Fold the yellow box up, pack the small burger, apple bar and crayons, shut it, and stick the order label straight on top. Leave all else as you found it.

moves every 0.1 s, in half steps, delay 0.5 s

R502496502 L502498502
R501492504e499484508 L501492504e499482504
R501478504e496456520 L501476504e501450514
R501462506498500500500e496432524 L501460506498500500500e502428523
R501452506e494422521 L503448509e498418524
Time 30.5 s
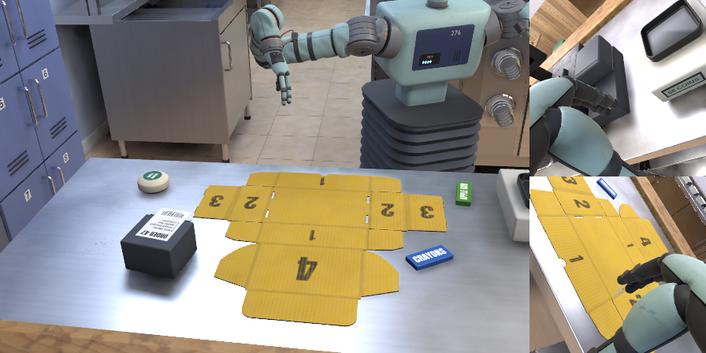C529 R505650625500600500521500402080t513490603i518589604m503590605e496647708 L675640593500600500479500598081t513510603i518411604m503410605e733619650

R501444504e493420515 L501442506e496420524
R502444502e494426509 L502446500e493428517
R502454500e495440507 L502458498e495442515
R502460498e497448506 L502462500e496450511
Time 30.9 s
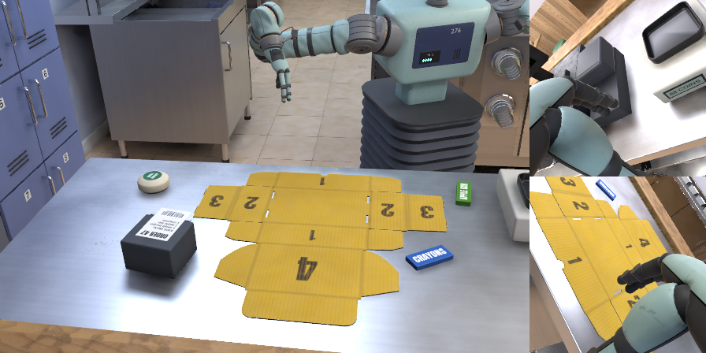C529 R505646625501600500521500402080t513490603i518589604m503590605e495638711 L674635593501600500479500598081t513510603i518411604m503410605e733609653

R504462501e497452506 L502464500e496456509
R504460503e497452506 L504460501e496450511
R502462502e497452504 L504462503e496450511
R502468502e498458502 L502472502e497458508
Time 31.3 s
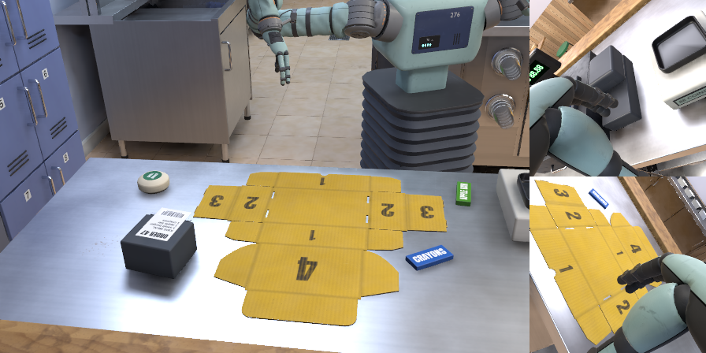C529 R504636626501600499521499402080t513490603i518589604m503590605e494625714 L674625594501600499479501598081t513510603i518411604m503410605e732596656

R502482502e497468504 L502484500e497468506
L502496500e498484502
hold
hold
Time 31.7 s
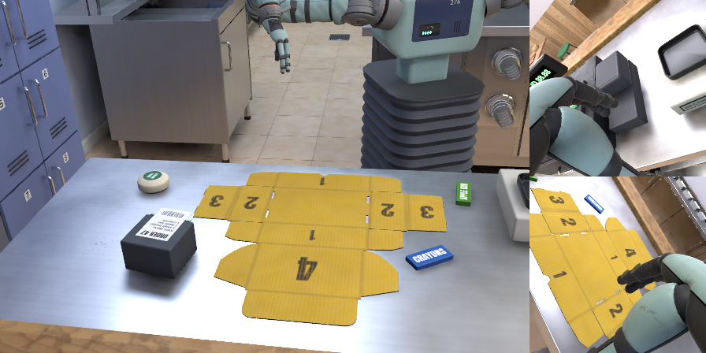C529 R505627625501600500521499402080t513490603i518589604m503590605e493613715 L675617593501600500479500598081t513510603i518411604m503410605e731584659

hold
hold
B501497498
B505490493
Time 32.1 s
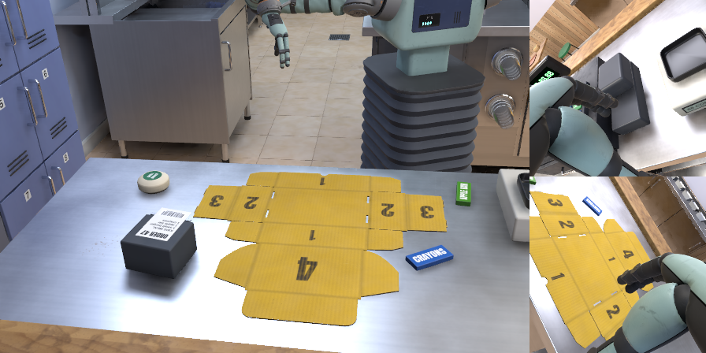C529 R505625625501600500521499402080t513490603i518589604m503590605e493607716 L674615593501600500479500598081t513510603i518411604m503410605e730577660

R498498500502500500500 B509481487
R493502495 L492496497502500500500 B513472481
B517464475
L487498494 B521456469
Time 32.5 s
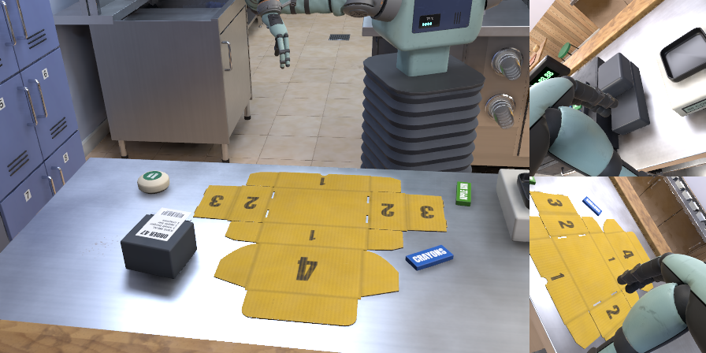C529 R505625625501600500521499402080t513490603i518589604m503590605e493607716 L674615593501600500479500598081t513510603i518411604m503410605e730577660

B524450465
B525446462
B526442460
B527440459
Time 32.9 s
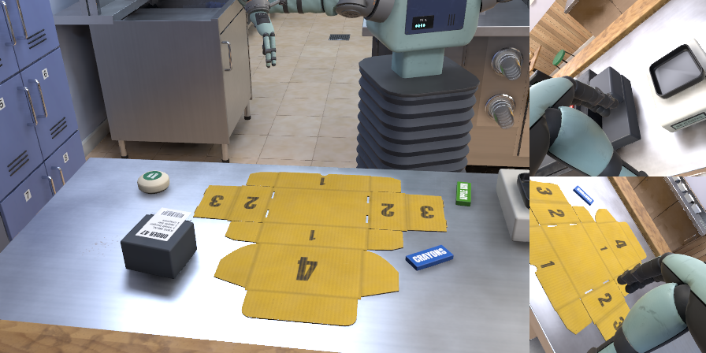C529 R490624625500600500515500401080t513490603i518589604m503590605e482606715 L658614583500600500485500599081t513510603i518411604m503410605e716577646

B527441459
B526443460
B525445462
B523450465
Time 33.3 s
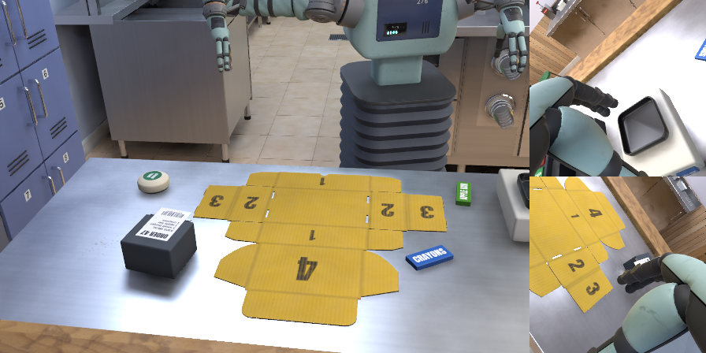C529 R463625625500600500505500400080t513490603i518589604m503590605e468606716 L625615566500600500495500600081t513510603i518411604m503410605e695577627

B521456469
B517464475
R509492504 B513472480
B509480486
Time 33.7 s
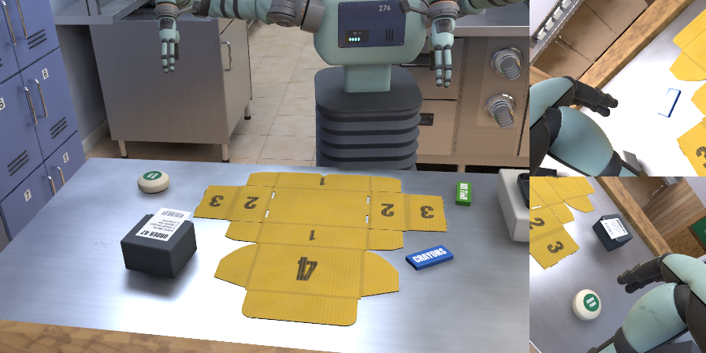C529 R425625630501600500491500400080t513490603i518589604m503590605e441606720 L577615549501600500509500600081t513510603i518411604m503410605e651577597

B505489493
hold
hold
hold
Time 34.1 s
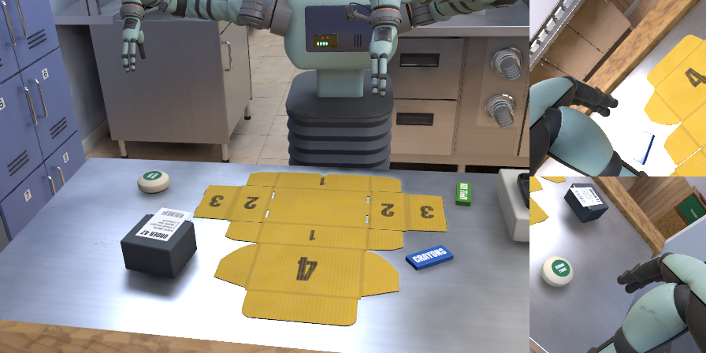C529 R405625635501600500484500401080t513490603i518589604m503590605e429606724 L551615543501600500516500599081t513510603i518411604m503410605e631577586

hold
hold
hold
hold
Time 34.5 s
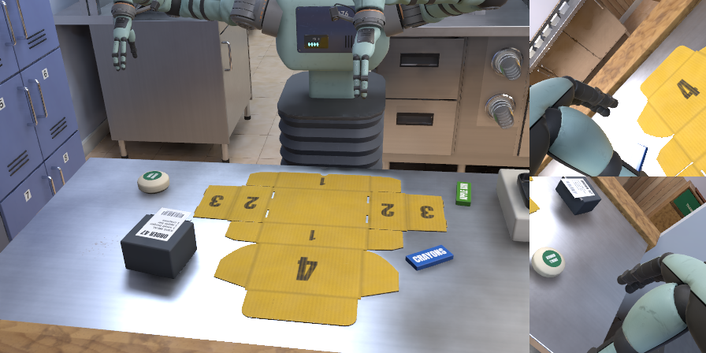C529 R401625637501600500482500402080t513490603i518589604m503590605e425606725 L545614542500600500518500598081t513510603i518411604m503410605e623577583

hold
hold
hold
Lm500501500
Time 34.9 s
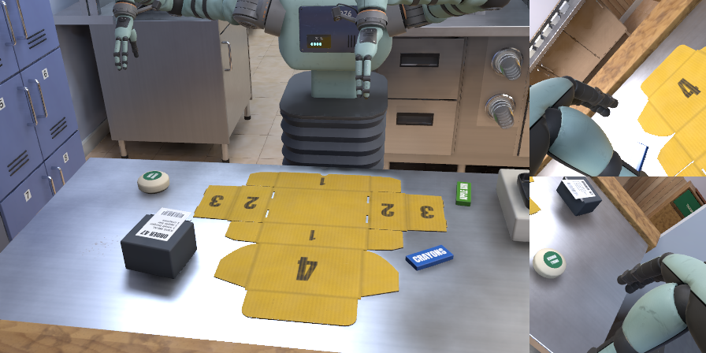C529 R401625637501600500482500402080t513490603i518589604m503590605e425606725 L545614542500600500518500598081t513510603i518411604m503410605e623577582

Li498500500m500513500
Li497500500m500540488
Li496500500m501546471
Li497500500m502534461
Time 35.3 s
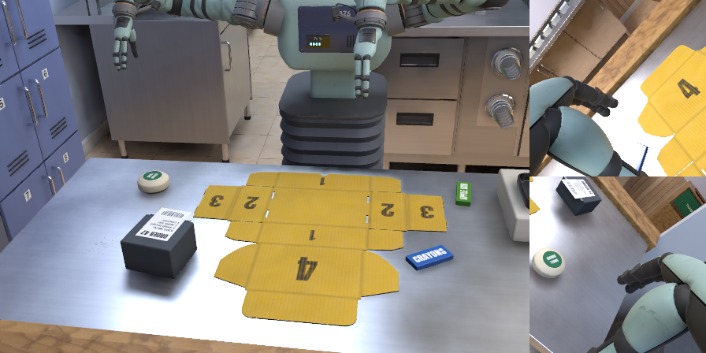C529 R401625637501600500482500402080t513490603i518589604m503590605e425606725 L546614542500600500518500598081t513510603i518411604m503410605e623577582

Lm502515470
Lm501504485
hold
hold
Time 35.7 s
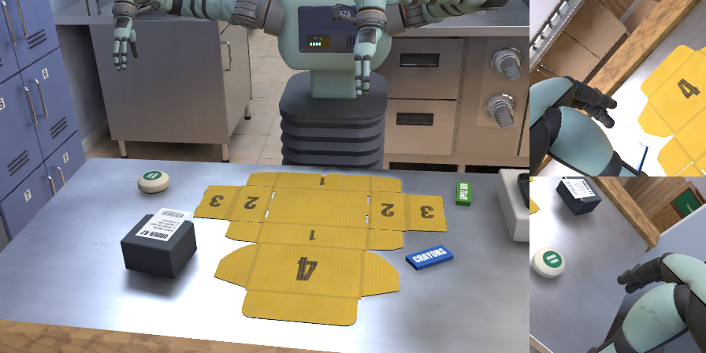C529 R401625637501600500482500402080t513490603i518589604m503590605e425606725 L545614542500600500518500598068t513510603i515411604m504449593e623577582

R502498500
R502502498498500498500
R503510494497500495500e498516498
R504522487495500493500e494530491
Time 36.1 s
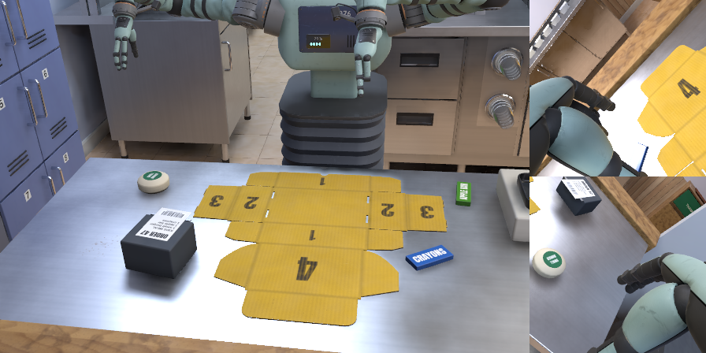C529 R401625637501600500482500402080t513490603i518589604m503590605e425606725 L545614542500600500518500598061t513510603i513411604m505463563e623577582

R508532477494500489500e493540482
R512540468494500487500e489548474
R518550457493498484500e489556470
R526554444491494482500e487564457
R539558430491490480500e487568447
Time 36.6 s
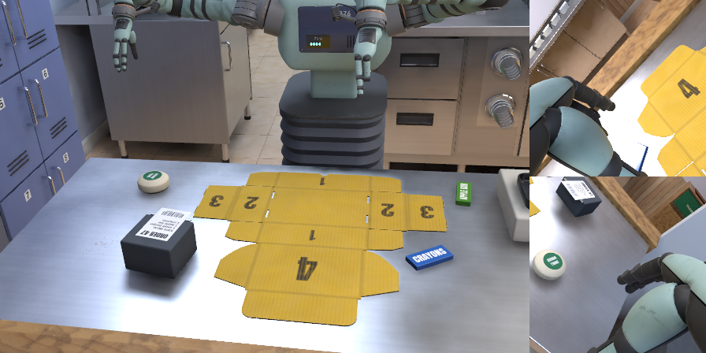C529 R401627636503600499482499402080t513490603i518589604m503590605e424610724 L545614542500600500518500598061t513510603i513411604m505463563e623577582

R554560414492488478500e486570430
R569554401491484480500e488570419
R587548392491480482500e491566405
R607540383493474484500e495560391
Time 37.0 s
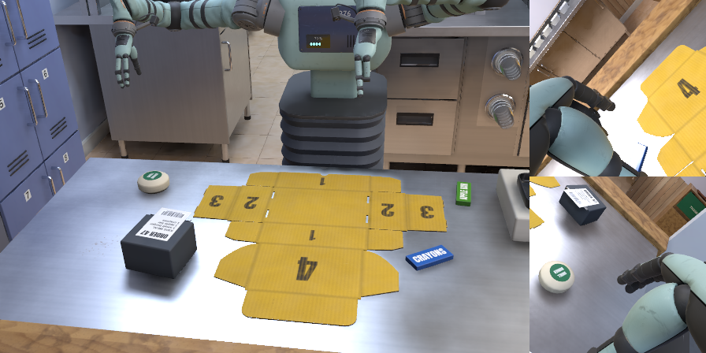C529 R404638627515599494483496402080t513490603i518589604m503590605e421622716 L545614542500600500518500598061t513510603i513411604m505463563e623577582

R623530382494470487500e497546380
R637516385493468493500e502530374
R647506393492466499500e507518369
R653496406493464503500e514502368
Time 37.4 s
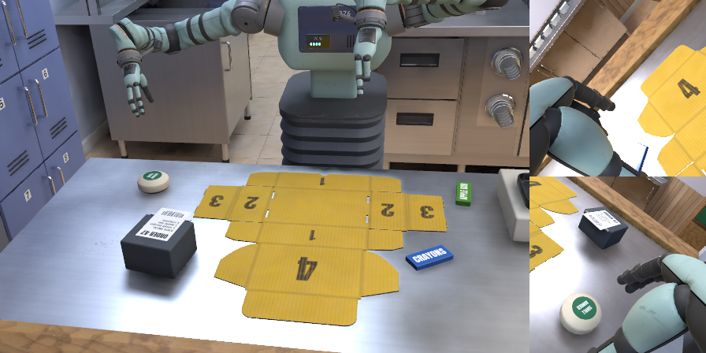C529 R415650609529595491491494401080t513490603i518589604m503590605e419633703 L545614542500600500518500598061t513510603i513411604m505463563e623577582

R652490422495464507500e519488371
R646484435494464513500e522474378
R635486451491466517500e527464387
R621486463490468521500e528456399
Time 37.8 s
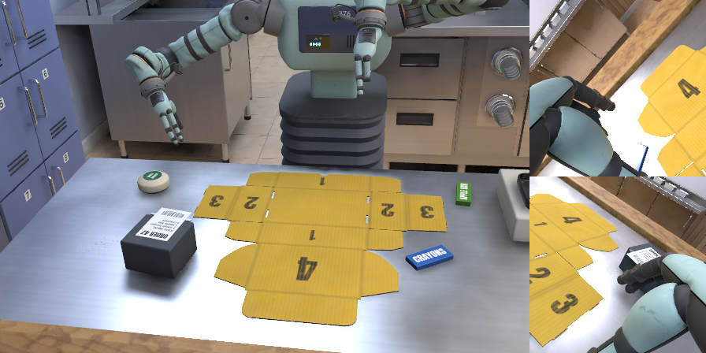C529 R442658583539592496513490401080t513490603i518589604m503590605e418643677 L545614542500600500518500598061t513510603i513411604m505463563e623577582

R602486474492472523500e528450412
R586490483492476523500e528450424
R569492488492480521500e527452438
R552492491493484519500e525456452
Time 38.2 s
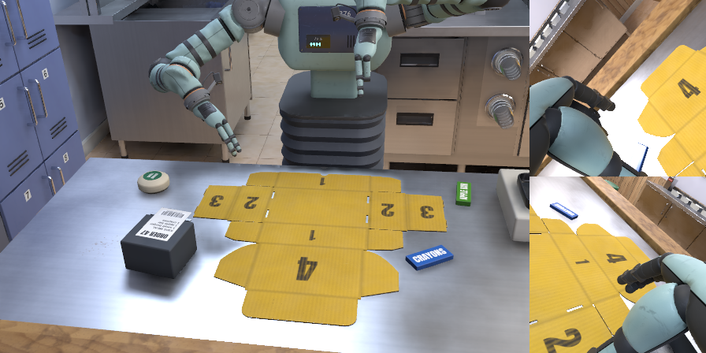C529 R478657563532595504543489411080t513490603i518589604m503590605e424637643 L545614542500600500518500598061t513510603i513411604m505463563e623577582

R536494494493488517500e521462463
R525496496496490511500e515472474
R514496499497494508500e511482482
R506496501
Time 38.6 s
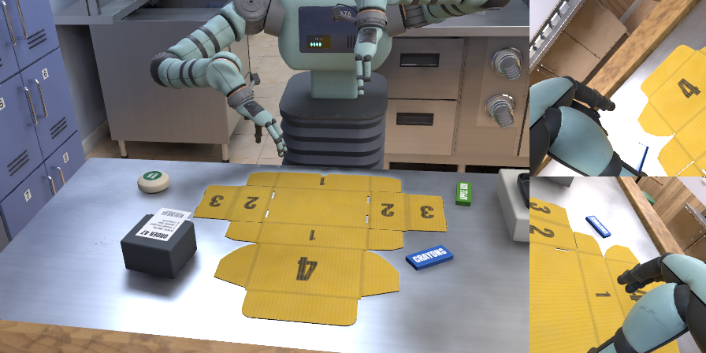C529 R497655558516599503561493421080t513490603i518589604m503590605e428629629 L546614542500600500518500598061t513510603i513411604m505463563e623577583

hold
hold
hold
hold
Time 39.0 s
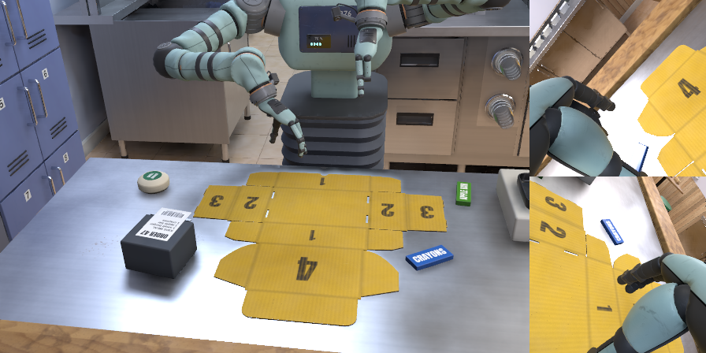C529 R506655556502600500570498428080t513490603i518589604m503590605e433619619 L546614542500600500518500598061t513510603i513411604m505463563e623577583

R501494504
hold
hold
hold
R502530502 L510524492498516502500t500495501i500505501
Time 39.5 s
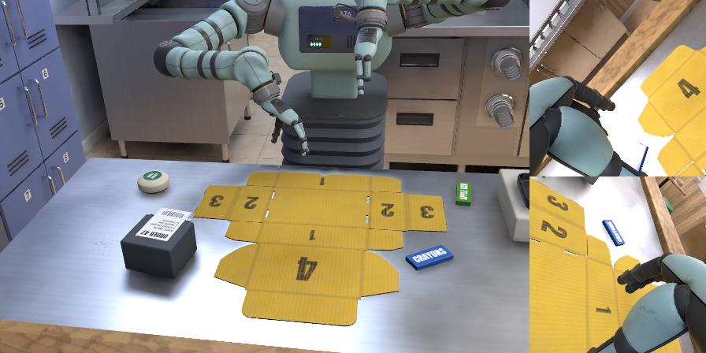C529 R506655556501600499570498428080t513490603i518589604m503590605e433619619 L546614542500600500518500598061t513510603i513411604m505463563e623577583

R502562502 L518550481497530504500t500491500i499510498
R502572500 L523560476497534504500t500489495i500512493
R504572501 L525560476497534504500t500487489i500510489
R502570502 L522560478495536503500t500489487i500509488
R501564504 L520558479495536503500t500490491i500508493
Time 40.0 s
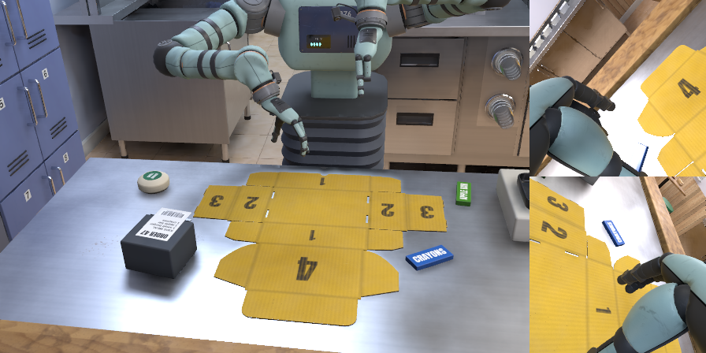C529 R506655556501600499570498428080t513490603i518589604m503590605e433621620 L546615542500600500520500598060t513510603i513412604m505463563e625580582

R499540504 L520558477497534504500t500495499i501504499m500500499
L520560477497534504500t500501500i500499499
L520560477495534503500t500497499i500502499
L520558477495536503500t500498498i500502499
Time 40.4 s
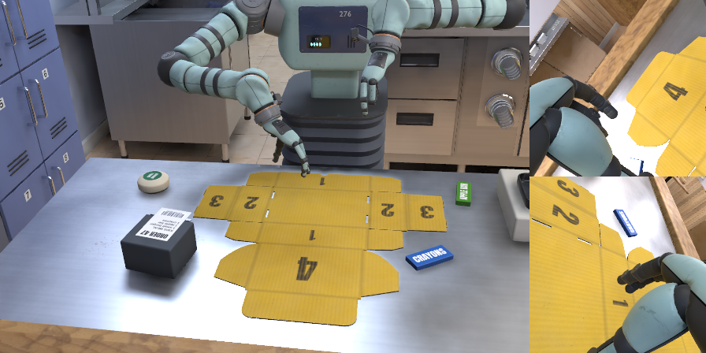C529 R507672556501600499570498428080t513490603i518589604m503590605e435631622 L550629536497600498545503589036t513495597i513428597m505463563e633594583

L520558477497536504500
L520558477497534504500
L520558477495534503500
L520560477495536503500
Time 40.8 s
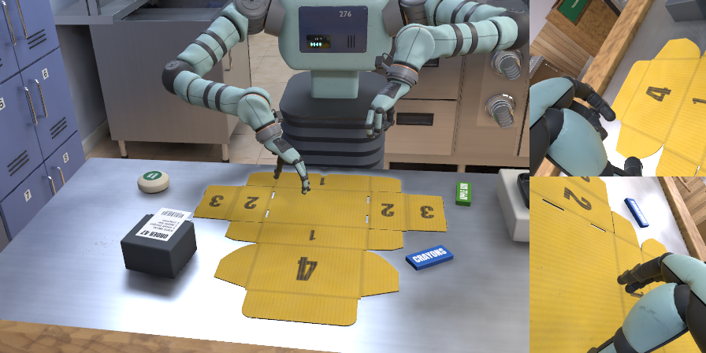C529 R507680556501600499570498428080t513490603i518589604m503590605e436634623 L554641531495600497565506576028t513489593i513433593m505463562e637603584

L520560477496536501500
L520558477496534501500
L520558477495534503500
L518554479495534503500
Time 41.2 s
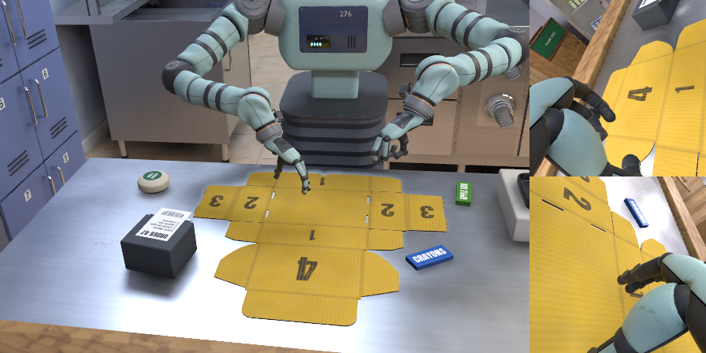C529 R507680556501600499570498428080t513490603i518589604m503590605e436634623 L559657525490600497584509553025t513487591i513435592m505463562e638616586

L510532488496520501500
L502508498496506499500
hold
hold
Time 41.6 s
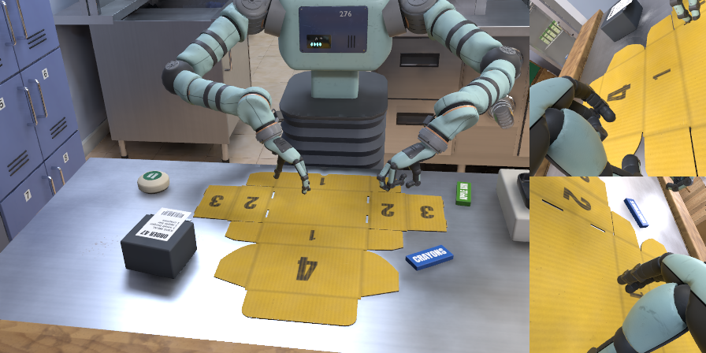C529 R507679556501600499570498428080t513490603i518589604m503590605e436634623 L563669519488599498594512532025t513487591i513435592m505463562e633625585

hold
hold
L500494502
R500498500 L499492504
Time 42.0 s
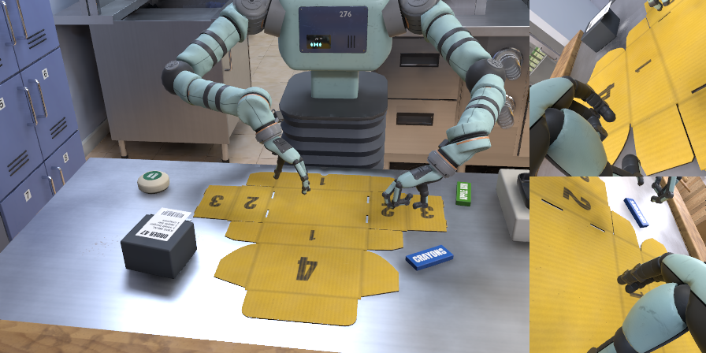C529 R507680556501600499570498428080t513490603i518589604m503590605e436634623 L566677516485599498598515516025t513487591i513435592m505463562e626630584

hold
hold
hold
R500516502 L497530504
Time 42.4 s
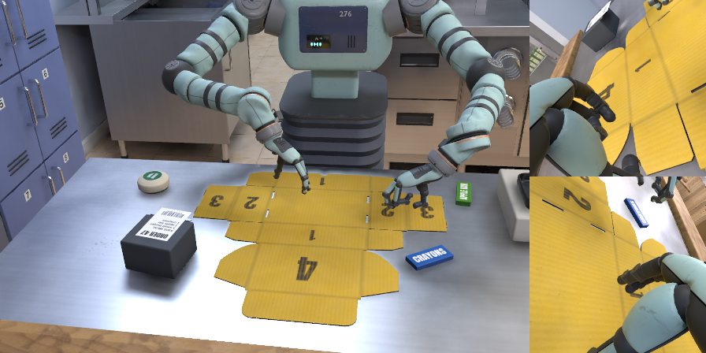C529 R507680556501600499570498428080t513490603i518589604m503590605e436634623 L566677516486599498598514516025t513487591i513435592m505463562e626629584

R500534502 L495562503
R500540500 L495566503500500498500
R500538500 L496556501500500498500
R502522502 L498540502
L499526504
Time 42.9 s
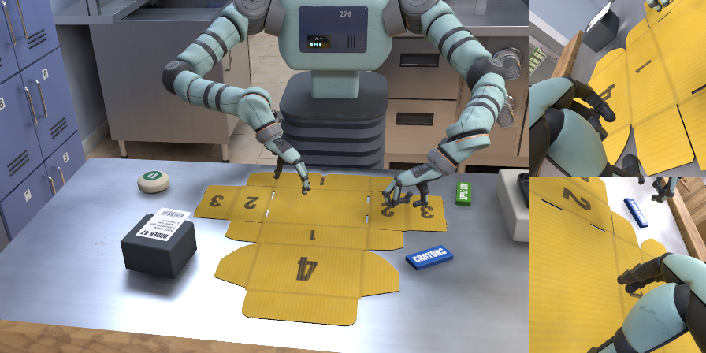C529 R507680556501600499570498428080t513490603i518589604m503590605e436634623 L566676516486599497598514516025t513487591i513435592m505463562e626629584

L499520506
L501516504
hold
R500498502 L500500502
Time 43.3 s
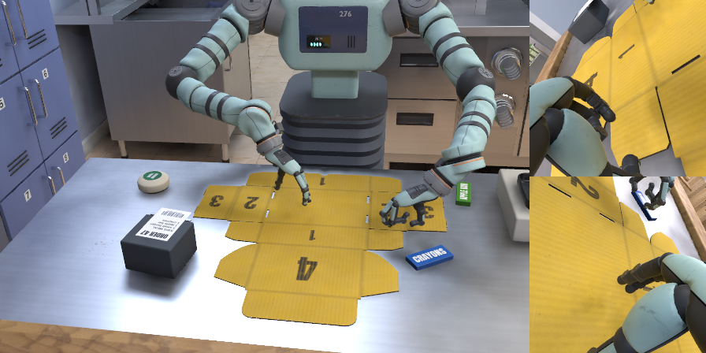C529 R507688555502600499570498428080t513490603i518589604m503590605e438638624 L565690516486599498598514516025t513487591i513435592m505463562e620636585

hold
hold
R500504502 L501500504
R500512502 L503502507t501500500
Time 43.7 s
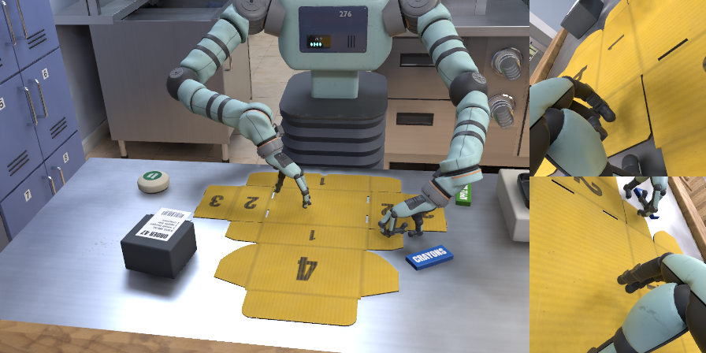C529 R507689556501600499570498428080t513490603i518589604m503590605e438639624 L565697516486599498598514516025t513487591i513435592m505463562e616638585

R500514502 Lt501500500
R500514502
R500516500
R502516500
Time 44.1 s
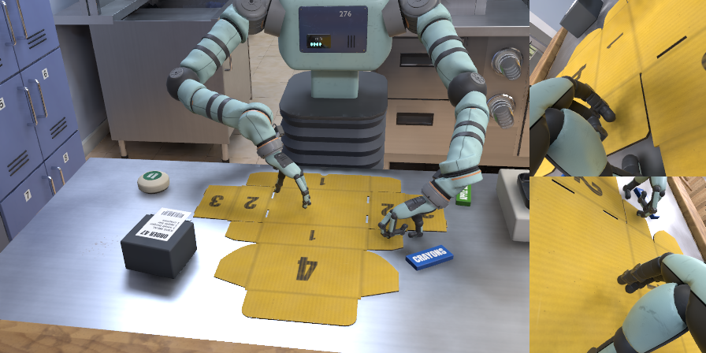C529 R507689556501600499570498428080t513490603i518589604m503590605e438639624 L565697516487599498598514516025t513487591i513435592m505463562e616638585

R500518502 L493500503
R500522502 L485500503
R500524502 L480502500
L480502498t501501501
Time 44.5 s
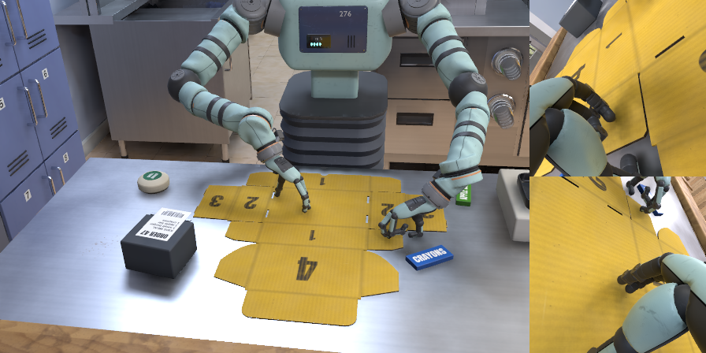C529 R507693556501600499570498428080t513490603i518589604m503590605e439641625 L565697517487599498598513516024t512486590i513435592m505463562e617638585

R498522502504498503500t502502501m501502502 L488502500
Rt502503501
Lt501499500
Rt502504501m502503502
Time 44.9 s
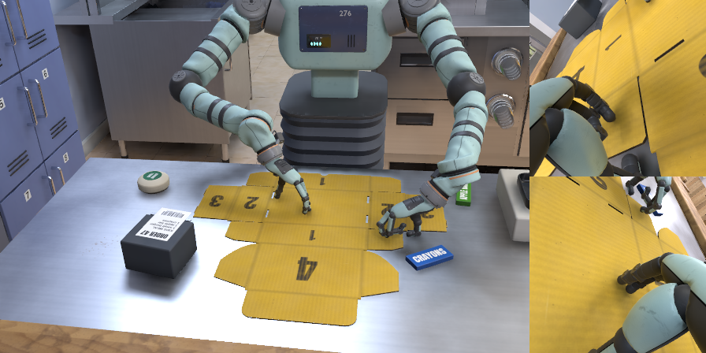C529 R507694555502600497570496428080t512488603i518589604m503589604e440642625 L563697518487599498598513516025t513487590i513435592m505463562e615638585

Rt502504502m502504502 L494502499
Rt502505502 L494496499t501498500
L492488499
Rt502505502m502504501 L490478498
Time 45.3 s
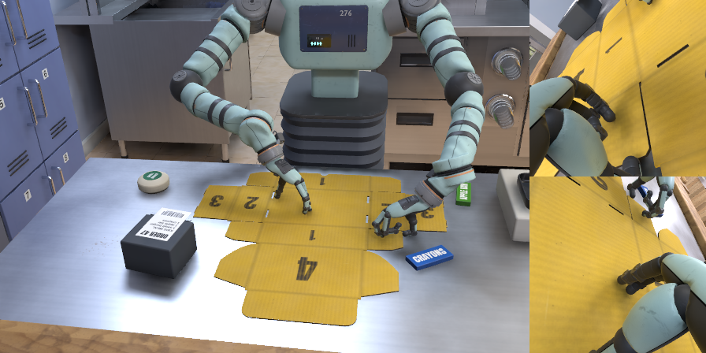C529 R507694555502600497570496429080t512487602i518589604m503588604e440642625 L561696518487599498598513516026t513488591i513435592m505463562e614638585

Rm502505501 L488472500
Rt501505502 L484468501t502495498e513484494
L477464502
Rt501506502m502506500 L469464504t502494497
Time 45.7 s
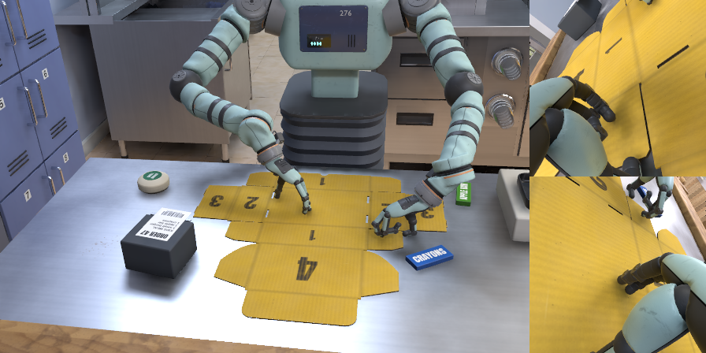C529 R507694555502600496570496429080t513488603i518589604m503588605e439642625 L561696518487599498598513516027t513489591i513435592m505463562e615638585

L462466505t503493497
Rt502506502m502507500 L456472506t504493497
L450478507
L446488508
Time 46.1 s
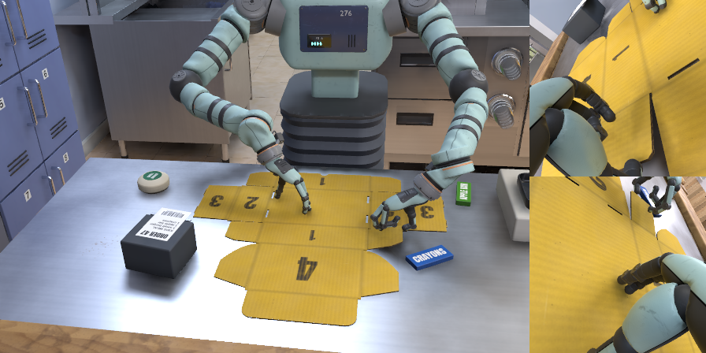C529 R507694555502600496570495429080t513488603i518589604m503588606e439642625 L560690518487599498598513516028t513490592i513435592m505463562e618635584

L444496508t503498499
Rt504506502m502501500 L444504508
L446512506t502503501
Rt503506502m501499501 L446514506t501504502
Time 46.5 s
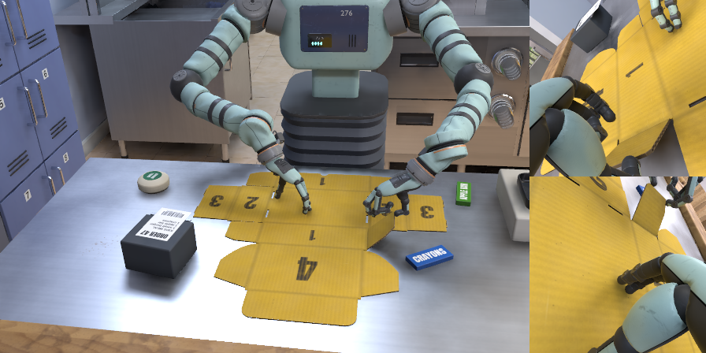C529 R507694555502600496570496428080t512489603i518589604m503590605e439642625 L555682519487599497598513516025t513487590i513435592m505463562e618632583

Rm500499501 L450516509
Rm499498501 L453526510t500503502
Rm499498502 L460538507
Rt502507502m498497502 L473544505t499502501
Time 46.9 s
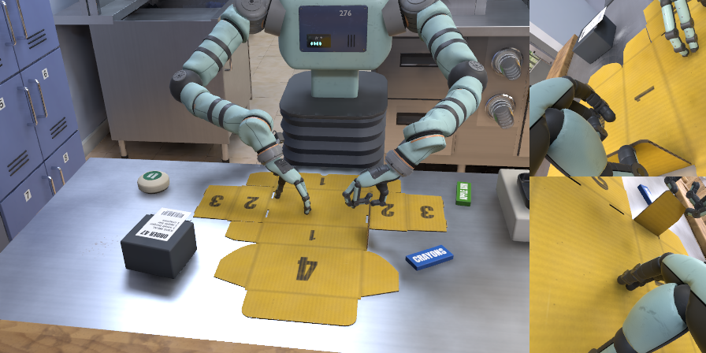C529 R507694556502600497570497429080t512489603i518589604m505594605e440642625 L544679521487599498598513516020t516482588i513435592m505463562e614631581

L481546503t498501500
Rt502508502m498496502 L490538500t498501500
Rm498495502 L496524499t498501500
L502494498
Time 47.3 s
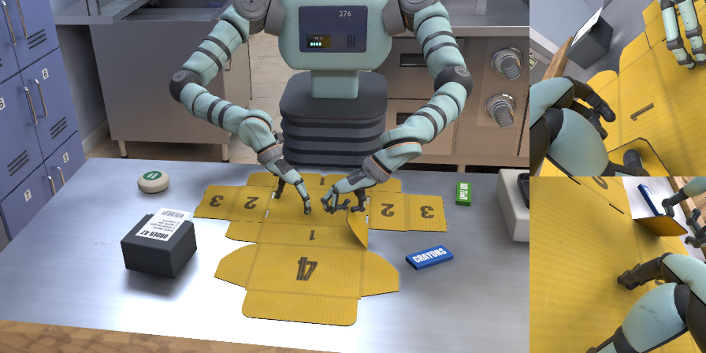C529 R507694555502600497570497429080t513489603i518589604m505593604e440642625 L531685523487599498598514516024t517486590i513435592m505463562e603634582

R498524502m499494502 L507470497e522482492
Rt502509503m499493502 L516448493e537472486
Rt502509503 L528434493t501500500
Rm498492502 L536436492t501499500
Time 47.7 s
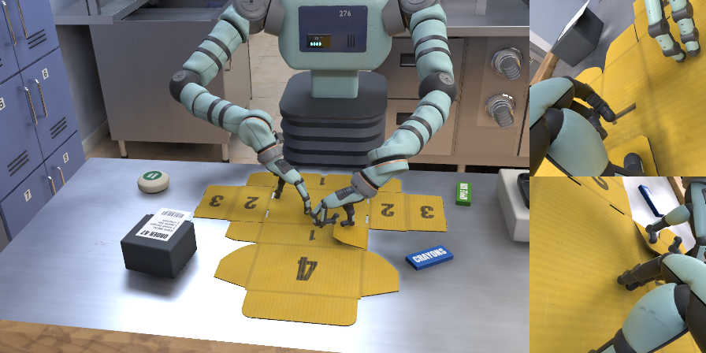C529 R507694555502600497570497429080t513488603i518589604m504593605e440642625 L528694524486599498598514516026t515487590i513435592m505463562e597637583

Rt502510503 L541438495t500499500
Rm498492503 L548446513502504500500t499499500
Rm498491503 L555458534502508500500
L564480552502514500500
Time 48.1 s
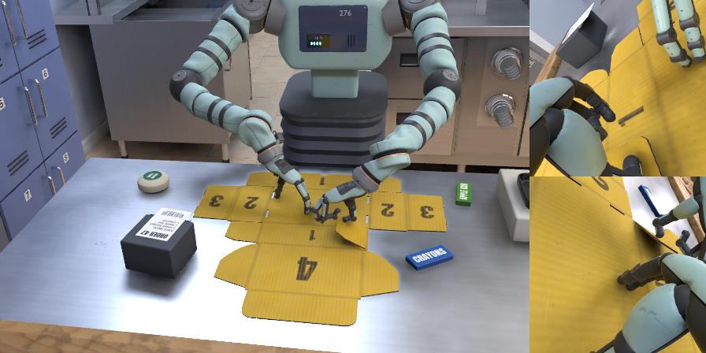C529 R507694555502600497571497429080t513488603i518589604m504592605e440641625 L529687523487599497598514516026t514488590i513435592m505463562e602634582

Rt503510503m498490503 L570500561502518500500
Rt503511503 L571512566502518500500
Rm499489503 L567520569502516500500
L558530573502510500500e573506546
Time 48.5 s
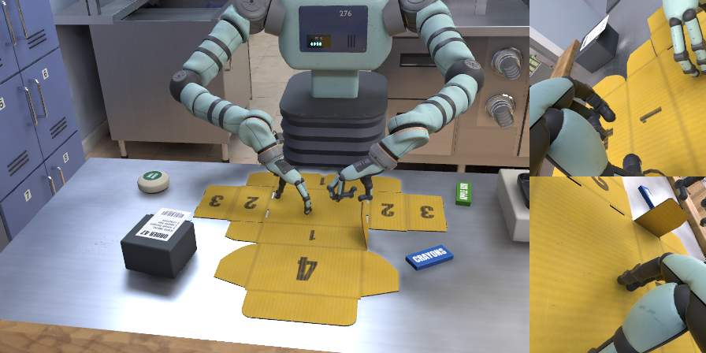C529 R507694555502600497571496429080t512488603i518589604m504592604e440642625 L539674524487599498598514515025t514487590i513435592m505463562e614629581

Rm499488502 L549536576502506500500
Rt503512503 L547540576
Rm499487502 L545544575
L541544575
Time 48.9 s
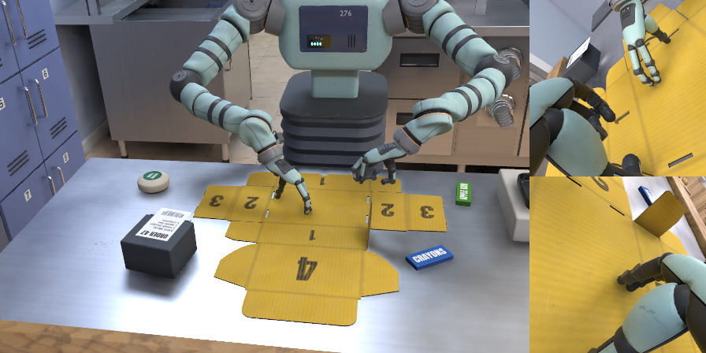C529 R507694555502600497571496429080t512488603i518589604m503592605e440642625 L554673537486599499599514504025t514487590i513435592m505463562e633629587

Rt503513504m499487503 L536542570
Rm499486503 L526540549
Rt504514504 L513538529
L504534513
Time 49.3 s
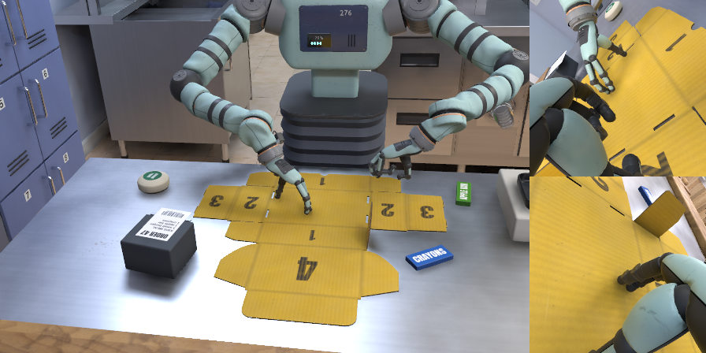C529 R507694555502600497571496429080t512488603i518589604m503592605e440641625 L566680554486599500599514499025t514487590i513435592m505463562e649631598

Rm500485503 L498528502
L492520499
Rm500484503 L486510499
Rt504514504 L482504501
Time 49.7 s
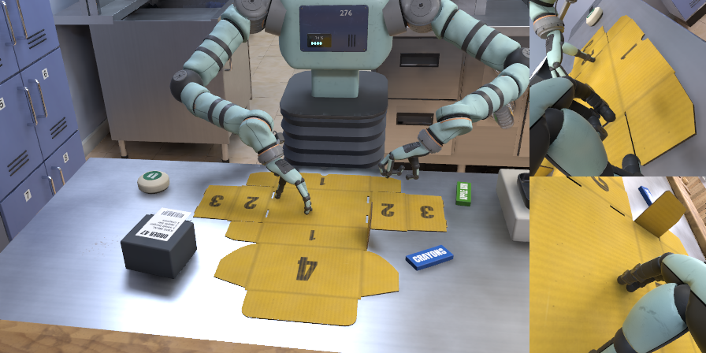C529 R507694555502600497571496429080t512488603i518589604m503592605e440642625 L574690569486599500599514499025t514487590i513435592m505463562e658633609

Rm499483503 L482500501
L487500502
hold
Rm500482503
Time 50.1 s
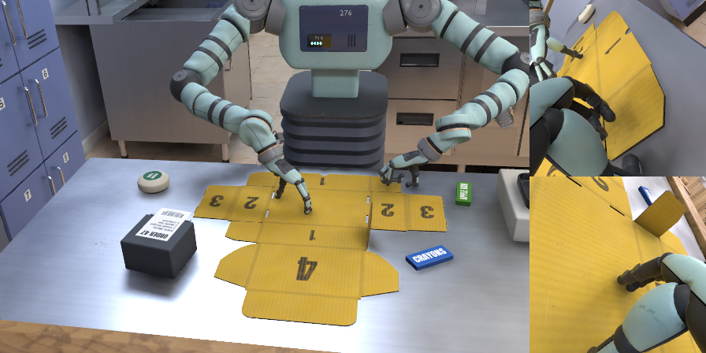C529 R507694555502600497571496429080t512489603i518589604m503592605e440642625 L574696571486599500599514499025t514487590i513435592m505463562e657637611

Rm500482502 Lt500499500
L494500499
Rm500481502 L492500501
L489500502
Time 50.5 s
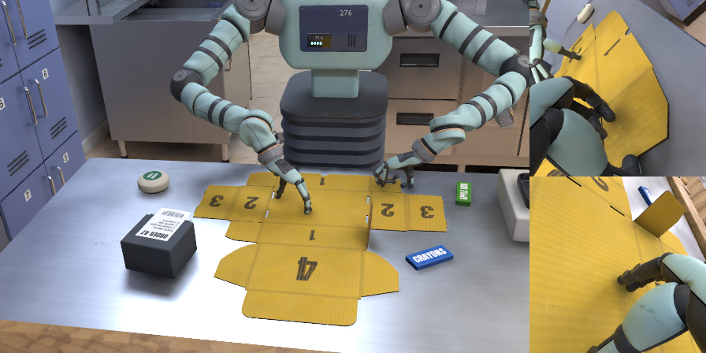C529 R507694555502600497571496429080t512489603i518589604m503592605e440642625 L571697572486599500599514499026t513487590i513435592m505463562e656638610

Rt505515503 L489494502
Rt505514503 L488486500
Rm500481502 L488478500
L486472501t501496499
L481468503
Rt504515504 L477466502t501495498
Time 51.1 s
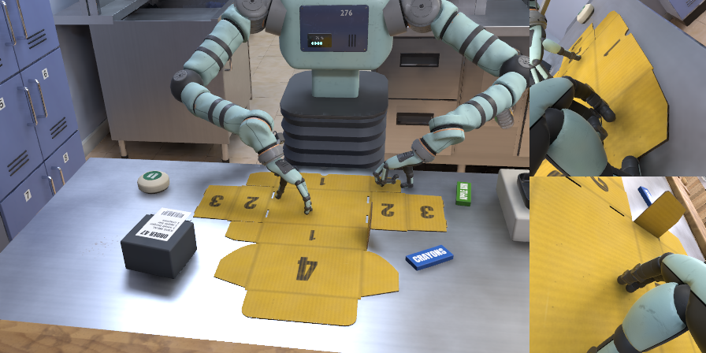C529 R508694555502600497571496429080t512488603i518589604m503591605e440642625 L571696572486599500599514499026t512488591i513435592m505463562e656638610

L471464503
Rt504515504 L467466504t501493497
Rt505515504 L462470505
Rm500484503 L462472505t499500500
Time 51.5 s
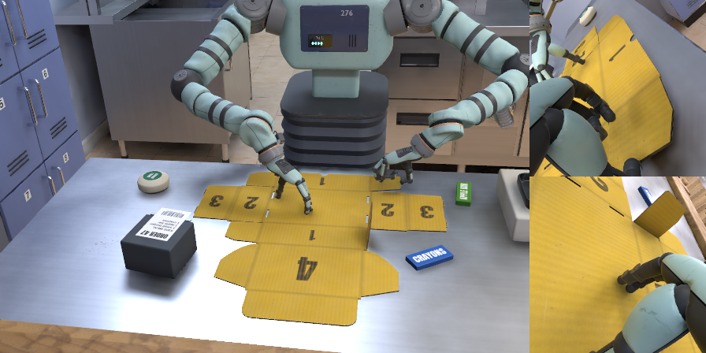C529 R508694555502600497571496429080t513488603i518589604m503590605e440641625 L570692572486599500599514499028t513490592i513435592m505463562e656635608

L460474505t499502501
L456478506t499503501
L452488508
Rt504513503 L450496507
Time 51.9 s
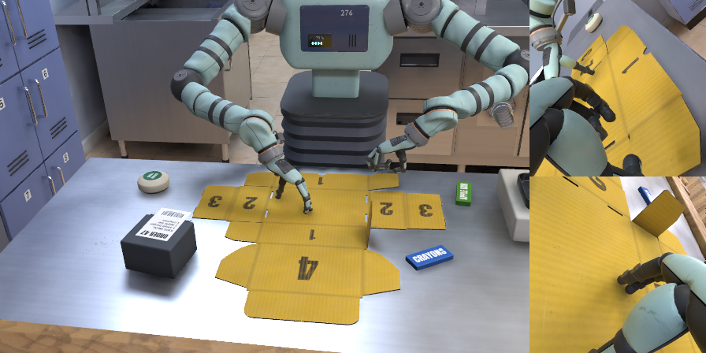C529 R507694555502600497571496429080t513489603i518589604m503589605e440641625 L564685573486599500599514499023t514485590i513435592m505463562e654633605

L448506507
L448518509
Rm499484502 L452528508
Rt504513503m499485502 L458538507
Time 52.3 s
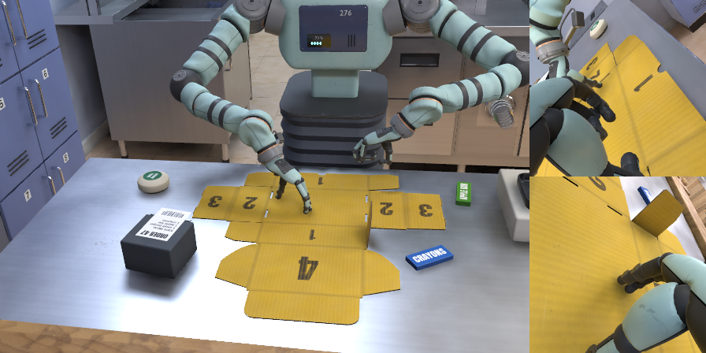C529 R507694555502600497571496429080t513490603i518589604m504589605e440641625 L555680575486599500599514499024t513486590i513435592m505463562e649633600

L469544504
L479544502
L488538500
L496526499
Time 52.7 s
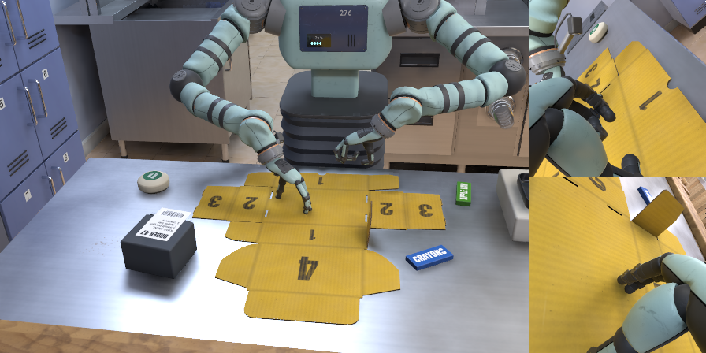C529 R507693555502600497571496429080t513490603i518589604m504589606e440641625 L544683577486599500599514499025t513487590i513435592m505463562e640639596

Rm499486502 L500494500
Rt504512503 L505464497
L515444495
L526434492
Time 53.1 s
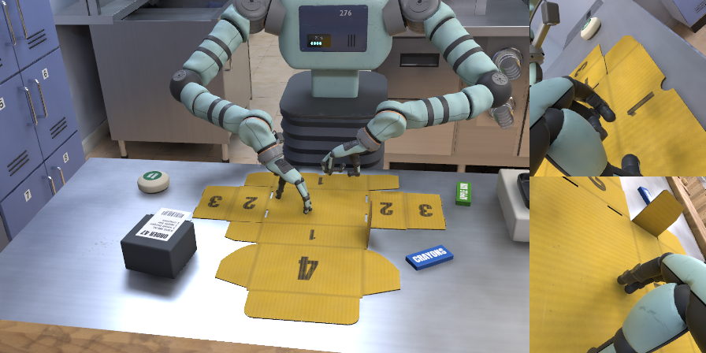C529 R507693555502600497571496429080t513490603i518589604m504589606e440641625 L538691578486599501599514499025t513487590i513435592m505463562e636644596

L534434490
Rm499487502 L541440487
L539448466500496500500
L537460444502492500500
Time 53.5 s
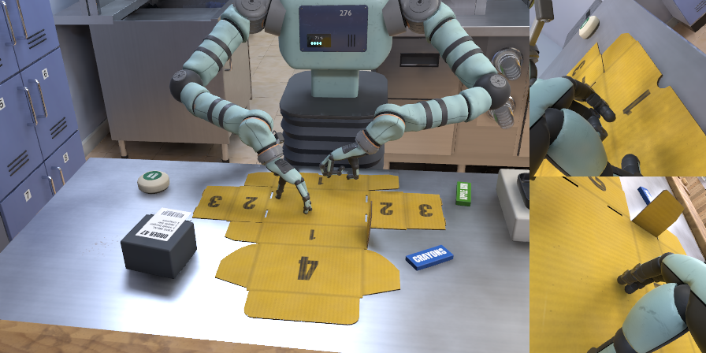C529 R507693555502600497571496429080t513490603i518589604m504589606e440641625 L538689578486599500599514499025t513487590i513435592m505463562e637641596

Rt504512503 L538480424502486498500
L544500414500482498500
Rm499488502 L552512416500484500500
L559518423500486500500
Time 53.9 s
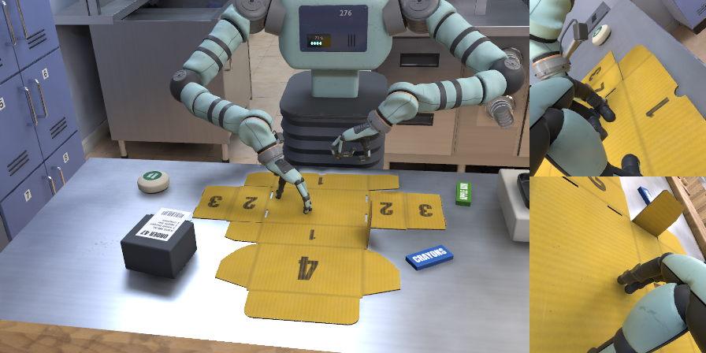C529 R507694555502600497571496429080t513490603i518589604m504589605e440641625 L546677576486599500599514499025t513487590i513435592m505463562e643633595

L568528437498490500500
L578536451
Rm499489502 L582540460500498498500
L582542464500498498500
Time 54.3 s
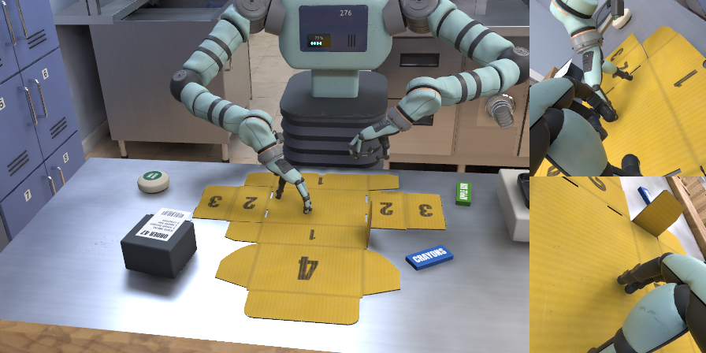C529 R507694555502600497571496429080t513490603i518589604m503589605e440641625 L555672561486599499599514509025t513487590i513435592m505463562e647628596

Rt504511503 L579540466
L575540469
L553540477
Rm499490502 L529536485
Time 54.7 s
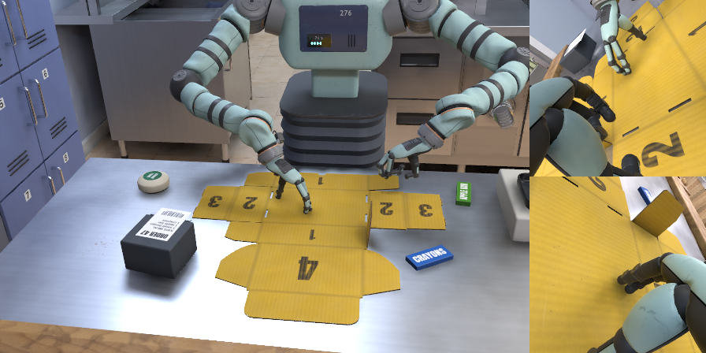C529 R507694555502600497571496429080t513490603i518589604m503589605e440641625 L573679546486599498598514516025t513487590i513435592m505463562e651630601

L511532494
L500528498
L490520498
L484512501
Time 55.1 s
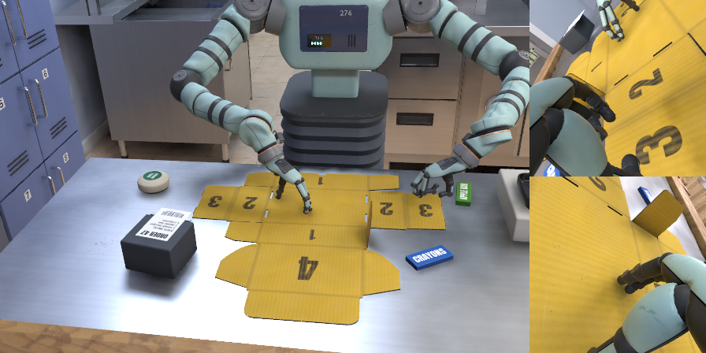C529 R507694555502600497571496429080t513490603i518589604m503589605e440641625 L590689539486599498598514516025t513487590i513435592m505463562e652634603

Rm499491502 L481506503
L483502503
L488500500
L492500499
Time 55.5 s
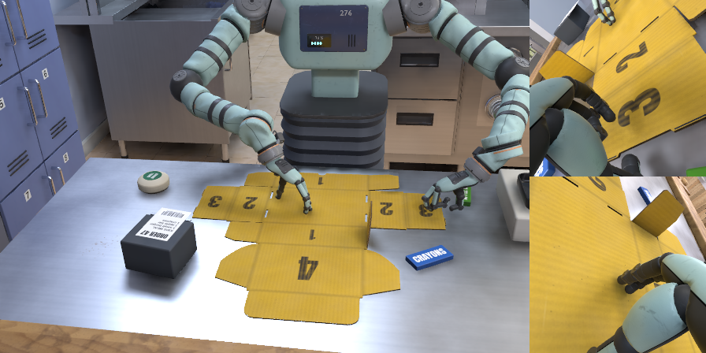C529 R507694555502600497571496429080t513490603i518589604m503589605e440641625 L593695538486599498598514516025t513487590i513435592m505463562e650637604

Rt504510503m500491502
hold
L498494500500502500500
L507466505500514500500
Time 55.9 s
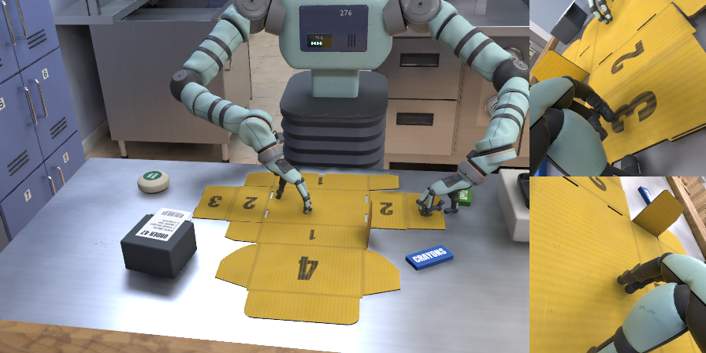C529 R507694555502600497571496429080t513490603i518589604m503589605e440641625 L590697539487599498598513516025t513487590i513435592m505463562e649638603

Rm499492502 L512438514500524502500
L493450541500522500500
L467478569502512500500
L454496583502506500500
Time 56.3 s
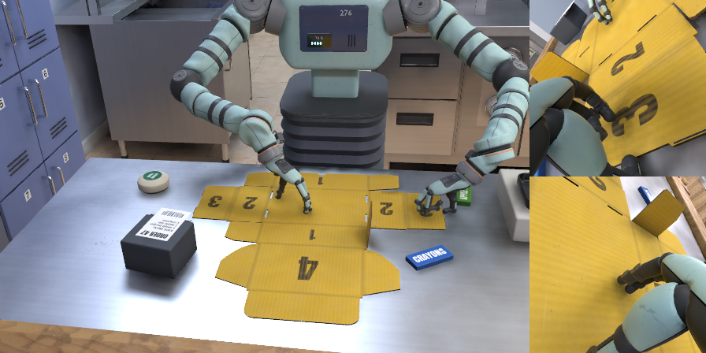C529 R507694555502600497571496429080t513490603i518589604m504589605e440641625 L590697539487599498598513516025t513487590i513435592m505463562e649638603

Rt504510502 L450506586e526494525
L448508584
L451510579
Rm499492503 L463516560
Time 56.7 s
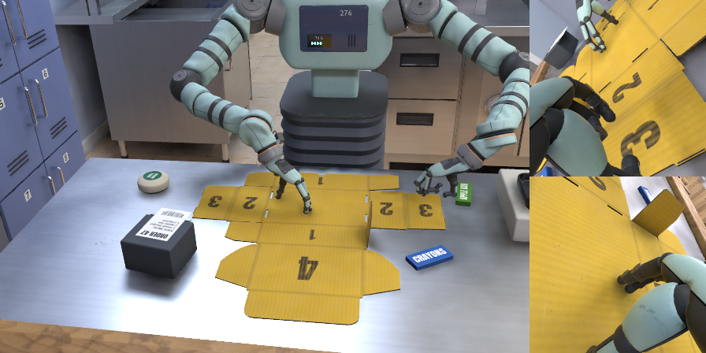C529 R507694555502600497571496429080t513490603i518589604m504589605e440641625 L588687548486599499599514502025t513487590i513435592m505463562e655634606

Rt504510503 L474524540
Rm499492503 L484528520
L491528504
L490522498
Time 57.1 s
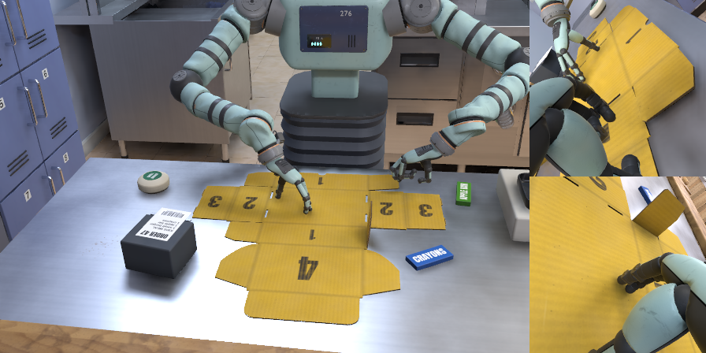C529 R507694555502600497571497429080t513489603i518589604m503589605e440642625 L577689567487599499599513501025t513487590i513435592m505463562e659633611

Rt504509502m499493502 L486512499
L484504501
L484502501
Rt504509503 L488500500
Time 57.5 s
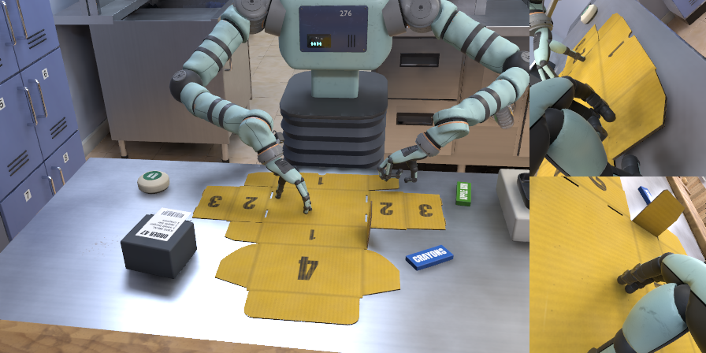C529 R507693555502600497571496429080t513490603i518589604m503589606e439642625 L573695573486599500599514501025t513487590i513435592m505463562e658637612

Rt505508503
hold
hold
L494494497
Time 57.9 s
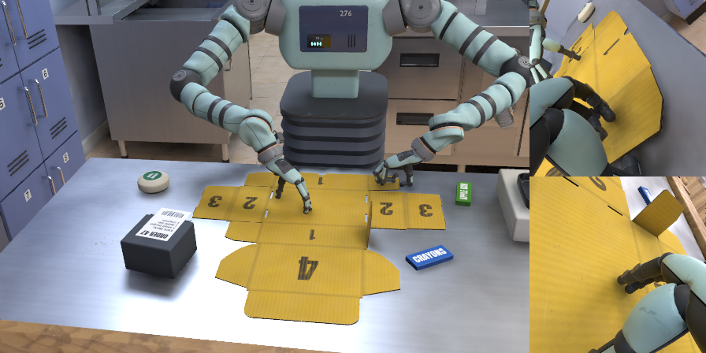C529 R507693555502600497571496429080t513490603i518589604m503589606e440642625 L570697573486599500599514501025t513487590i513435592m505463562e656639611

L492486499t501499500
L490478498
Rm500494501 L488472498
Rt504508502 L484468501t500498500
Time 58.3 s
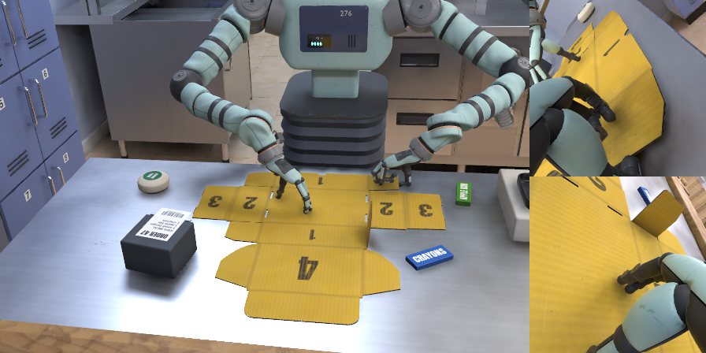C529 R507694555502600497571496429080t513490603i518589604m503589605e439642625 L570697573486599500599514501026t513487590i513435592m505463562e656639611

Rm500495502 L479466502
L473464503
L467466504t501497499
L463470503t501496499
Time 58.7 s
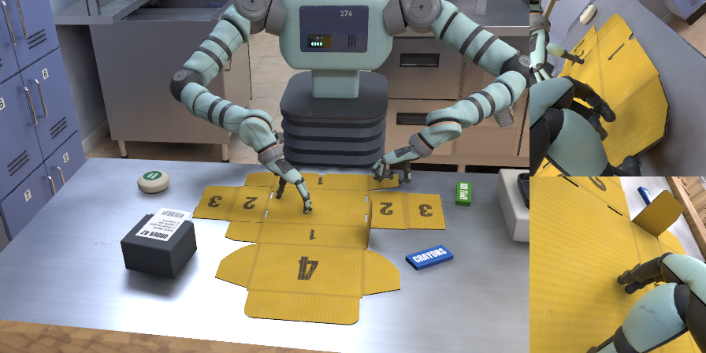C529 R507694555502600496571496429080t513490603i518589604m503589605e439642625 L569693573486599500599514501026t513488591i513435592m505463562e656638610

L461472503
Rm499495502 L459474505
L454480506
L450488505t500499500
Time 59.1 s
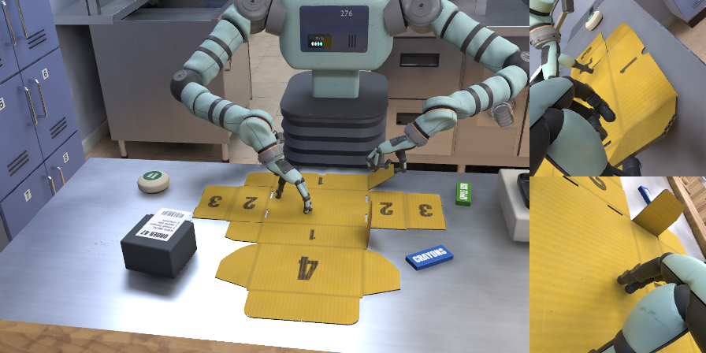C529 R507694555502600497571497429080t513490603i518589604m504589605e440642625 L564685574486599500599514501026t513487591i513435592m505463562e655634607

L448496507
L448508507t499500500
Rt503507502 L448518507
L452528506t500501500
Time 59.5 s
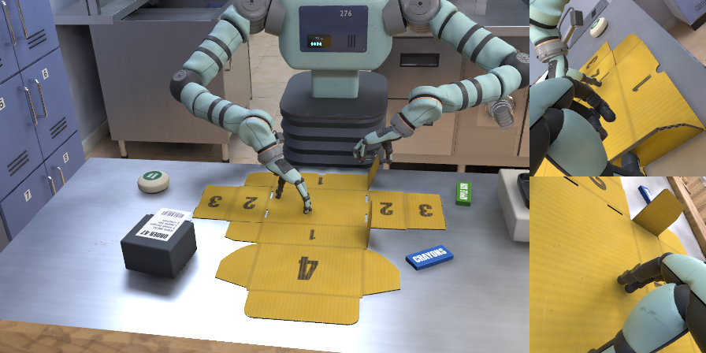C529 R507694555502600497571497429080t513490603i518589604m504589605e440641625 L557680575486599500599514501024t514485590i513435592m505463562e652634603

L459538505
L469544504t500501500
L479546502
L488538500
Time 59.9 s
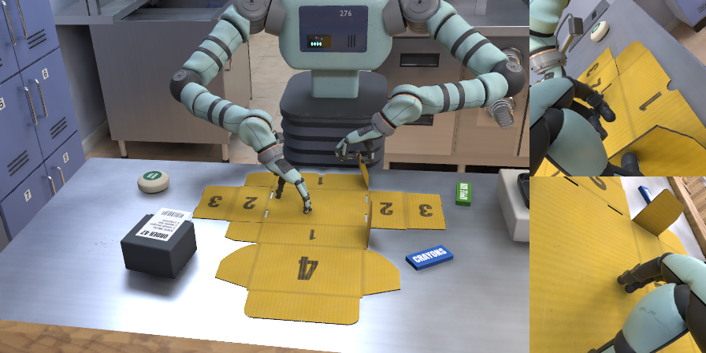C529 R507694555502600497571497429080t513490603i518589604m504590605e440641625 L545681577486599500599514501024t513485590i513435592m505463562e644637598

L496526499
Rm498495502 L500496498
L505468497
L515446495
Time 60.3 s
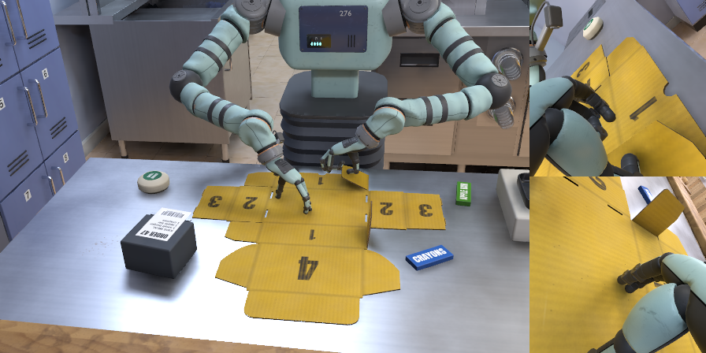C529 R507694555502600497571497429080t513490603i518589604m504590605e440641625 L537691579486599500599514501025t513486590i513435592m505463562e635646597

Rt503506501m499496502 L526434492
L534434492
L541440487
Rt503506501 L541448467502496500500
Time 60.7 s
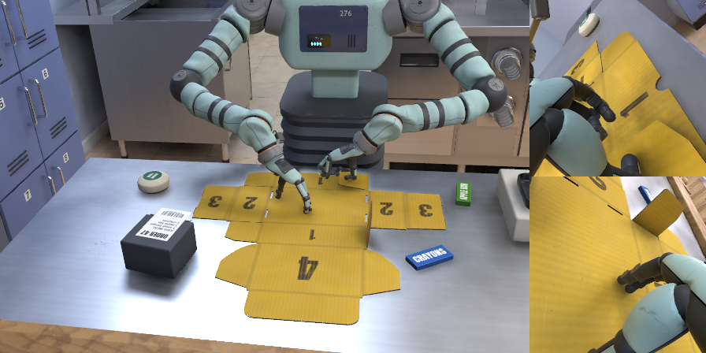C529 R507694555502600497571497429080t513490603i518589604m503589605e440642625 L537691579486599500599514501025t513487590i513435592m505463562e635646597

Rt503505501 L537458444502492500500
L540480424500486500500
Rt503504500 L546500413500482500500
L554512416500484500500
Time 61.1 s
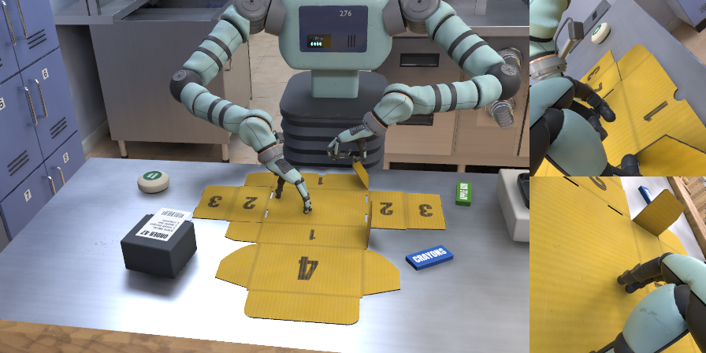C529 R507694555502600497571497429080t513490603i518589604m503590605e440641625 L545677577486599500599514501025t513487590i513435592m505463562e643635596

Rt503503500 L563520424500486498500
Rt504504501m498495502 L572528438500490498500
Rt503504501 L578536451500494500500
Rm498495502 L582540460
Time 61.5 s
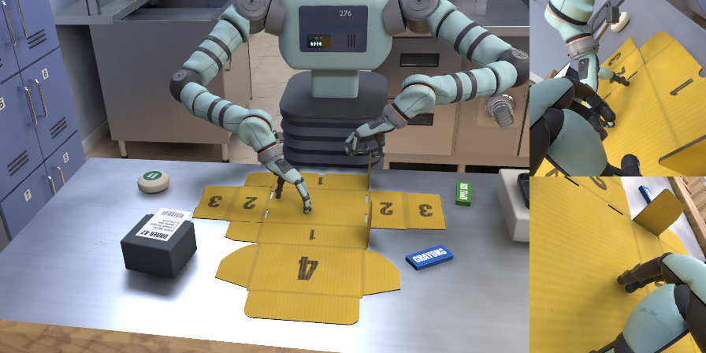C529 R507693556502600497571497429080t513490603i518589604m504590605e440641625 L553672565486599499599514509025t513487590i513435592m505463562e647630596

L583542466
L581542468
Rm499495502 L575542469
L553540477
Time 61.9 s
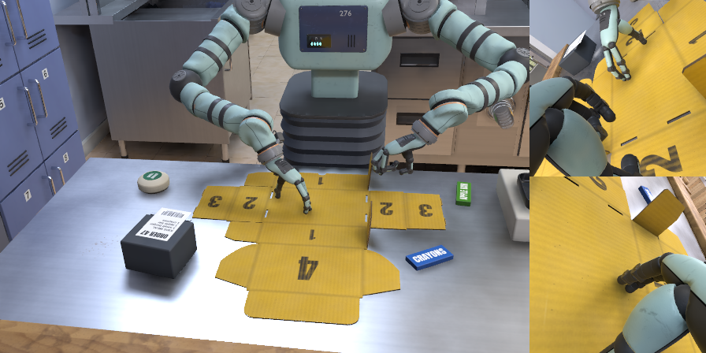C529 R507694555502600497571497429080t513489602i518589604m503590605e440641625 L570678548486599498597514518025t513487590i513435592m505463562e651630600

L529538485
L512534492
L500528498
L492520499
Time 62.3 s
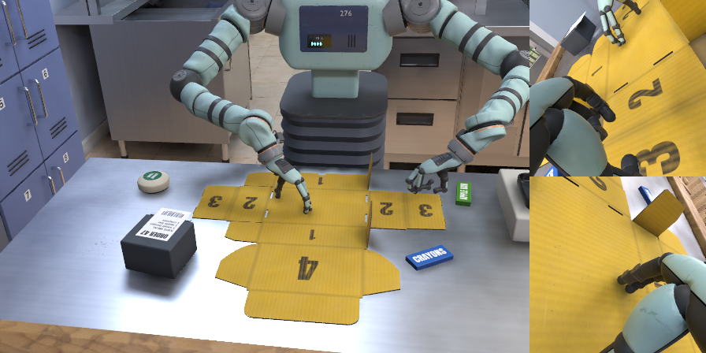C529 R507694555502600497571497429080t513489602i518589604m503590605e439641625 L587686542486599498597514518025t513487590i513435592m505463562e654633604

L486512499
L482504501
Rm499496502 L482500501
L488500500
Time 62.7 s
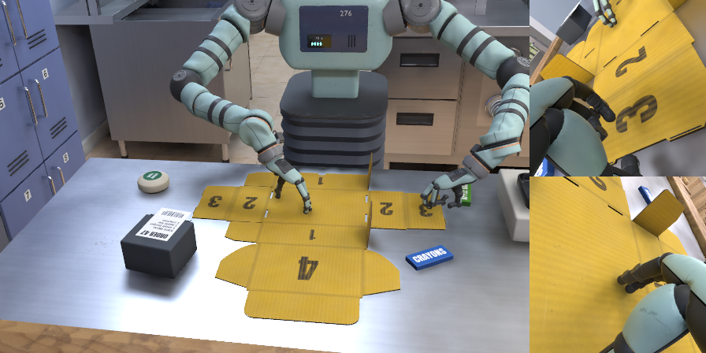C529 R507694555502600497571497429080t513489602i518589604m503589605e439642625 L593694540486599498597514518025t513487590i513435592m505463562e652637605

L492500499500500500500
hold
Lt501499500
hold
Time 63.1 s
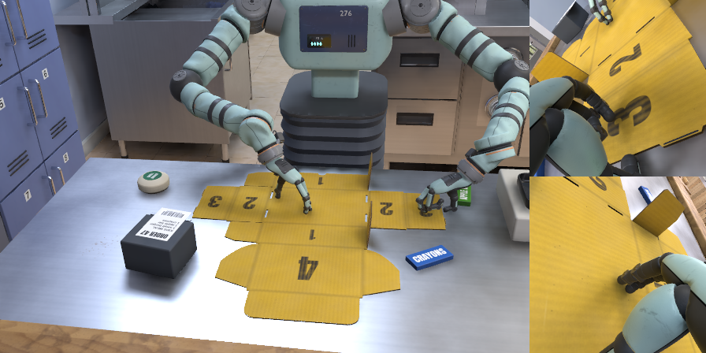C529 R507694555502600497571497429080t513489602i518589604m503590605e440641625 L590697540486599498597514518025t513487590i513435592m505463562e651639605

Lt502499500
Lt502498500
L494502499
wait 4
Lt503497500
Rm500496502
hold
Rt503504501
Rt503504500
hold
Rm499497502 Lt503496500
hold
Rt503505501 Lt504496499
hold
Lt504496499
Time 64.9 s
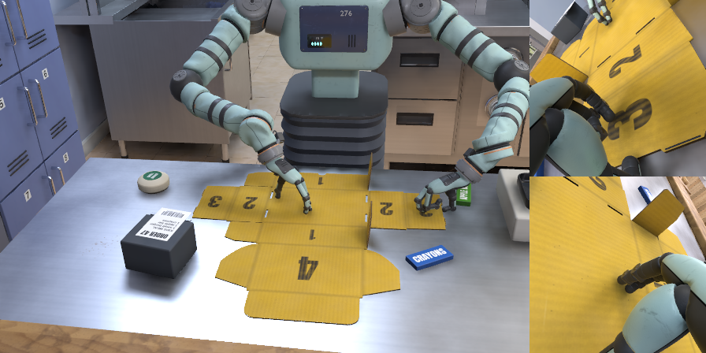C529 R507694555502600497570496429080t513489602i518589604m504590605e439642625 L590697541487599498597514518026t513488591i513435592m505463562e651639605

hold
Rt503506501
Rm500496501
Lt504496499
hold
Rt503506502
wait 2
Rt503507502m499497503
hold
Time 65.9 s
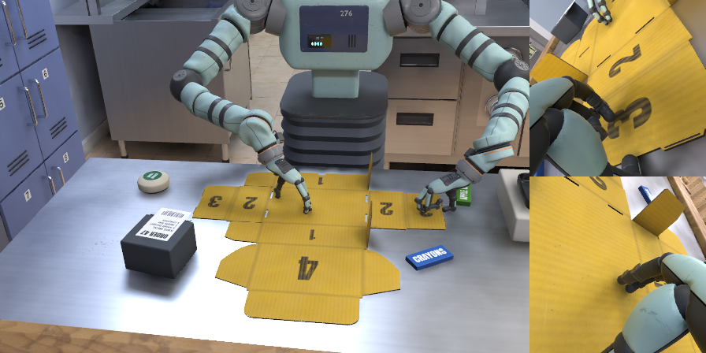C529 R507694555501600497571497429080t513489602i518589604m504590605e439641625 L590697540487599498597514518025t513487590i513435592m505463562e651639605

hold
L490500500
Rt503506501 L488500500
L487492502499498506500
L487478502498500512500
Rt503505501 L484466501498500520500
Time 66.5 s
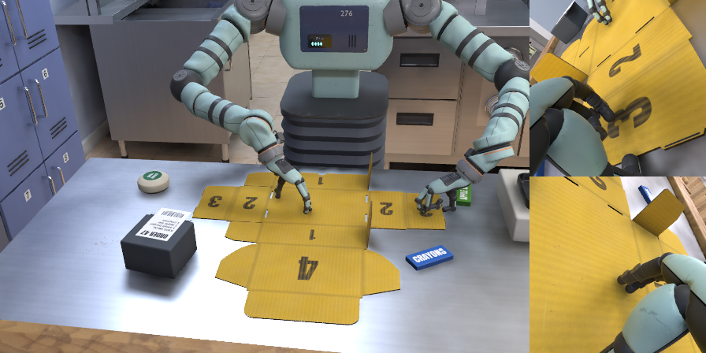C529 R507694555502600497571497429080t513489602i518589604m503589605e439642625 L590697540487599498597513518025t513487590i513435592m505463562e651639605

L479460502497498528500
L473454503494498531500
L467452504494500531500
Rt504505500m500498501 L458458507498500524500t505494498
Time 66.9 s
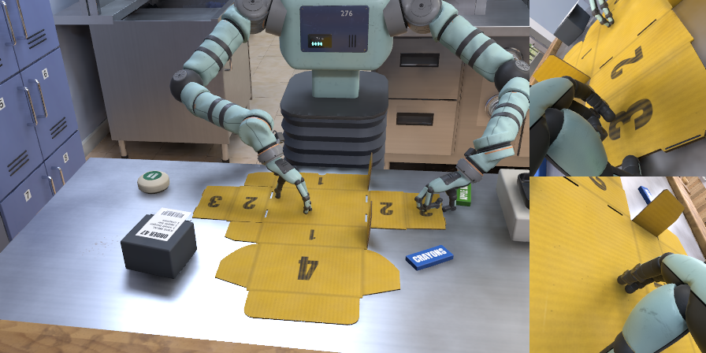C529 R507693555502600497571496429080t513489602i518589604m503589605e439642625 L590695541484599497597516518026t513487591i513435592m505463562e651639605

L454468506499498516500t505494498
Rm501498501 L448472507501498506500
Rt504504501 L444470506500500498500
Rt504504501 L444466506502500490500t503501501
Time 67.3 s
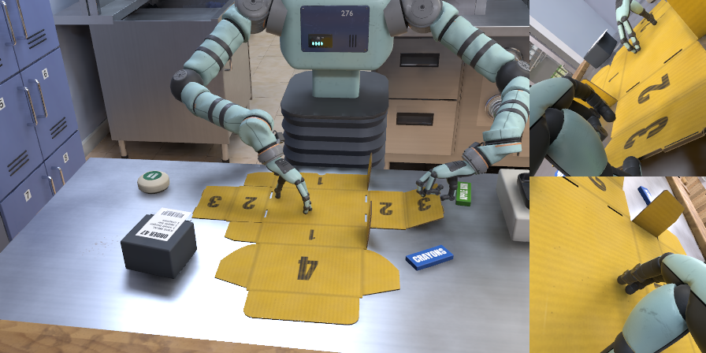C529 R507693555502600496570496429080t512489602i518589604m502589606e439642625 L587684541462592493591538516026t513488591i513435592m505463562e653641610

Rm500497502 L446460506503500482500
Rt503505501 L446460506504500478500t498503502
L444464506506500477500t496503502
Rt503505501 L438470507507500475500t496503501
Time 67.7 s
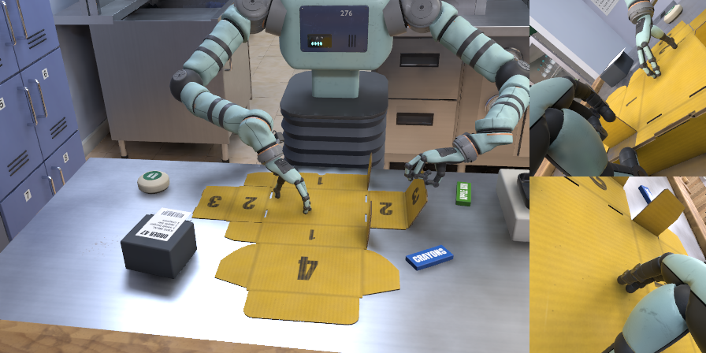C529 R507694556502600497570497429080t513490602i518589604m503590605e439642625 L578677542458590492589543517021t516482588i513435592m505463562e653641609

L433474508505500474500
L429480510503500482500
Rm499496502 L425486509
L427496511
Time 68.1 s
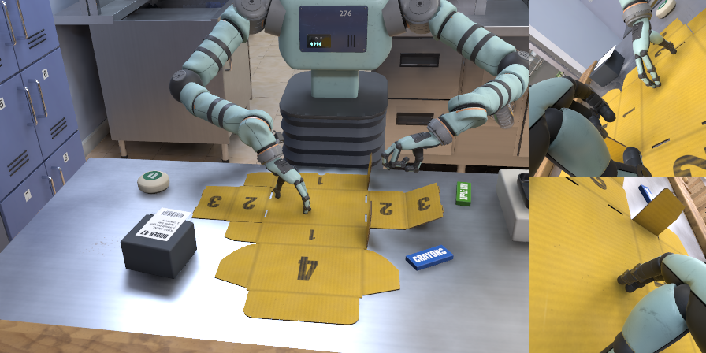C529 R507694555502600497570497429080t514490602i518589604m504590605e439641625 L565668545474596495595527518023t516485590i513435592m505463562e650630599

L429504512
L431514510
L433522508
L440530507
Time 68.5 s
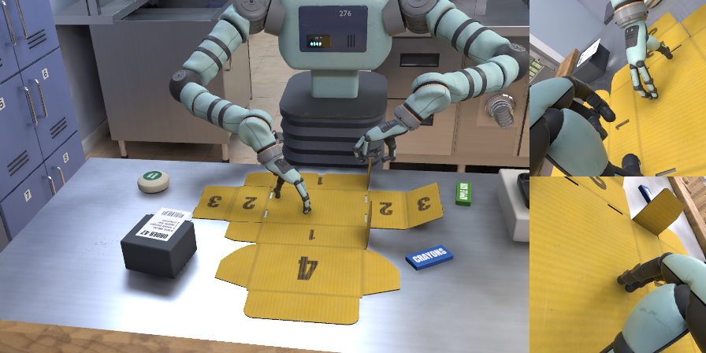C529 R507694555502600497570497429080t514490602i518589604m504590605e439641625 L552664547487599498597513518025t514487591i513435592m505463562e642625591

L450532507
L486502499
R500522502 L530466493
R500498502 L557444490
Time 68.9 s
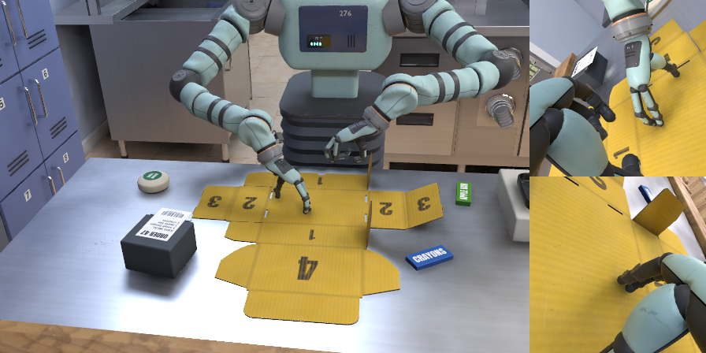C529 R507694555502600497571497429080t514490602i518589604m504590605e440641625 L534667550487599498597514518025t514487591i513435592m505463562e628627584

R498466502t502505501m498495502 L563434487500498500500
R489436496500496500500t499500502 L530450491503488496500
R479426494498492500500t497496501m500501499 L486472501503476492500
R456444484498490498500t497496500m501503499 L460484507504470491500
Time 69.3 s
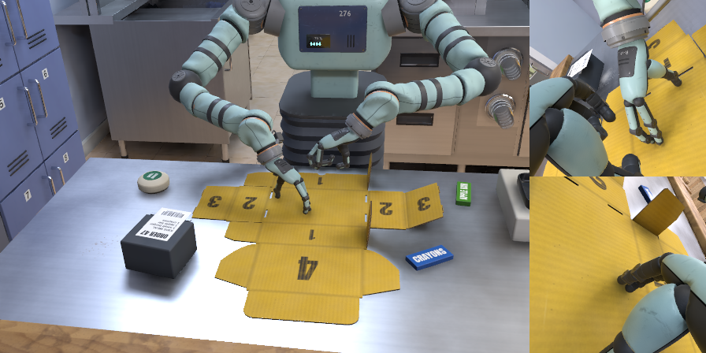C529 R507694555502600497571497429080t514490602i518589604m504590605e440641625 L529669550487599498597514518025t514487591i513435592m505463562e623629583

R435466468497488495500m501503499 L454490506504468491500
R424482458497486493500m501502499 L455492504503468492500
R425490454497484493500t500499500 L459496501501468492500
R425494454495484495500 L469520501501474494500
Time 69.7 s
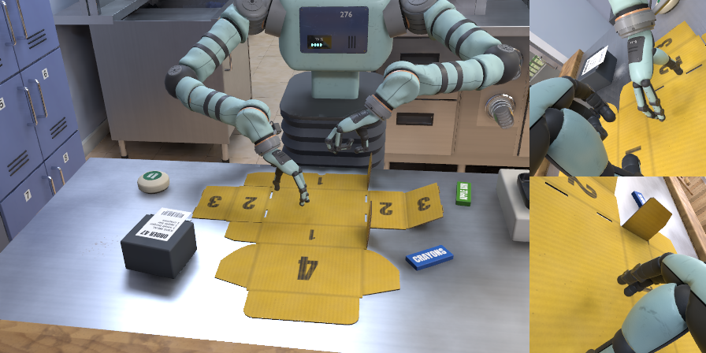C529 R504683554501600498573498431080t514492604i518589604m502586607e436635624 L537657548489599498595511528025t514487591i513435592m505463562e631620583

R425496456495484495500 L477548502501480496500
R425496456495484495500 L489540502
R427494456495484495500 L497514504500496500500
R454496473496490497500
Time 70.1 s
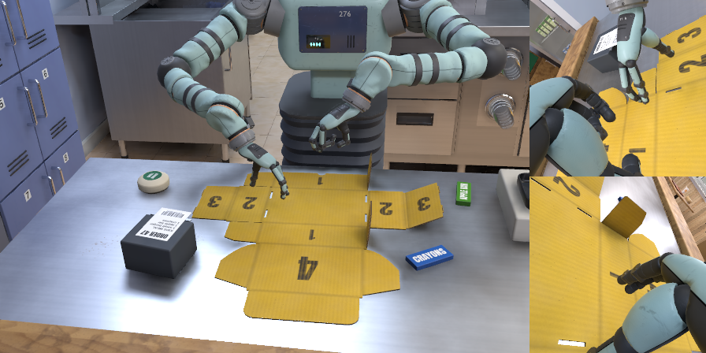C529 R491678546506600497578493438080t513490603i518589604m503589605e433631624 L528656548496600499588505548025t514487591i513435592m505463562e623616580

R485498493 L504498503
hold
hold
hold
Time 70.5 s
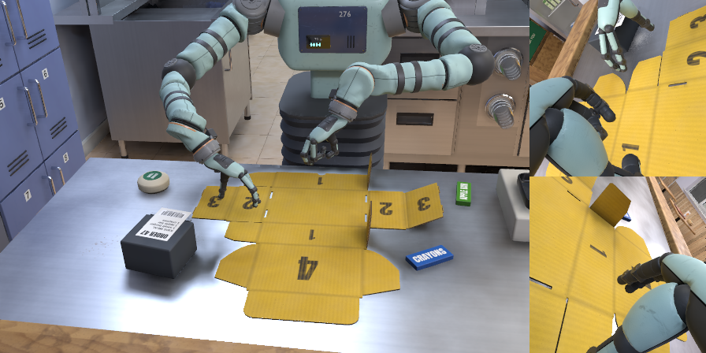C529 R472677534512599494586486450080t513489603i518589604m504590605e439631619 L524664548499600499581502558025t514487591i513435592m505463562e616619578

hold
hold
R504498503 L502500500
hold
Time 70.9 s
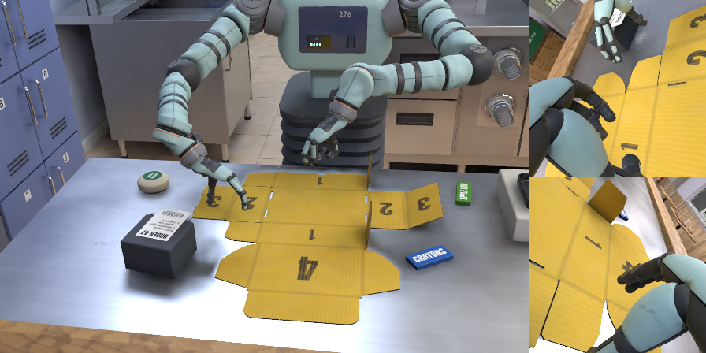C529 R470677533512599493586486452080t513489603i518589604m504590605e440631617 L524664548498600499581502559025t514487591i513435592m505463562e616619578

hold
hold
R540498526501508504500 L541512497500508502500
R579498549503516507500 L581526492499514504500
R595498560505518507500 L595530493497516504500
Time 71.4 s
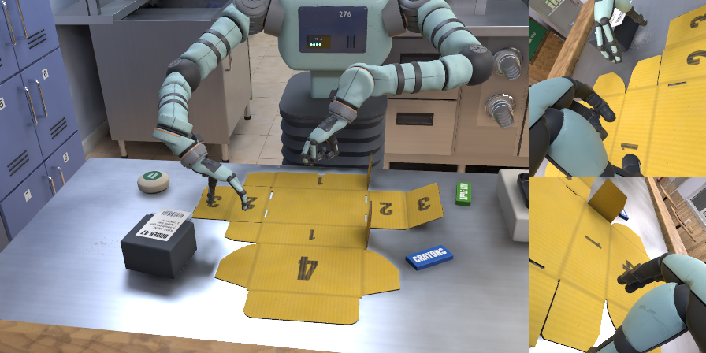C529 R470678533512599493586486452080t513489603i518589604m504590605e440631617 L524664548498600499581502559025t514487591i513435592m505463562e616619578

R597500560505518505500 L597530491497516504500
R593500558505518505500 L593532490499516504500
R588504554505516505500 L589532490499516504500
R575522546505514505500 L590532488499516504500
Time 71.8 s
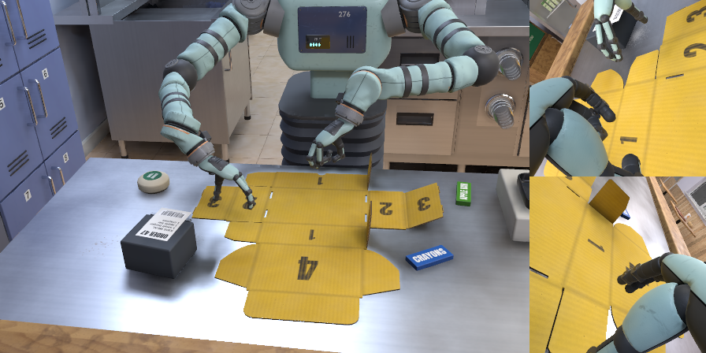C529 R475678536510599494584489448080t513489603i518589604m504590605e438631620 L529666547498600499583502555025t514487591i513435592m505463562e620620579

R560538537506512503500 L589532490499516504500
R535546523 L589532490497518504500
R508546510500502500500 L589532492497518504500
R499538504 L589532492497516504500
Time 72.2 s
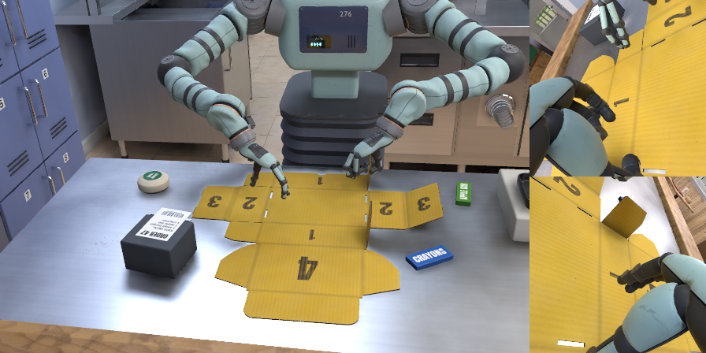C529 R498679551503600496576496435080t513489603i518589604m504590605e433630624 L553675545494600498590507543025t514487591i513435592m505463562e641623589

R498526502 L587532491497516504500
R500520502 L579530492497516504500
R500518502 L564530493498512502500
R497518504 L539530497500508500500
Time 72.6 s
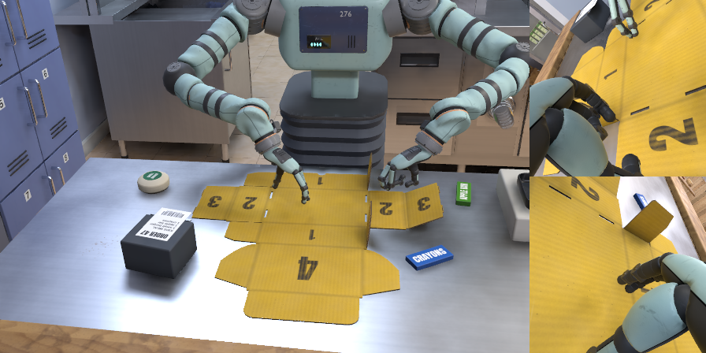C529 R506688556501600499572498431080t513489603i518589604m504590605e436635623 L571681542490600498594510532025t514487591i513435592m505463562e649625596

R497524504 L514530499500504500500
R498524502 L502530498
Rt501502501 L498528500
Rm501500502 L496516499i500499500
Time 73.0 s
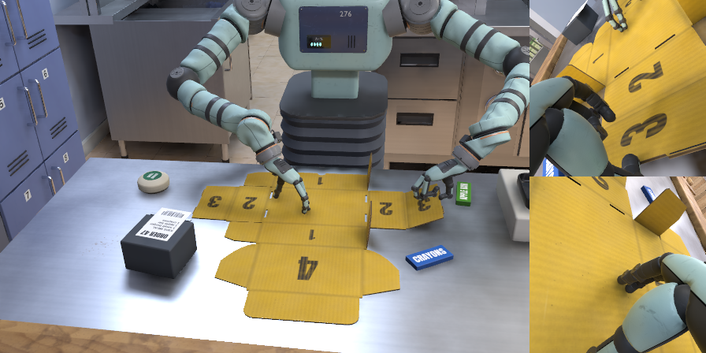C529 R506694556501600498572497431080t513489603i518589604m504589605e438639624 L591690540486599497597514520025t514487591i513435592m505463562e655631604

Rt501503501m501501502
hold
Rt502504501m501501502
L496502497
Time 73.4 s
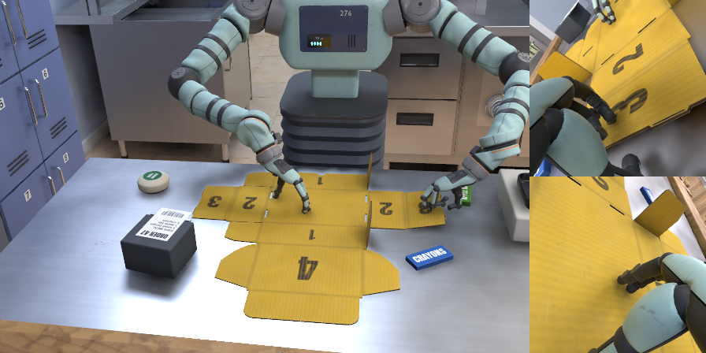C529 R506694556502600497572496430080t512488602i518589604m503589604e439640624 L593697540486599498597514519025t514487590i513435592m505463562e653635604

Rt502505502m501501503 L490502498
L484502499
L482502501t500501501i499500500
Rt502505502 L482502501
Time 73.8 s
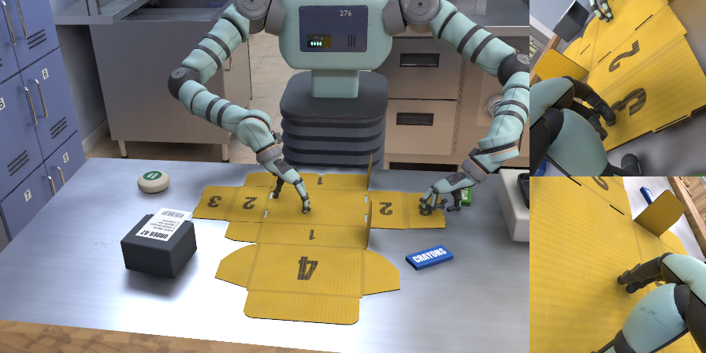C529 R506694556502600497572496430080t512487602i518589604m503589604e439640624 L593697540486599498597514519025t513486590i513435591m505463562e653635604

Rm501501501
hold
Rt502505502
hold
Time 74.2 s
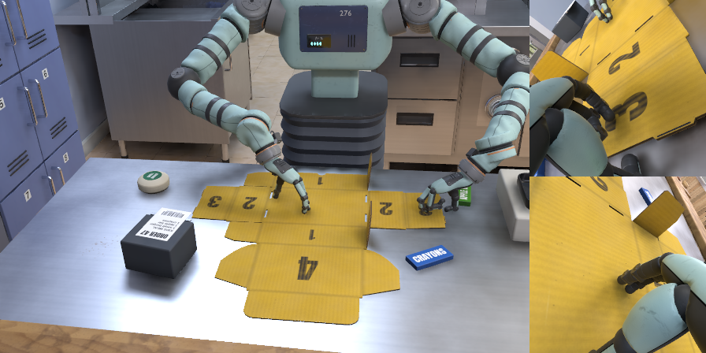C529 R506694556502600496572496430080t512488603i518589604m503590606e438640625 L591697541487599497597514519025t513487590i513434591m505463562e652635604

L494502497
L492502499t501500500i500501500e499496496
Rm501501500 L490502500t501499500i500501500
Rt503505502 L490492498499500506500i500499500
Rt503506502 L490478498498500514500i500499500
L490466500496500522500
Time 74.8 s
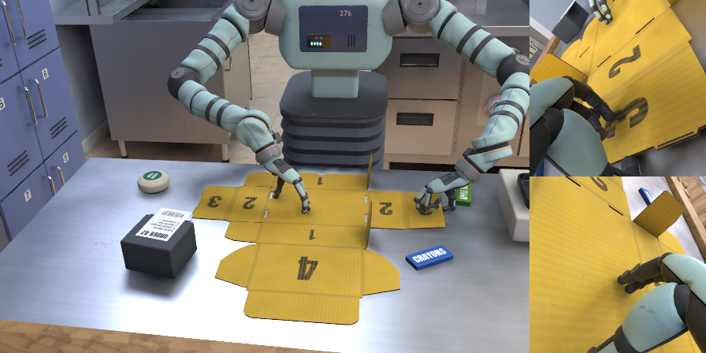C529 R506694556502600496572495430080t512489603i518589604m503590606e438640625 L589697541487599497597514519026t513488591i513434591m505463562e652635603

Rm501502501 L492458501495500528500
Rt502507502 L487454502495500530500
L479452502495500530500
Rm501501502 L473458503498500522500
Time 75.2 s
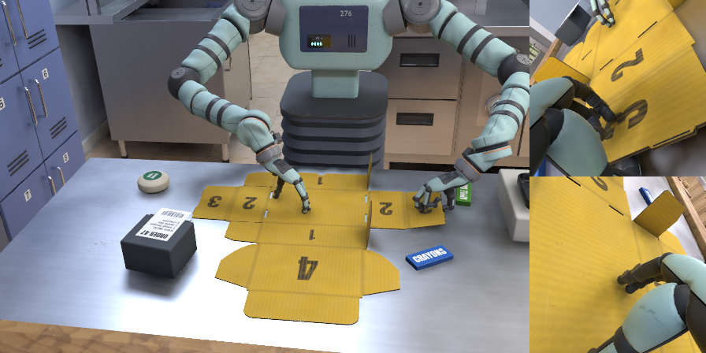C529 R506694556502600496572496430080t513488603i518589604m503589605e438640625 L588695541483599497597517518026t513487591i513435591m505463562e652635603

L467464504500500512500
Rt502508502 L461462503500500502500
L457460504501500494500t499500500
L450458505502500486500e497452469
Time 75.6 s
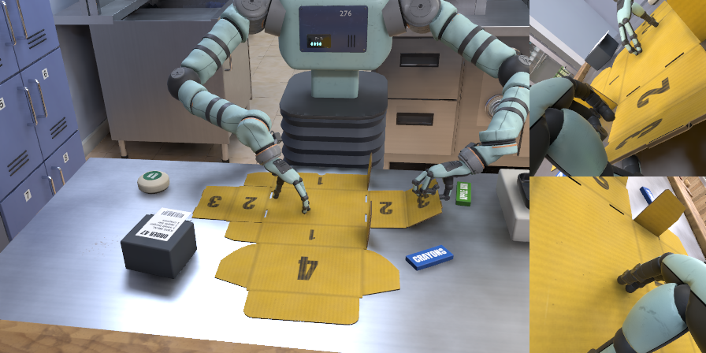C529 R506694556502600497572497430080t513488603i518589604m504590605e438640624 L585686541464593493591537517026t514487591i513434591m505463562e654637608

L446458505504500480500
Rt502508503 L444462504504500476500
L442466506507500475500t500499499
L438470507507500475500
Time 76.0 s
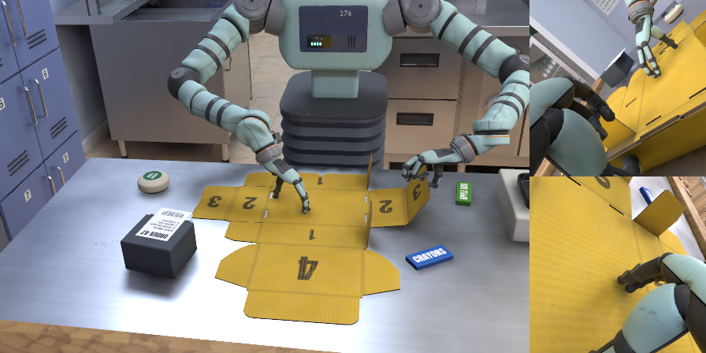C529 R506694556502600496572496430080t513489603i518589604m504590605e438640624 L577677543458590492589543517026t514487591i513434591m505463562e655637608

L431476508504500476500t501499499
Rt502509502m500501501 L427482509503500484500
L425488511
Rt502509503 L425498511t501499500
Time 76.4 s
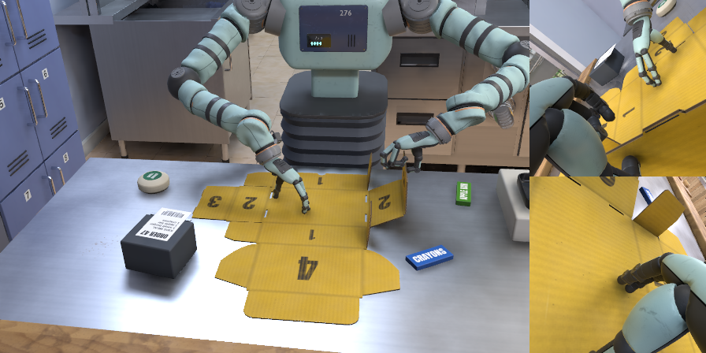C529 R506694556502600496572496430080t513489603i518589604m504590605e438639625 L566669545473596494594528518026t513487591i513434591m505463562e653626600

L427508509t502499500
L431516508
L435524509t501500500
L440530507t501501500
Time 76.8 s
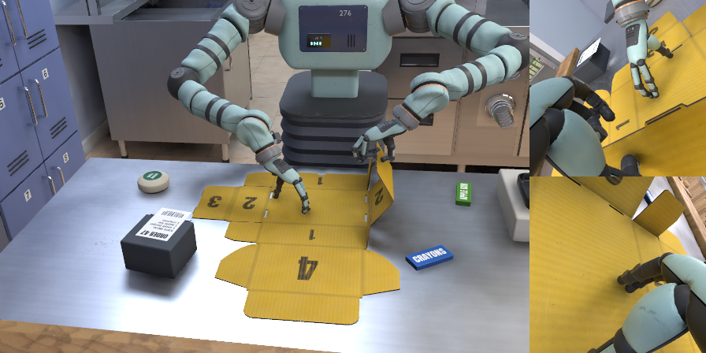C529 R506694556502600497572496430080t513489603i518589604m504590605e438639625 L551664547487599497597513519025t513487590i513434591m505463562e642617589

L455528504
L496498497t500501501e498494498
R500520500 L538464493
R500492500m500500502 L561442489
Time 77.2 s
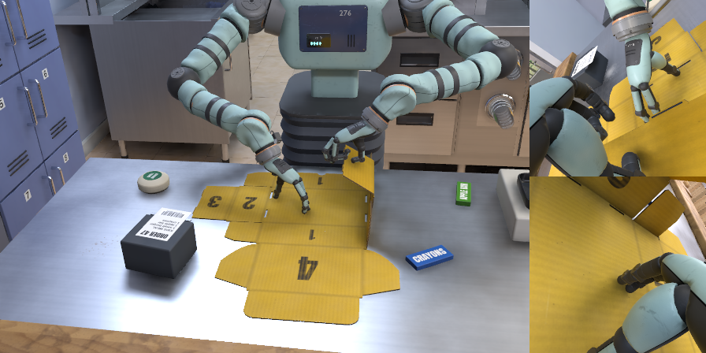C529 R506694556502600497572496431080t513489603i518589604m504590605e438639624 L533667550487599498597513519024t514486590i513434591m505463562e628620582

R500460500t501508502 L559436488502498500500
R493432495502498500500t500504501m500499500 L521454494503488496500t499500500
R477426492500496498500t499495499m500499499 L479476502503474492500
R453446479497490495500t498493498 L456484506504468491500
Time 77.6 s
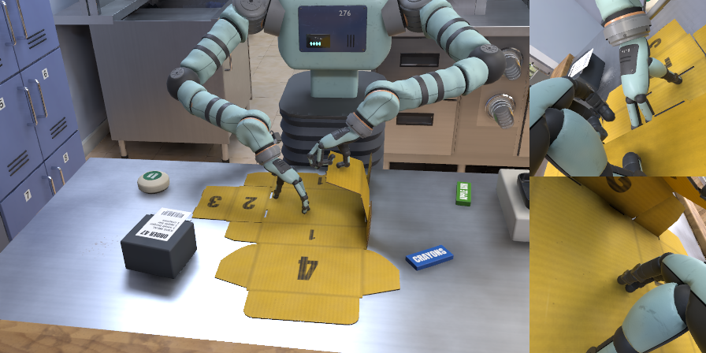C529 R506694556502600497572497431080t513490603i518589604m504591605e438639624 L531667550487599497597514519025t515487590i513434591m505463562e627619581

R433470466495486495500t499494498 L452488506502468490500
R424486458497486493500 L455492502501468492500
R423492454497484493500 L461500501503470492500
R425496454495484495500 L471526501503474494500
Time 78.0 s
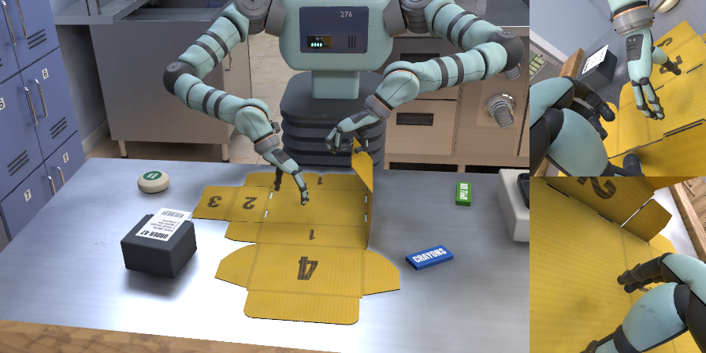C529 R505684554501600499573498431080t514497605i518589604m504590606e436635623 L538658548489599498596512526026t514487591i513434591m505463562e633613583

R427496456495484495500 L480548500501482496500
R427496456495484495500 L491536503500490498500
R431494457494486497500 L499512504
R460494476496492499500
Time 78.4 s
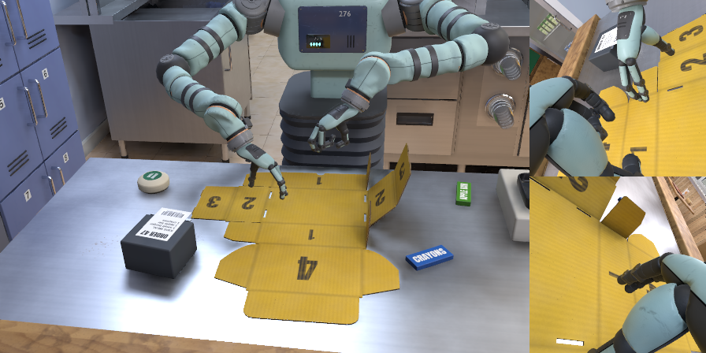C529 R488678544507600496580492441080t513490603i518589604m504590606e433630623 L527657548497600499586503551026t514487591i513434591m505463562e620607578

R489496496
hold
hold
R502498502
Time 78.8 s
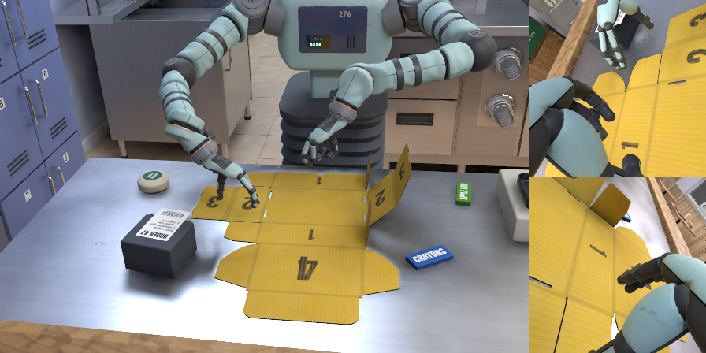C529 R471678534512599494586486451080t513490603i518589604m504590606e439630618 L524664548499600499581501559026t514487591i513434591m505463562e615611577

Lt500503504i500494503m500499505
Lt500514510i500480505m499492519
Lt500527509i503466502m498462534
Lt499536498i505467496m499434524
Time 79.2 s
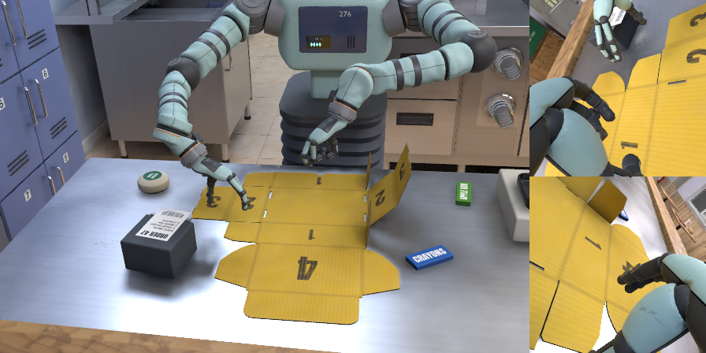C529 R470677533512599493587486452080t513490603i518589604m504590606e440630617 L524664548499600499581501559026t514487591i513434591m505463562e615611577

Lt498530490i504479494m499436507
Li502489495
Lt500507493
Lt501503496
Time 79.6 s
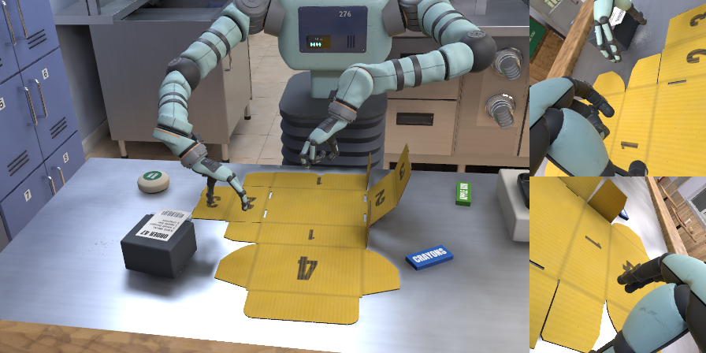C529 R470678533512599493587486452080t513490603i518589604m504590606e440630617 L524664548499600499581501559043t514495598i513420596m504459576e615611577

Lm500499499
Ri499500500m499494500
Ri498500500m499474495
Ri496500500m501454478
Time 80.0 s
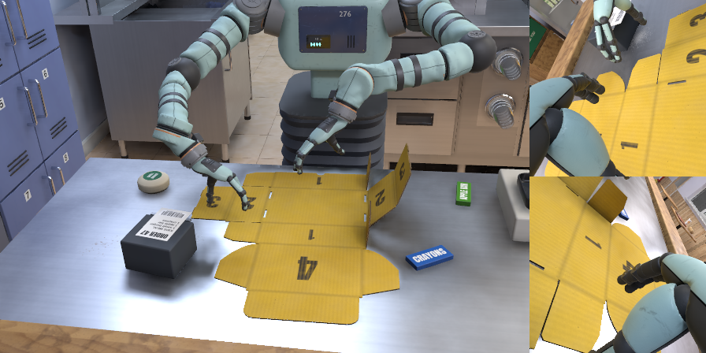C529 R469678533512599493587486452080t513490603i518589604m504590606e440630617 L524664548499600499581501559081t512530591i517391590m503390592e615611577

Ri496500500m502458463
Ri498500500m499475467
Rm500491479
Ri499501499
Rm501500495
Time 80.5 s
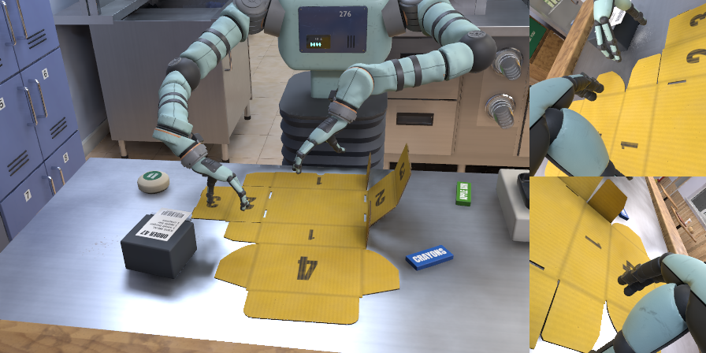C529 R470678533512599493587486452078t513490603i516589604m504571603e440630617 L524664548499600499581501559081t513531589i517390590m503389591e615611577

hold
hold
hold
hold
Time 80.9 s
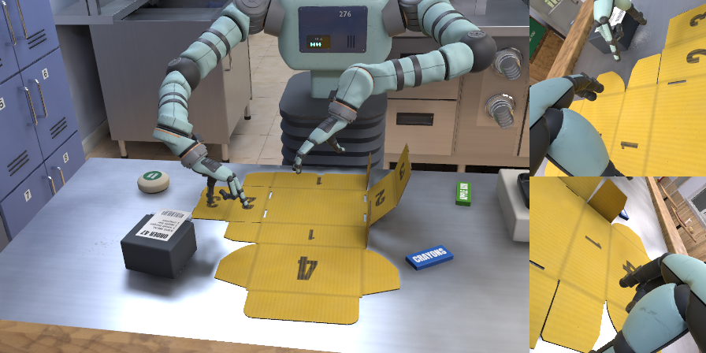C529 R470678533512599493587486452060t513490603i514588604m505537567e440630617 L524664548499600499581501559081t513532589i517390590m503389591e615611577

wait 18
Rt500509500i500494499 L502534502t500495505i500506505m500506505
R502494502t500513496i500488492 L500574502t500490509i500511509m500511509
R502496502t500515489i500488489 L500586502t500489509i500512509m500512509
Rt500512488i500490488 L500582502t500491506i500514509m500513508
Rt500509492i500493494 L502572502i500508505m500506504
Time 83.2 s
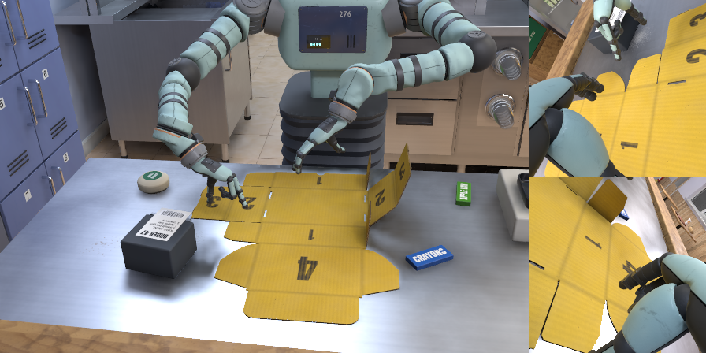C529 R470678533512599493587486452059t513490603i513586605m506537562e440630617 L524664548499600499581501559081t513532589i517390590m503389591e615611577

Rt499505499i500495499m500500499 L501556504t500495502i500507503m500505503
Rt499499500i499500499m499500500 L501538504t500495502m500504502
R504504503t500502498i500499498m500500501 L502526502t500495503m500502501e491512503
R504536503 L502520502t500497500i500504501m500505501
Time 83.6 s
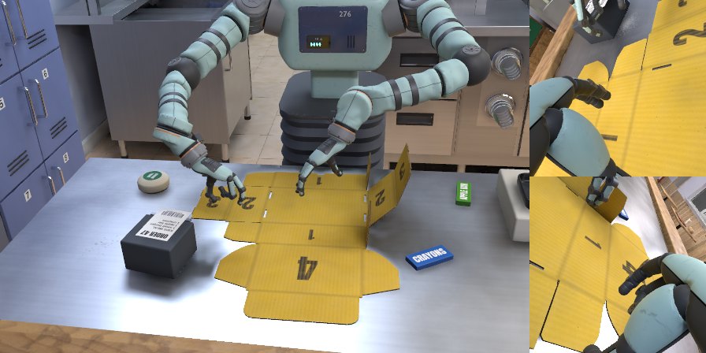C529 R470677533512599493587486452034t513507595i513571595m506537562e440630617 L523682548499600500581501559081t513521598i517403600m503403601e613622579

R504568501 L502518502t500503498i501497499m500501500
R504566501t500505499i501493499m500500499 L502516502t500498501i501496499
R504552501t500499500i500499501m500500499 L504522503i501494498m500500501
R502540498t500499500i500501501 L502522500t500497502
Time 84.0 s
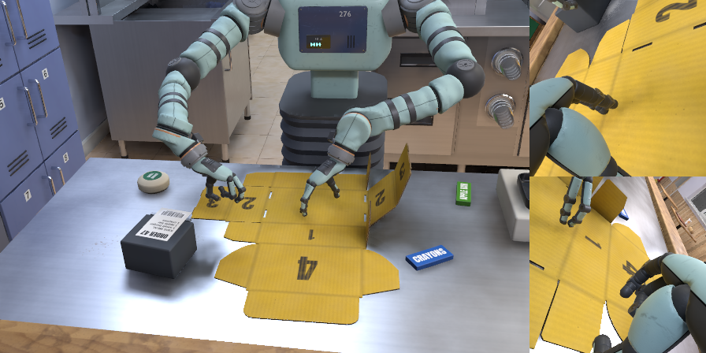C529 R470678533512599493587486452029t513510593i513567592m505537562e440630617 L523692548499600499581501559081t513515601i517412605m504408604e612628580

R502530498 Lt500491502i500504501m500502501
R507520497500498500500m500500501 Lt500481504i500512503m501505502
R511512494 Lt500479504i499512503m501506502
R515506495 Lt500483504i500507502m501505502
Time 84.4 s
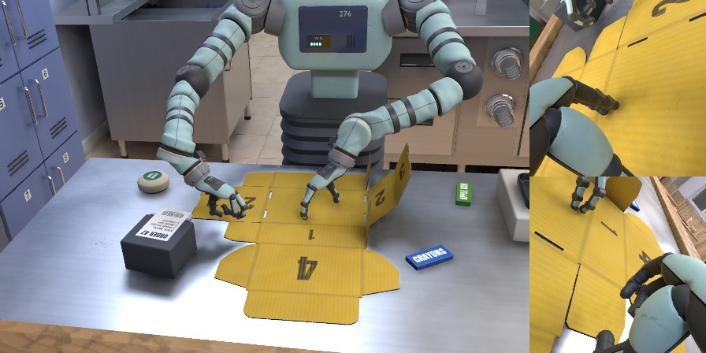C529 R470692533512599493587486452022t513515590i514563591m505537562e447636615 L523694548497600498581503559081t513515602i518412604m503409603e611630581

R517506497 Lt500488503i500503501m501504502
R513504496 Lt500492502i500501500m501503501
Rt502501500 Lt500493502i500500499m501503502
R507506497t502502500 Li500499500
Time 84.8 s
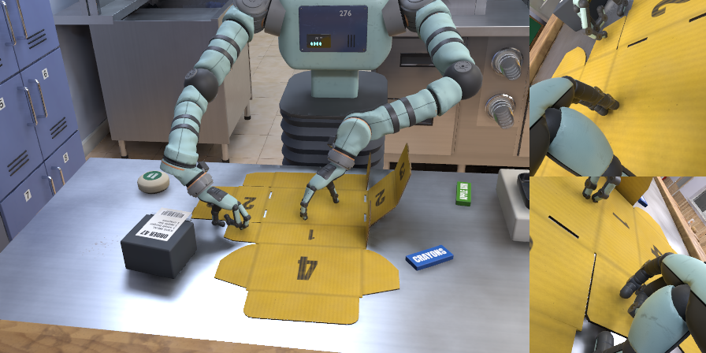C529 R471696533512599493587486453025t513513590i513565592m505537562e451637613 L523694548498600498581503559081t512514602i518414605m503409603e611630581

Lt501494502i500499500m501502502
R507504497t503503500 Lt501496502i500498500m501501502
R507498497
R507490497
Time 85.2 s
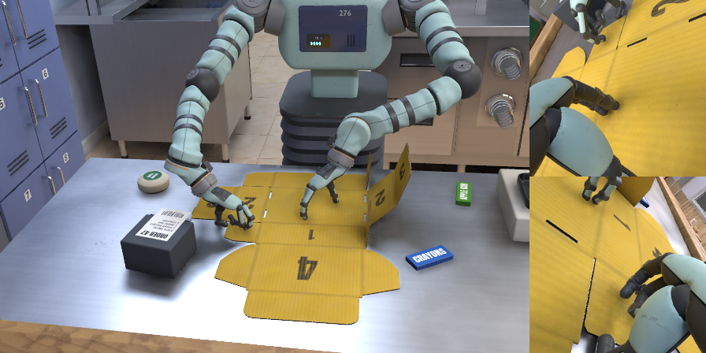C529 R473696533511599493587487453027t512512591i513565592m505537563e452637613 L523694548498600498581503559081t512513602i518414605m503409603e611630581

R509478496t504504499 Lt501496501
R513470496
R519466495t504505498
R525464494t504506498 Lt500496502i500499500
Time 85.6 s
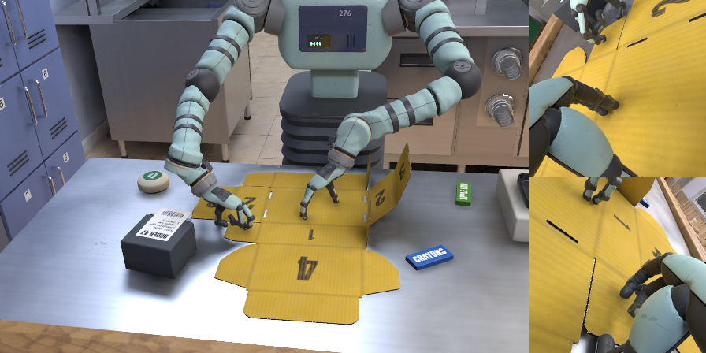C529 R473696533511599493587487453027t512512591i513565592m505537563e452637613 L523694548498600498581503559081t512514602i517413605m503409603e611630581

R536464494
R542466493t504507497
R548470492t505507497
R552478491
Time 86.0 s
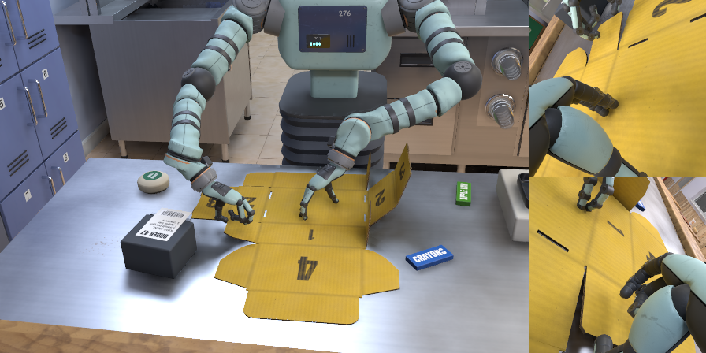C529 R474692532512599493587486453027t512511592i513565592m505537563e450637614 L523694548497600497581504559081t513515601i518412604m503410603e611630581

R557488490t506505499
R559498488t505502500e514498492
R557506490t504499501e516500491
R552512491t502496502
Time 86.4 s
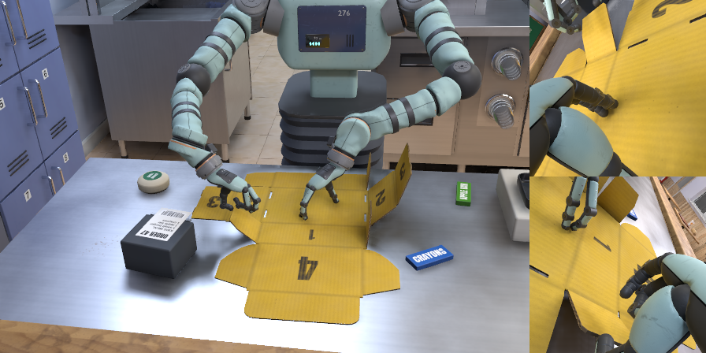C529 R479682532511599493587487453025t513514590i513565592m505537563e447633614 L523694548497600497581504559081t512516601i517412604m502410603e612630581

R551512489t500495502
R550516491t498496502
R548528492t497497502
R542538493t497498501
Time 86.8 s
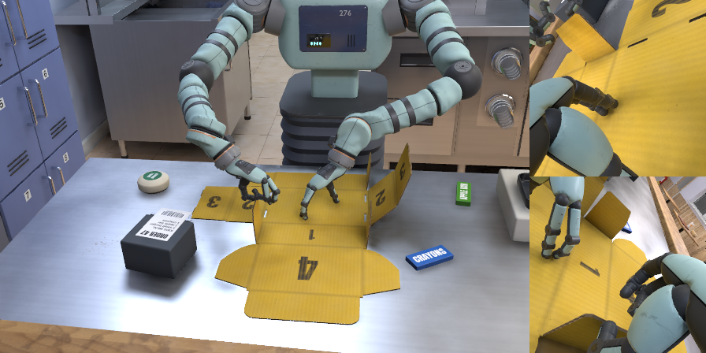C529 R491679530511599494587487453019t517519588i513565592m505537563e450632611 L523694548497600498581504559081t512515602i518411604m503409603e611630581

R530544493t497498501
R519546495t498499500
R511538498t498499500
R505524497
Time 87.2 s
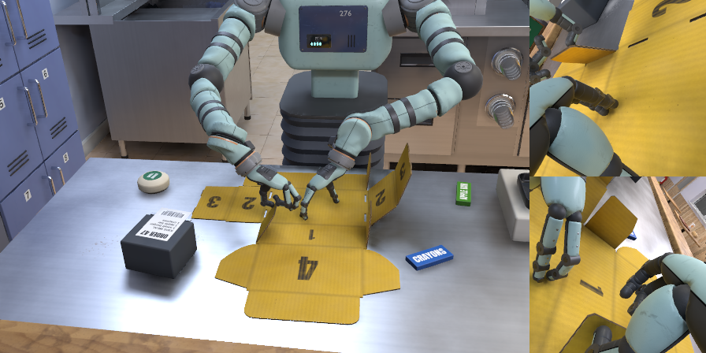C529 R502684528512599493587486453024t516514590i513565592m505537563e458634609 L523694548497600498581504559081t513515602i518412604m503409603e611630581

R498496498
R494472501t499500500
R482448501
R471434503
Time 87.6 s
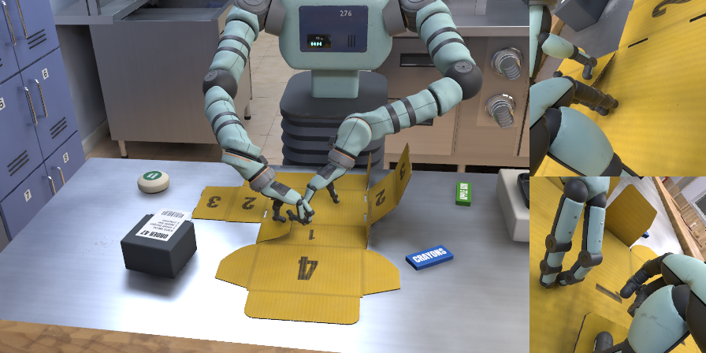C529 R508693527512599493587486453026t513512591i513565592m505537563e465637607 L523694548497600498581504559081t513515602i518412604m503409603e611630581

R462434505t501501500e450468507
R458438509
R458448529500498500500
R460460552500492500500
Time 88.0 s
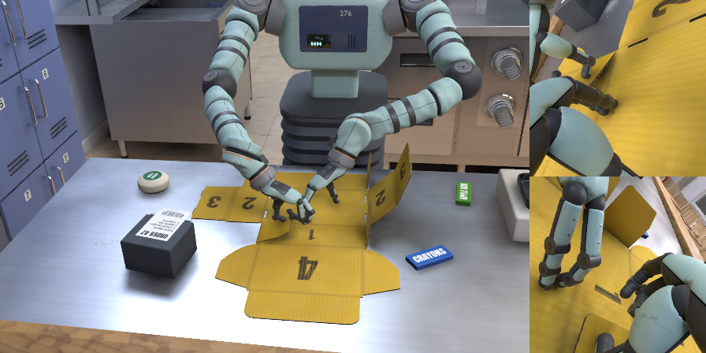C529 R507689527512599493587486453026t512512591i513565592m505537563e464637608 L523694548497600498581504559081t513515602i518412604m503409603e611630581

R457480571502486498500
R455500581502482498500
R456512586502482498500
R462520589502484498500
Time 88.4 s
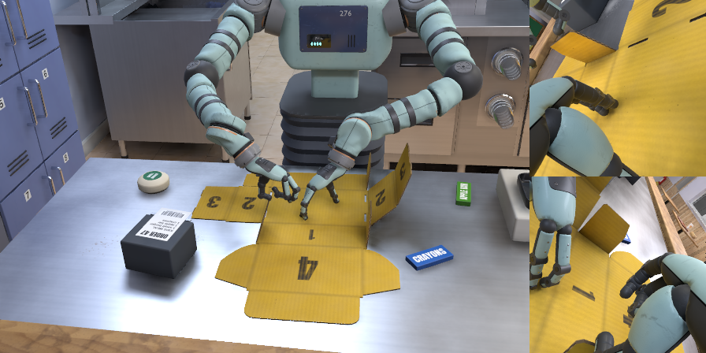C529 R498675530512599493587486453025t513513591i513565592m505537563e452631609 L523694548497600498581504559081t513515602i518412604m503409603e611630581

R469530590502490500500
R476538589502494500500
R482540586
R484544587
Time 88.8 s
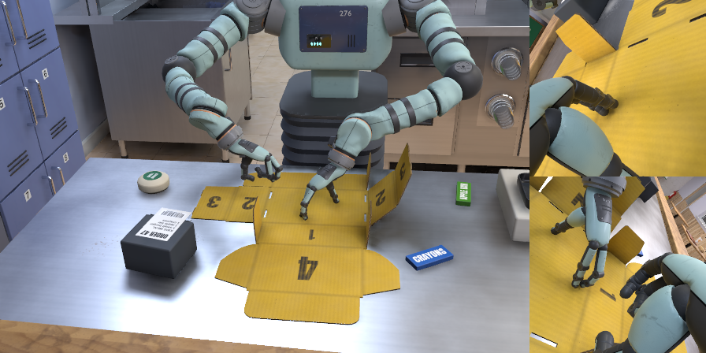C529 R488673549513599494592486463025t513513591i513565592m505537563e433631624 L523694548497600498581504559081t513515602i518412604m503409603e611630581

R485544585
R488542577e476502567
R492540555
R497538530
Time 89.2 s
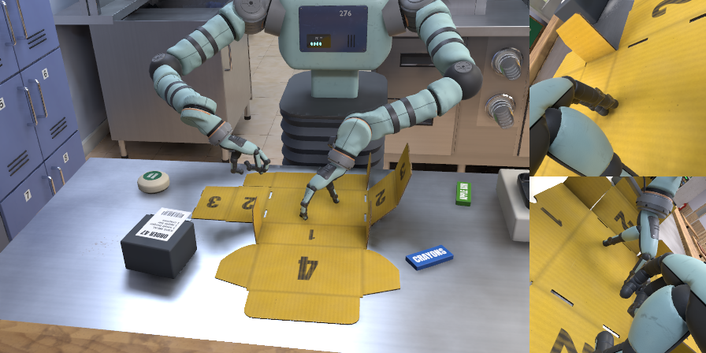C529 R482679566512599495594486468025t513513591i513565592m505537563e425633637 L523694548497600498581504559081t513515602i518412604m503409603e611630581

R500534512
R502530500
R507520495
R513512496
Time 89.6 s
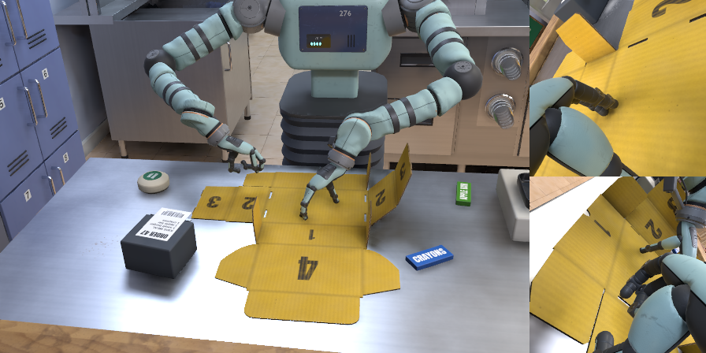C529 R479689584513599495594486468025t513513591i513565592m505537563e418635653 L523694548497600497581504559081t512515602i518412604m503409603e611630581

R517504495
R517502495
R511502496
hold
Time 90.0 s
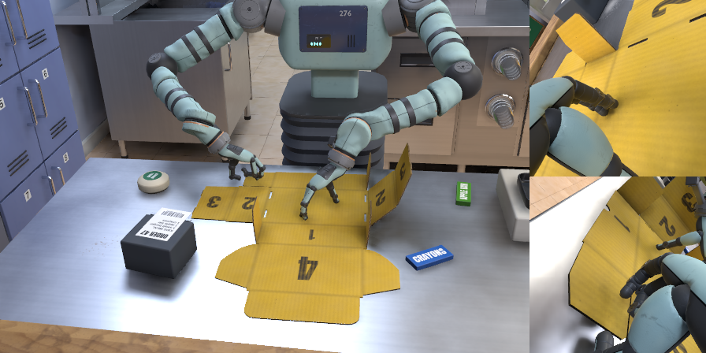C529 R480696587513599495594486468025t513513591i513565592m505537563e419639656 L523694548497600498581504559081t512515602i518412604m503409603e611630581

hold
R509496497t501502500
R511488498
R511480496 L504522501
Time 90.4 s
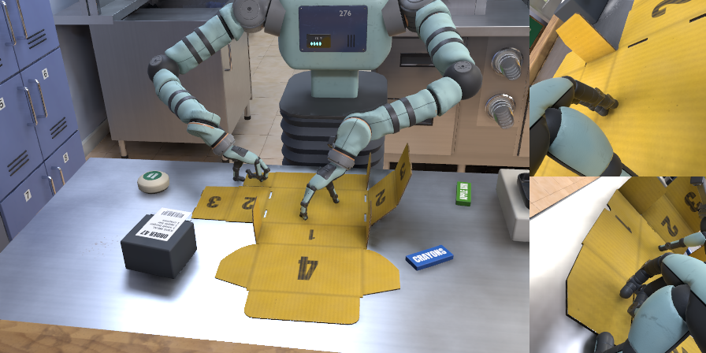C529 R482696587512599495594487468026t513512591i513565592m505537563e420640655 L523694548497600497581504559081t512515602i518412604m503410603e611630581

R513474496
R517468495t502504499
R519464493t501505498
R527464495
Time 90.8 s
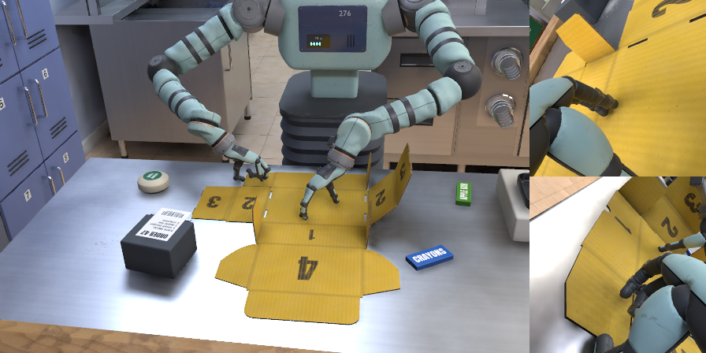C529 R483696587513599495594487468027t512511591i513565592m505537563e420640655 L523694548497600497581504559081t512515601i517412604m503410603e611630581

R534466494
R538468491t501505498
R543472489t500505498
R548480490t500505498
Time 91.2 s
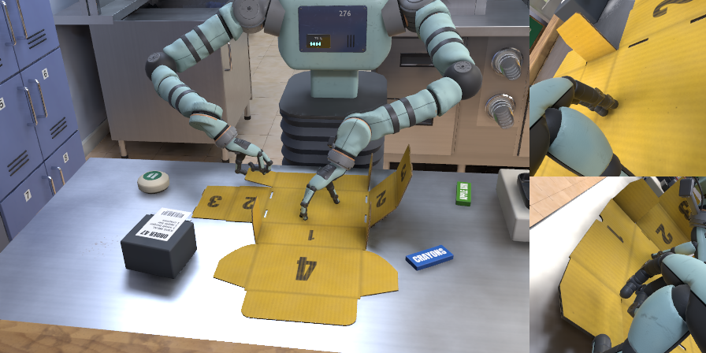C529 R485689587512599495594487468028t514510592i513565592m505537563e419636653 L523694548497600497581504559081t510515601i517412604m502409603e611630581

R555490490
R557500490
R557510490t500499501
R555520490t501497502
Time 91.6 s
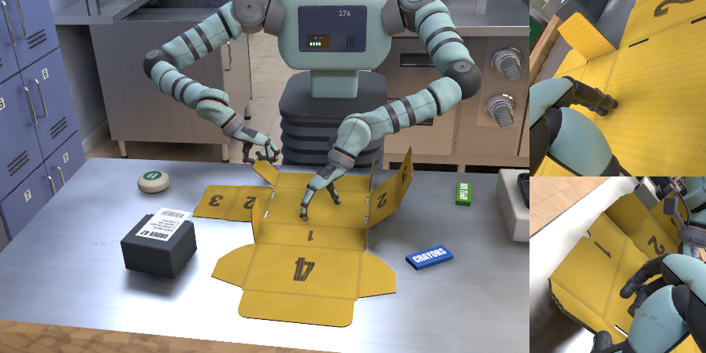C529 R491681585512599495594487468025t515513590i513565592m505537563e419634649 L523694548498600497581504559081t507514601i517412604m501408603e611630581

R553530489t501494503
R548536490t500493503
R540538493498500498500t499495502
R529542495
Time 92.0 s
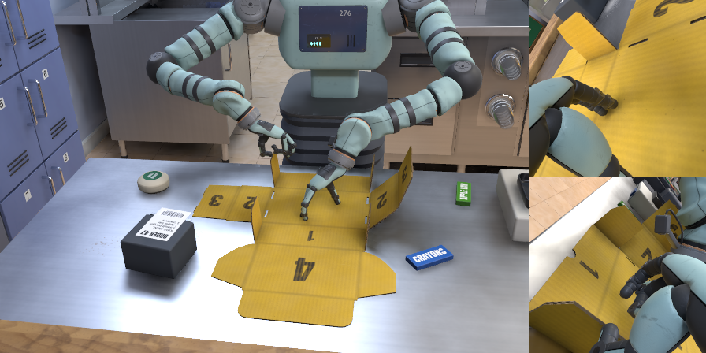C529 R503678584512599495594487468018t513521587i513565592m505537563e423635641 L523694548498600497581503559081t507513602i517411604m502408603e611630581

R521544496
R511538498t499499500
R502524498
R498494500
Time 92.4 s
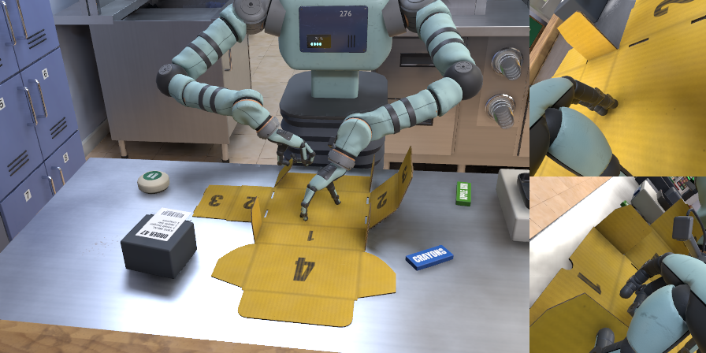C529 R512685582513599496594487468024t514514590i513565592m505537563e429641637 L523694548498600497581503559081t508514602i517411604m502408603e611630581

R494470501
R484446501t500501500
R471434503
R464434506
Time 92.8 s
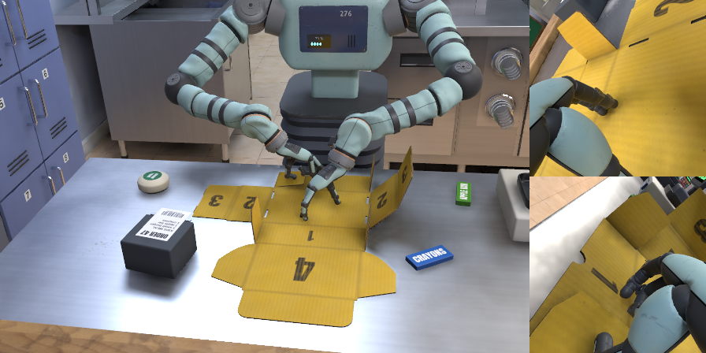C529 R516694582513599495594486468026t513512591i513565592m505537563e434647636 L523694548498600497581503559081t508514602i517411604m502408603e611630581

R460440505
R462454505
R467464504
R469468503
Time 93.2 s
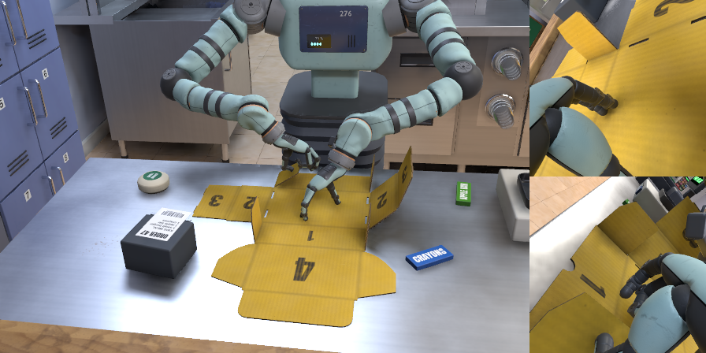C529 R513684582513599495594486468026t513512591i513565592m505537563e429641636 L523694548498600498581503559081t508514602i517411604m502408603e611630581

R473472503
R484482501
hold
hold
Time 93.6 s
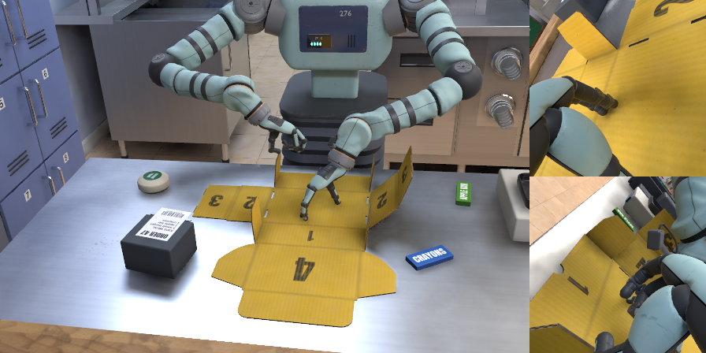C529 R505673584513599495594486468026t513513591i513565592m505537563e423632640 L523694548498600497581503559081t508514602i517411604m502408603e611630581

hold
hold
hold
R498500498
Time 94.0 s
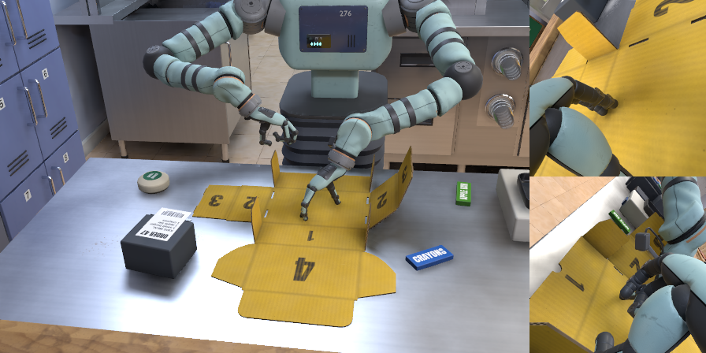C529 R501669584513599495594486468026t513513591i513565592m505537563e420629641 L523694548498600497581503559081t508514602i517411604m502408603e611630581

R497500495
R498500498
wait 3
Rt501497503i499506502m500500503
Rt501486510i500520505m499510520
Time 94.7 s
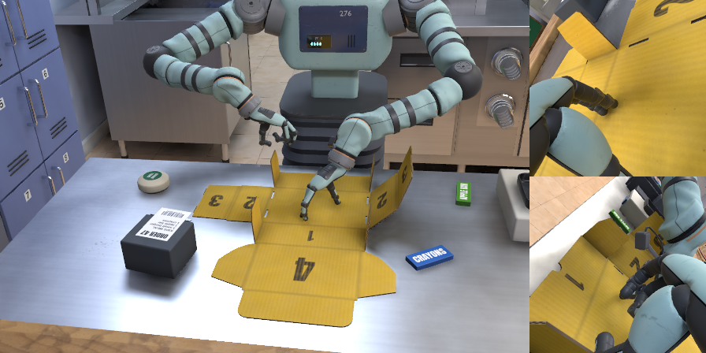C529 R501669584513599495594486468026t513513591i513565592m505537563e420629641 L523694548498600497581503559081t508514602i517411604m502408603e611630581

Rt501473509i503535502m498539534
Rt500465498i504534496m498566524
Rt498470490i504521494m499563506
Rt499483489i503511495
hold
Rt500498496
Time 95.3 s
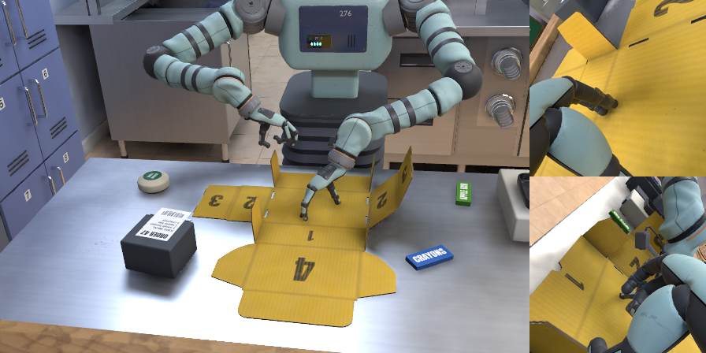C529 R501669584513599495594486468043t514504598i513579596m504541577e420629641 L523694548498600497581503559081t508514602i517411604m502408603e611630581

R498498502500500502500t500502502i500497503m500496503
R491500515495498507500t500508506i500491507m500490507
R485504528492494513500t500511509i500486510m500487509
R482504533489494516500t500509507i500486509m500488508
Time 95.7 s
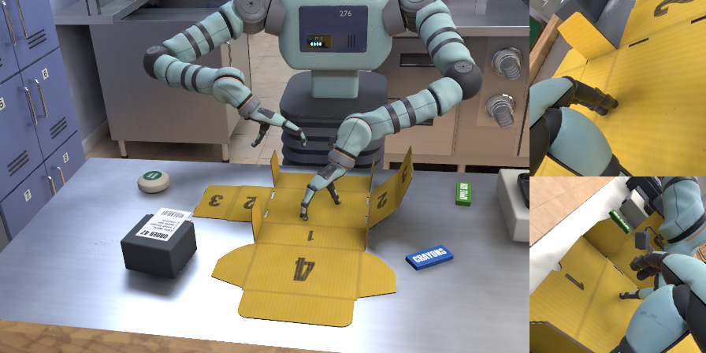C529 R501669584513599495594486468080t513470590i518609590m503610592e421629641 L523694548498600497581503559081t508514602i517411604m502408603e611630581

R482506533489494516500t500506504i500486508m500488507
R485512528491494515500t500504502i500487506m500488505
R488516520494496511500t500505502i500487503m500488502
R492520513497498508500t500506503i500489501m500489501
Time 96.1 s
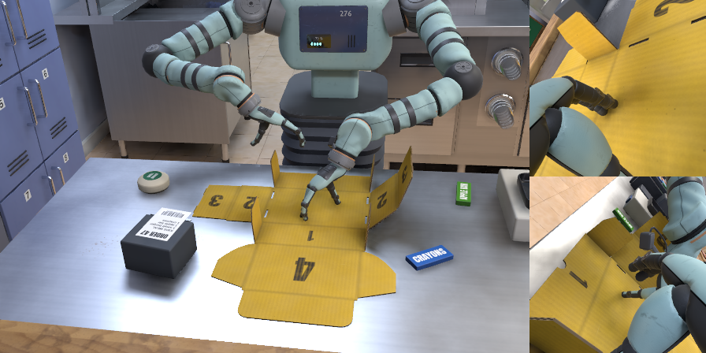C529 R499670586509599492595489470080t513474594i518604595m503604596e420628642 L523694548498600497581503559081t508514601i517411604m502408603e611630581

R493522503497498504500t500507503i500489499m500488500
R496522497t500508503i500490499m500488500
R499524496500500502500t500510502i500488500m500488500
R499522496t500508501i500487500m500488500
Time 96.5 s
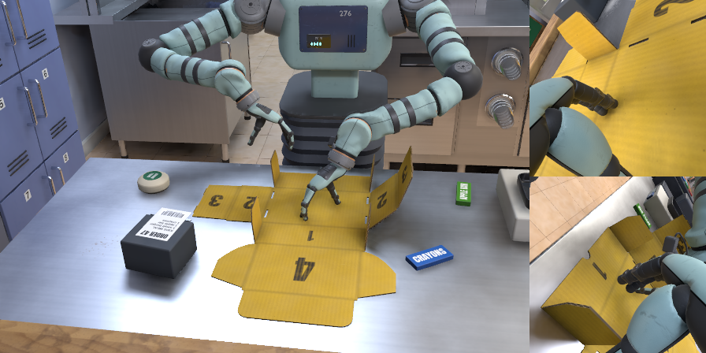C529 R495673593498599484597498475080t513484600i518584606m503586605e416626648 L523694548498600497581503559081t508514602i517411604m502408603e611630581

R499520496t500510500i500488500m500488500
Rt500512500i500490500m500488500
R500502498t500513500i500496500m500495500
Rt500513500i500497500m500496500
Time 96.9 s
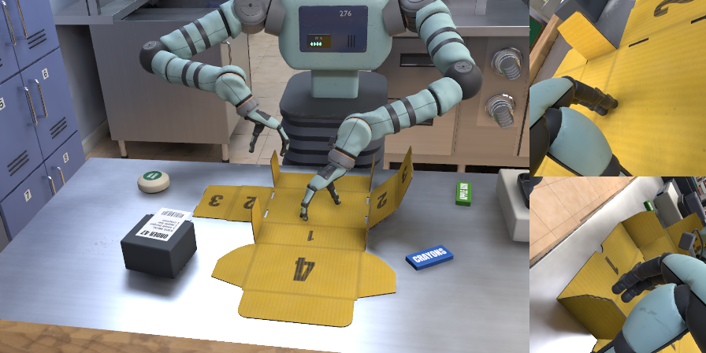C529 R494678593496598483597500476064t513493604i518570605m503571605e417629650 L523694548498600497581503559081t508514601i517411604m502408603e611630581

Rt500513500
Rt500512500
Rt500502500i500497500m500498500
Rt501507499i500492499m500494499
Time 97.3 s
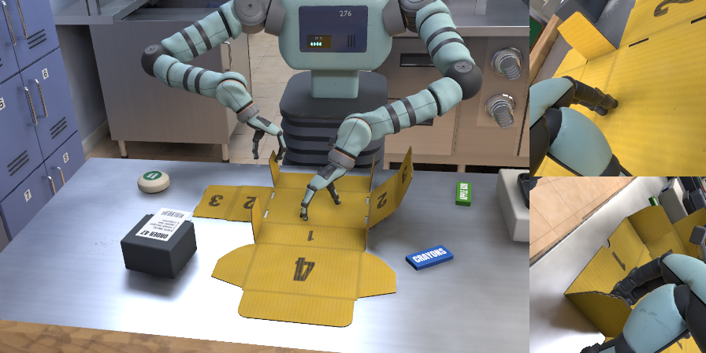C529 R494681593495598483597500476040t513505604i518558605m503558605e417631650 L523694548498600497581503559081t508514601i517411604m502408603e611630581

Rt500503500i500497500m500496500
Rt500504500i500496500m500495500
Rt499503500i500497500m500496500
Rt500504500i500496500m500495500
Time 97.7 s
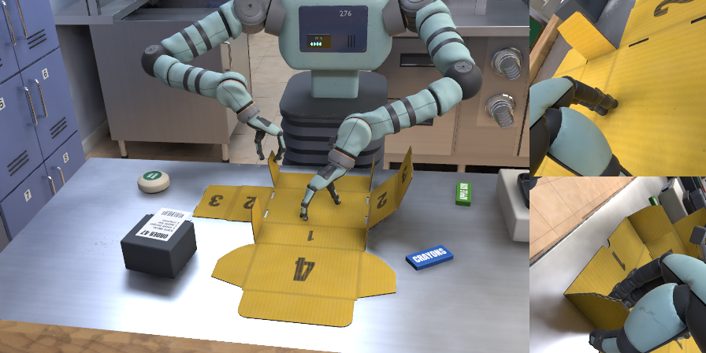C529 R494681593495598483597500476023t513520604i518555605m503556605e418631650 L523694548498600497581503559081t508514602i517411604m502408603e611630581

Rt500504500i500496500m500495500
Rt500504500i500496500m500495500
Rt500504500i500496500m500495500
Rt500504500i500496500
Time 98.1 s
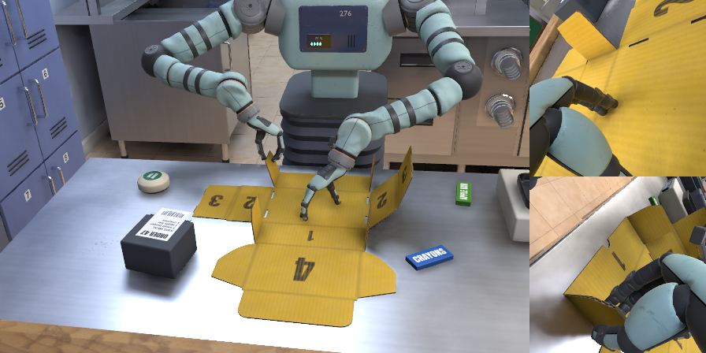C529 R494681593495598483597500476014t513523604i518550605m503551605e418631650 L523694548498600497581503559081t508514602i517411604m502408603e611630581

Rt500504500m500499500
Rt500506498i500497498m500497498
Rt501513495i499492496m501495497
Rt502519492i499488494m501493496
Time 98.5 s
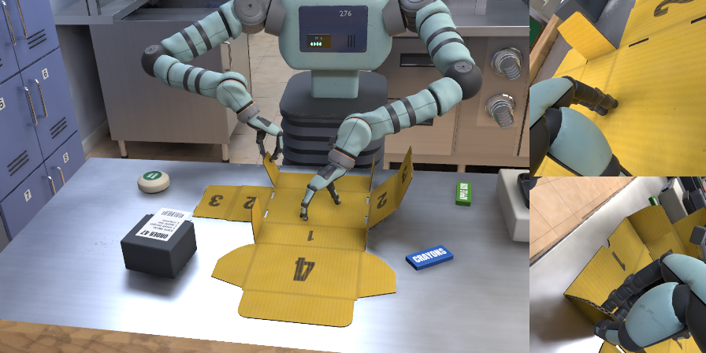C529 R494681593495598483597500476003t513528604i518545605m503544606e418631650 L523694548498600497581503559081t508514602i517411604m502408603e611630581

R498498498i499489495
R499494494502500498500i498489495m500492496
R500490488506500499500
R504486480509500497500
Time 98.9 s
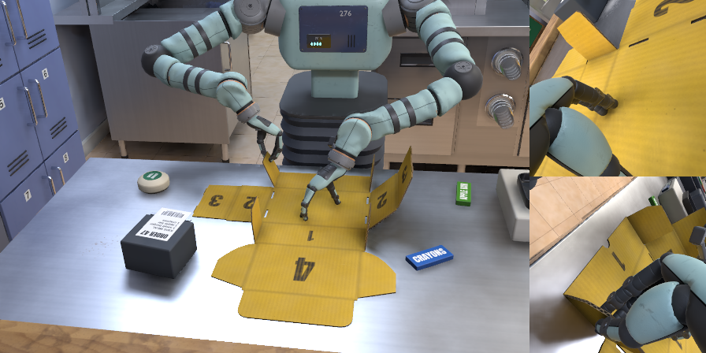C529 R494681593495598483597500476000t513530604i518543605m503543605e418631650 L523694548498600497581503559081t508514602i517411604m502408603e611630581

R503484472511500498500
R502484466511500498500
R503486462513500498500
R504490456515500497500
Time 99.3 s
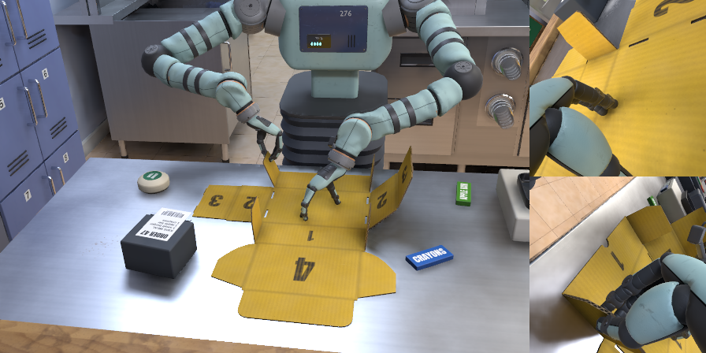C529 R494680592496599484597500476000t513531604i518543605m503543605e418630649 L523694548498600497581503559081t508514602i517411604m502408603e611630581

R503492452515500497500
R498498453513502496500
R496502455513502496500
R492506454515500497500
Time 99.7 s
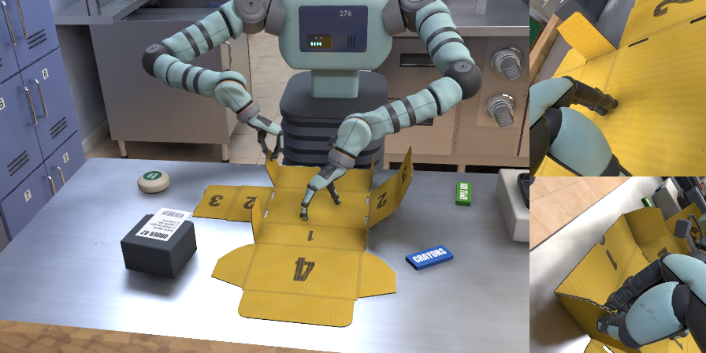C529 R496677586498600494597500476000t514532604i517542604m503542605e420628641 L523694548498600497581503559081t508513602i517411604m502408603e611630581

R490512455515500497500
R491516460513500498500
R493518462513500498500
R492520466511500498500
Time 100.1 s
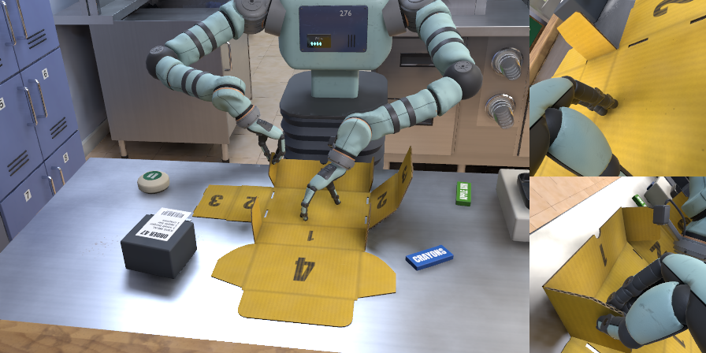C529 R496675577502600505597500475000t514532603i517542604m503543605e425628633 L523694548498600497581503559081t507513602i517411604m502407603e611630581

R493520470511500498500
R494520477509500497500t500516493m501491495
R495518481506502499500
R495516485506502499500
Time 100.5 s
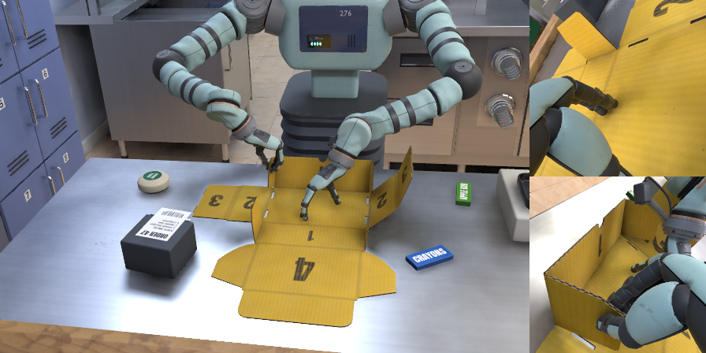C529 R495677570504599515597500476000t514532603i517542604m503543605e429628627 L523694548498600497581503559081t508513602i517411604m502408603e611630581

R496514489506500499500
R497510491
hold
hold
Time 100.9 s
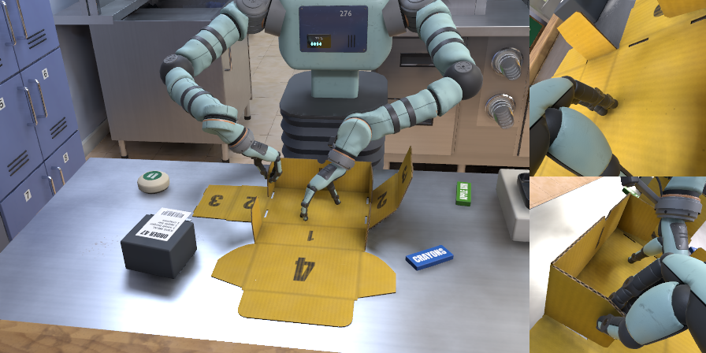C529 R494681564506597523597500476000t513531603i517541604m501542605e436630621 L523694548498600497581503559081t508514602i517411604m502408603e611630581

hold
L502482502505502497500i500499499
Rt499517493i499491496 L504442501t505498501i500498499m502501501
L504410501t503501499i500497498m501499499
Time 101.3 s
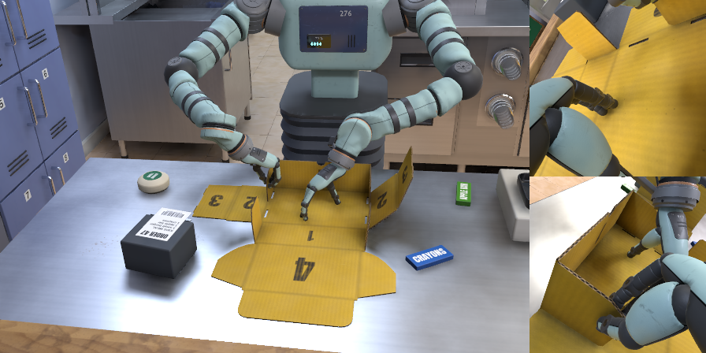C529 R493682563507596526597500476000t513531603i517541604m501542605e438631620 L523694548498600497581503559081t508514602i517411604m502408603e611630581

L508406510500496500500t501502499i500495498m500498499
L514424525500484500500
L518446538502472498500
R501502504m503491494 L519466542502468498500
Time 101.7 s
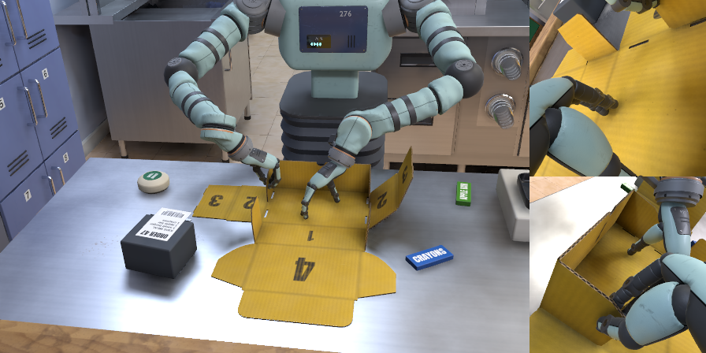C529 R493683562507596526597500476000t513531603i517541604m501542605e438631620 L523691548499600499581502558081t511512603i517412605m503409605e611629580

L517480540502466498500
L515486541502466498500e496488497
L517488542502466498500e492486497
L517488542502466498500
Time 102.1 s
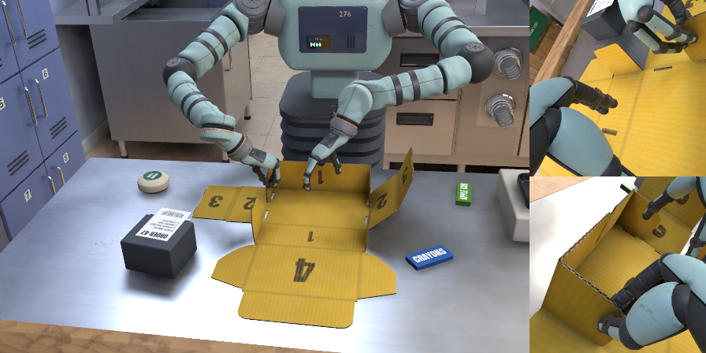C529 R493682562507596526597500476000t512532603i516542604m501542605e438631620 L526674551499600499576501565081t513513602i517410604m504407604e616618578

L515488543502466498500
L515488541502466498500
L516488537500468498500
L510492524500482498500
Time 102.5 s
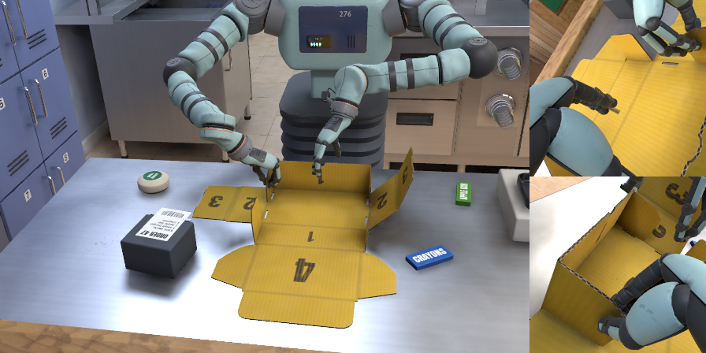C529 R493682562507596526597500476000t512532603i516542604m503542605e438631620 L530669561500600500554500584081t513513602i517410604m504407604e617614578

L504496509500494500500
L502498502
hold
L502502500t500498501i500504501m500503501
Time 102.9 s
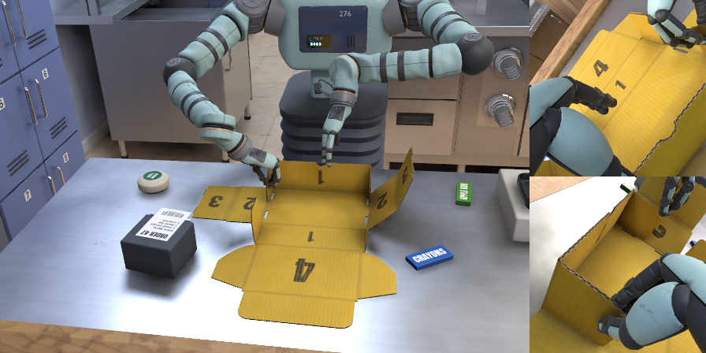C529 R493682562507596526597500476000t512532603i516542604m503542605e438631620 L533667570500600501531499595081t513513602i517409604m504407604e613611577

L502514500502500498500t500492503i500510502m500508502
Rt499517493m502492495 L500528502504500499500t500488502i500513501m500512501
L500532502i501508500m500511501
L502534502502500500500t500492500i501505498m500512500
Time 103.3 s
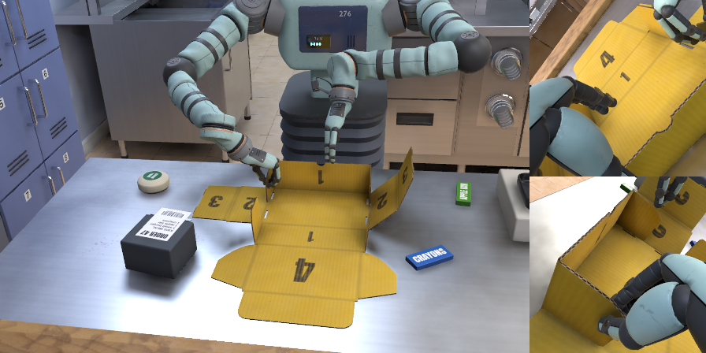C529 R493682562507596526597500476000t512532603i516542604m503542605e438631620 L534666571500600501528499596081t513513602i517409604m504407604e612611576

L502534500502500498500t500491500i500507499m500512500
L502534502504500499500t500488500i500510500m500512500
L500534502t500488500i500512500m500512500
L500534500502500500500t500489500i500512500m500512500
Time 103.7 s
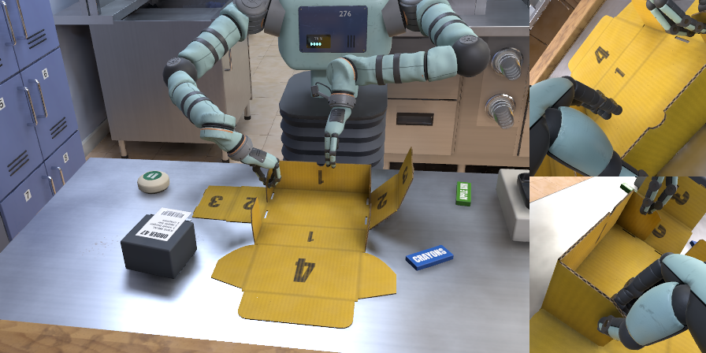C529 R493682562507596526597500476000t512531603i516541604m506542605e438631620 L533672571501600503528497596068t513502605i517424606m504419605e612615577

L502534502504500499500t500489500i500511500m500512500
L502532502t500490500i500506500m500505500
L500528502502500500500t500499500i500502500
L502526500502500500500t500493498i500508498m500504499
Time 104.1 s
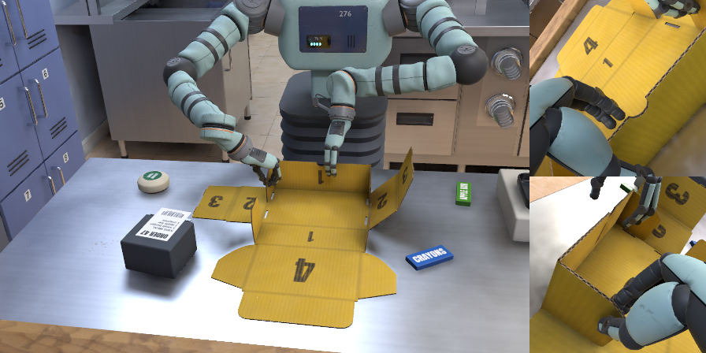C529 R493682562507596526597500475000t512531603i516541604m507542604e438631620 L534680571502600506528494596044t513490604i518434606m504434605e612620578

L502524500t500499500i500502500m500502500
L500520502502500498500t500496499i500503499m500502499
Rt500517493i501492496m497492495 L500512502t501485496i499508497m500505498
L502502502t500500501i500499500m499500500
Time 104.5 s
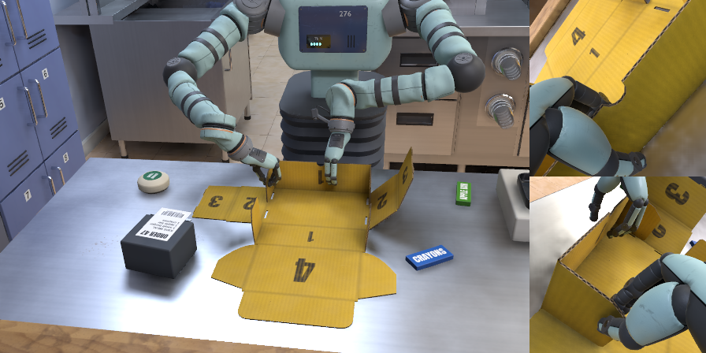C529 R493682562507596526597500475000t512531603i516541604m507542604e438631620 L533688571503600508528491596024t513480605i518444606m504443605e611625579

Lt501494499i500504499m500502500
Rt501518493i499494497m502495497 Lt499506502i501495502m500497501
Lt500501501i500496501m500501501
Lt499499501m500504501
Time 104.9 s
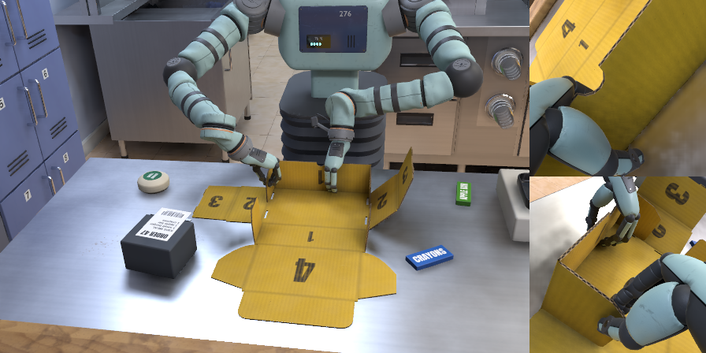C529 R493682562507596526597500475000t512531603i517541604m505542604e438631620 L533693571503599510528490596013t513474603i517450604m504447604e611628580

Rt501517493m502493497 Lt500496500
Lt500495500m500506500
Lt500496500m500506499
Ri498492497m501491496 Lt500496500m500501499
Lt500496500
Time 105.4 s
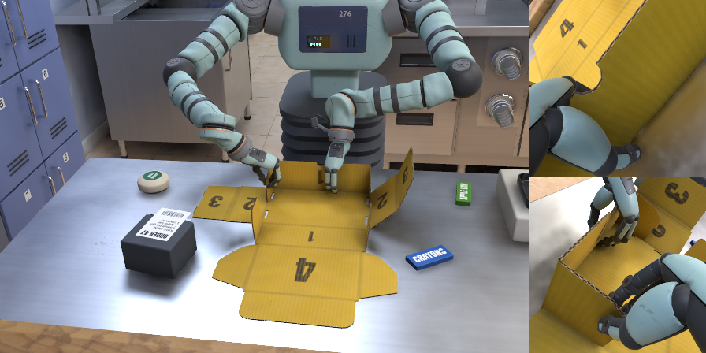C529 R493682562507596526597500476000t512532603i518542604m502542604e438631620 L534693571503599510528490596014t513474604i518447605m503447605e611628580

Lt500496500
Ri500491496m499491494 Lt500498500
Lt500496498i500503499m500503499
L502504502t501489495i500508498m500505498
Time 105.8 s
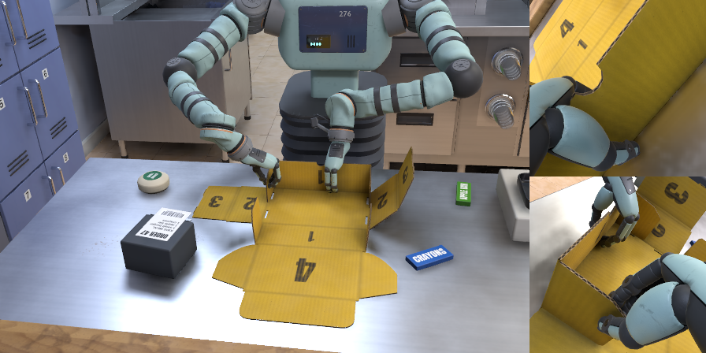C529 R493682562507596526597500476000t513532603i518542604m504543605e438631620 L534693571503599510528490596007t513469604i517446605m503452606e611628580

Ri499493497m497491495 L502508502t502483491i500512496m501507497
L502508502t502484492i500508497
L502510502i500505498m500507497
Rt502517493m502493496 L502512502m500506498
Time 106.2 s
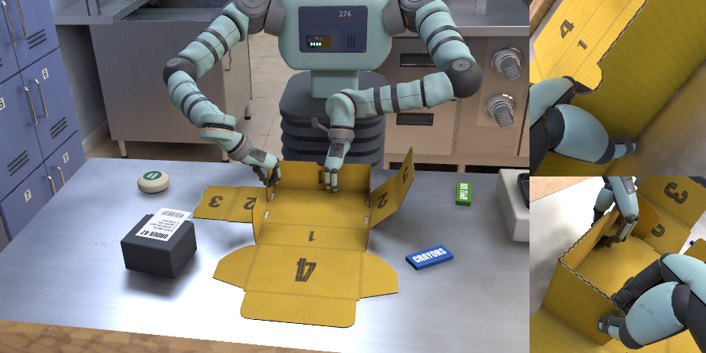C529 R493682562507596526597500476000t513532603i517542605m506542605e438631620 L534693571503599510528490596004t513465605i517446605m503451605e611628580

hold
L502512502i499506498
hold
Rt501517493m499491495
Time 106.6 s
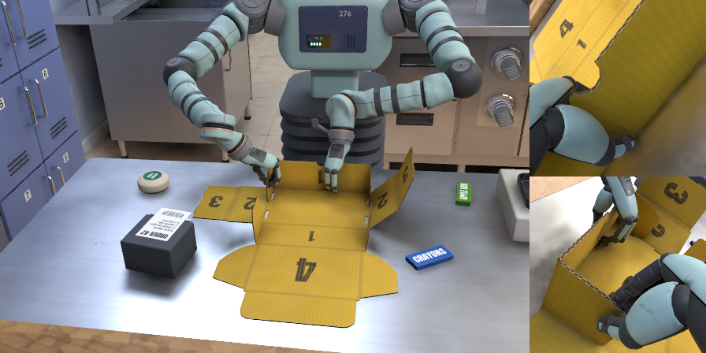C529 R493682563507596526597500476000t512532603i518542604m502542605e438631620 L534693571503600509528490596000t513463603i518452603m504453604e611628580

L501514504
hold
Rm502494497
hold
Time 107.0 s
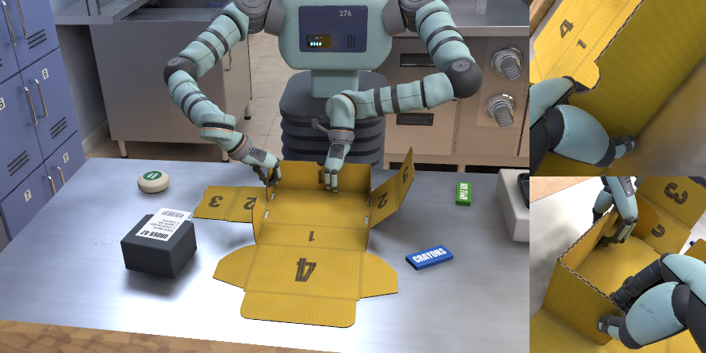C529 R493682562507596526597500476000t513532603i518542605m505542605e438631620 L534693571503600509528490596000t513464603i518452603m504454604e611628580

Rt501513495i499494497m501495497
R500502502t500504499i500498499m500498499
Rt500499500i500501500m499500500
Rt500499500i500501500m499501500
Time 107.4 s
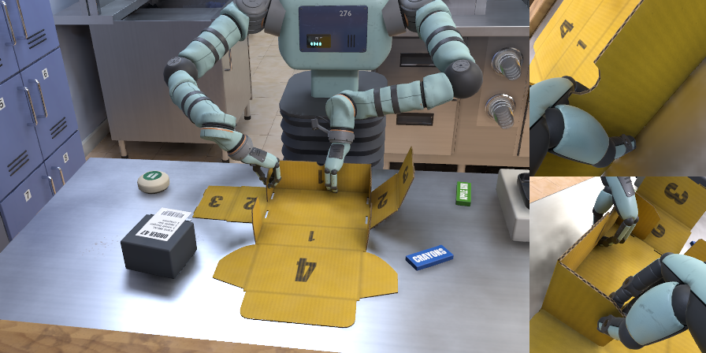C529 R493682563507596526597500476000t512532603i518542605m502542605e438631620 L534693571503600509528491596000t513464603i517453603m504454604e611629580

R500498500t500499500i500502500m499502500
R497474493t500498500i500503500m499503500
R495448483t500494500i500508500m499507500
R494440468493500503500t500489500i500513501m500514500
R489444451485500505500t500489501i500513501m501513500
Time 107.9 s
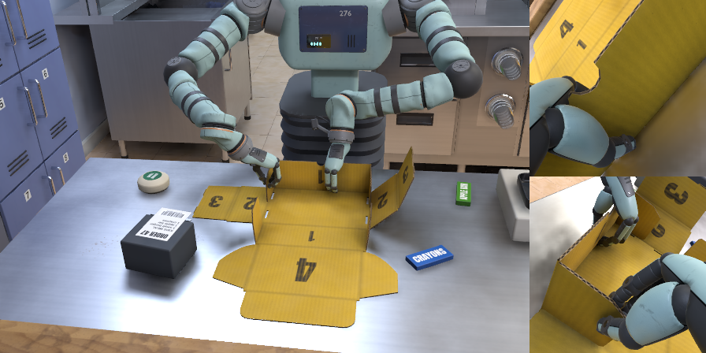C529 R493682563507596526597500476000t512530604i518543605m502543605e438631620 L534693571503600509528490596000t513464603i517453603m504454604e611629580

R486462432475500506500t500494500i500509500m502510500
R482480420468500508500t500498500i500505500
R481490415466500510500m502502500
R481496415464500510500
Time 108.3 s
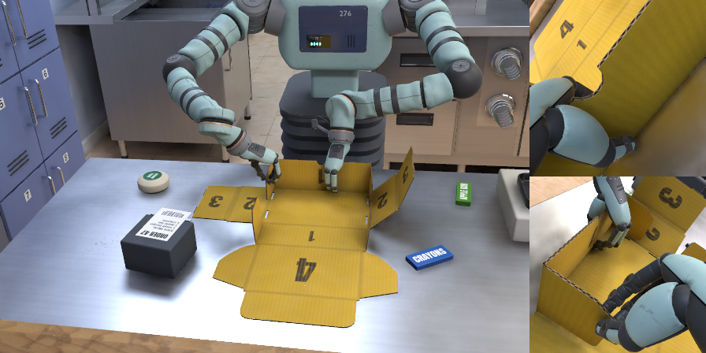C529 R493677561507596526597500476006t512527604i518547604m501547605e438628618 L533694571503600509528491596000t513464603i517453603m504454603e611629580

R483508424468500508500
R485522436474502508500
R491534460483502505500
R495542481
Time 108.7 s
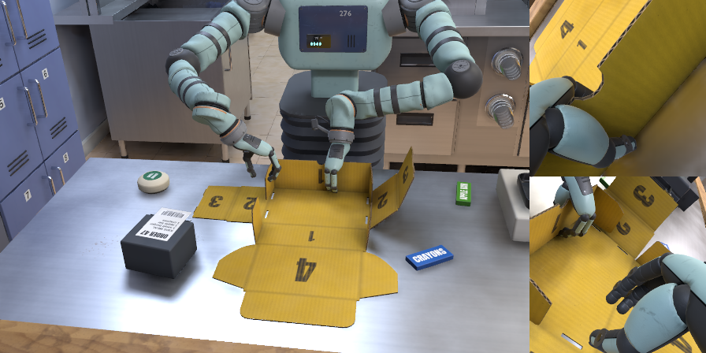C529 R489668543501600506597500476029t513518604i518560605m503561605e444623612 L533694571503600509528491596000t513464603i517453603m504454603e611629580

R498544489
R499540494
R500522498
R500506500
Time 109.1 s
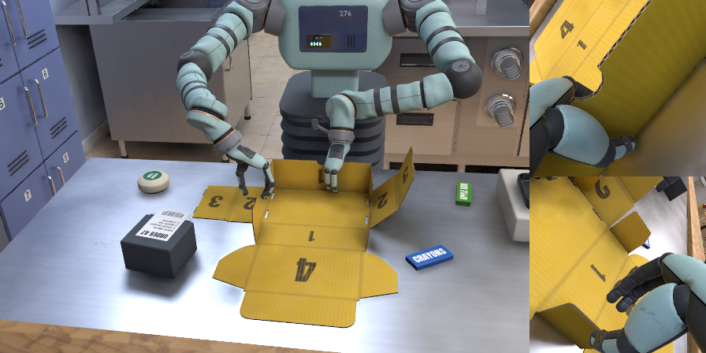C529 R485671528496599486597500475030t512518604i518561605m504561605e450624608 L533694571503600509528491596000t513464603i517453603m504454603e611629580

hold
hold
hold
hold
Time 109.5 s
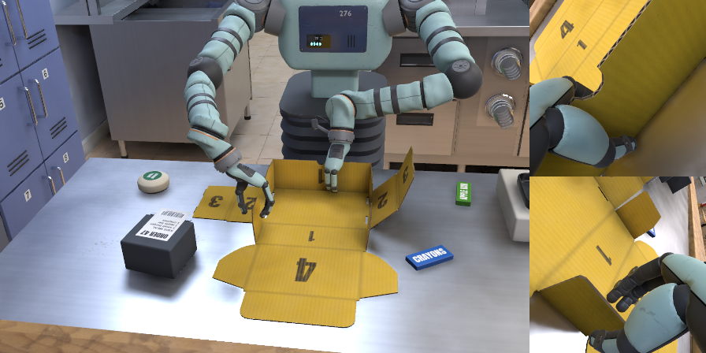C529 R485681525496599483597500475030t512518604i518561605m504561605e457628607 L533694571503600509528491596000t513464603i517453603m504454603e611629580

hold
R500496502
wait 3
Rt500505500i500495500m500496500
hold
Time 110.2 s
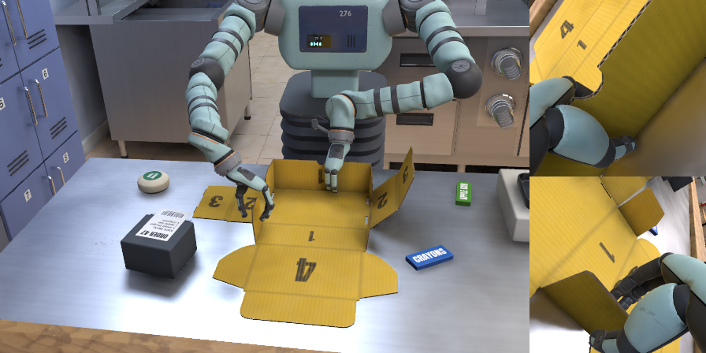C529 R485681525495598483597500475030t512518604i518561605m504561605e457628607 L533694571503600509528491596000t513464603i517453603m504454603e611629580

Ri500495500m500496500
Rt500503500i500495500m500495500
Rt500503500i500495500
Rt500503500i500495500m500495500
Rt500503500i500495500m500495500
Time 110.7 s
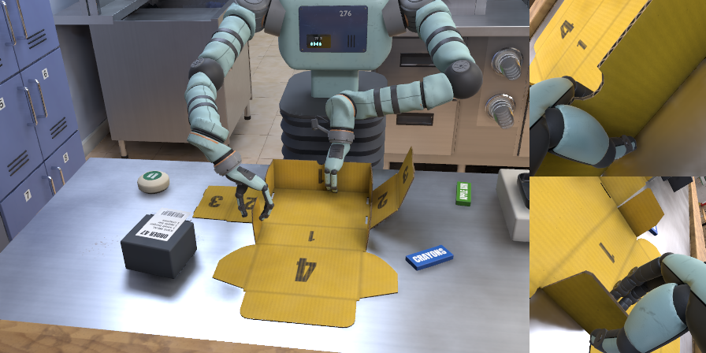C529 R484681525495598483597500475023t513521604i518557605m504558605e456628607 L533694571503600509528491596000t513464603i517453603m504454603e611629580

Rt500504500i500495500m500495500
Rt500504500i500494500m500495500
Rt500504500i500494500m500495500
Rt500504500i500495499m500495500
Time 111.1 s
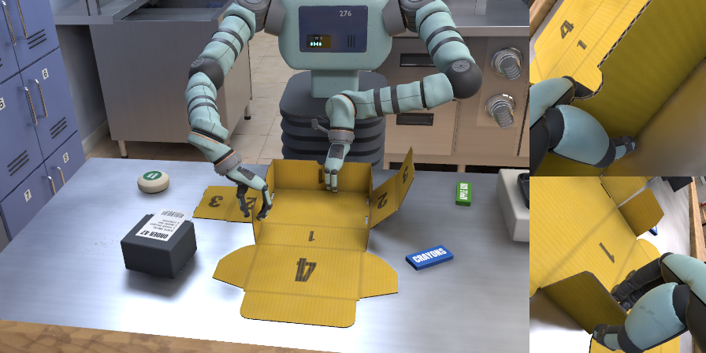C529 R484681525495598483597500475015t513525604i518551605m504553605e456628607 L533694571503600509528491596000t513464603i517453603m504454603e611629580

Rt500504500m500495500
Rt500501500m499500500
Rt501508497i499494498m500499498
Rt502515494i498489496m500496497
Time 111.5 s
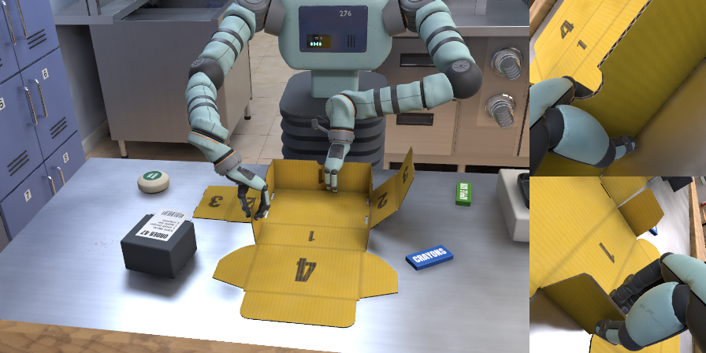C529 R484681525495598483597500475004t513529604i518545606m504547605e456628607 L533694571503600509528491596000t513464603i517453603m504454603e611629580

Rt502519492i498486494m501494497
R502494502498500500500
R503490509491500503500t502518492
R505488517485500503500i498486494
R506484523481500505500
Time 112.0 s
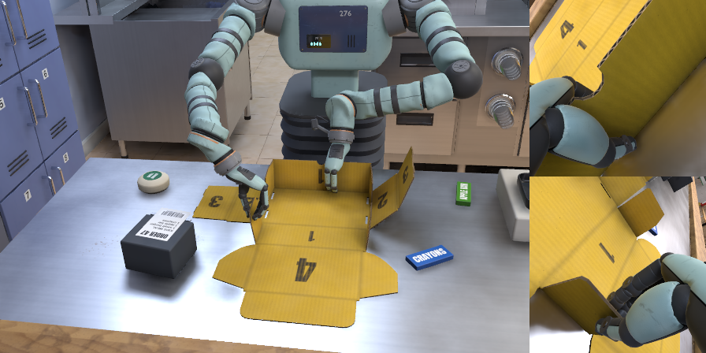C529 R484681525495598483597500475000t513531604i518543605m503544605e456628607 L533694571503600509528491596000t513464603i517453603m504454603e611629580

R509484530479498506500e445504537
R510484534477498506500
R511488539475500506500
R513490541472500507500
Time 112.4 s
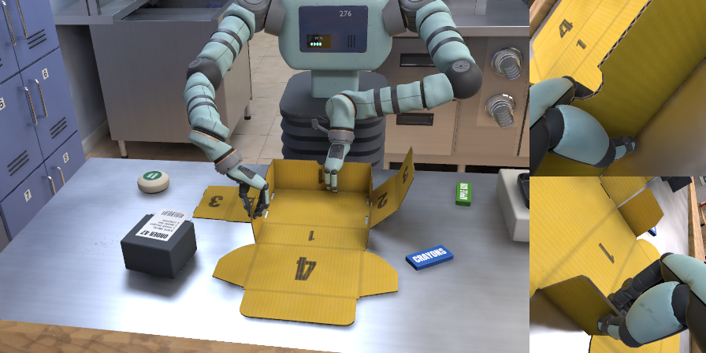C529 R485680526494597479597500475000t513532604i519542605m504543605e450630610 L533694571503600509528491596000t513464603i517453603m504455603e611629580

R513494541472500507500
R513500543472498507500
R513504543472498507500 L502512498
R513508543472500507500
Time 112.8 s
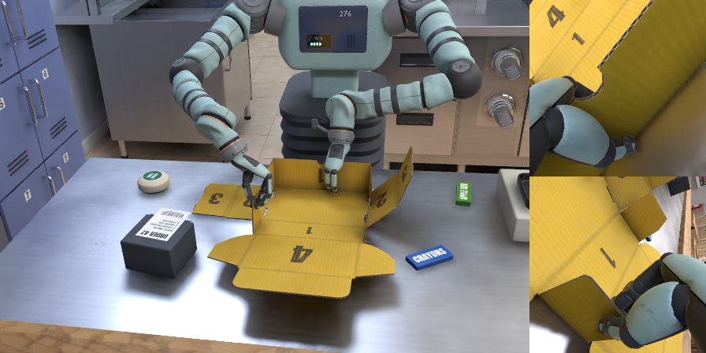C529 R486677531490592462597500475000t511532604i516541605m504543604e438631619 L533694571503600509528491596000t513465603i517454602m504455603e611629580

R511510541473500505500 L502514498
R509514538473498505500 L502514498500500500500
R508516534474500508500t505519492
R507518530477500506500
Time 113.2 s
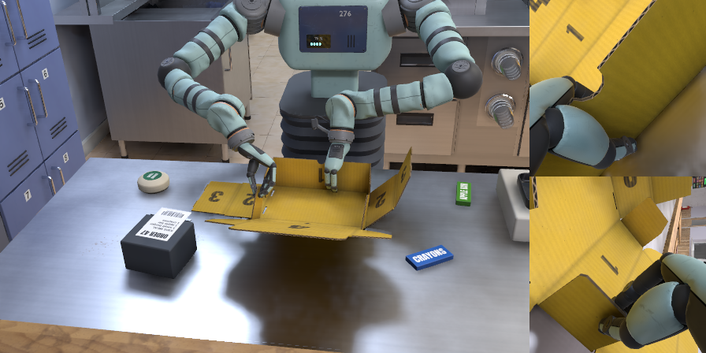C529 R488676539485582445597501475000t511532604i516541605m504543604e432633627 L533694572503600509528490595000t513466603i517455602m504456603e611629580

R508520524481500505500
R507520519485500505500
R503518515483500505500
R504516509481500507500
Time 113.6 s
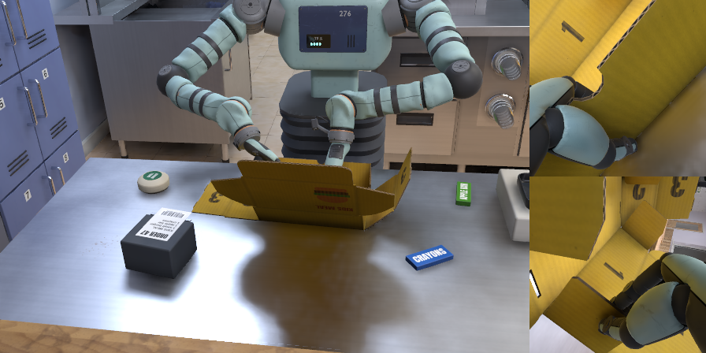C529 R490678548482565427597500476000t511532604i516541605m504542604e430646641 L533694571502600509528491595000t513466603i517455602m504456603e611629580

R509512504485502505500
R514510499
R515506497
Rm499497499
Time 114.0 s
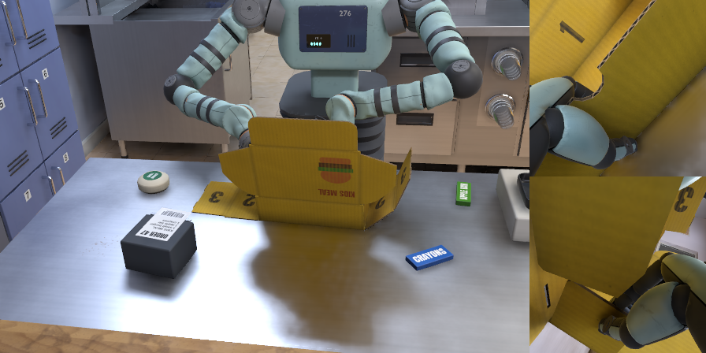C529 R492681552480552417597500476000t511532604i516542605m504542604e432655650 L533694571502600508528491595000t513466603i517455602m504456603e611629580

hold
hold
R504504501504504499500t506523490i500485493m500498499
R504506501506508499500t506524489i500484492
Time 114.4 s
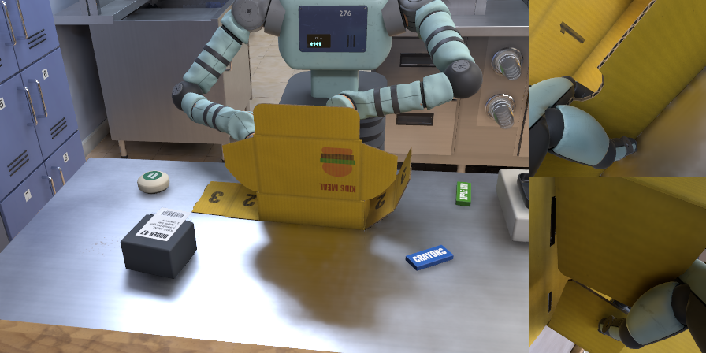C529 R494682553478544413597500475000t511531604i516541605m504542604e436660653 L533694571502600508528491595000t513466603i517455602m504456603e611629580

R504506501506506499500
R504508503506502499500
R502506502504500499500
R502504500
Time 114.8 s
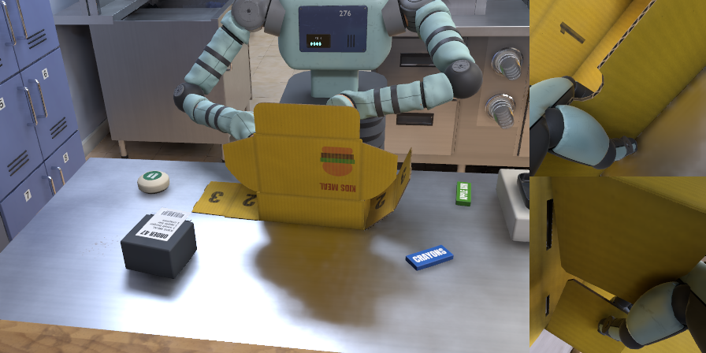C529 R494682553477544413597500474000t511531604i516541605m503542604e437661653 L533694571502600508528491595000t513466603i517455602m504456603e611629580

hold
hold
R502506500498500502500t506525487i498481490m501495497 L502512498t502486495i500502500m500502500
R502508500496500501500t506529484i497478488m501494497 Lt500495499i500501500m500501500
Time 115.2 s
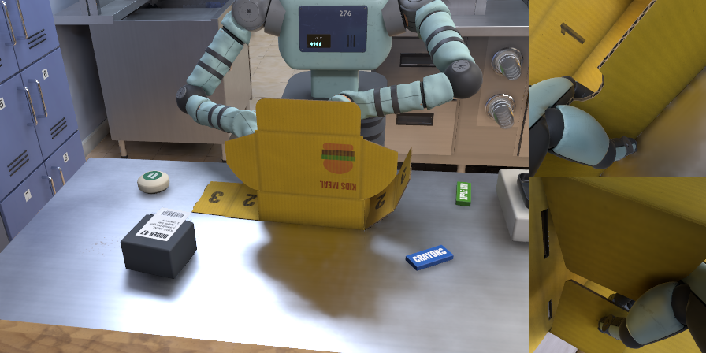C529 R494683554475547415596500471000t512532603i518542606m503542604e438662653 L533694571502600508528491595000t513466603i517455602m504456603e611629580

R502508500 Lt500501500i500499500m500499500
L502508500i500498500m500498500
R500508500500500502500 L504474503500500500500t500501499i500496501m500497501
L502436502496502501500t500501499i500496501m500496501
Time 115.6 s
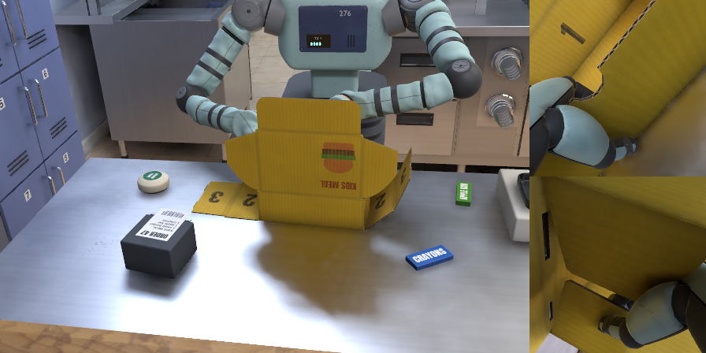C529 R494683554475547416596500471000t512532603i518542606m503542604e438662653 L533694571502600508528491595000t513466603i517455602m504456603e611629580

L500414502493504503500t500507500i500493501m500493501
L502410502494504501500t500515500i500485502m500487501
L508410499494508501500t500522500i500479503m500485502
L515416495493516503500t500520500i501477502m500483502
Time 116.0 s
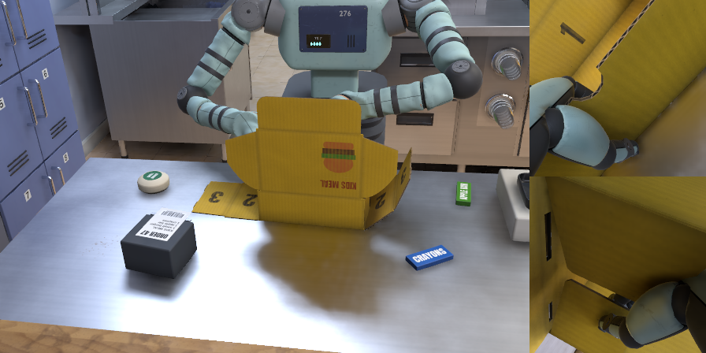C529 R495683554475545415596499471000t512533603i518542606m503542604e439663654 L534693571503600509528491595001t513468604i517454602m504455602e612628580

L529432487495524503500t500518500i501480501m500481501
L540450481497532504500t500513500i500487500m500483500e574464516
L545466478497534504500i500493500
L547474476497534504500i500499500
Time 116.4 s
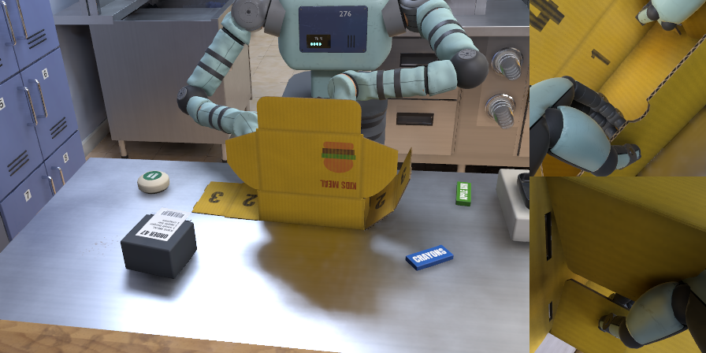C529 R495683554474545415596500471000t512533603i518543606m503542604e439663654 L534678571501600504531496595016t513475604i517446603m504447604e613620578

L545476476497536504500m500498500
L545478476498536502500i500502500
Ri497477487 L545478476498536502500
L545476476497536504500
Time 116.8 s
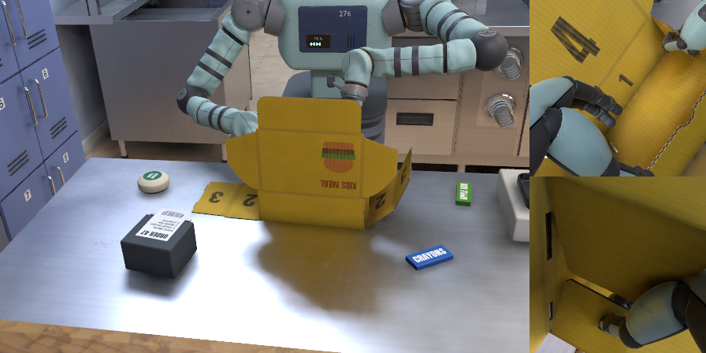C529 R495683554475545415596500471000t512533603i518543606m503542604e438662654 L541662568499600500550501586067t512500604i518419606m504423605e629609581

L547478476497536504500
L545478478495536503500
L543476475496536501500
L547480474497534504500
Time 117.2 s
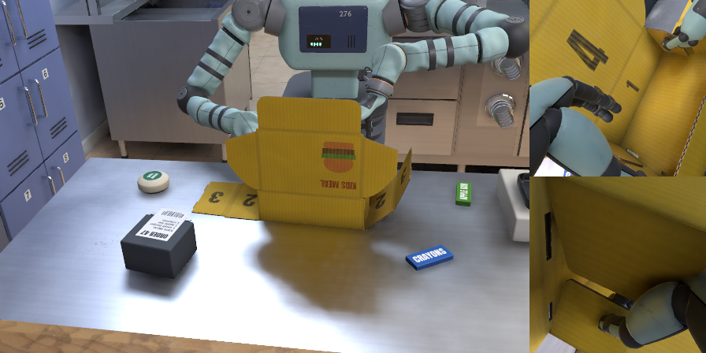C529 R495683554475545415596500471000t512533603i518543606m503542604e438662654 L549658563497600499569503572070t512502604i518419606m504420605e641606586

L565498465497532508500
L583516456496530509500
L592522452498528510500
L590528451498528510500
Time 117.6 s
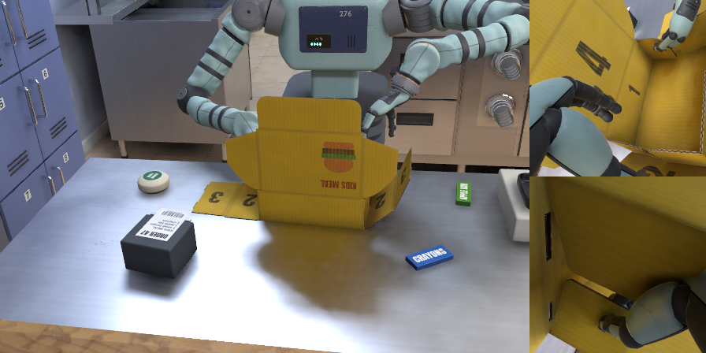C529 R495683554475545415596500471000t512533603i518542606m503542604e438662654 L559653558493600497586507550070t512502604i518420606m504420605e651601594

L579538457496526513500
L561552468495522515500
L531564483498512514500
L505572495498504514500e487574504
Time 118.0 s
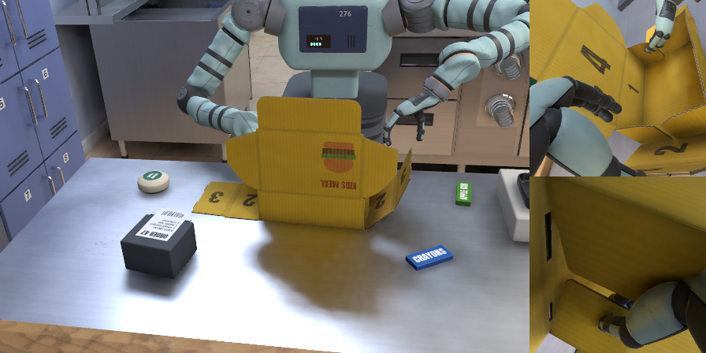C529 R495683554475545415596500471000t512533603i518542606m503542604e438662654 L576653548487599498596514525070t512502604i518420606m504420605e659604602

L485568503498504514500e481586507
L470558507498508510500e471578501
L454528506499514506500e464548485
L442496508500520502500
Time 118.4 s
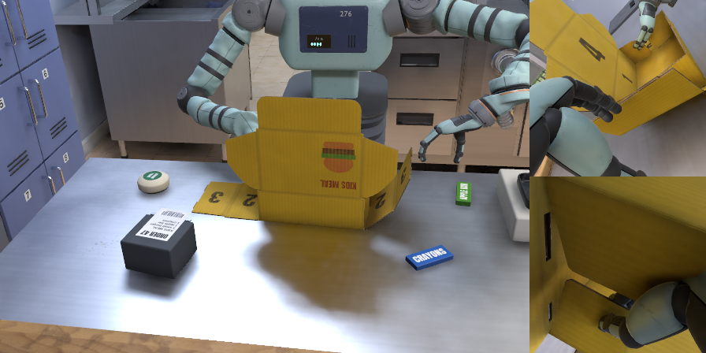C529 R495683554474545415596500471000t512533603i518542606m503542604e438662654 L592663540475597499597525508070t512502604i518420606m504420605e658616603

L440476507500522502500
L444468508501522504500
L446470508501520506500
L444476508502516511500e459518478
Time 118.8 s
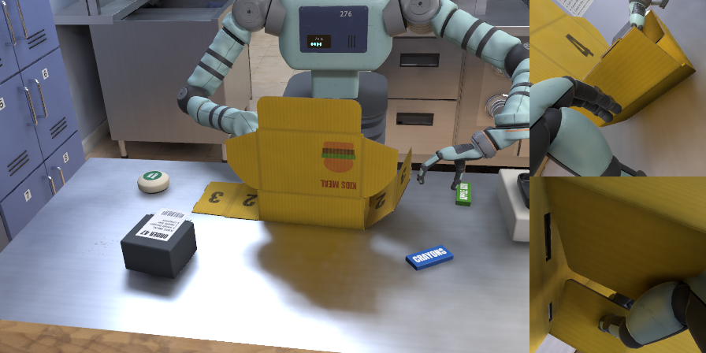C529 R495683554474545415596500471000t512533603i518542606m503542604e438663654 L588677540466594500594534502070t512502604i518420606m504420605e652632602

L441482510503514515500e456532486
L441490512503510517500e457538492
L443498514503506517500e462538497
L445506514503502517500
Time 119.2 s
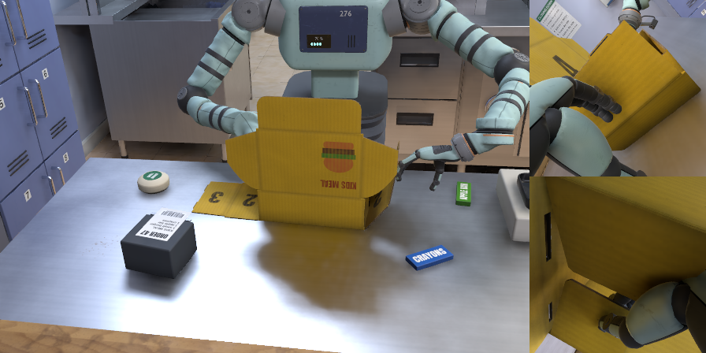C529 R495683554474545415596500471000t512533603i518542606m503542604e439662654 L575673542464593506592537487070t512502604i518420606m504420605e645632596

Rt507528484i497476486 L448512515504500513500i500499499
L453512514503498509500i500498499
L457514513
L461514511499500504500i500500501m500498500
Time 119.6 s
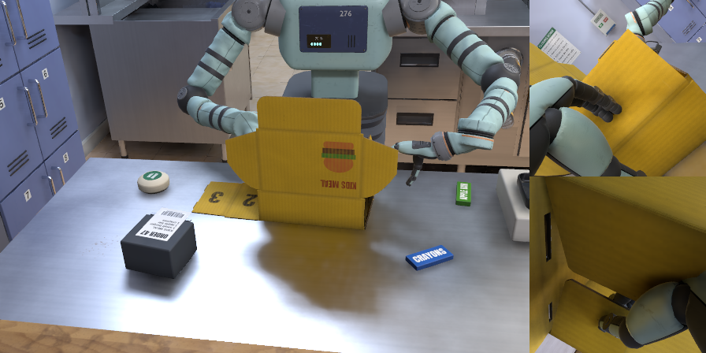C529 R495683554474546415596500471000t512533603i518542606m503542604e439662654 L562670544454588512586547479070t512502604i518420606m504420605e636640594

L477510506
Li500501500
hold
Lm499500501
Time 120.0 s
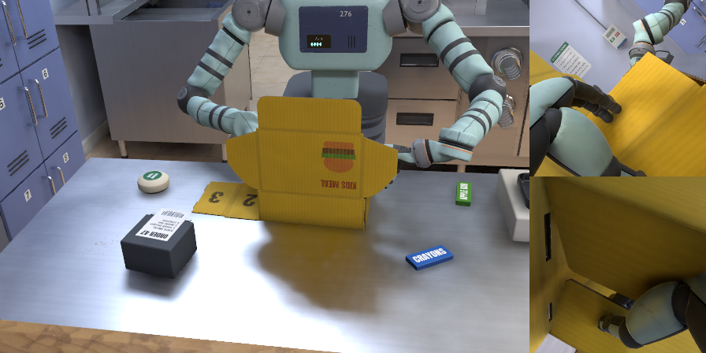C529 R495683554474545415596500471000t513533603i518542606m503542604e439663654 L551672547447584513581555480070t512502604i518419605m504421605e630645594

L500500502500500498500t500495501i500503500m500503501
L495506503497500485500t500493500i500506500m500505500
L491514503493500470500t500494500i500506500
L491518503492500464500t500501500i500506500m500505500
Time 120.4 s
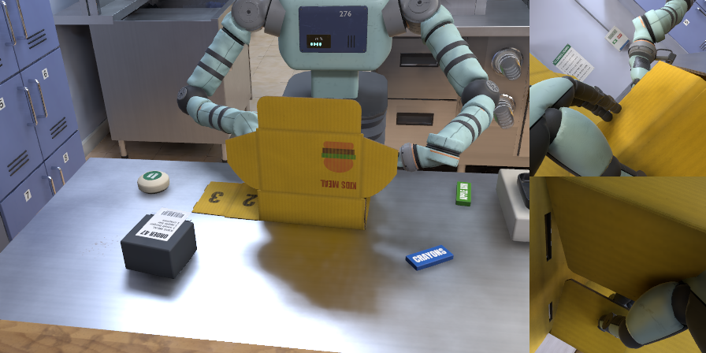C529 R495683554474545415596500471000t513533603i518542606m503542604e439663654 L547674547445583513580556480071t512502604i518419605m504419605e628647594

L495518503490500464500i500506500m500505500
L498518502490500466500t500491500m500501500
L498518500492500466500i500504501
L500518500492500468500t501490500m500501500
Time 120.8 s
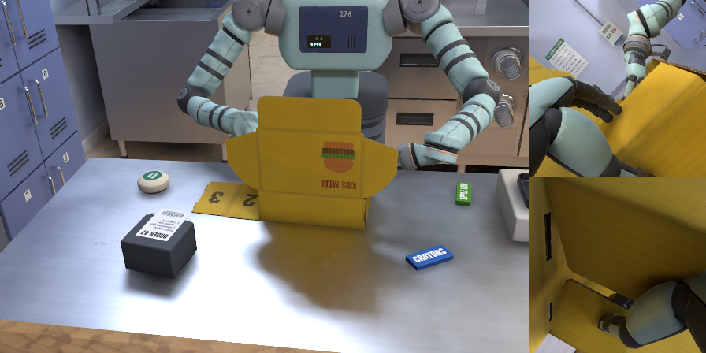C529 R495683554474545415596500471000t513533603i518542606m503542604e439662654 L546676548455589511586546479063t513498604i518423605m503421605e628644593

Rt506528485m500495498 L502518500493500472500t500493500i500505500m500503500
L504514501496500479500i500505500m500504500
L506512501497500485500t500495500i500506500m500504500
L506510499497500491500t500495500i500505500m500504500
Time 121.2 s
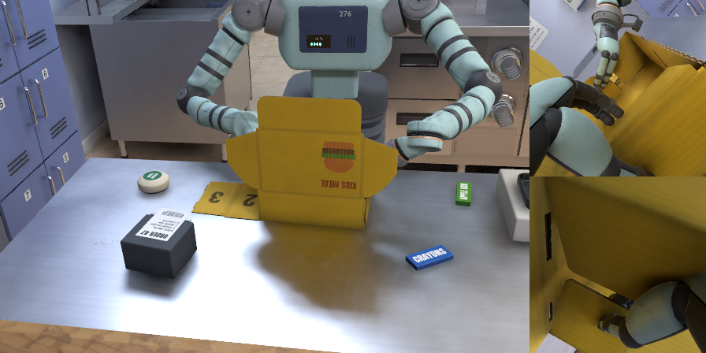C529 R495683554474545415596500471000t513533603i518542606m503542604e439663654 L546680548477597506594523477056t512495605i518428605m503425605e628640590

L506508499497500495500t500494500m500504500
L506508499498500498500t500494499i500504499m500504500
L508508499t500495499i500505499m500504500
L508506499t500495499m500504499
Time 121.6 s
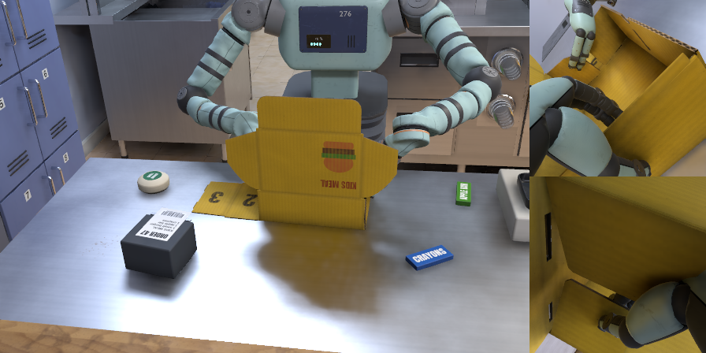C529 R495683554474546415596500471000t513533603i518542606m503542604e439663654 L547685547497600501597503476044t513487605i518433605m503428605e625635586

L509506497i500505500m500503500
L509506497
L508506499
L508506499
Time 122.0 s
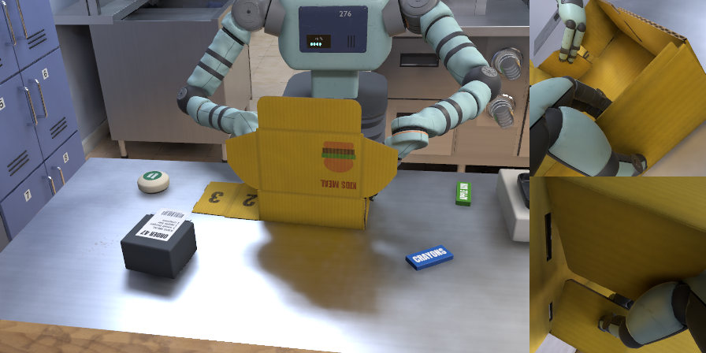C529 R495683554475546415596500471000t513533603i518542606m503542604e439662654 L549687547500600500597500476034t513481604i518437605m504433605e625636586

L509508497t500499500m500501500
L508514499501500504500t500498500i500506500
L506514499t500497499i500506499m500502499
Lt500496499i500507499
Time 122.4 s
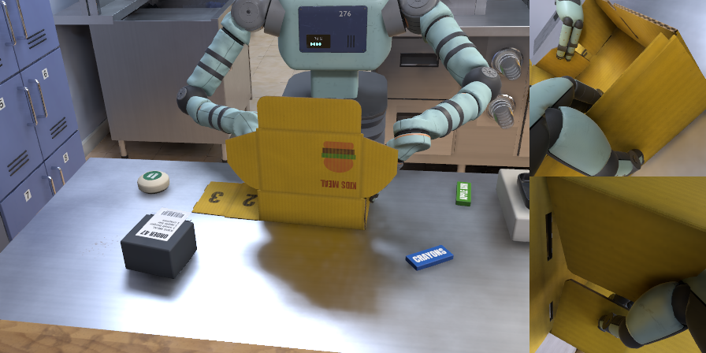C529 R495683554475546415596500471000t513533603i518542606m503542604e439662654 L550688547499600500597501476029t513478603i518437605m504435605e625636587

Lt501494498i500510498m500505499
R502498500500500500500 L502498500500500500500t501494499
Lt501494499i499510498
Rt505527485i497475485 L502498500t501492498i499510498m500503500
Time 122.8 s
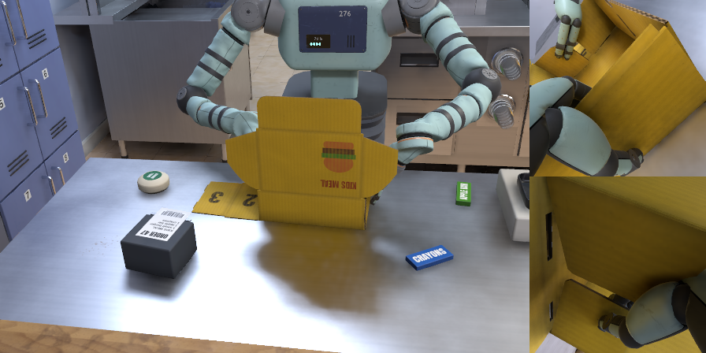C529 R495683554475546415596500471000t513533603i518542606m503542604e439662654 L551690547497600501597503476027t513476603i518437605m504436605e626638588

Lt501489497i499510498m500503500
Lt501488497i500511498m500504500
Lt501487496i500511498m500504499
R500502502 L500502502500500502500t501486495i500512497m500505499
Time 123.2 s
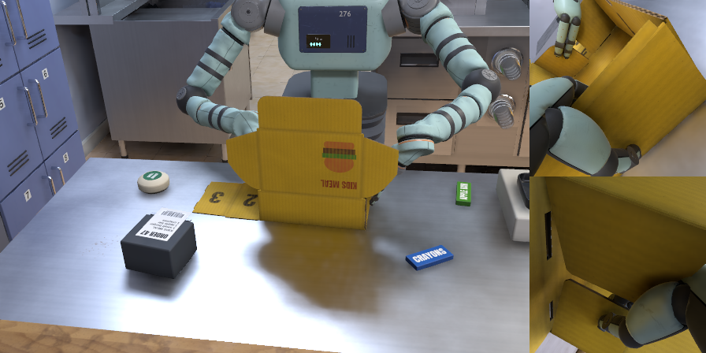C529 R495683554475546415596500471000t513533603i518542606m503542605e438662654 L551690546497600501597503476022t513474603i518441605m504439604e626638588

R498506502 L502508502t501484495i499513497
R498508502498500502500 L502514502501500504500t502483494i499513496m500505499
R498508502 L499520504503500509500t502483494i499513496m500505499
L497522504503500509500t502483493i499513496
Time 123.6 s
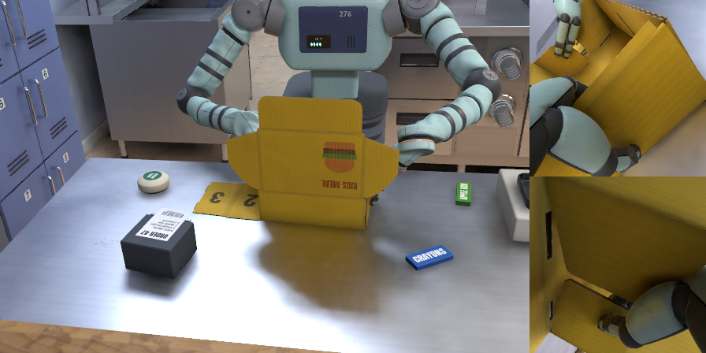C529 R495683554475546415596500471000t513533603i518542605m503542605e438662654 L551690546497600501597503476019t513473603i518442605m504441605e626638588

L495524503i499513496m500504499
L497526504t502481493
L497526504i500512496m500503499
L498522502502500500500t503479492i500511496
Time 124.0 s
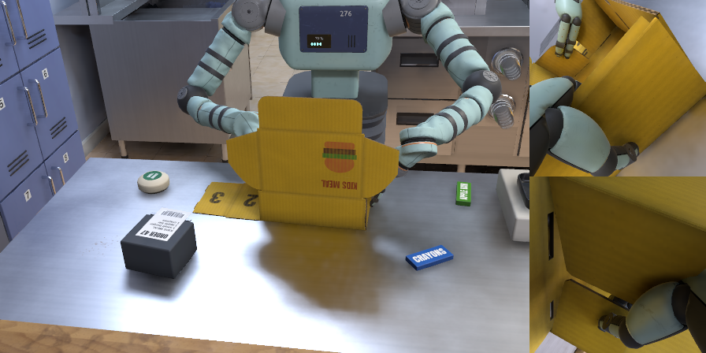C529 R495683554474545415596500471000t513533603i518542605m503542605e439662654 L551691546493600501597507477012t513471602i518447604m504445604e626639589

L498514502501500496500t503478491
L498506502497502491500t503477490i500511495m500501499
L498498502497502491500
Rt505527486 L498496502499500494500t504476489i500514494m500504499
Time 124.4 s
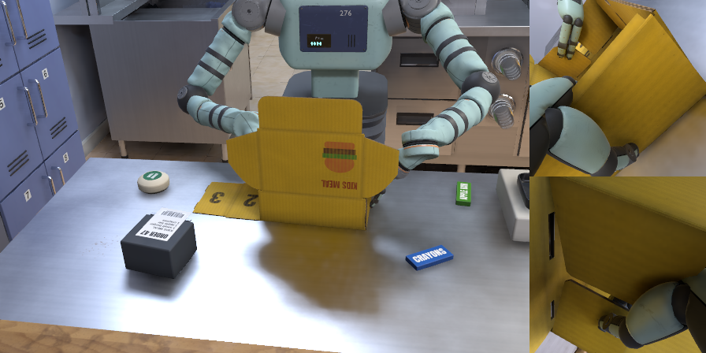C529 R495683554474546415596500471000t513533603i518542605m503542605e439662654 L551691546492600501597508477009t512472602i517451603m504449603e626640589

L495496503t504475489i499517493m500506499
Lt503475488i498518492m500506498
L495496503500500500500
Lt503474487
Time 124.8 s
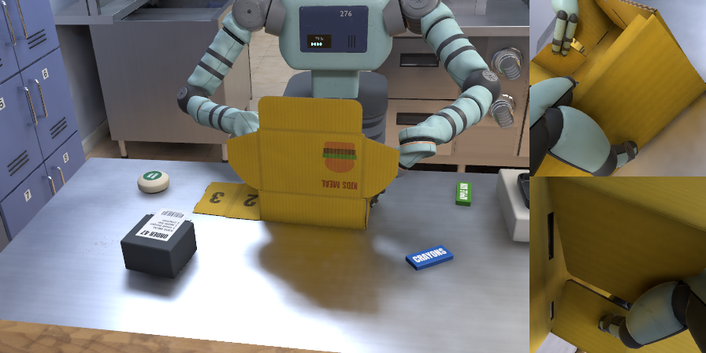C529 R495683554474546415596500471000t512533603i518542605m503542605e438662654 L552691546498600500597502477006t513469602i517451603m504450603e626638588

hold
L495498503501500504500t502479491i497514494m501503499
L495498503504502511500t502483493i497511496m501502500
L495502503504502513500t502485494i498509496m500501500
L495510503502500511500t501487495i499508497m500500499
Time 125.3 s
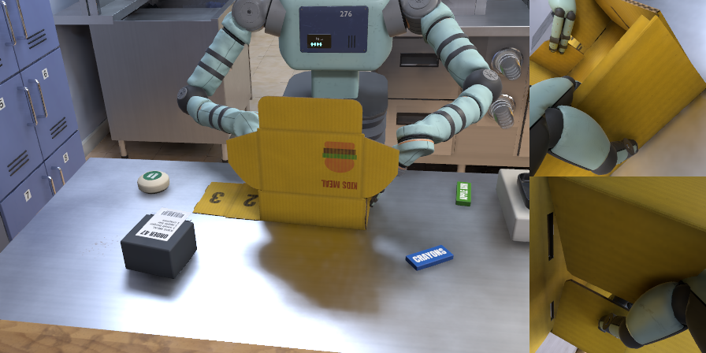C529 R495683554474546415596500471000t512533603i518542605m503542605e438662654 L552691546500600500597500477004t513468603i520452604m503451603e626637588

L495514503t501488496i500507498m500499500
R498508502 L495518503t501488496i500505498
L496522501t501488496
L498524502t501489496i500504498
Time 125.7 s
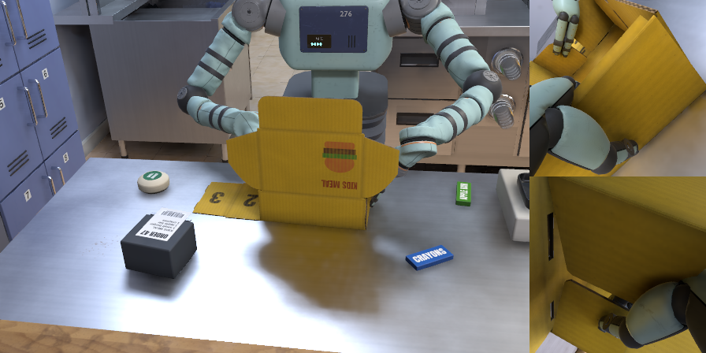C529 R495683554474546415596500471000t512533603i518542605m503542605e438662654 L552691546494600501597506476005t513469603i517453604m504451604e626639589

L498524502i500503499
L498524502t501489497m500499500
Li500502499
hold
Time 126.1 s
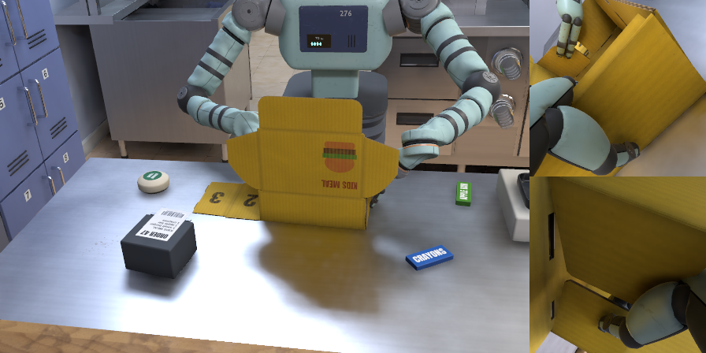C529 R495683554474546415596500471000t512533603i518542605m503542605e438662654 L551691546493600501597507477006t513471604i517454604m504450603e626640589

hold
Lt499506500
Lt499508500
Lt499509501
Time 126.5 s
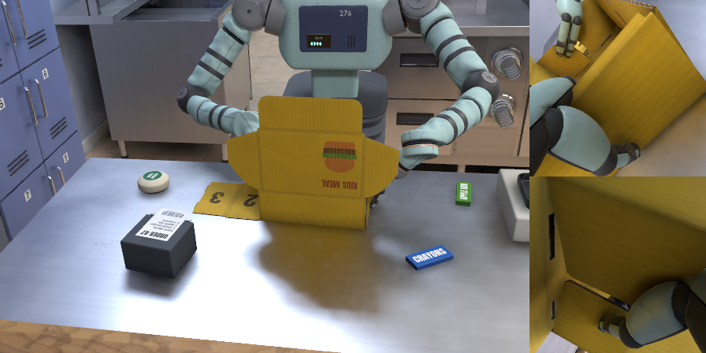C529 R495683554474546415596500471000t512533603i518542605m503542605e438662654 L551692546493600501597507477007t513472604i518454604m504450603e626640589

Lt499510501
Lt499508500
Lt499504499
Lt499501499
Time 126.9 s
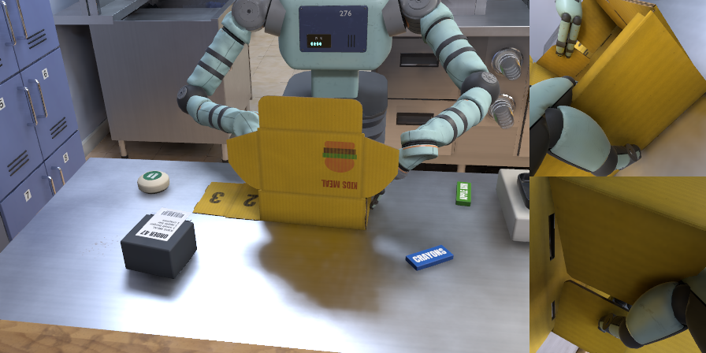C529 R495683554474546415596500471000t512533603i518542605m503542605e438662654 L551692546493600501597508477010t512475604i518455603m504449603e626640589

hold
Lt500499500
hold
hold
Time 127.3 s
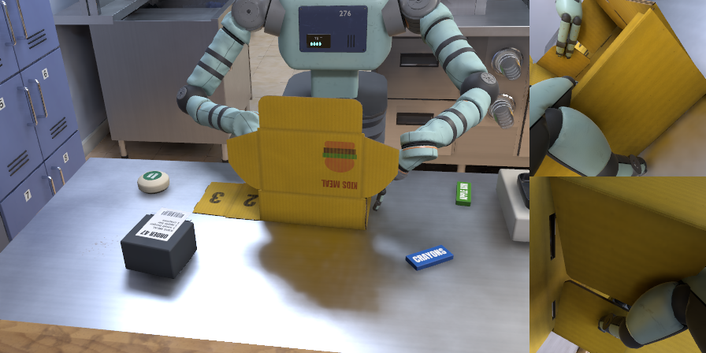C529 R494683554474546415596500471000t512533603i518542605m503542605e438662654 L550692546492600501597508477020t511486604i518455603m504449603e625640589

Rt502515495i499486494m501497499 L502512502498500489500t502493501i500498503m500502502
R500506498t500501500i500499500m500499500 L502506502496500477500
Rt500499500i501501500m500501500 L500506502495500473500t502493500i500494501m500503501
R498504502t501499499i501502500m500502499 L498506502494500475500t501492500i500496500m500505500
R499484508t501499499i501503500m500503500 L498506502494500477500m500505500
R499460514498500500500t501499499i500504500m500503500 L500508502494500477500t500496499i500502499m500501499
R492444521507502497500t500493500i500510499m500510501 L502512502t501489496i499509497m500505497
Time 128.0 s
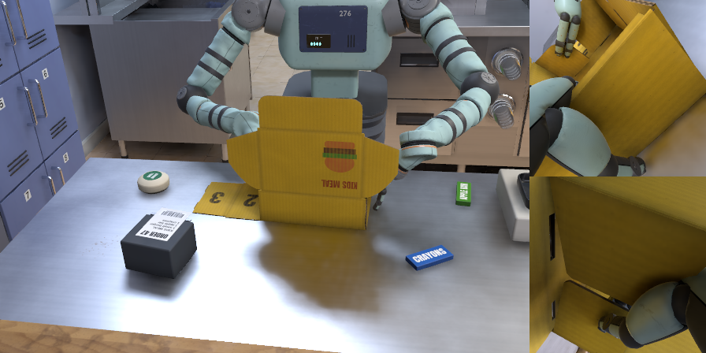C529 R495683554475546415596500471000t512532603i517542606m503542605e438662654 L551692547495600500597505477019t511483604i518455604m504450604e625640589

R481444527516504493500t500485501i500521499m500515501 L502512502498500489500t502480493i499515494m500509496
R470454531524506490500t500489501i500517500 Lt503480492i499517493m500512495
R462464530530508489500t500496501i500510500 Lt502486495m500511496
R462468532533508488500 Lt502487495i499515494m500510496
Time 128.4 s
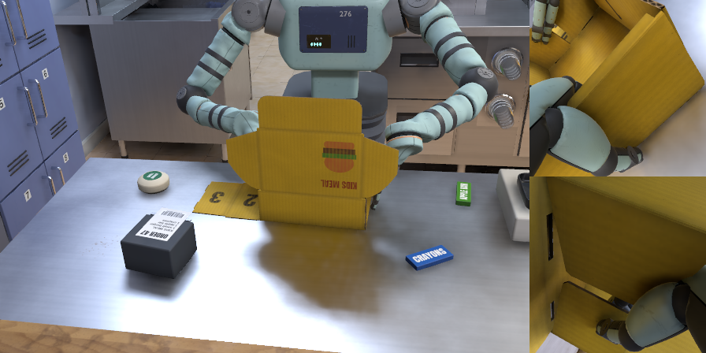C529 R495682555474546415596500471002t512528604i517543606m503544604e438662654 L551693546513599496596486477012t512475605i518450605m504452606e622635585

R462468532533510488500 Lm501512495
R460470529533510488500
R462472528530508489500
R476482518519504493500
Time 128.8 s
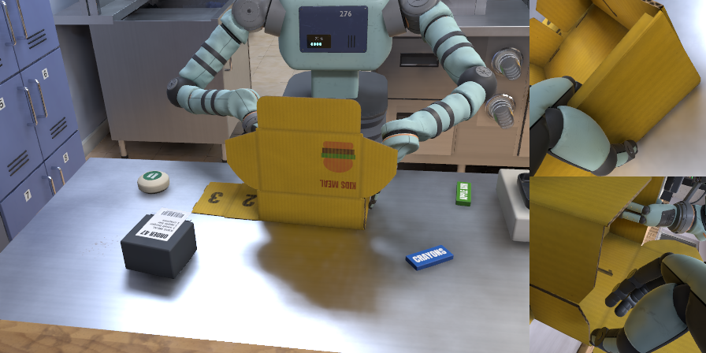C529 R490670562475559424595499468030t512517604i517560606m503559606e428651653 L551693546515599496596484476005t513468602i517451604m504451605e622635585

hold
hold
R500498498502500500500
R500498500
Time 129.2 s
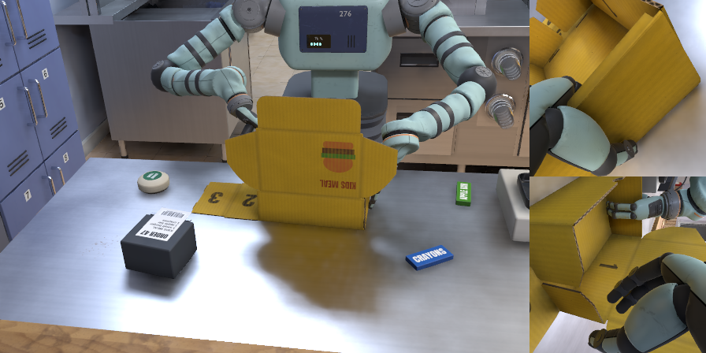C529 R482665568476576440592499462030t512518605i517561605m503560606e421641654 L551693546516599496596484476004t513468602i517451604m504451605e621635585

hold
hold
hold
Rt500499500i500501500m501500499 Lm499512494
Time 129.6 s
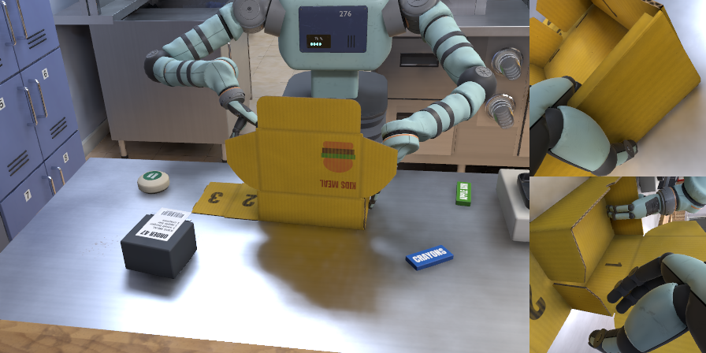C529 R479663571477582447592500460030t512518605i517561605m503560606e418636654 L551693546515599496596484476004t513468602i517452604m505451605e622635585

Rt500493501i499508502m501493496 Lt501488496
Rt500483501i498518501m501481482
Rt500476499i496523498m501478466
Rt500479497i496519496m501485467 L502510500
Ri498511497
Rm501500490
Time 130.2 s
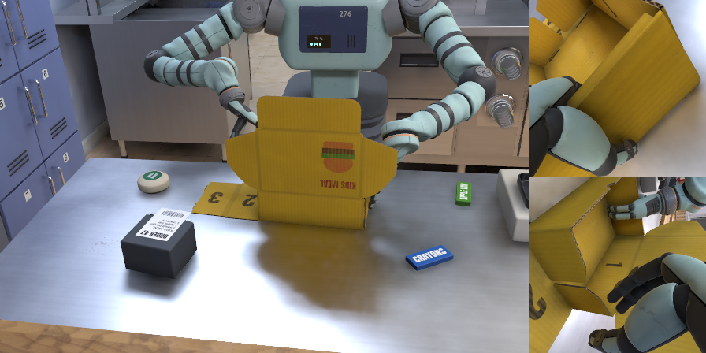C529 R479663571477582447592500460030t512518605i517561605m503560605e418635654 L551693546515599496596484476004t513468602i516452604m504451605e622635585

Ri500501500
hold
Rm500500499
hold
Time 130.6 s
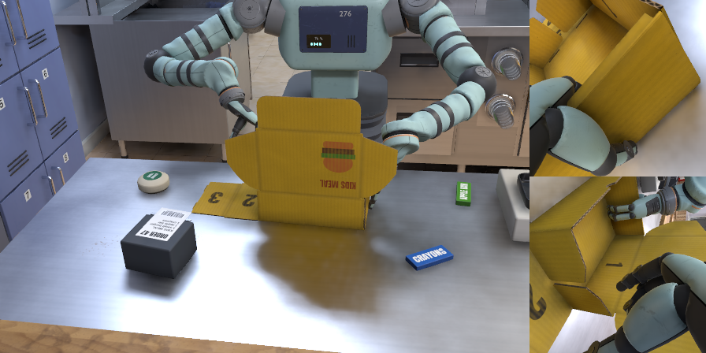C529 R479663571477582447592500460052t512495605i514585605m505537573e418635654 L551693546515599496596484476004t512469602i516452604m502451605e621635585

R486504498505502495500t501509500i500495501
R464514496517504485500t501513496i500490499
R450520495524506478500t500516489i499488494e489482514
R445522492527508476500t500512488i500487487
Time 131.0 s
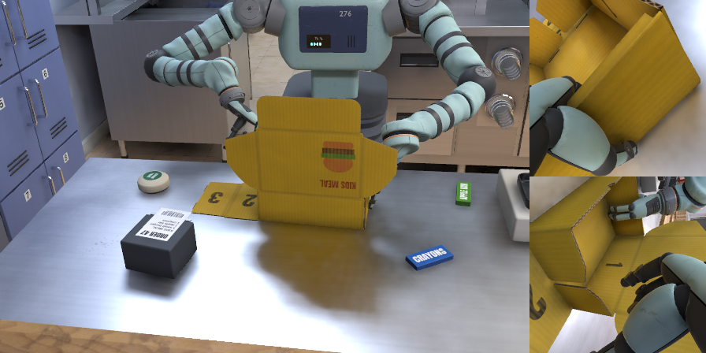C529 R479663571477582447592500460060t512490603i513589604m505537563e418635654 L551693546515599496596484476004t512469602i516452604m502451605e621635585

R445522492527508476500t500510491i500489488 Lt500488496i501515494
R445520492527508476500t500504496i500496494
R444524494527508476500t500502498i500497498
R444530494526508478500t500503499i500499499
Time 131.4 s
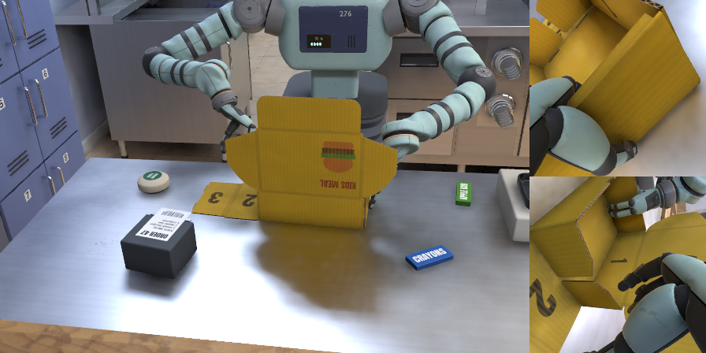C529 R474666570482588455591497458045t513501601i513580604m505537563e417633655 L551693546515599496596484476004t512469602i516452604m502451605e621635585

R448544495524506480500t500506499i500496499m500500498
R458566496519504483500t500501500i500498500m500500499
R469574501512504490500t500504500i501494499m500500498
R486566501t500498500i500500501m500500501
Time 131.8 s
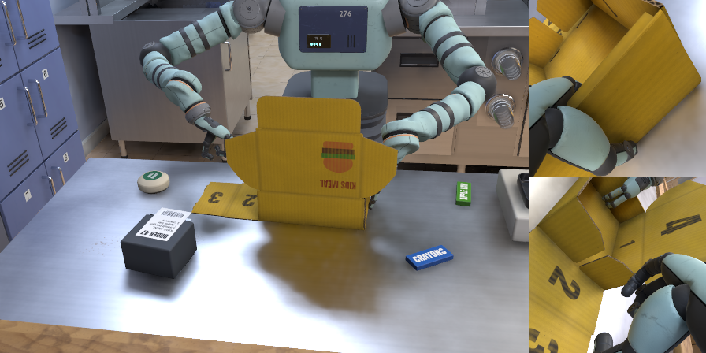C529 R462671569498597475587490451028t513512591i513568592m505537563e415631657 L551693546515599496596484476004t512469603i520452604m503451605e621635585

R498552502i500502500
R502540502
R506528501i500501500 Lt500489496m502513494
R511516498
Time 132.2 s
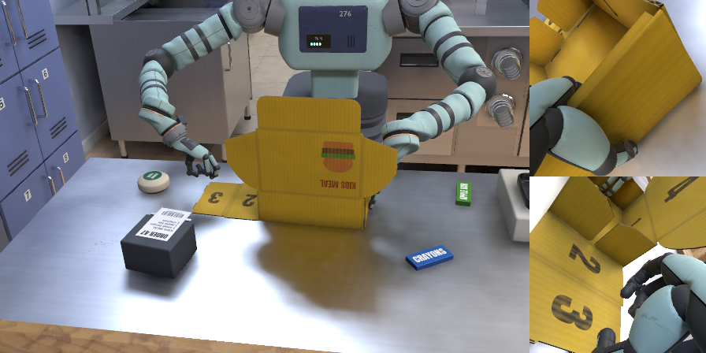C529 R451686568512599492582485445022t513516590i513564591m505537561e419637654 L551693546515599495596485477004t512469603i520452604m503452605e622635585

R515508497
R517504495
R515504497t501499501
hold
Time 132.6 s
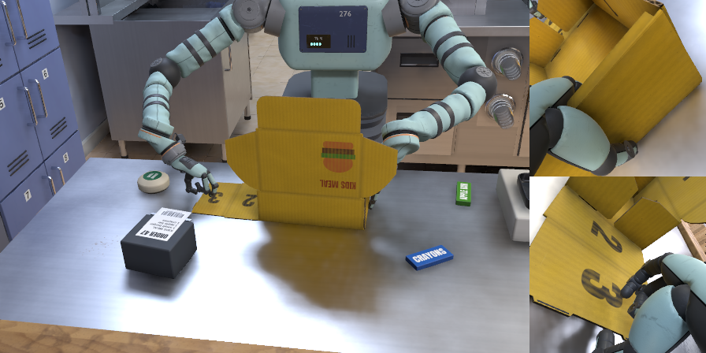C529 R451695569512599492582486445024t513514590i513566591m505537562e421641654 L551693546515599495596485477004t512469603i520452604m503451605e622635585

R508504499t503500501
Rt502500500
hold
R506498499499500496500t503501500 Lt501489496
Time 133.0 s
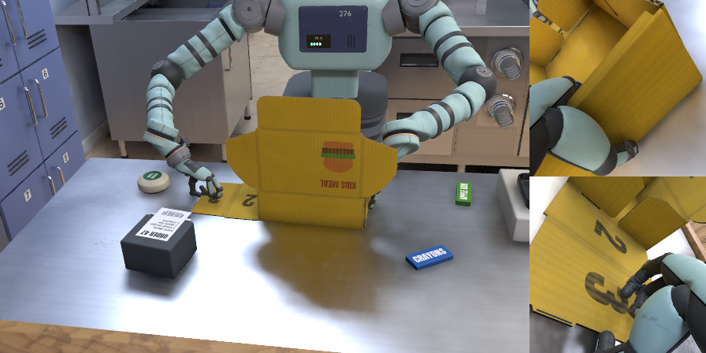C529 R454697568511599492582486445025t512513590i513565591m505537563e422643653 L551693546515599495596484477004t513469603i521452604m507452605e622635585

R506486499496500491500t503502500
R508470499490500486500
R512458500485500479500t503503499
R521452498482500474500t503504499
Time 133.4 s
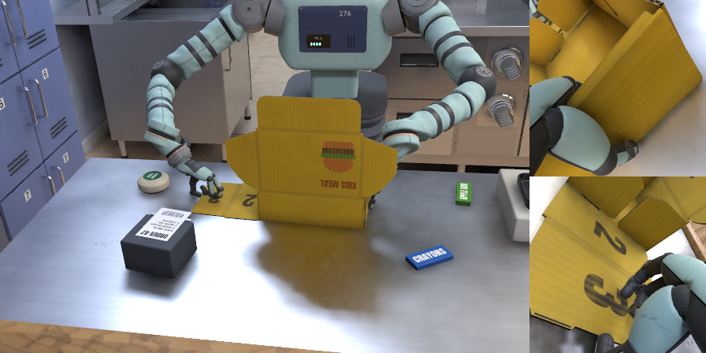C529 R454696568511599492582487445026t512512591i513565591m505537563e422643652 L551693546515599495596485477004t513469603i521452604m507452605e622635585

R531450496481500472500t503505498
R540454493484500475500t503506498
R548464490491500482500t504507498 Lt501483493i496513495m497508497
R553470487t505507498
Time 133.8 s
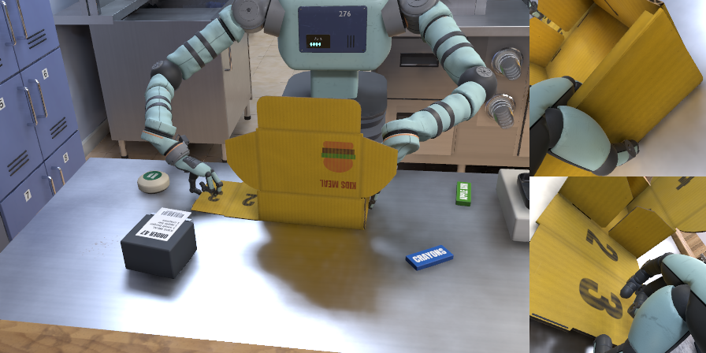C529 R455691567521597486581475447028t513510592i513565591m505537563e422644655 L551693546515599495596485477004t514469603i521452604m507452605e622635585

R558472484500502500500
R558470484505502507500
R551462487508500512500t503500501
R549458487511500516500t501499501
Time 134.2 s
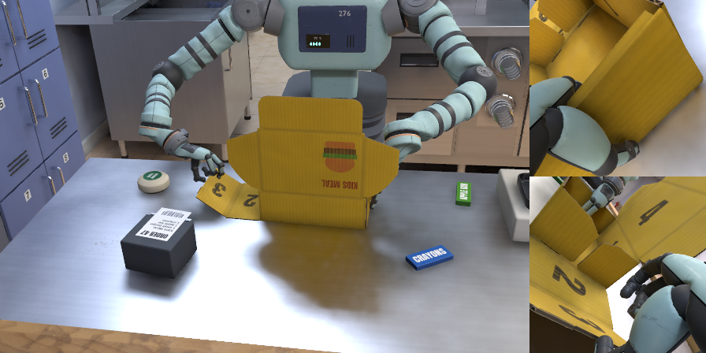C529 R460680566536590476576457450026t512512590i513565591m505537563e422645658 L552693546514599495596485477004t514469603i520453604m506452605e623635585

R551460487513500519500t498497501
R555464486515500521500t497497501
R562470485515500521500t497497501
R568478484511500516500
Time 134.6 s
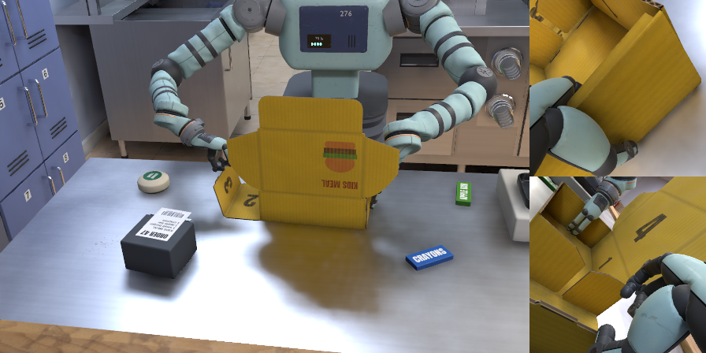C529 R472673563530593479578463449021t516517589i513565591m505537563e421641652 L552693546515599496596485476004t512469602i517452605m503452605e622635585

R572484483
R572490483
R570500484500500500500
R566510483
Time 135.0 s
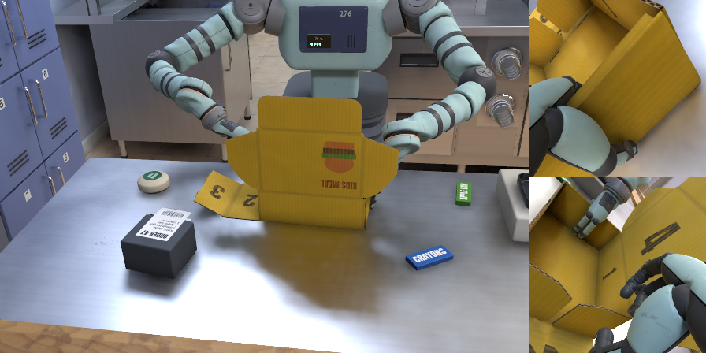C529 R482667561517598488582480446024t514514590i513565591m505537563e421633643 L551693546515599496596484476004t512469602i517452605m503452605e622635585

R564518483
R536508492
R487480506
R449458513
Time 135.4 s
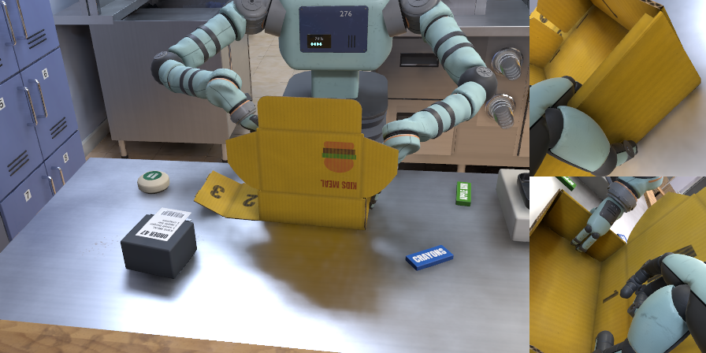C529 R498664557511599492583486445025t513513591i513565591m505537563e428630630 L551693546515599496596484476004t512469602i517452605m503452605e622635585

R432448516
R428452517
R425470519
R421486522
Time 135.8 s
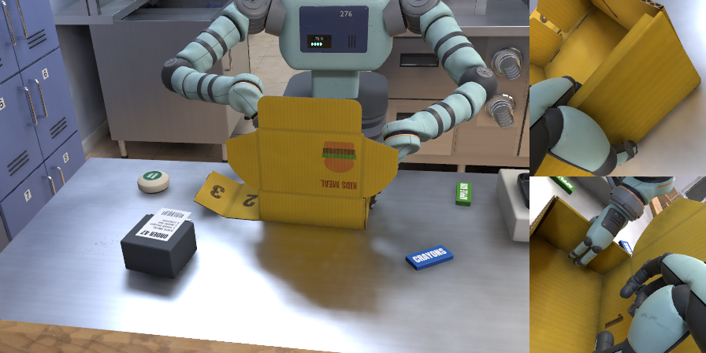C529 R507665555511599492582487445025t513513591i513565591m505537563e434631624 L551693546515599496596484476004t512469602i517452605m503452605e622635585

R415494521
R411498522
R406500524
R404502523
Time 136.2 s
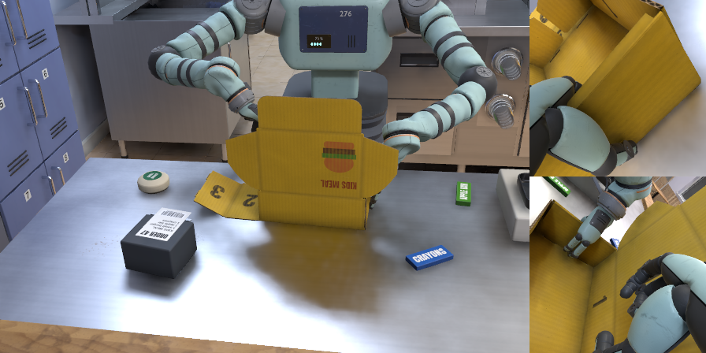C529 R494656558511599492582486445025t513513591i513565591m505537563e427626629 L551693546515599496596484476004t512469602i517452605m503452605e622635585

R404504523
R430502518
R468500508
hold
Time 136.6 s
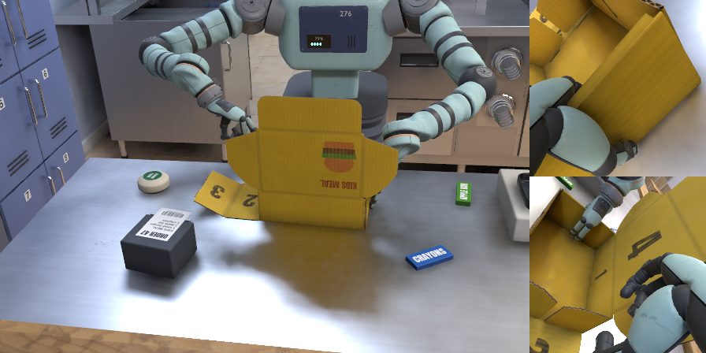C529 R472655563512599492583486445025t513513591i513565591m505537563e417622644 L551693546515599496596484476004t512469602i517452605m503452605e622635585

hold
hold
hold
R481526505
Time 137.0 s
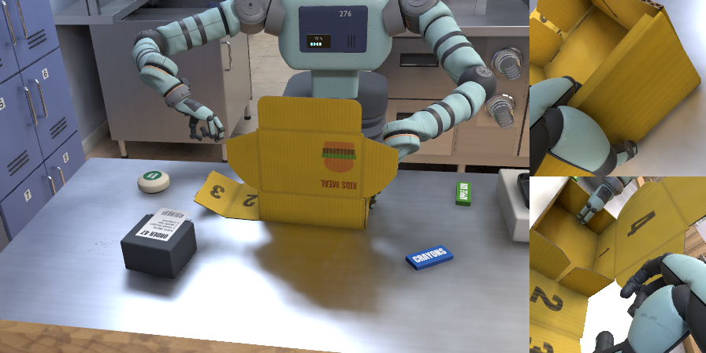C529 R458656567512599492582486445025t513513591i513565591m505537563e414620651 L551693546515599496596484476004t512469602i517452605m503452605e622635585

R464558510
R470580507
R485594503
R494600501
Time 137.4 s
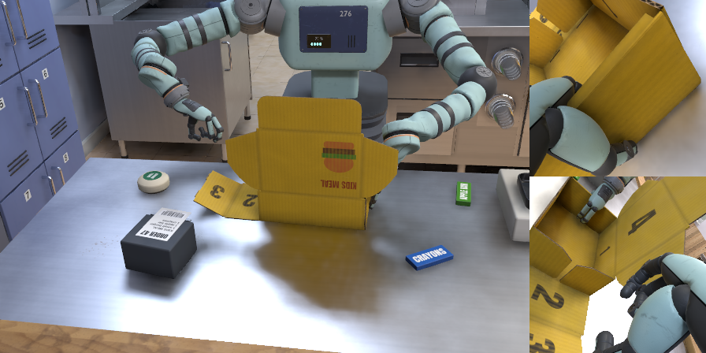C529 R457656567511599492582486445025t513513591i513565591m505537563e414620651 L551693546515599496596484476004t512469602i517452605m503452605e622635585

R496596501
R498580502
R500560500
R500542500
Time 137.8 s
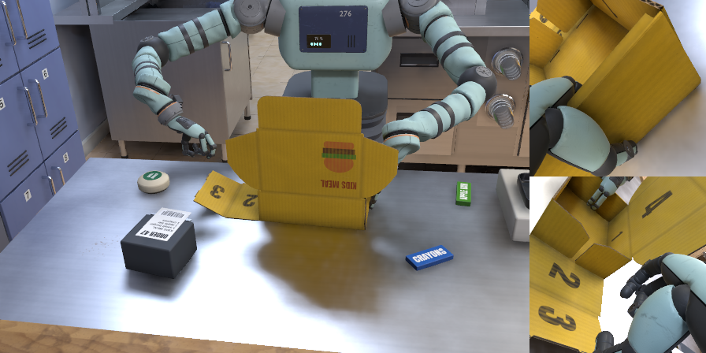C529 R452670568512599492583486445025t513513591i513565591m505537563e415626653 L551693546515599496596484476004t512469602i517452605m503452605e622635585

R500530500
R506522499
R511514498
R517506497
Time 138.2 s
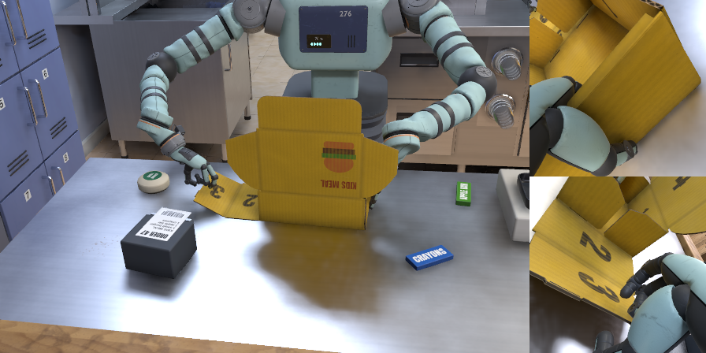C529 R451690568512599492583486445025t513513591i513565591m505537563e419637653 L551693546515599496596484476004t512469602i517452605m503452605e622635585

R519504497
R511504498
hold
R504504499t502501500
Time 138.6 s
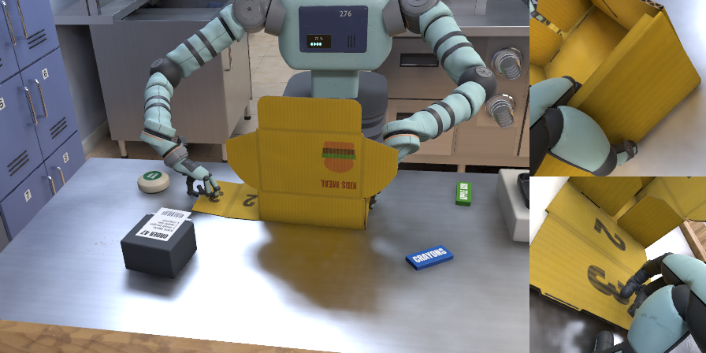C529 R452696568512599492582486445025t513513590i513565591m505537563e422641653 L551693546515599496596484476004t512469602i517452605m503452605e622635585

Ri499501500
R504502499
R506490499497500493500t502501500
R509476497492500488500
R511464498487500481500 L500510502
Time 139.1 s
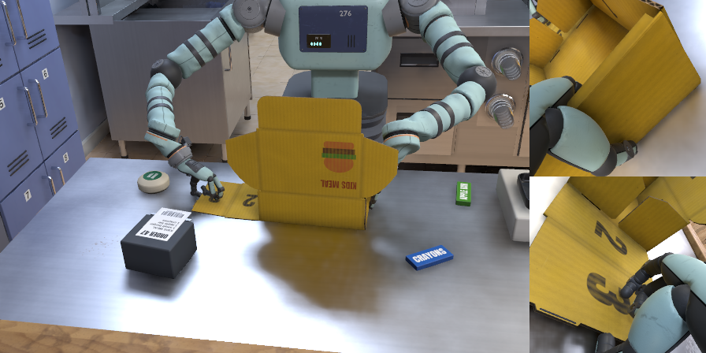C529 R454697567511599492583487445025t512513590i513565591m505537563e422642652 L551693546515599496596484476004t512469602i517452605m503452605e621635585

R514456499484500475500t502502500
R517452497483500472500t500501500i500499500
R523452496482500474500t499500500
R530458493487500481500
R534464492494500489500
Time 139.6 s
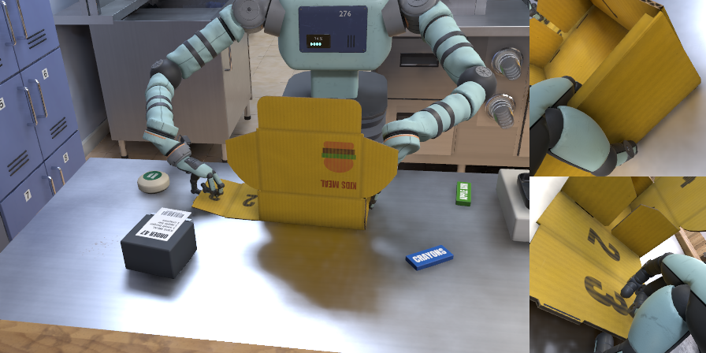C529 R456692567519597487581477446025t514513591i513566591m505537563e422643654 L551693546515599496596484476004t512469602i517452605m503452605e622635585

R540462491498500498500
R543460489503500505500
R545456488508500512500e485456469
R547454488511500516500
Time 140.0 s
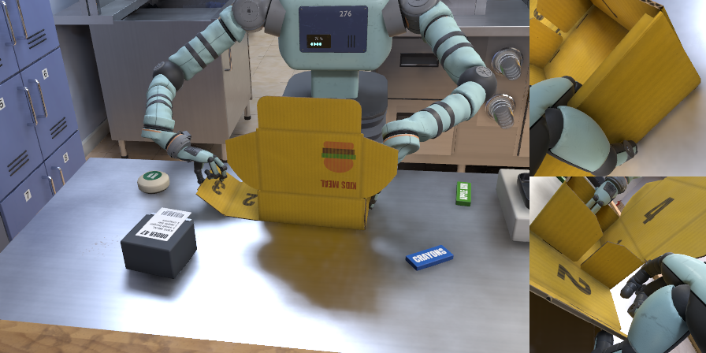C529 R462682566536590476575457450025t513513591i513565591m505537563e423646657 L551693546515599496596484476004t512469602i517452605m503451605e622635585

R551458487513500521500
R555464486515500521500
R560470484516500521500
R566476483515500521500
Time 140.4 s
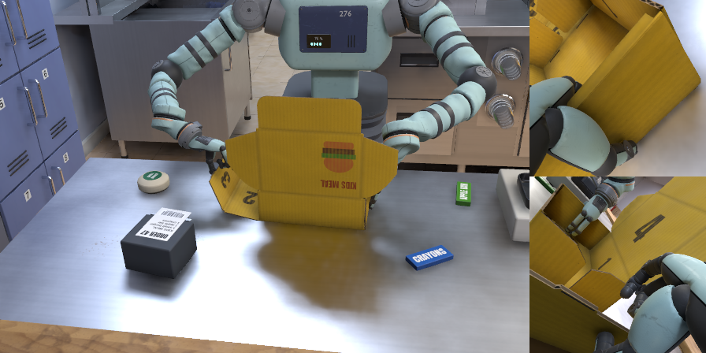C529 R470675564534591477576459450025t513513591i513565591m505537563e422643655 L551693546515599496596484476004t512469602i517452605m503452605e622635585

R570480482508500512500
R572486483
R572496483500500500500t501500499
R570506484
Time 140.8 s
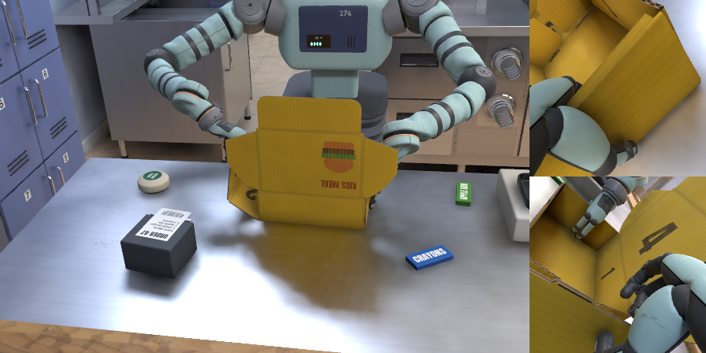C529 R481667561519597487581477446025t513513591i513565591m505537563e420632644 L551693546515599496596484476004t512469602i517452605m503451605e622635585

R568516484
R557518486t501500500
R513494498
R464466510
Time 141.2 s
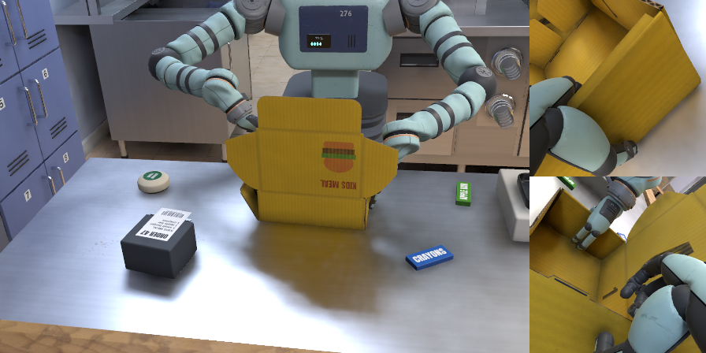C529 R498664557511599492583486446025t513513590i513565591m505537563e428628628 L551693546515599496596484476004t512469602i517452605m503451605e621635585

R438452517
R432448518
R427460519t501500500
R421478520
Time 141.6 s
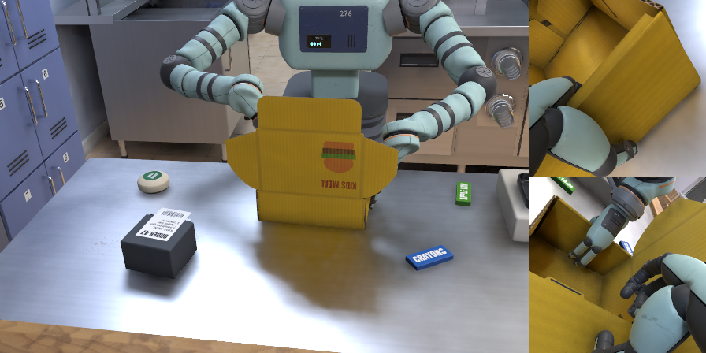C529 R510667554511599493583487446025t514513590i513565591m505537563e435630622 L551693546515599496596484476004t512469602i517452605m503451605e621635585

R417492522
R413496521t499500500
R409498522
R406500524
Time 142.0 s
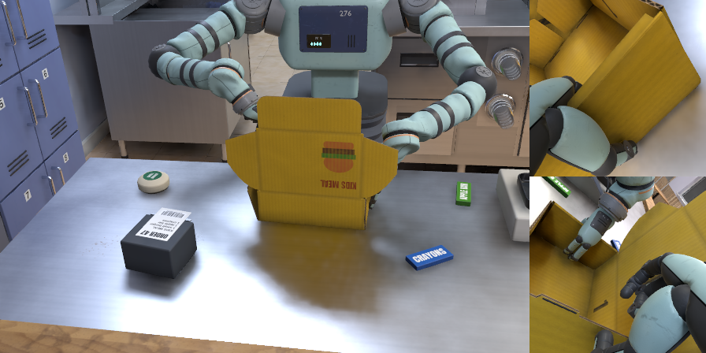C529 R494656558512599492583486445025t514513590i513565591m505537563e425623630 L551693546515599496596484476004t512469602i517452605m503451605e622635585

R406502524
R413504521
R447502513
hold
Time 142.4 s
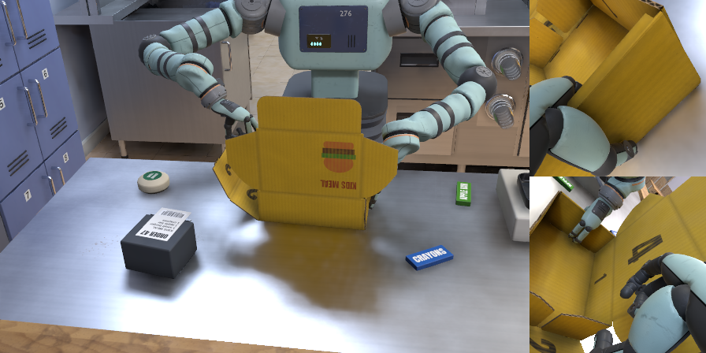C529 R478655562512599492583486446025t514513590i513565591m505537563e419621639 L551693546515599496596484476004t512469602i517452605m503451605e622635585

R500498500
hold
hold
Rt500497505i500506503m500501504
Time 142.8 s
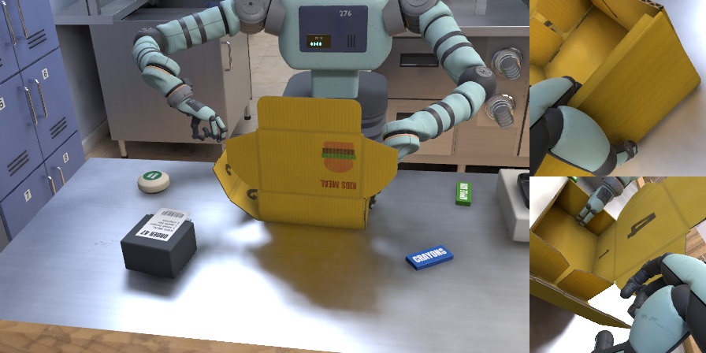C529 R458656567512599492583485446025t514513590i513565591m505537563e414618651 L551693546515599496596484476004t512469602i517452605m503451605e622635585

Rt500486510i500521505m499510520
Rt500473509i502535501m498539533
Rt499464498i504534496m498565524
Rt498470490i505521494m499563506
Ri503511495
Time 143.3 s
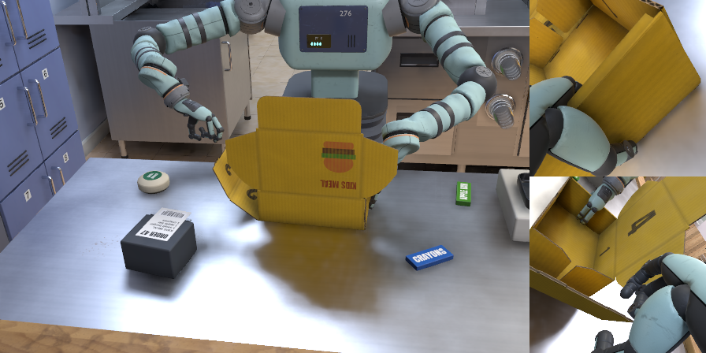C529 R458656567512599492583486446025t514513590i513565591m505537563e414618651 L551693546515599496596484476004t512469602i517452605m503451605e621635585

Rt500493494
Rt500497497
Rt500502501i500498502m500497503
R500502500t500509506i500492506m500490507
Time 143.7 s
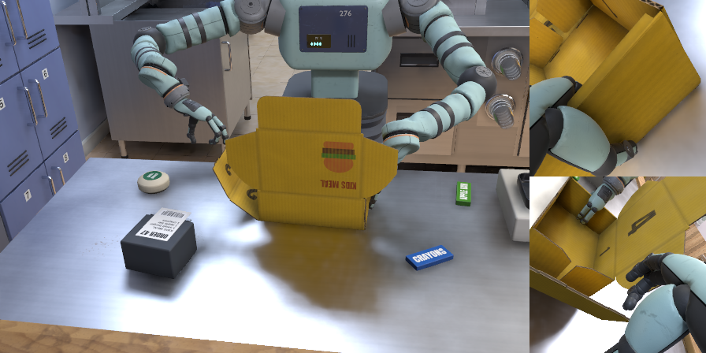C529 R458656567512599492583486446080t514487601i515599594m504572597e414618651 L551693546515599496596484476004t512469602i517452605m503451605e621635585

R493508505t500511508i500489509m500487509
R469522527497498493500t500509506i500489508m500488508
R447536545492494486500t500506504i500488508m500488507
R457554537490494486500i500487507m500488505
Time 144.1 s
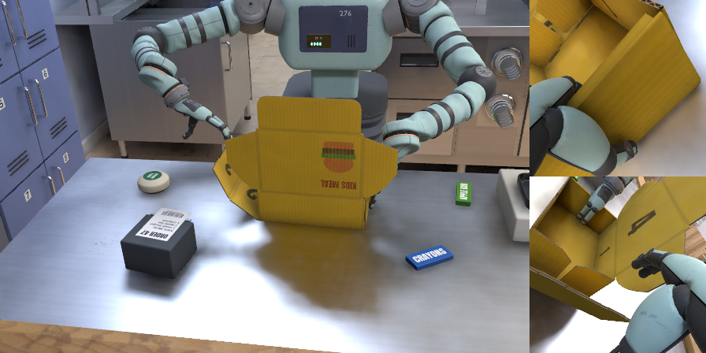C529 R458656567512599492583486446080t513469590i518610590m503610591e414618651 L551693546515599496596484476004t512469602i517452605m503451605e621635585

R480568519490498486500t500504503i500487505m500488503
R504570503491498484500t500505503i500488503m500490501
R521562496492496486500t500507504i500493501
R539538489495490493500t500508503
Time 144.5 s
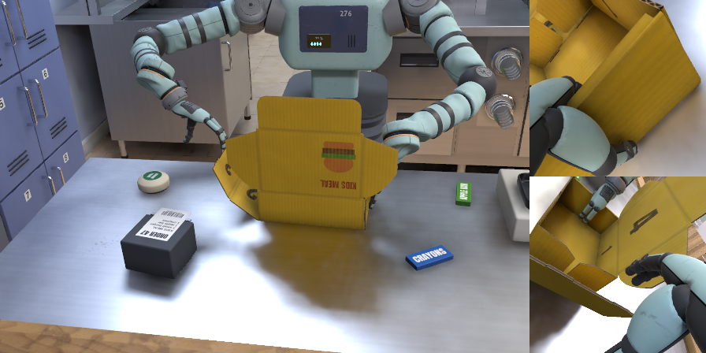C529 R455659569514599491583484446080t513479597i518600598m503598600e413619654 L551693546515599496596484476004t512469602i517452605m503451605e621635585

R552512481498486498500t500512503
R557492478500484500500i500494500m500497500
R555480479500482500500t500501501i501500500m501500500
R550472481498480498500t500502500i500501500m500501500
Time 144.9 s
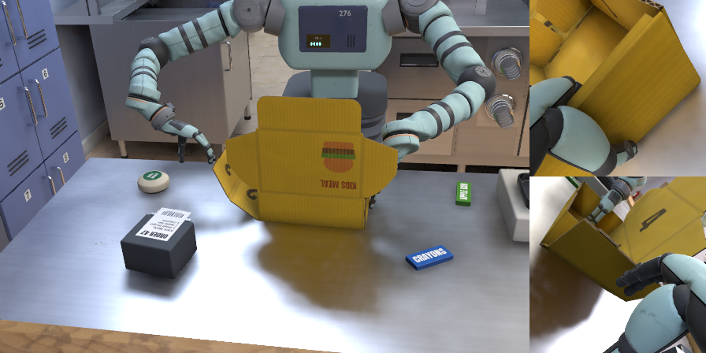C529 R450672574526595484582470451080t513485601i517583605m503584605e414630661 L551693546515599496596484476004t512469602i517452605m503451605e622635585

R548470482497480495500t500510502i500495501m500497500
R548474482497482491500t501522502i499486501m500493500
R550480483498486487500t501527500i499482500m500491500
R554486483497490485500t500492498i500508499m500505500
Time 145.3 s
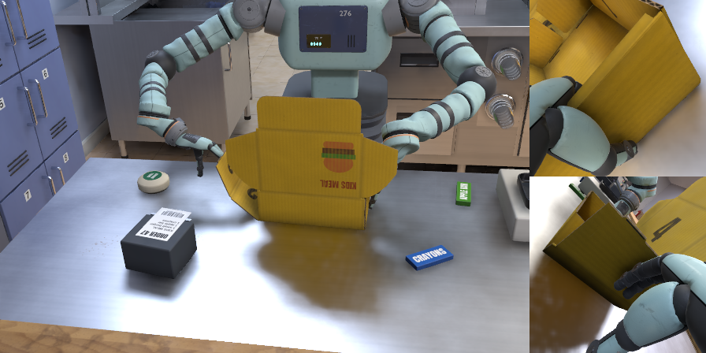C529 R462676570531594486586466461069t513496605i517578606m503579605e419637653 L551693546515599496596484476004t512469602i517452605m503451605e621635585

R554494483495492485500m500509500
R553502485495496485500m500511500
R551508487497500485500m500505500e525526484
R547510488496500487500i500503499m500501500e523522486
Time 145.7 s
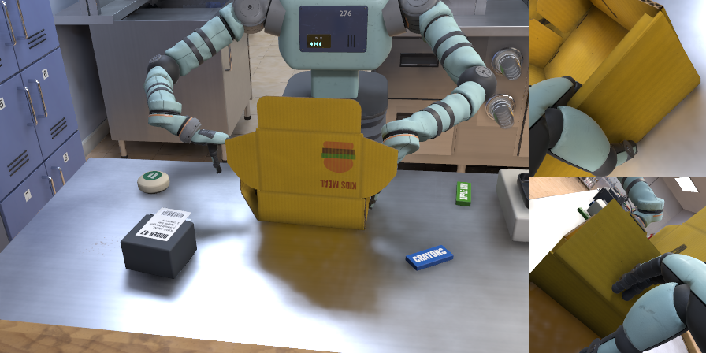C529 R472672566536593489588462473056t513506607i517573607m503576605e422638646 L551693546515599496596484476004t512469602i517452605m503451605e621635585

R543512489497500491500i500501500
R540516491499500496500
R536516492499500496500i500499500
R521510496
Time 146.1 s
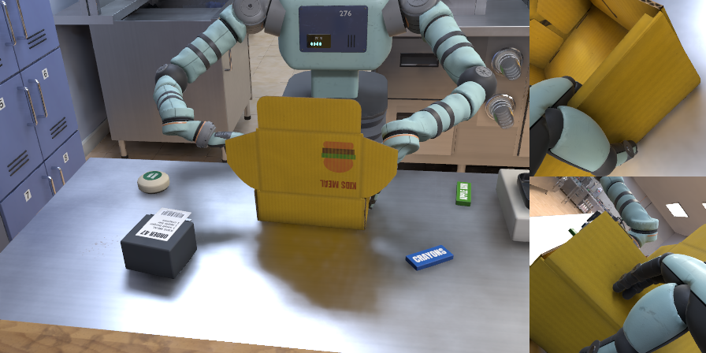C529 R484670562547587488585451480066t513501605i517579606m503581605e428643640 L551693546515599496596484476004t512469602i517452605m503451605e621635585

R506502499
hold
hold
R502506500503500515500i500495500m500495500
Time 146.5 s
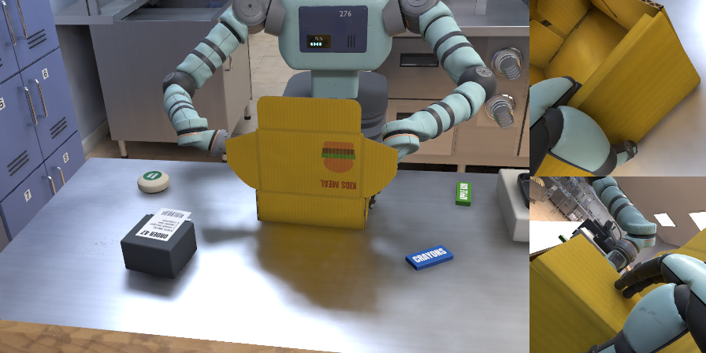C529 R495673560554583487581445481070t513498605i517581606m503581605e434648637 L551693546515599496596484476004t512469602i517452605m503451605e622635585

R504516499509500530500
R504520499510500536500t500499500i500495500m500495500
R504518501508500536500t500501500i500499500m501500500
R502518500508500536500t500508501i500496501m500499500
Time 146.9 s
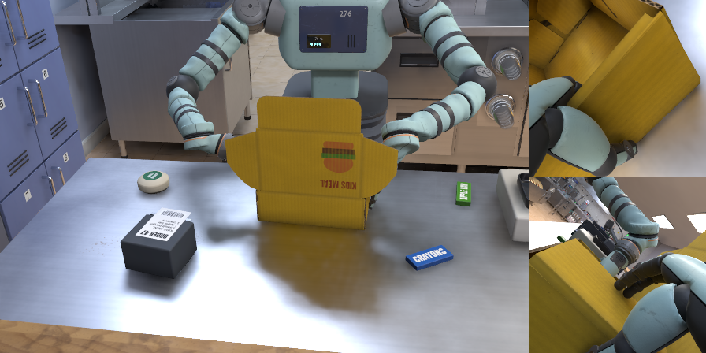C529 R497674559555583487581444481071t513497605i517580605m503582605e435649637 L551693546515599496596484476004t512469602i517452605m503451605e622635585

R500520500510500534500
R498518500508500532500i500496500m500498500
R496516499505500527500t500503500i500497500m500498500
R496514501504500521500t500502500m500498500
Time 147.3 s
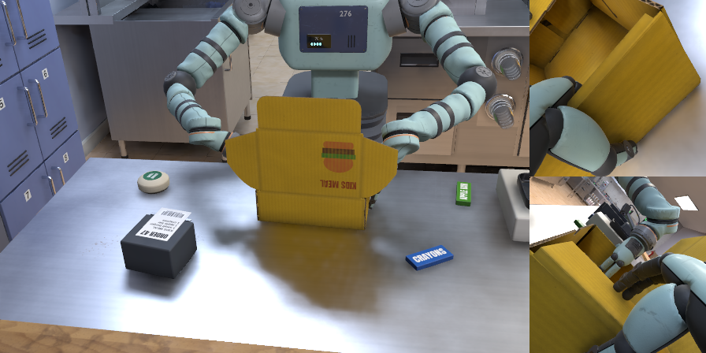C529 R497678559539592491589460479067t513497605i517577605m503578605e434644633 L551693546515599496596484476004t512469602i517452605m503451605e621635585

R493512503503500515500t500503500i500497500m500498500
R493510503502500511500m500498500
R493510503503500507500t500502500i500497500m500498500
R491508503t500502500i500497500m500498500
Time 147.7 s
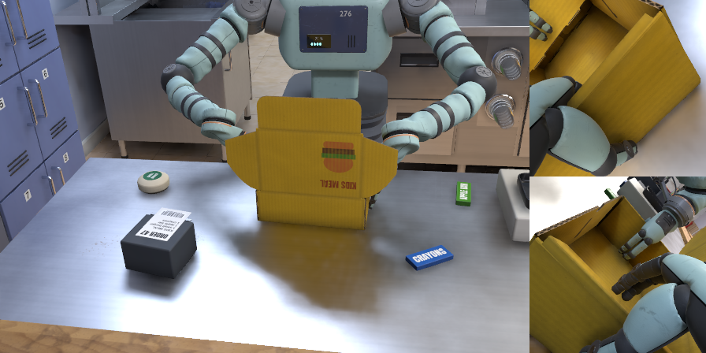C529 R496683559511599497597489477057t513505606i517573606m504576605e434636626 L551693546515599496596484476004t512469602i517452605m503451605e621635585

R491508503t500503499i500497500m500498500
R491506503i500497500m500498500
R491506503t500503500i500496500m500497500
R491506503t500504500i500494500m500495500
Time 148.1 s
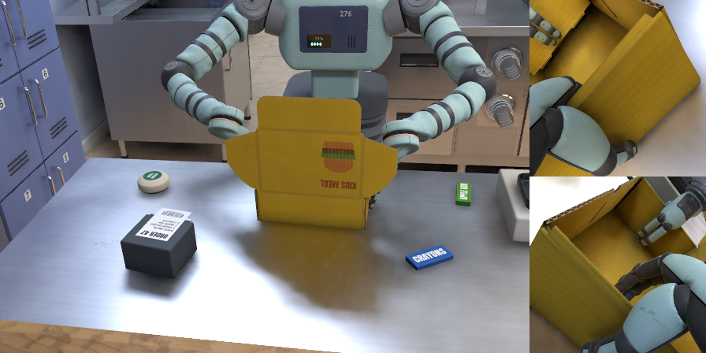C529 R495686560500600500597500477052t513507605i517571606m504574605e435635625 L551693546515599496596484476004t512469602i517452605m503451605e622635585

R491504503t500504499i500493499
R493504503m500496499
R494506501
R494512501499500496500
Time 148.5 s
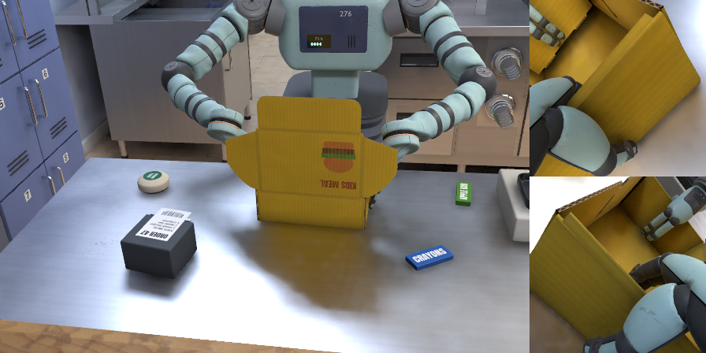C529 R494687560500600500597500477048t513510605i517570606m504572605e435635625 L551693546515599496596484476004t512469602i517452605m503451605e622635585

R493520503496500489500m500498500
R495522503496500489500t500502500i500495500
R496520501497500491500t500503500i500494500m500498500
R496522501t500507500i500491500m500495500
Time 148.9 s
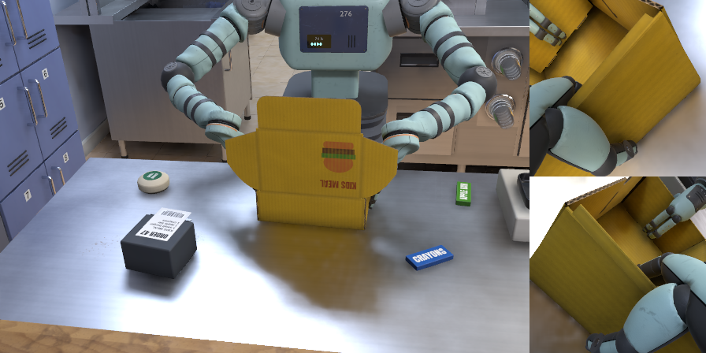C529 R493689560500600500597500477041t513514604i517568605m504569605e434636626 L551693546515599496596484476004t512469602i517452605m503451605e621635585

R494524501500498498500t500508499i500490499m500494500
R491524503t500508499i500490499m500494500
Rt500508498i500490498m500494499
R491516503502500502500t501509498i500489498m500494499
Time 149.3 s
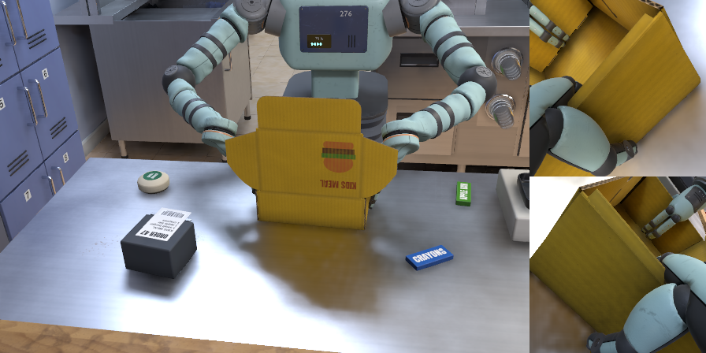C529 R493691560507600498597492477038t513515604i517566605m504567605e435640629 L551693546515599496596484476004t512469602i517452605m503451605e621635585

R489510502503500507500t501510498i500489498m500495499
R489502502503500509500t501511497i500489497m500495499
R491494503503500509500t501511497i499488497m500494499
R493494503501500506500t501511496i499486496m500493498
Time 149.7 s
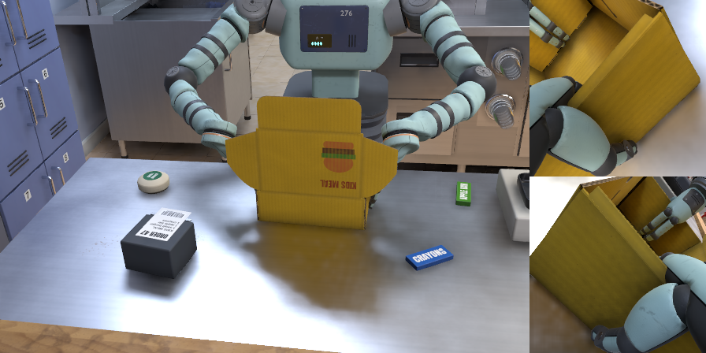C529 R493692560508600497597491477025t513522603i517560605m504561605e435640628 L551693547516599496596484476004t512468602i517452605m503451605e621635585

Rt501511497i499485496m500492498
Rt501512496i500484495m500492498
R498494502t501514495i500483494m500492497
Rt501515494i500483494m500491497
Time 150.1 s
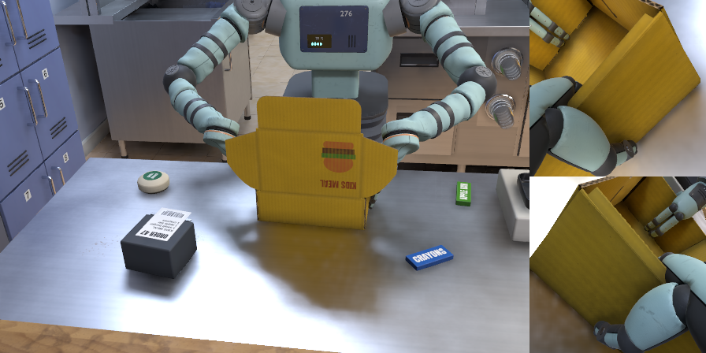C529 R492692560501600499597499477017t513527603i518556605m504557604e435638627 L551693546515599496596484476004t512468602i517452605m503451605e621635585

Rt502516494i499483494
Rt502518493i499482493m500491497
Rt502519492i498482493
Rt502521491i498481492m501491496
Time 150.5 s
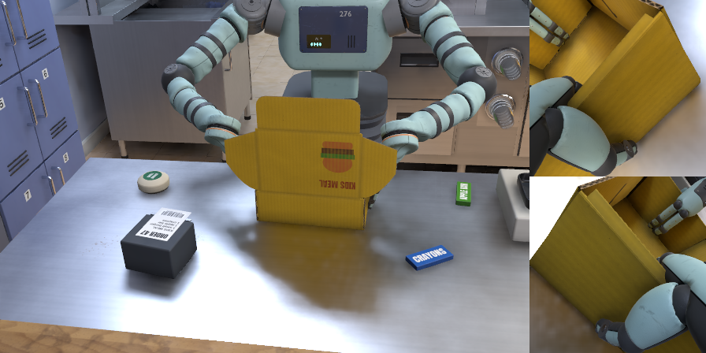C529 R492691560499600500597501477013t513529603i518554605m503555605e434637627 L551693546516599496596484476004t512468602i517452605m503451605e621635585

hold
Rt503522490i501480492m501490496
Rt503523490i501480492
Rt503525489i502479491m500490496
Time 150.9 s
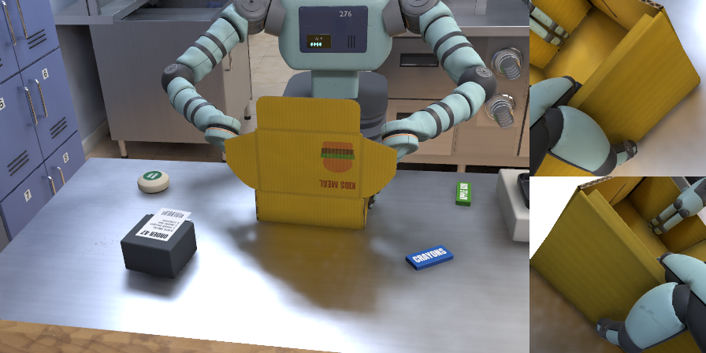C529 R491692560499600500597501477010t513529603i519552605m503553605e434637627 L551693546516599496596484476004t512468602i517452605m503451605e621635585

Rt503526487i499479490m500490495
Rt503527487i497479490m500490496
hold
hold
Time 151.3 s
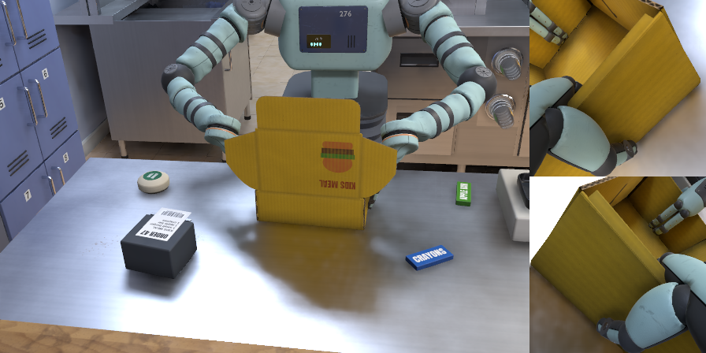C529 R491692561499600500597501477008t513530603i515551605m504551604e434637627 L551693546516599496596484476004t512468602i517452605m503451605e621635585

R498494502
hold
hold
hold
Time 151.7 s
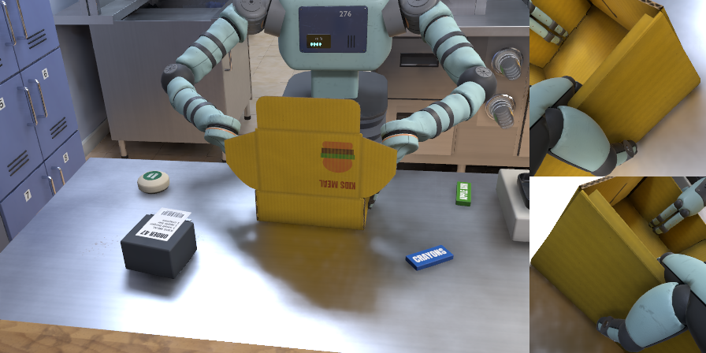C529 R491692561499600500597501477005t513531603i518548605m503549604e434637627 L551693546516599496596484476004t512468602i517452605m503451605e621635585

hold
hold
R502496500498500489500t502521490i499483492m501492496
R504498501497500483500t501517493i499486494m501494497
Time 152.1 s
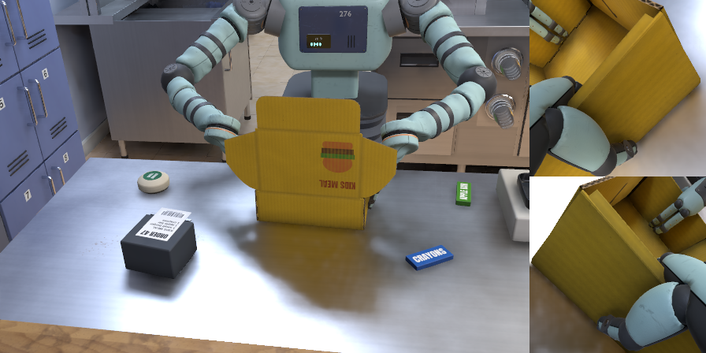C529 R491691561498600500597501477004t513532603i518548605m503549605e434637627 L551693546516599496596484476004t512468602i517452605m503451605e621635585

R502504500497500485500t501515494i500488495m500496497
R502510500498500489500t501514495i502491497m500498499
R502516500t501513495i501493497
R500520500t501513496i500494498m500499500
R500522502i499493497 Lt503485494i500515493m501510495
R500524502t501513496i499494497
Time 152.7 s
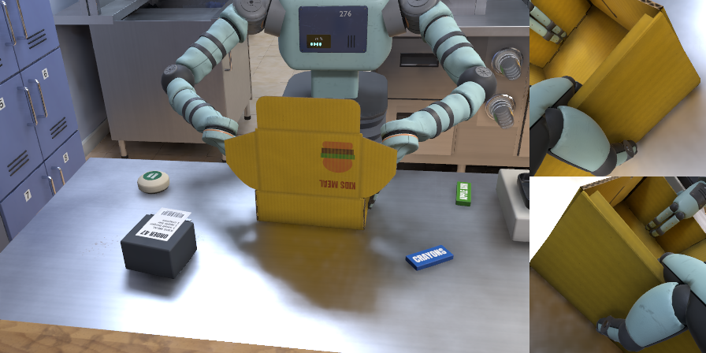C529 R491691561504600499597496477005t513530603i515547605m504548604e434638628 L551693546516599496596484476004t512468602i517452605m503451605e621635585

Rt501513496
R498524502t501513496i500495498
hold
hold
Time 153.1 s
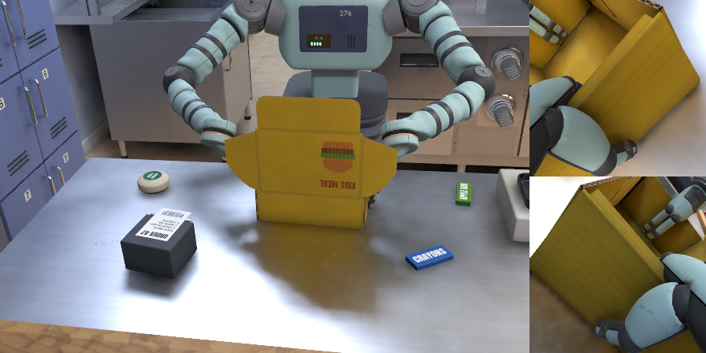C529 R492692560507600498597493477006t513527604i518546605m504547604e435640628 L551693547516599496596484476004t512468602i517452605m503451605e621635585

Rt498492500
Rt498491501
Rt499490501
Rt499490500
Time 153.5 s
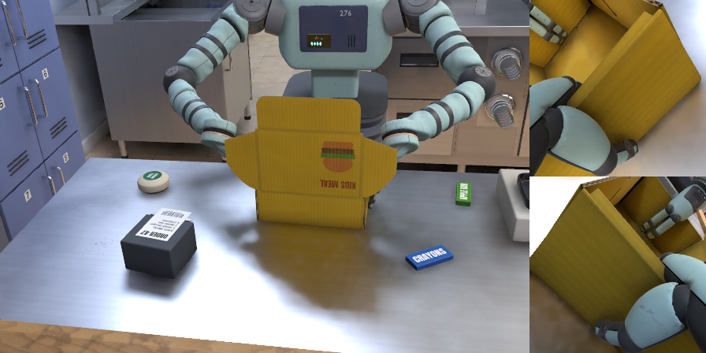C529 R492692560506600498597493477007t513527604i517546604m504547604e435640628 L551693546515599495596484477004t513468602i520452604m504451605e621635585

Rt499494499
Rt499498499
Rt500501500
hold
hold
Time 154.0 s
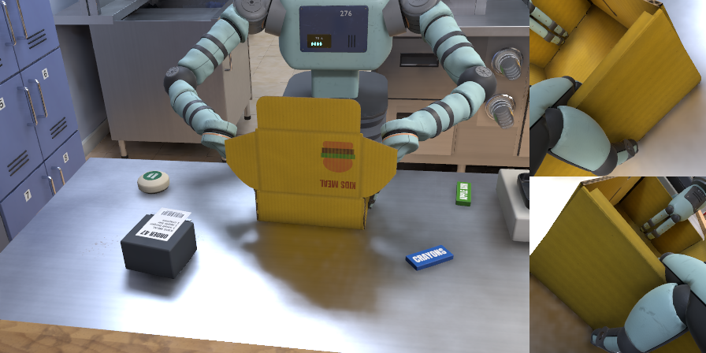C529 R493692560507600498597492477013t511519605i517542603m504546604e435640628 L551693546515599495596484477004t513468602i520452604m504451605e621635585

Rt502504500i501519502m500514501
R493516503t502498500i501528501m500520501
Rt501492500i501529501m500522501
R495512503t501486500i500521500m500518500
R495482503502500502500t500483500i500516500m500518500
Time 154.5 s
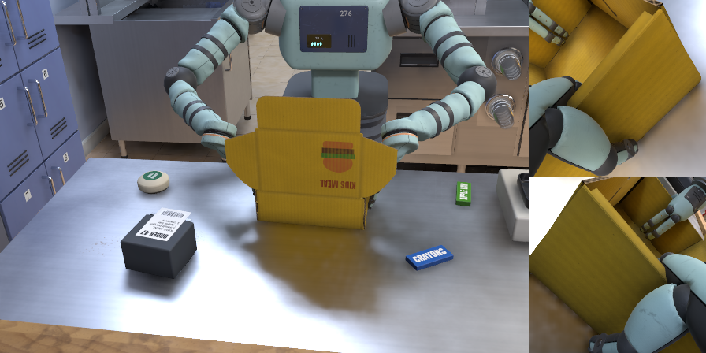C529 R493692560508600498597492477017t511514604i517542603m504546604e435640628 L551693546515599495596484477004t514468602i520452604m504451605e621635585

R493446503501500504500t501485500i500514500m500518500e481460493
R498420502501500504500t500482496i500515497m500518498
R502412502501502506500t500483493i500515493m500517494
R508412503499510504500t500482491i500518489m500514492
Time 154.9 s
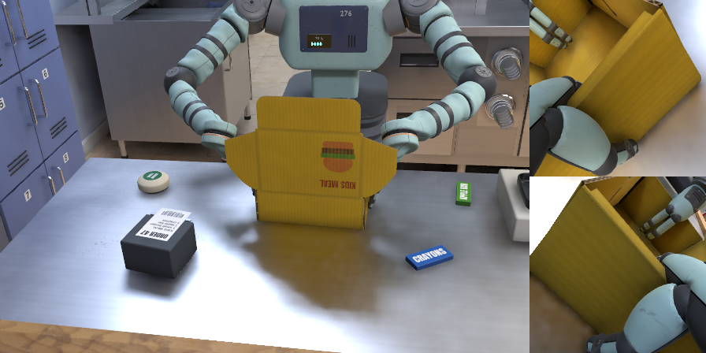C529 R493692560507600498597492477046t512511604i518571605m504568605e435640628 L551693546515599495596484477004t514468602i520452604m504451605e621635585

R509412504496520499500t498483488i500518486m500517488
R511424506493526495500t500488491i500514489m500513491
R513436506492530490500
R513444506492532490500t501497497 Lt502485494i496516493
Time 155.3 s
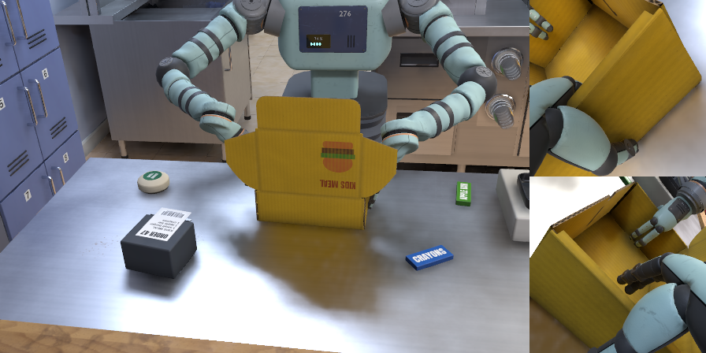C529 R491680560503600499597496476080t513490603i518590604m503590604e432633627 L551693546515599495596484477004t514468602i521452604m504451605e622635585

R513450504492532490500t500499498m500501499
R513454504492532490500
R515454507490532490500 Li499515494
R515452507490532490500
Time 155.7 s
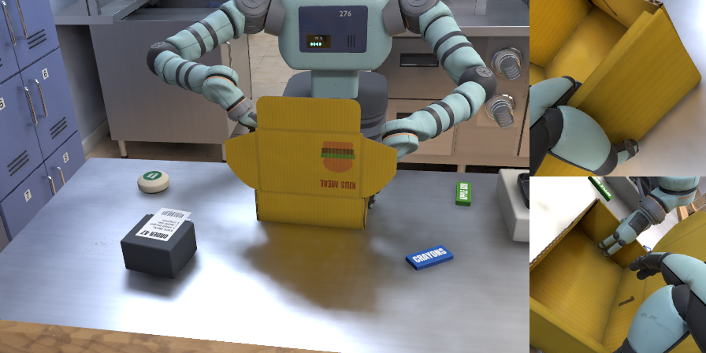C529 R494662561504600494592494461080t512470591i518609592m503609592e426623628 L551693546515599495596484477004t514468602i521452604m504451605e622635585

R515450507492532490500
R515452507492532490500
R515454507490532490500
R515452507490532490500
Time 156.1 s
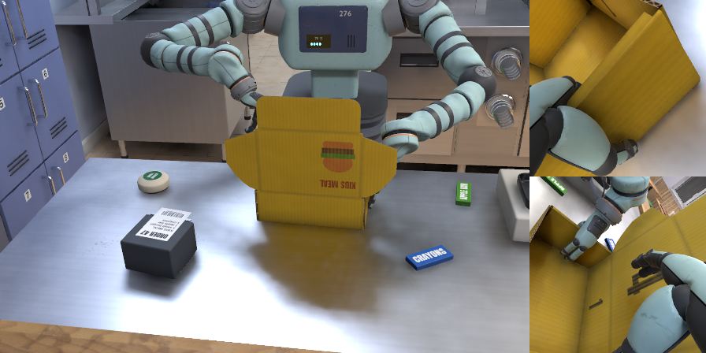C529 R497650562509598484576483438080t513469589i518610590m503611591e422616633 L551693547516599496596484476004t513468602i518451604m504451605e621635585

R515452505492532490500
R516454501492532490500
R516454499489532492500
R518458493487532492500
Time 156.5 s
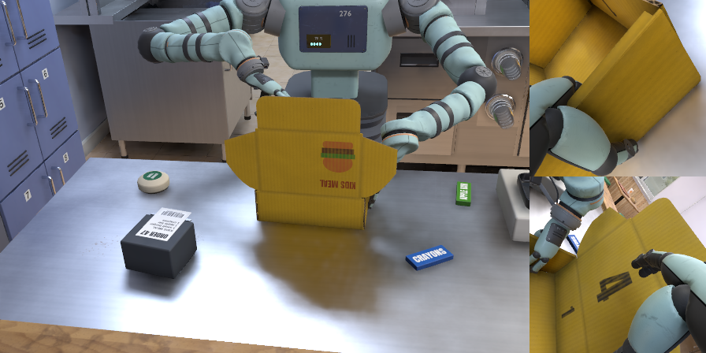C529 R500639564511596474557473423080t513469589i518610590m503611591e421614633 L551693546516599495596484477004t514468602i519451604m504451605e622635585

R519462485485530493500
R519466475485530495500
R519470465485530495500
R518476455482528497500
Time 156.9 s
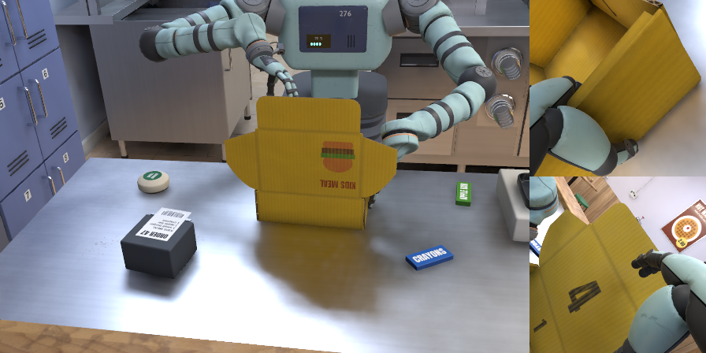C529 R503630564510593466537464414080t513469589i518610590m503611591e423612630 L551693546516599495596484477004t514468602i519451604m504451605e622635585

R520482445480528498500
R520486436478528500500
R520490435477528502500
R517494430477526502500e559508464
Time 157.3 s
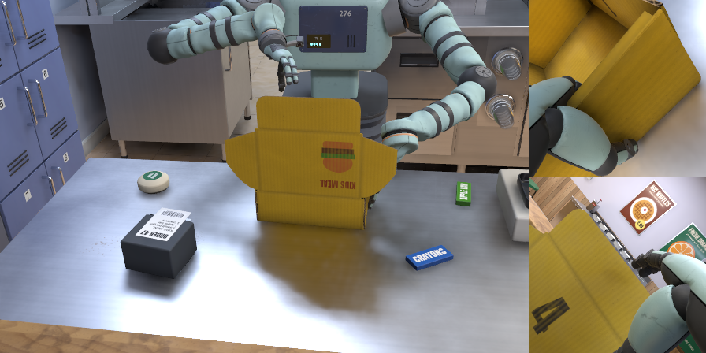C529 R507621558504588452512452413080t513469589i518610590m503611591e433611618 L551693546516599495596484477004t514468602i519451604m504451605e622635585

R513500427480524500500e554502469
R504512432488516500500
R493524438494508501500
R488532443 Li497516494
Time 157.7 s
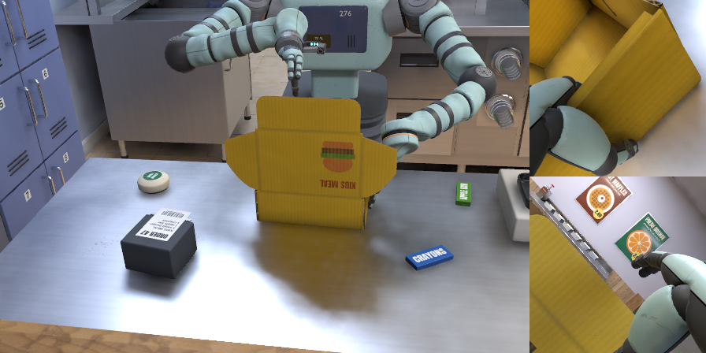C529 R512618544493579439493439421080t513469589i518610590m503611591e446615608 L551693546516599495596484477004t514468602i519451604m504451605e622635585

R487534451
R491520472
R496506491 Li501514495
hold
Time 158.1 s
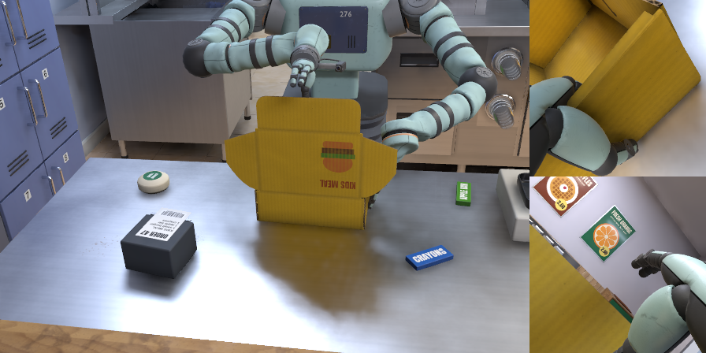C529 R513620528484572433483431430080t513469589i518610590m503611591e455615604 L551693546516599495596484477004t514468602i519451604m504451605e622635585

hold
R498500500
Re498494500
hold
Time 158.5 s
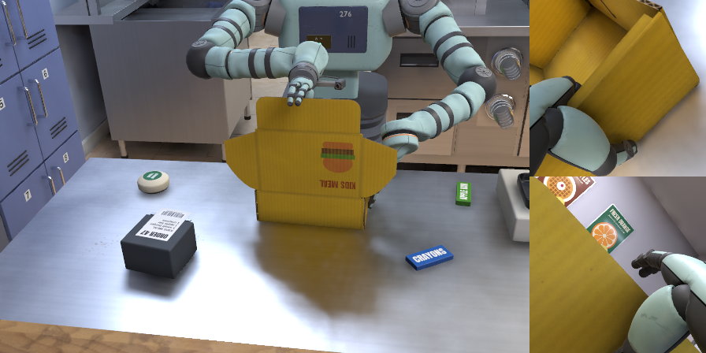C529 R511624521484572432484431430080t513469589i518610590m503611591e456616603 L551693547516599496596484476004t512468602i515452604m503451605e621635585

hold
R498510500
R496520497
R498520498
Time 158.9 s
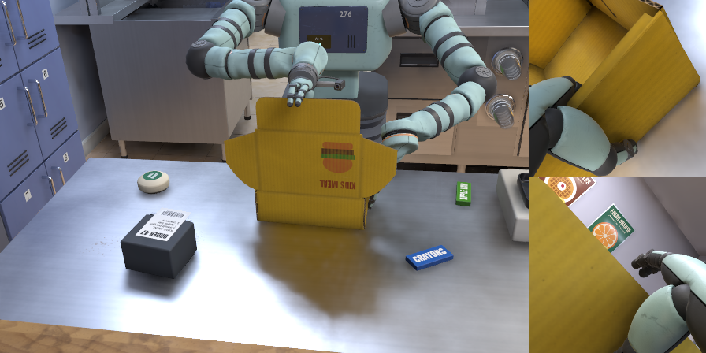C529 R511625521484572433484431430080t513469589i518610590m503611591e456616603 L551693547516599496596484476004t513468602i516451605m503451605e621635585

R501516504
R505510529498500500500
R512504555496498501500e488520510
R516508568493496503500e487526514
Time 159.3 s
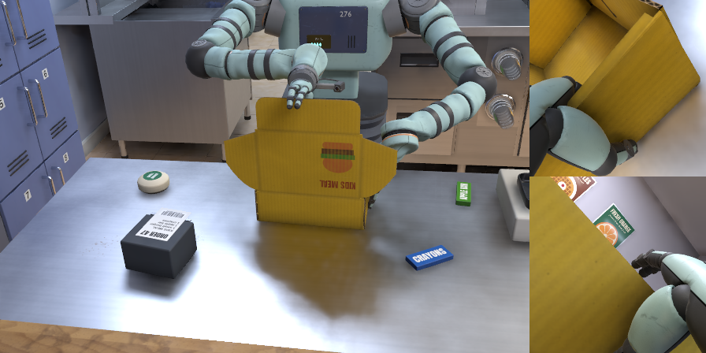C529 R511627521484572433484431430080t513469589i518610590m503611591e456616603 L551693547516599496596484476004t513468602i516451605m503451605e621635585

R517514566491496503500e489534514
R513514549487496502500e492528513
R509514530483494503500 Lt501485494i501515494
R508516522481492505500
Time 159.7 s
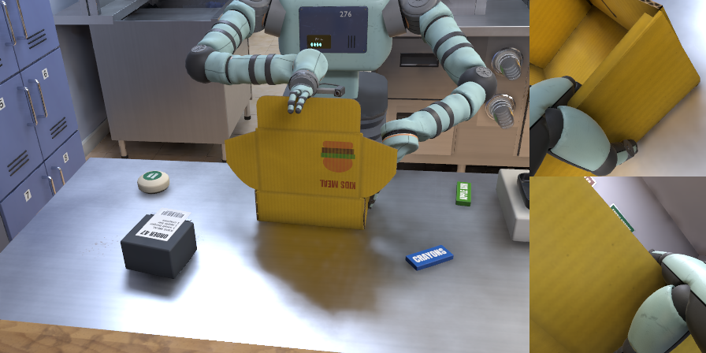C529 R512629527484571431484429431080t513469589i518610590m503611591e455620605 L551693547516599496596484476004t513468602i516451605m503451605e621635585

R508522522479490504500
R507530519477490504500
R508534514475490504500
R508538510471488503500e494514509
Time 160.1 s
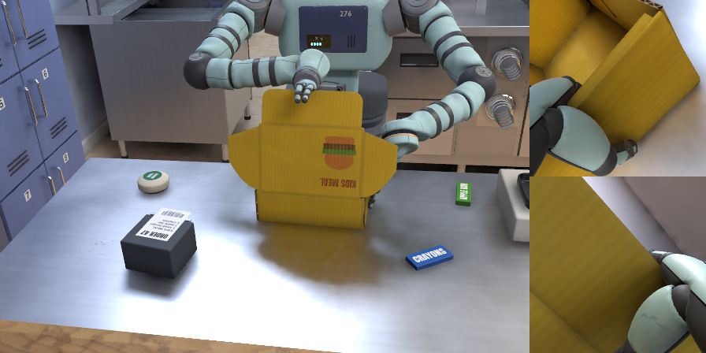C529 R515631538486564425488423437080t513469589i518610590m503611591e453625607 L551693546516599496596484476004t513468602i516451605m503451605e621635585

R506540509471486503500e497514508
R508540503471486503500e501518506
R507540497471488501500e507520505
R503536492474488499500e510516502
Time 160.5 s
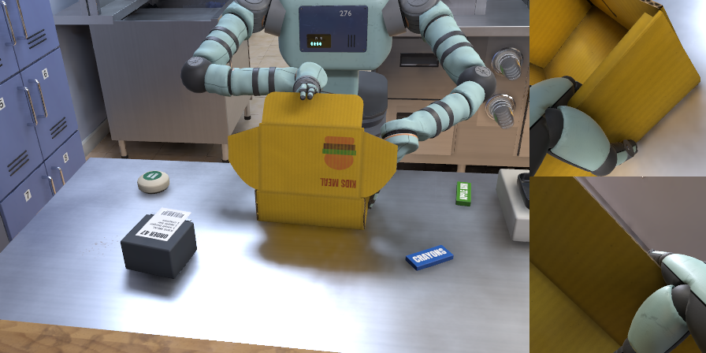C529 R517634543489553416494415448080t513469589i518610590m503611591e451628609 L551693546516599496596484477004t513468602i518451605m504451605e621635585

R502532488478488500500
R502530488486490501500
R500524490496492501500
R499516492
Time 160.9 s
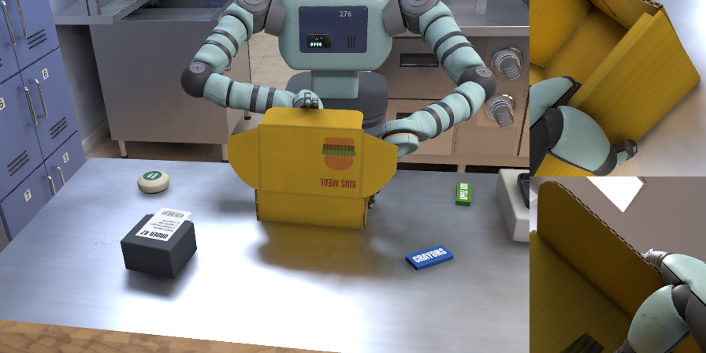C529 R519642544497533406499406467080t513469589i518610590m503611591e450632611 L551693546516599496596484477004t513468602i518451605m504451605e621635585

hold
R499488504498502498500
R500472512500506498500
R498460514512512500500
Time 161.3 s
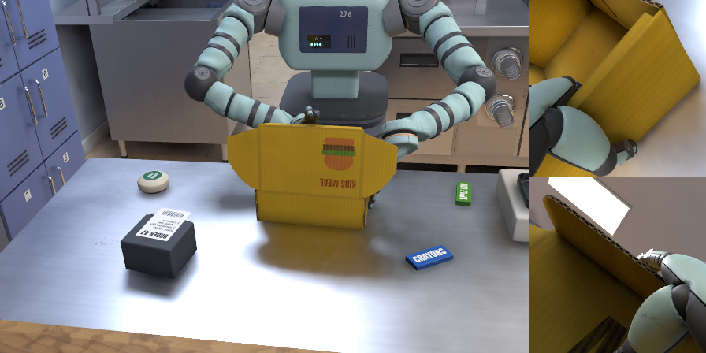C529 R520649541505521402501402479080t513469589i518610590m503611591e452635612 L551693546516599496596484477004t513468602i518451605m504451605e622635585

R496452511524514500500e489476496
R493448503527512499500e491468492
R492446497522510500500e493472493
R496446520514508501500e490484498
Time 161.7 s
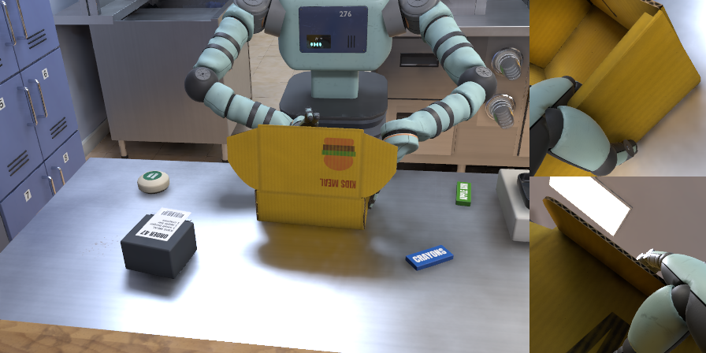C529 R520647542504522402501402478080t513469589i518610590m503611591e452635612 L551693546516599496596484477004t513468602i518451605m504451605e622635585

R499444549508504499500e489496504
R499444561506502499500e493504507
R500448559504502499500e497510506
R499468536502502498500e502508502
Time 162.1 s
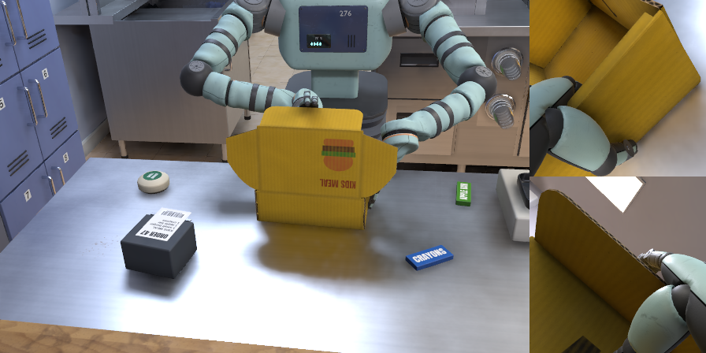C529 R519638543496538407498407462080t513469589i518610590m503611591e450631611 L551693546516599496596484477004t513468602i518451605m504451605e621635585

R500488512500502500500
hold
hold
R505538515508494501500t500503503i500495503m500497502 Lt502489496i499512496m500508497
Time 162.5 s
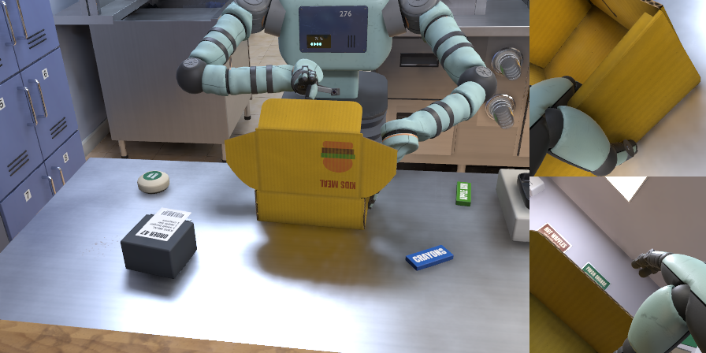C529 R518627553493545411497410456080t513469589i518610590m503611591e448629612 L551693546516599496596484477004t513468602i518451605m504451605e622635585

R508576532517490505500t500508508i500489508m500492507e491524519 L504508501t501496499i499504499m500503499
R507586540521488506500t500511509i500487509m500488509e488524520 L504510501t500501500i500499500m500499500
R507586540521488506500t500509507i500492506m500489508e488522520 L504504503t500501500i500499500m500499500
R507588538521488506500t500506504i500495504m500494504e489520518 L503474505t500502500i500498500m500498500
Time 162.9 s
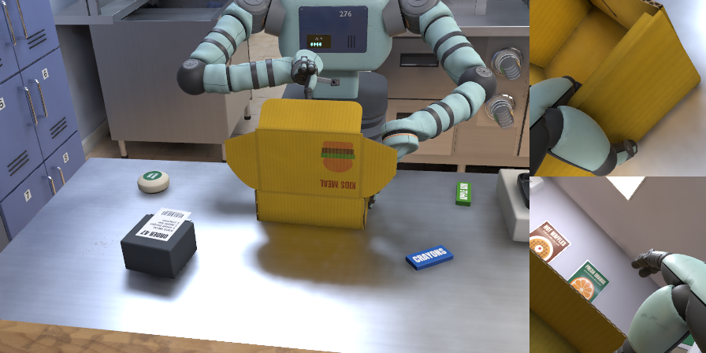C529 R518624556492545411496411455080t513469589i518610590m503611591e448630612 L551693546516599496596484477004t513468602i518451605m504451605e622635585

R505586538521488506500t500504502m500497502e487514518 L503436507t500502500i500498500m500498500
R489580541523486506500t500498499i500496502m500498501e471498523 L502414511t500507501i500495500m500494500
R468572541527484507500t500500499i500494502m500496501e452476528 L505408515500498498500t500513502i500488500m500489500
R439550534527484507500t500498499i500500499m500499500e431442532 L517412519500490500500t500518502i500484500m500485500
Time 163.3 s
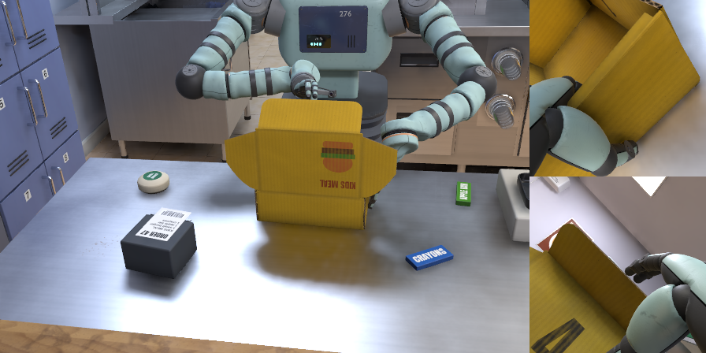C529 R520643564498557418505418443080t513479597i518598599m503600600e445636616 L551693547517598496596483477008t513470602i518450605m503449605e622634585

R416530524525486507500t500502501i500501499e418414540 L531418520500480502500t500516501i500486500m500486500
R406514515523488506500t500504501i500499500m500499500e420396549 L547438521499466506500
R402504513521488506500t500502501i500502499m500501500e428392562 L563458524498456510500
R403500511521488506500e440400574 L571466525498454512500
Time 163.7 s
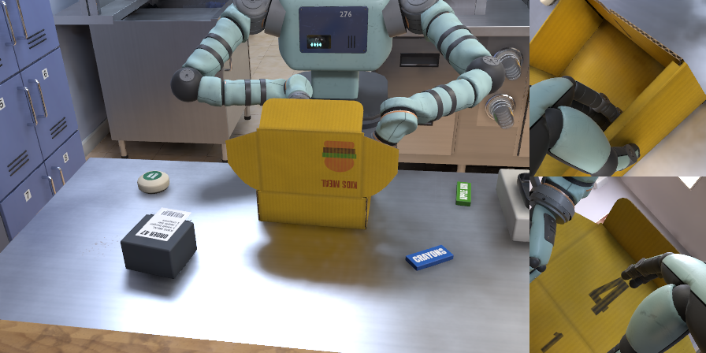C529 R519660572502569428514428432080t513481599i518595601m503596602e442637620 L552679548520598495595480477017t513474603i518445605m503444605e624627583

R404500511521488506500i500502500e451408581 L571470525500454510500t500501500
R402502513521488506500e465416579 L569472525500454510500t500501500
R400502512521488506500 L569472525498452510500
R403502511521488506500 L569472523498452510500
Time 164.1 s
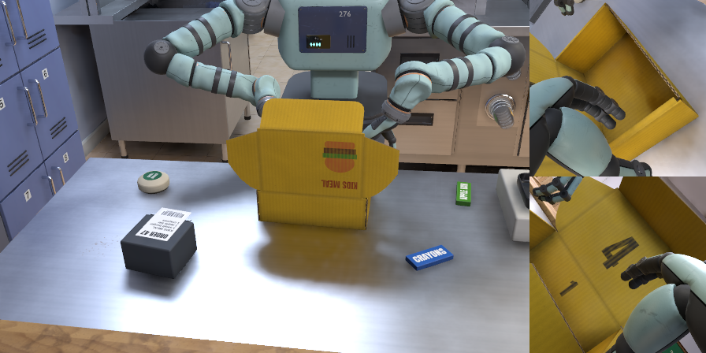C529 R500667577505581442525442422080t513484600i518593601m503595602e425621629 L560664552517598497598483497049t513491604i518430605m503429605e636617585

R403502511521488506500 L569470523498454510500
R403502511524488504500 L569470525498454510500
R404502511524488504500 L563474524499456508500
R404502511521488506500 L538484515499474504500
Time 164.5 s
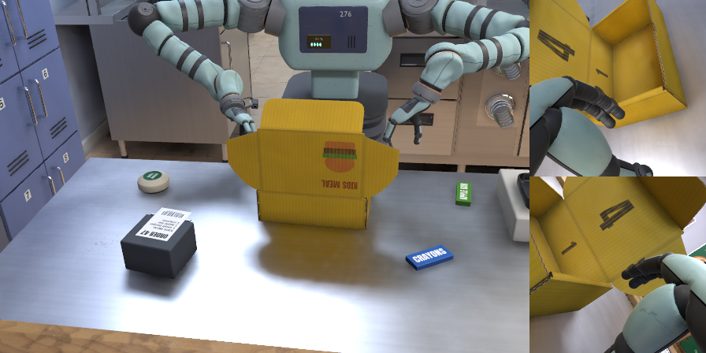C529 R475669580506590457536458417080t513483600i518596601m503596602e413597651 L577657558508600500592492538051t513493604i518429605m503428605e659608602

R403504511519488506500 L511492504
R403504509521488506500e508474491
R405506509521488506500e501496492
R409510510521490506500e497512491 L500498502
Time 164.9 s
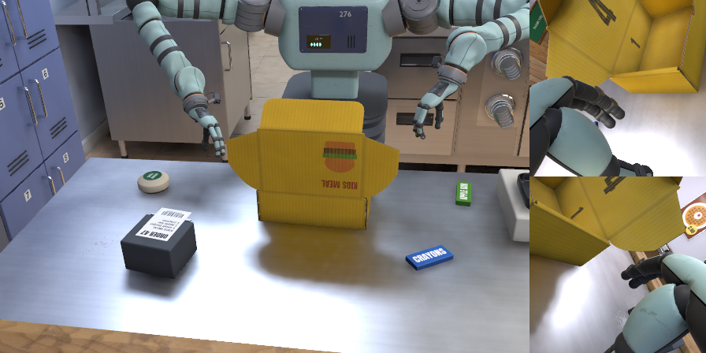C529 R453669582505596474546474415080t513483600i518596601m503596602e412588663 L592651563501600500573500568052t513493604i518429605m503428605e669596619

R416516513519490506500e499514484
R441534512513492504500e499522471
R467546504508496503500e499526469
R487532502e500518478
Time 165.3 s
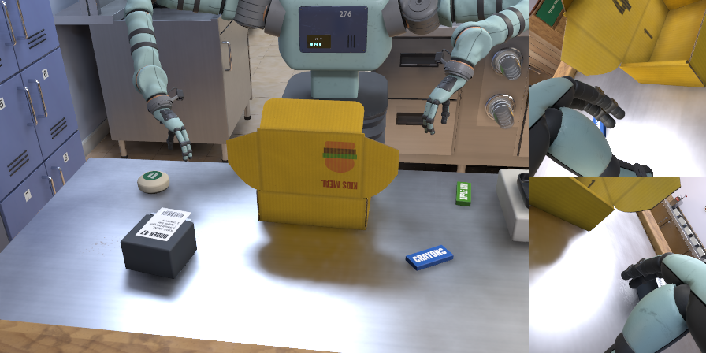C529 R431671584503599488555489417080t513483600i518596601m503596602e413583663 L593650563500600500571500570052t513493604i518429605m503428605e670594621

R498508502502500502500e499508492
R502498502
hold
hold
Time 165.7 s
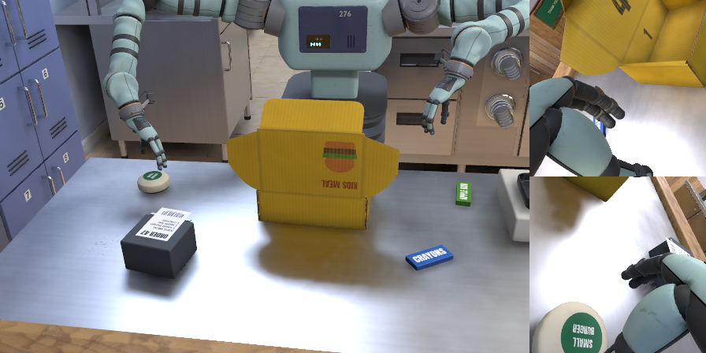C529 R417678586501600499560499420080t513483600i518596601m503596602e412588658 L593650564500600500571500570052t513493604i518429605m503428605e670594621

hold
hold
R502496502
hold
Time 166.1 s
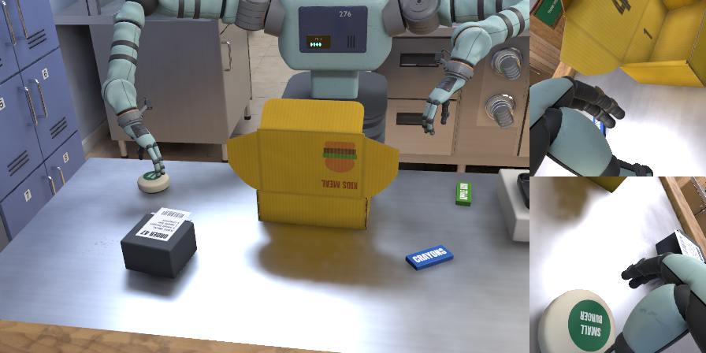C529 R416680586500600500560500420080t513483600i518596601m503596602e412589657 L593650564500600500572500570052t513493604i518429605m503428605e670594621

hold
R502516502
R500534500
R500534500
R500528500
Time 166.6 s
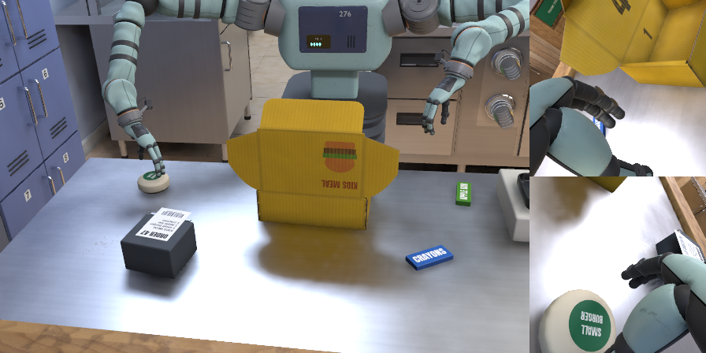C529 R416680586500600500560500420080t513483600i518596601m503596602e412589658 L593650564500600500571500570052t513493604i518429605m503428605e670594621

R500524500
R502524502
R502526502
R502524502
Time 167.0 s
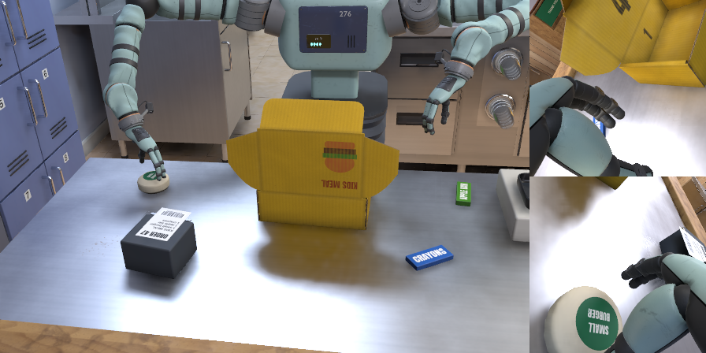C529 R416685586500600500560500420080t513483600i518596601m503596602e412592655 L593650564500600500571500570052t513493604i518429605m503428605e670594621

R502512502
hold
hold
hold
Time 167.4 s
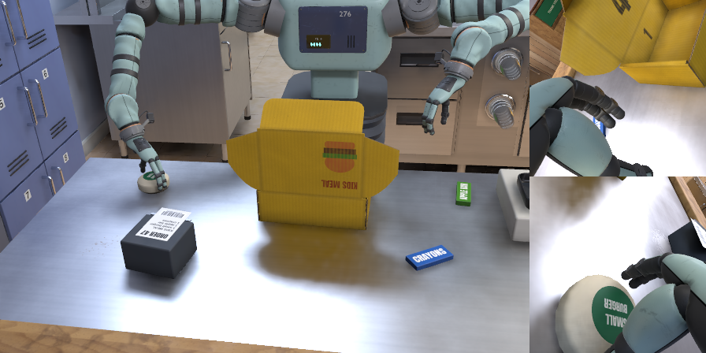C529 R416690586500600500560500420080t513483600i518596601m503596602e412595654 L593650564500600500572500570052t513493604i518429605m503428605e670594621

Rt500505503i500493504m500495503
hold
Rt500506503i500493503m500495503
R500498502t500502501i500499500m500495501
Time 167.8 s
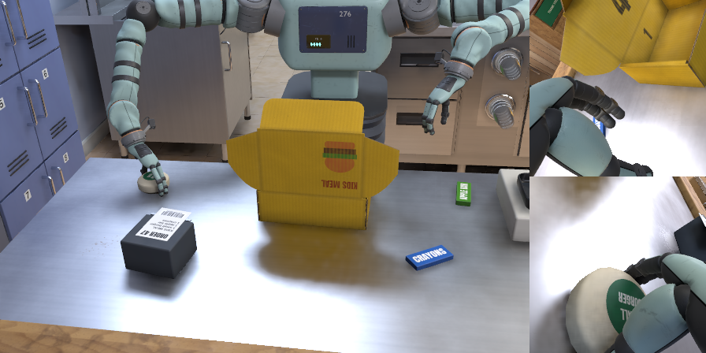C529 R416694586500600500560500420080t513483600i518596601m503596602e412598653 L593650564500600500572500570052t513493604i518429605m503428605e670594621

Rm500494501
hold
Ri500501500
Rm500494501
Rm500494500
hold
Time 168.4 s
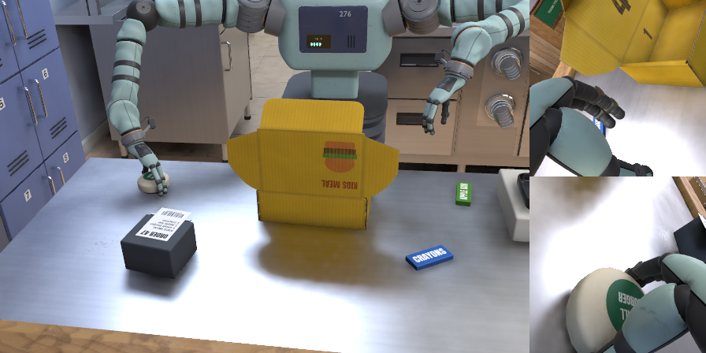C529 R416694586500600500560500420080t512486602i518591603m504589605e412598653 L593650564500600500571500570052t513493604i518429605m503428605e670594621

Rm500495500
Rt500504502i500495502m500499501
Rt500508503i500493503m500498501
Rt500512503i500491503m500497500
Rm500496500
hold
Rt501509503
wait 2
R500462502i499495502m500499501
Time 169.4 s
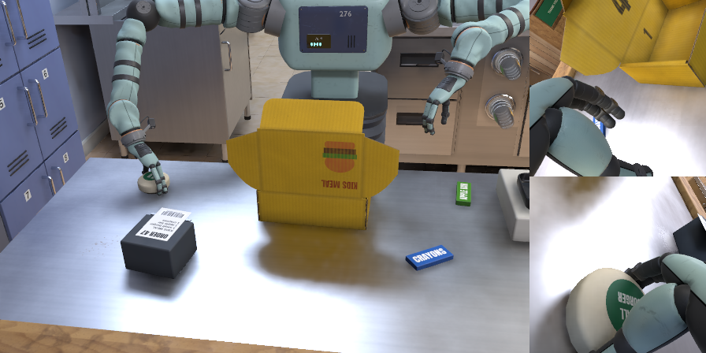C529 R416694586500600500560500420080t512489603i518591603m504583605e412598653 L593650564500600500571500570052t513493604i518429605m503428605e670594621

R502424502
R506408501
R514408501500498500500
R545426498500492500500
R576450493500488500500
R596472489500486500500
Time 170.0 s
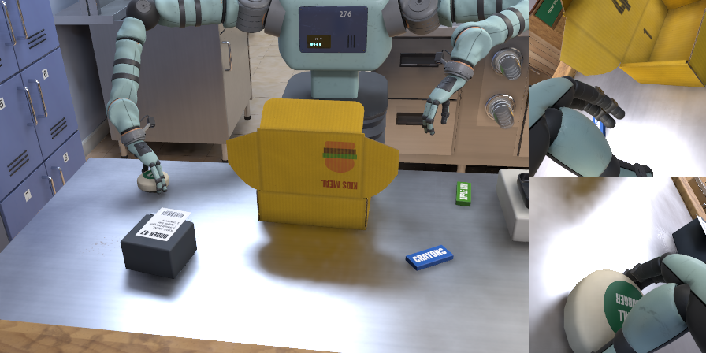C529 R416691586500600500560500420080t512486602i518590604m503583605e412596654 L593650564500600500571500570052t513493604i518429605m503428605e670594621

R604486488500484498500
R605490491500482498500e508496469
R607490491500482500500e508498465
R607492491500484500500e517490448
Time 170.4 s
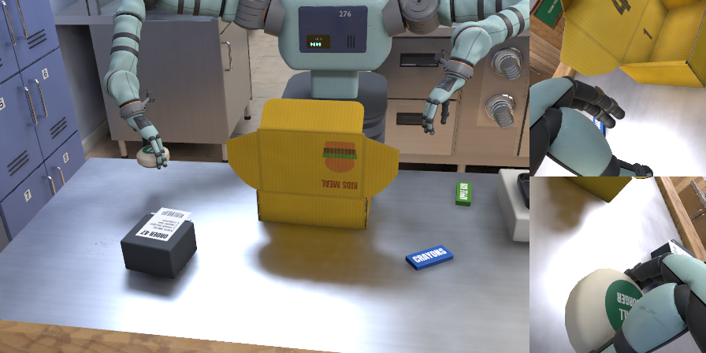C529 R421673586500600500562500421080t513487602i518591603m503584606e413585660 L593650564500600500571500570052t513493604i518429605m503428605e670594621

R605492491500484498500e526482438
R607492491500484498500t499511503i500494502m500497499
R607490491500484498500
R605492493500484500500
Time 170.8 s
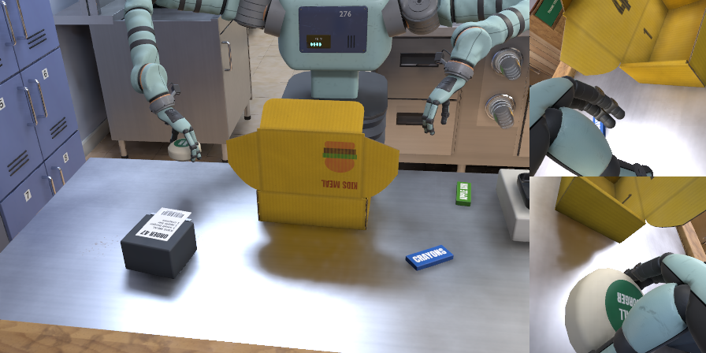C529 R446669583499600500572500431080t513487602i518591603m503584606e415581653 L593650563500600500572500570052t513493604i518429605m503428605e670594621

R605492491498484500500
R605492491500482498500
R605490491500484498500
R601492484
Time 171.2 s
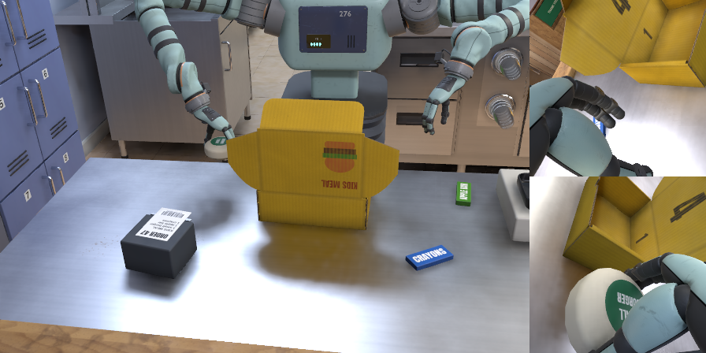C529 R467668581499600500579500439080t513488603i518591603m503584606e420577642 L593650564500600500571500570052t513493604i518429605m503428605e670594621

R592492474498504500500
R563492467498518500500
R529494463498530500500
R503496462498536498500
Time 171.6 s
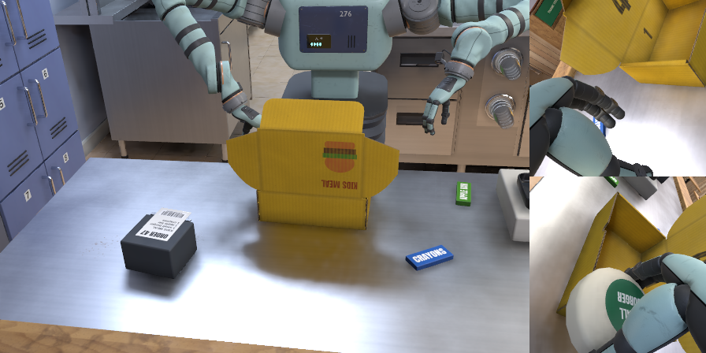C529 R494667578500600501587501451080t512489603i518591603m503584605e438571622 L593650564500600500571500570052t513493604i518429605m503428605e670594621

R490496464498538498500e541488489
R488496465498538500500e536492490
R489498470500534502500e538494491
R493498482500520502500
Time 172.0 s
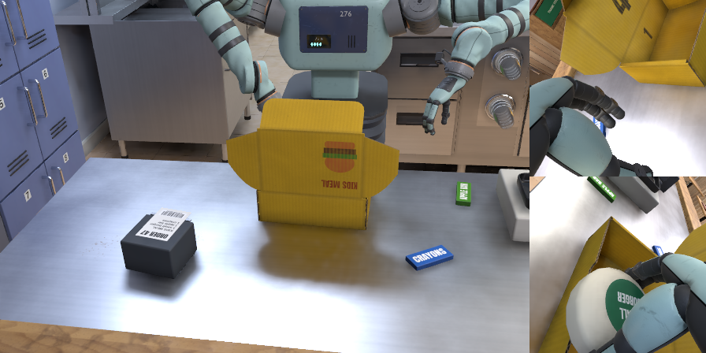C529 R511666571499600500583501445080t512490603i518591603m503584605e457564612 L594650563500600500571500570052t513493604i518429605m503428605e670594621

hold
Rt501508502m501495501
hold
hold
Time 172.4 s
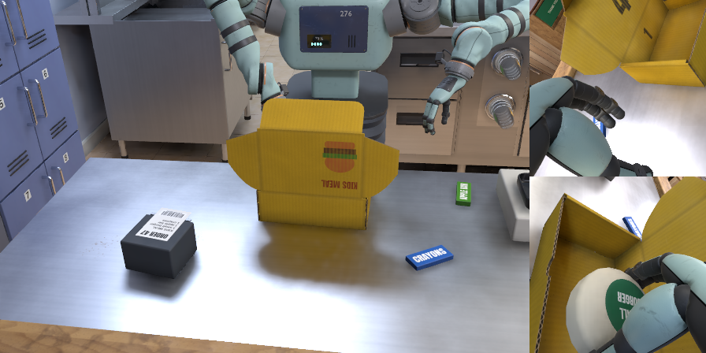C529 R510666564500600500567500426080t512490603i518591603m503584605e464562610 L593650564500600500571500570052t513493604i518429605m503428605e670594621

hold
R497498504
hold
hold
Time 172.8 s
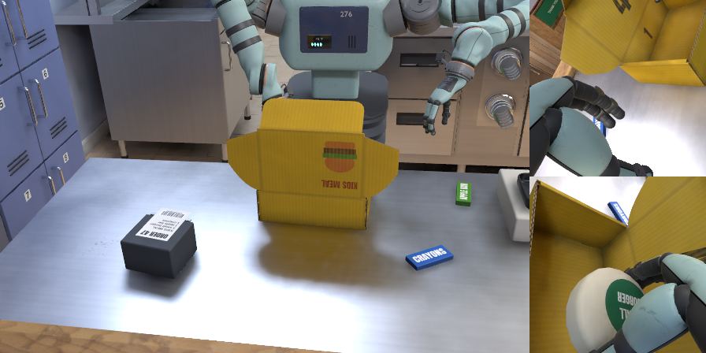C529 R509666561499600500560500420080t512490603i518591603m503584605e467562610 L594650564500600500571500570052t513493604i518429605m503428605e670594621

R497496504
hold
hold
R498524487
R498552475
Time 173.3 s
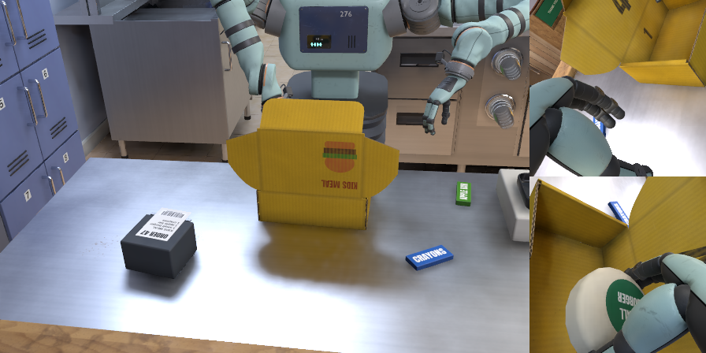C529 R509666561499600500560500420080t513490603i518591604m504584606e467562610 L594650564500600500571500570052t513493604i518429605m503428605e670594621

R498564477
R497566485
R497560495
R500552502
R499540504
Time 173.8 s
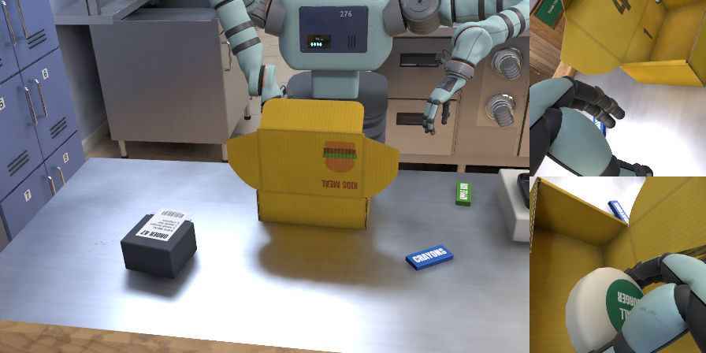C529 R509670559499600500560500420080t513490603i518591604m504584606e467568607 L594650564500600500571500570052t513493604i518429605m503428605e670594621

R499530504
R499522504t499507502m500496500
R498516502
R498508502
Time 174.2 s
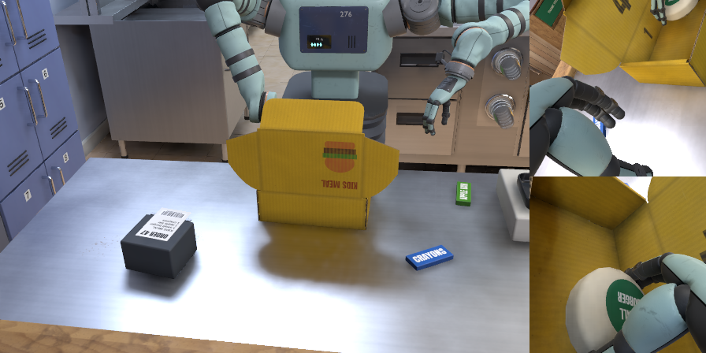C529 R509685556499600500560501420080t513490603i518591604m504584606e466581602 L593650563500600500572500570052t513493604i518429605m503428605e670594621

hold
hold
Rt500505501i500498501m500498500 L523524496500482500500t500505500i500494500m500495500
R499492504t501500500i500499500m500499500 L547552488500464500500t500511500i500489500m500489500
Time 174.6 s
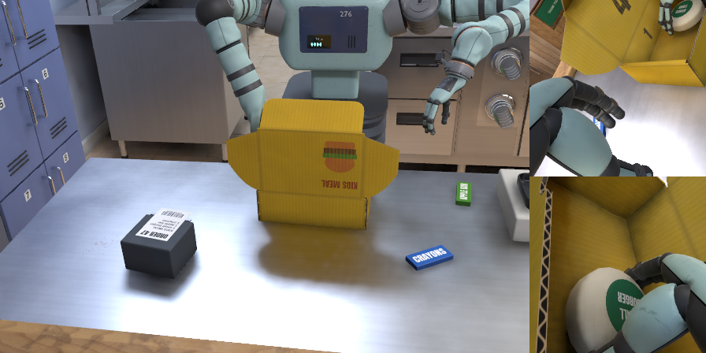C529 R509691556499600500560500420080t513490603i518591604m504584606e466585601 L593650564500600500571500570052t513493604i518429605m503428605e670594621

R499464506t500499499i500500499m500501500 L553560485500460500500t500515499i500487500m500485500
R501430508t500498499i500502499m500502500 L551560487500462500500t500517497i500484497m500483498
R502418513t500498499i500504498m500504500 L548560490498464500500t500516494i500483493m500484494
R501418514500502498500t500497499i500506497m500510498 L542560491498468498500t499514493i500486492m500486493
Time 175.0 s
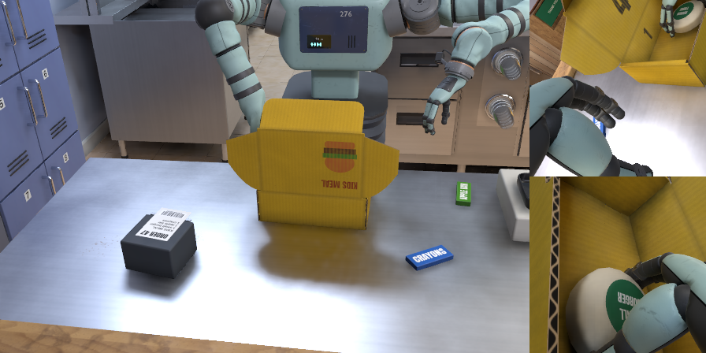C529 R509693556499600500560500420080t512489603i518590604m504583605e466587600 L593650564500600500572500570052t513493604i518429605m503428605e670594621

R504424523500512498500t500499499i500504498 L532560494500476498500i500491495
R506436534500526500500m500506498e528430527 L519562495500484500500
R509458542502536500500e533448520 L511560498498490500500t501502499
R508478546502542500500i500503498e528468511 L504554501
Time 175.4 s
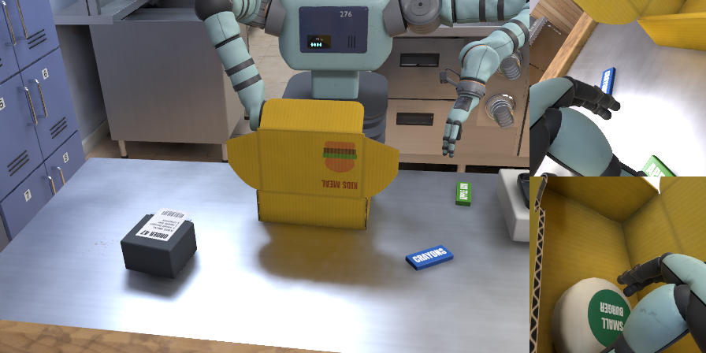C529 R509685557499600500560500420080t512487602i518589604m504584605e466580602 L605663560499600501549500587081t512508604i518414605m503413605e672596624

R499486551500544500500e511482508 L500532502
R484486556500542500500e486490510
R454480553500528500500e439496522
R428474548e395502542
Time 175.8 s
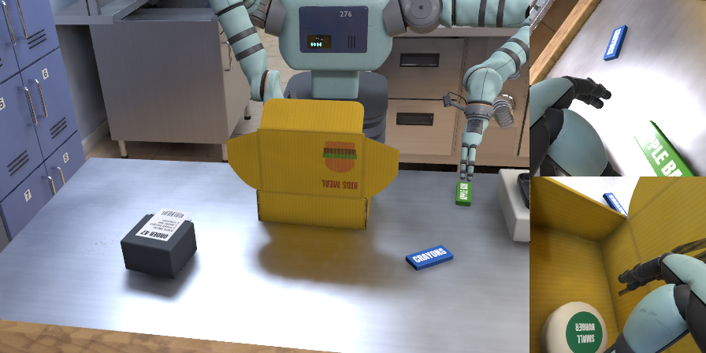C529 R510669562500600499551499414080t512485601i518591603m504594604e468564608 L612678558499600501531500595081t512521597i518399598m503399599e672604624

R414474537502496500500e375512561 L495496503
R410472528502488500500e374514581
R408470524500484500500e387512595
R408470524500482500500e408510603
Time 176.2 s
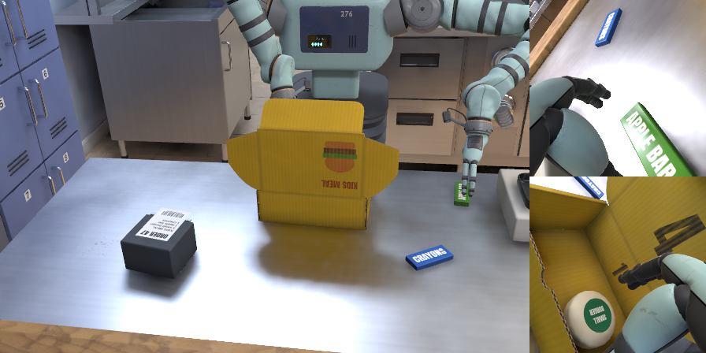C529 R509665574500600499519499402080t512485601i518591604m504594603e464558613 L613686558500600500530500595081t513522597i518399597m503399598e672610623

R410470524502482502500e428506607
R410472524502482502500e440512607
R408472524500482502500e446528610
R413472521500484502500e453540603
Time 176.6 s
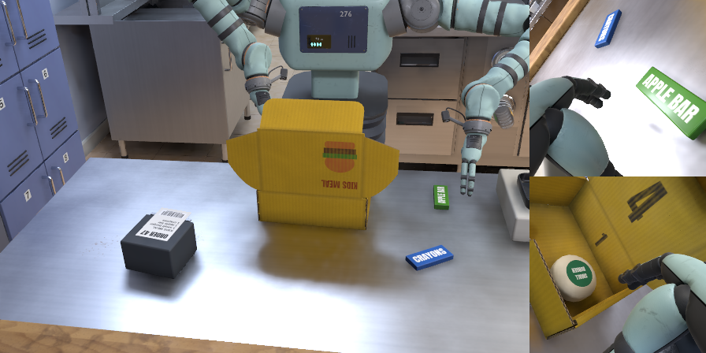C529 R492660581500600500521500402080t512485601i518591604m504594603e443560625 L613686558500600500530500595081t513522597i518399597m503399598e672610623

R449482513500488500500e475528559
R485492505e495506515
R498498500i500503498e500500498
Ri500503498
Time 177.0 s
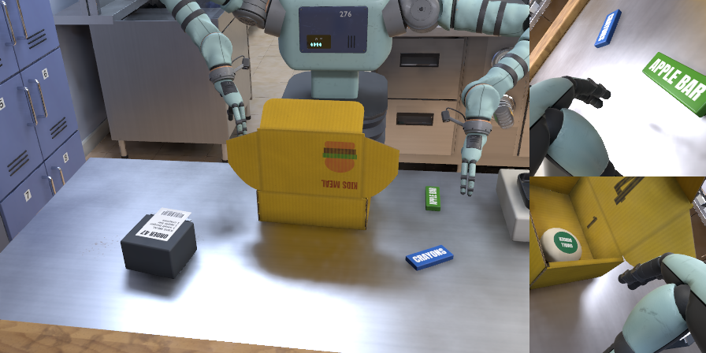C529 R472654586500600500534500406080t512485601i518591604m504594603e424563649 L613686558500600500530500595081t513522597i518399597m503399598e672610623

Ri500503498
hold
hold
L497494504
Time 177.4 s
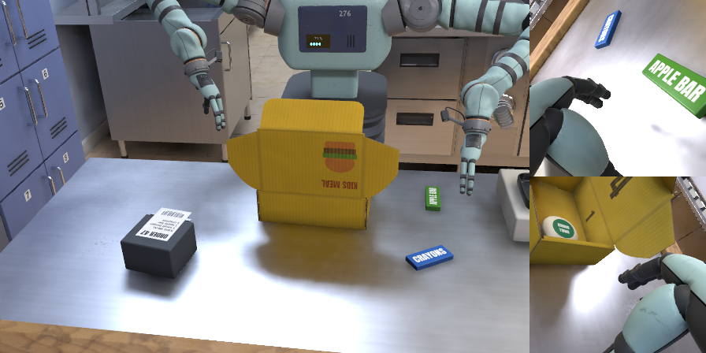C529 R460650589501600499542499409080t512485601i518591603m504594603e418569664 L612685558500600500530500595081t513522597i518399597m503399598e672610623

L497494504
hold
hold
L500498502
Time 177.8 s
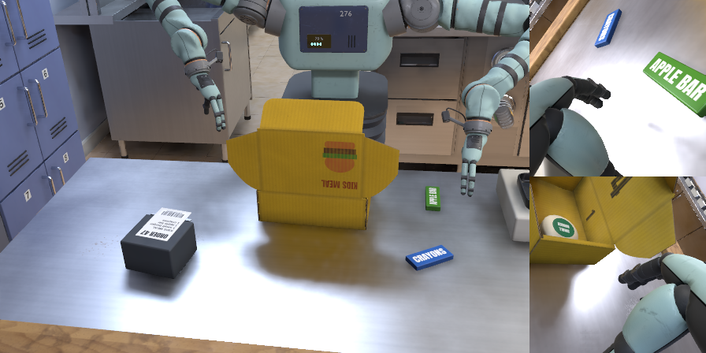C529 R460650588500600500542500409080t512485601i518591604m504594603e418569663 L613686558500600500530500595081t513522597i518399597m503399598e672610623

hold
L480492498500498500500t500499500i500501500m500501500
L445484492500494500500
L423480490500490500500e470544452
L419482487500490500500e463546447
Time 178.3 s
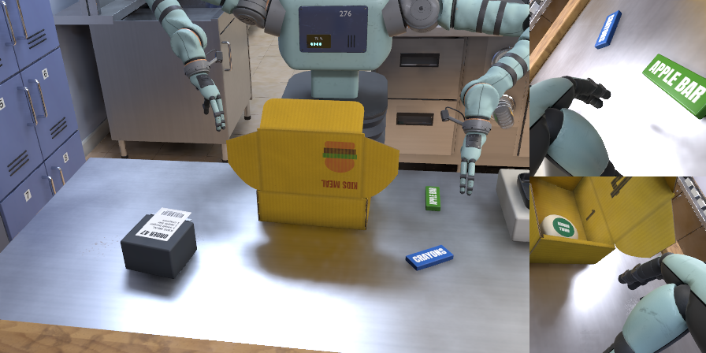C529 R460650588500600500542500409080t512485601i518591604m504594603e418569663 L612685558500600500530500595081t513522597i518399597m503399598e672610623

L435498490500494500500e465544457
L464524498500496500500
Ri500503498 L486538501
Ri500503498 L497536504
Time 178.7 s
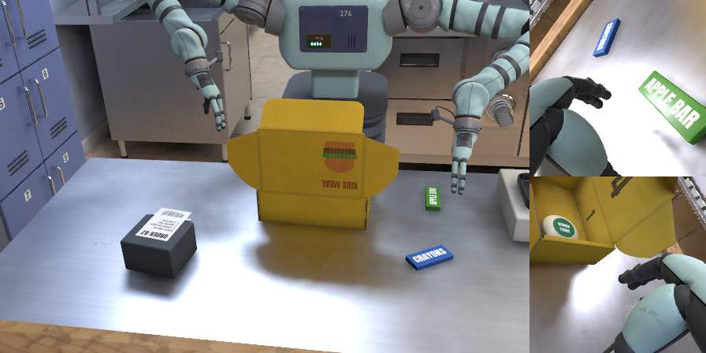C529 R460650588500600500542500409080t512485601i518591604m504594603e418569663 L602683556500600500526500597081t513521597i518400598m503399598e668616617

L502532502
L502528500
L500520502
hold
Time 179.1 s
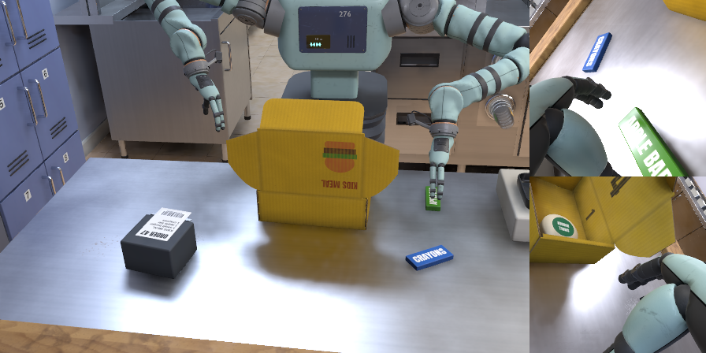C529 R460650588500600500542500409080t512485601i518591603m504594603e418569664 L592688555500600501522499598081t513521597i518400598m503400598e662625611

hold
hold
hold
hold
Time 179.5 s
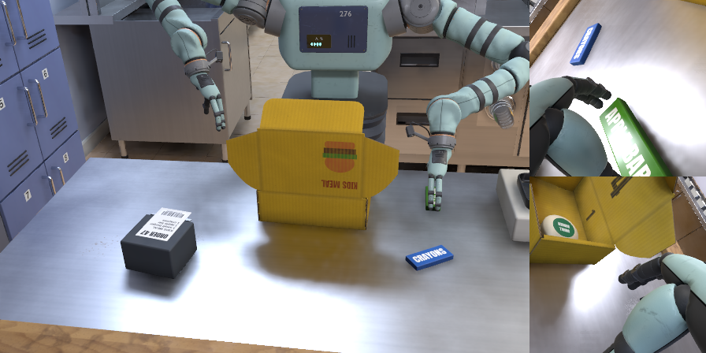C529 R460650588500600500542500409080t512485601i518591604m504594603e418569664 L592694555500600500522500598081t513521597i518400598m503400598e661630611

L502498500
hold
L502498500
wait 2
Lt500499501i500502501m500502501
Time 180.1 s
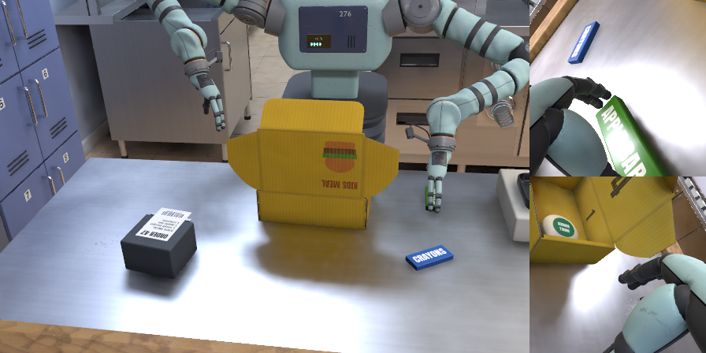C529 R460650588500600500542500409080t512485601i518591604m504594603e418569664 L593694555500600500522500598081t513521597i518400598m503400598e661630612

Lt500496503i500504503m500504503
hold
Lt500496502i500504503m500504503
Li500506503m500504503
Lt500498501i500507504m500505503
Li500506503m500505503
Li499500500m500506502
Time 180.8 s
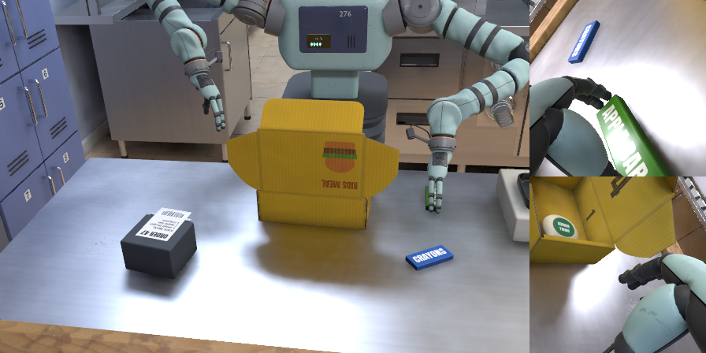C529 R460650588500600500542500409080t512485601i518591603m504594603e418569664 L593694555500600500522500598081t513519599i518402599m503402600e661630612

Lt500502499m500506502
Li500500499m500507501
hold
hold
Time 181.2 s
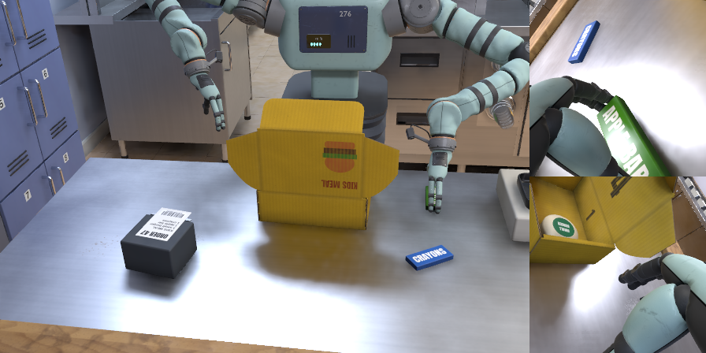C529 R460650588500600500542500409080t512485601i518591603m504594603e418569664 L593694554500600500522500598081t513516600i518407603m503406604e661630612

Li500498500
Li500497499m500503501
Lm500507501
hold
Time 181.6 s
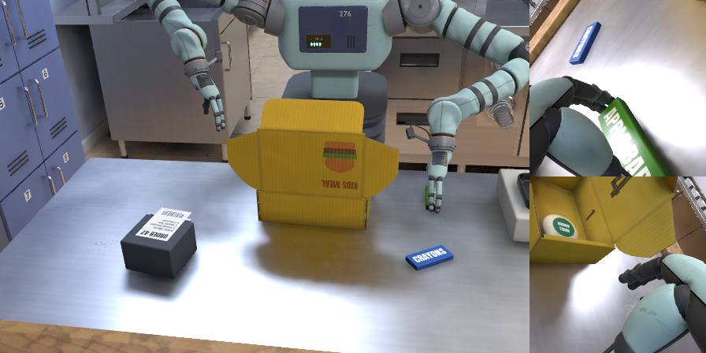C529 R460650588500600500542500409080t512485601i518591603m504594603e418569664 L593694554500600500522500598081t513518599i518408602m503410605e661630612

hold
Lt500496501i500502501m500501500
Lt500492503i500505502m500503501
Lt500489504i500508503m500504501
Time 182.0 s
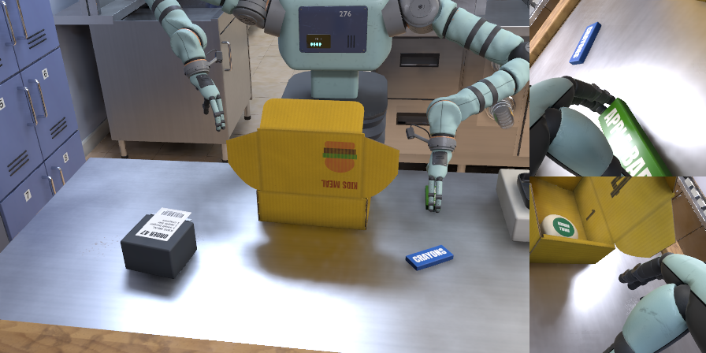C529 R460650588500600500542500409080t512485601i518592603m504594603e418569664 L593694554500600499522501598081t513519599i518406602m503411605e661630612

Lm500506501
Ri500502499 Lt500491503i500506502m500508501
Lm501509501
Lt499492502
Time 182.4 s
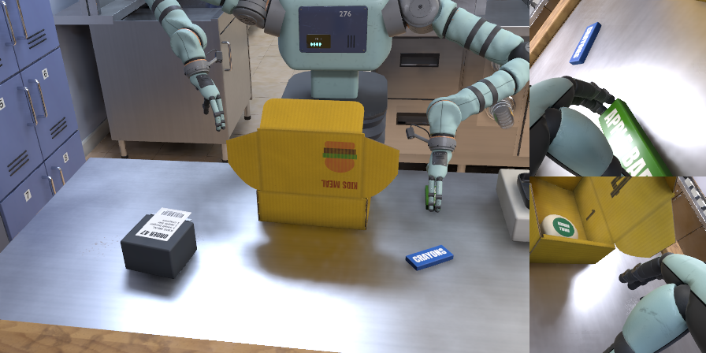C529 R460650588500600500542500409080t512485601i518592603m504594603e418569664 L593694554500600499522501598081t513517600i518406602m503412605e661630612

hold
L500494502
L500464500
L500428500
L497410504
L489410504
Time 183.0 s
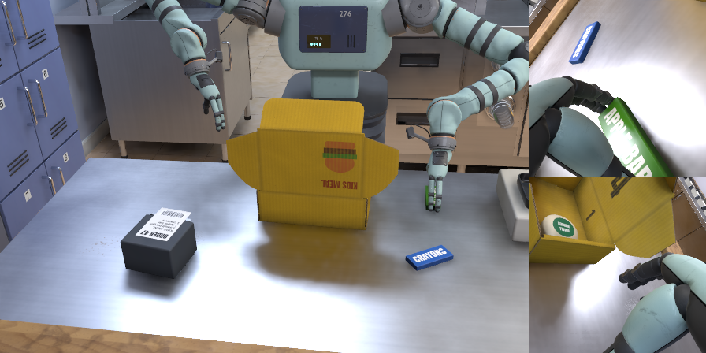C529 R460650588500600500542500409080t512485601i518592603m504594603e418569663 L593694555500600500522500598081t513514601i518410603m503411605e661629612

L461426501500504500500
L431444500500506500500
L411466498500506500500t499494501m500510501
L399484498500508500500
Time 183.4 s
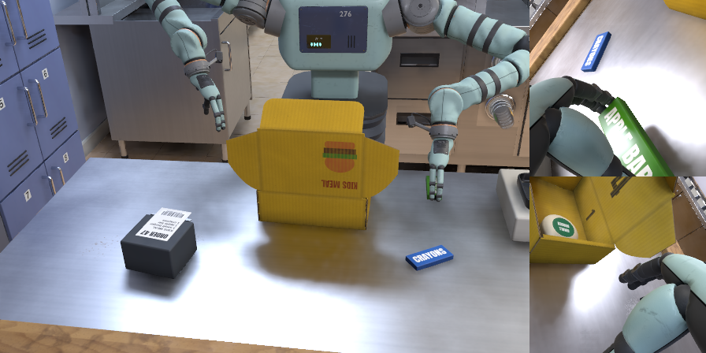C529 R460650588500600500542500409080t512485601i518592603m504594603e418569664 L592681554500600500522500598081t513514602i518410603m504411605e663622611

L394490499500508500500e418526436
L396490502500508500500
L396488502498508502500
L396488502500508502500
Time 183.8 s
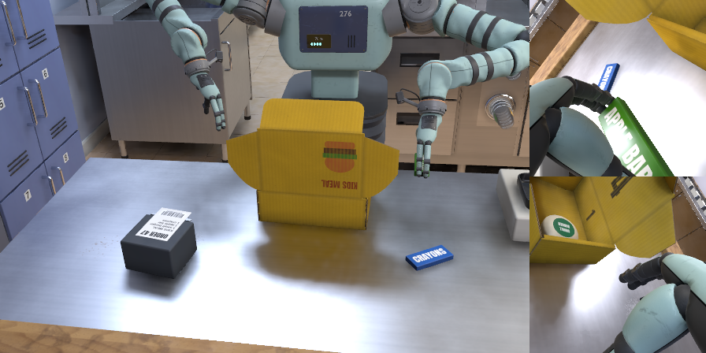C529 R460650588500600500542500409080t512485601i518592603m504594603e418569663 L579669554500600500525500597081t513514602i518410603m504411605e656621601

L396488500500508500500
L405490499500508500500
L443492502t498495501i500507502
Ri500501499 L485494503498502502500
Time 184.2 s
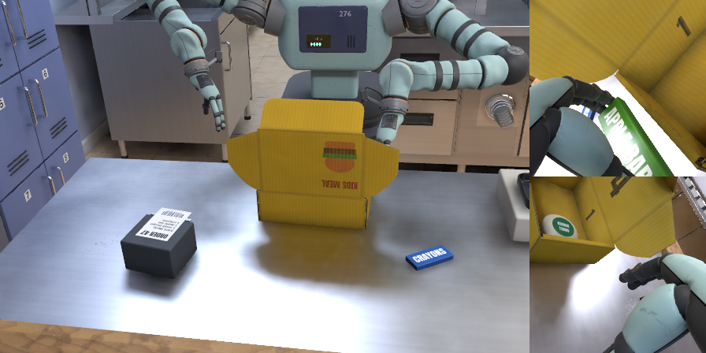C529 R460650588500600500542500409080t512485601i518592603m504594603e418569664 L555667553500600500531500595081t513514601i518410603m503411605e637626588

Ri500501499 L504496503
hold
Ri500503498
hold
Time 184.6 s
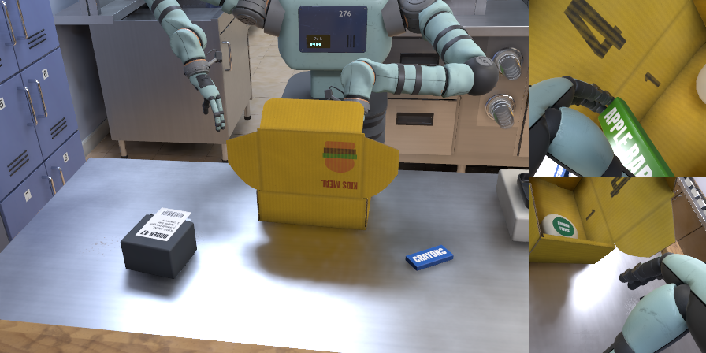C529 R460650588500600500542500409080t512485601i518592603m504594603e418569664 L536666553501600501536499593081t513514601i518410603m503411605e621628582

L502498500
L502498498
hold
L504498503
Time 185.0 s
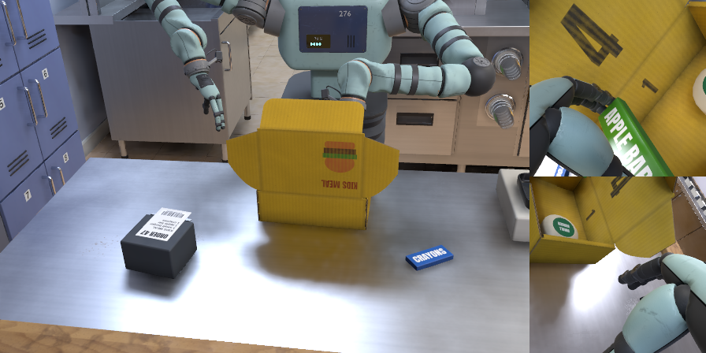C529 R460650588500600500542500409080t512485601i517590604m504594603e418569664 L536666553500600500536500593081t513514601i518410603m503411605e619628581

R504496503
hold
L501514496
L498542489
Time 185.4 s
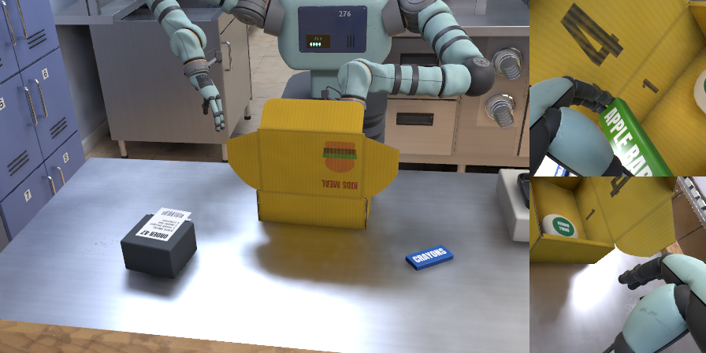C529 R460650588500600500542500409080t512485601i517590604m504594603e418569664 L536666553500600500536500593081t513514601i518410603m503411605e619628581

L498560487
L500566490
L501566496
L502560500
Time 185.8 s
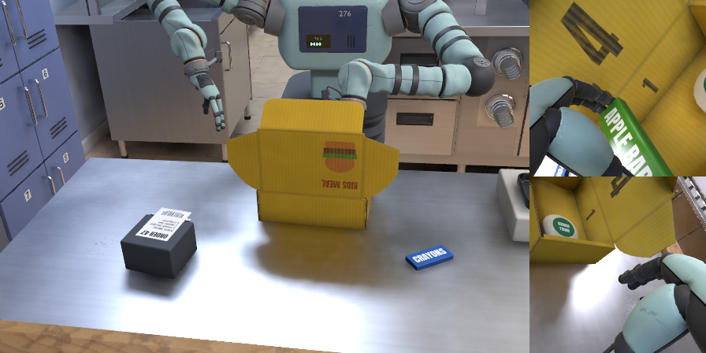C529 R460650588500600500542500409080t512485601i517591604m504594603e418569664 L536668552500600500536500593081t513514601i518410603m503411605e619629582

L504548503
L504534503
L502524502
L502520502
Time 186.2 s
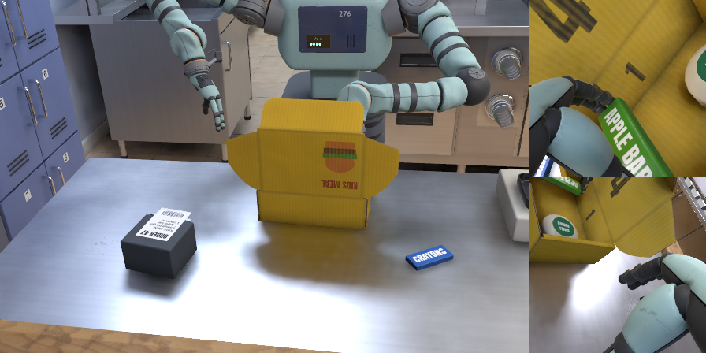C529 R460650588500600500542500409080t512485601i517591604m504594603e418569664 L535682550500600500536500593081t513514601i518410603m503411605e618637585

L502514500
hold
Lm501508502
hold
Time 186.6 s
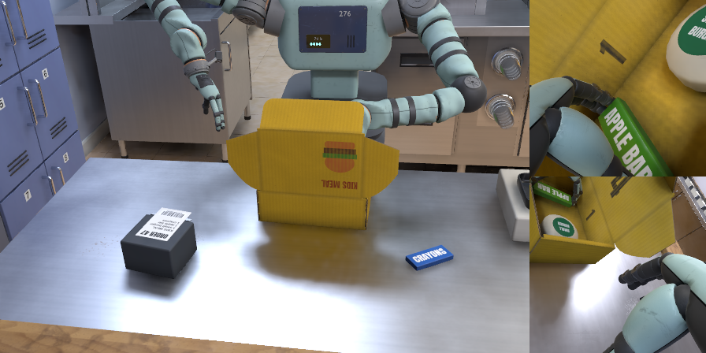C529 R460650588500600500542500409080t512485601i517591603m504594603e418569664 L535692550500600500536500593081t513514601i518410603m503411605e617641587

hold
L502498500500500500500
hold
Li499506502m500510501
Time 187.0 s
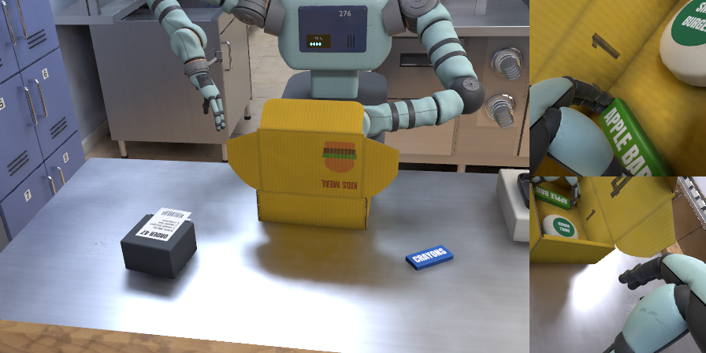C529 R460650588500600500542500409080t512485601i517591603m504594603e418569664 L535693550500600499536501593081t513515601i518410603m504412605e617642588

hold
L502496502
hold
hold
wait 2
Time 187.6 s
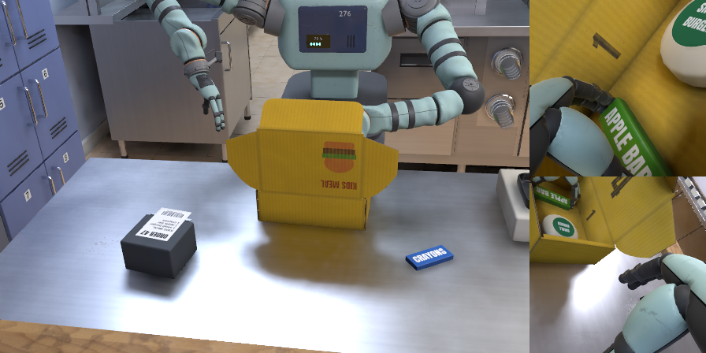C529 R460650588500600500542500409080t512485601i517591603m504594603e418569664 L535693550500600499536501593081t513515601i518410603m504411606e617642588

Lt499497501i500503501m500505501
Lt500501500i500500501m500500501
Lt500501499i500499499m500499499
Lt500501499i500499499m500499499
Lt500502499i500498499m500498499
Lt499502498i500497498m500497498
Lt500503498i500495497m500493496
Lt500501499m500493496
Li500497498
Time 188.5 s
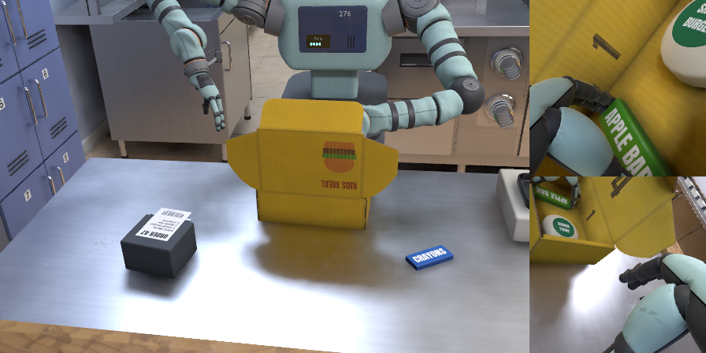C529 R460650588500600500542500409080t512485601i517592603m504594603e418569664 L535693550500600499536500593081t513517600i518409603m503410605e617642588

Ri500501499 Li500498499
L504480503
L504446509
Ri500503498 L506420513
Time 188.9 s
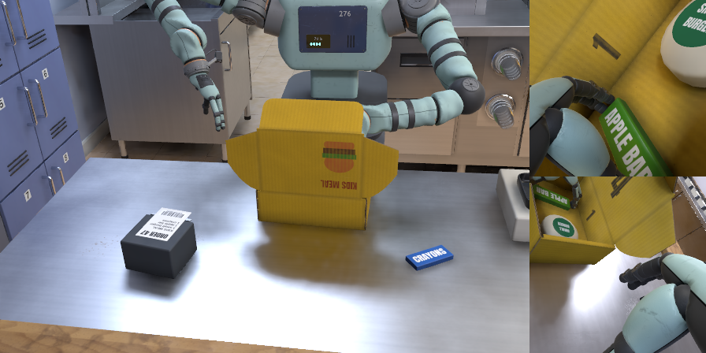C529 R460650588500600500542500409080t512485601i517592603m504594603e418569664 L535693550500600499536500593081t513519598i518404600m503404602e617642588

L504412511
L512414514502506500500
L524416523502518500500
L542428528500530500500
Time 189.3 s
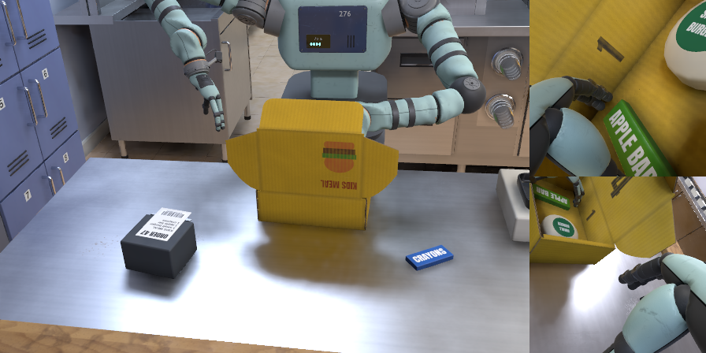C529 R460650588500600500542500409080t512485601i517590604m504594603e418569664 L535690550500600499536500593081t513519598i518402599m503402600e617642587

L555450532500540500500
L561464533500546500500
L563468534502550500500
L563470536502550498500
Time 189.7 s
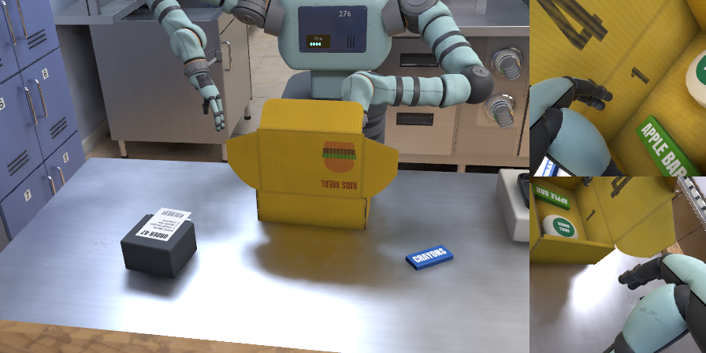C529 R460650588500600500542500409080t512485601i517590604m504594603e418569664 L538669554500600500542500591081t513519598i518402599m503402600e623631584

L561470535500548498500
L561470535502548500500
L561472533502550500500
L548476527500538500500
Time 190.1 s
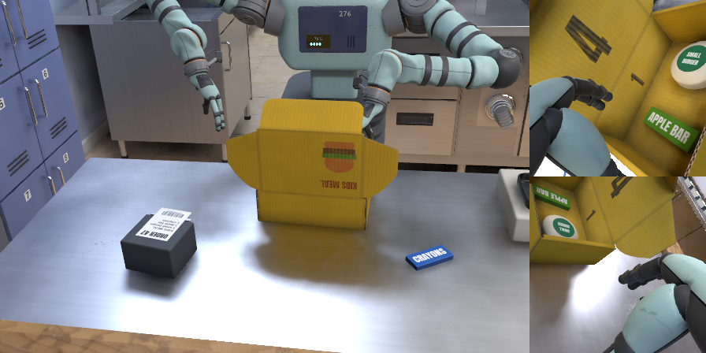C529 R460650588500600500542500409080t512485601i517590604m504594603e418569664 L549661560500600499566501575081t513519598i518402599m503402600e635626587

L522488514502518500500
L506496503
hold
hold
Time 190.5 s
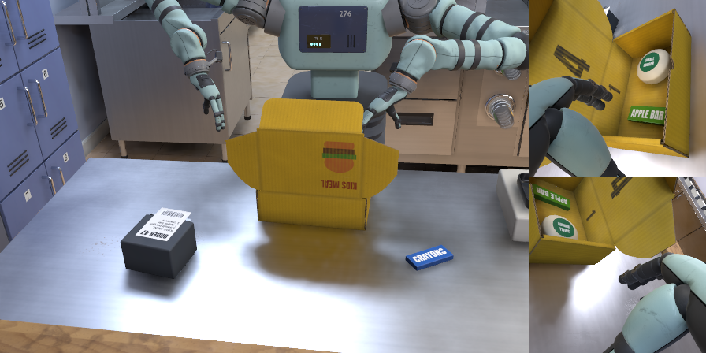C529 R460650588500600500542500409080t512485601i517591604m504594603e418569664 L564654568500600499591500541081t513519598i518402599m503402600e655616599

hold
hold
L501498504
hold
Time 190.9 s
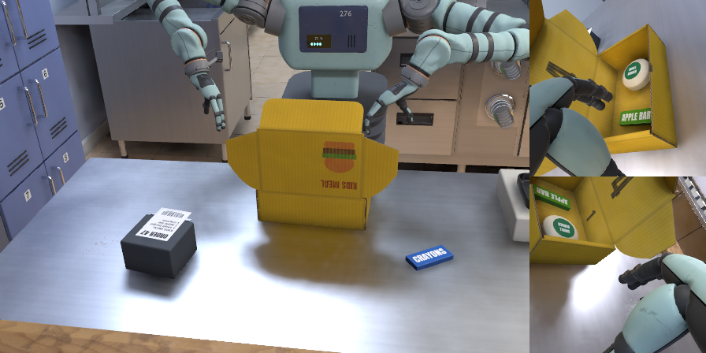C529 R460650588500600500542500409080t512485601i517591603m504594603e418569664 L567652570500600500594500533081t513519598i518402599m503402600e657614601

hold
hold
B499501497
B497503486
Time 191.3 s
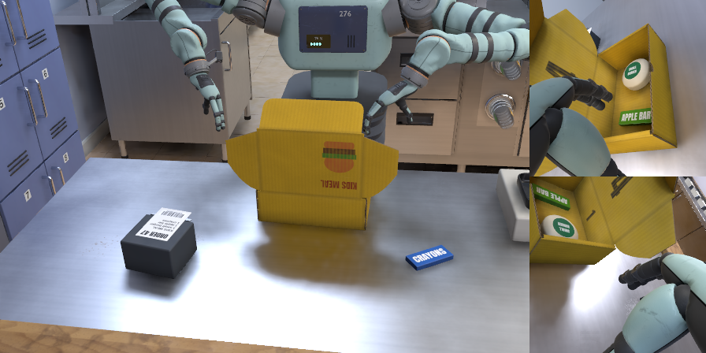C529 R460650588500600500542500409080t512485601i517591603m504594603e418569664 L566652570500600500594500533081t513519598i518402599m503402600e657614601

B494505472
B491508459
B489511448
B487513438
B486514432
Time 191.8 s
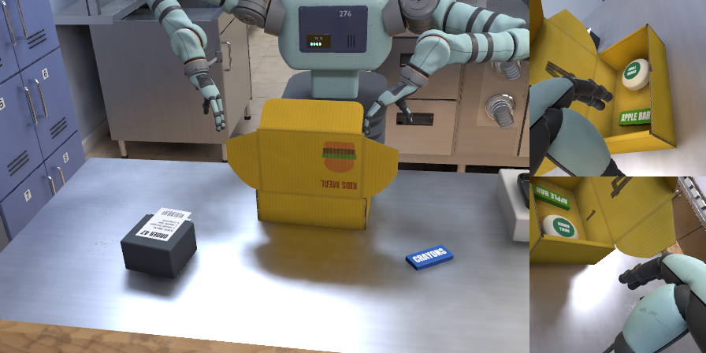C529 R460650589500600500542500409080t512485601i517591603m504594603e418569664 L566653570500600500594500533081t513519598i518402599m503402600e657614601

B486515430
B486515430
B486514433
B487512439
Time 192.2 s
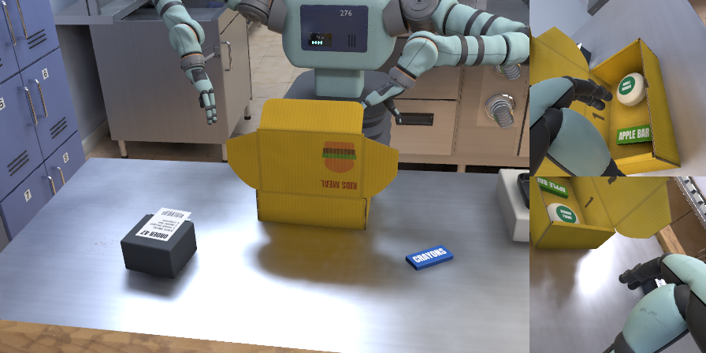C529 R454650605500600500528500404080t512485601i517591603m504594603e424569690 L556652572500600500598500519081t513519598i518402599m503402600e650614587

B489510449
B492508460
B495505473
B498502488
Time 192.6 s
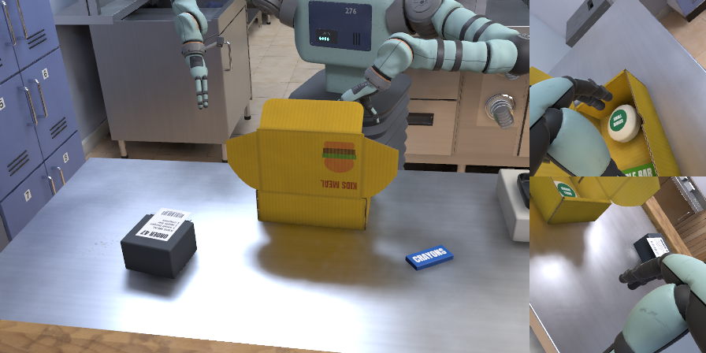C529 R450650628500600500509500400080t512485601i517592603m504594603e435569713 L544652576500600500600500500081t513519598i518402599m503402600e640614574

hold
hold
hold
hold
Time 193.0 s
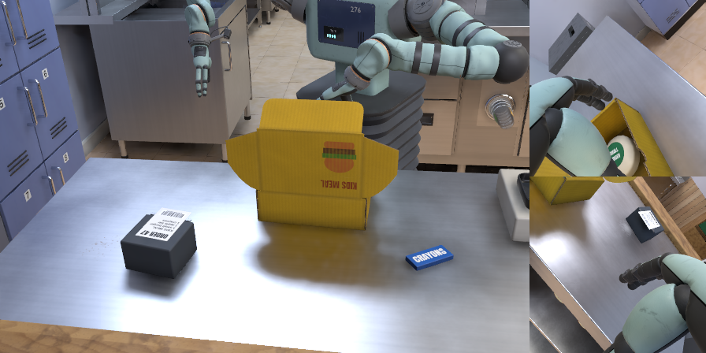C529 R450650649500600500492500400080t512485601i517592603m504594603e450569736 L534652581500600500599500483081t513519598i518402599m503402600e627614563

hold
hold
hold
hold
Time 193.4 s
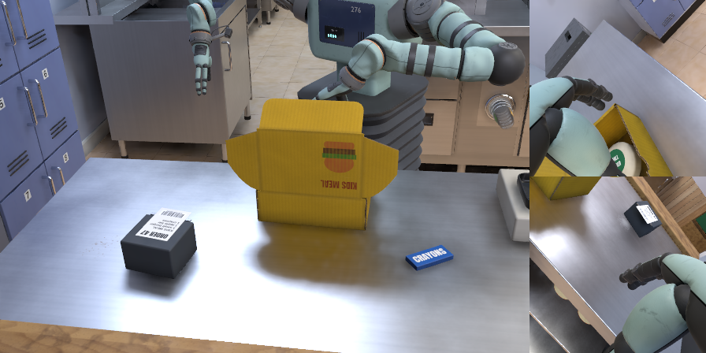C529 R449650650500600500491500400080t512485601i517592603m504594603e451569737 L532653581500600500598500482081t513519598i518402599m503402600e627614563

L535506474500494500500t500502499i500499499m500499499
L570514448500488500500
L582516440500486500500m500499499
L582518438500486500500
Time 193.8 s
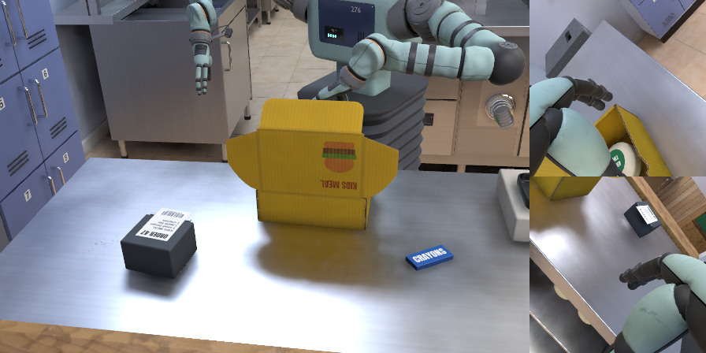C529 R450650650500600500491500400080t512485601i517592603m504594603e451569737 L533652582500600500598500482081t513519598i518402599m503402600e627614563

L580518437498486500500
L578518437498484500500
L578518437500486500500
L578518439500486500500
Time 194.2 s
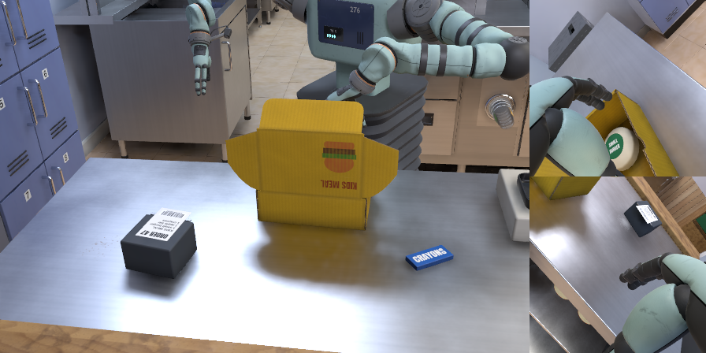C529 R449650650500600500491500400080t512485601i517593603m504594603e451569737 L540654576500600500599500486081t513520598i518402598m503401600e636611566

L578516439498486498500
L577516437498486498500
L564516426498484500500
L549518417498484500500
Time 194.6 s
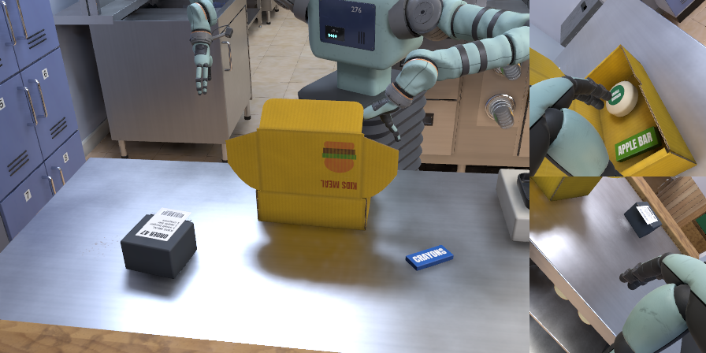C529 R450650650500600500491500400080t512485601i517593603m504594603e451569737 L558659562500600500600500498081t513521598i518401598m503400599e651601575

L527516409500484500500
L507514404500484500500
L491514403498486498500
L481512403498486498500
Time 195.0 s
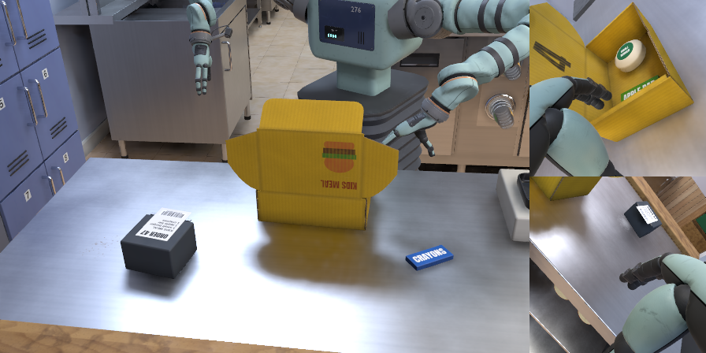C529 R450650650500600500491500400080t512485601i517593603m504594603e451569737 L577664545500600500599500510081t513521598i518401598m503400599e657592582

L477512404498486500500
L478516409496486499500
L479528423496488497500
L481542438498490498500
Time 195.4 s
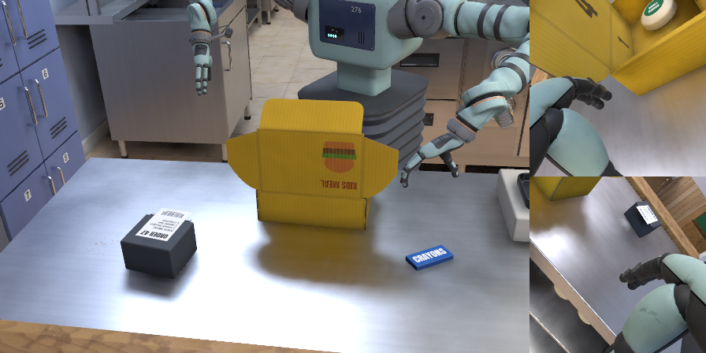C529 R450650650500600500491500400080t512485601i517593603m504594603e451569736 L582668524499600501597501522081t513521598i518401598m503400599e652606576

L486556465
L494562491
L498540502
L497510504
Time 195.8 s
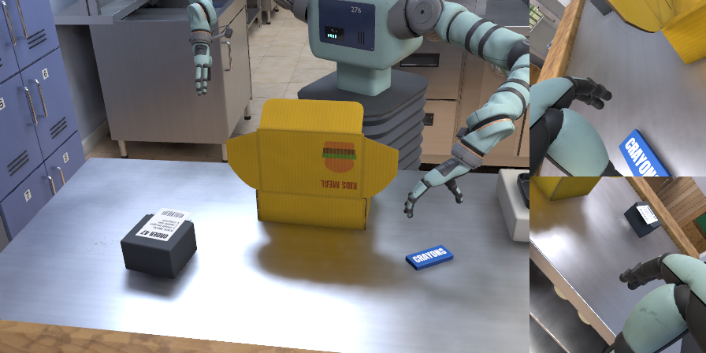C529 R450650650500600500491500400080t512485601i517593603m504594603e451569737 L579672505499600501595500531081t513521598i518401598m503400599e641616569

hold
hold
hold
hold
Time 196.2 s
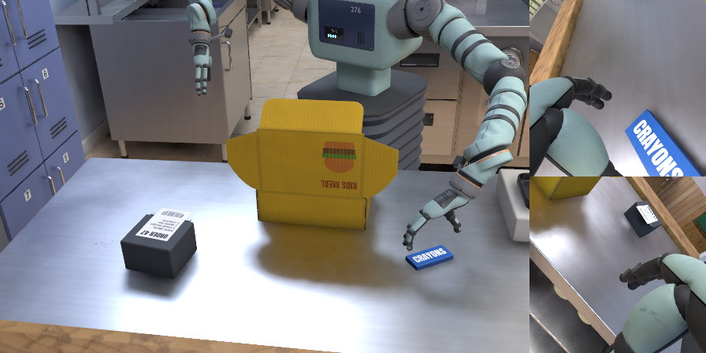C529 R450650650500600500491500400080t512485601i517593603m504594603e451569737 L577685496500600501594500535081t513521598i518401598m503400599e629627566

L498496502
hold
hold
hold
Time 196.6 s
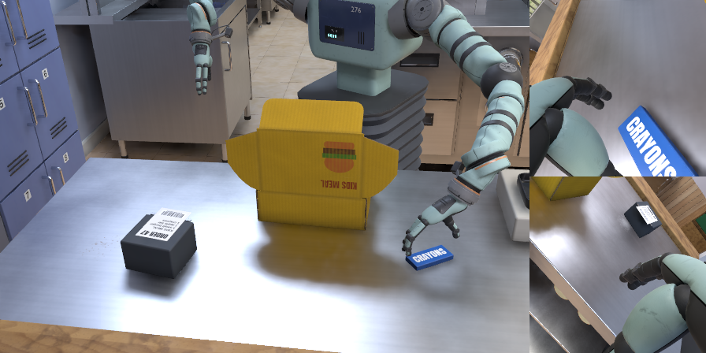C529 R450650650500600500491500400080t512485601i517593603m504594603e451569737 L576686496500600500594500535081t513521598i518401598m503400599e629627566

L501510504500496500500t500499501
L501524506500494500500t500495503i499502501m500502501
L501526506t500499500i500499499m500501500
L501524504t500496502i500501501m500502501
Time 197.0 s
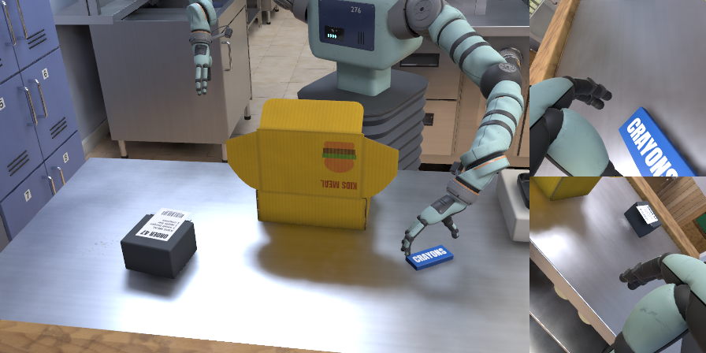C529 R450650650500600500491500400080t512485601i517593603m504594603e451569737 L576686496500600500594500535081t513521598i518401598m503400599e628627566

L500520502t500502499i500500501m500499500
L500516502i500500501m500499500
L500508502
L502500502
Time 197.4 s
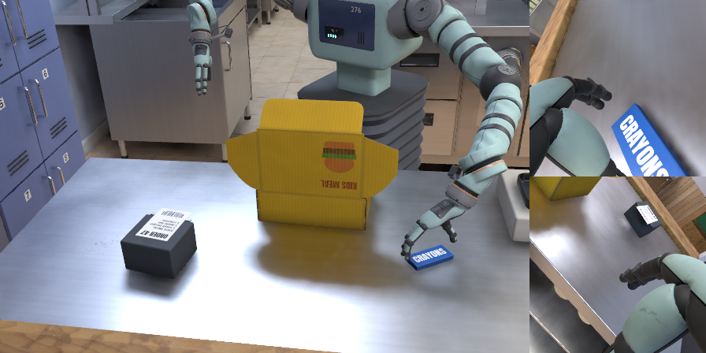C529 R450650650500600500491500400080t512485601i517593603m504594603e451569737 L576689496500600500593500538081t513518599i518402598m503401600e628628567

hold
hold
hold
hold
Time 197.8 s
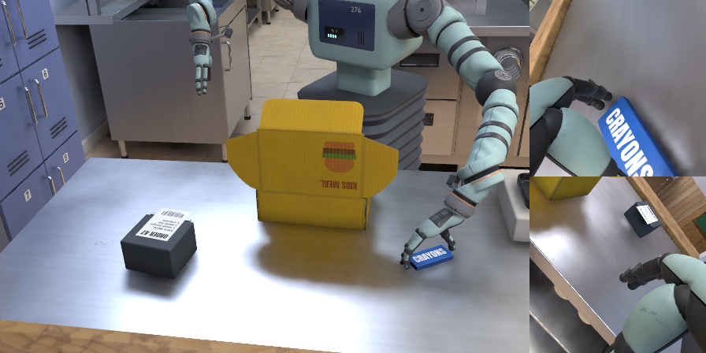C529 R450650650500600500491500400080t512485601i517593603m504594603e451569737 L576694496500600500593500538081t513519599i518401599m503401600e626631567

Lt500495503i500507504m500505503
hold
Lt500496502i500508504m500505503
Lt500496502i500507503m500505503
Lt500494503m500505503
Lt500497501i500499500m500506502
Lt500499500m500507501
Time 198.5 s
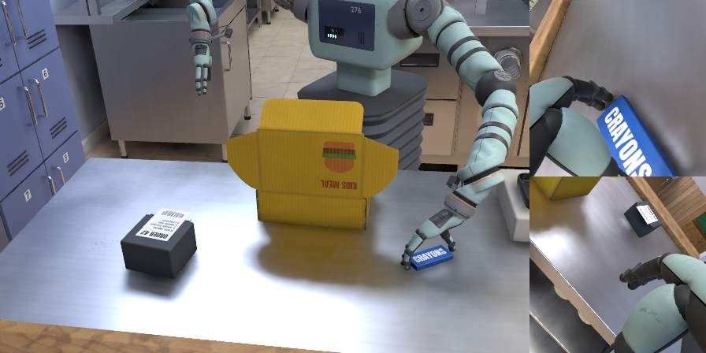C529 R450650650500600500491500400080t512485601i517593603m504594603e451569737 L576694496500600500593500538081t513518600i518404601m503403601e626631567

Lm500507501
hold
Lm500504501
Lt500498501i500503501m500499500
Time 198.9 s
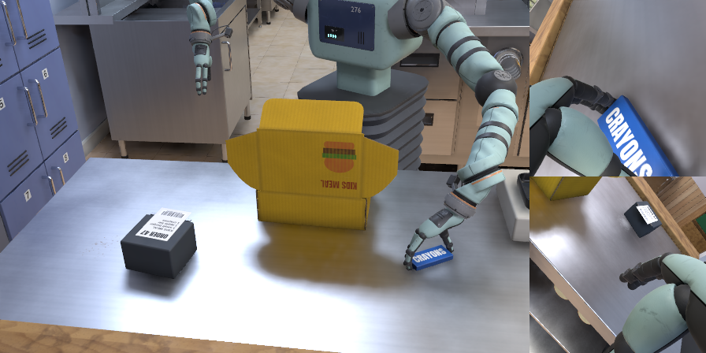C529 R450650650500600500491500400080t512485601i517593603m504594603e451569737 L576694496500600500593500538081t512514602i518410604m503407604e626631567

Lt500494502i500506502m500501500
Lt500490503i500507503m500502501
Lt501488503i500507502m500504501
Li499508503m500505501
Li499509503
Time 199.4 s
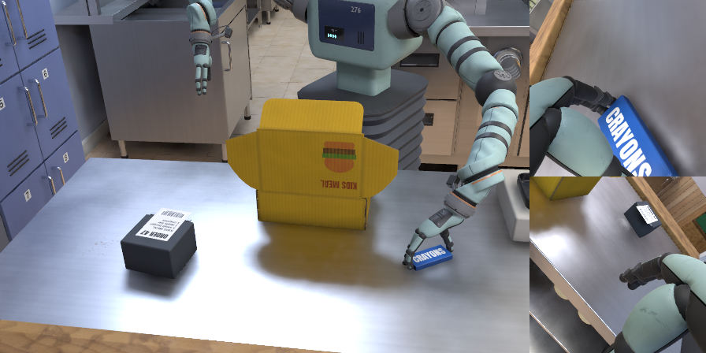C529 R450650650500600500491500400080t512485601i517593603m504594603e451569737 L576694496500600500593500538081t512514601i518408603m503410605e627631567

hold
hold
L500462502e513474496
L500426502e526452492
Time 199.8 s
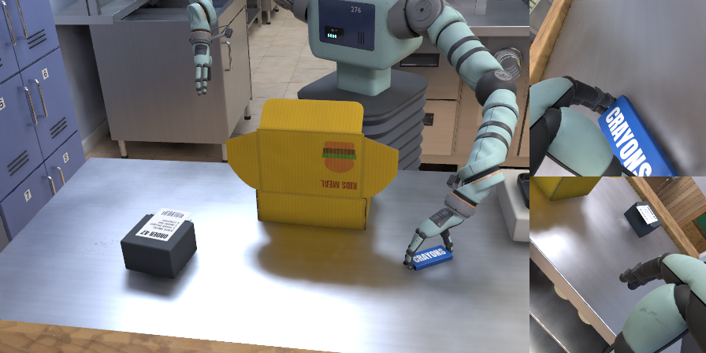C529 R450650650500600500491500400080t512485601i517593603m504594603e451569737 L576694496500600500593500538081t512512602i518410604m503411605e627631567

L503412505
L504410513500498500500t499490502i500509503
L508422536500490502500
L513440563500484502500
L519462587500480500500
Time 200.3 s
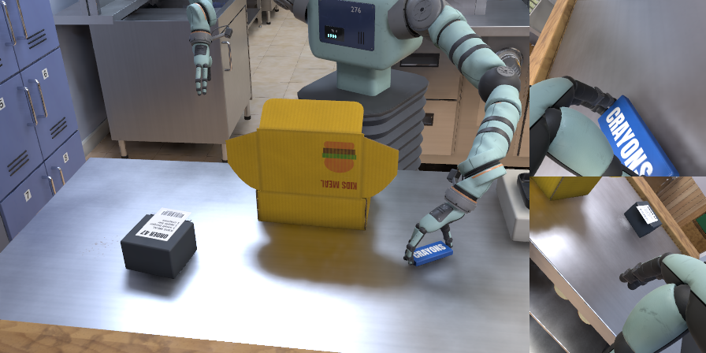C529 R450650650500600500491500400080t512485601i517593603m504594603e451569737 L576686496500600500593500538081t513512603i518410604m503411605e630626566

L521480599502476500500
L520486603502476500500
L516488604502476500500
L500490604502472500500t498491502
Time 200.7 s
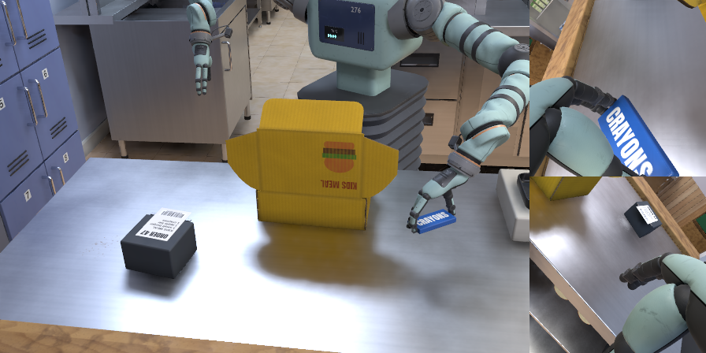C529 R450650650500600500491500400080t512485601i517593603m504594603e451569737 L577670504500600499590500544081t513511603i518409604m503410605e643613570

L478492600502470500500
L447494580502470500500
L421496557502470502500
L408496538502472502500
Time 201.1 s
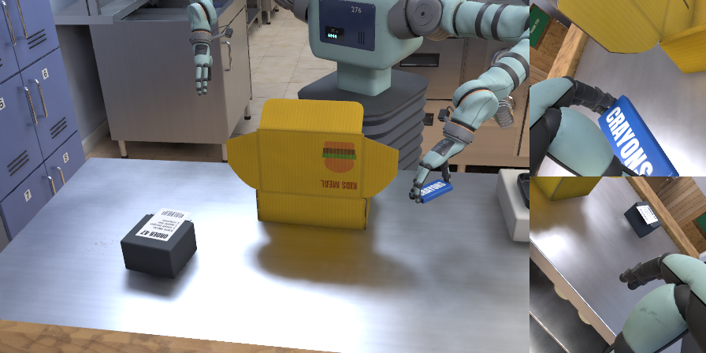C529 R450650650500600500491500400080t512485601i517593603m504594603e451569737 L582667526501600499580500560081t513511603i518409604m503410605e655594579

L401496529502474500500
L400498527502474500500
L402496527500474500500
L401496529498476500500t501490503
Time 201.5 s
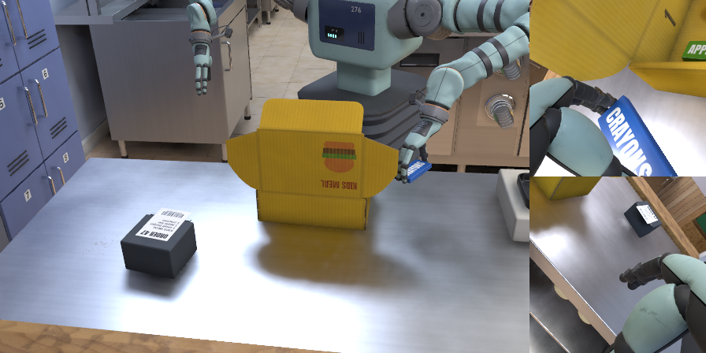C529 R450650651500600500491500400080t512485601i517593603m504594603e451569736 L571666543501600499564500577081t511512602i518410604m503411605e654597578

L410496528498478500500
L446496517498486500500
L485496505
L504496503500500502500
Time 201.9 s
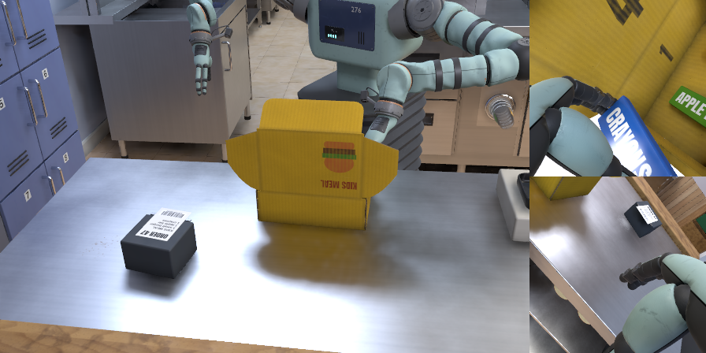C529 R450650650500600500491500400080t512485601i517593603m504594603e451569736 L551666548500600501549499587081t511512602i518410604m503411605e640614569

hold
L505502497
L502526488
L501550484500498500500
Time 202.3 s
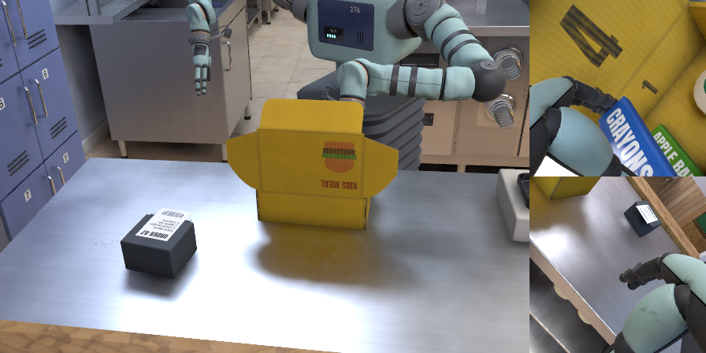C529 R449650650500600500491500400080t512485601i517593603m504594603e451569737 L535666552501600500537500593081t512513602i518411604m503412605e618624563

L502560486
L503562494500500502500t502488503i499506502
L504556499e500524510
L504546503
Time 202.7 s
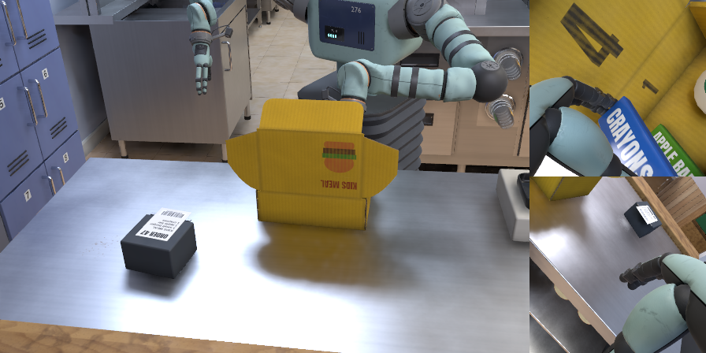C529 R450650650500600500491500400080t512485601i517593603m504594603e451569737 L535668551500600500537500593081t512513602i518411604m503412605e619625563

L502534502
L502524502
L502518500
L502516502t499489503
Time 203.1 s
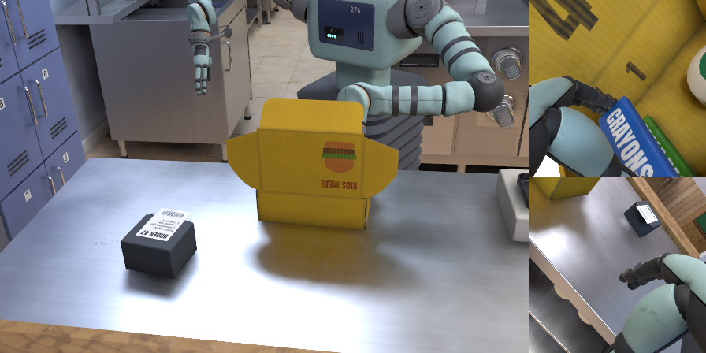C529 R450650650500600500491500400080t512485601i517593603m504594603e451569737 L535681549500600500537500593081t513513602i518411604m503412605e619631565

L502508502
hold
hold
hold
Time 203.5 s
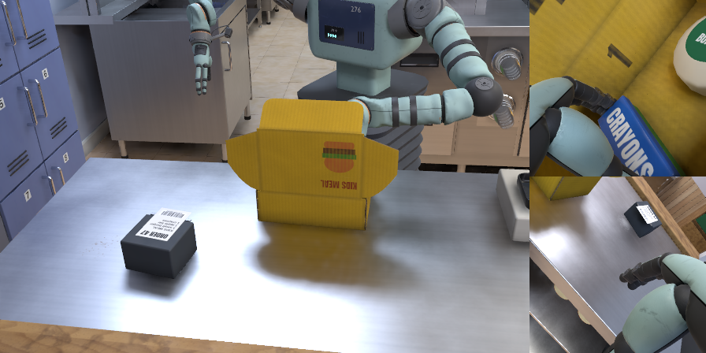C529 R450650650500600500491500400080t512485601i517593603m504594603e451569737 L535689549499600500537500593081t513513602i518410604m503411605e619635567

L502498500
hold
hold
hold
L502498500
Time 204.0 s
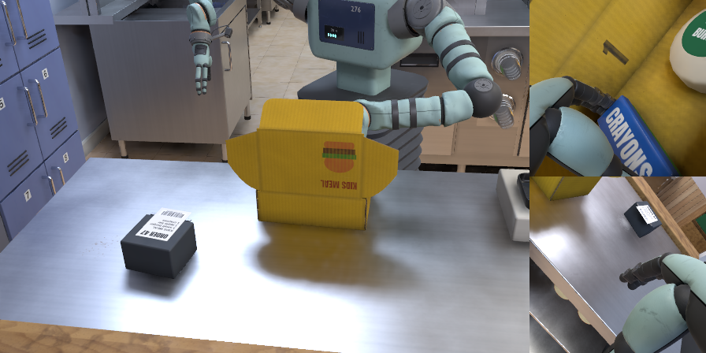C529 R450650650500600500491500400080t512485601i517593603m504594603e451569736 L535690549499600500537500593081t513513602i517410604m503411605e619636567

hold
Lt499489503
hold
Li501507502
Lt499495501i500503501m500501500
Lt501500500i500499500m500499500
Lt500501499i499499499
Lt500502499i500499499m500499500
Lt500502498i500497498m500498499
Lt500503498i500493496m500496498
Lt500504497i500491494m500493496
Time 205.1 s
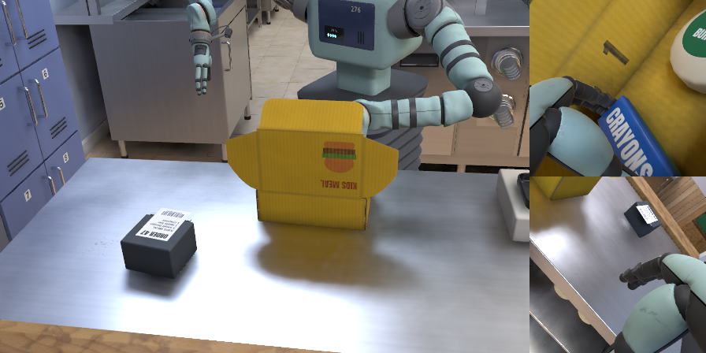C529 R450650650500600500491500400080t512485601i517593603m504594603e451569737 L535690549499600500537500593081t512513602i518409604m503411605e619636567

Lt500502499i500493495
Li500498498
L502496502
L501476504i500501501
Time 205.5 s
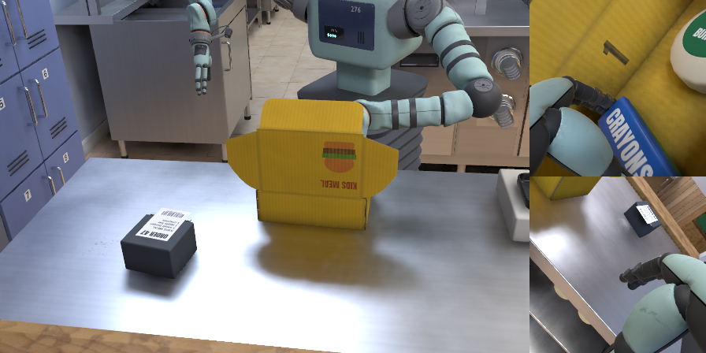C529 R450650650500600500491500400080t512485601i517593603m504594603e451569737 L535690549499600500537500593081t513517600i517408603m503408604e619636567

L504446509
L506426511
L504418513
L503424519500512500500
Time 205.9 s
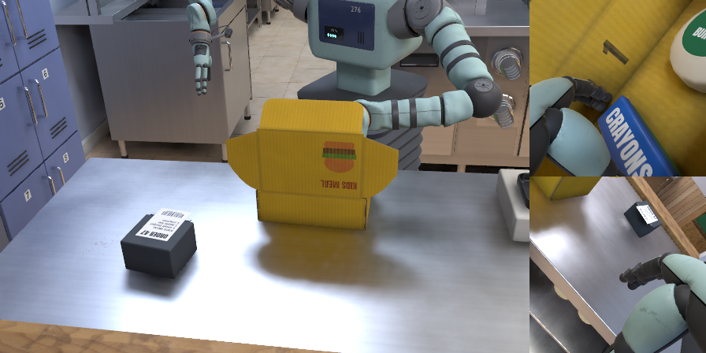C529 R450650650500600500491500400080t512485601i517593603m504594603e451569737 L535690549499600500537500593081t513518599i517402599m503403601e619636567

L501434529500528498500
L500450535500538498500
L499468536500544500500
L500478535500544502500
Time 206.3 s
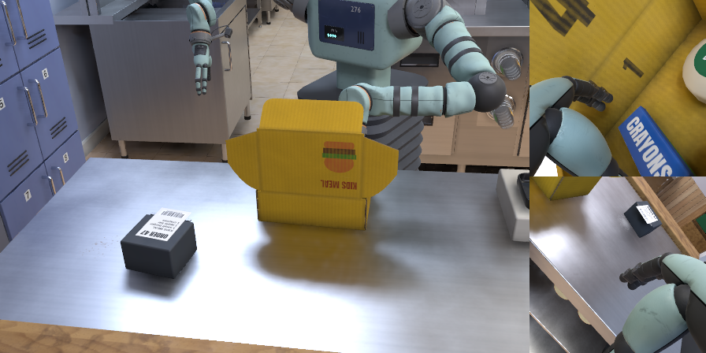C529 R450650650500600500491500400080t512485601i517593603m504594603e451569737 L536675551499600500537500593081t513518599i517403600m503403601e620629565

L500482535500544500500
L500482535500544500500
L498482534502544500500
L498484534502544500500
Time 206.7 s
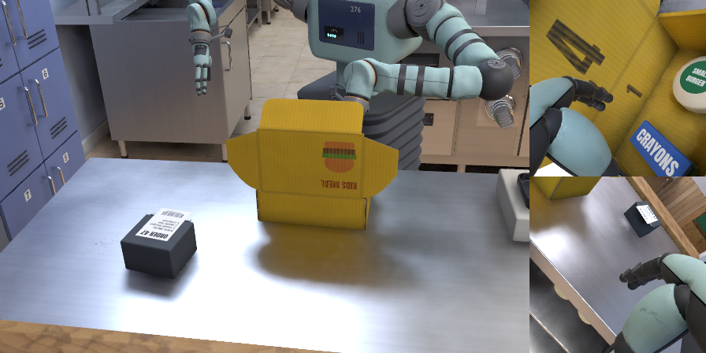C529 R450650650500600500491500400080t512485601i517593603m504594603e451569737 L536665558500600500560500580081t513518599i517403600m503403601e624623564

L498484534500546500500
L500484535500546500500
L500482535500544500500
L500482535500544500500
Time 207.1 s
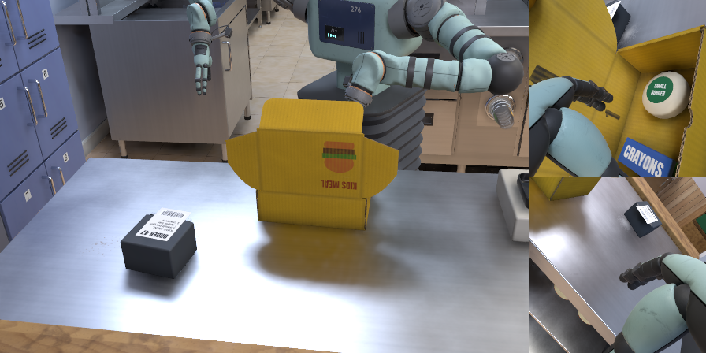C529 R450650650500600500491500400080t512485601i517593603m504594603e451569737 L535661566500600500584500555081t513518599i517403600m503403601e628620564

L498484534500544500500
L498482534500544500500
L500482535502544500500
L499488526502532500500
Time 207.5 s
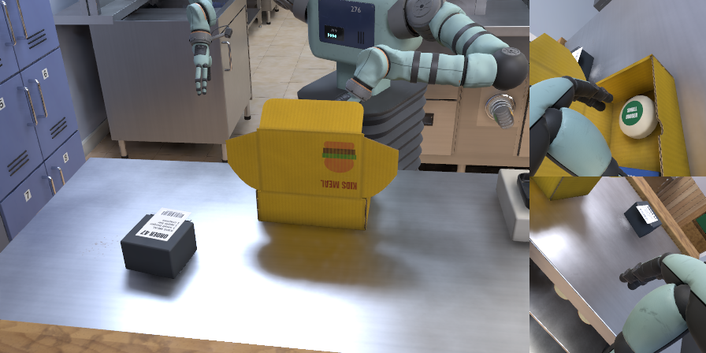C529 R450650650500600500491500400080t512485601i517593603m504594603e451569737 L534658572500600500596500527081t513518599i517403600m503403601e630618564

L500494512500514500500
hold
hold
hold
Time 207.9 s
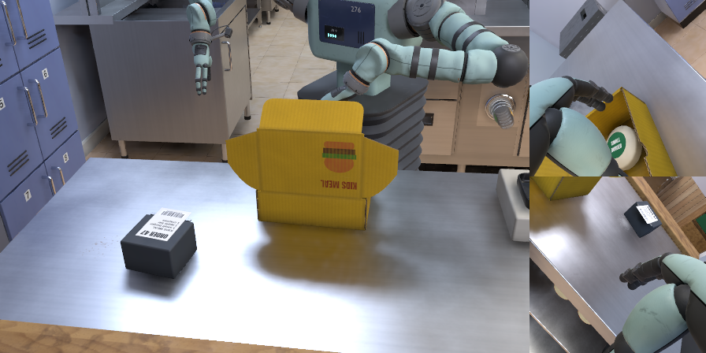C529 R450650650500600500491500400080t512485601i517593603m504594603e451569737 L534655580500600499600500493081t513518599i517403600m503403601e629616564

hold
L504498501
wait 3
B501499504
B504498516
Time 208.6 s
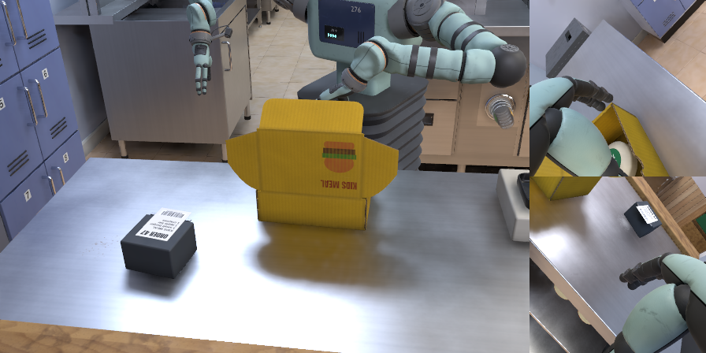C529 R450650650500600500491500400080t512485601i517593603m504594603e451569737 L534654582500600500598500482081t513518599i517403600m503403601e628616563

B508496531
B511495545
B514494556
B516493563
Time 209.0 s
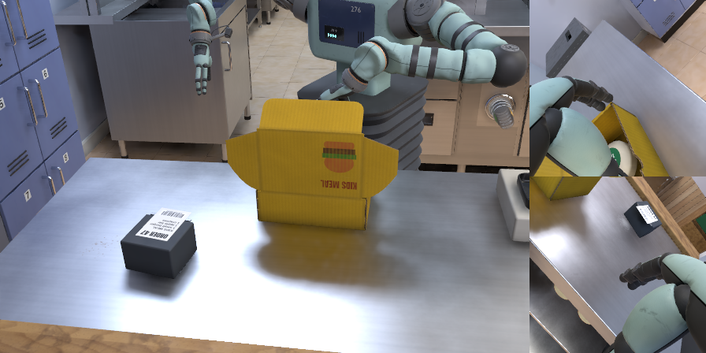C529 R450650650500600500491500400080t512485601i517593603m504594603e451569737 L534654582500600500598500482081t513518599i517403600m503403601e628616564

B517492568
B517492569
B517492566
B515493560
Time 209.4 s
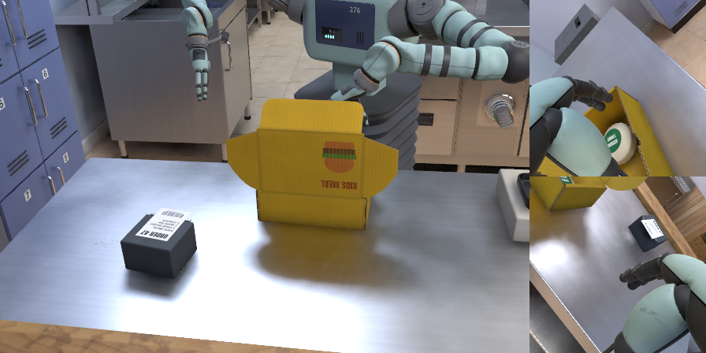C529 R450650633500600500505500400080t512485601i517593603m504594603e439568718 L543654577500600500600500496081t513518599i517403600m503403601e639616571

L504498503 B512494551
B509496538
B506497523
B503499509
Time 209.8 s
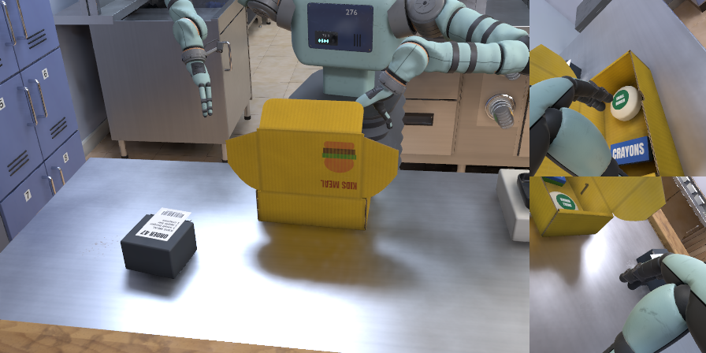C529 R455650606500600500525500403080t512485601i517593603m504594603e427569687 L557654570500600500599500517081t513518599i517403600m503403601e652616585

hold
hold
hold
hold
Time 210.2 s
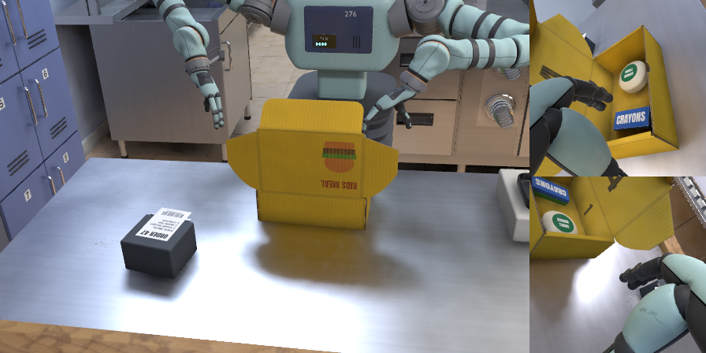C529 R460650591500600500536500407080t512485601i517593603m504594603e423569671 L566654568500600500596500528081t513518599i517403600m503403601e659616593

R500496498500498500500t500499500i501500500m500499501 L498496498498502500500i500502501
R506488487493486503500t500505503i500491503m500493502e499504494 L497484483493512503500t500494503i500507504m500506503
R511480474487474504500t500510504i500485502m500488502e496512489 L496472469487524506500t500489505i500512505m500512504
R514478468485468503500t500512503i500488501m500488501e495516485 L494468464482528507500i500514504m500512504
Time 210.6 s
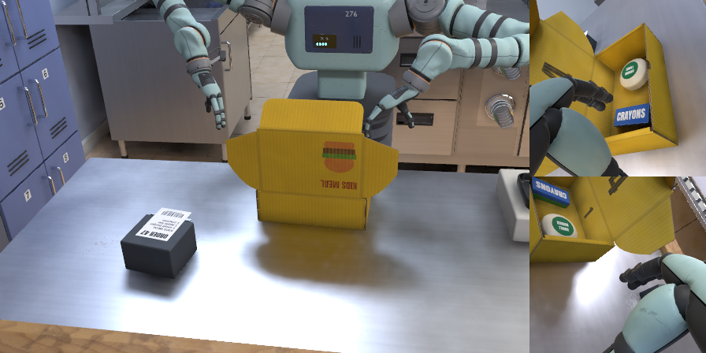C529 R461650591500600500537500407080t512485601i517593603m504594603e422569668 L567654568500600500596500529081t513518599i517403600m503403601e659616594

R514476468485466505500t500511501i500491499m500489500e493518484 L495468462482528507500t500492503i500511502m500510502
R512476468485468505500t500506500i500491499m500488500e493522484 L495470462482528507500t500491501i500509500m500510500
R512476468485468503500t500506500i500488500m500488500e495520481 L493468462482528507500i500511500m500512500
R514478470485466503500t500510500i500494500m500488500 L493468462482528507500t500495500i501511500m500512500
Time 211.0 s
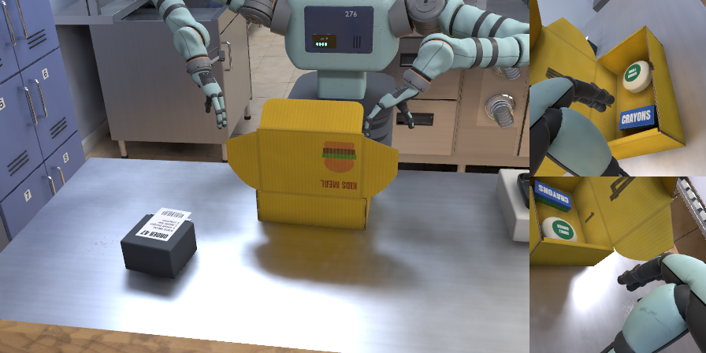C529 R462648587499600495547496412080t512489603i517583606m504588605e422570667 L566651564497600495598504519081t513514602i517410604m503408603e658616593

R512476468485466505500t500513500i500495500m500495500 L495468462482528507500t500493500i501511500m500512500
R512476468485468505500t500507500i500499500 L495468462482528507500t500488500i500505500m500505500
R514478470485468505500t500507500i500493500m500497500 L495468460482528507500t500488500i500504500m500505500
R514478470483466505500t500501500i500499500m500498500 L495468462483528505500t500498500i500503500m500502500
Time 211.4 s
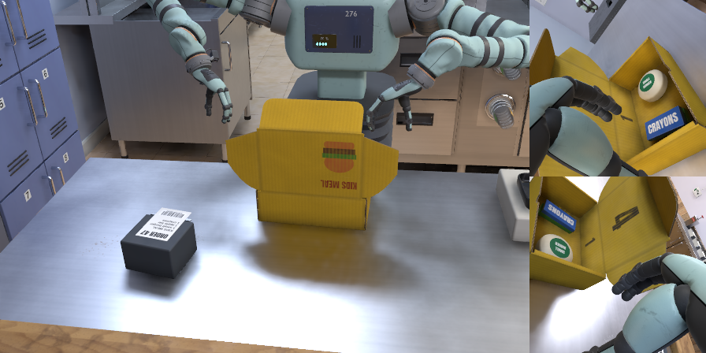C529 R464644580498599485565490425061t513499604i517571605m504575605e421573664 L564646556491598484600509500069t513503605i517423605m503420605e657616592

R512478468483466503500t500505500i500497500 L495468462483528505500t501489499i500510498m500507499
R512478468485468503500t501516497i500492498m500494499 L495468462482528507500t500496500i499500500m500501500
R512476468485468505500t500501500i500502500m500499500 L493470462482528507500t500491499i500503500m500503500
R512476468485468505500e503532462 L495470460483528505500t500501501i500495501m500498501
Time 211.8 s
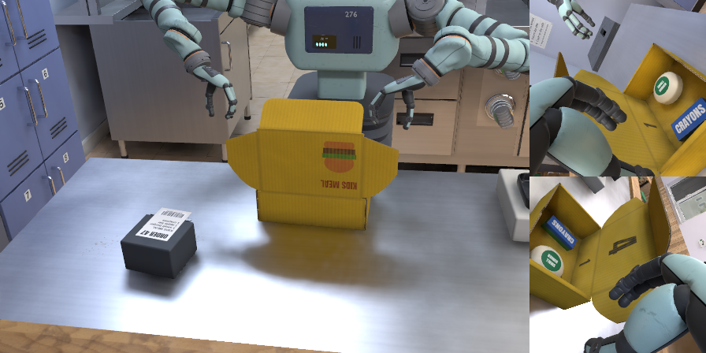C529 R467639572499597474582486445043t513510604i517565605m504567605e421576659 L562639546481595475596513476047t513493605i518434605m503432605e652618588

R512478468485468505500e503542460 L495470460483528505500t500502500
R510478467485468505500e505544460 L491478462484528507500i500497500
R510478467485468505500m500501500e511542453 L488494463487528506500t500501500
R512478468485468503500 L479524468491530504500
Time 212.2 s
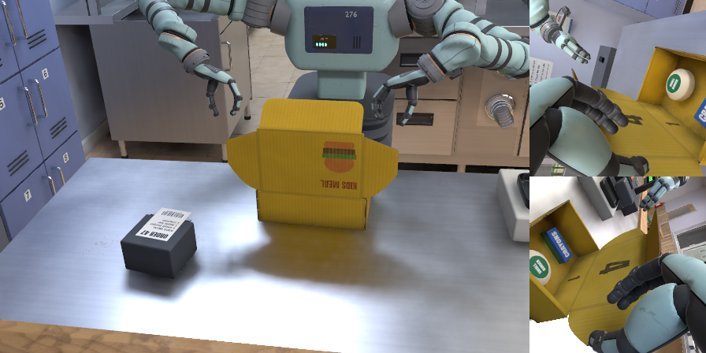C529 R470634563505592462595484473027t513521603i517559604m504562605e421581651 L560631536469589468586513451034t513484604i517438605m503437605e643618582

R512482468485468503500 L474550475496530501500
R512488466487468506500e527552442 L484534489496518499500
R514498466489468504500e531566441 L496510499
R517528464491468503500e545568433
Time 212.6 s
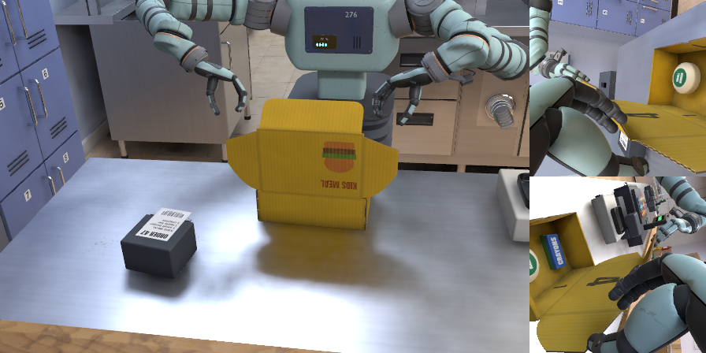C529 R473629555512588454599486500037t512514604i517565605m504564605e422590642 L558627527457584467572510432038t513486604i518436605m503435606e633617577

R521550465494468501500e555570433
R514534480496480501500e538540458
R507512497
hold
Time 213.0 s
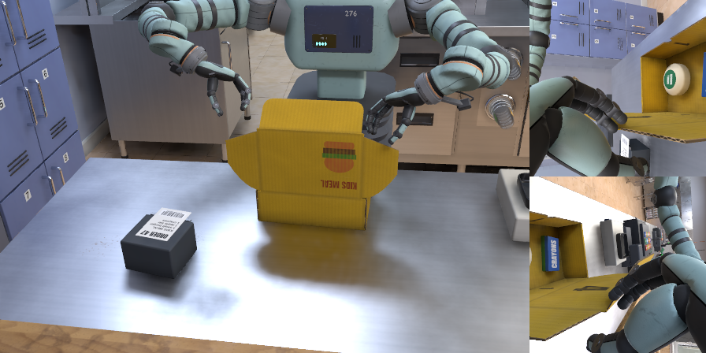C529 R476627546523584450596490526038t512514604i517565605m504565605e428600630 L554635523452583471561509421038t513486605i518436605m503435606e625619574

hold
hold
hold
R502498498
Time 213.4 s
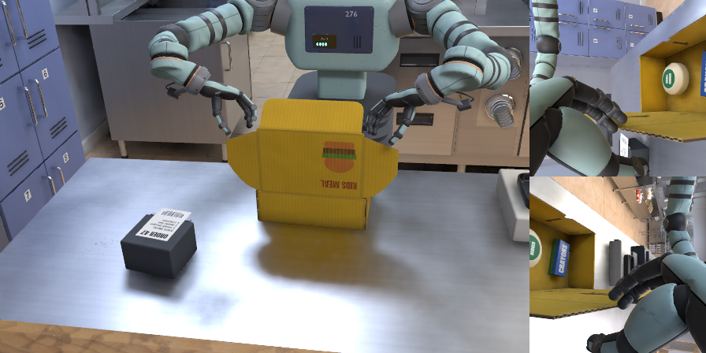C529 R479635541530582452591491542038t512514604i517565605m504565605e435609622 L554635523452583471562508422038t513486605i518436605m503435606e625619574

hold
R502496502
hold
hold
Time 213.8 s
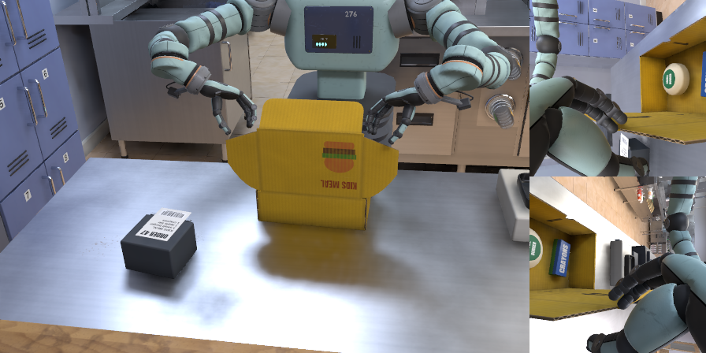C529 R479635542530582452591492541038t512514604i517565605m504565605e435609622 L554635523452583471562508422038t513486605i518436605m503435606e625619574

R502496502
R502506502 L502506502
R502522502e507524497 L502520502
R502532502e511538494 L500532502
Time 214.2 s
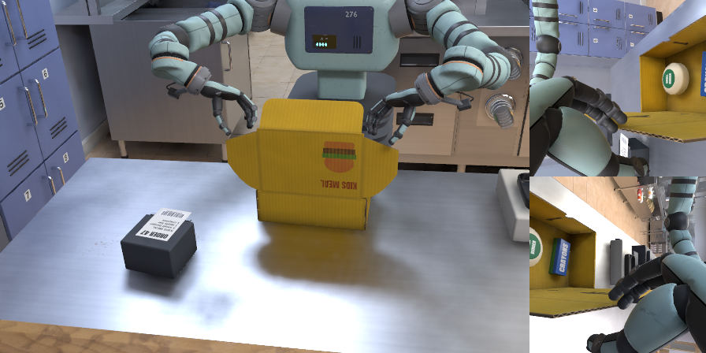C529 R479635541530582452591492541038t512514604i517565605m504565605e435609621 L554635523452583471562508422038t513486605i518436605m503435606e625619574

R500534502e511538496 L500534502
R502534502500500500500e511534496 L500534502
R502534502 L501536504
R503524505500508500500 L501524506500492500500m500501499
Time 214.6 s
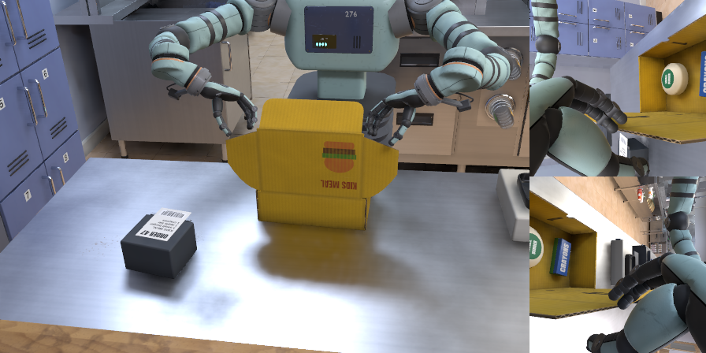C529 R479636541530582452591492541038t512514604i517565605m504565605e435609621 L554636523452583471562508422038t513486605i518436605m503435606e625619575

R506510509500520500500 L498510512500480500500
R509498516500530500500 L499498516500470500500
R509496518500534500500 L501496518500466500500
R509496518500536500500 L500496520500464502500
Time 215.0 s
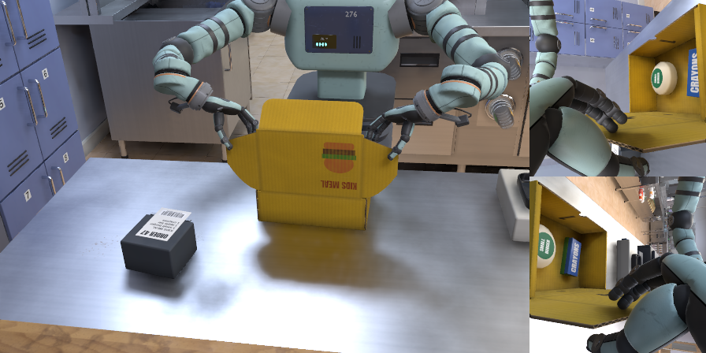C529 R479646541530582452591491541038t512514604i517565605m504565605e437619621 L554646523452583471562508422038t513486605i518436605m503435606e625625576

R511496516500536500500 L498496520500462502500m500501501
R513498517498536500500t501501500m499499500 L496498520500462500500
R513498517500538500500 L496498520500464500500
R515498517500538500500t501502500 L496498522500462502500t501498500
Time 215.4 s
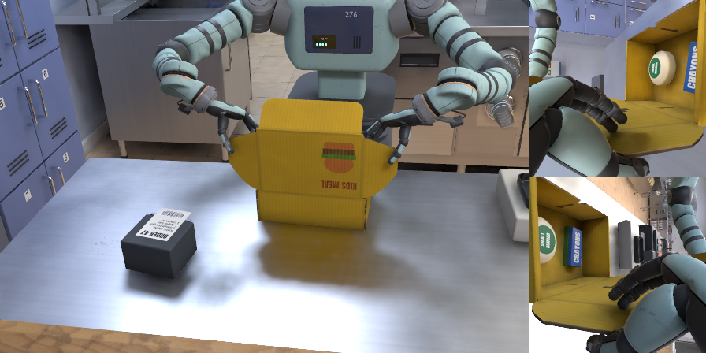C529 R480647543521583448596491525039t512513604i517565605m504565605e433621626 L554647525458583463574508433039t512486605i518436605m504435605e630628579

R516498515500538500500 L494498521500462502500
R512498512500528500500t501503500 L495498517500472500500
R507498507498514498500 L496498509500486500500t501497499m499501499
Rt502503500
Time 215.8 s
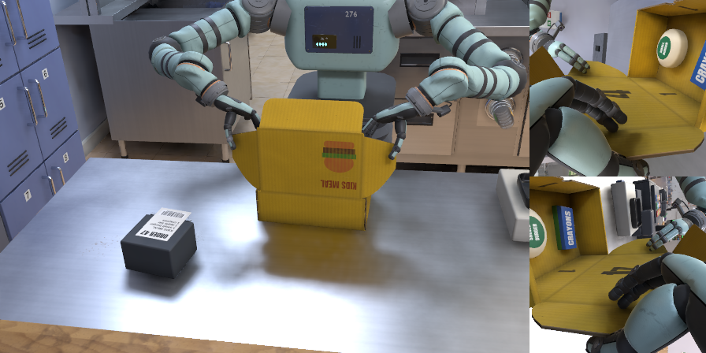C529 R482647546503583444599492493039t512513604i517565605m504565605e426619636 L554647529472583452591508460039t512487605i518436605m504435606e640631584

Lt502497500m500500499
hold
R502498502500502502500t501501500i500498500 Lt501500500i500502500
R507498507500514502500t501500500i500495500 L498498510500486500500i500505500
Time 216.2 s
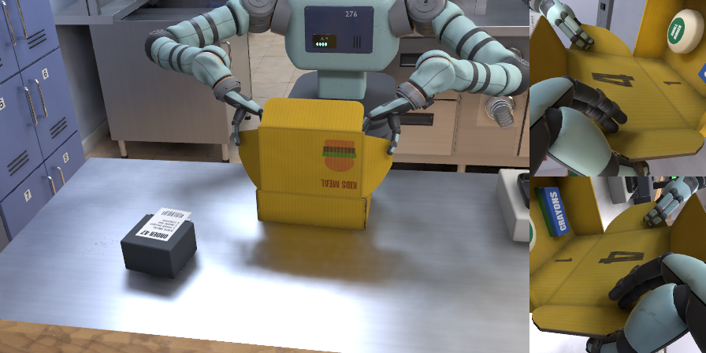C529 R484647549492583444596491473039t512513604i517565605m503565605e424617638 L553647532482582447598509480039t512487604i518436605m504436606e643631586

R514498513500526500500 L495500517500472498500m500499500
R518498513500526500500i500495500 L492498521500474500500i500505500
R518496511500518500500t500501500i500495500e503498492 L490496521500482502500t500499500i500505500
R518496511500510500500t500501500i500495500m500501500 L488496520i500505500
R520496512i500495500 L489496518t500499500i500505500
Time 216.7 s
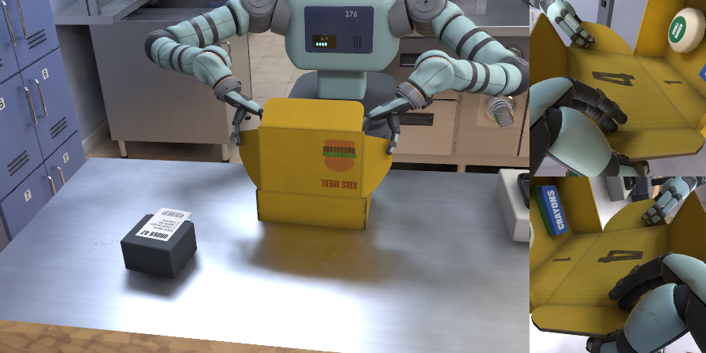C529 R484648549490583444595491471038t512513604i517564605m503565605e424617638 L553648532482583446598509482038t513487604i518437605m504435605e643631586

R519496509500498500500i500495500 L487496518i500505500
R519494507500496500500i500495500 L487496516498502500500i500505500
R519494507500494500500i500495500 L487494514498506498500i500505500
R517496507500492500500i500495500 L490494512500508500500i500505500
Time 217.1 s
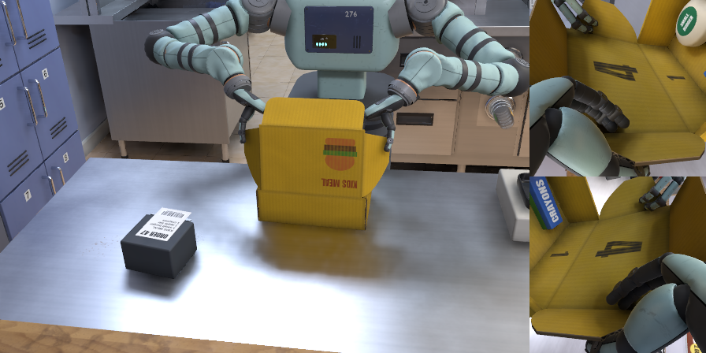C529 R487648551482583447590491457036t512512604i517558605m503565605e425616637 L552648535491583444600509498037t512488604i518442605m504435605e643631586

R515496505500492500500i500495500 L490496510500508500500i500505500
R514496501500492500500i500494500 L490496508500510500500i500506500
R512496500500490500500t501501500i500494500 L491496506500510500500i500504500
R510494500500490500500t501506500i500498499m500499500 L491496504500508500500t501493500i500502498m500501500
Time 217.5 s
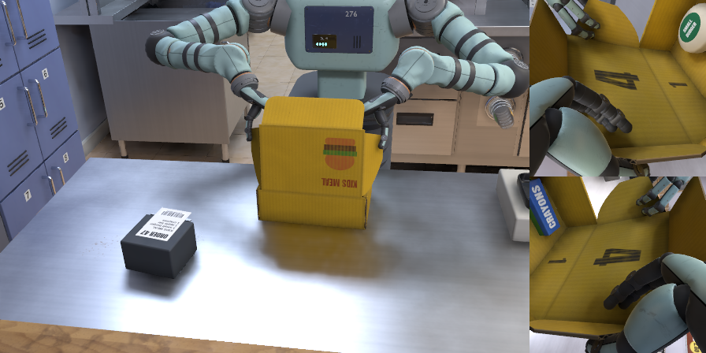C529 R491647553482583447590491457034t512512604i517552605m503566605e425617636 L549648539491582444600509498034t512489604i518449605m504434605e641632586

Rt501511499i500497497m500497499 L493496503t501489499i500503497m500502500
Rt501514498i500496497m500496499 L498496502500502500500t502486499i500503498m500503500
hold
Rt501511498i500497499m500496500 Lt501490499i499504500m500503500
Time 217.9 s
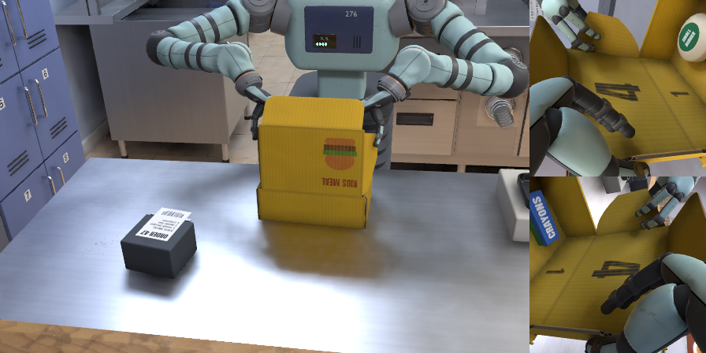C529 R494647553486583446592491463032t512511604i517546606m503566605e426617635 L546647540487582445599509491032t512489604i518455606m504434605e640632585

Lt500491499i499504500m500504500
Rt500508499m500497500 Li500505499m500504499
Rt500507499i500498500m500497500 Lt501492498i500505498m500504499
Rt500507499i500497500 Lt501492498m500504499
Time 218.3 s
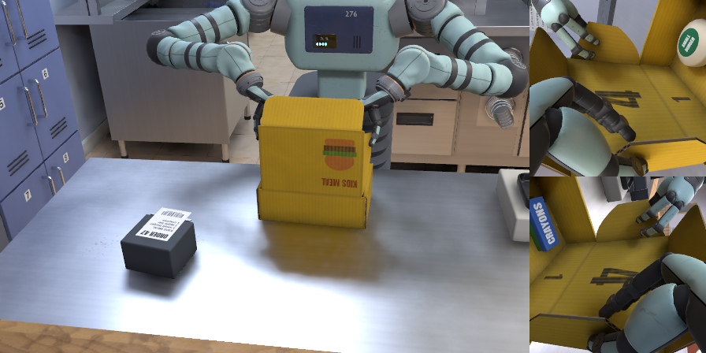C529 R495647553488583445594491467020t513518604i517539603m503562604e426616634 L545647541485583445599509487021t513482604i518459603m504437605e639631584

Rt500507499m500497500 Li499503499m500503500
Rt500508499i499496499 L499496504
R507498507t500509498i499495498m500496500 L496498509t501492498i500504498m500502500
R512500514498500502500t501510498 L497500518i500505497m500502500
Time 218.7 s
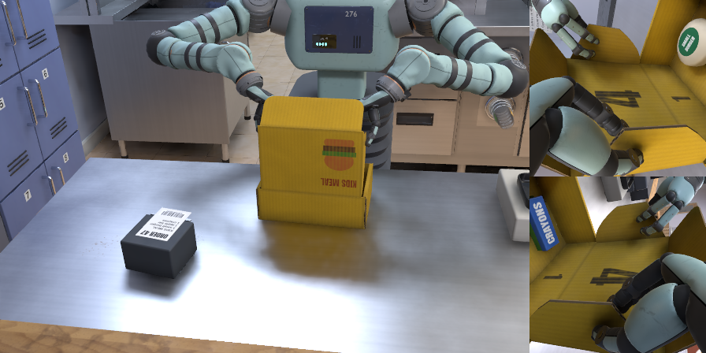C529 R495647553488583445594491467012t513523603i517537603m503559604e426616634 L545647541485583445599509487011t513477604i517464603m504441604e639631584

R512508524489500502500 L501506527491500503500t501491498i500504498
R512514535481500505500m500498500 L506514534481500505500t501490498m500501500
R511520539479500506500t501511497 L510520536479500506500m500501500
R510524536479500504500 L508524536479500506500t501491498i498505498
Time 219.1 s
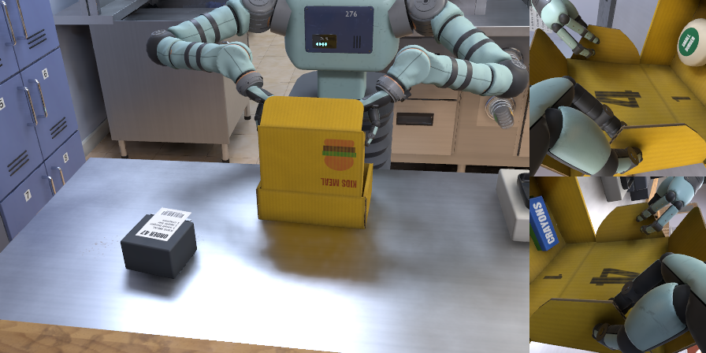C529 R495647553488583445594491467009t513524604i517536603m503555604e426616634 L545647541485582445599509487009t513476604i517464603m504445604e639631584

R510526532479500504500 L508526532477500504500
R509528530479500506500 L507528530477500504500
R509530528479500506500 L507530528479500506500
R510532526477500504500 L508532526479500506500
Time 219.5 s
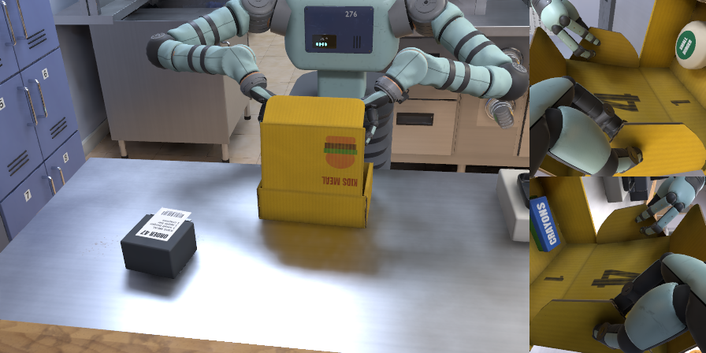C529 R497649558486577437594491467007t513524604i518535603m503552604e425622639 L545649546483577438599510486008t513475604i518464603m504446604e643637589

R508532524477500504500 L506534523479500506500
R508534522479500506500 L504534521477500506500
R507536519479500506500 L505536519477500504500
R505536517479500506500 L505538515479500504500
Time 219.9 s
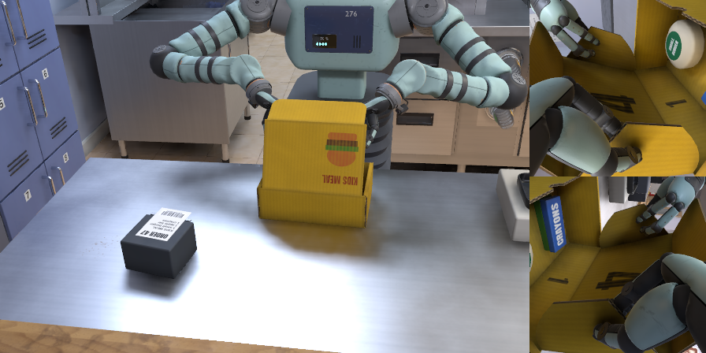C529 R499654564483566427594489469006t512524604i518535603m503552604e425631645 L547654552481566427598511484007t512475604i517464603m504447604e645645596

R505538515479500506500 L504538513479500506500
R504536511479500504500t503510498 L502536511479500504500
R503522507487500502500 L503524509487500502500
R501508504 L501508504496500501500
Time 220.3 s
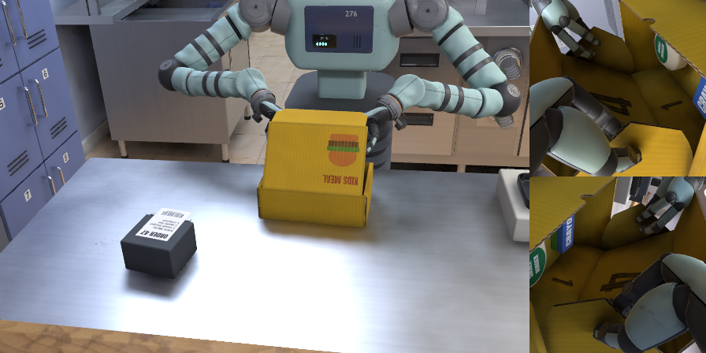C529 R500661568481552417595488471006t512525604i518536603m503552604e428644654 L548661557478552418598513482007t512475604i516464603m504447604e647656608

hold
hold
Rt503514496i498493497 Lt502488497i500508496m500501500e495506505
Rt504523491i497487493m501496498 Lt503478492i499514492m500505498e483522525
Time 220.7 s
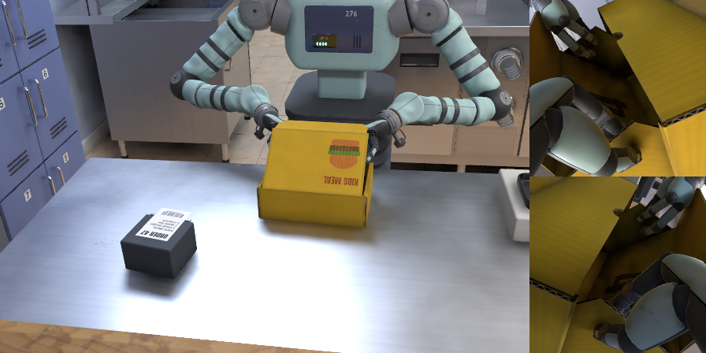C529 R501669571479536409595487473006t513525604i518536603m503552604e434657667 L548669559476536410597513480007t512475604i516464603m504447604e647664622

Rt505531486i496482489m501493497 Lt504471487i498519488m500507497e467536545
Rt505530485i496482488 Le458542553
Rt505531485i496481488m500495498 Lt504471487m500504499e449542558
Le438542560
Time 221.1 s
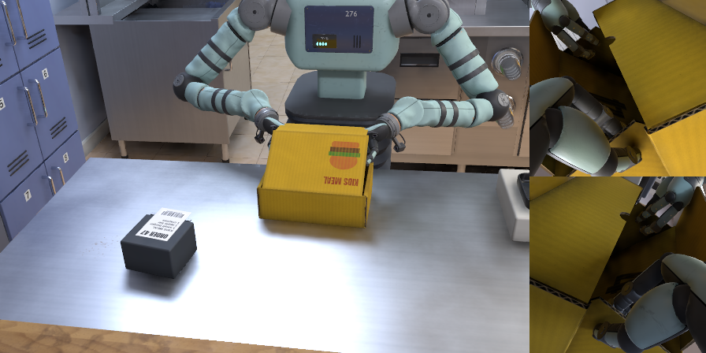C529 R501670571479535409595486473006t513525604i518536603m503552604e434657667 L548670560476535410597513480007t512475604i516464603m504447604e647665623

Rt504526489i497481489 Lt503474489i497518489e430538562
Rt502513496i498491496m500501500 L502500500t501488496i499509496m500499500e447524543
R498498502t500499500i501500500 L504498501t500501500i499500500e480508519
R495498503i500501501m500503501 L506500499t500501500i500499500m500498500
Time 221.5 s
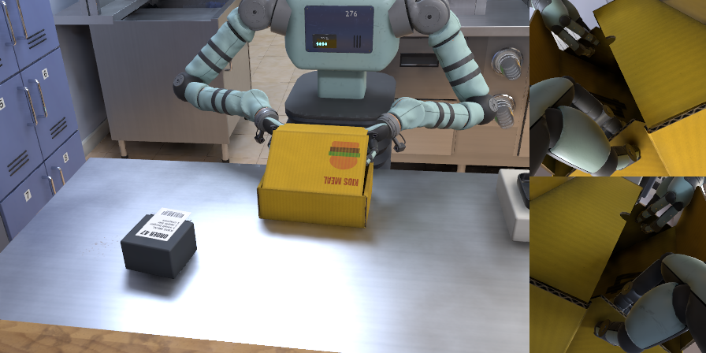C529 R500670571479535409595486473001t513527604i518537604m504545602e434657667 L549670559476535410597513480002t512473603i517464603m504454601e639673634

R495498503t500499500i499502501m500503501 L509500497t500501499m500497500
R497498504500500502500t500499500m500503501 L508498501t500501499i501497501m500497500
R499496504t501498499i500504501m500504500 L506496503t501502500i500494502m500496501
R503492517t501492499i500514501m500512502 L505492515t501507500i500481502m500488502
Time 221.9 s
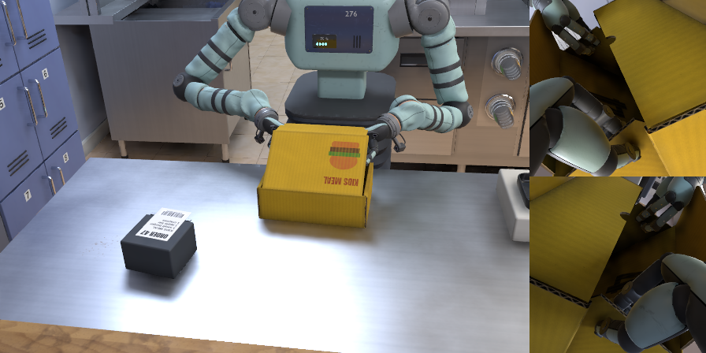C529 R500670571479535409595486473001t513527604i518537604m504543601e434657667 L549670559476535410597513479002t512473604i517463604m504455601e629678643

R508486534t501485500i500522502m500516503 L508486532t502514500i500473502m500483503
R511480543t501481500i500526501m500521503 L513480543t501518500i501473500m500482503
R508480546t500486501i500522500m500518502 L518480544t500517500i501475499m500479502
R482484542t499494500m500511500 L538484527t500516501i500478500m500478501e533488528
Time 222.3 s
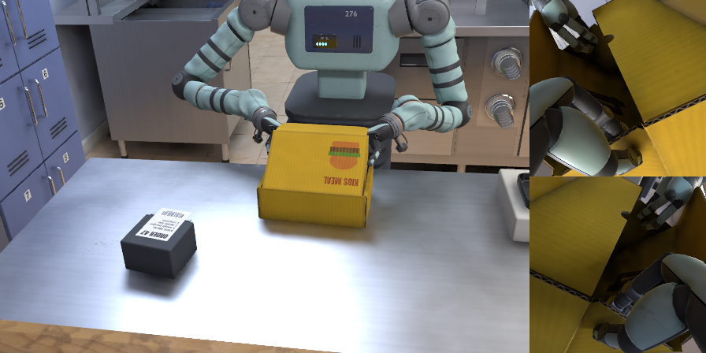C529 R499670572479535409595487473007t512523604i518539604m504547602e433656668 L550670559476535410597513480008t511478604i517464603m504451601e630678643

R449490535t499501500m500503500 L564490507t500513500i500482500m500481500e562474515
R432492530 L576494495t500507500m500491500
R428492528 L579494490t500501500m500498500
R443490510509504496500 L558498480511502498500m500502500
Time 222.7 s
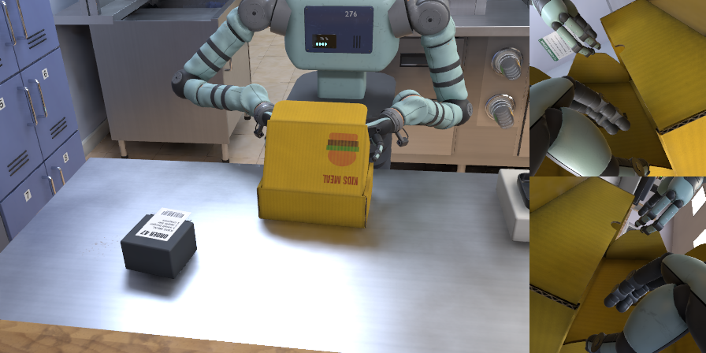C529 R501667579479535409595487473046t513507604i518563606m504567605e433656674 L552667566476535410597513480047t513493604i517436606m504432605e632678650

R464484483522508490500 L526504466525504496500
R475478467531512487500 L508508455531504496500
R478474465533512486500 L503510450533504496500e512476421
R483466472531510485500 L504508454533506496500e510470421
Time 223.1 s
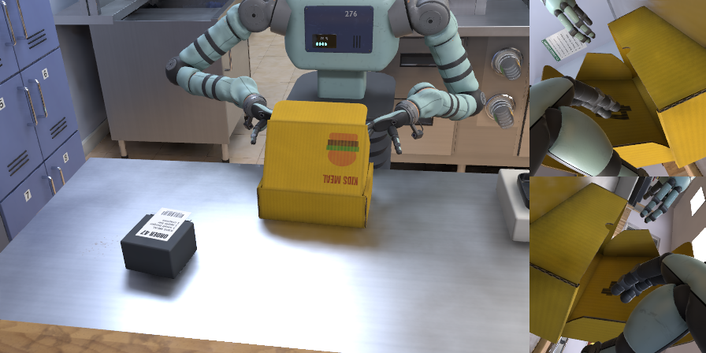C529 R489665587479535409595487473055t512505604i518573606m504573605e425644687 L566665568476536410597513479081t513507604i518414605m504412606e650669652

R487460483531510485500 L506506458533506496500
R492460490531512485500 L506506458533506496500
R493460493531512487500 L505506460533506496500
R490462488531512485500 L506508458533506496500
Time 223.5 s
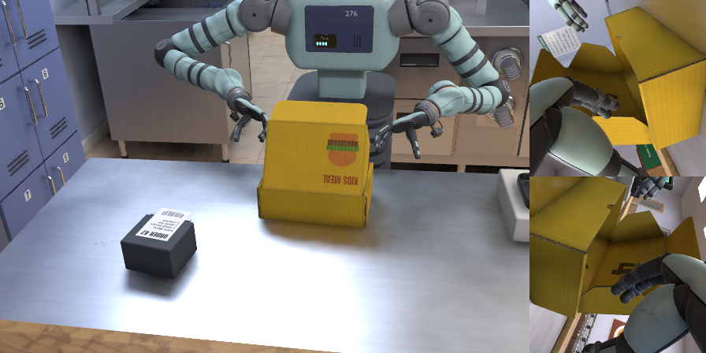C529 R481663585477549416593485466055t512505604i518573606m504573605e420634681 L572667562475549417597514479080t513507604i518414605m504414606e655664641

R489464484531512485500 L504508454533506496500
R491462482529514485500 L503508452534506494500
R493460482529518485500 L499508451534506494500
R499458486527520487500 L494506444533506496500
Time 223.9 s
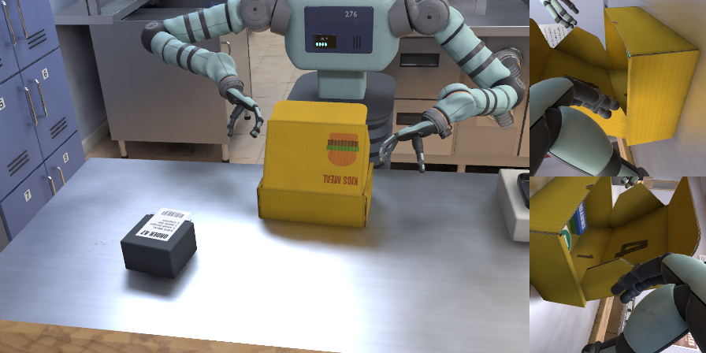C529 R478656580478571433588485455055t512506604i518573606m504573605e415618670 L572670552473570434596517479080t513507604i518414605m504414606e658656623

R504456489525522486500 L487506435533506496500
R510452492521526487500 L479506425532504494500
R515448495518530491500 L468506417528504493500
R523448496516532493500 L457506423523504494500
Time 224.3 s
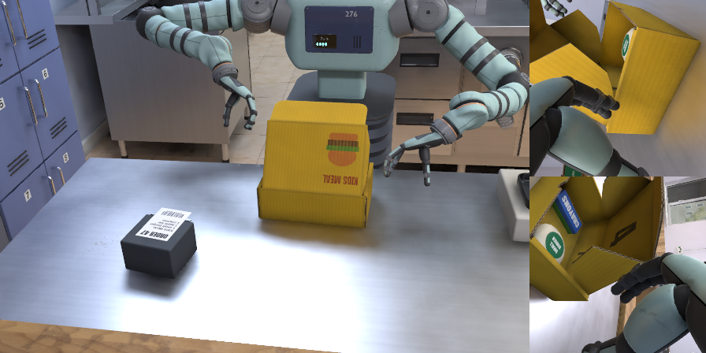C529 R476648577480586454581488443055t512506604i518573606m504573605e415607663 L574673542473586456596519479080t513507604i518414605m504414606e655648608

R529450497512532492500 L444506439521504494500
R540456495510532492500 L432506471513502494500
R550464491508534491500 L423504508
R566472485504534491500 L424504525
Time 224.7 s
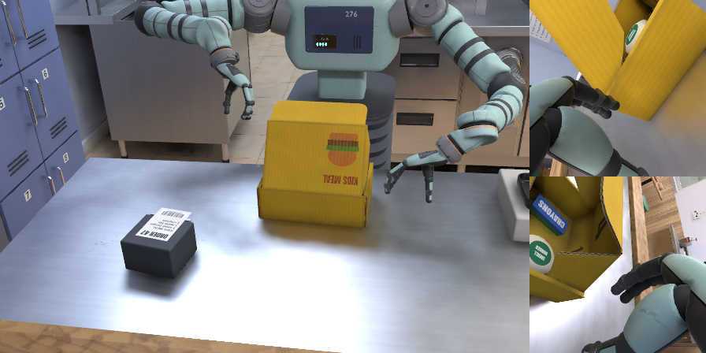C529 R477638574483596477566493425055t512506604i518573606m504573605e417599652 L570676525475595484596521480080t513507604i518414605m504414606e634640586

R579480478500534490500 L426506529
R586488473498536489500 L424506529
R591492470498534489500 L422506527
R591494470496534489500 L422506527
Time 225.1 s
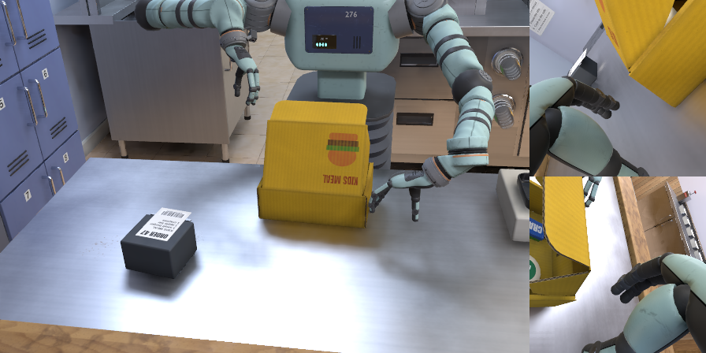C529 R483629573485598489548498412055t512506604i518573606m504573605e421595644 L559678515478597498596521480080t513507604i518414605m504414606e614633576

R589494471496534487500 L424504529
R590494472496534487500 L447500523
R590494474496534489500 L480498511
R564494481497524491500 L499496504
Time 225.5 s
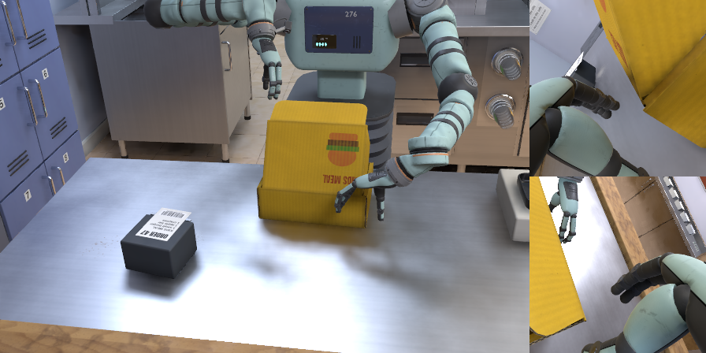C529 R502625567490599494519496402055t512506604i518573606m504573605e436588622 L539680521479598497596520480080t513507604i518414605m504414606e604636577

R527496495499510496500
R504496503
hold
hold
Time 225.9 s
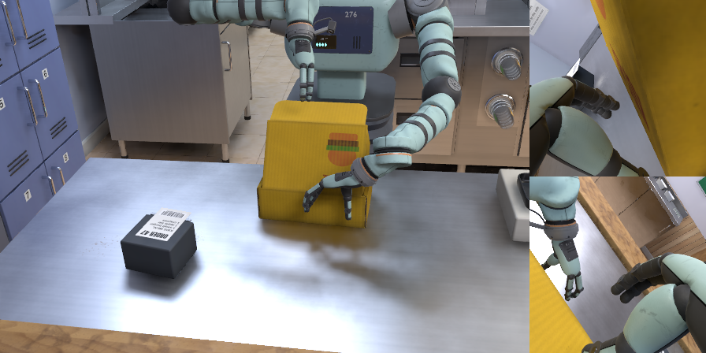C529 R522624560497600494493494400055t512506604i518573606m504573605e456582608 L525681525479598497596520480080t513507604i518414605m504414606e598637578

hold
hold
hold
L501496504
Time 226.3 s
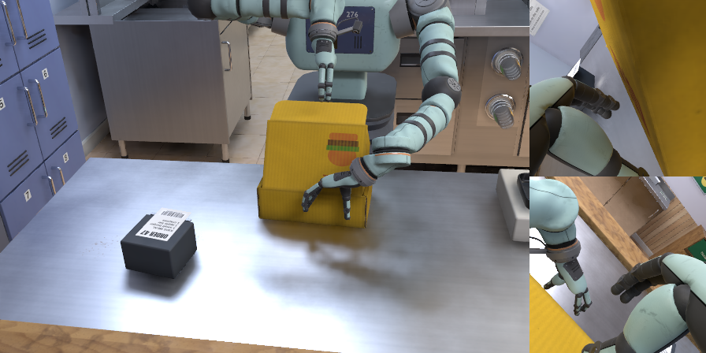C529 R528624558499600493485493401055t512506604i518573606m504573605e460580607 L525681525478598497596521480080t513507604i518414605m504414606e598637578

R500498502
hold
hold
R500528500506500499500 L504498509
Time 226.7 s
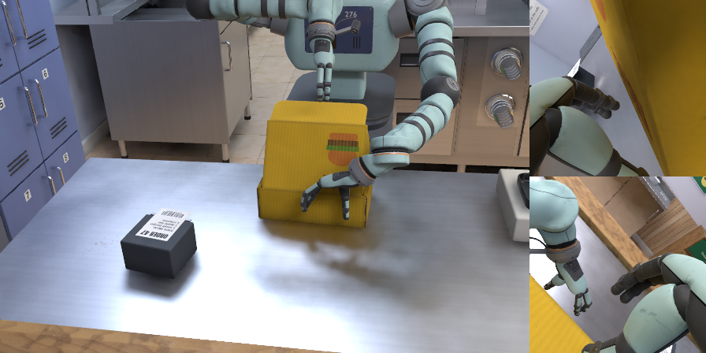C529 R528624558499600493485493401055t512506604i518573606m504573605e460581607 L525681525478598497596521480080t513507604i518414605m504414606e598637578

R498556500511498498500 L507502518
R500554502509498497500 L509502518
R501540504504500499500 L507502518502498500500
R502536511 L504500513
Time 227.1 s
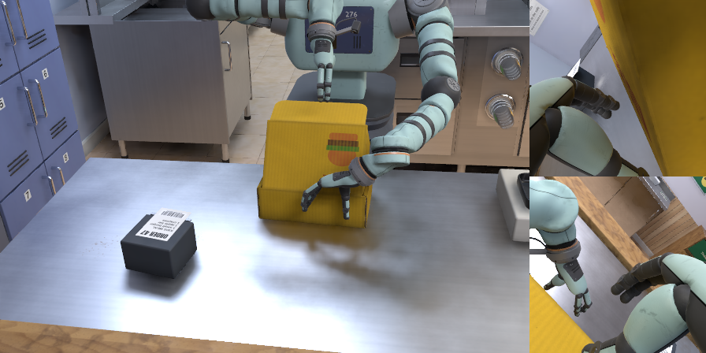C529 R528624558499600493485493401055t512506604i518573606m504573605e460581607 L525681525478598497596521480080t513507604i518414605m504414606e598637578

R503536517498500502500 L503498507500500500500
R503536517489500502500
R501538514481500503500e499538496
R501536508475500504500e499540496
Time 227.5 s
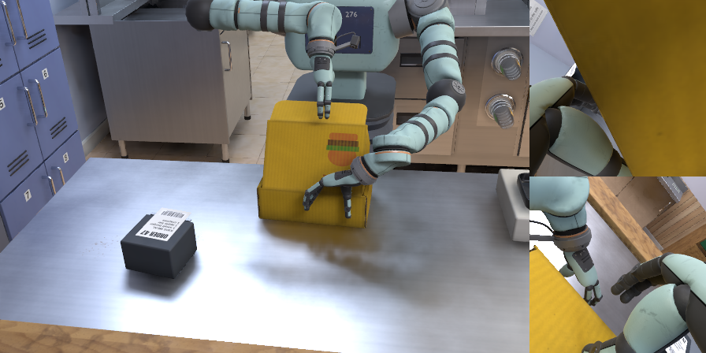C529 R528636558500600500485500401055t512506604i518573606m504573605e460588605 L526682528478598497596521481080t513507604i518414605m504414606e603640579

R498532498475500504500e503532496
R495530485490500500500 L500496502
R494528479506500499500t501502501
R495518483508500499500t501503501
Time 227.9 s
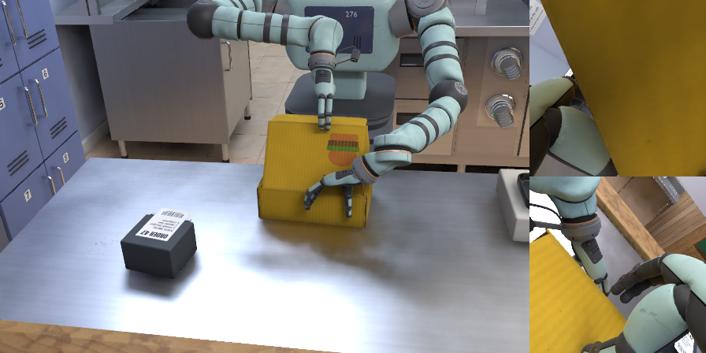C529 R528644561499600492485492401055t513505604i518573606m504573605e459594604 L527682529478598497596521481080t513507604i518414605m504414606e603640579

Rt501505501
hold
Rt500507500
R500500502496500501500t500507500
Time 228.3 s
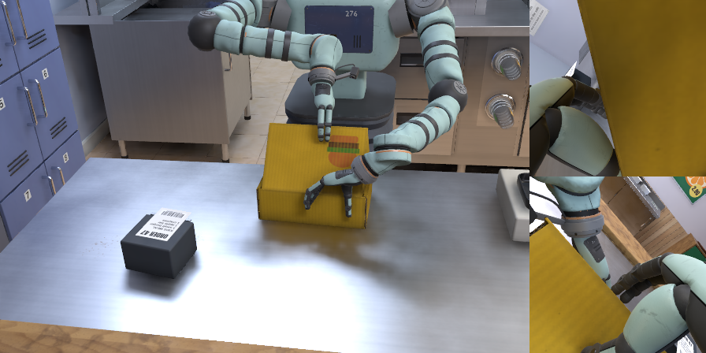C529 R528651558498599485485485402058t513502604i518573606m504573605e460599604 L527682529478598497596521481080t512507604i518414605m504414606e603640579

R500510512485500503500t500507500
R502522523473502505500t500507500 Lt501501500
R504530525467502504500
R504532525464500506500t500506500
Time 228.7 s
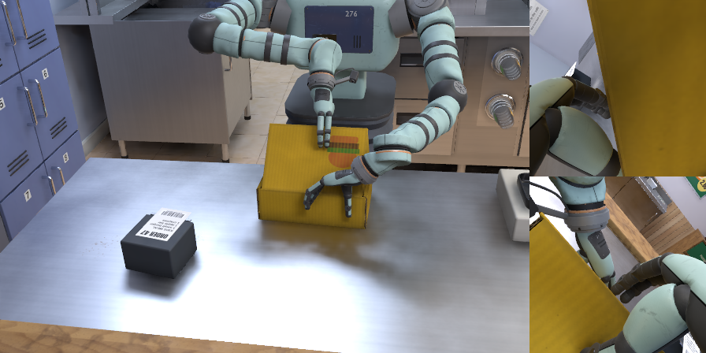C529 R527652557498599487485487402058t513502605i518573606m504573605e460600604 L527682529478598497596521481080t512507604i518414605m504414606e603640579

R504534523464500506500 Lt501499501i500499500
R504536521467500504500e513572504 Lt501493502i500503501m500502500
R502536521471500505500e508580512 Lt501487503i500507502m500504500
R501534518481500503500t500502501e501576518 Lt501488502i500507502m500504500
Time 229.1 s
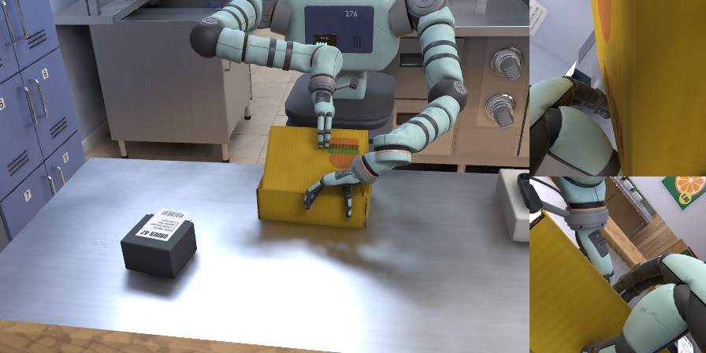C529 R528657560495595470485470406054t513506604i518573606m504573605e461605603 L527682529478598497596521481081t512507604i518414605m504414606e603640579

R499524514502500500500e493546517 Lt500494501i500504501m500502500
R496512511521500498500t500501500i500499499 Lt500501500i500499500
R494506511531500496500i500500499 Lt500505499m500499500
R498504512534500494500t500507499i500496500m499497499 Lt500506499i500497499
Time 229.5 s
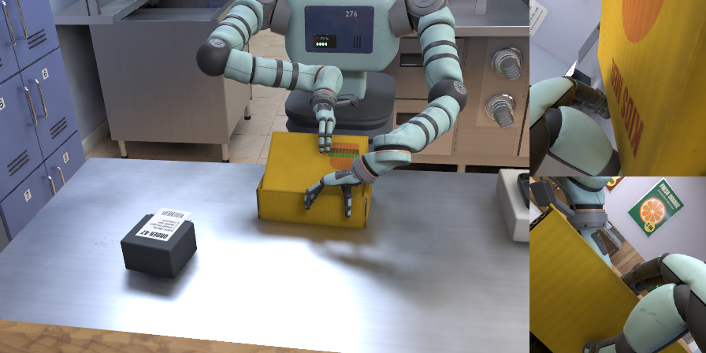C529 R529664564492585448487448416053t513508604i518574606m504573605e463619604 L527682529478598498596521481072t512502606i518417606m504416606e603640579

R499504514534500494500t500505500m499497500 Lt501506499i500497499m500498500
R501504516536500494500t500496500i500498501m499497500 Lt500508498i500495498m500497499
R503504517536500494500e497480495 Lm500498500
R503506515534500494500
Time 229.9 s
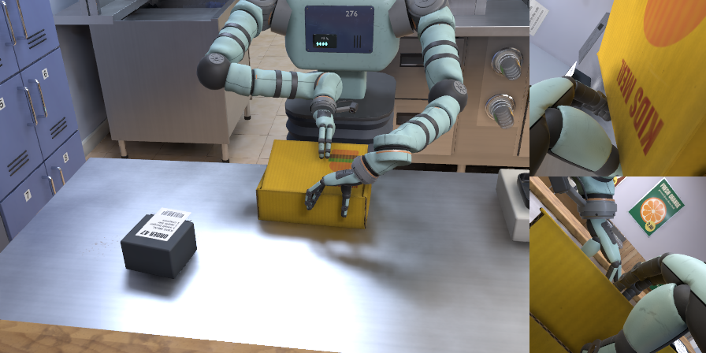C529 R528668567493591458487458410055t513508605i518575605m504575605e461624606 L527682529478598497596521481066t512497606i518420607m504418606e603640579

R503506509534500494500m500497500
R503506507531500496500
R501508504525500496500m501497500
R502510502517500497500
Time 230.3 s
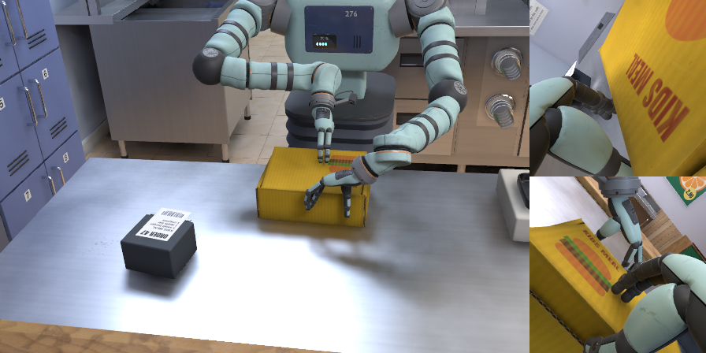C529 R529670571497599484485484402054t513507605i518573606m503575605e459620606 L527682529478598497596521481076t512506605i518419607m504415605e603640579

hold
Ri500499500m500501500
R500504502
R500504502502500500500i500497500
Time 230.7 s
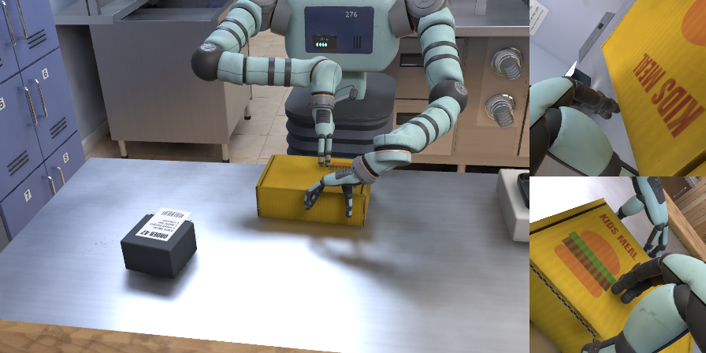C529 R529672573501600505485505401055t513506605i518574606m503573605e459618606 L527682529478598497596521481078t512507604i518418606m504415606e603640579

R500498502t500503500m500497500 L504494501t500496500i500497499m500502500
R498470500t500508500i500492500m500492500 L524480492t500490501i500503499m500508500
R499438496t500512500i500488500m500488500 L544466484t500487500i500506499m500511500
R499420494t500511500i500488500m500495500 L552460483t500489500i500507499m500511500
R497422495500498502500t500503500i500495500m500495500 L554460483500502500500t500490500i500508499m500512500e530474489
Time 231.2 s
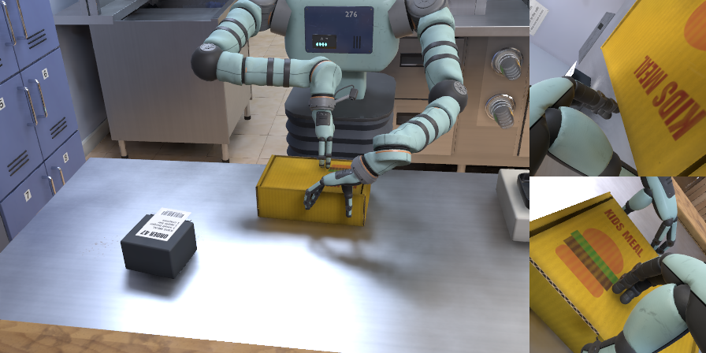C529 R530672573502600509485509402055t513505605i518575605m504572605e459618606 L527682529478598497596521481078t512507604i518418606m504415606e603640579

R479450492494480509500t500503500i500496500 L554460481t500489500i500510500m500512500e526472489
R460478487487462516500t500506499i500495499m500497499 L552460481t500489500i500511500m500512500e522476492
R452488487485456518500t500501500i500499500m500499500 L550460481t500490500i500512500m500506500
R450490487487456518500t500506499i500496499m500497500 L549460489t500497500i500505500m500506500
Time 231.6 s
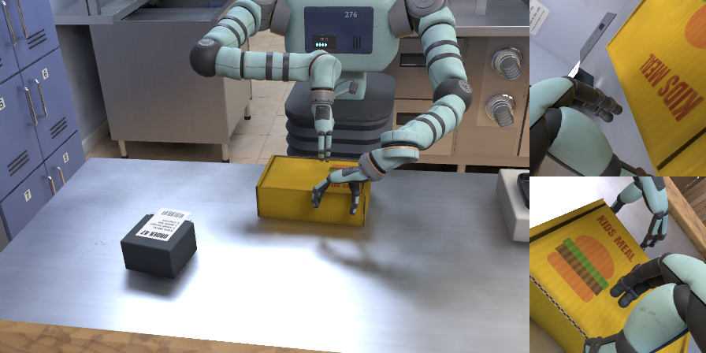C529 R529666572502599510485510402041t513512605i518567605m504565605e459614605 L532679526478598497596521481064t512498605i517422606m504422606e607639579

R450490487486454520500t500499500i500501500m500500501 L540466526501490494500t500497500i500505500
R451490489484454520500 L533474567504478491500t501493498i500506499m500504499
R453490491484454520500 L531476587504476491500t500498500i500503500m500501500
R453488489486454520500 L528476592504476491500
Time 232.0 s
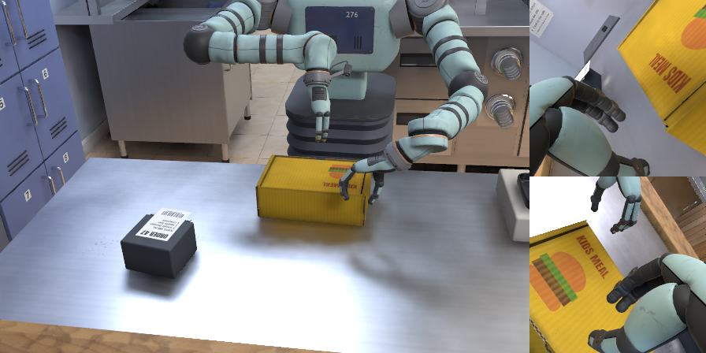C529 R523655569492600503504504400026t513520604i518558605m504560605e451608608 L546669521478598497596521480035t512484605i517435606m504438606e615632577

R452490487486456520500 L526476590506476489500
R450494487488456520500 L525478588508476489500
R448496486489456525500 L525478586506476491500
R450496487489456526500 L527478586506476491500
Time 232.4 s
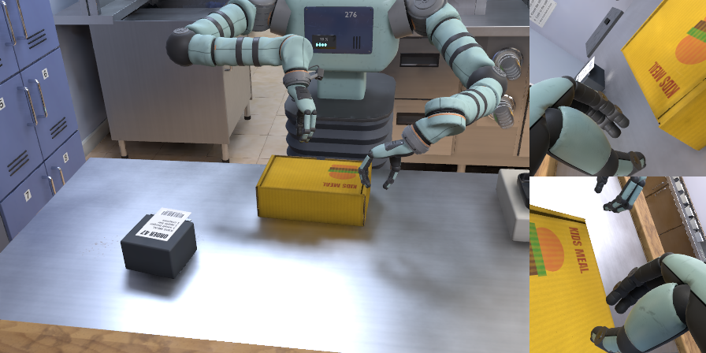C529 R513653565481598489534496406025t513520604i518558605m504559606e442610615 L553664526482598497598517488024t513479604i517442605m504442605e628632580

R453498488491458529500 L529478589506474489500
R453500488492460533500 L526478582506476491500
R453500488494462535500 L515486552505486495500
R453502488494464535500
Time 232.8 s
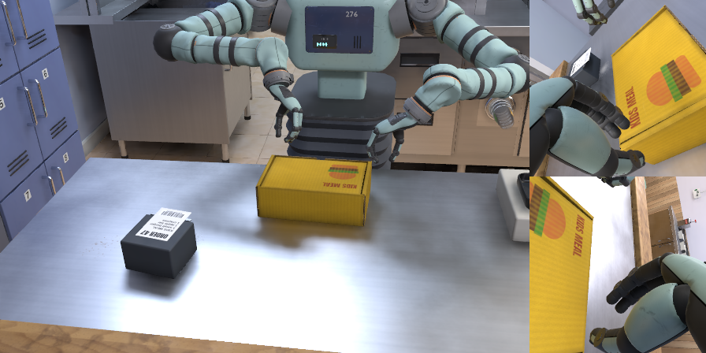C529 R501651561472591469568496427027t513520604i518559605m504560606e431609627 L561658548492600497599508510024t512479605i517443606m504442606e650627589

R454506486495466538500
R456508486497468540500
R457508488496470542500 L500496502
R457508490496472544500
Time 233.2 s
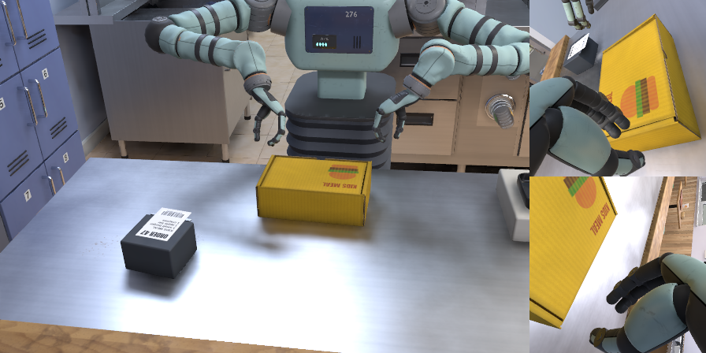C529 R491651557466583455586508449027t513519604i518559605m504560606e427606631 L566654565499600499596501527024t512479605i517443606m504442606e658620594

R459508491496474546500
R461510491496476546500
R461512491496478546500
R461514489496478546500
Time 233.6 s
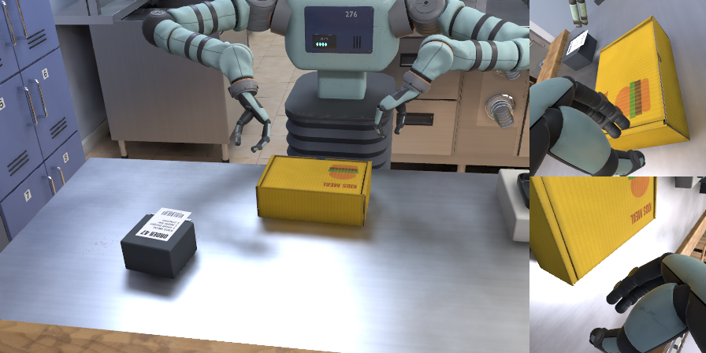C529 R480652553458569442591532472027t513519604i518559605m504560606e426603633 L567654566500600500596500529024t512479605i517443606m504442606e658619594

R461514489496478546500
R461512491496478546500
R461512491496478546500
R459514491496480544500
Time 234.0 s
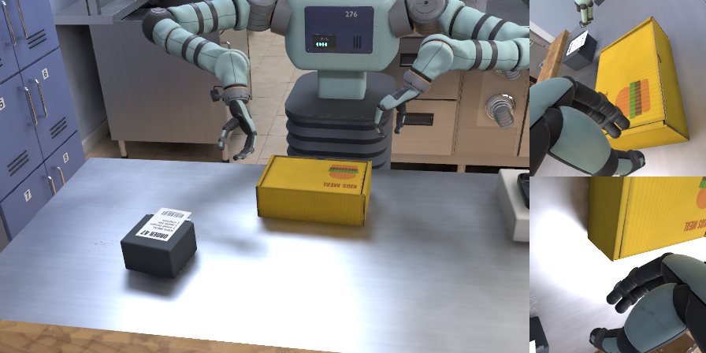C529 R470655550449549429576564490027t513519604i518559605m504560606e426602633 L567654567500600500596500528024t512479605i517443606m504442606e658618594

R459514491496480544500
R459516491496478546500
R457524488496478546500
R460536487494480542500
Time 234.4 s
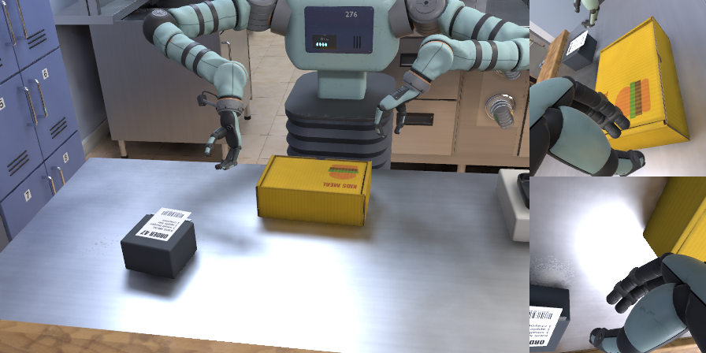C529 R461658546449527418549587499027t513519604i518559605m504560606e426603632 L567654567500600500596500528024t512479605i517443606m504442606e658618594

R472546485495488526500
R486552487498496510500
R497532495
R502508502
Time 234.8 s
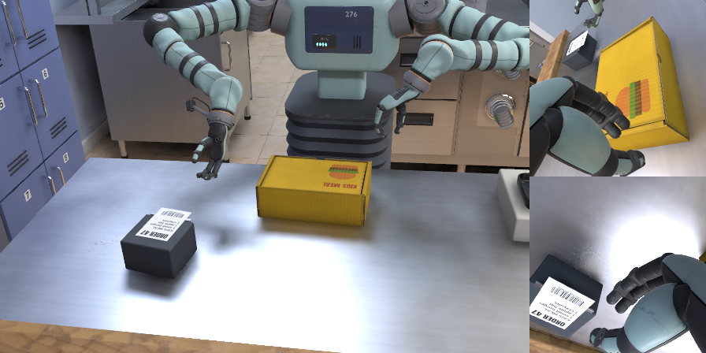C529 R453661544456510411521598501027t513519604i518559605m504560606e426605632 L567654567500600500596500528024t512479605i517443606m504442606e658618594

hold
hold
R491508484t500502500i500499500m500497499
R482520466t500504500m500498499
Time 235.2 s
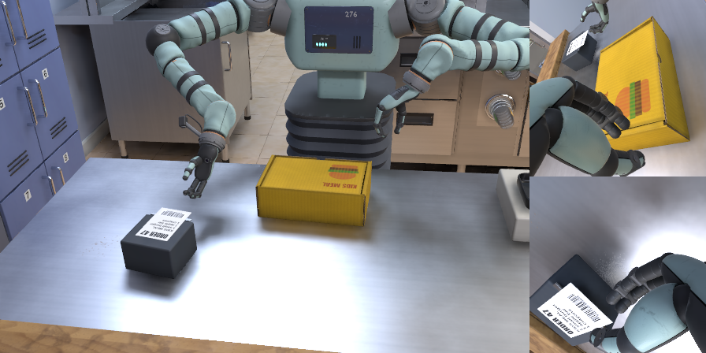C529 R446672539464500407500600500027t513519604i518559605m504560606e428613631 L567654567500600500596500528024t512479605i517443606m504442606e658618594

R482522462t501514497i500492498m500495498
R484518465t500501500i500499500m499500500
R487510471t501509498i500494499m500496500
R490500478t499494501i500502501m500501501
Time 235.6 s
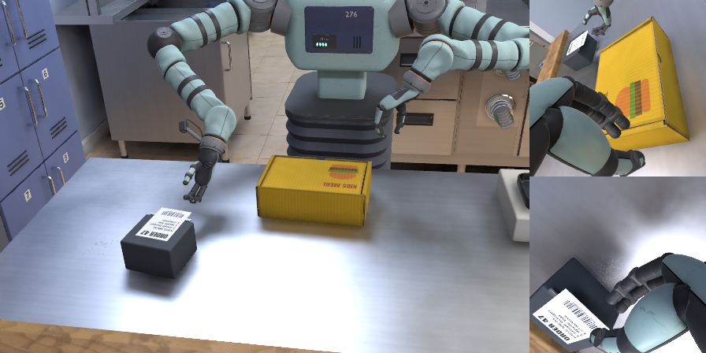C529 R446672539464500407500600500027t513519604i518559605m504560606e429614630 L567654567500600500596500528024t512479605i517443606m504442606e659618594

R491496482
R493496482
Rt500497501
R500498498
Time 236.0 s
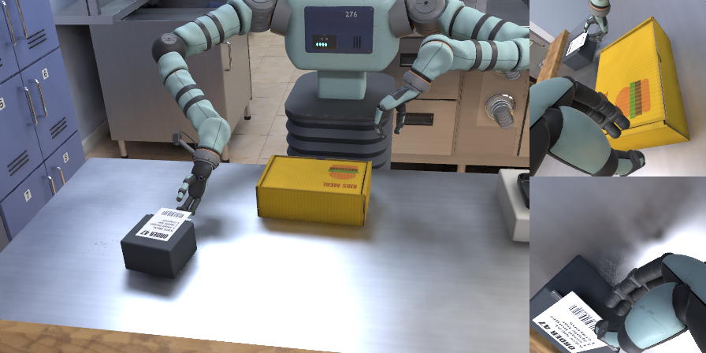C529 R442677530464500407500600500016t513527603i518555604m503556604e432617626 L567654566500600500596500528024t512479605i517443606m504442606e658618594

hold
hold
Rt500504500i500498500m500497500
Rt500506500i500496500m500495500
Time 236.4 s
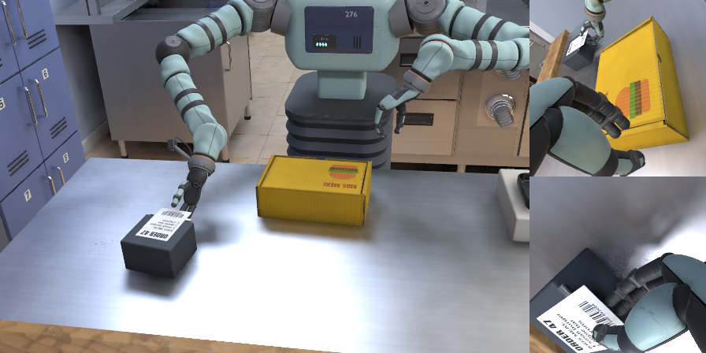C529 R440677526464500407500600500021t513523604i518556605m504557605e434617624 L567654567500600500596500528024t512479605i517443606m504442606e659618594

Rm500495500
Rt500505500i500496500m500495500
Rt500505500i500496500m500495500
Rt500505500i500496500m500495500
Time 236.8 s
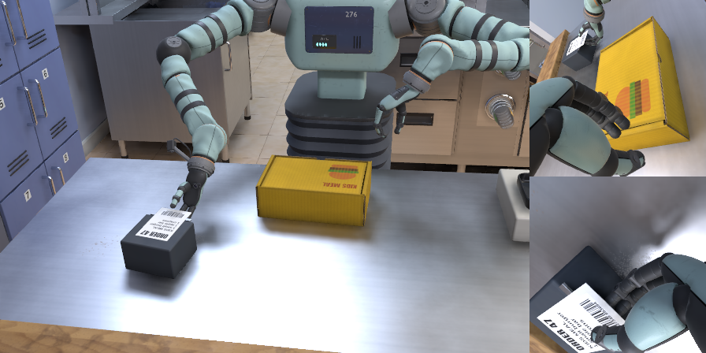C529 R440678526464500407500600500021t513522605i518556605m504556605e435617624 L567654567500600500596500528024t512479605i517443606m504442606e659618594

Rt500505500i500496500m500495500
Rt500505500i500496500m500495500
Rt500505500i500495500m500495500
Rt500503500i500495500
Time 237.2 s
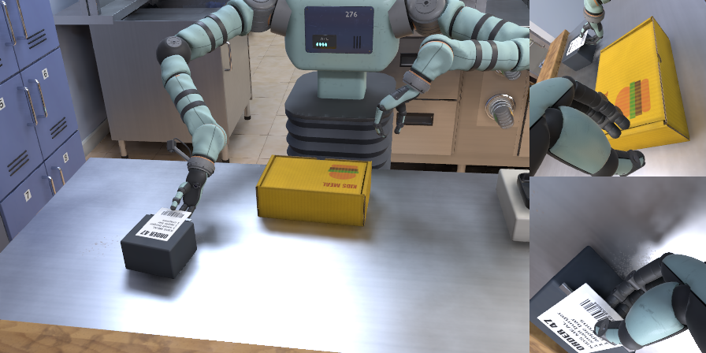C529 R440678526464500407500600500008t513529605i518551605m504550605e435617624 L567654567500600500596500528024t512479605i517443606m504442606e659618594

R500496502t500503499i500498500m500498499
Rt500507497i500498498m500498498
Rt501512495i500496497m500496497
Rt501512495i500495497
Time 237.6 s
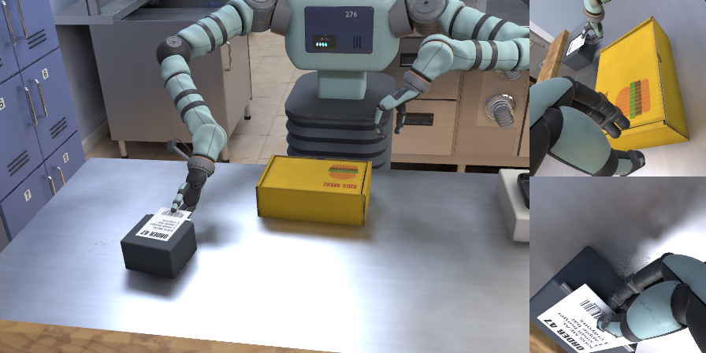C529 R440678526464500407500600500000t513533605i518547605m504545606e435617624 L567654567500600500596500528024t512479605i517443606m504442606e659618594

Rt501511496
Ri499495498
Rm501495498
hold
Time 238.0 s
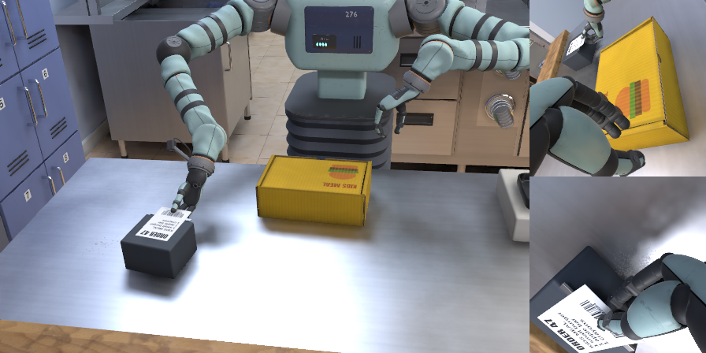C529 R440678526464500407500600500000t513535605i518544605m503544606e435617624 L567654567500600500596500528024t512479605i517443606m504442606e659618594

hold
R504486513
R506474521
R512464533e483470513
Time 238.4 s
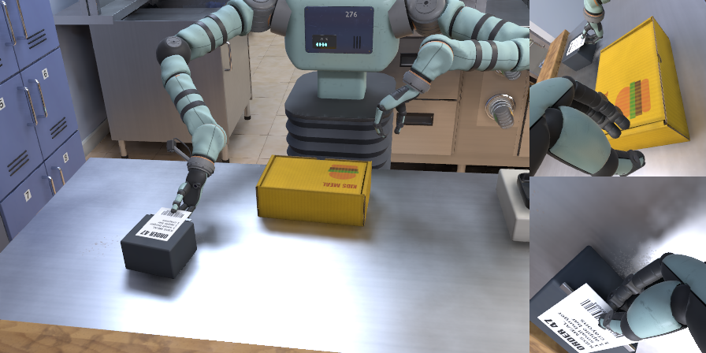C529 R440678525464500407500600500000t513536604i518544604m504544605e435617624 L567654567500600500596500528024t512479605i517443606m504442606e659618594

R514452537
R513448539
R514450537
R508468522
R503488507
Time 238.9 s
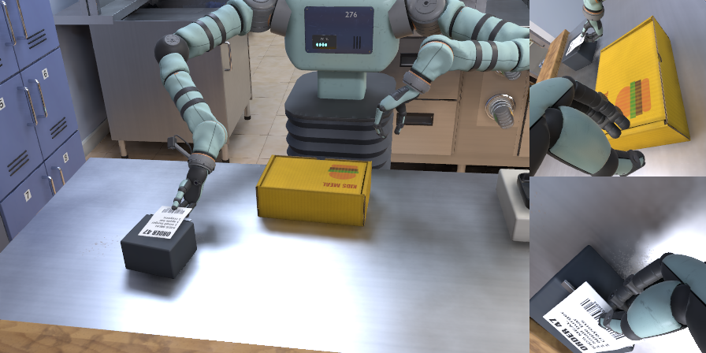C529 R441675527464500407500600500000t513536604i517545605m504544606e433616625 L567654566500600500596500528024t512479605i517443606m504442606e659618594

hold
hold
R543490522502498500500 L469496480500512500500
R584484542504496499500 L437496456500526500500
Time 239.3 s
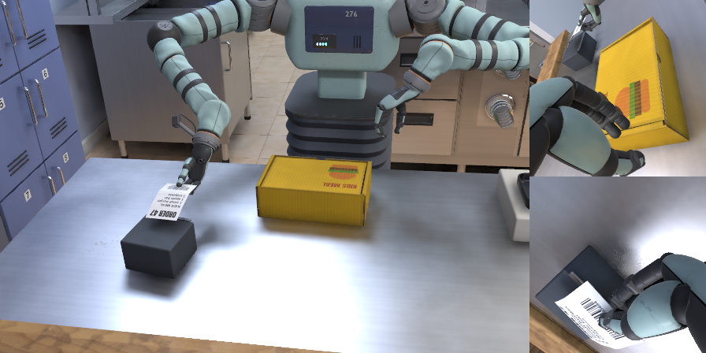C529 R444665536464500407500600500000t513536604i517545605m504544606e428608630 L567654567500600500596500528024t512479605i517443606m504442606e659618594

R593484545507494497500 L428498446500528500500
R595484546507494497500 L426498446498528500500
R597482546504496499500 L426496448498530500500
R597482546504496499500m500494497 L428496448498528500500
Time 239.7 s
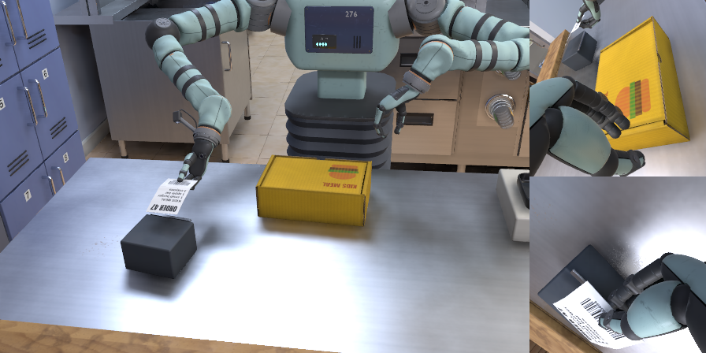C529 R446664537464500407500600500000t513536604i517545605m504544606e428607630 L566654566500600500596500527024t512479605i517443606m504442606e655620591

R597482548504496499500 L428498448498528500500
R597482548504496499500 L433498453498526500500
R597482546507494497500e547500454 L458496474498516500500
R597484546507494497500e558496450 L487496494
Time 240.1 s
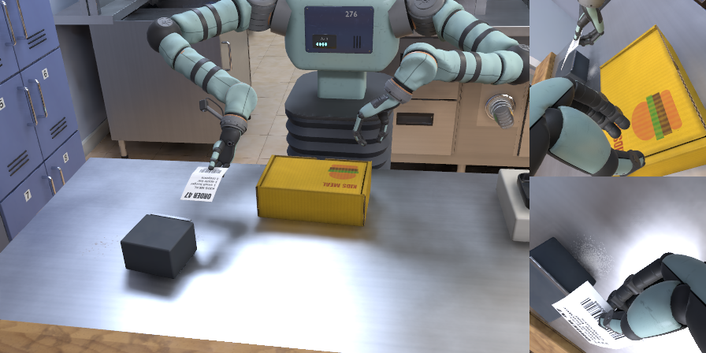C529 R464661546468504405501600504000t513536604i517545605m504544606e430606627 L552654555500600501600500508024t512479605i517443606m504442606e641623582

R599484548506496499500e564500449
R597490548509496497500e570502452
R576512542517496495500e553508467
R549532533523498494500
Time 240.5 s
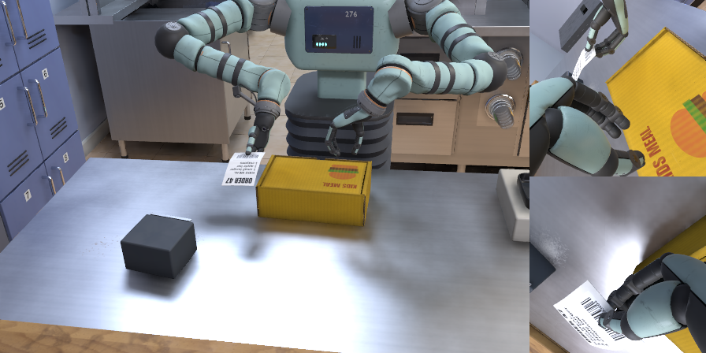C529 R488658557471508405502600508000t513536604i517545605m504544605e440608617 L535654543501600501599499485024t512479605i517443606m504442606e617622573

R523524520517498495500
R504508509
hold
hold
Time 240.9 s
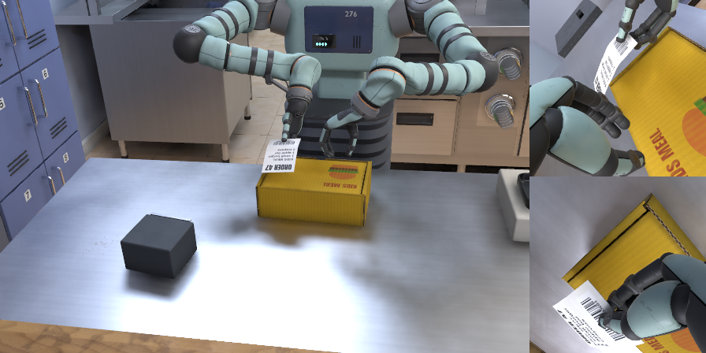C529 R509656567475515404504599515000t513536604i517545605m504544605e453608607 L535654542501600500599499484024t512479605i517443606m504442606e617622574

R500506500504500499500 L495502507
R498514500509500497500 L488510510
R496516499515500495500 L484512511
R496516499521500494500 L481510513
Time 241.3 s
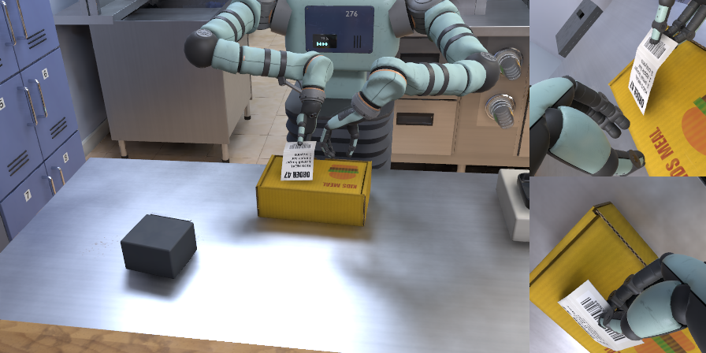C529 R513661571477526406506597525000t513536604i517545605m504544605e456610606 L535654542501600500599499484024t512479605i517443606m504442606e617622574

R500512502523500494500 L481510513
R501510504525500494500 L483510513
R501508504528500493500 L485510514
R502508502526500492500 L485510514
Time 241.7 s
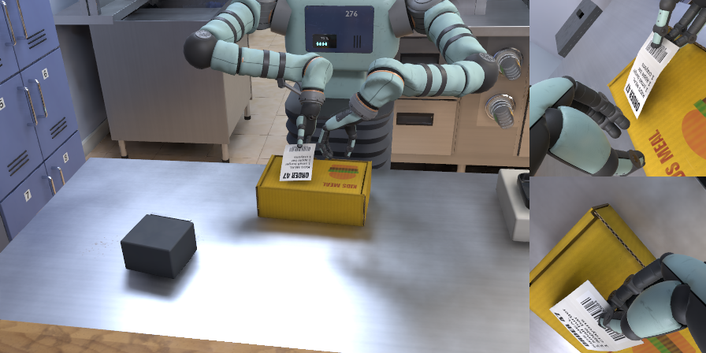C529 R513664570477530408507595530000t513536604i517545605m504544605e454611607 L533656543501600500599499484024t512479605i517443606m504442606e616623574

R500504502515500495500 L485510514
L485510514
L490504510
hold
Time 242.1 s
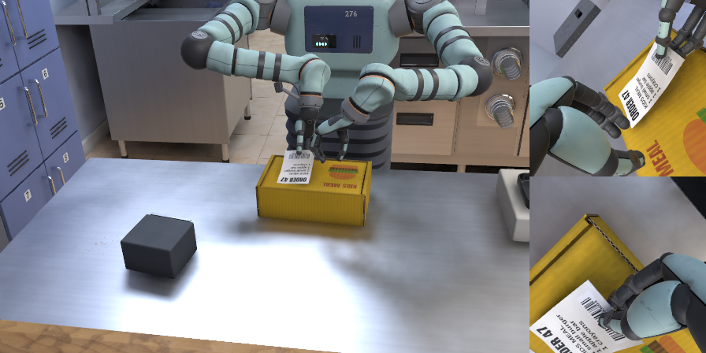C529 R513668570478546414511589545000t513536604i517545605m504544605e453611607 L529658545501600500599499484024t512479605i517443606m504442606e614625574

hold
hold
hold
R500498502502496500500 L472508507
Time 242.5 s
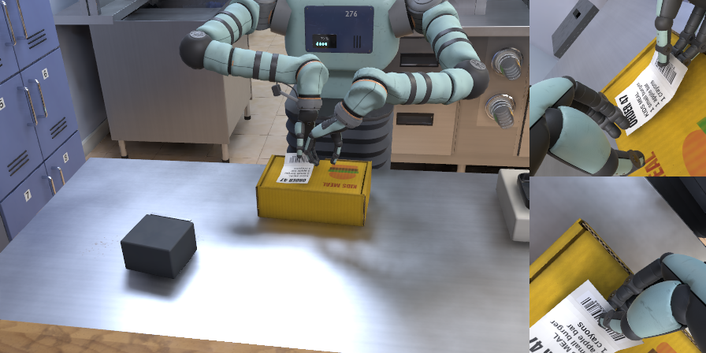C529 R513669571480557421514582556000t513536604i517545605m504544605e452611608 L525661548501600500599499484024t512479605i517443606m504442606e612627574

R500498502504492501500 L442516516
L434520518
R498496502 L440522518
L457524513
L476524510
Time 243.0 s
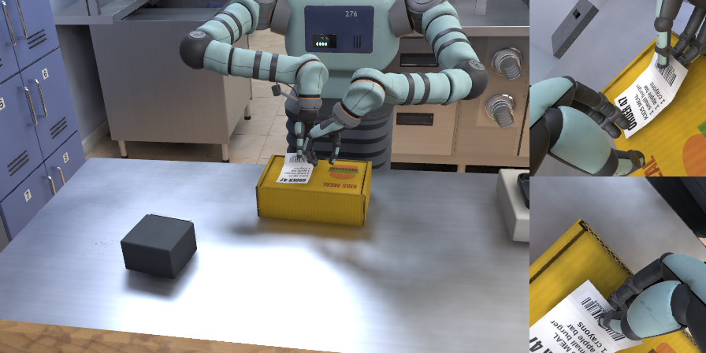C529 R513669571481558420514582556000t513536604i517545605m504544605e452611608 L525662548501600500599499484024t512479605i517443606m504442606e609627574

L489520506
L497516504
L500512502
L500508502
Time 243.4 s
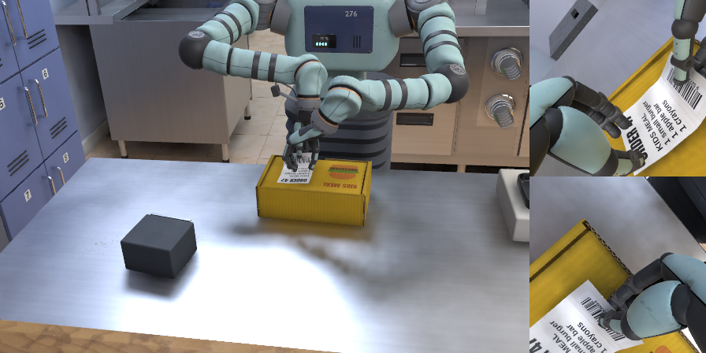C529 R513670571483559421512581558000t513536604i517545605m504544605e452611608 L512666551502600500599498484024t512479605i517443606m504442606e600629575

Rt501509497i500496499m500493496 L502504502
hold
hold
Rt501505498i500498499m500497498
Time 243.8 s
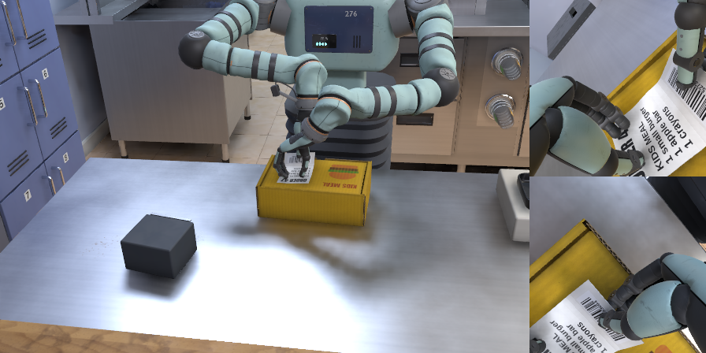C529 R513669571483559421512581558000t513536604i517545605m504544605e452611608 L508672552501600500599499484024t512479605i517443606m504442606e596631576

Rt500501500i500500499m501500500 L502504502t500499499i501499500m499499500
Rt500499500i500501500m500501500
Rt500498500i500502500m500502500 L502504502500500500500
Rt500498500i500502500m500502500
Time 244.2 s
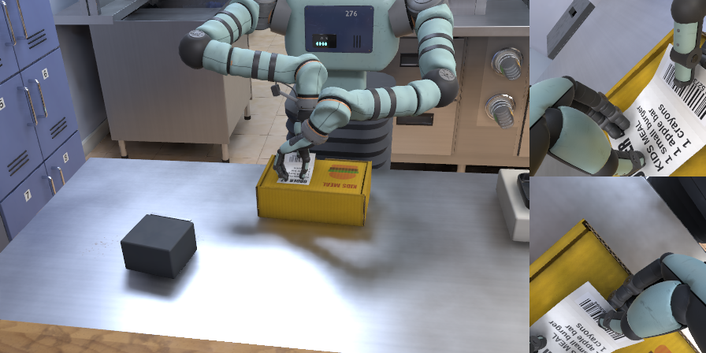C529 R513669571483559421512581557000t513535604i518545605m503544606e452611608 L508672552501600500599499484024t513480605i517443606m504443605e596632576

Rt500497500i500503500m500503500 Lm500498501
Rt500491500i500509500m500510500
Rt500491500i500509501m500512500 Lt500500501
Rt500493500m500511499
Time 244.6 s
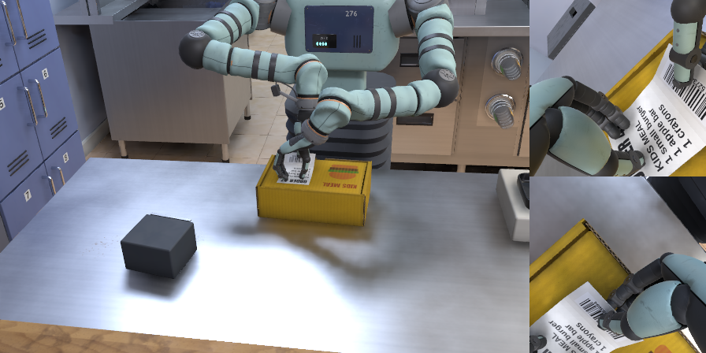C529 R513669571483559421512581557000t513534605i518546605m504545606e452611608 L508673552501600500599499484023t513479604i518443605m503443605e596632576

Rt500496500i500504500m500507498 Lm500497501
Ri500501500
Ri500499500 Li500498500
Rm500505501 Lt499501500
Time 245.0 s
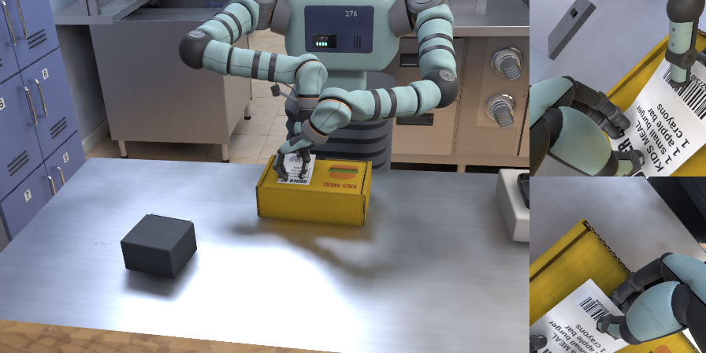C529 R513669571483559421512581557007t513530605i518550605m503549606e452611608 L508673552500600500599500484023t513479604i518443605m503443605e596632576

Rm500504501 Lm501497501
Lt499502500i499499500
Rm500503502
hold
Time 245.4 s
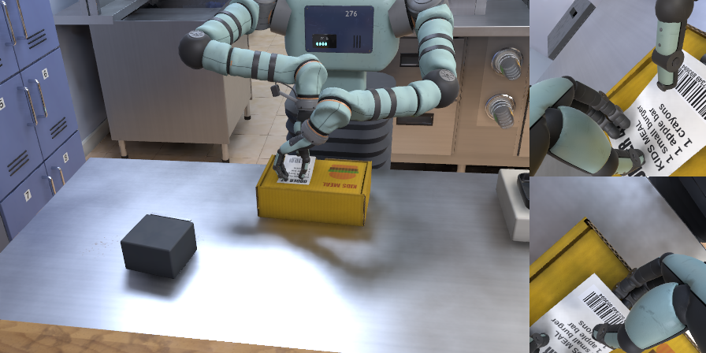C529 R513669570483559421512581557021t513523605i518557605m503556604e452611608 L508673552501600500599499484023t513478605i518443605m503443605e596632576

R503500509
R505498519 Lt499502500m500497502
R508498532m500503501
R512498545500502500500m500503501 Li500500501
R514500557500504500500 Lm499497502
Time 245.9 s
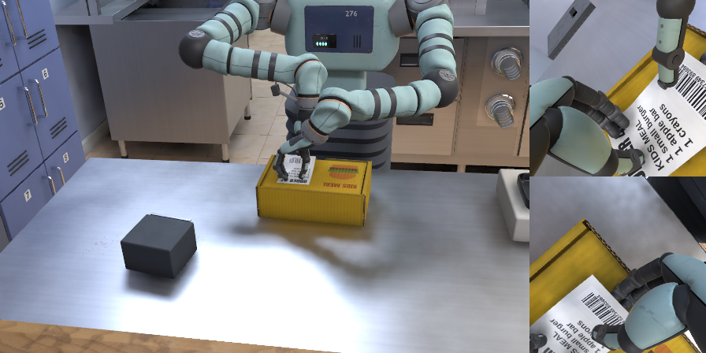C529 R513669571483559421512581557021t513523605i518556606m504557605e452611608 L508673552501600500599499484024t513478604i517442605m504442605e596632576

R517500562500504500500m500503501 Lt499501500
R515514553m500498500e513516494 L502504500t500499500
R509536538500502500500m500497499
R506550525 Li501500500
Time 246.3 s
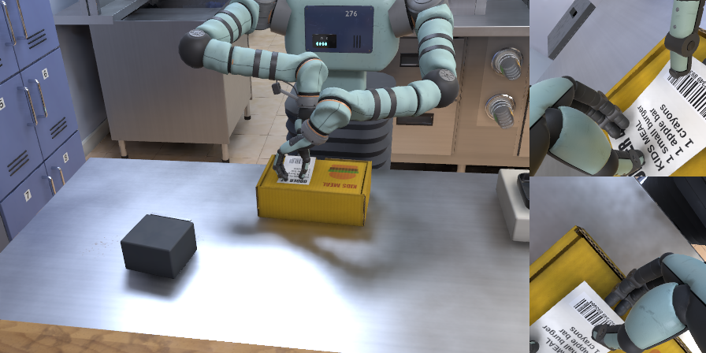C529 R514669576483559421512581557019t513523605i518556606m504555605e452610608 L508673552501600500599499484024t513479604i517442605m504443605e596632576

R503552515
R500540502 Lm500496501
R496518487
R496504479
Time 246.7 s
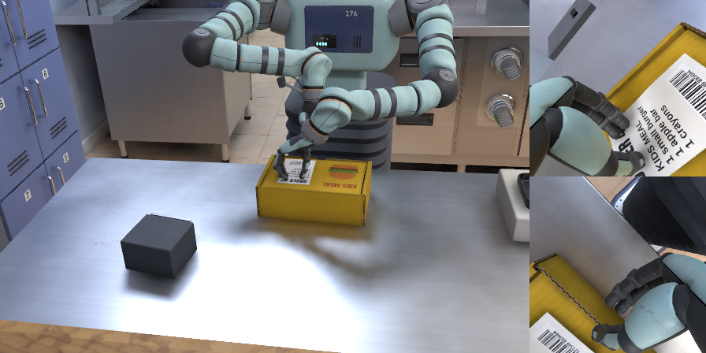C529 R517671587481558421514581557021t513523605i518556606m504558606e455611607 L508672552500600500599500484025t512480604i517442606m503443605e596632576

R494498475
R495498481 Li500500499
hold
hold
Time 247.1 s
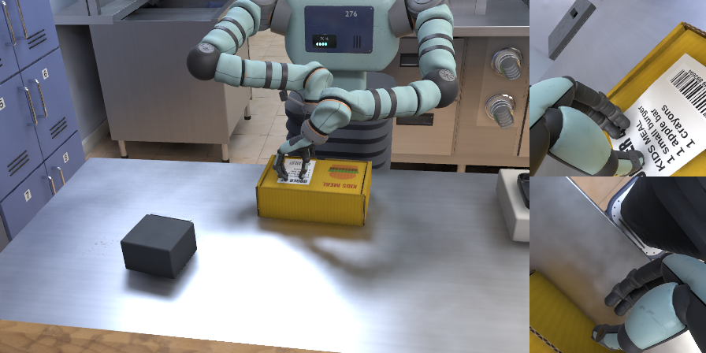C529 R517682589480558421514581557020t513523605i518556606m504556605e456620608 L508672552500600500599500484024t512479604i518442606m503443605e596632576

hold
Rt500498500 L501504504i500500501
Rt500497500 L505504515
L510504526t501500500m500497502
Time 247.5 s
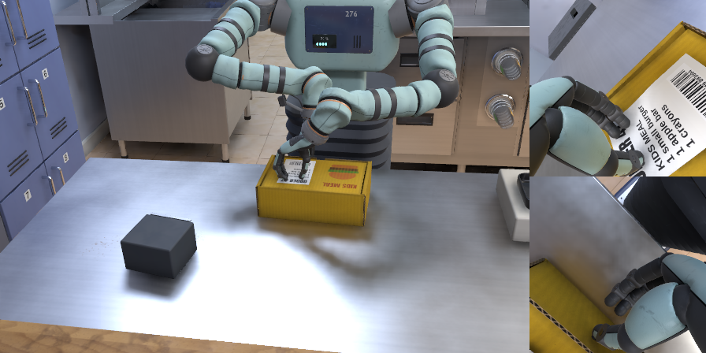C529 R517682585481559421514581557019t513524604i518556606m504556605e455620608 L508672552500600500599500484024t512479604i518442605m504442605e596632576

Rt500496501 L511504530
L510504532
Rt500496501 L510506534m500499501
Rt500495501 L510506532i500499500
L510506532m500500501
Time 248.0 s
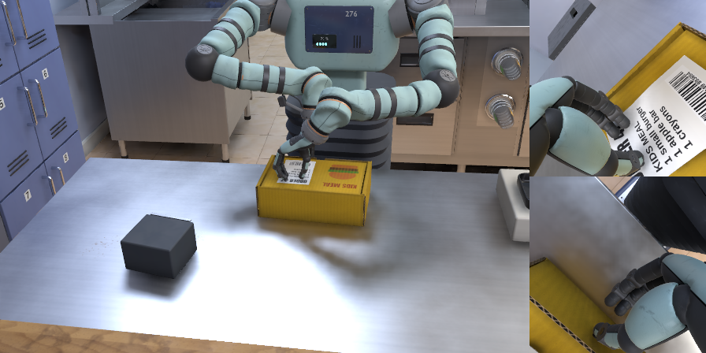C529 R516682585481558421514581557018t513525604i518556606m504556605e455620608 L509673554500600499599500484024t512479604i518442605m503441605e598633576

L510506532m501500501
Rt500495501 L510506532
Rt500494501 L510506532m501499501
L510504532
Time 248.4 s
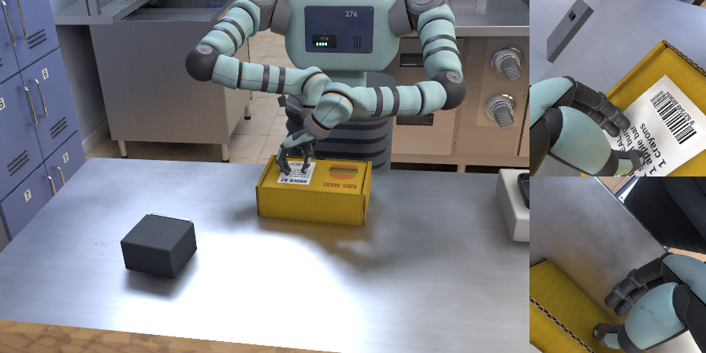C529 R517682585481558421514581557019t513525604i518556606m504556605e455620608 L510672559500600499599500485025t513479604i518443605m503440606e601634577

L510504532m500498501
L507504519
R498496498t500494502 L505504507
Rt499493502
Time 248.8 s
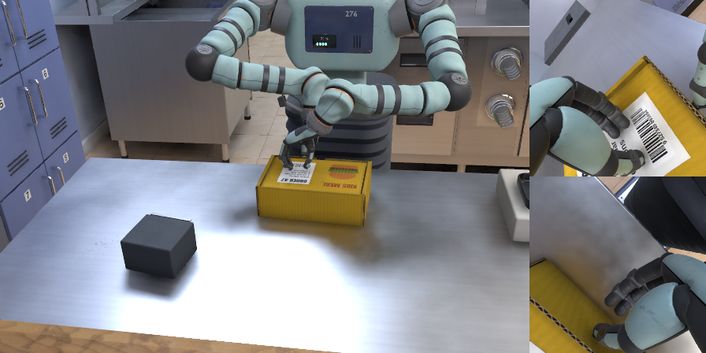C529 R517682585481559421514581557019t513524604i518556606m504556605e455620608 L512673567500600499599500485024t513479604i518442605m503443605e606635577

L502504502
Rt500492501 Lm501498501
L502504502m501497501
Rt500491501
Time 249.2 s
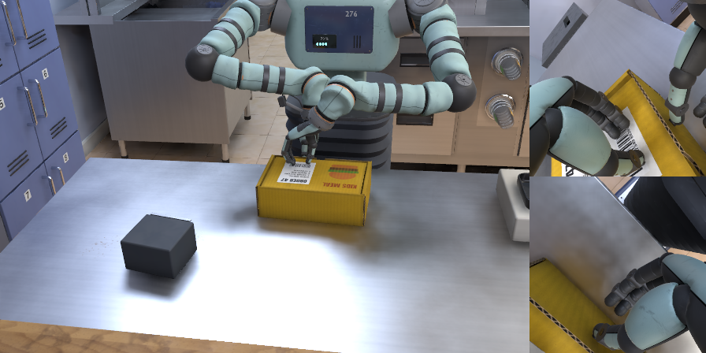C529 R517682585481559421514581557019t513524604i518556606m504556605e455620608 L513673571500600499599500484024t513479604i518442605m503443605e607636577

Rt500491501 Lm500497501
Li501500500
hold
Rt500491501
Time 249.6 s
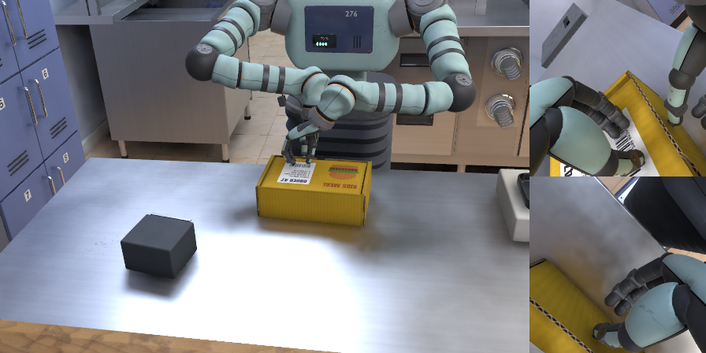C529 R516682585481559421514581557019t513525605i518556606m504556605e455620608 L514673571500600499599500484024t513479604i518442605m504443605e607636577

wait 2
R499476514t500489500i500502500m500502500 L504472501t499504500i500497500m500494501
R495452528t500482499i500508500m500508500 L513444498t499511500i499490500m500487501
R479442516496500501500t500485499i500513500m500513500 L536440490500496500500t500513500i499487500m500488500
R458436494491500503500t500493499i500512499m500512500 L562450483500492500500m500493499
R445434478489500504500t500499500i500507500e448456529 L580460476500490500500
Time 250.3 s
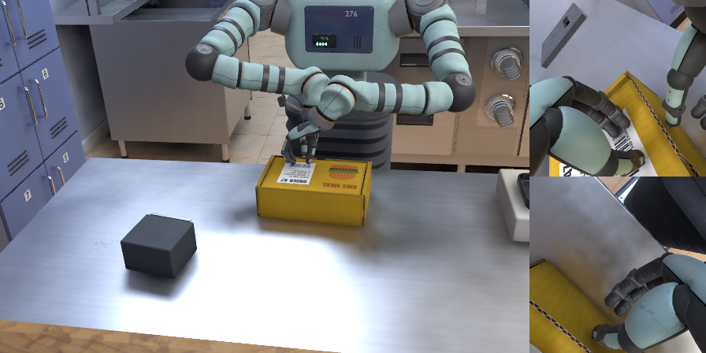C529 R516682585481559421514581557020t513523605i518556606m504556605e455620608 L514673572500600500599500484024t513479604i518443605m504442605e607636577

R439438469489502504500t500502500i500503500e445462537 L586470473502488498500i500499500
R435440464487502504500e445464543 L589474471502488498500
R434440462487500504500 L589472469500490500500
R433438464487500506500 L589472471500490500500
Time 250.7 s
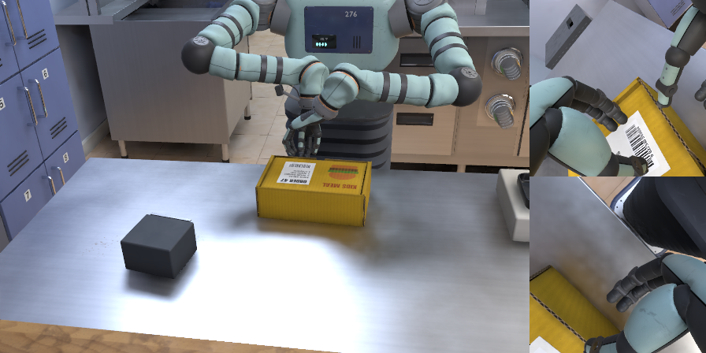C529 R514674588481557420514582556043t513508604i518563606m504564605e452613608 L517665570501600500599499486042t512487604i518434605m504431606e611630575

R439444467487502504500 L589474471500488498500
R463464481491500503500 L589472471500488498500
L587472471502490500500
L589472469502490500500e553478532
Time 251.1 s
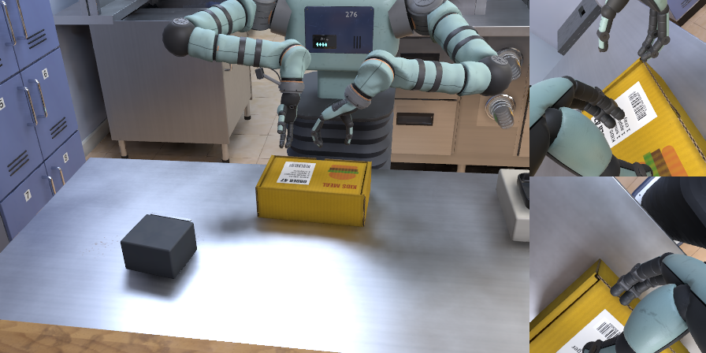C529 R501660581479550416513587548050t513507604i518570605m504571605e440603616 L536657564501600500600499494051t513492604i517429605m504429605e628625577

R502498500 L582476472500490498500e545482531
L550484485500492498500
hold
hold
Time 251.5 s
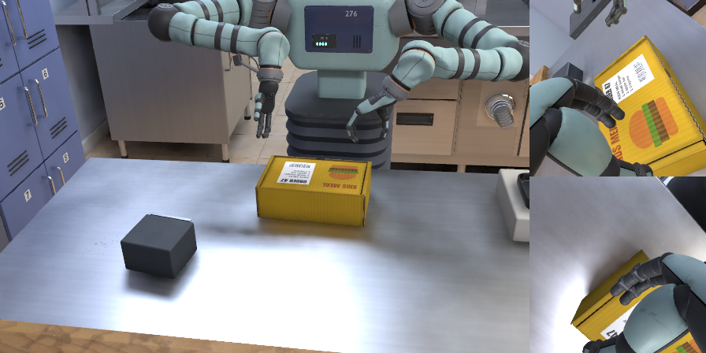C529 R488649573479542412510591541050t513508604i518570605m504571605e431597625 L558651557500600500600500504051t513492604i517429605m504429605e648617585

hold
hold
hold
hold
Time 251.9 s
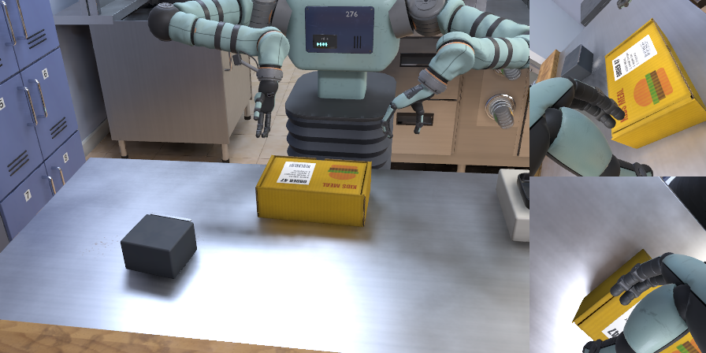C529 R489649573478542412510591541050t513508604i518570605m504571605e432597625 L572647552500600501599500510051t513492604i517429605m504429605e655615590

hold
hold
hold
hold
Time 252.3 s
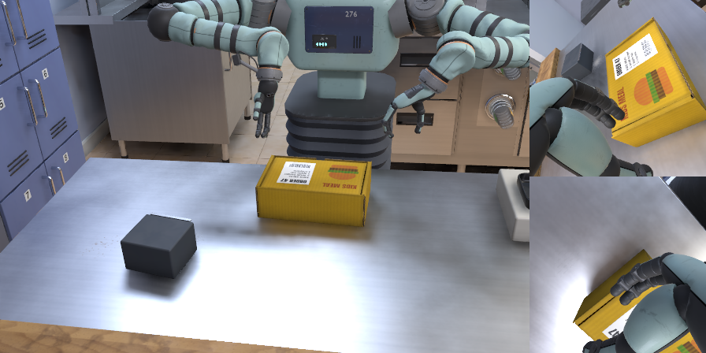C529 R488649573478542412510591541050t513508604i518570605m504571605e432597625 L571647552501600501599499510051t513492604i517429605m504429605e655615590

hold
hold
hold
hold
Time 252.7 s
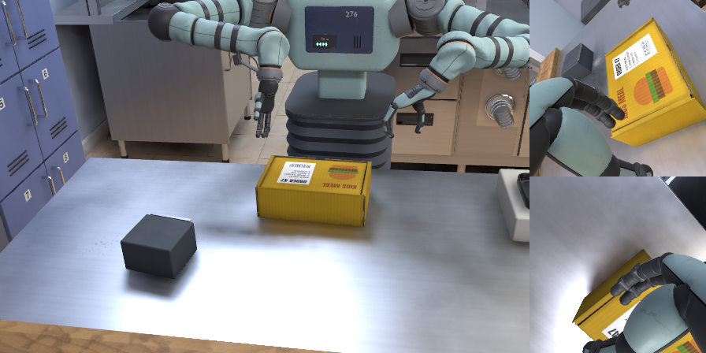C529 R488649573478542412510591541050t513508604i518570605m504571605e432597625 L572647552501600501599499510051t513492604i517429605m504429605e655615590

hold
hold
hold
hold
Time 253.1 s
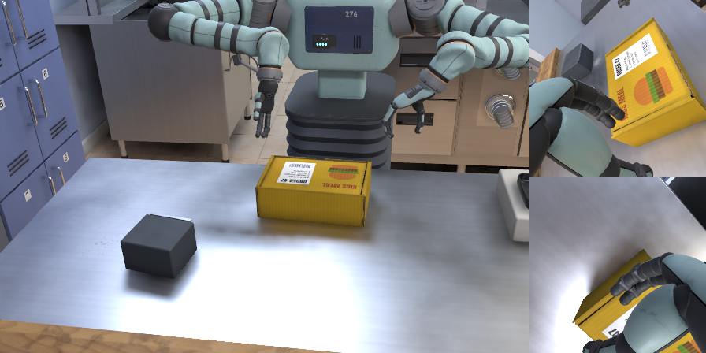C529 R488649573478542412510591541050t513508604i518570605m504571605e432597625 L572647552501600501599499510051t513492604i517429605m504429605e655615590

hold
hold
hold
hold
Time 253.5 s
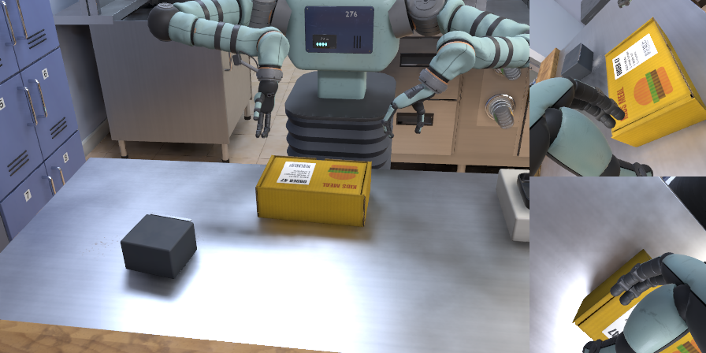C529 R488649573478542412510591541050t513508604i518570605m504571605e432597625 L572647552501600501599499510051t513492604i517429605m504429605e655615590

done
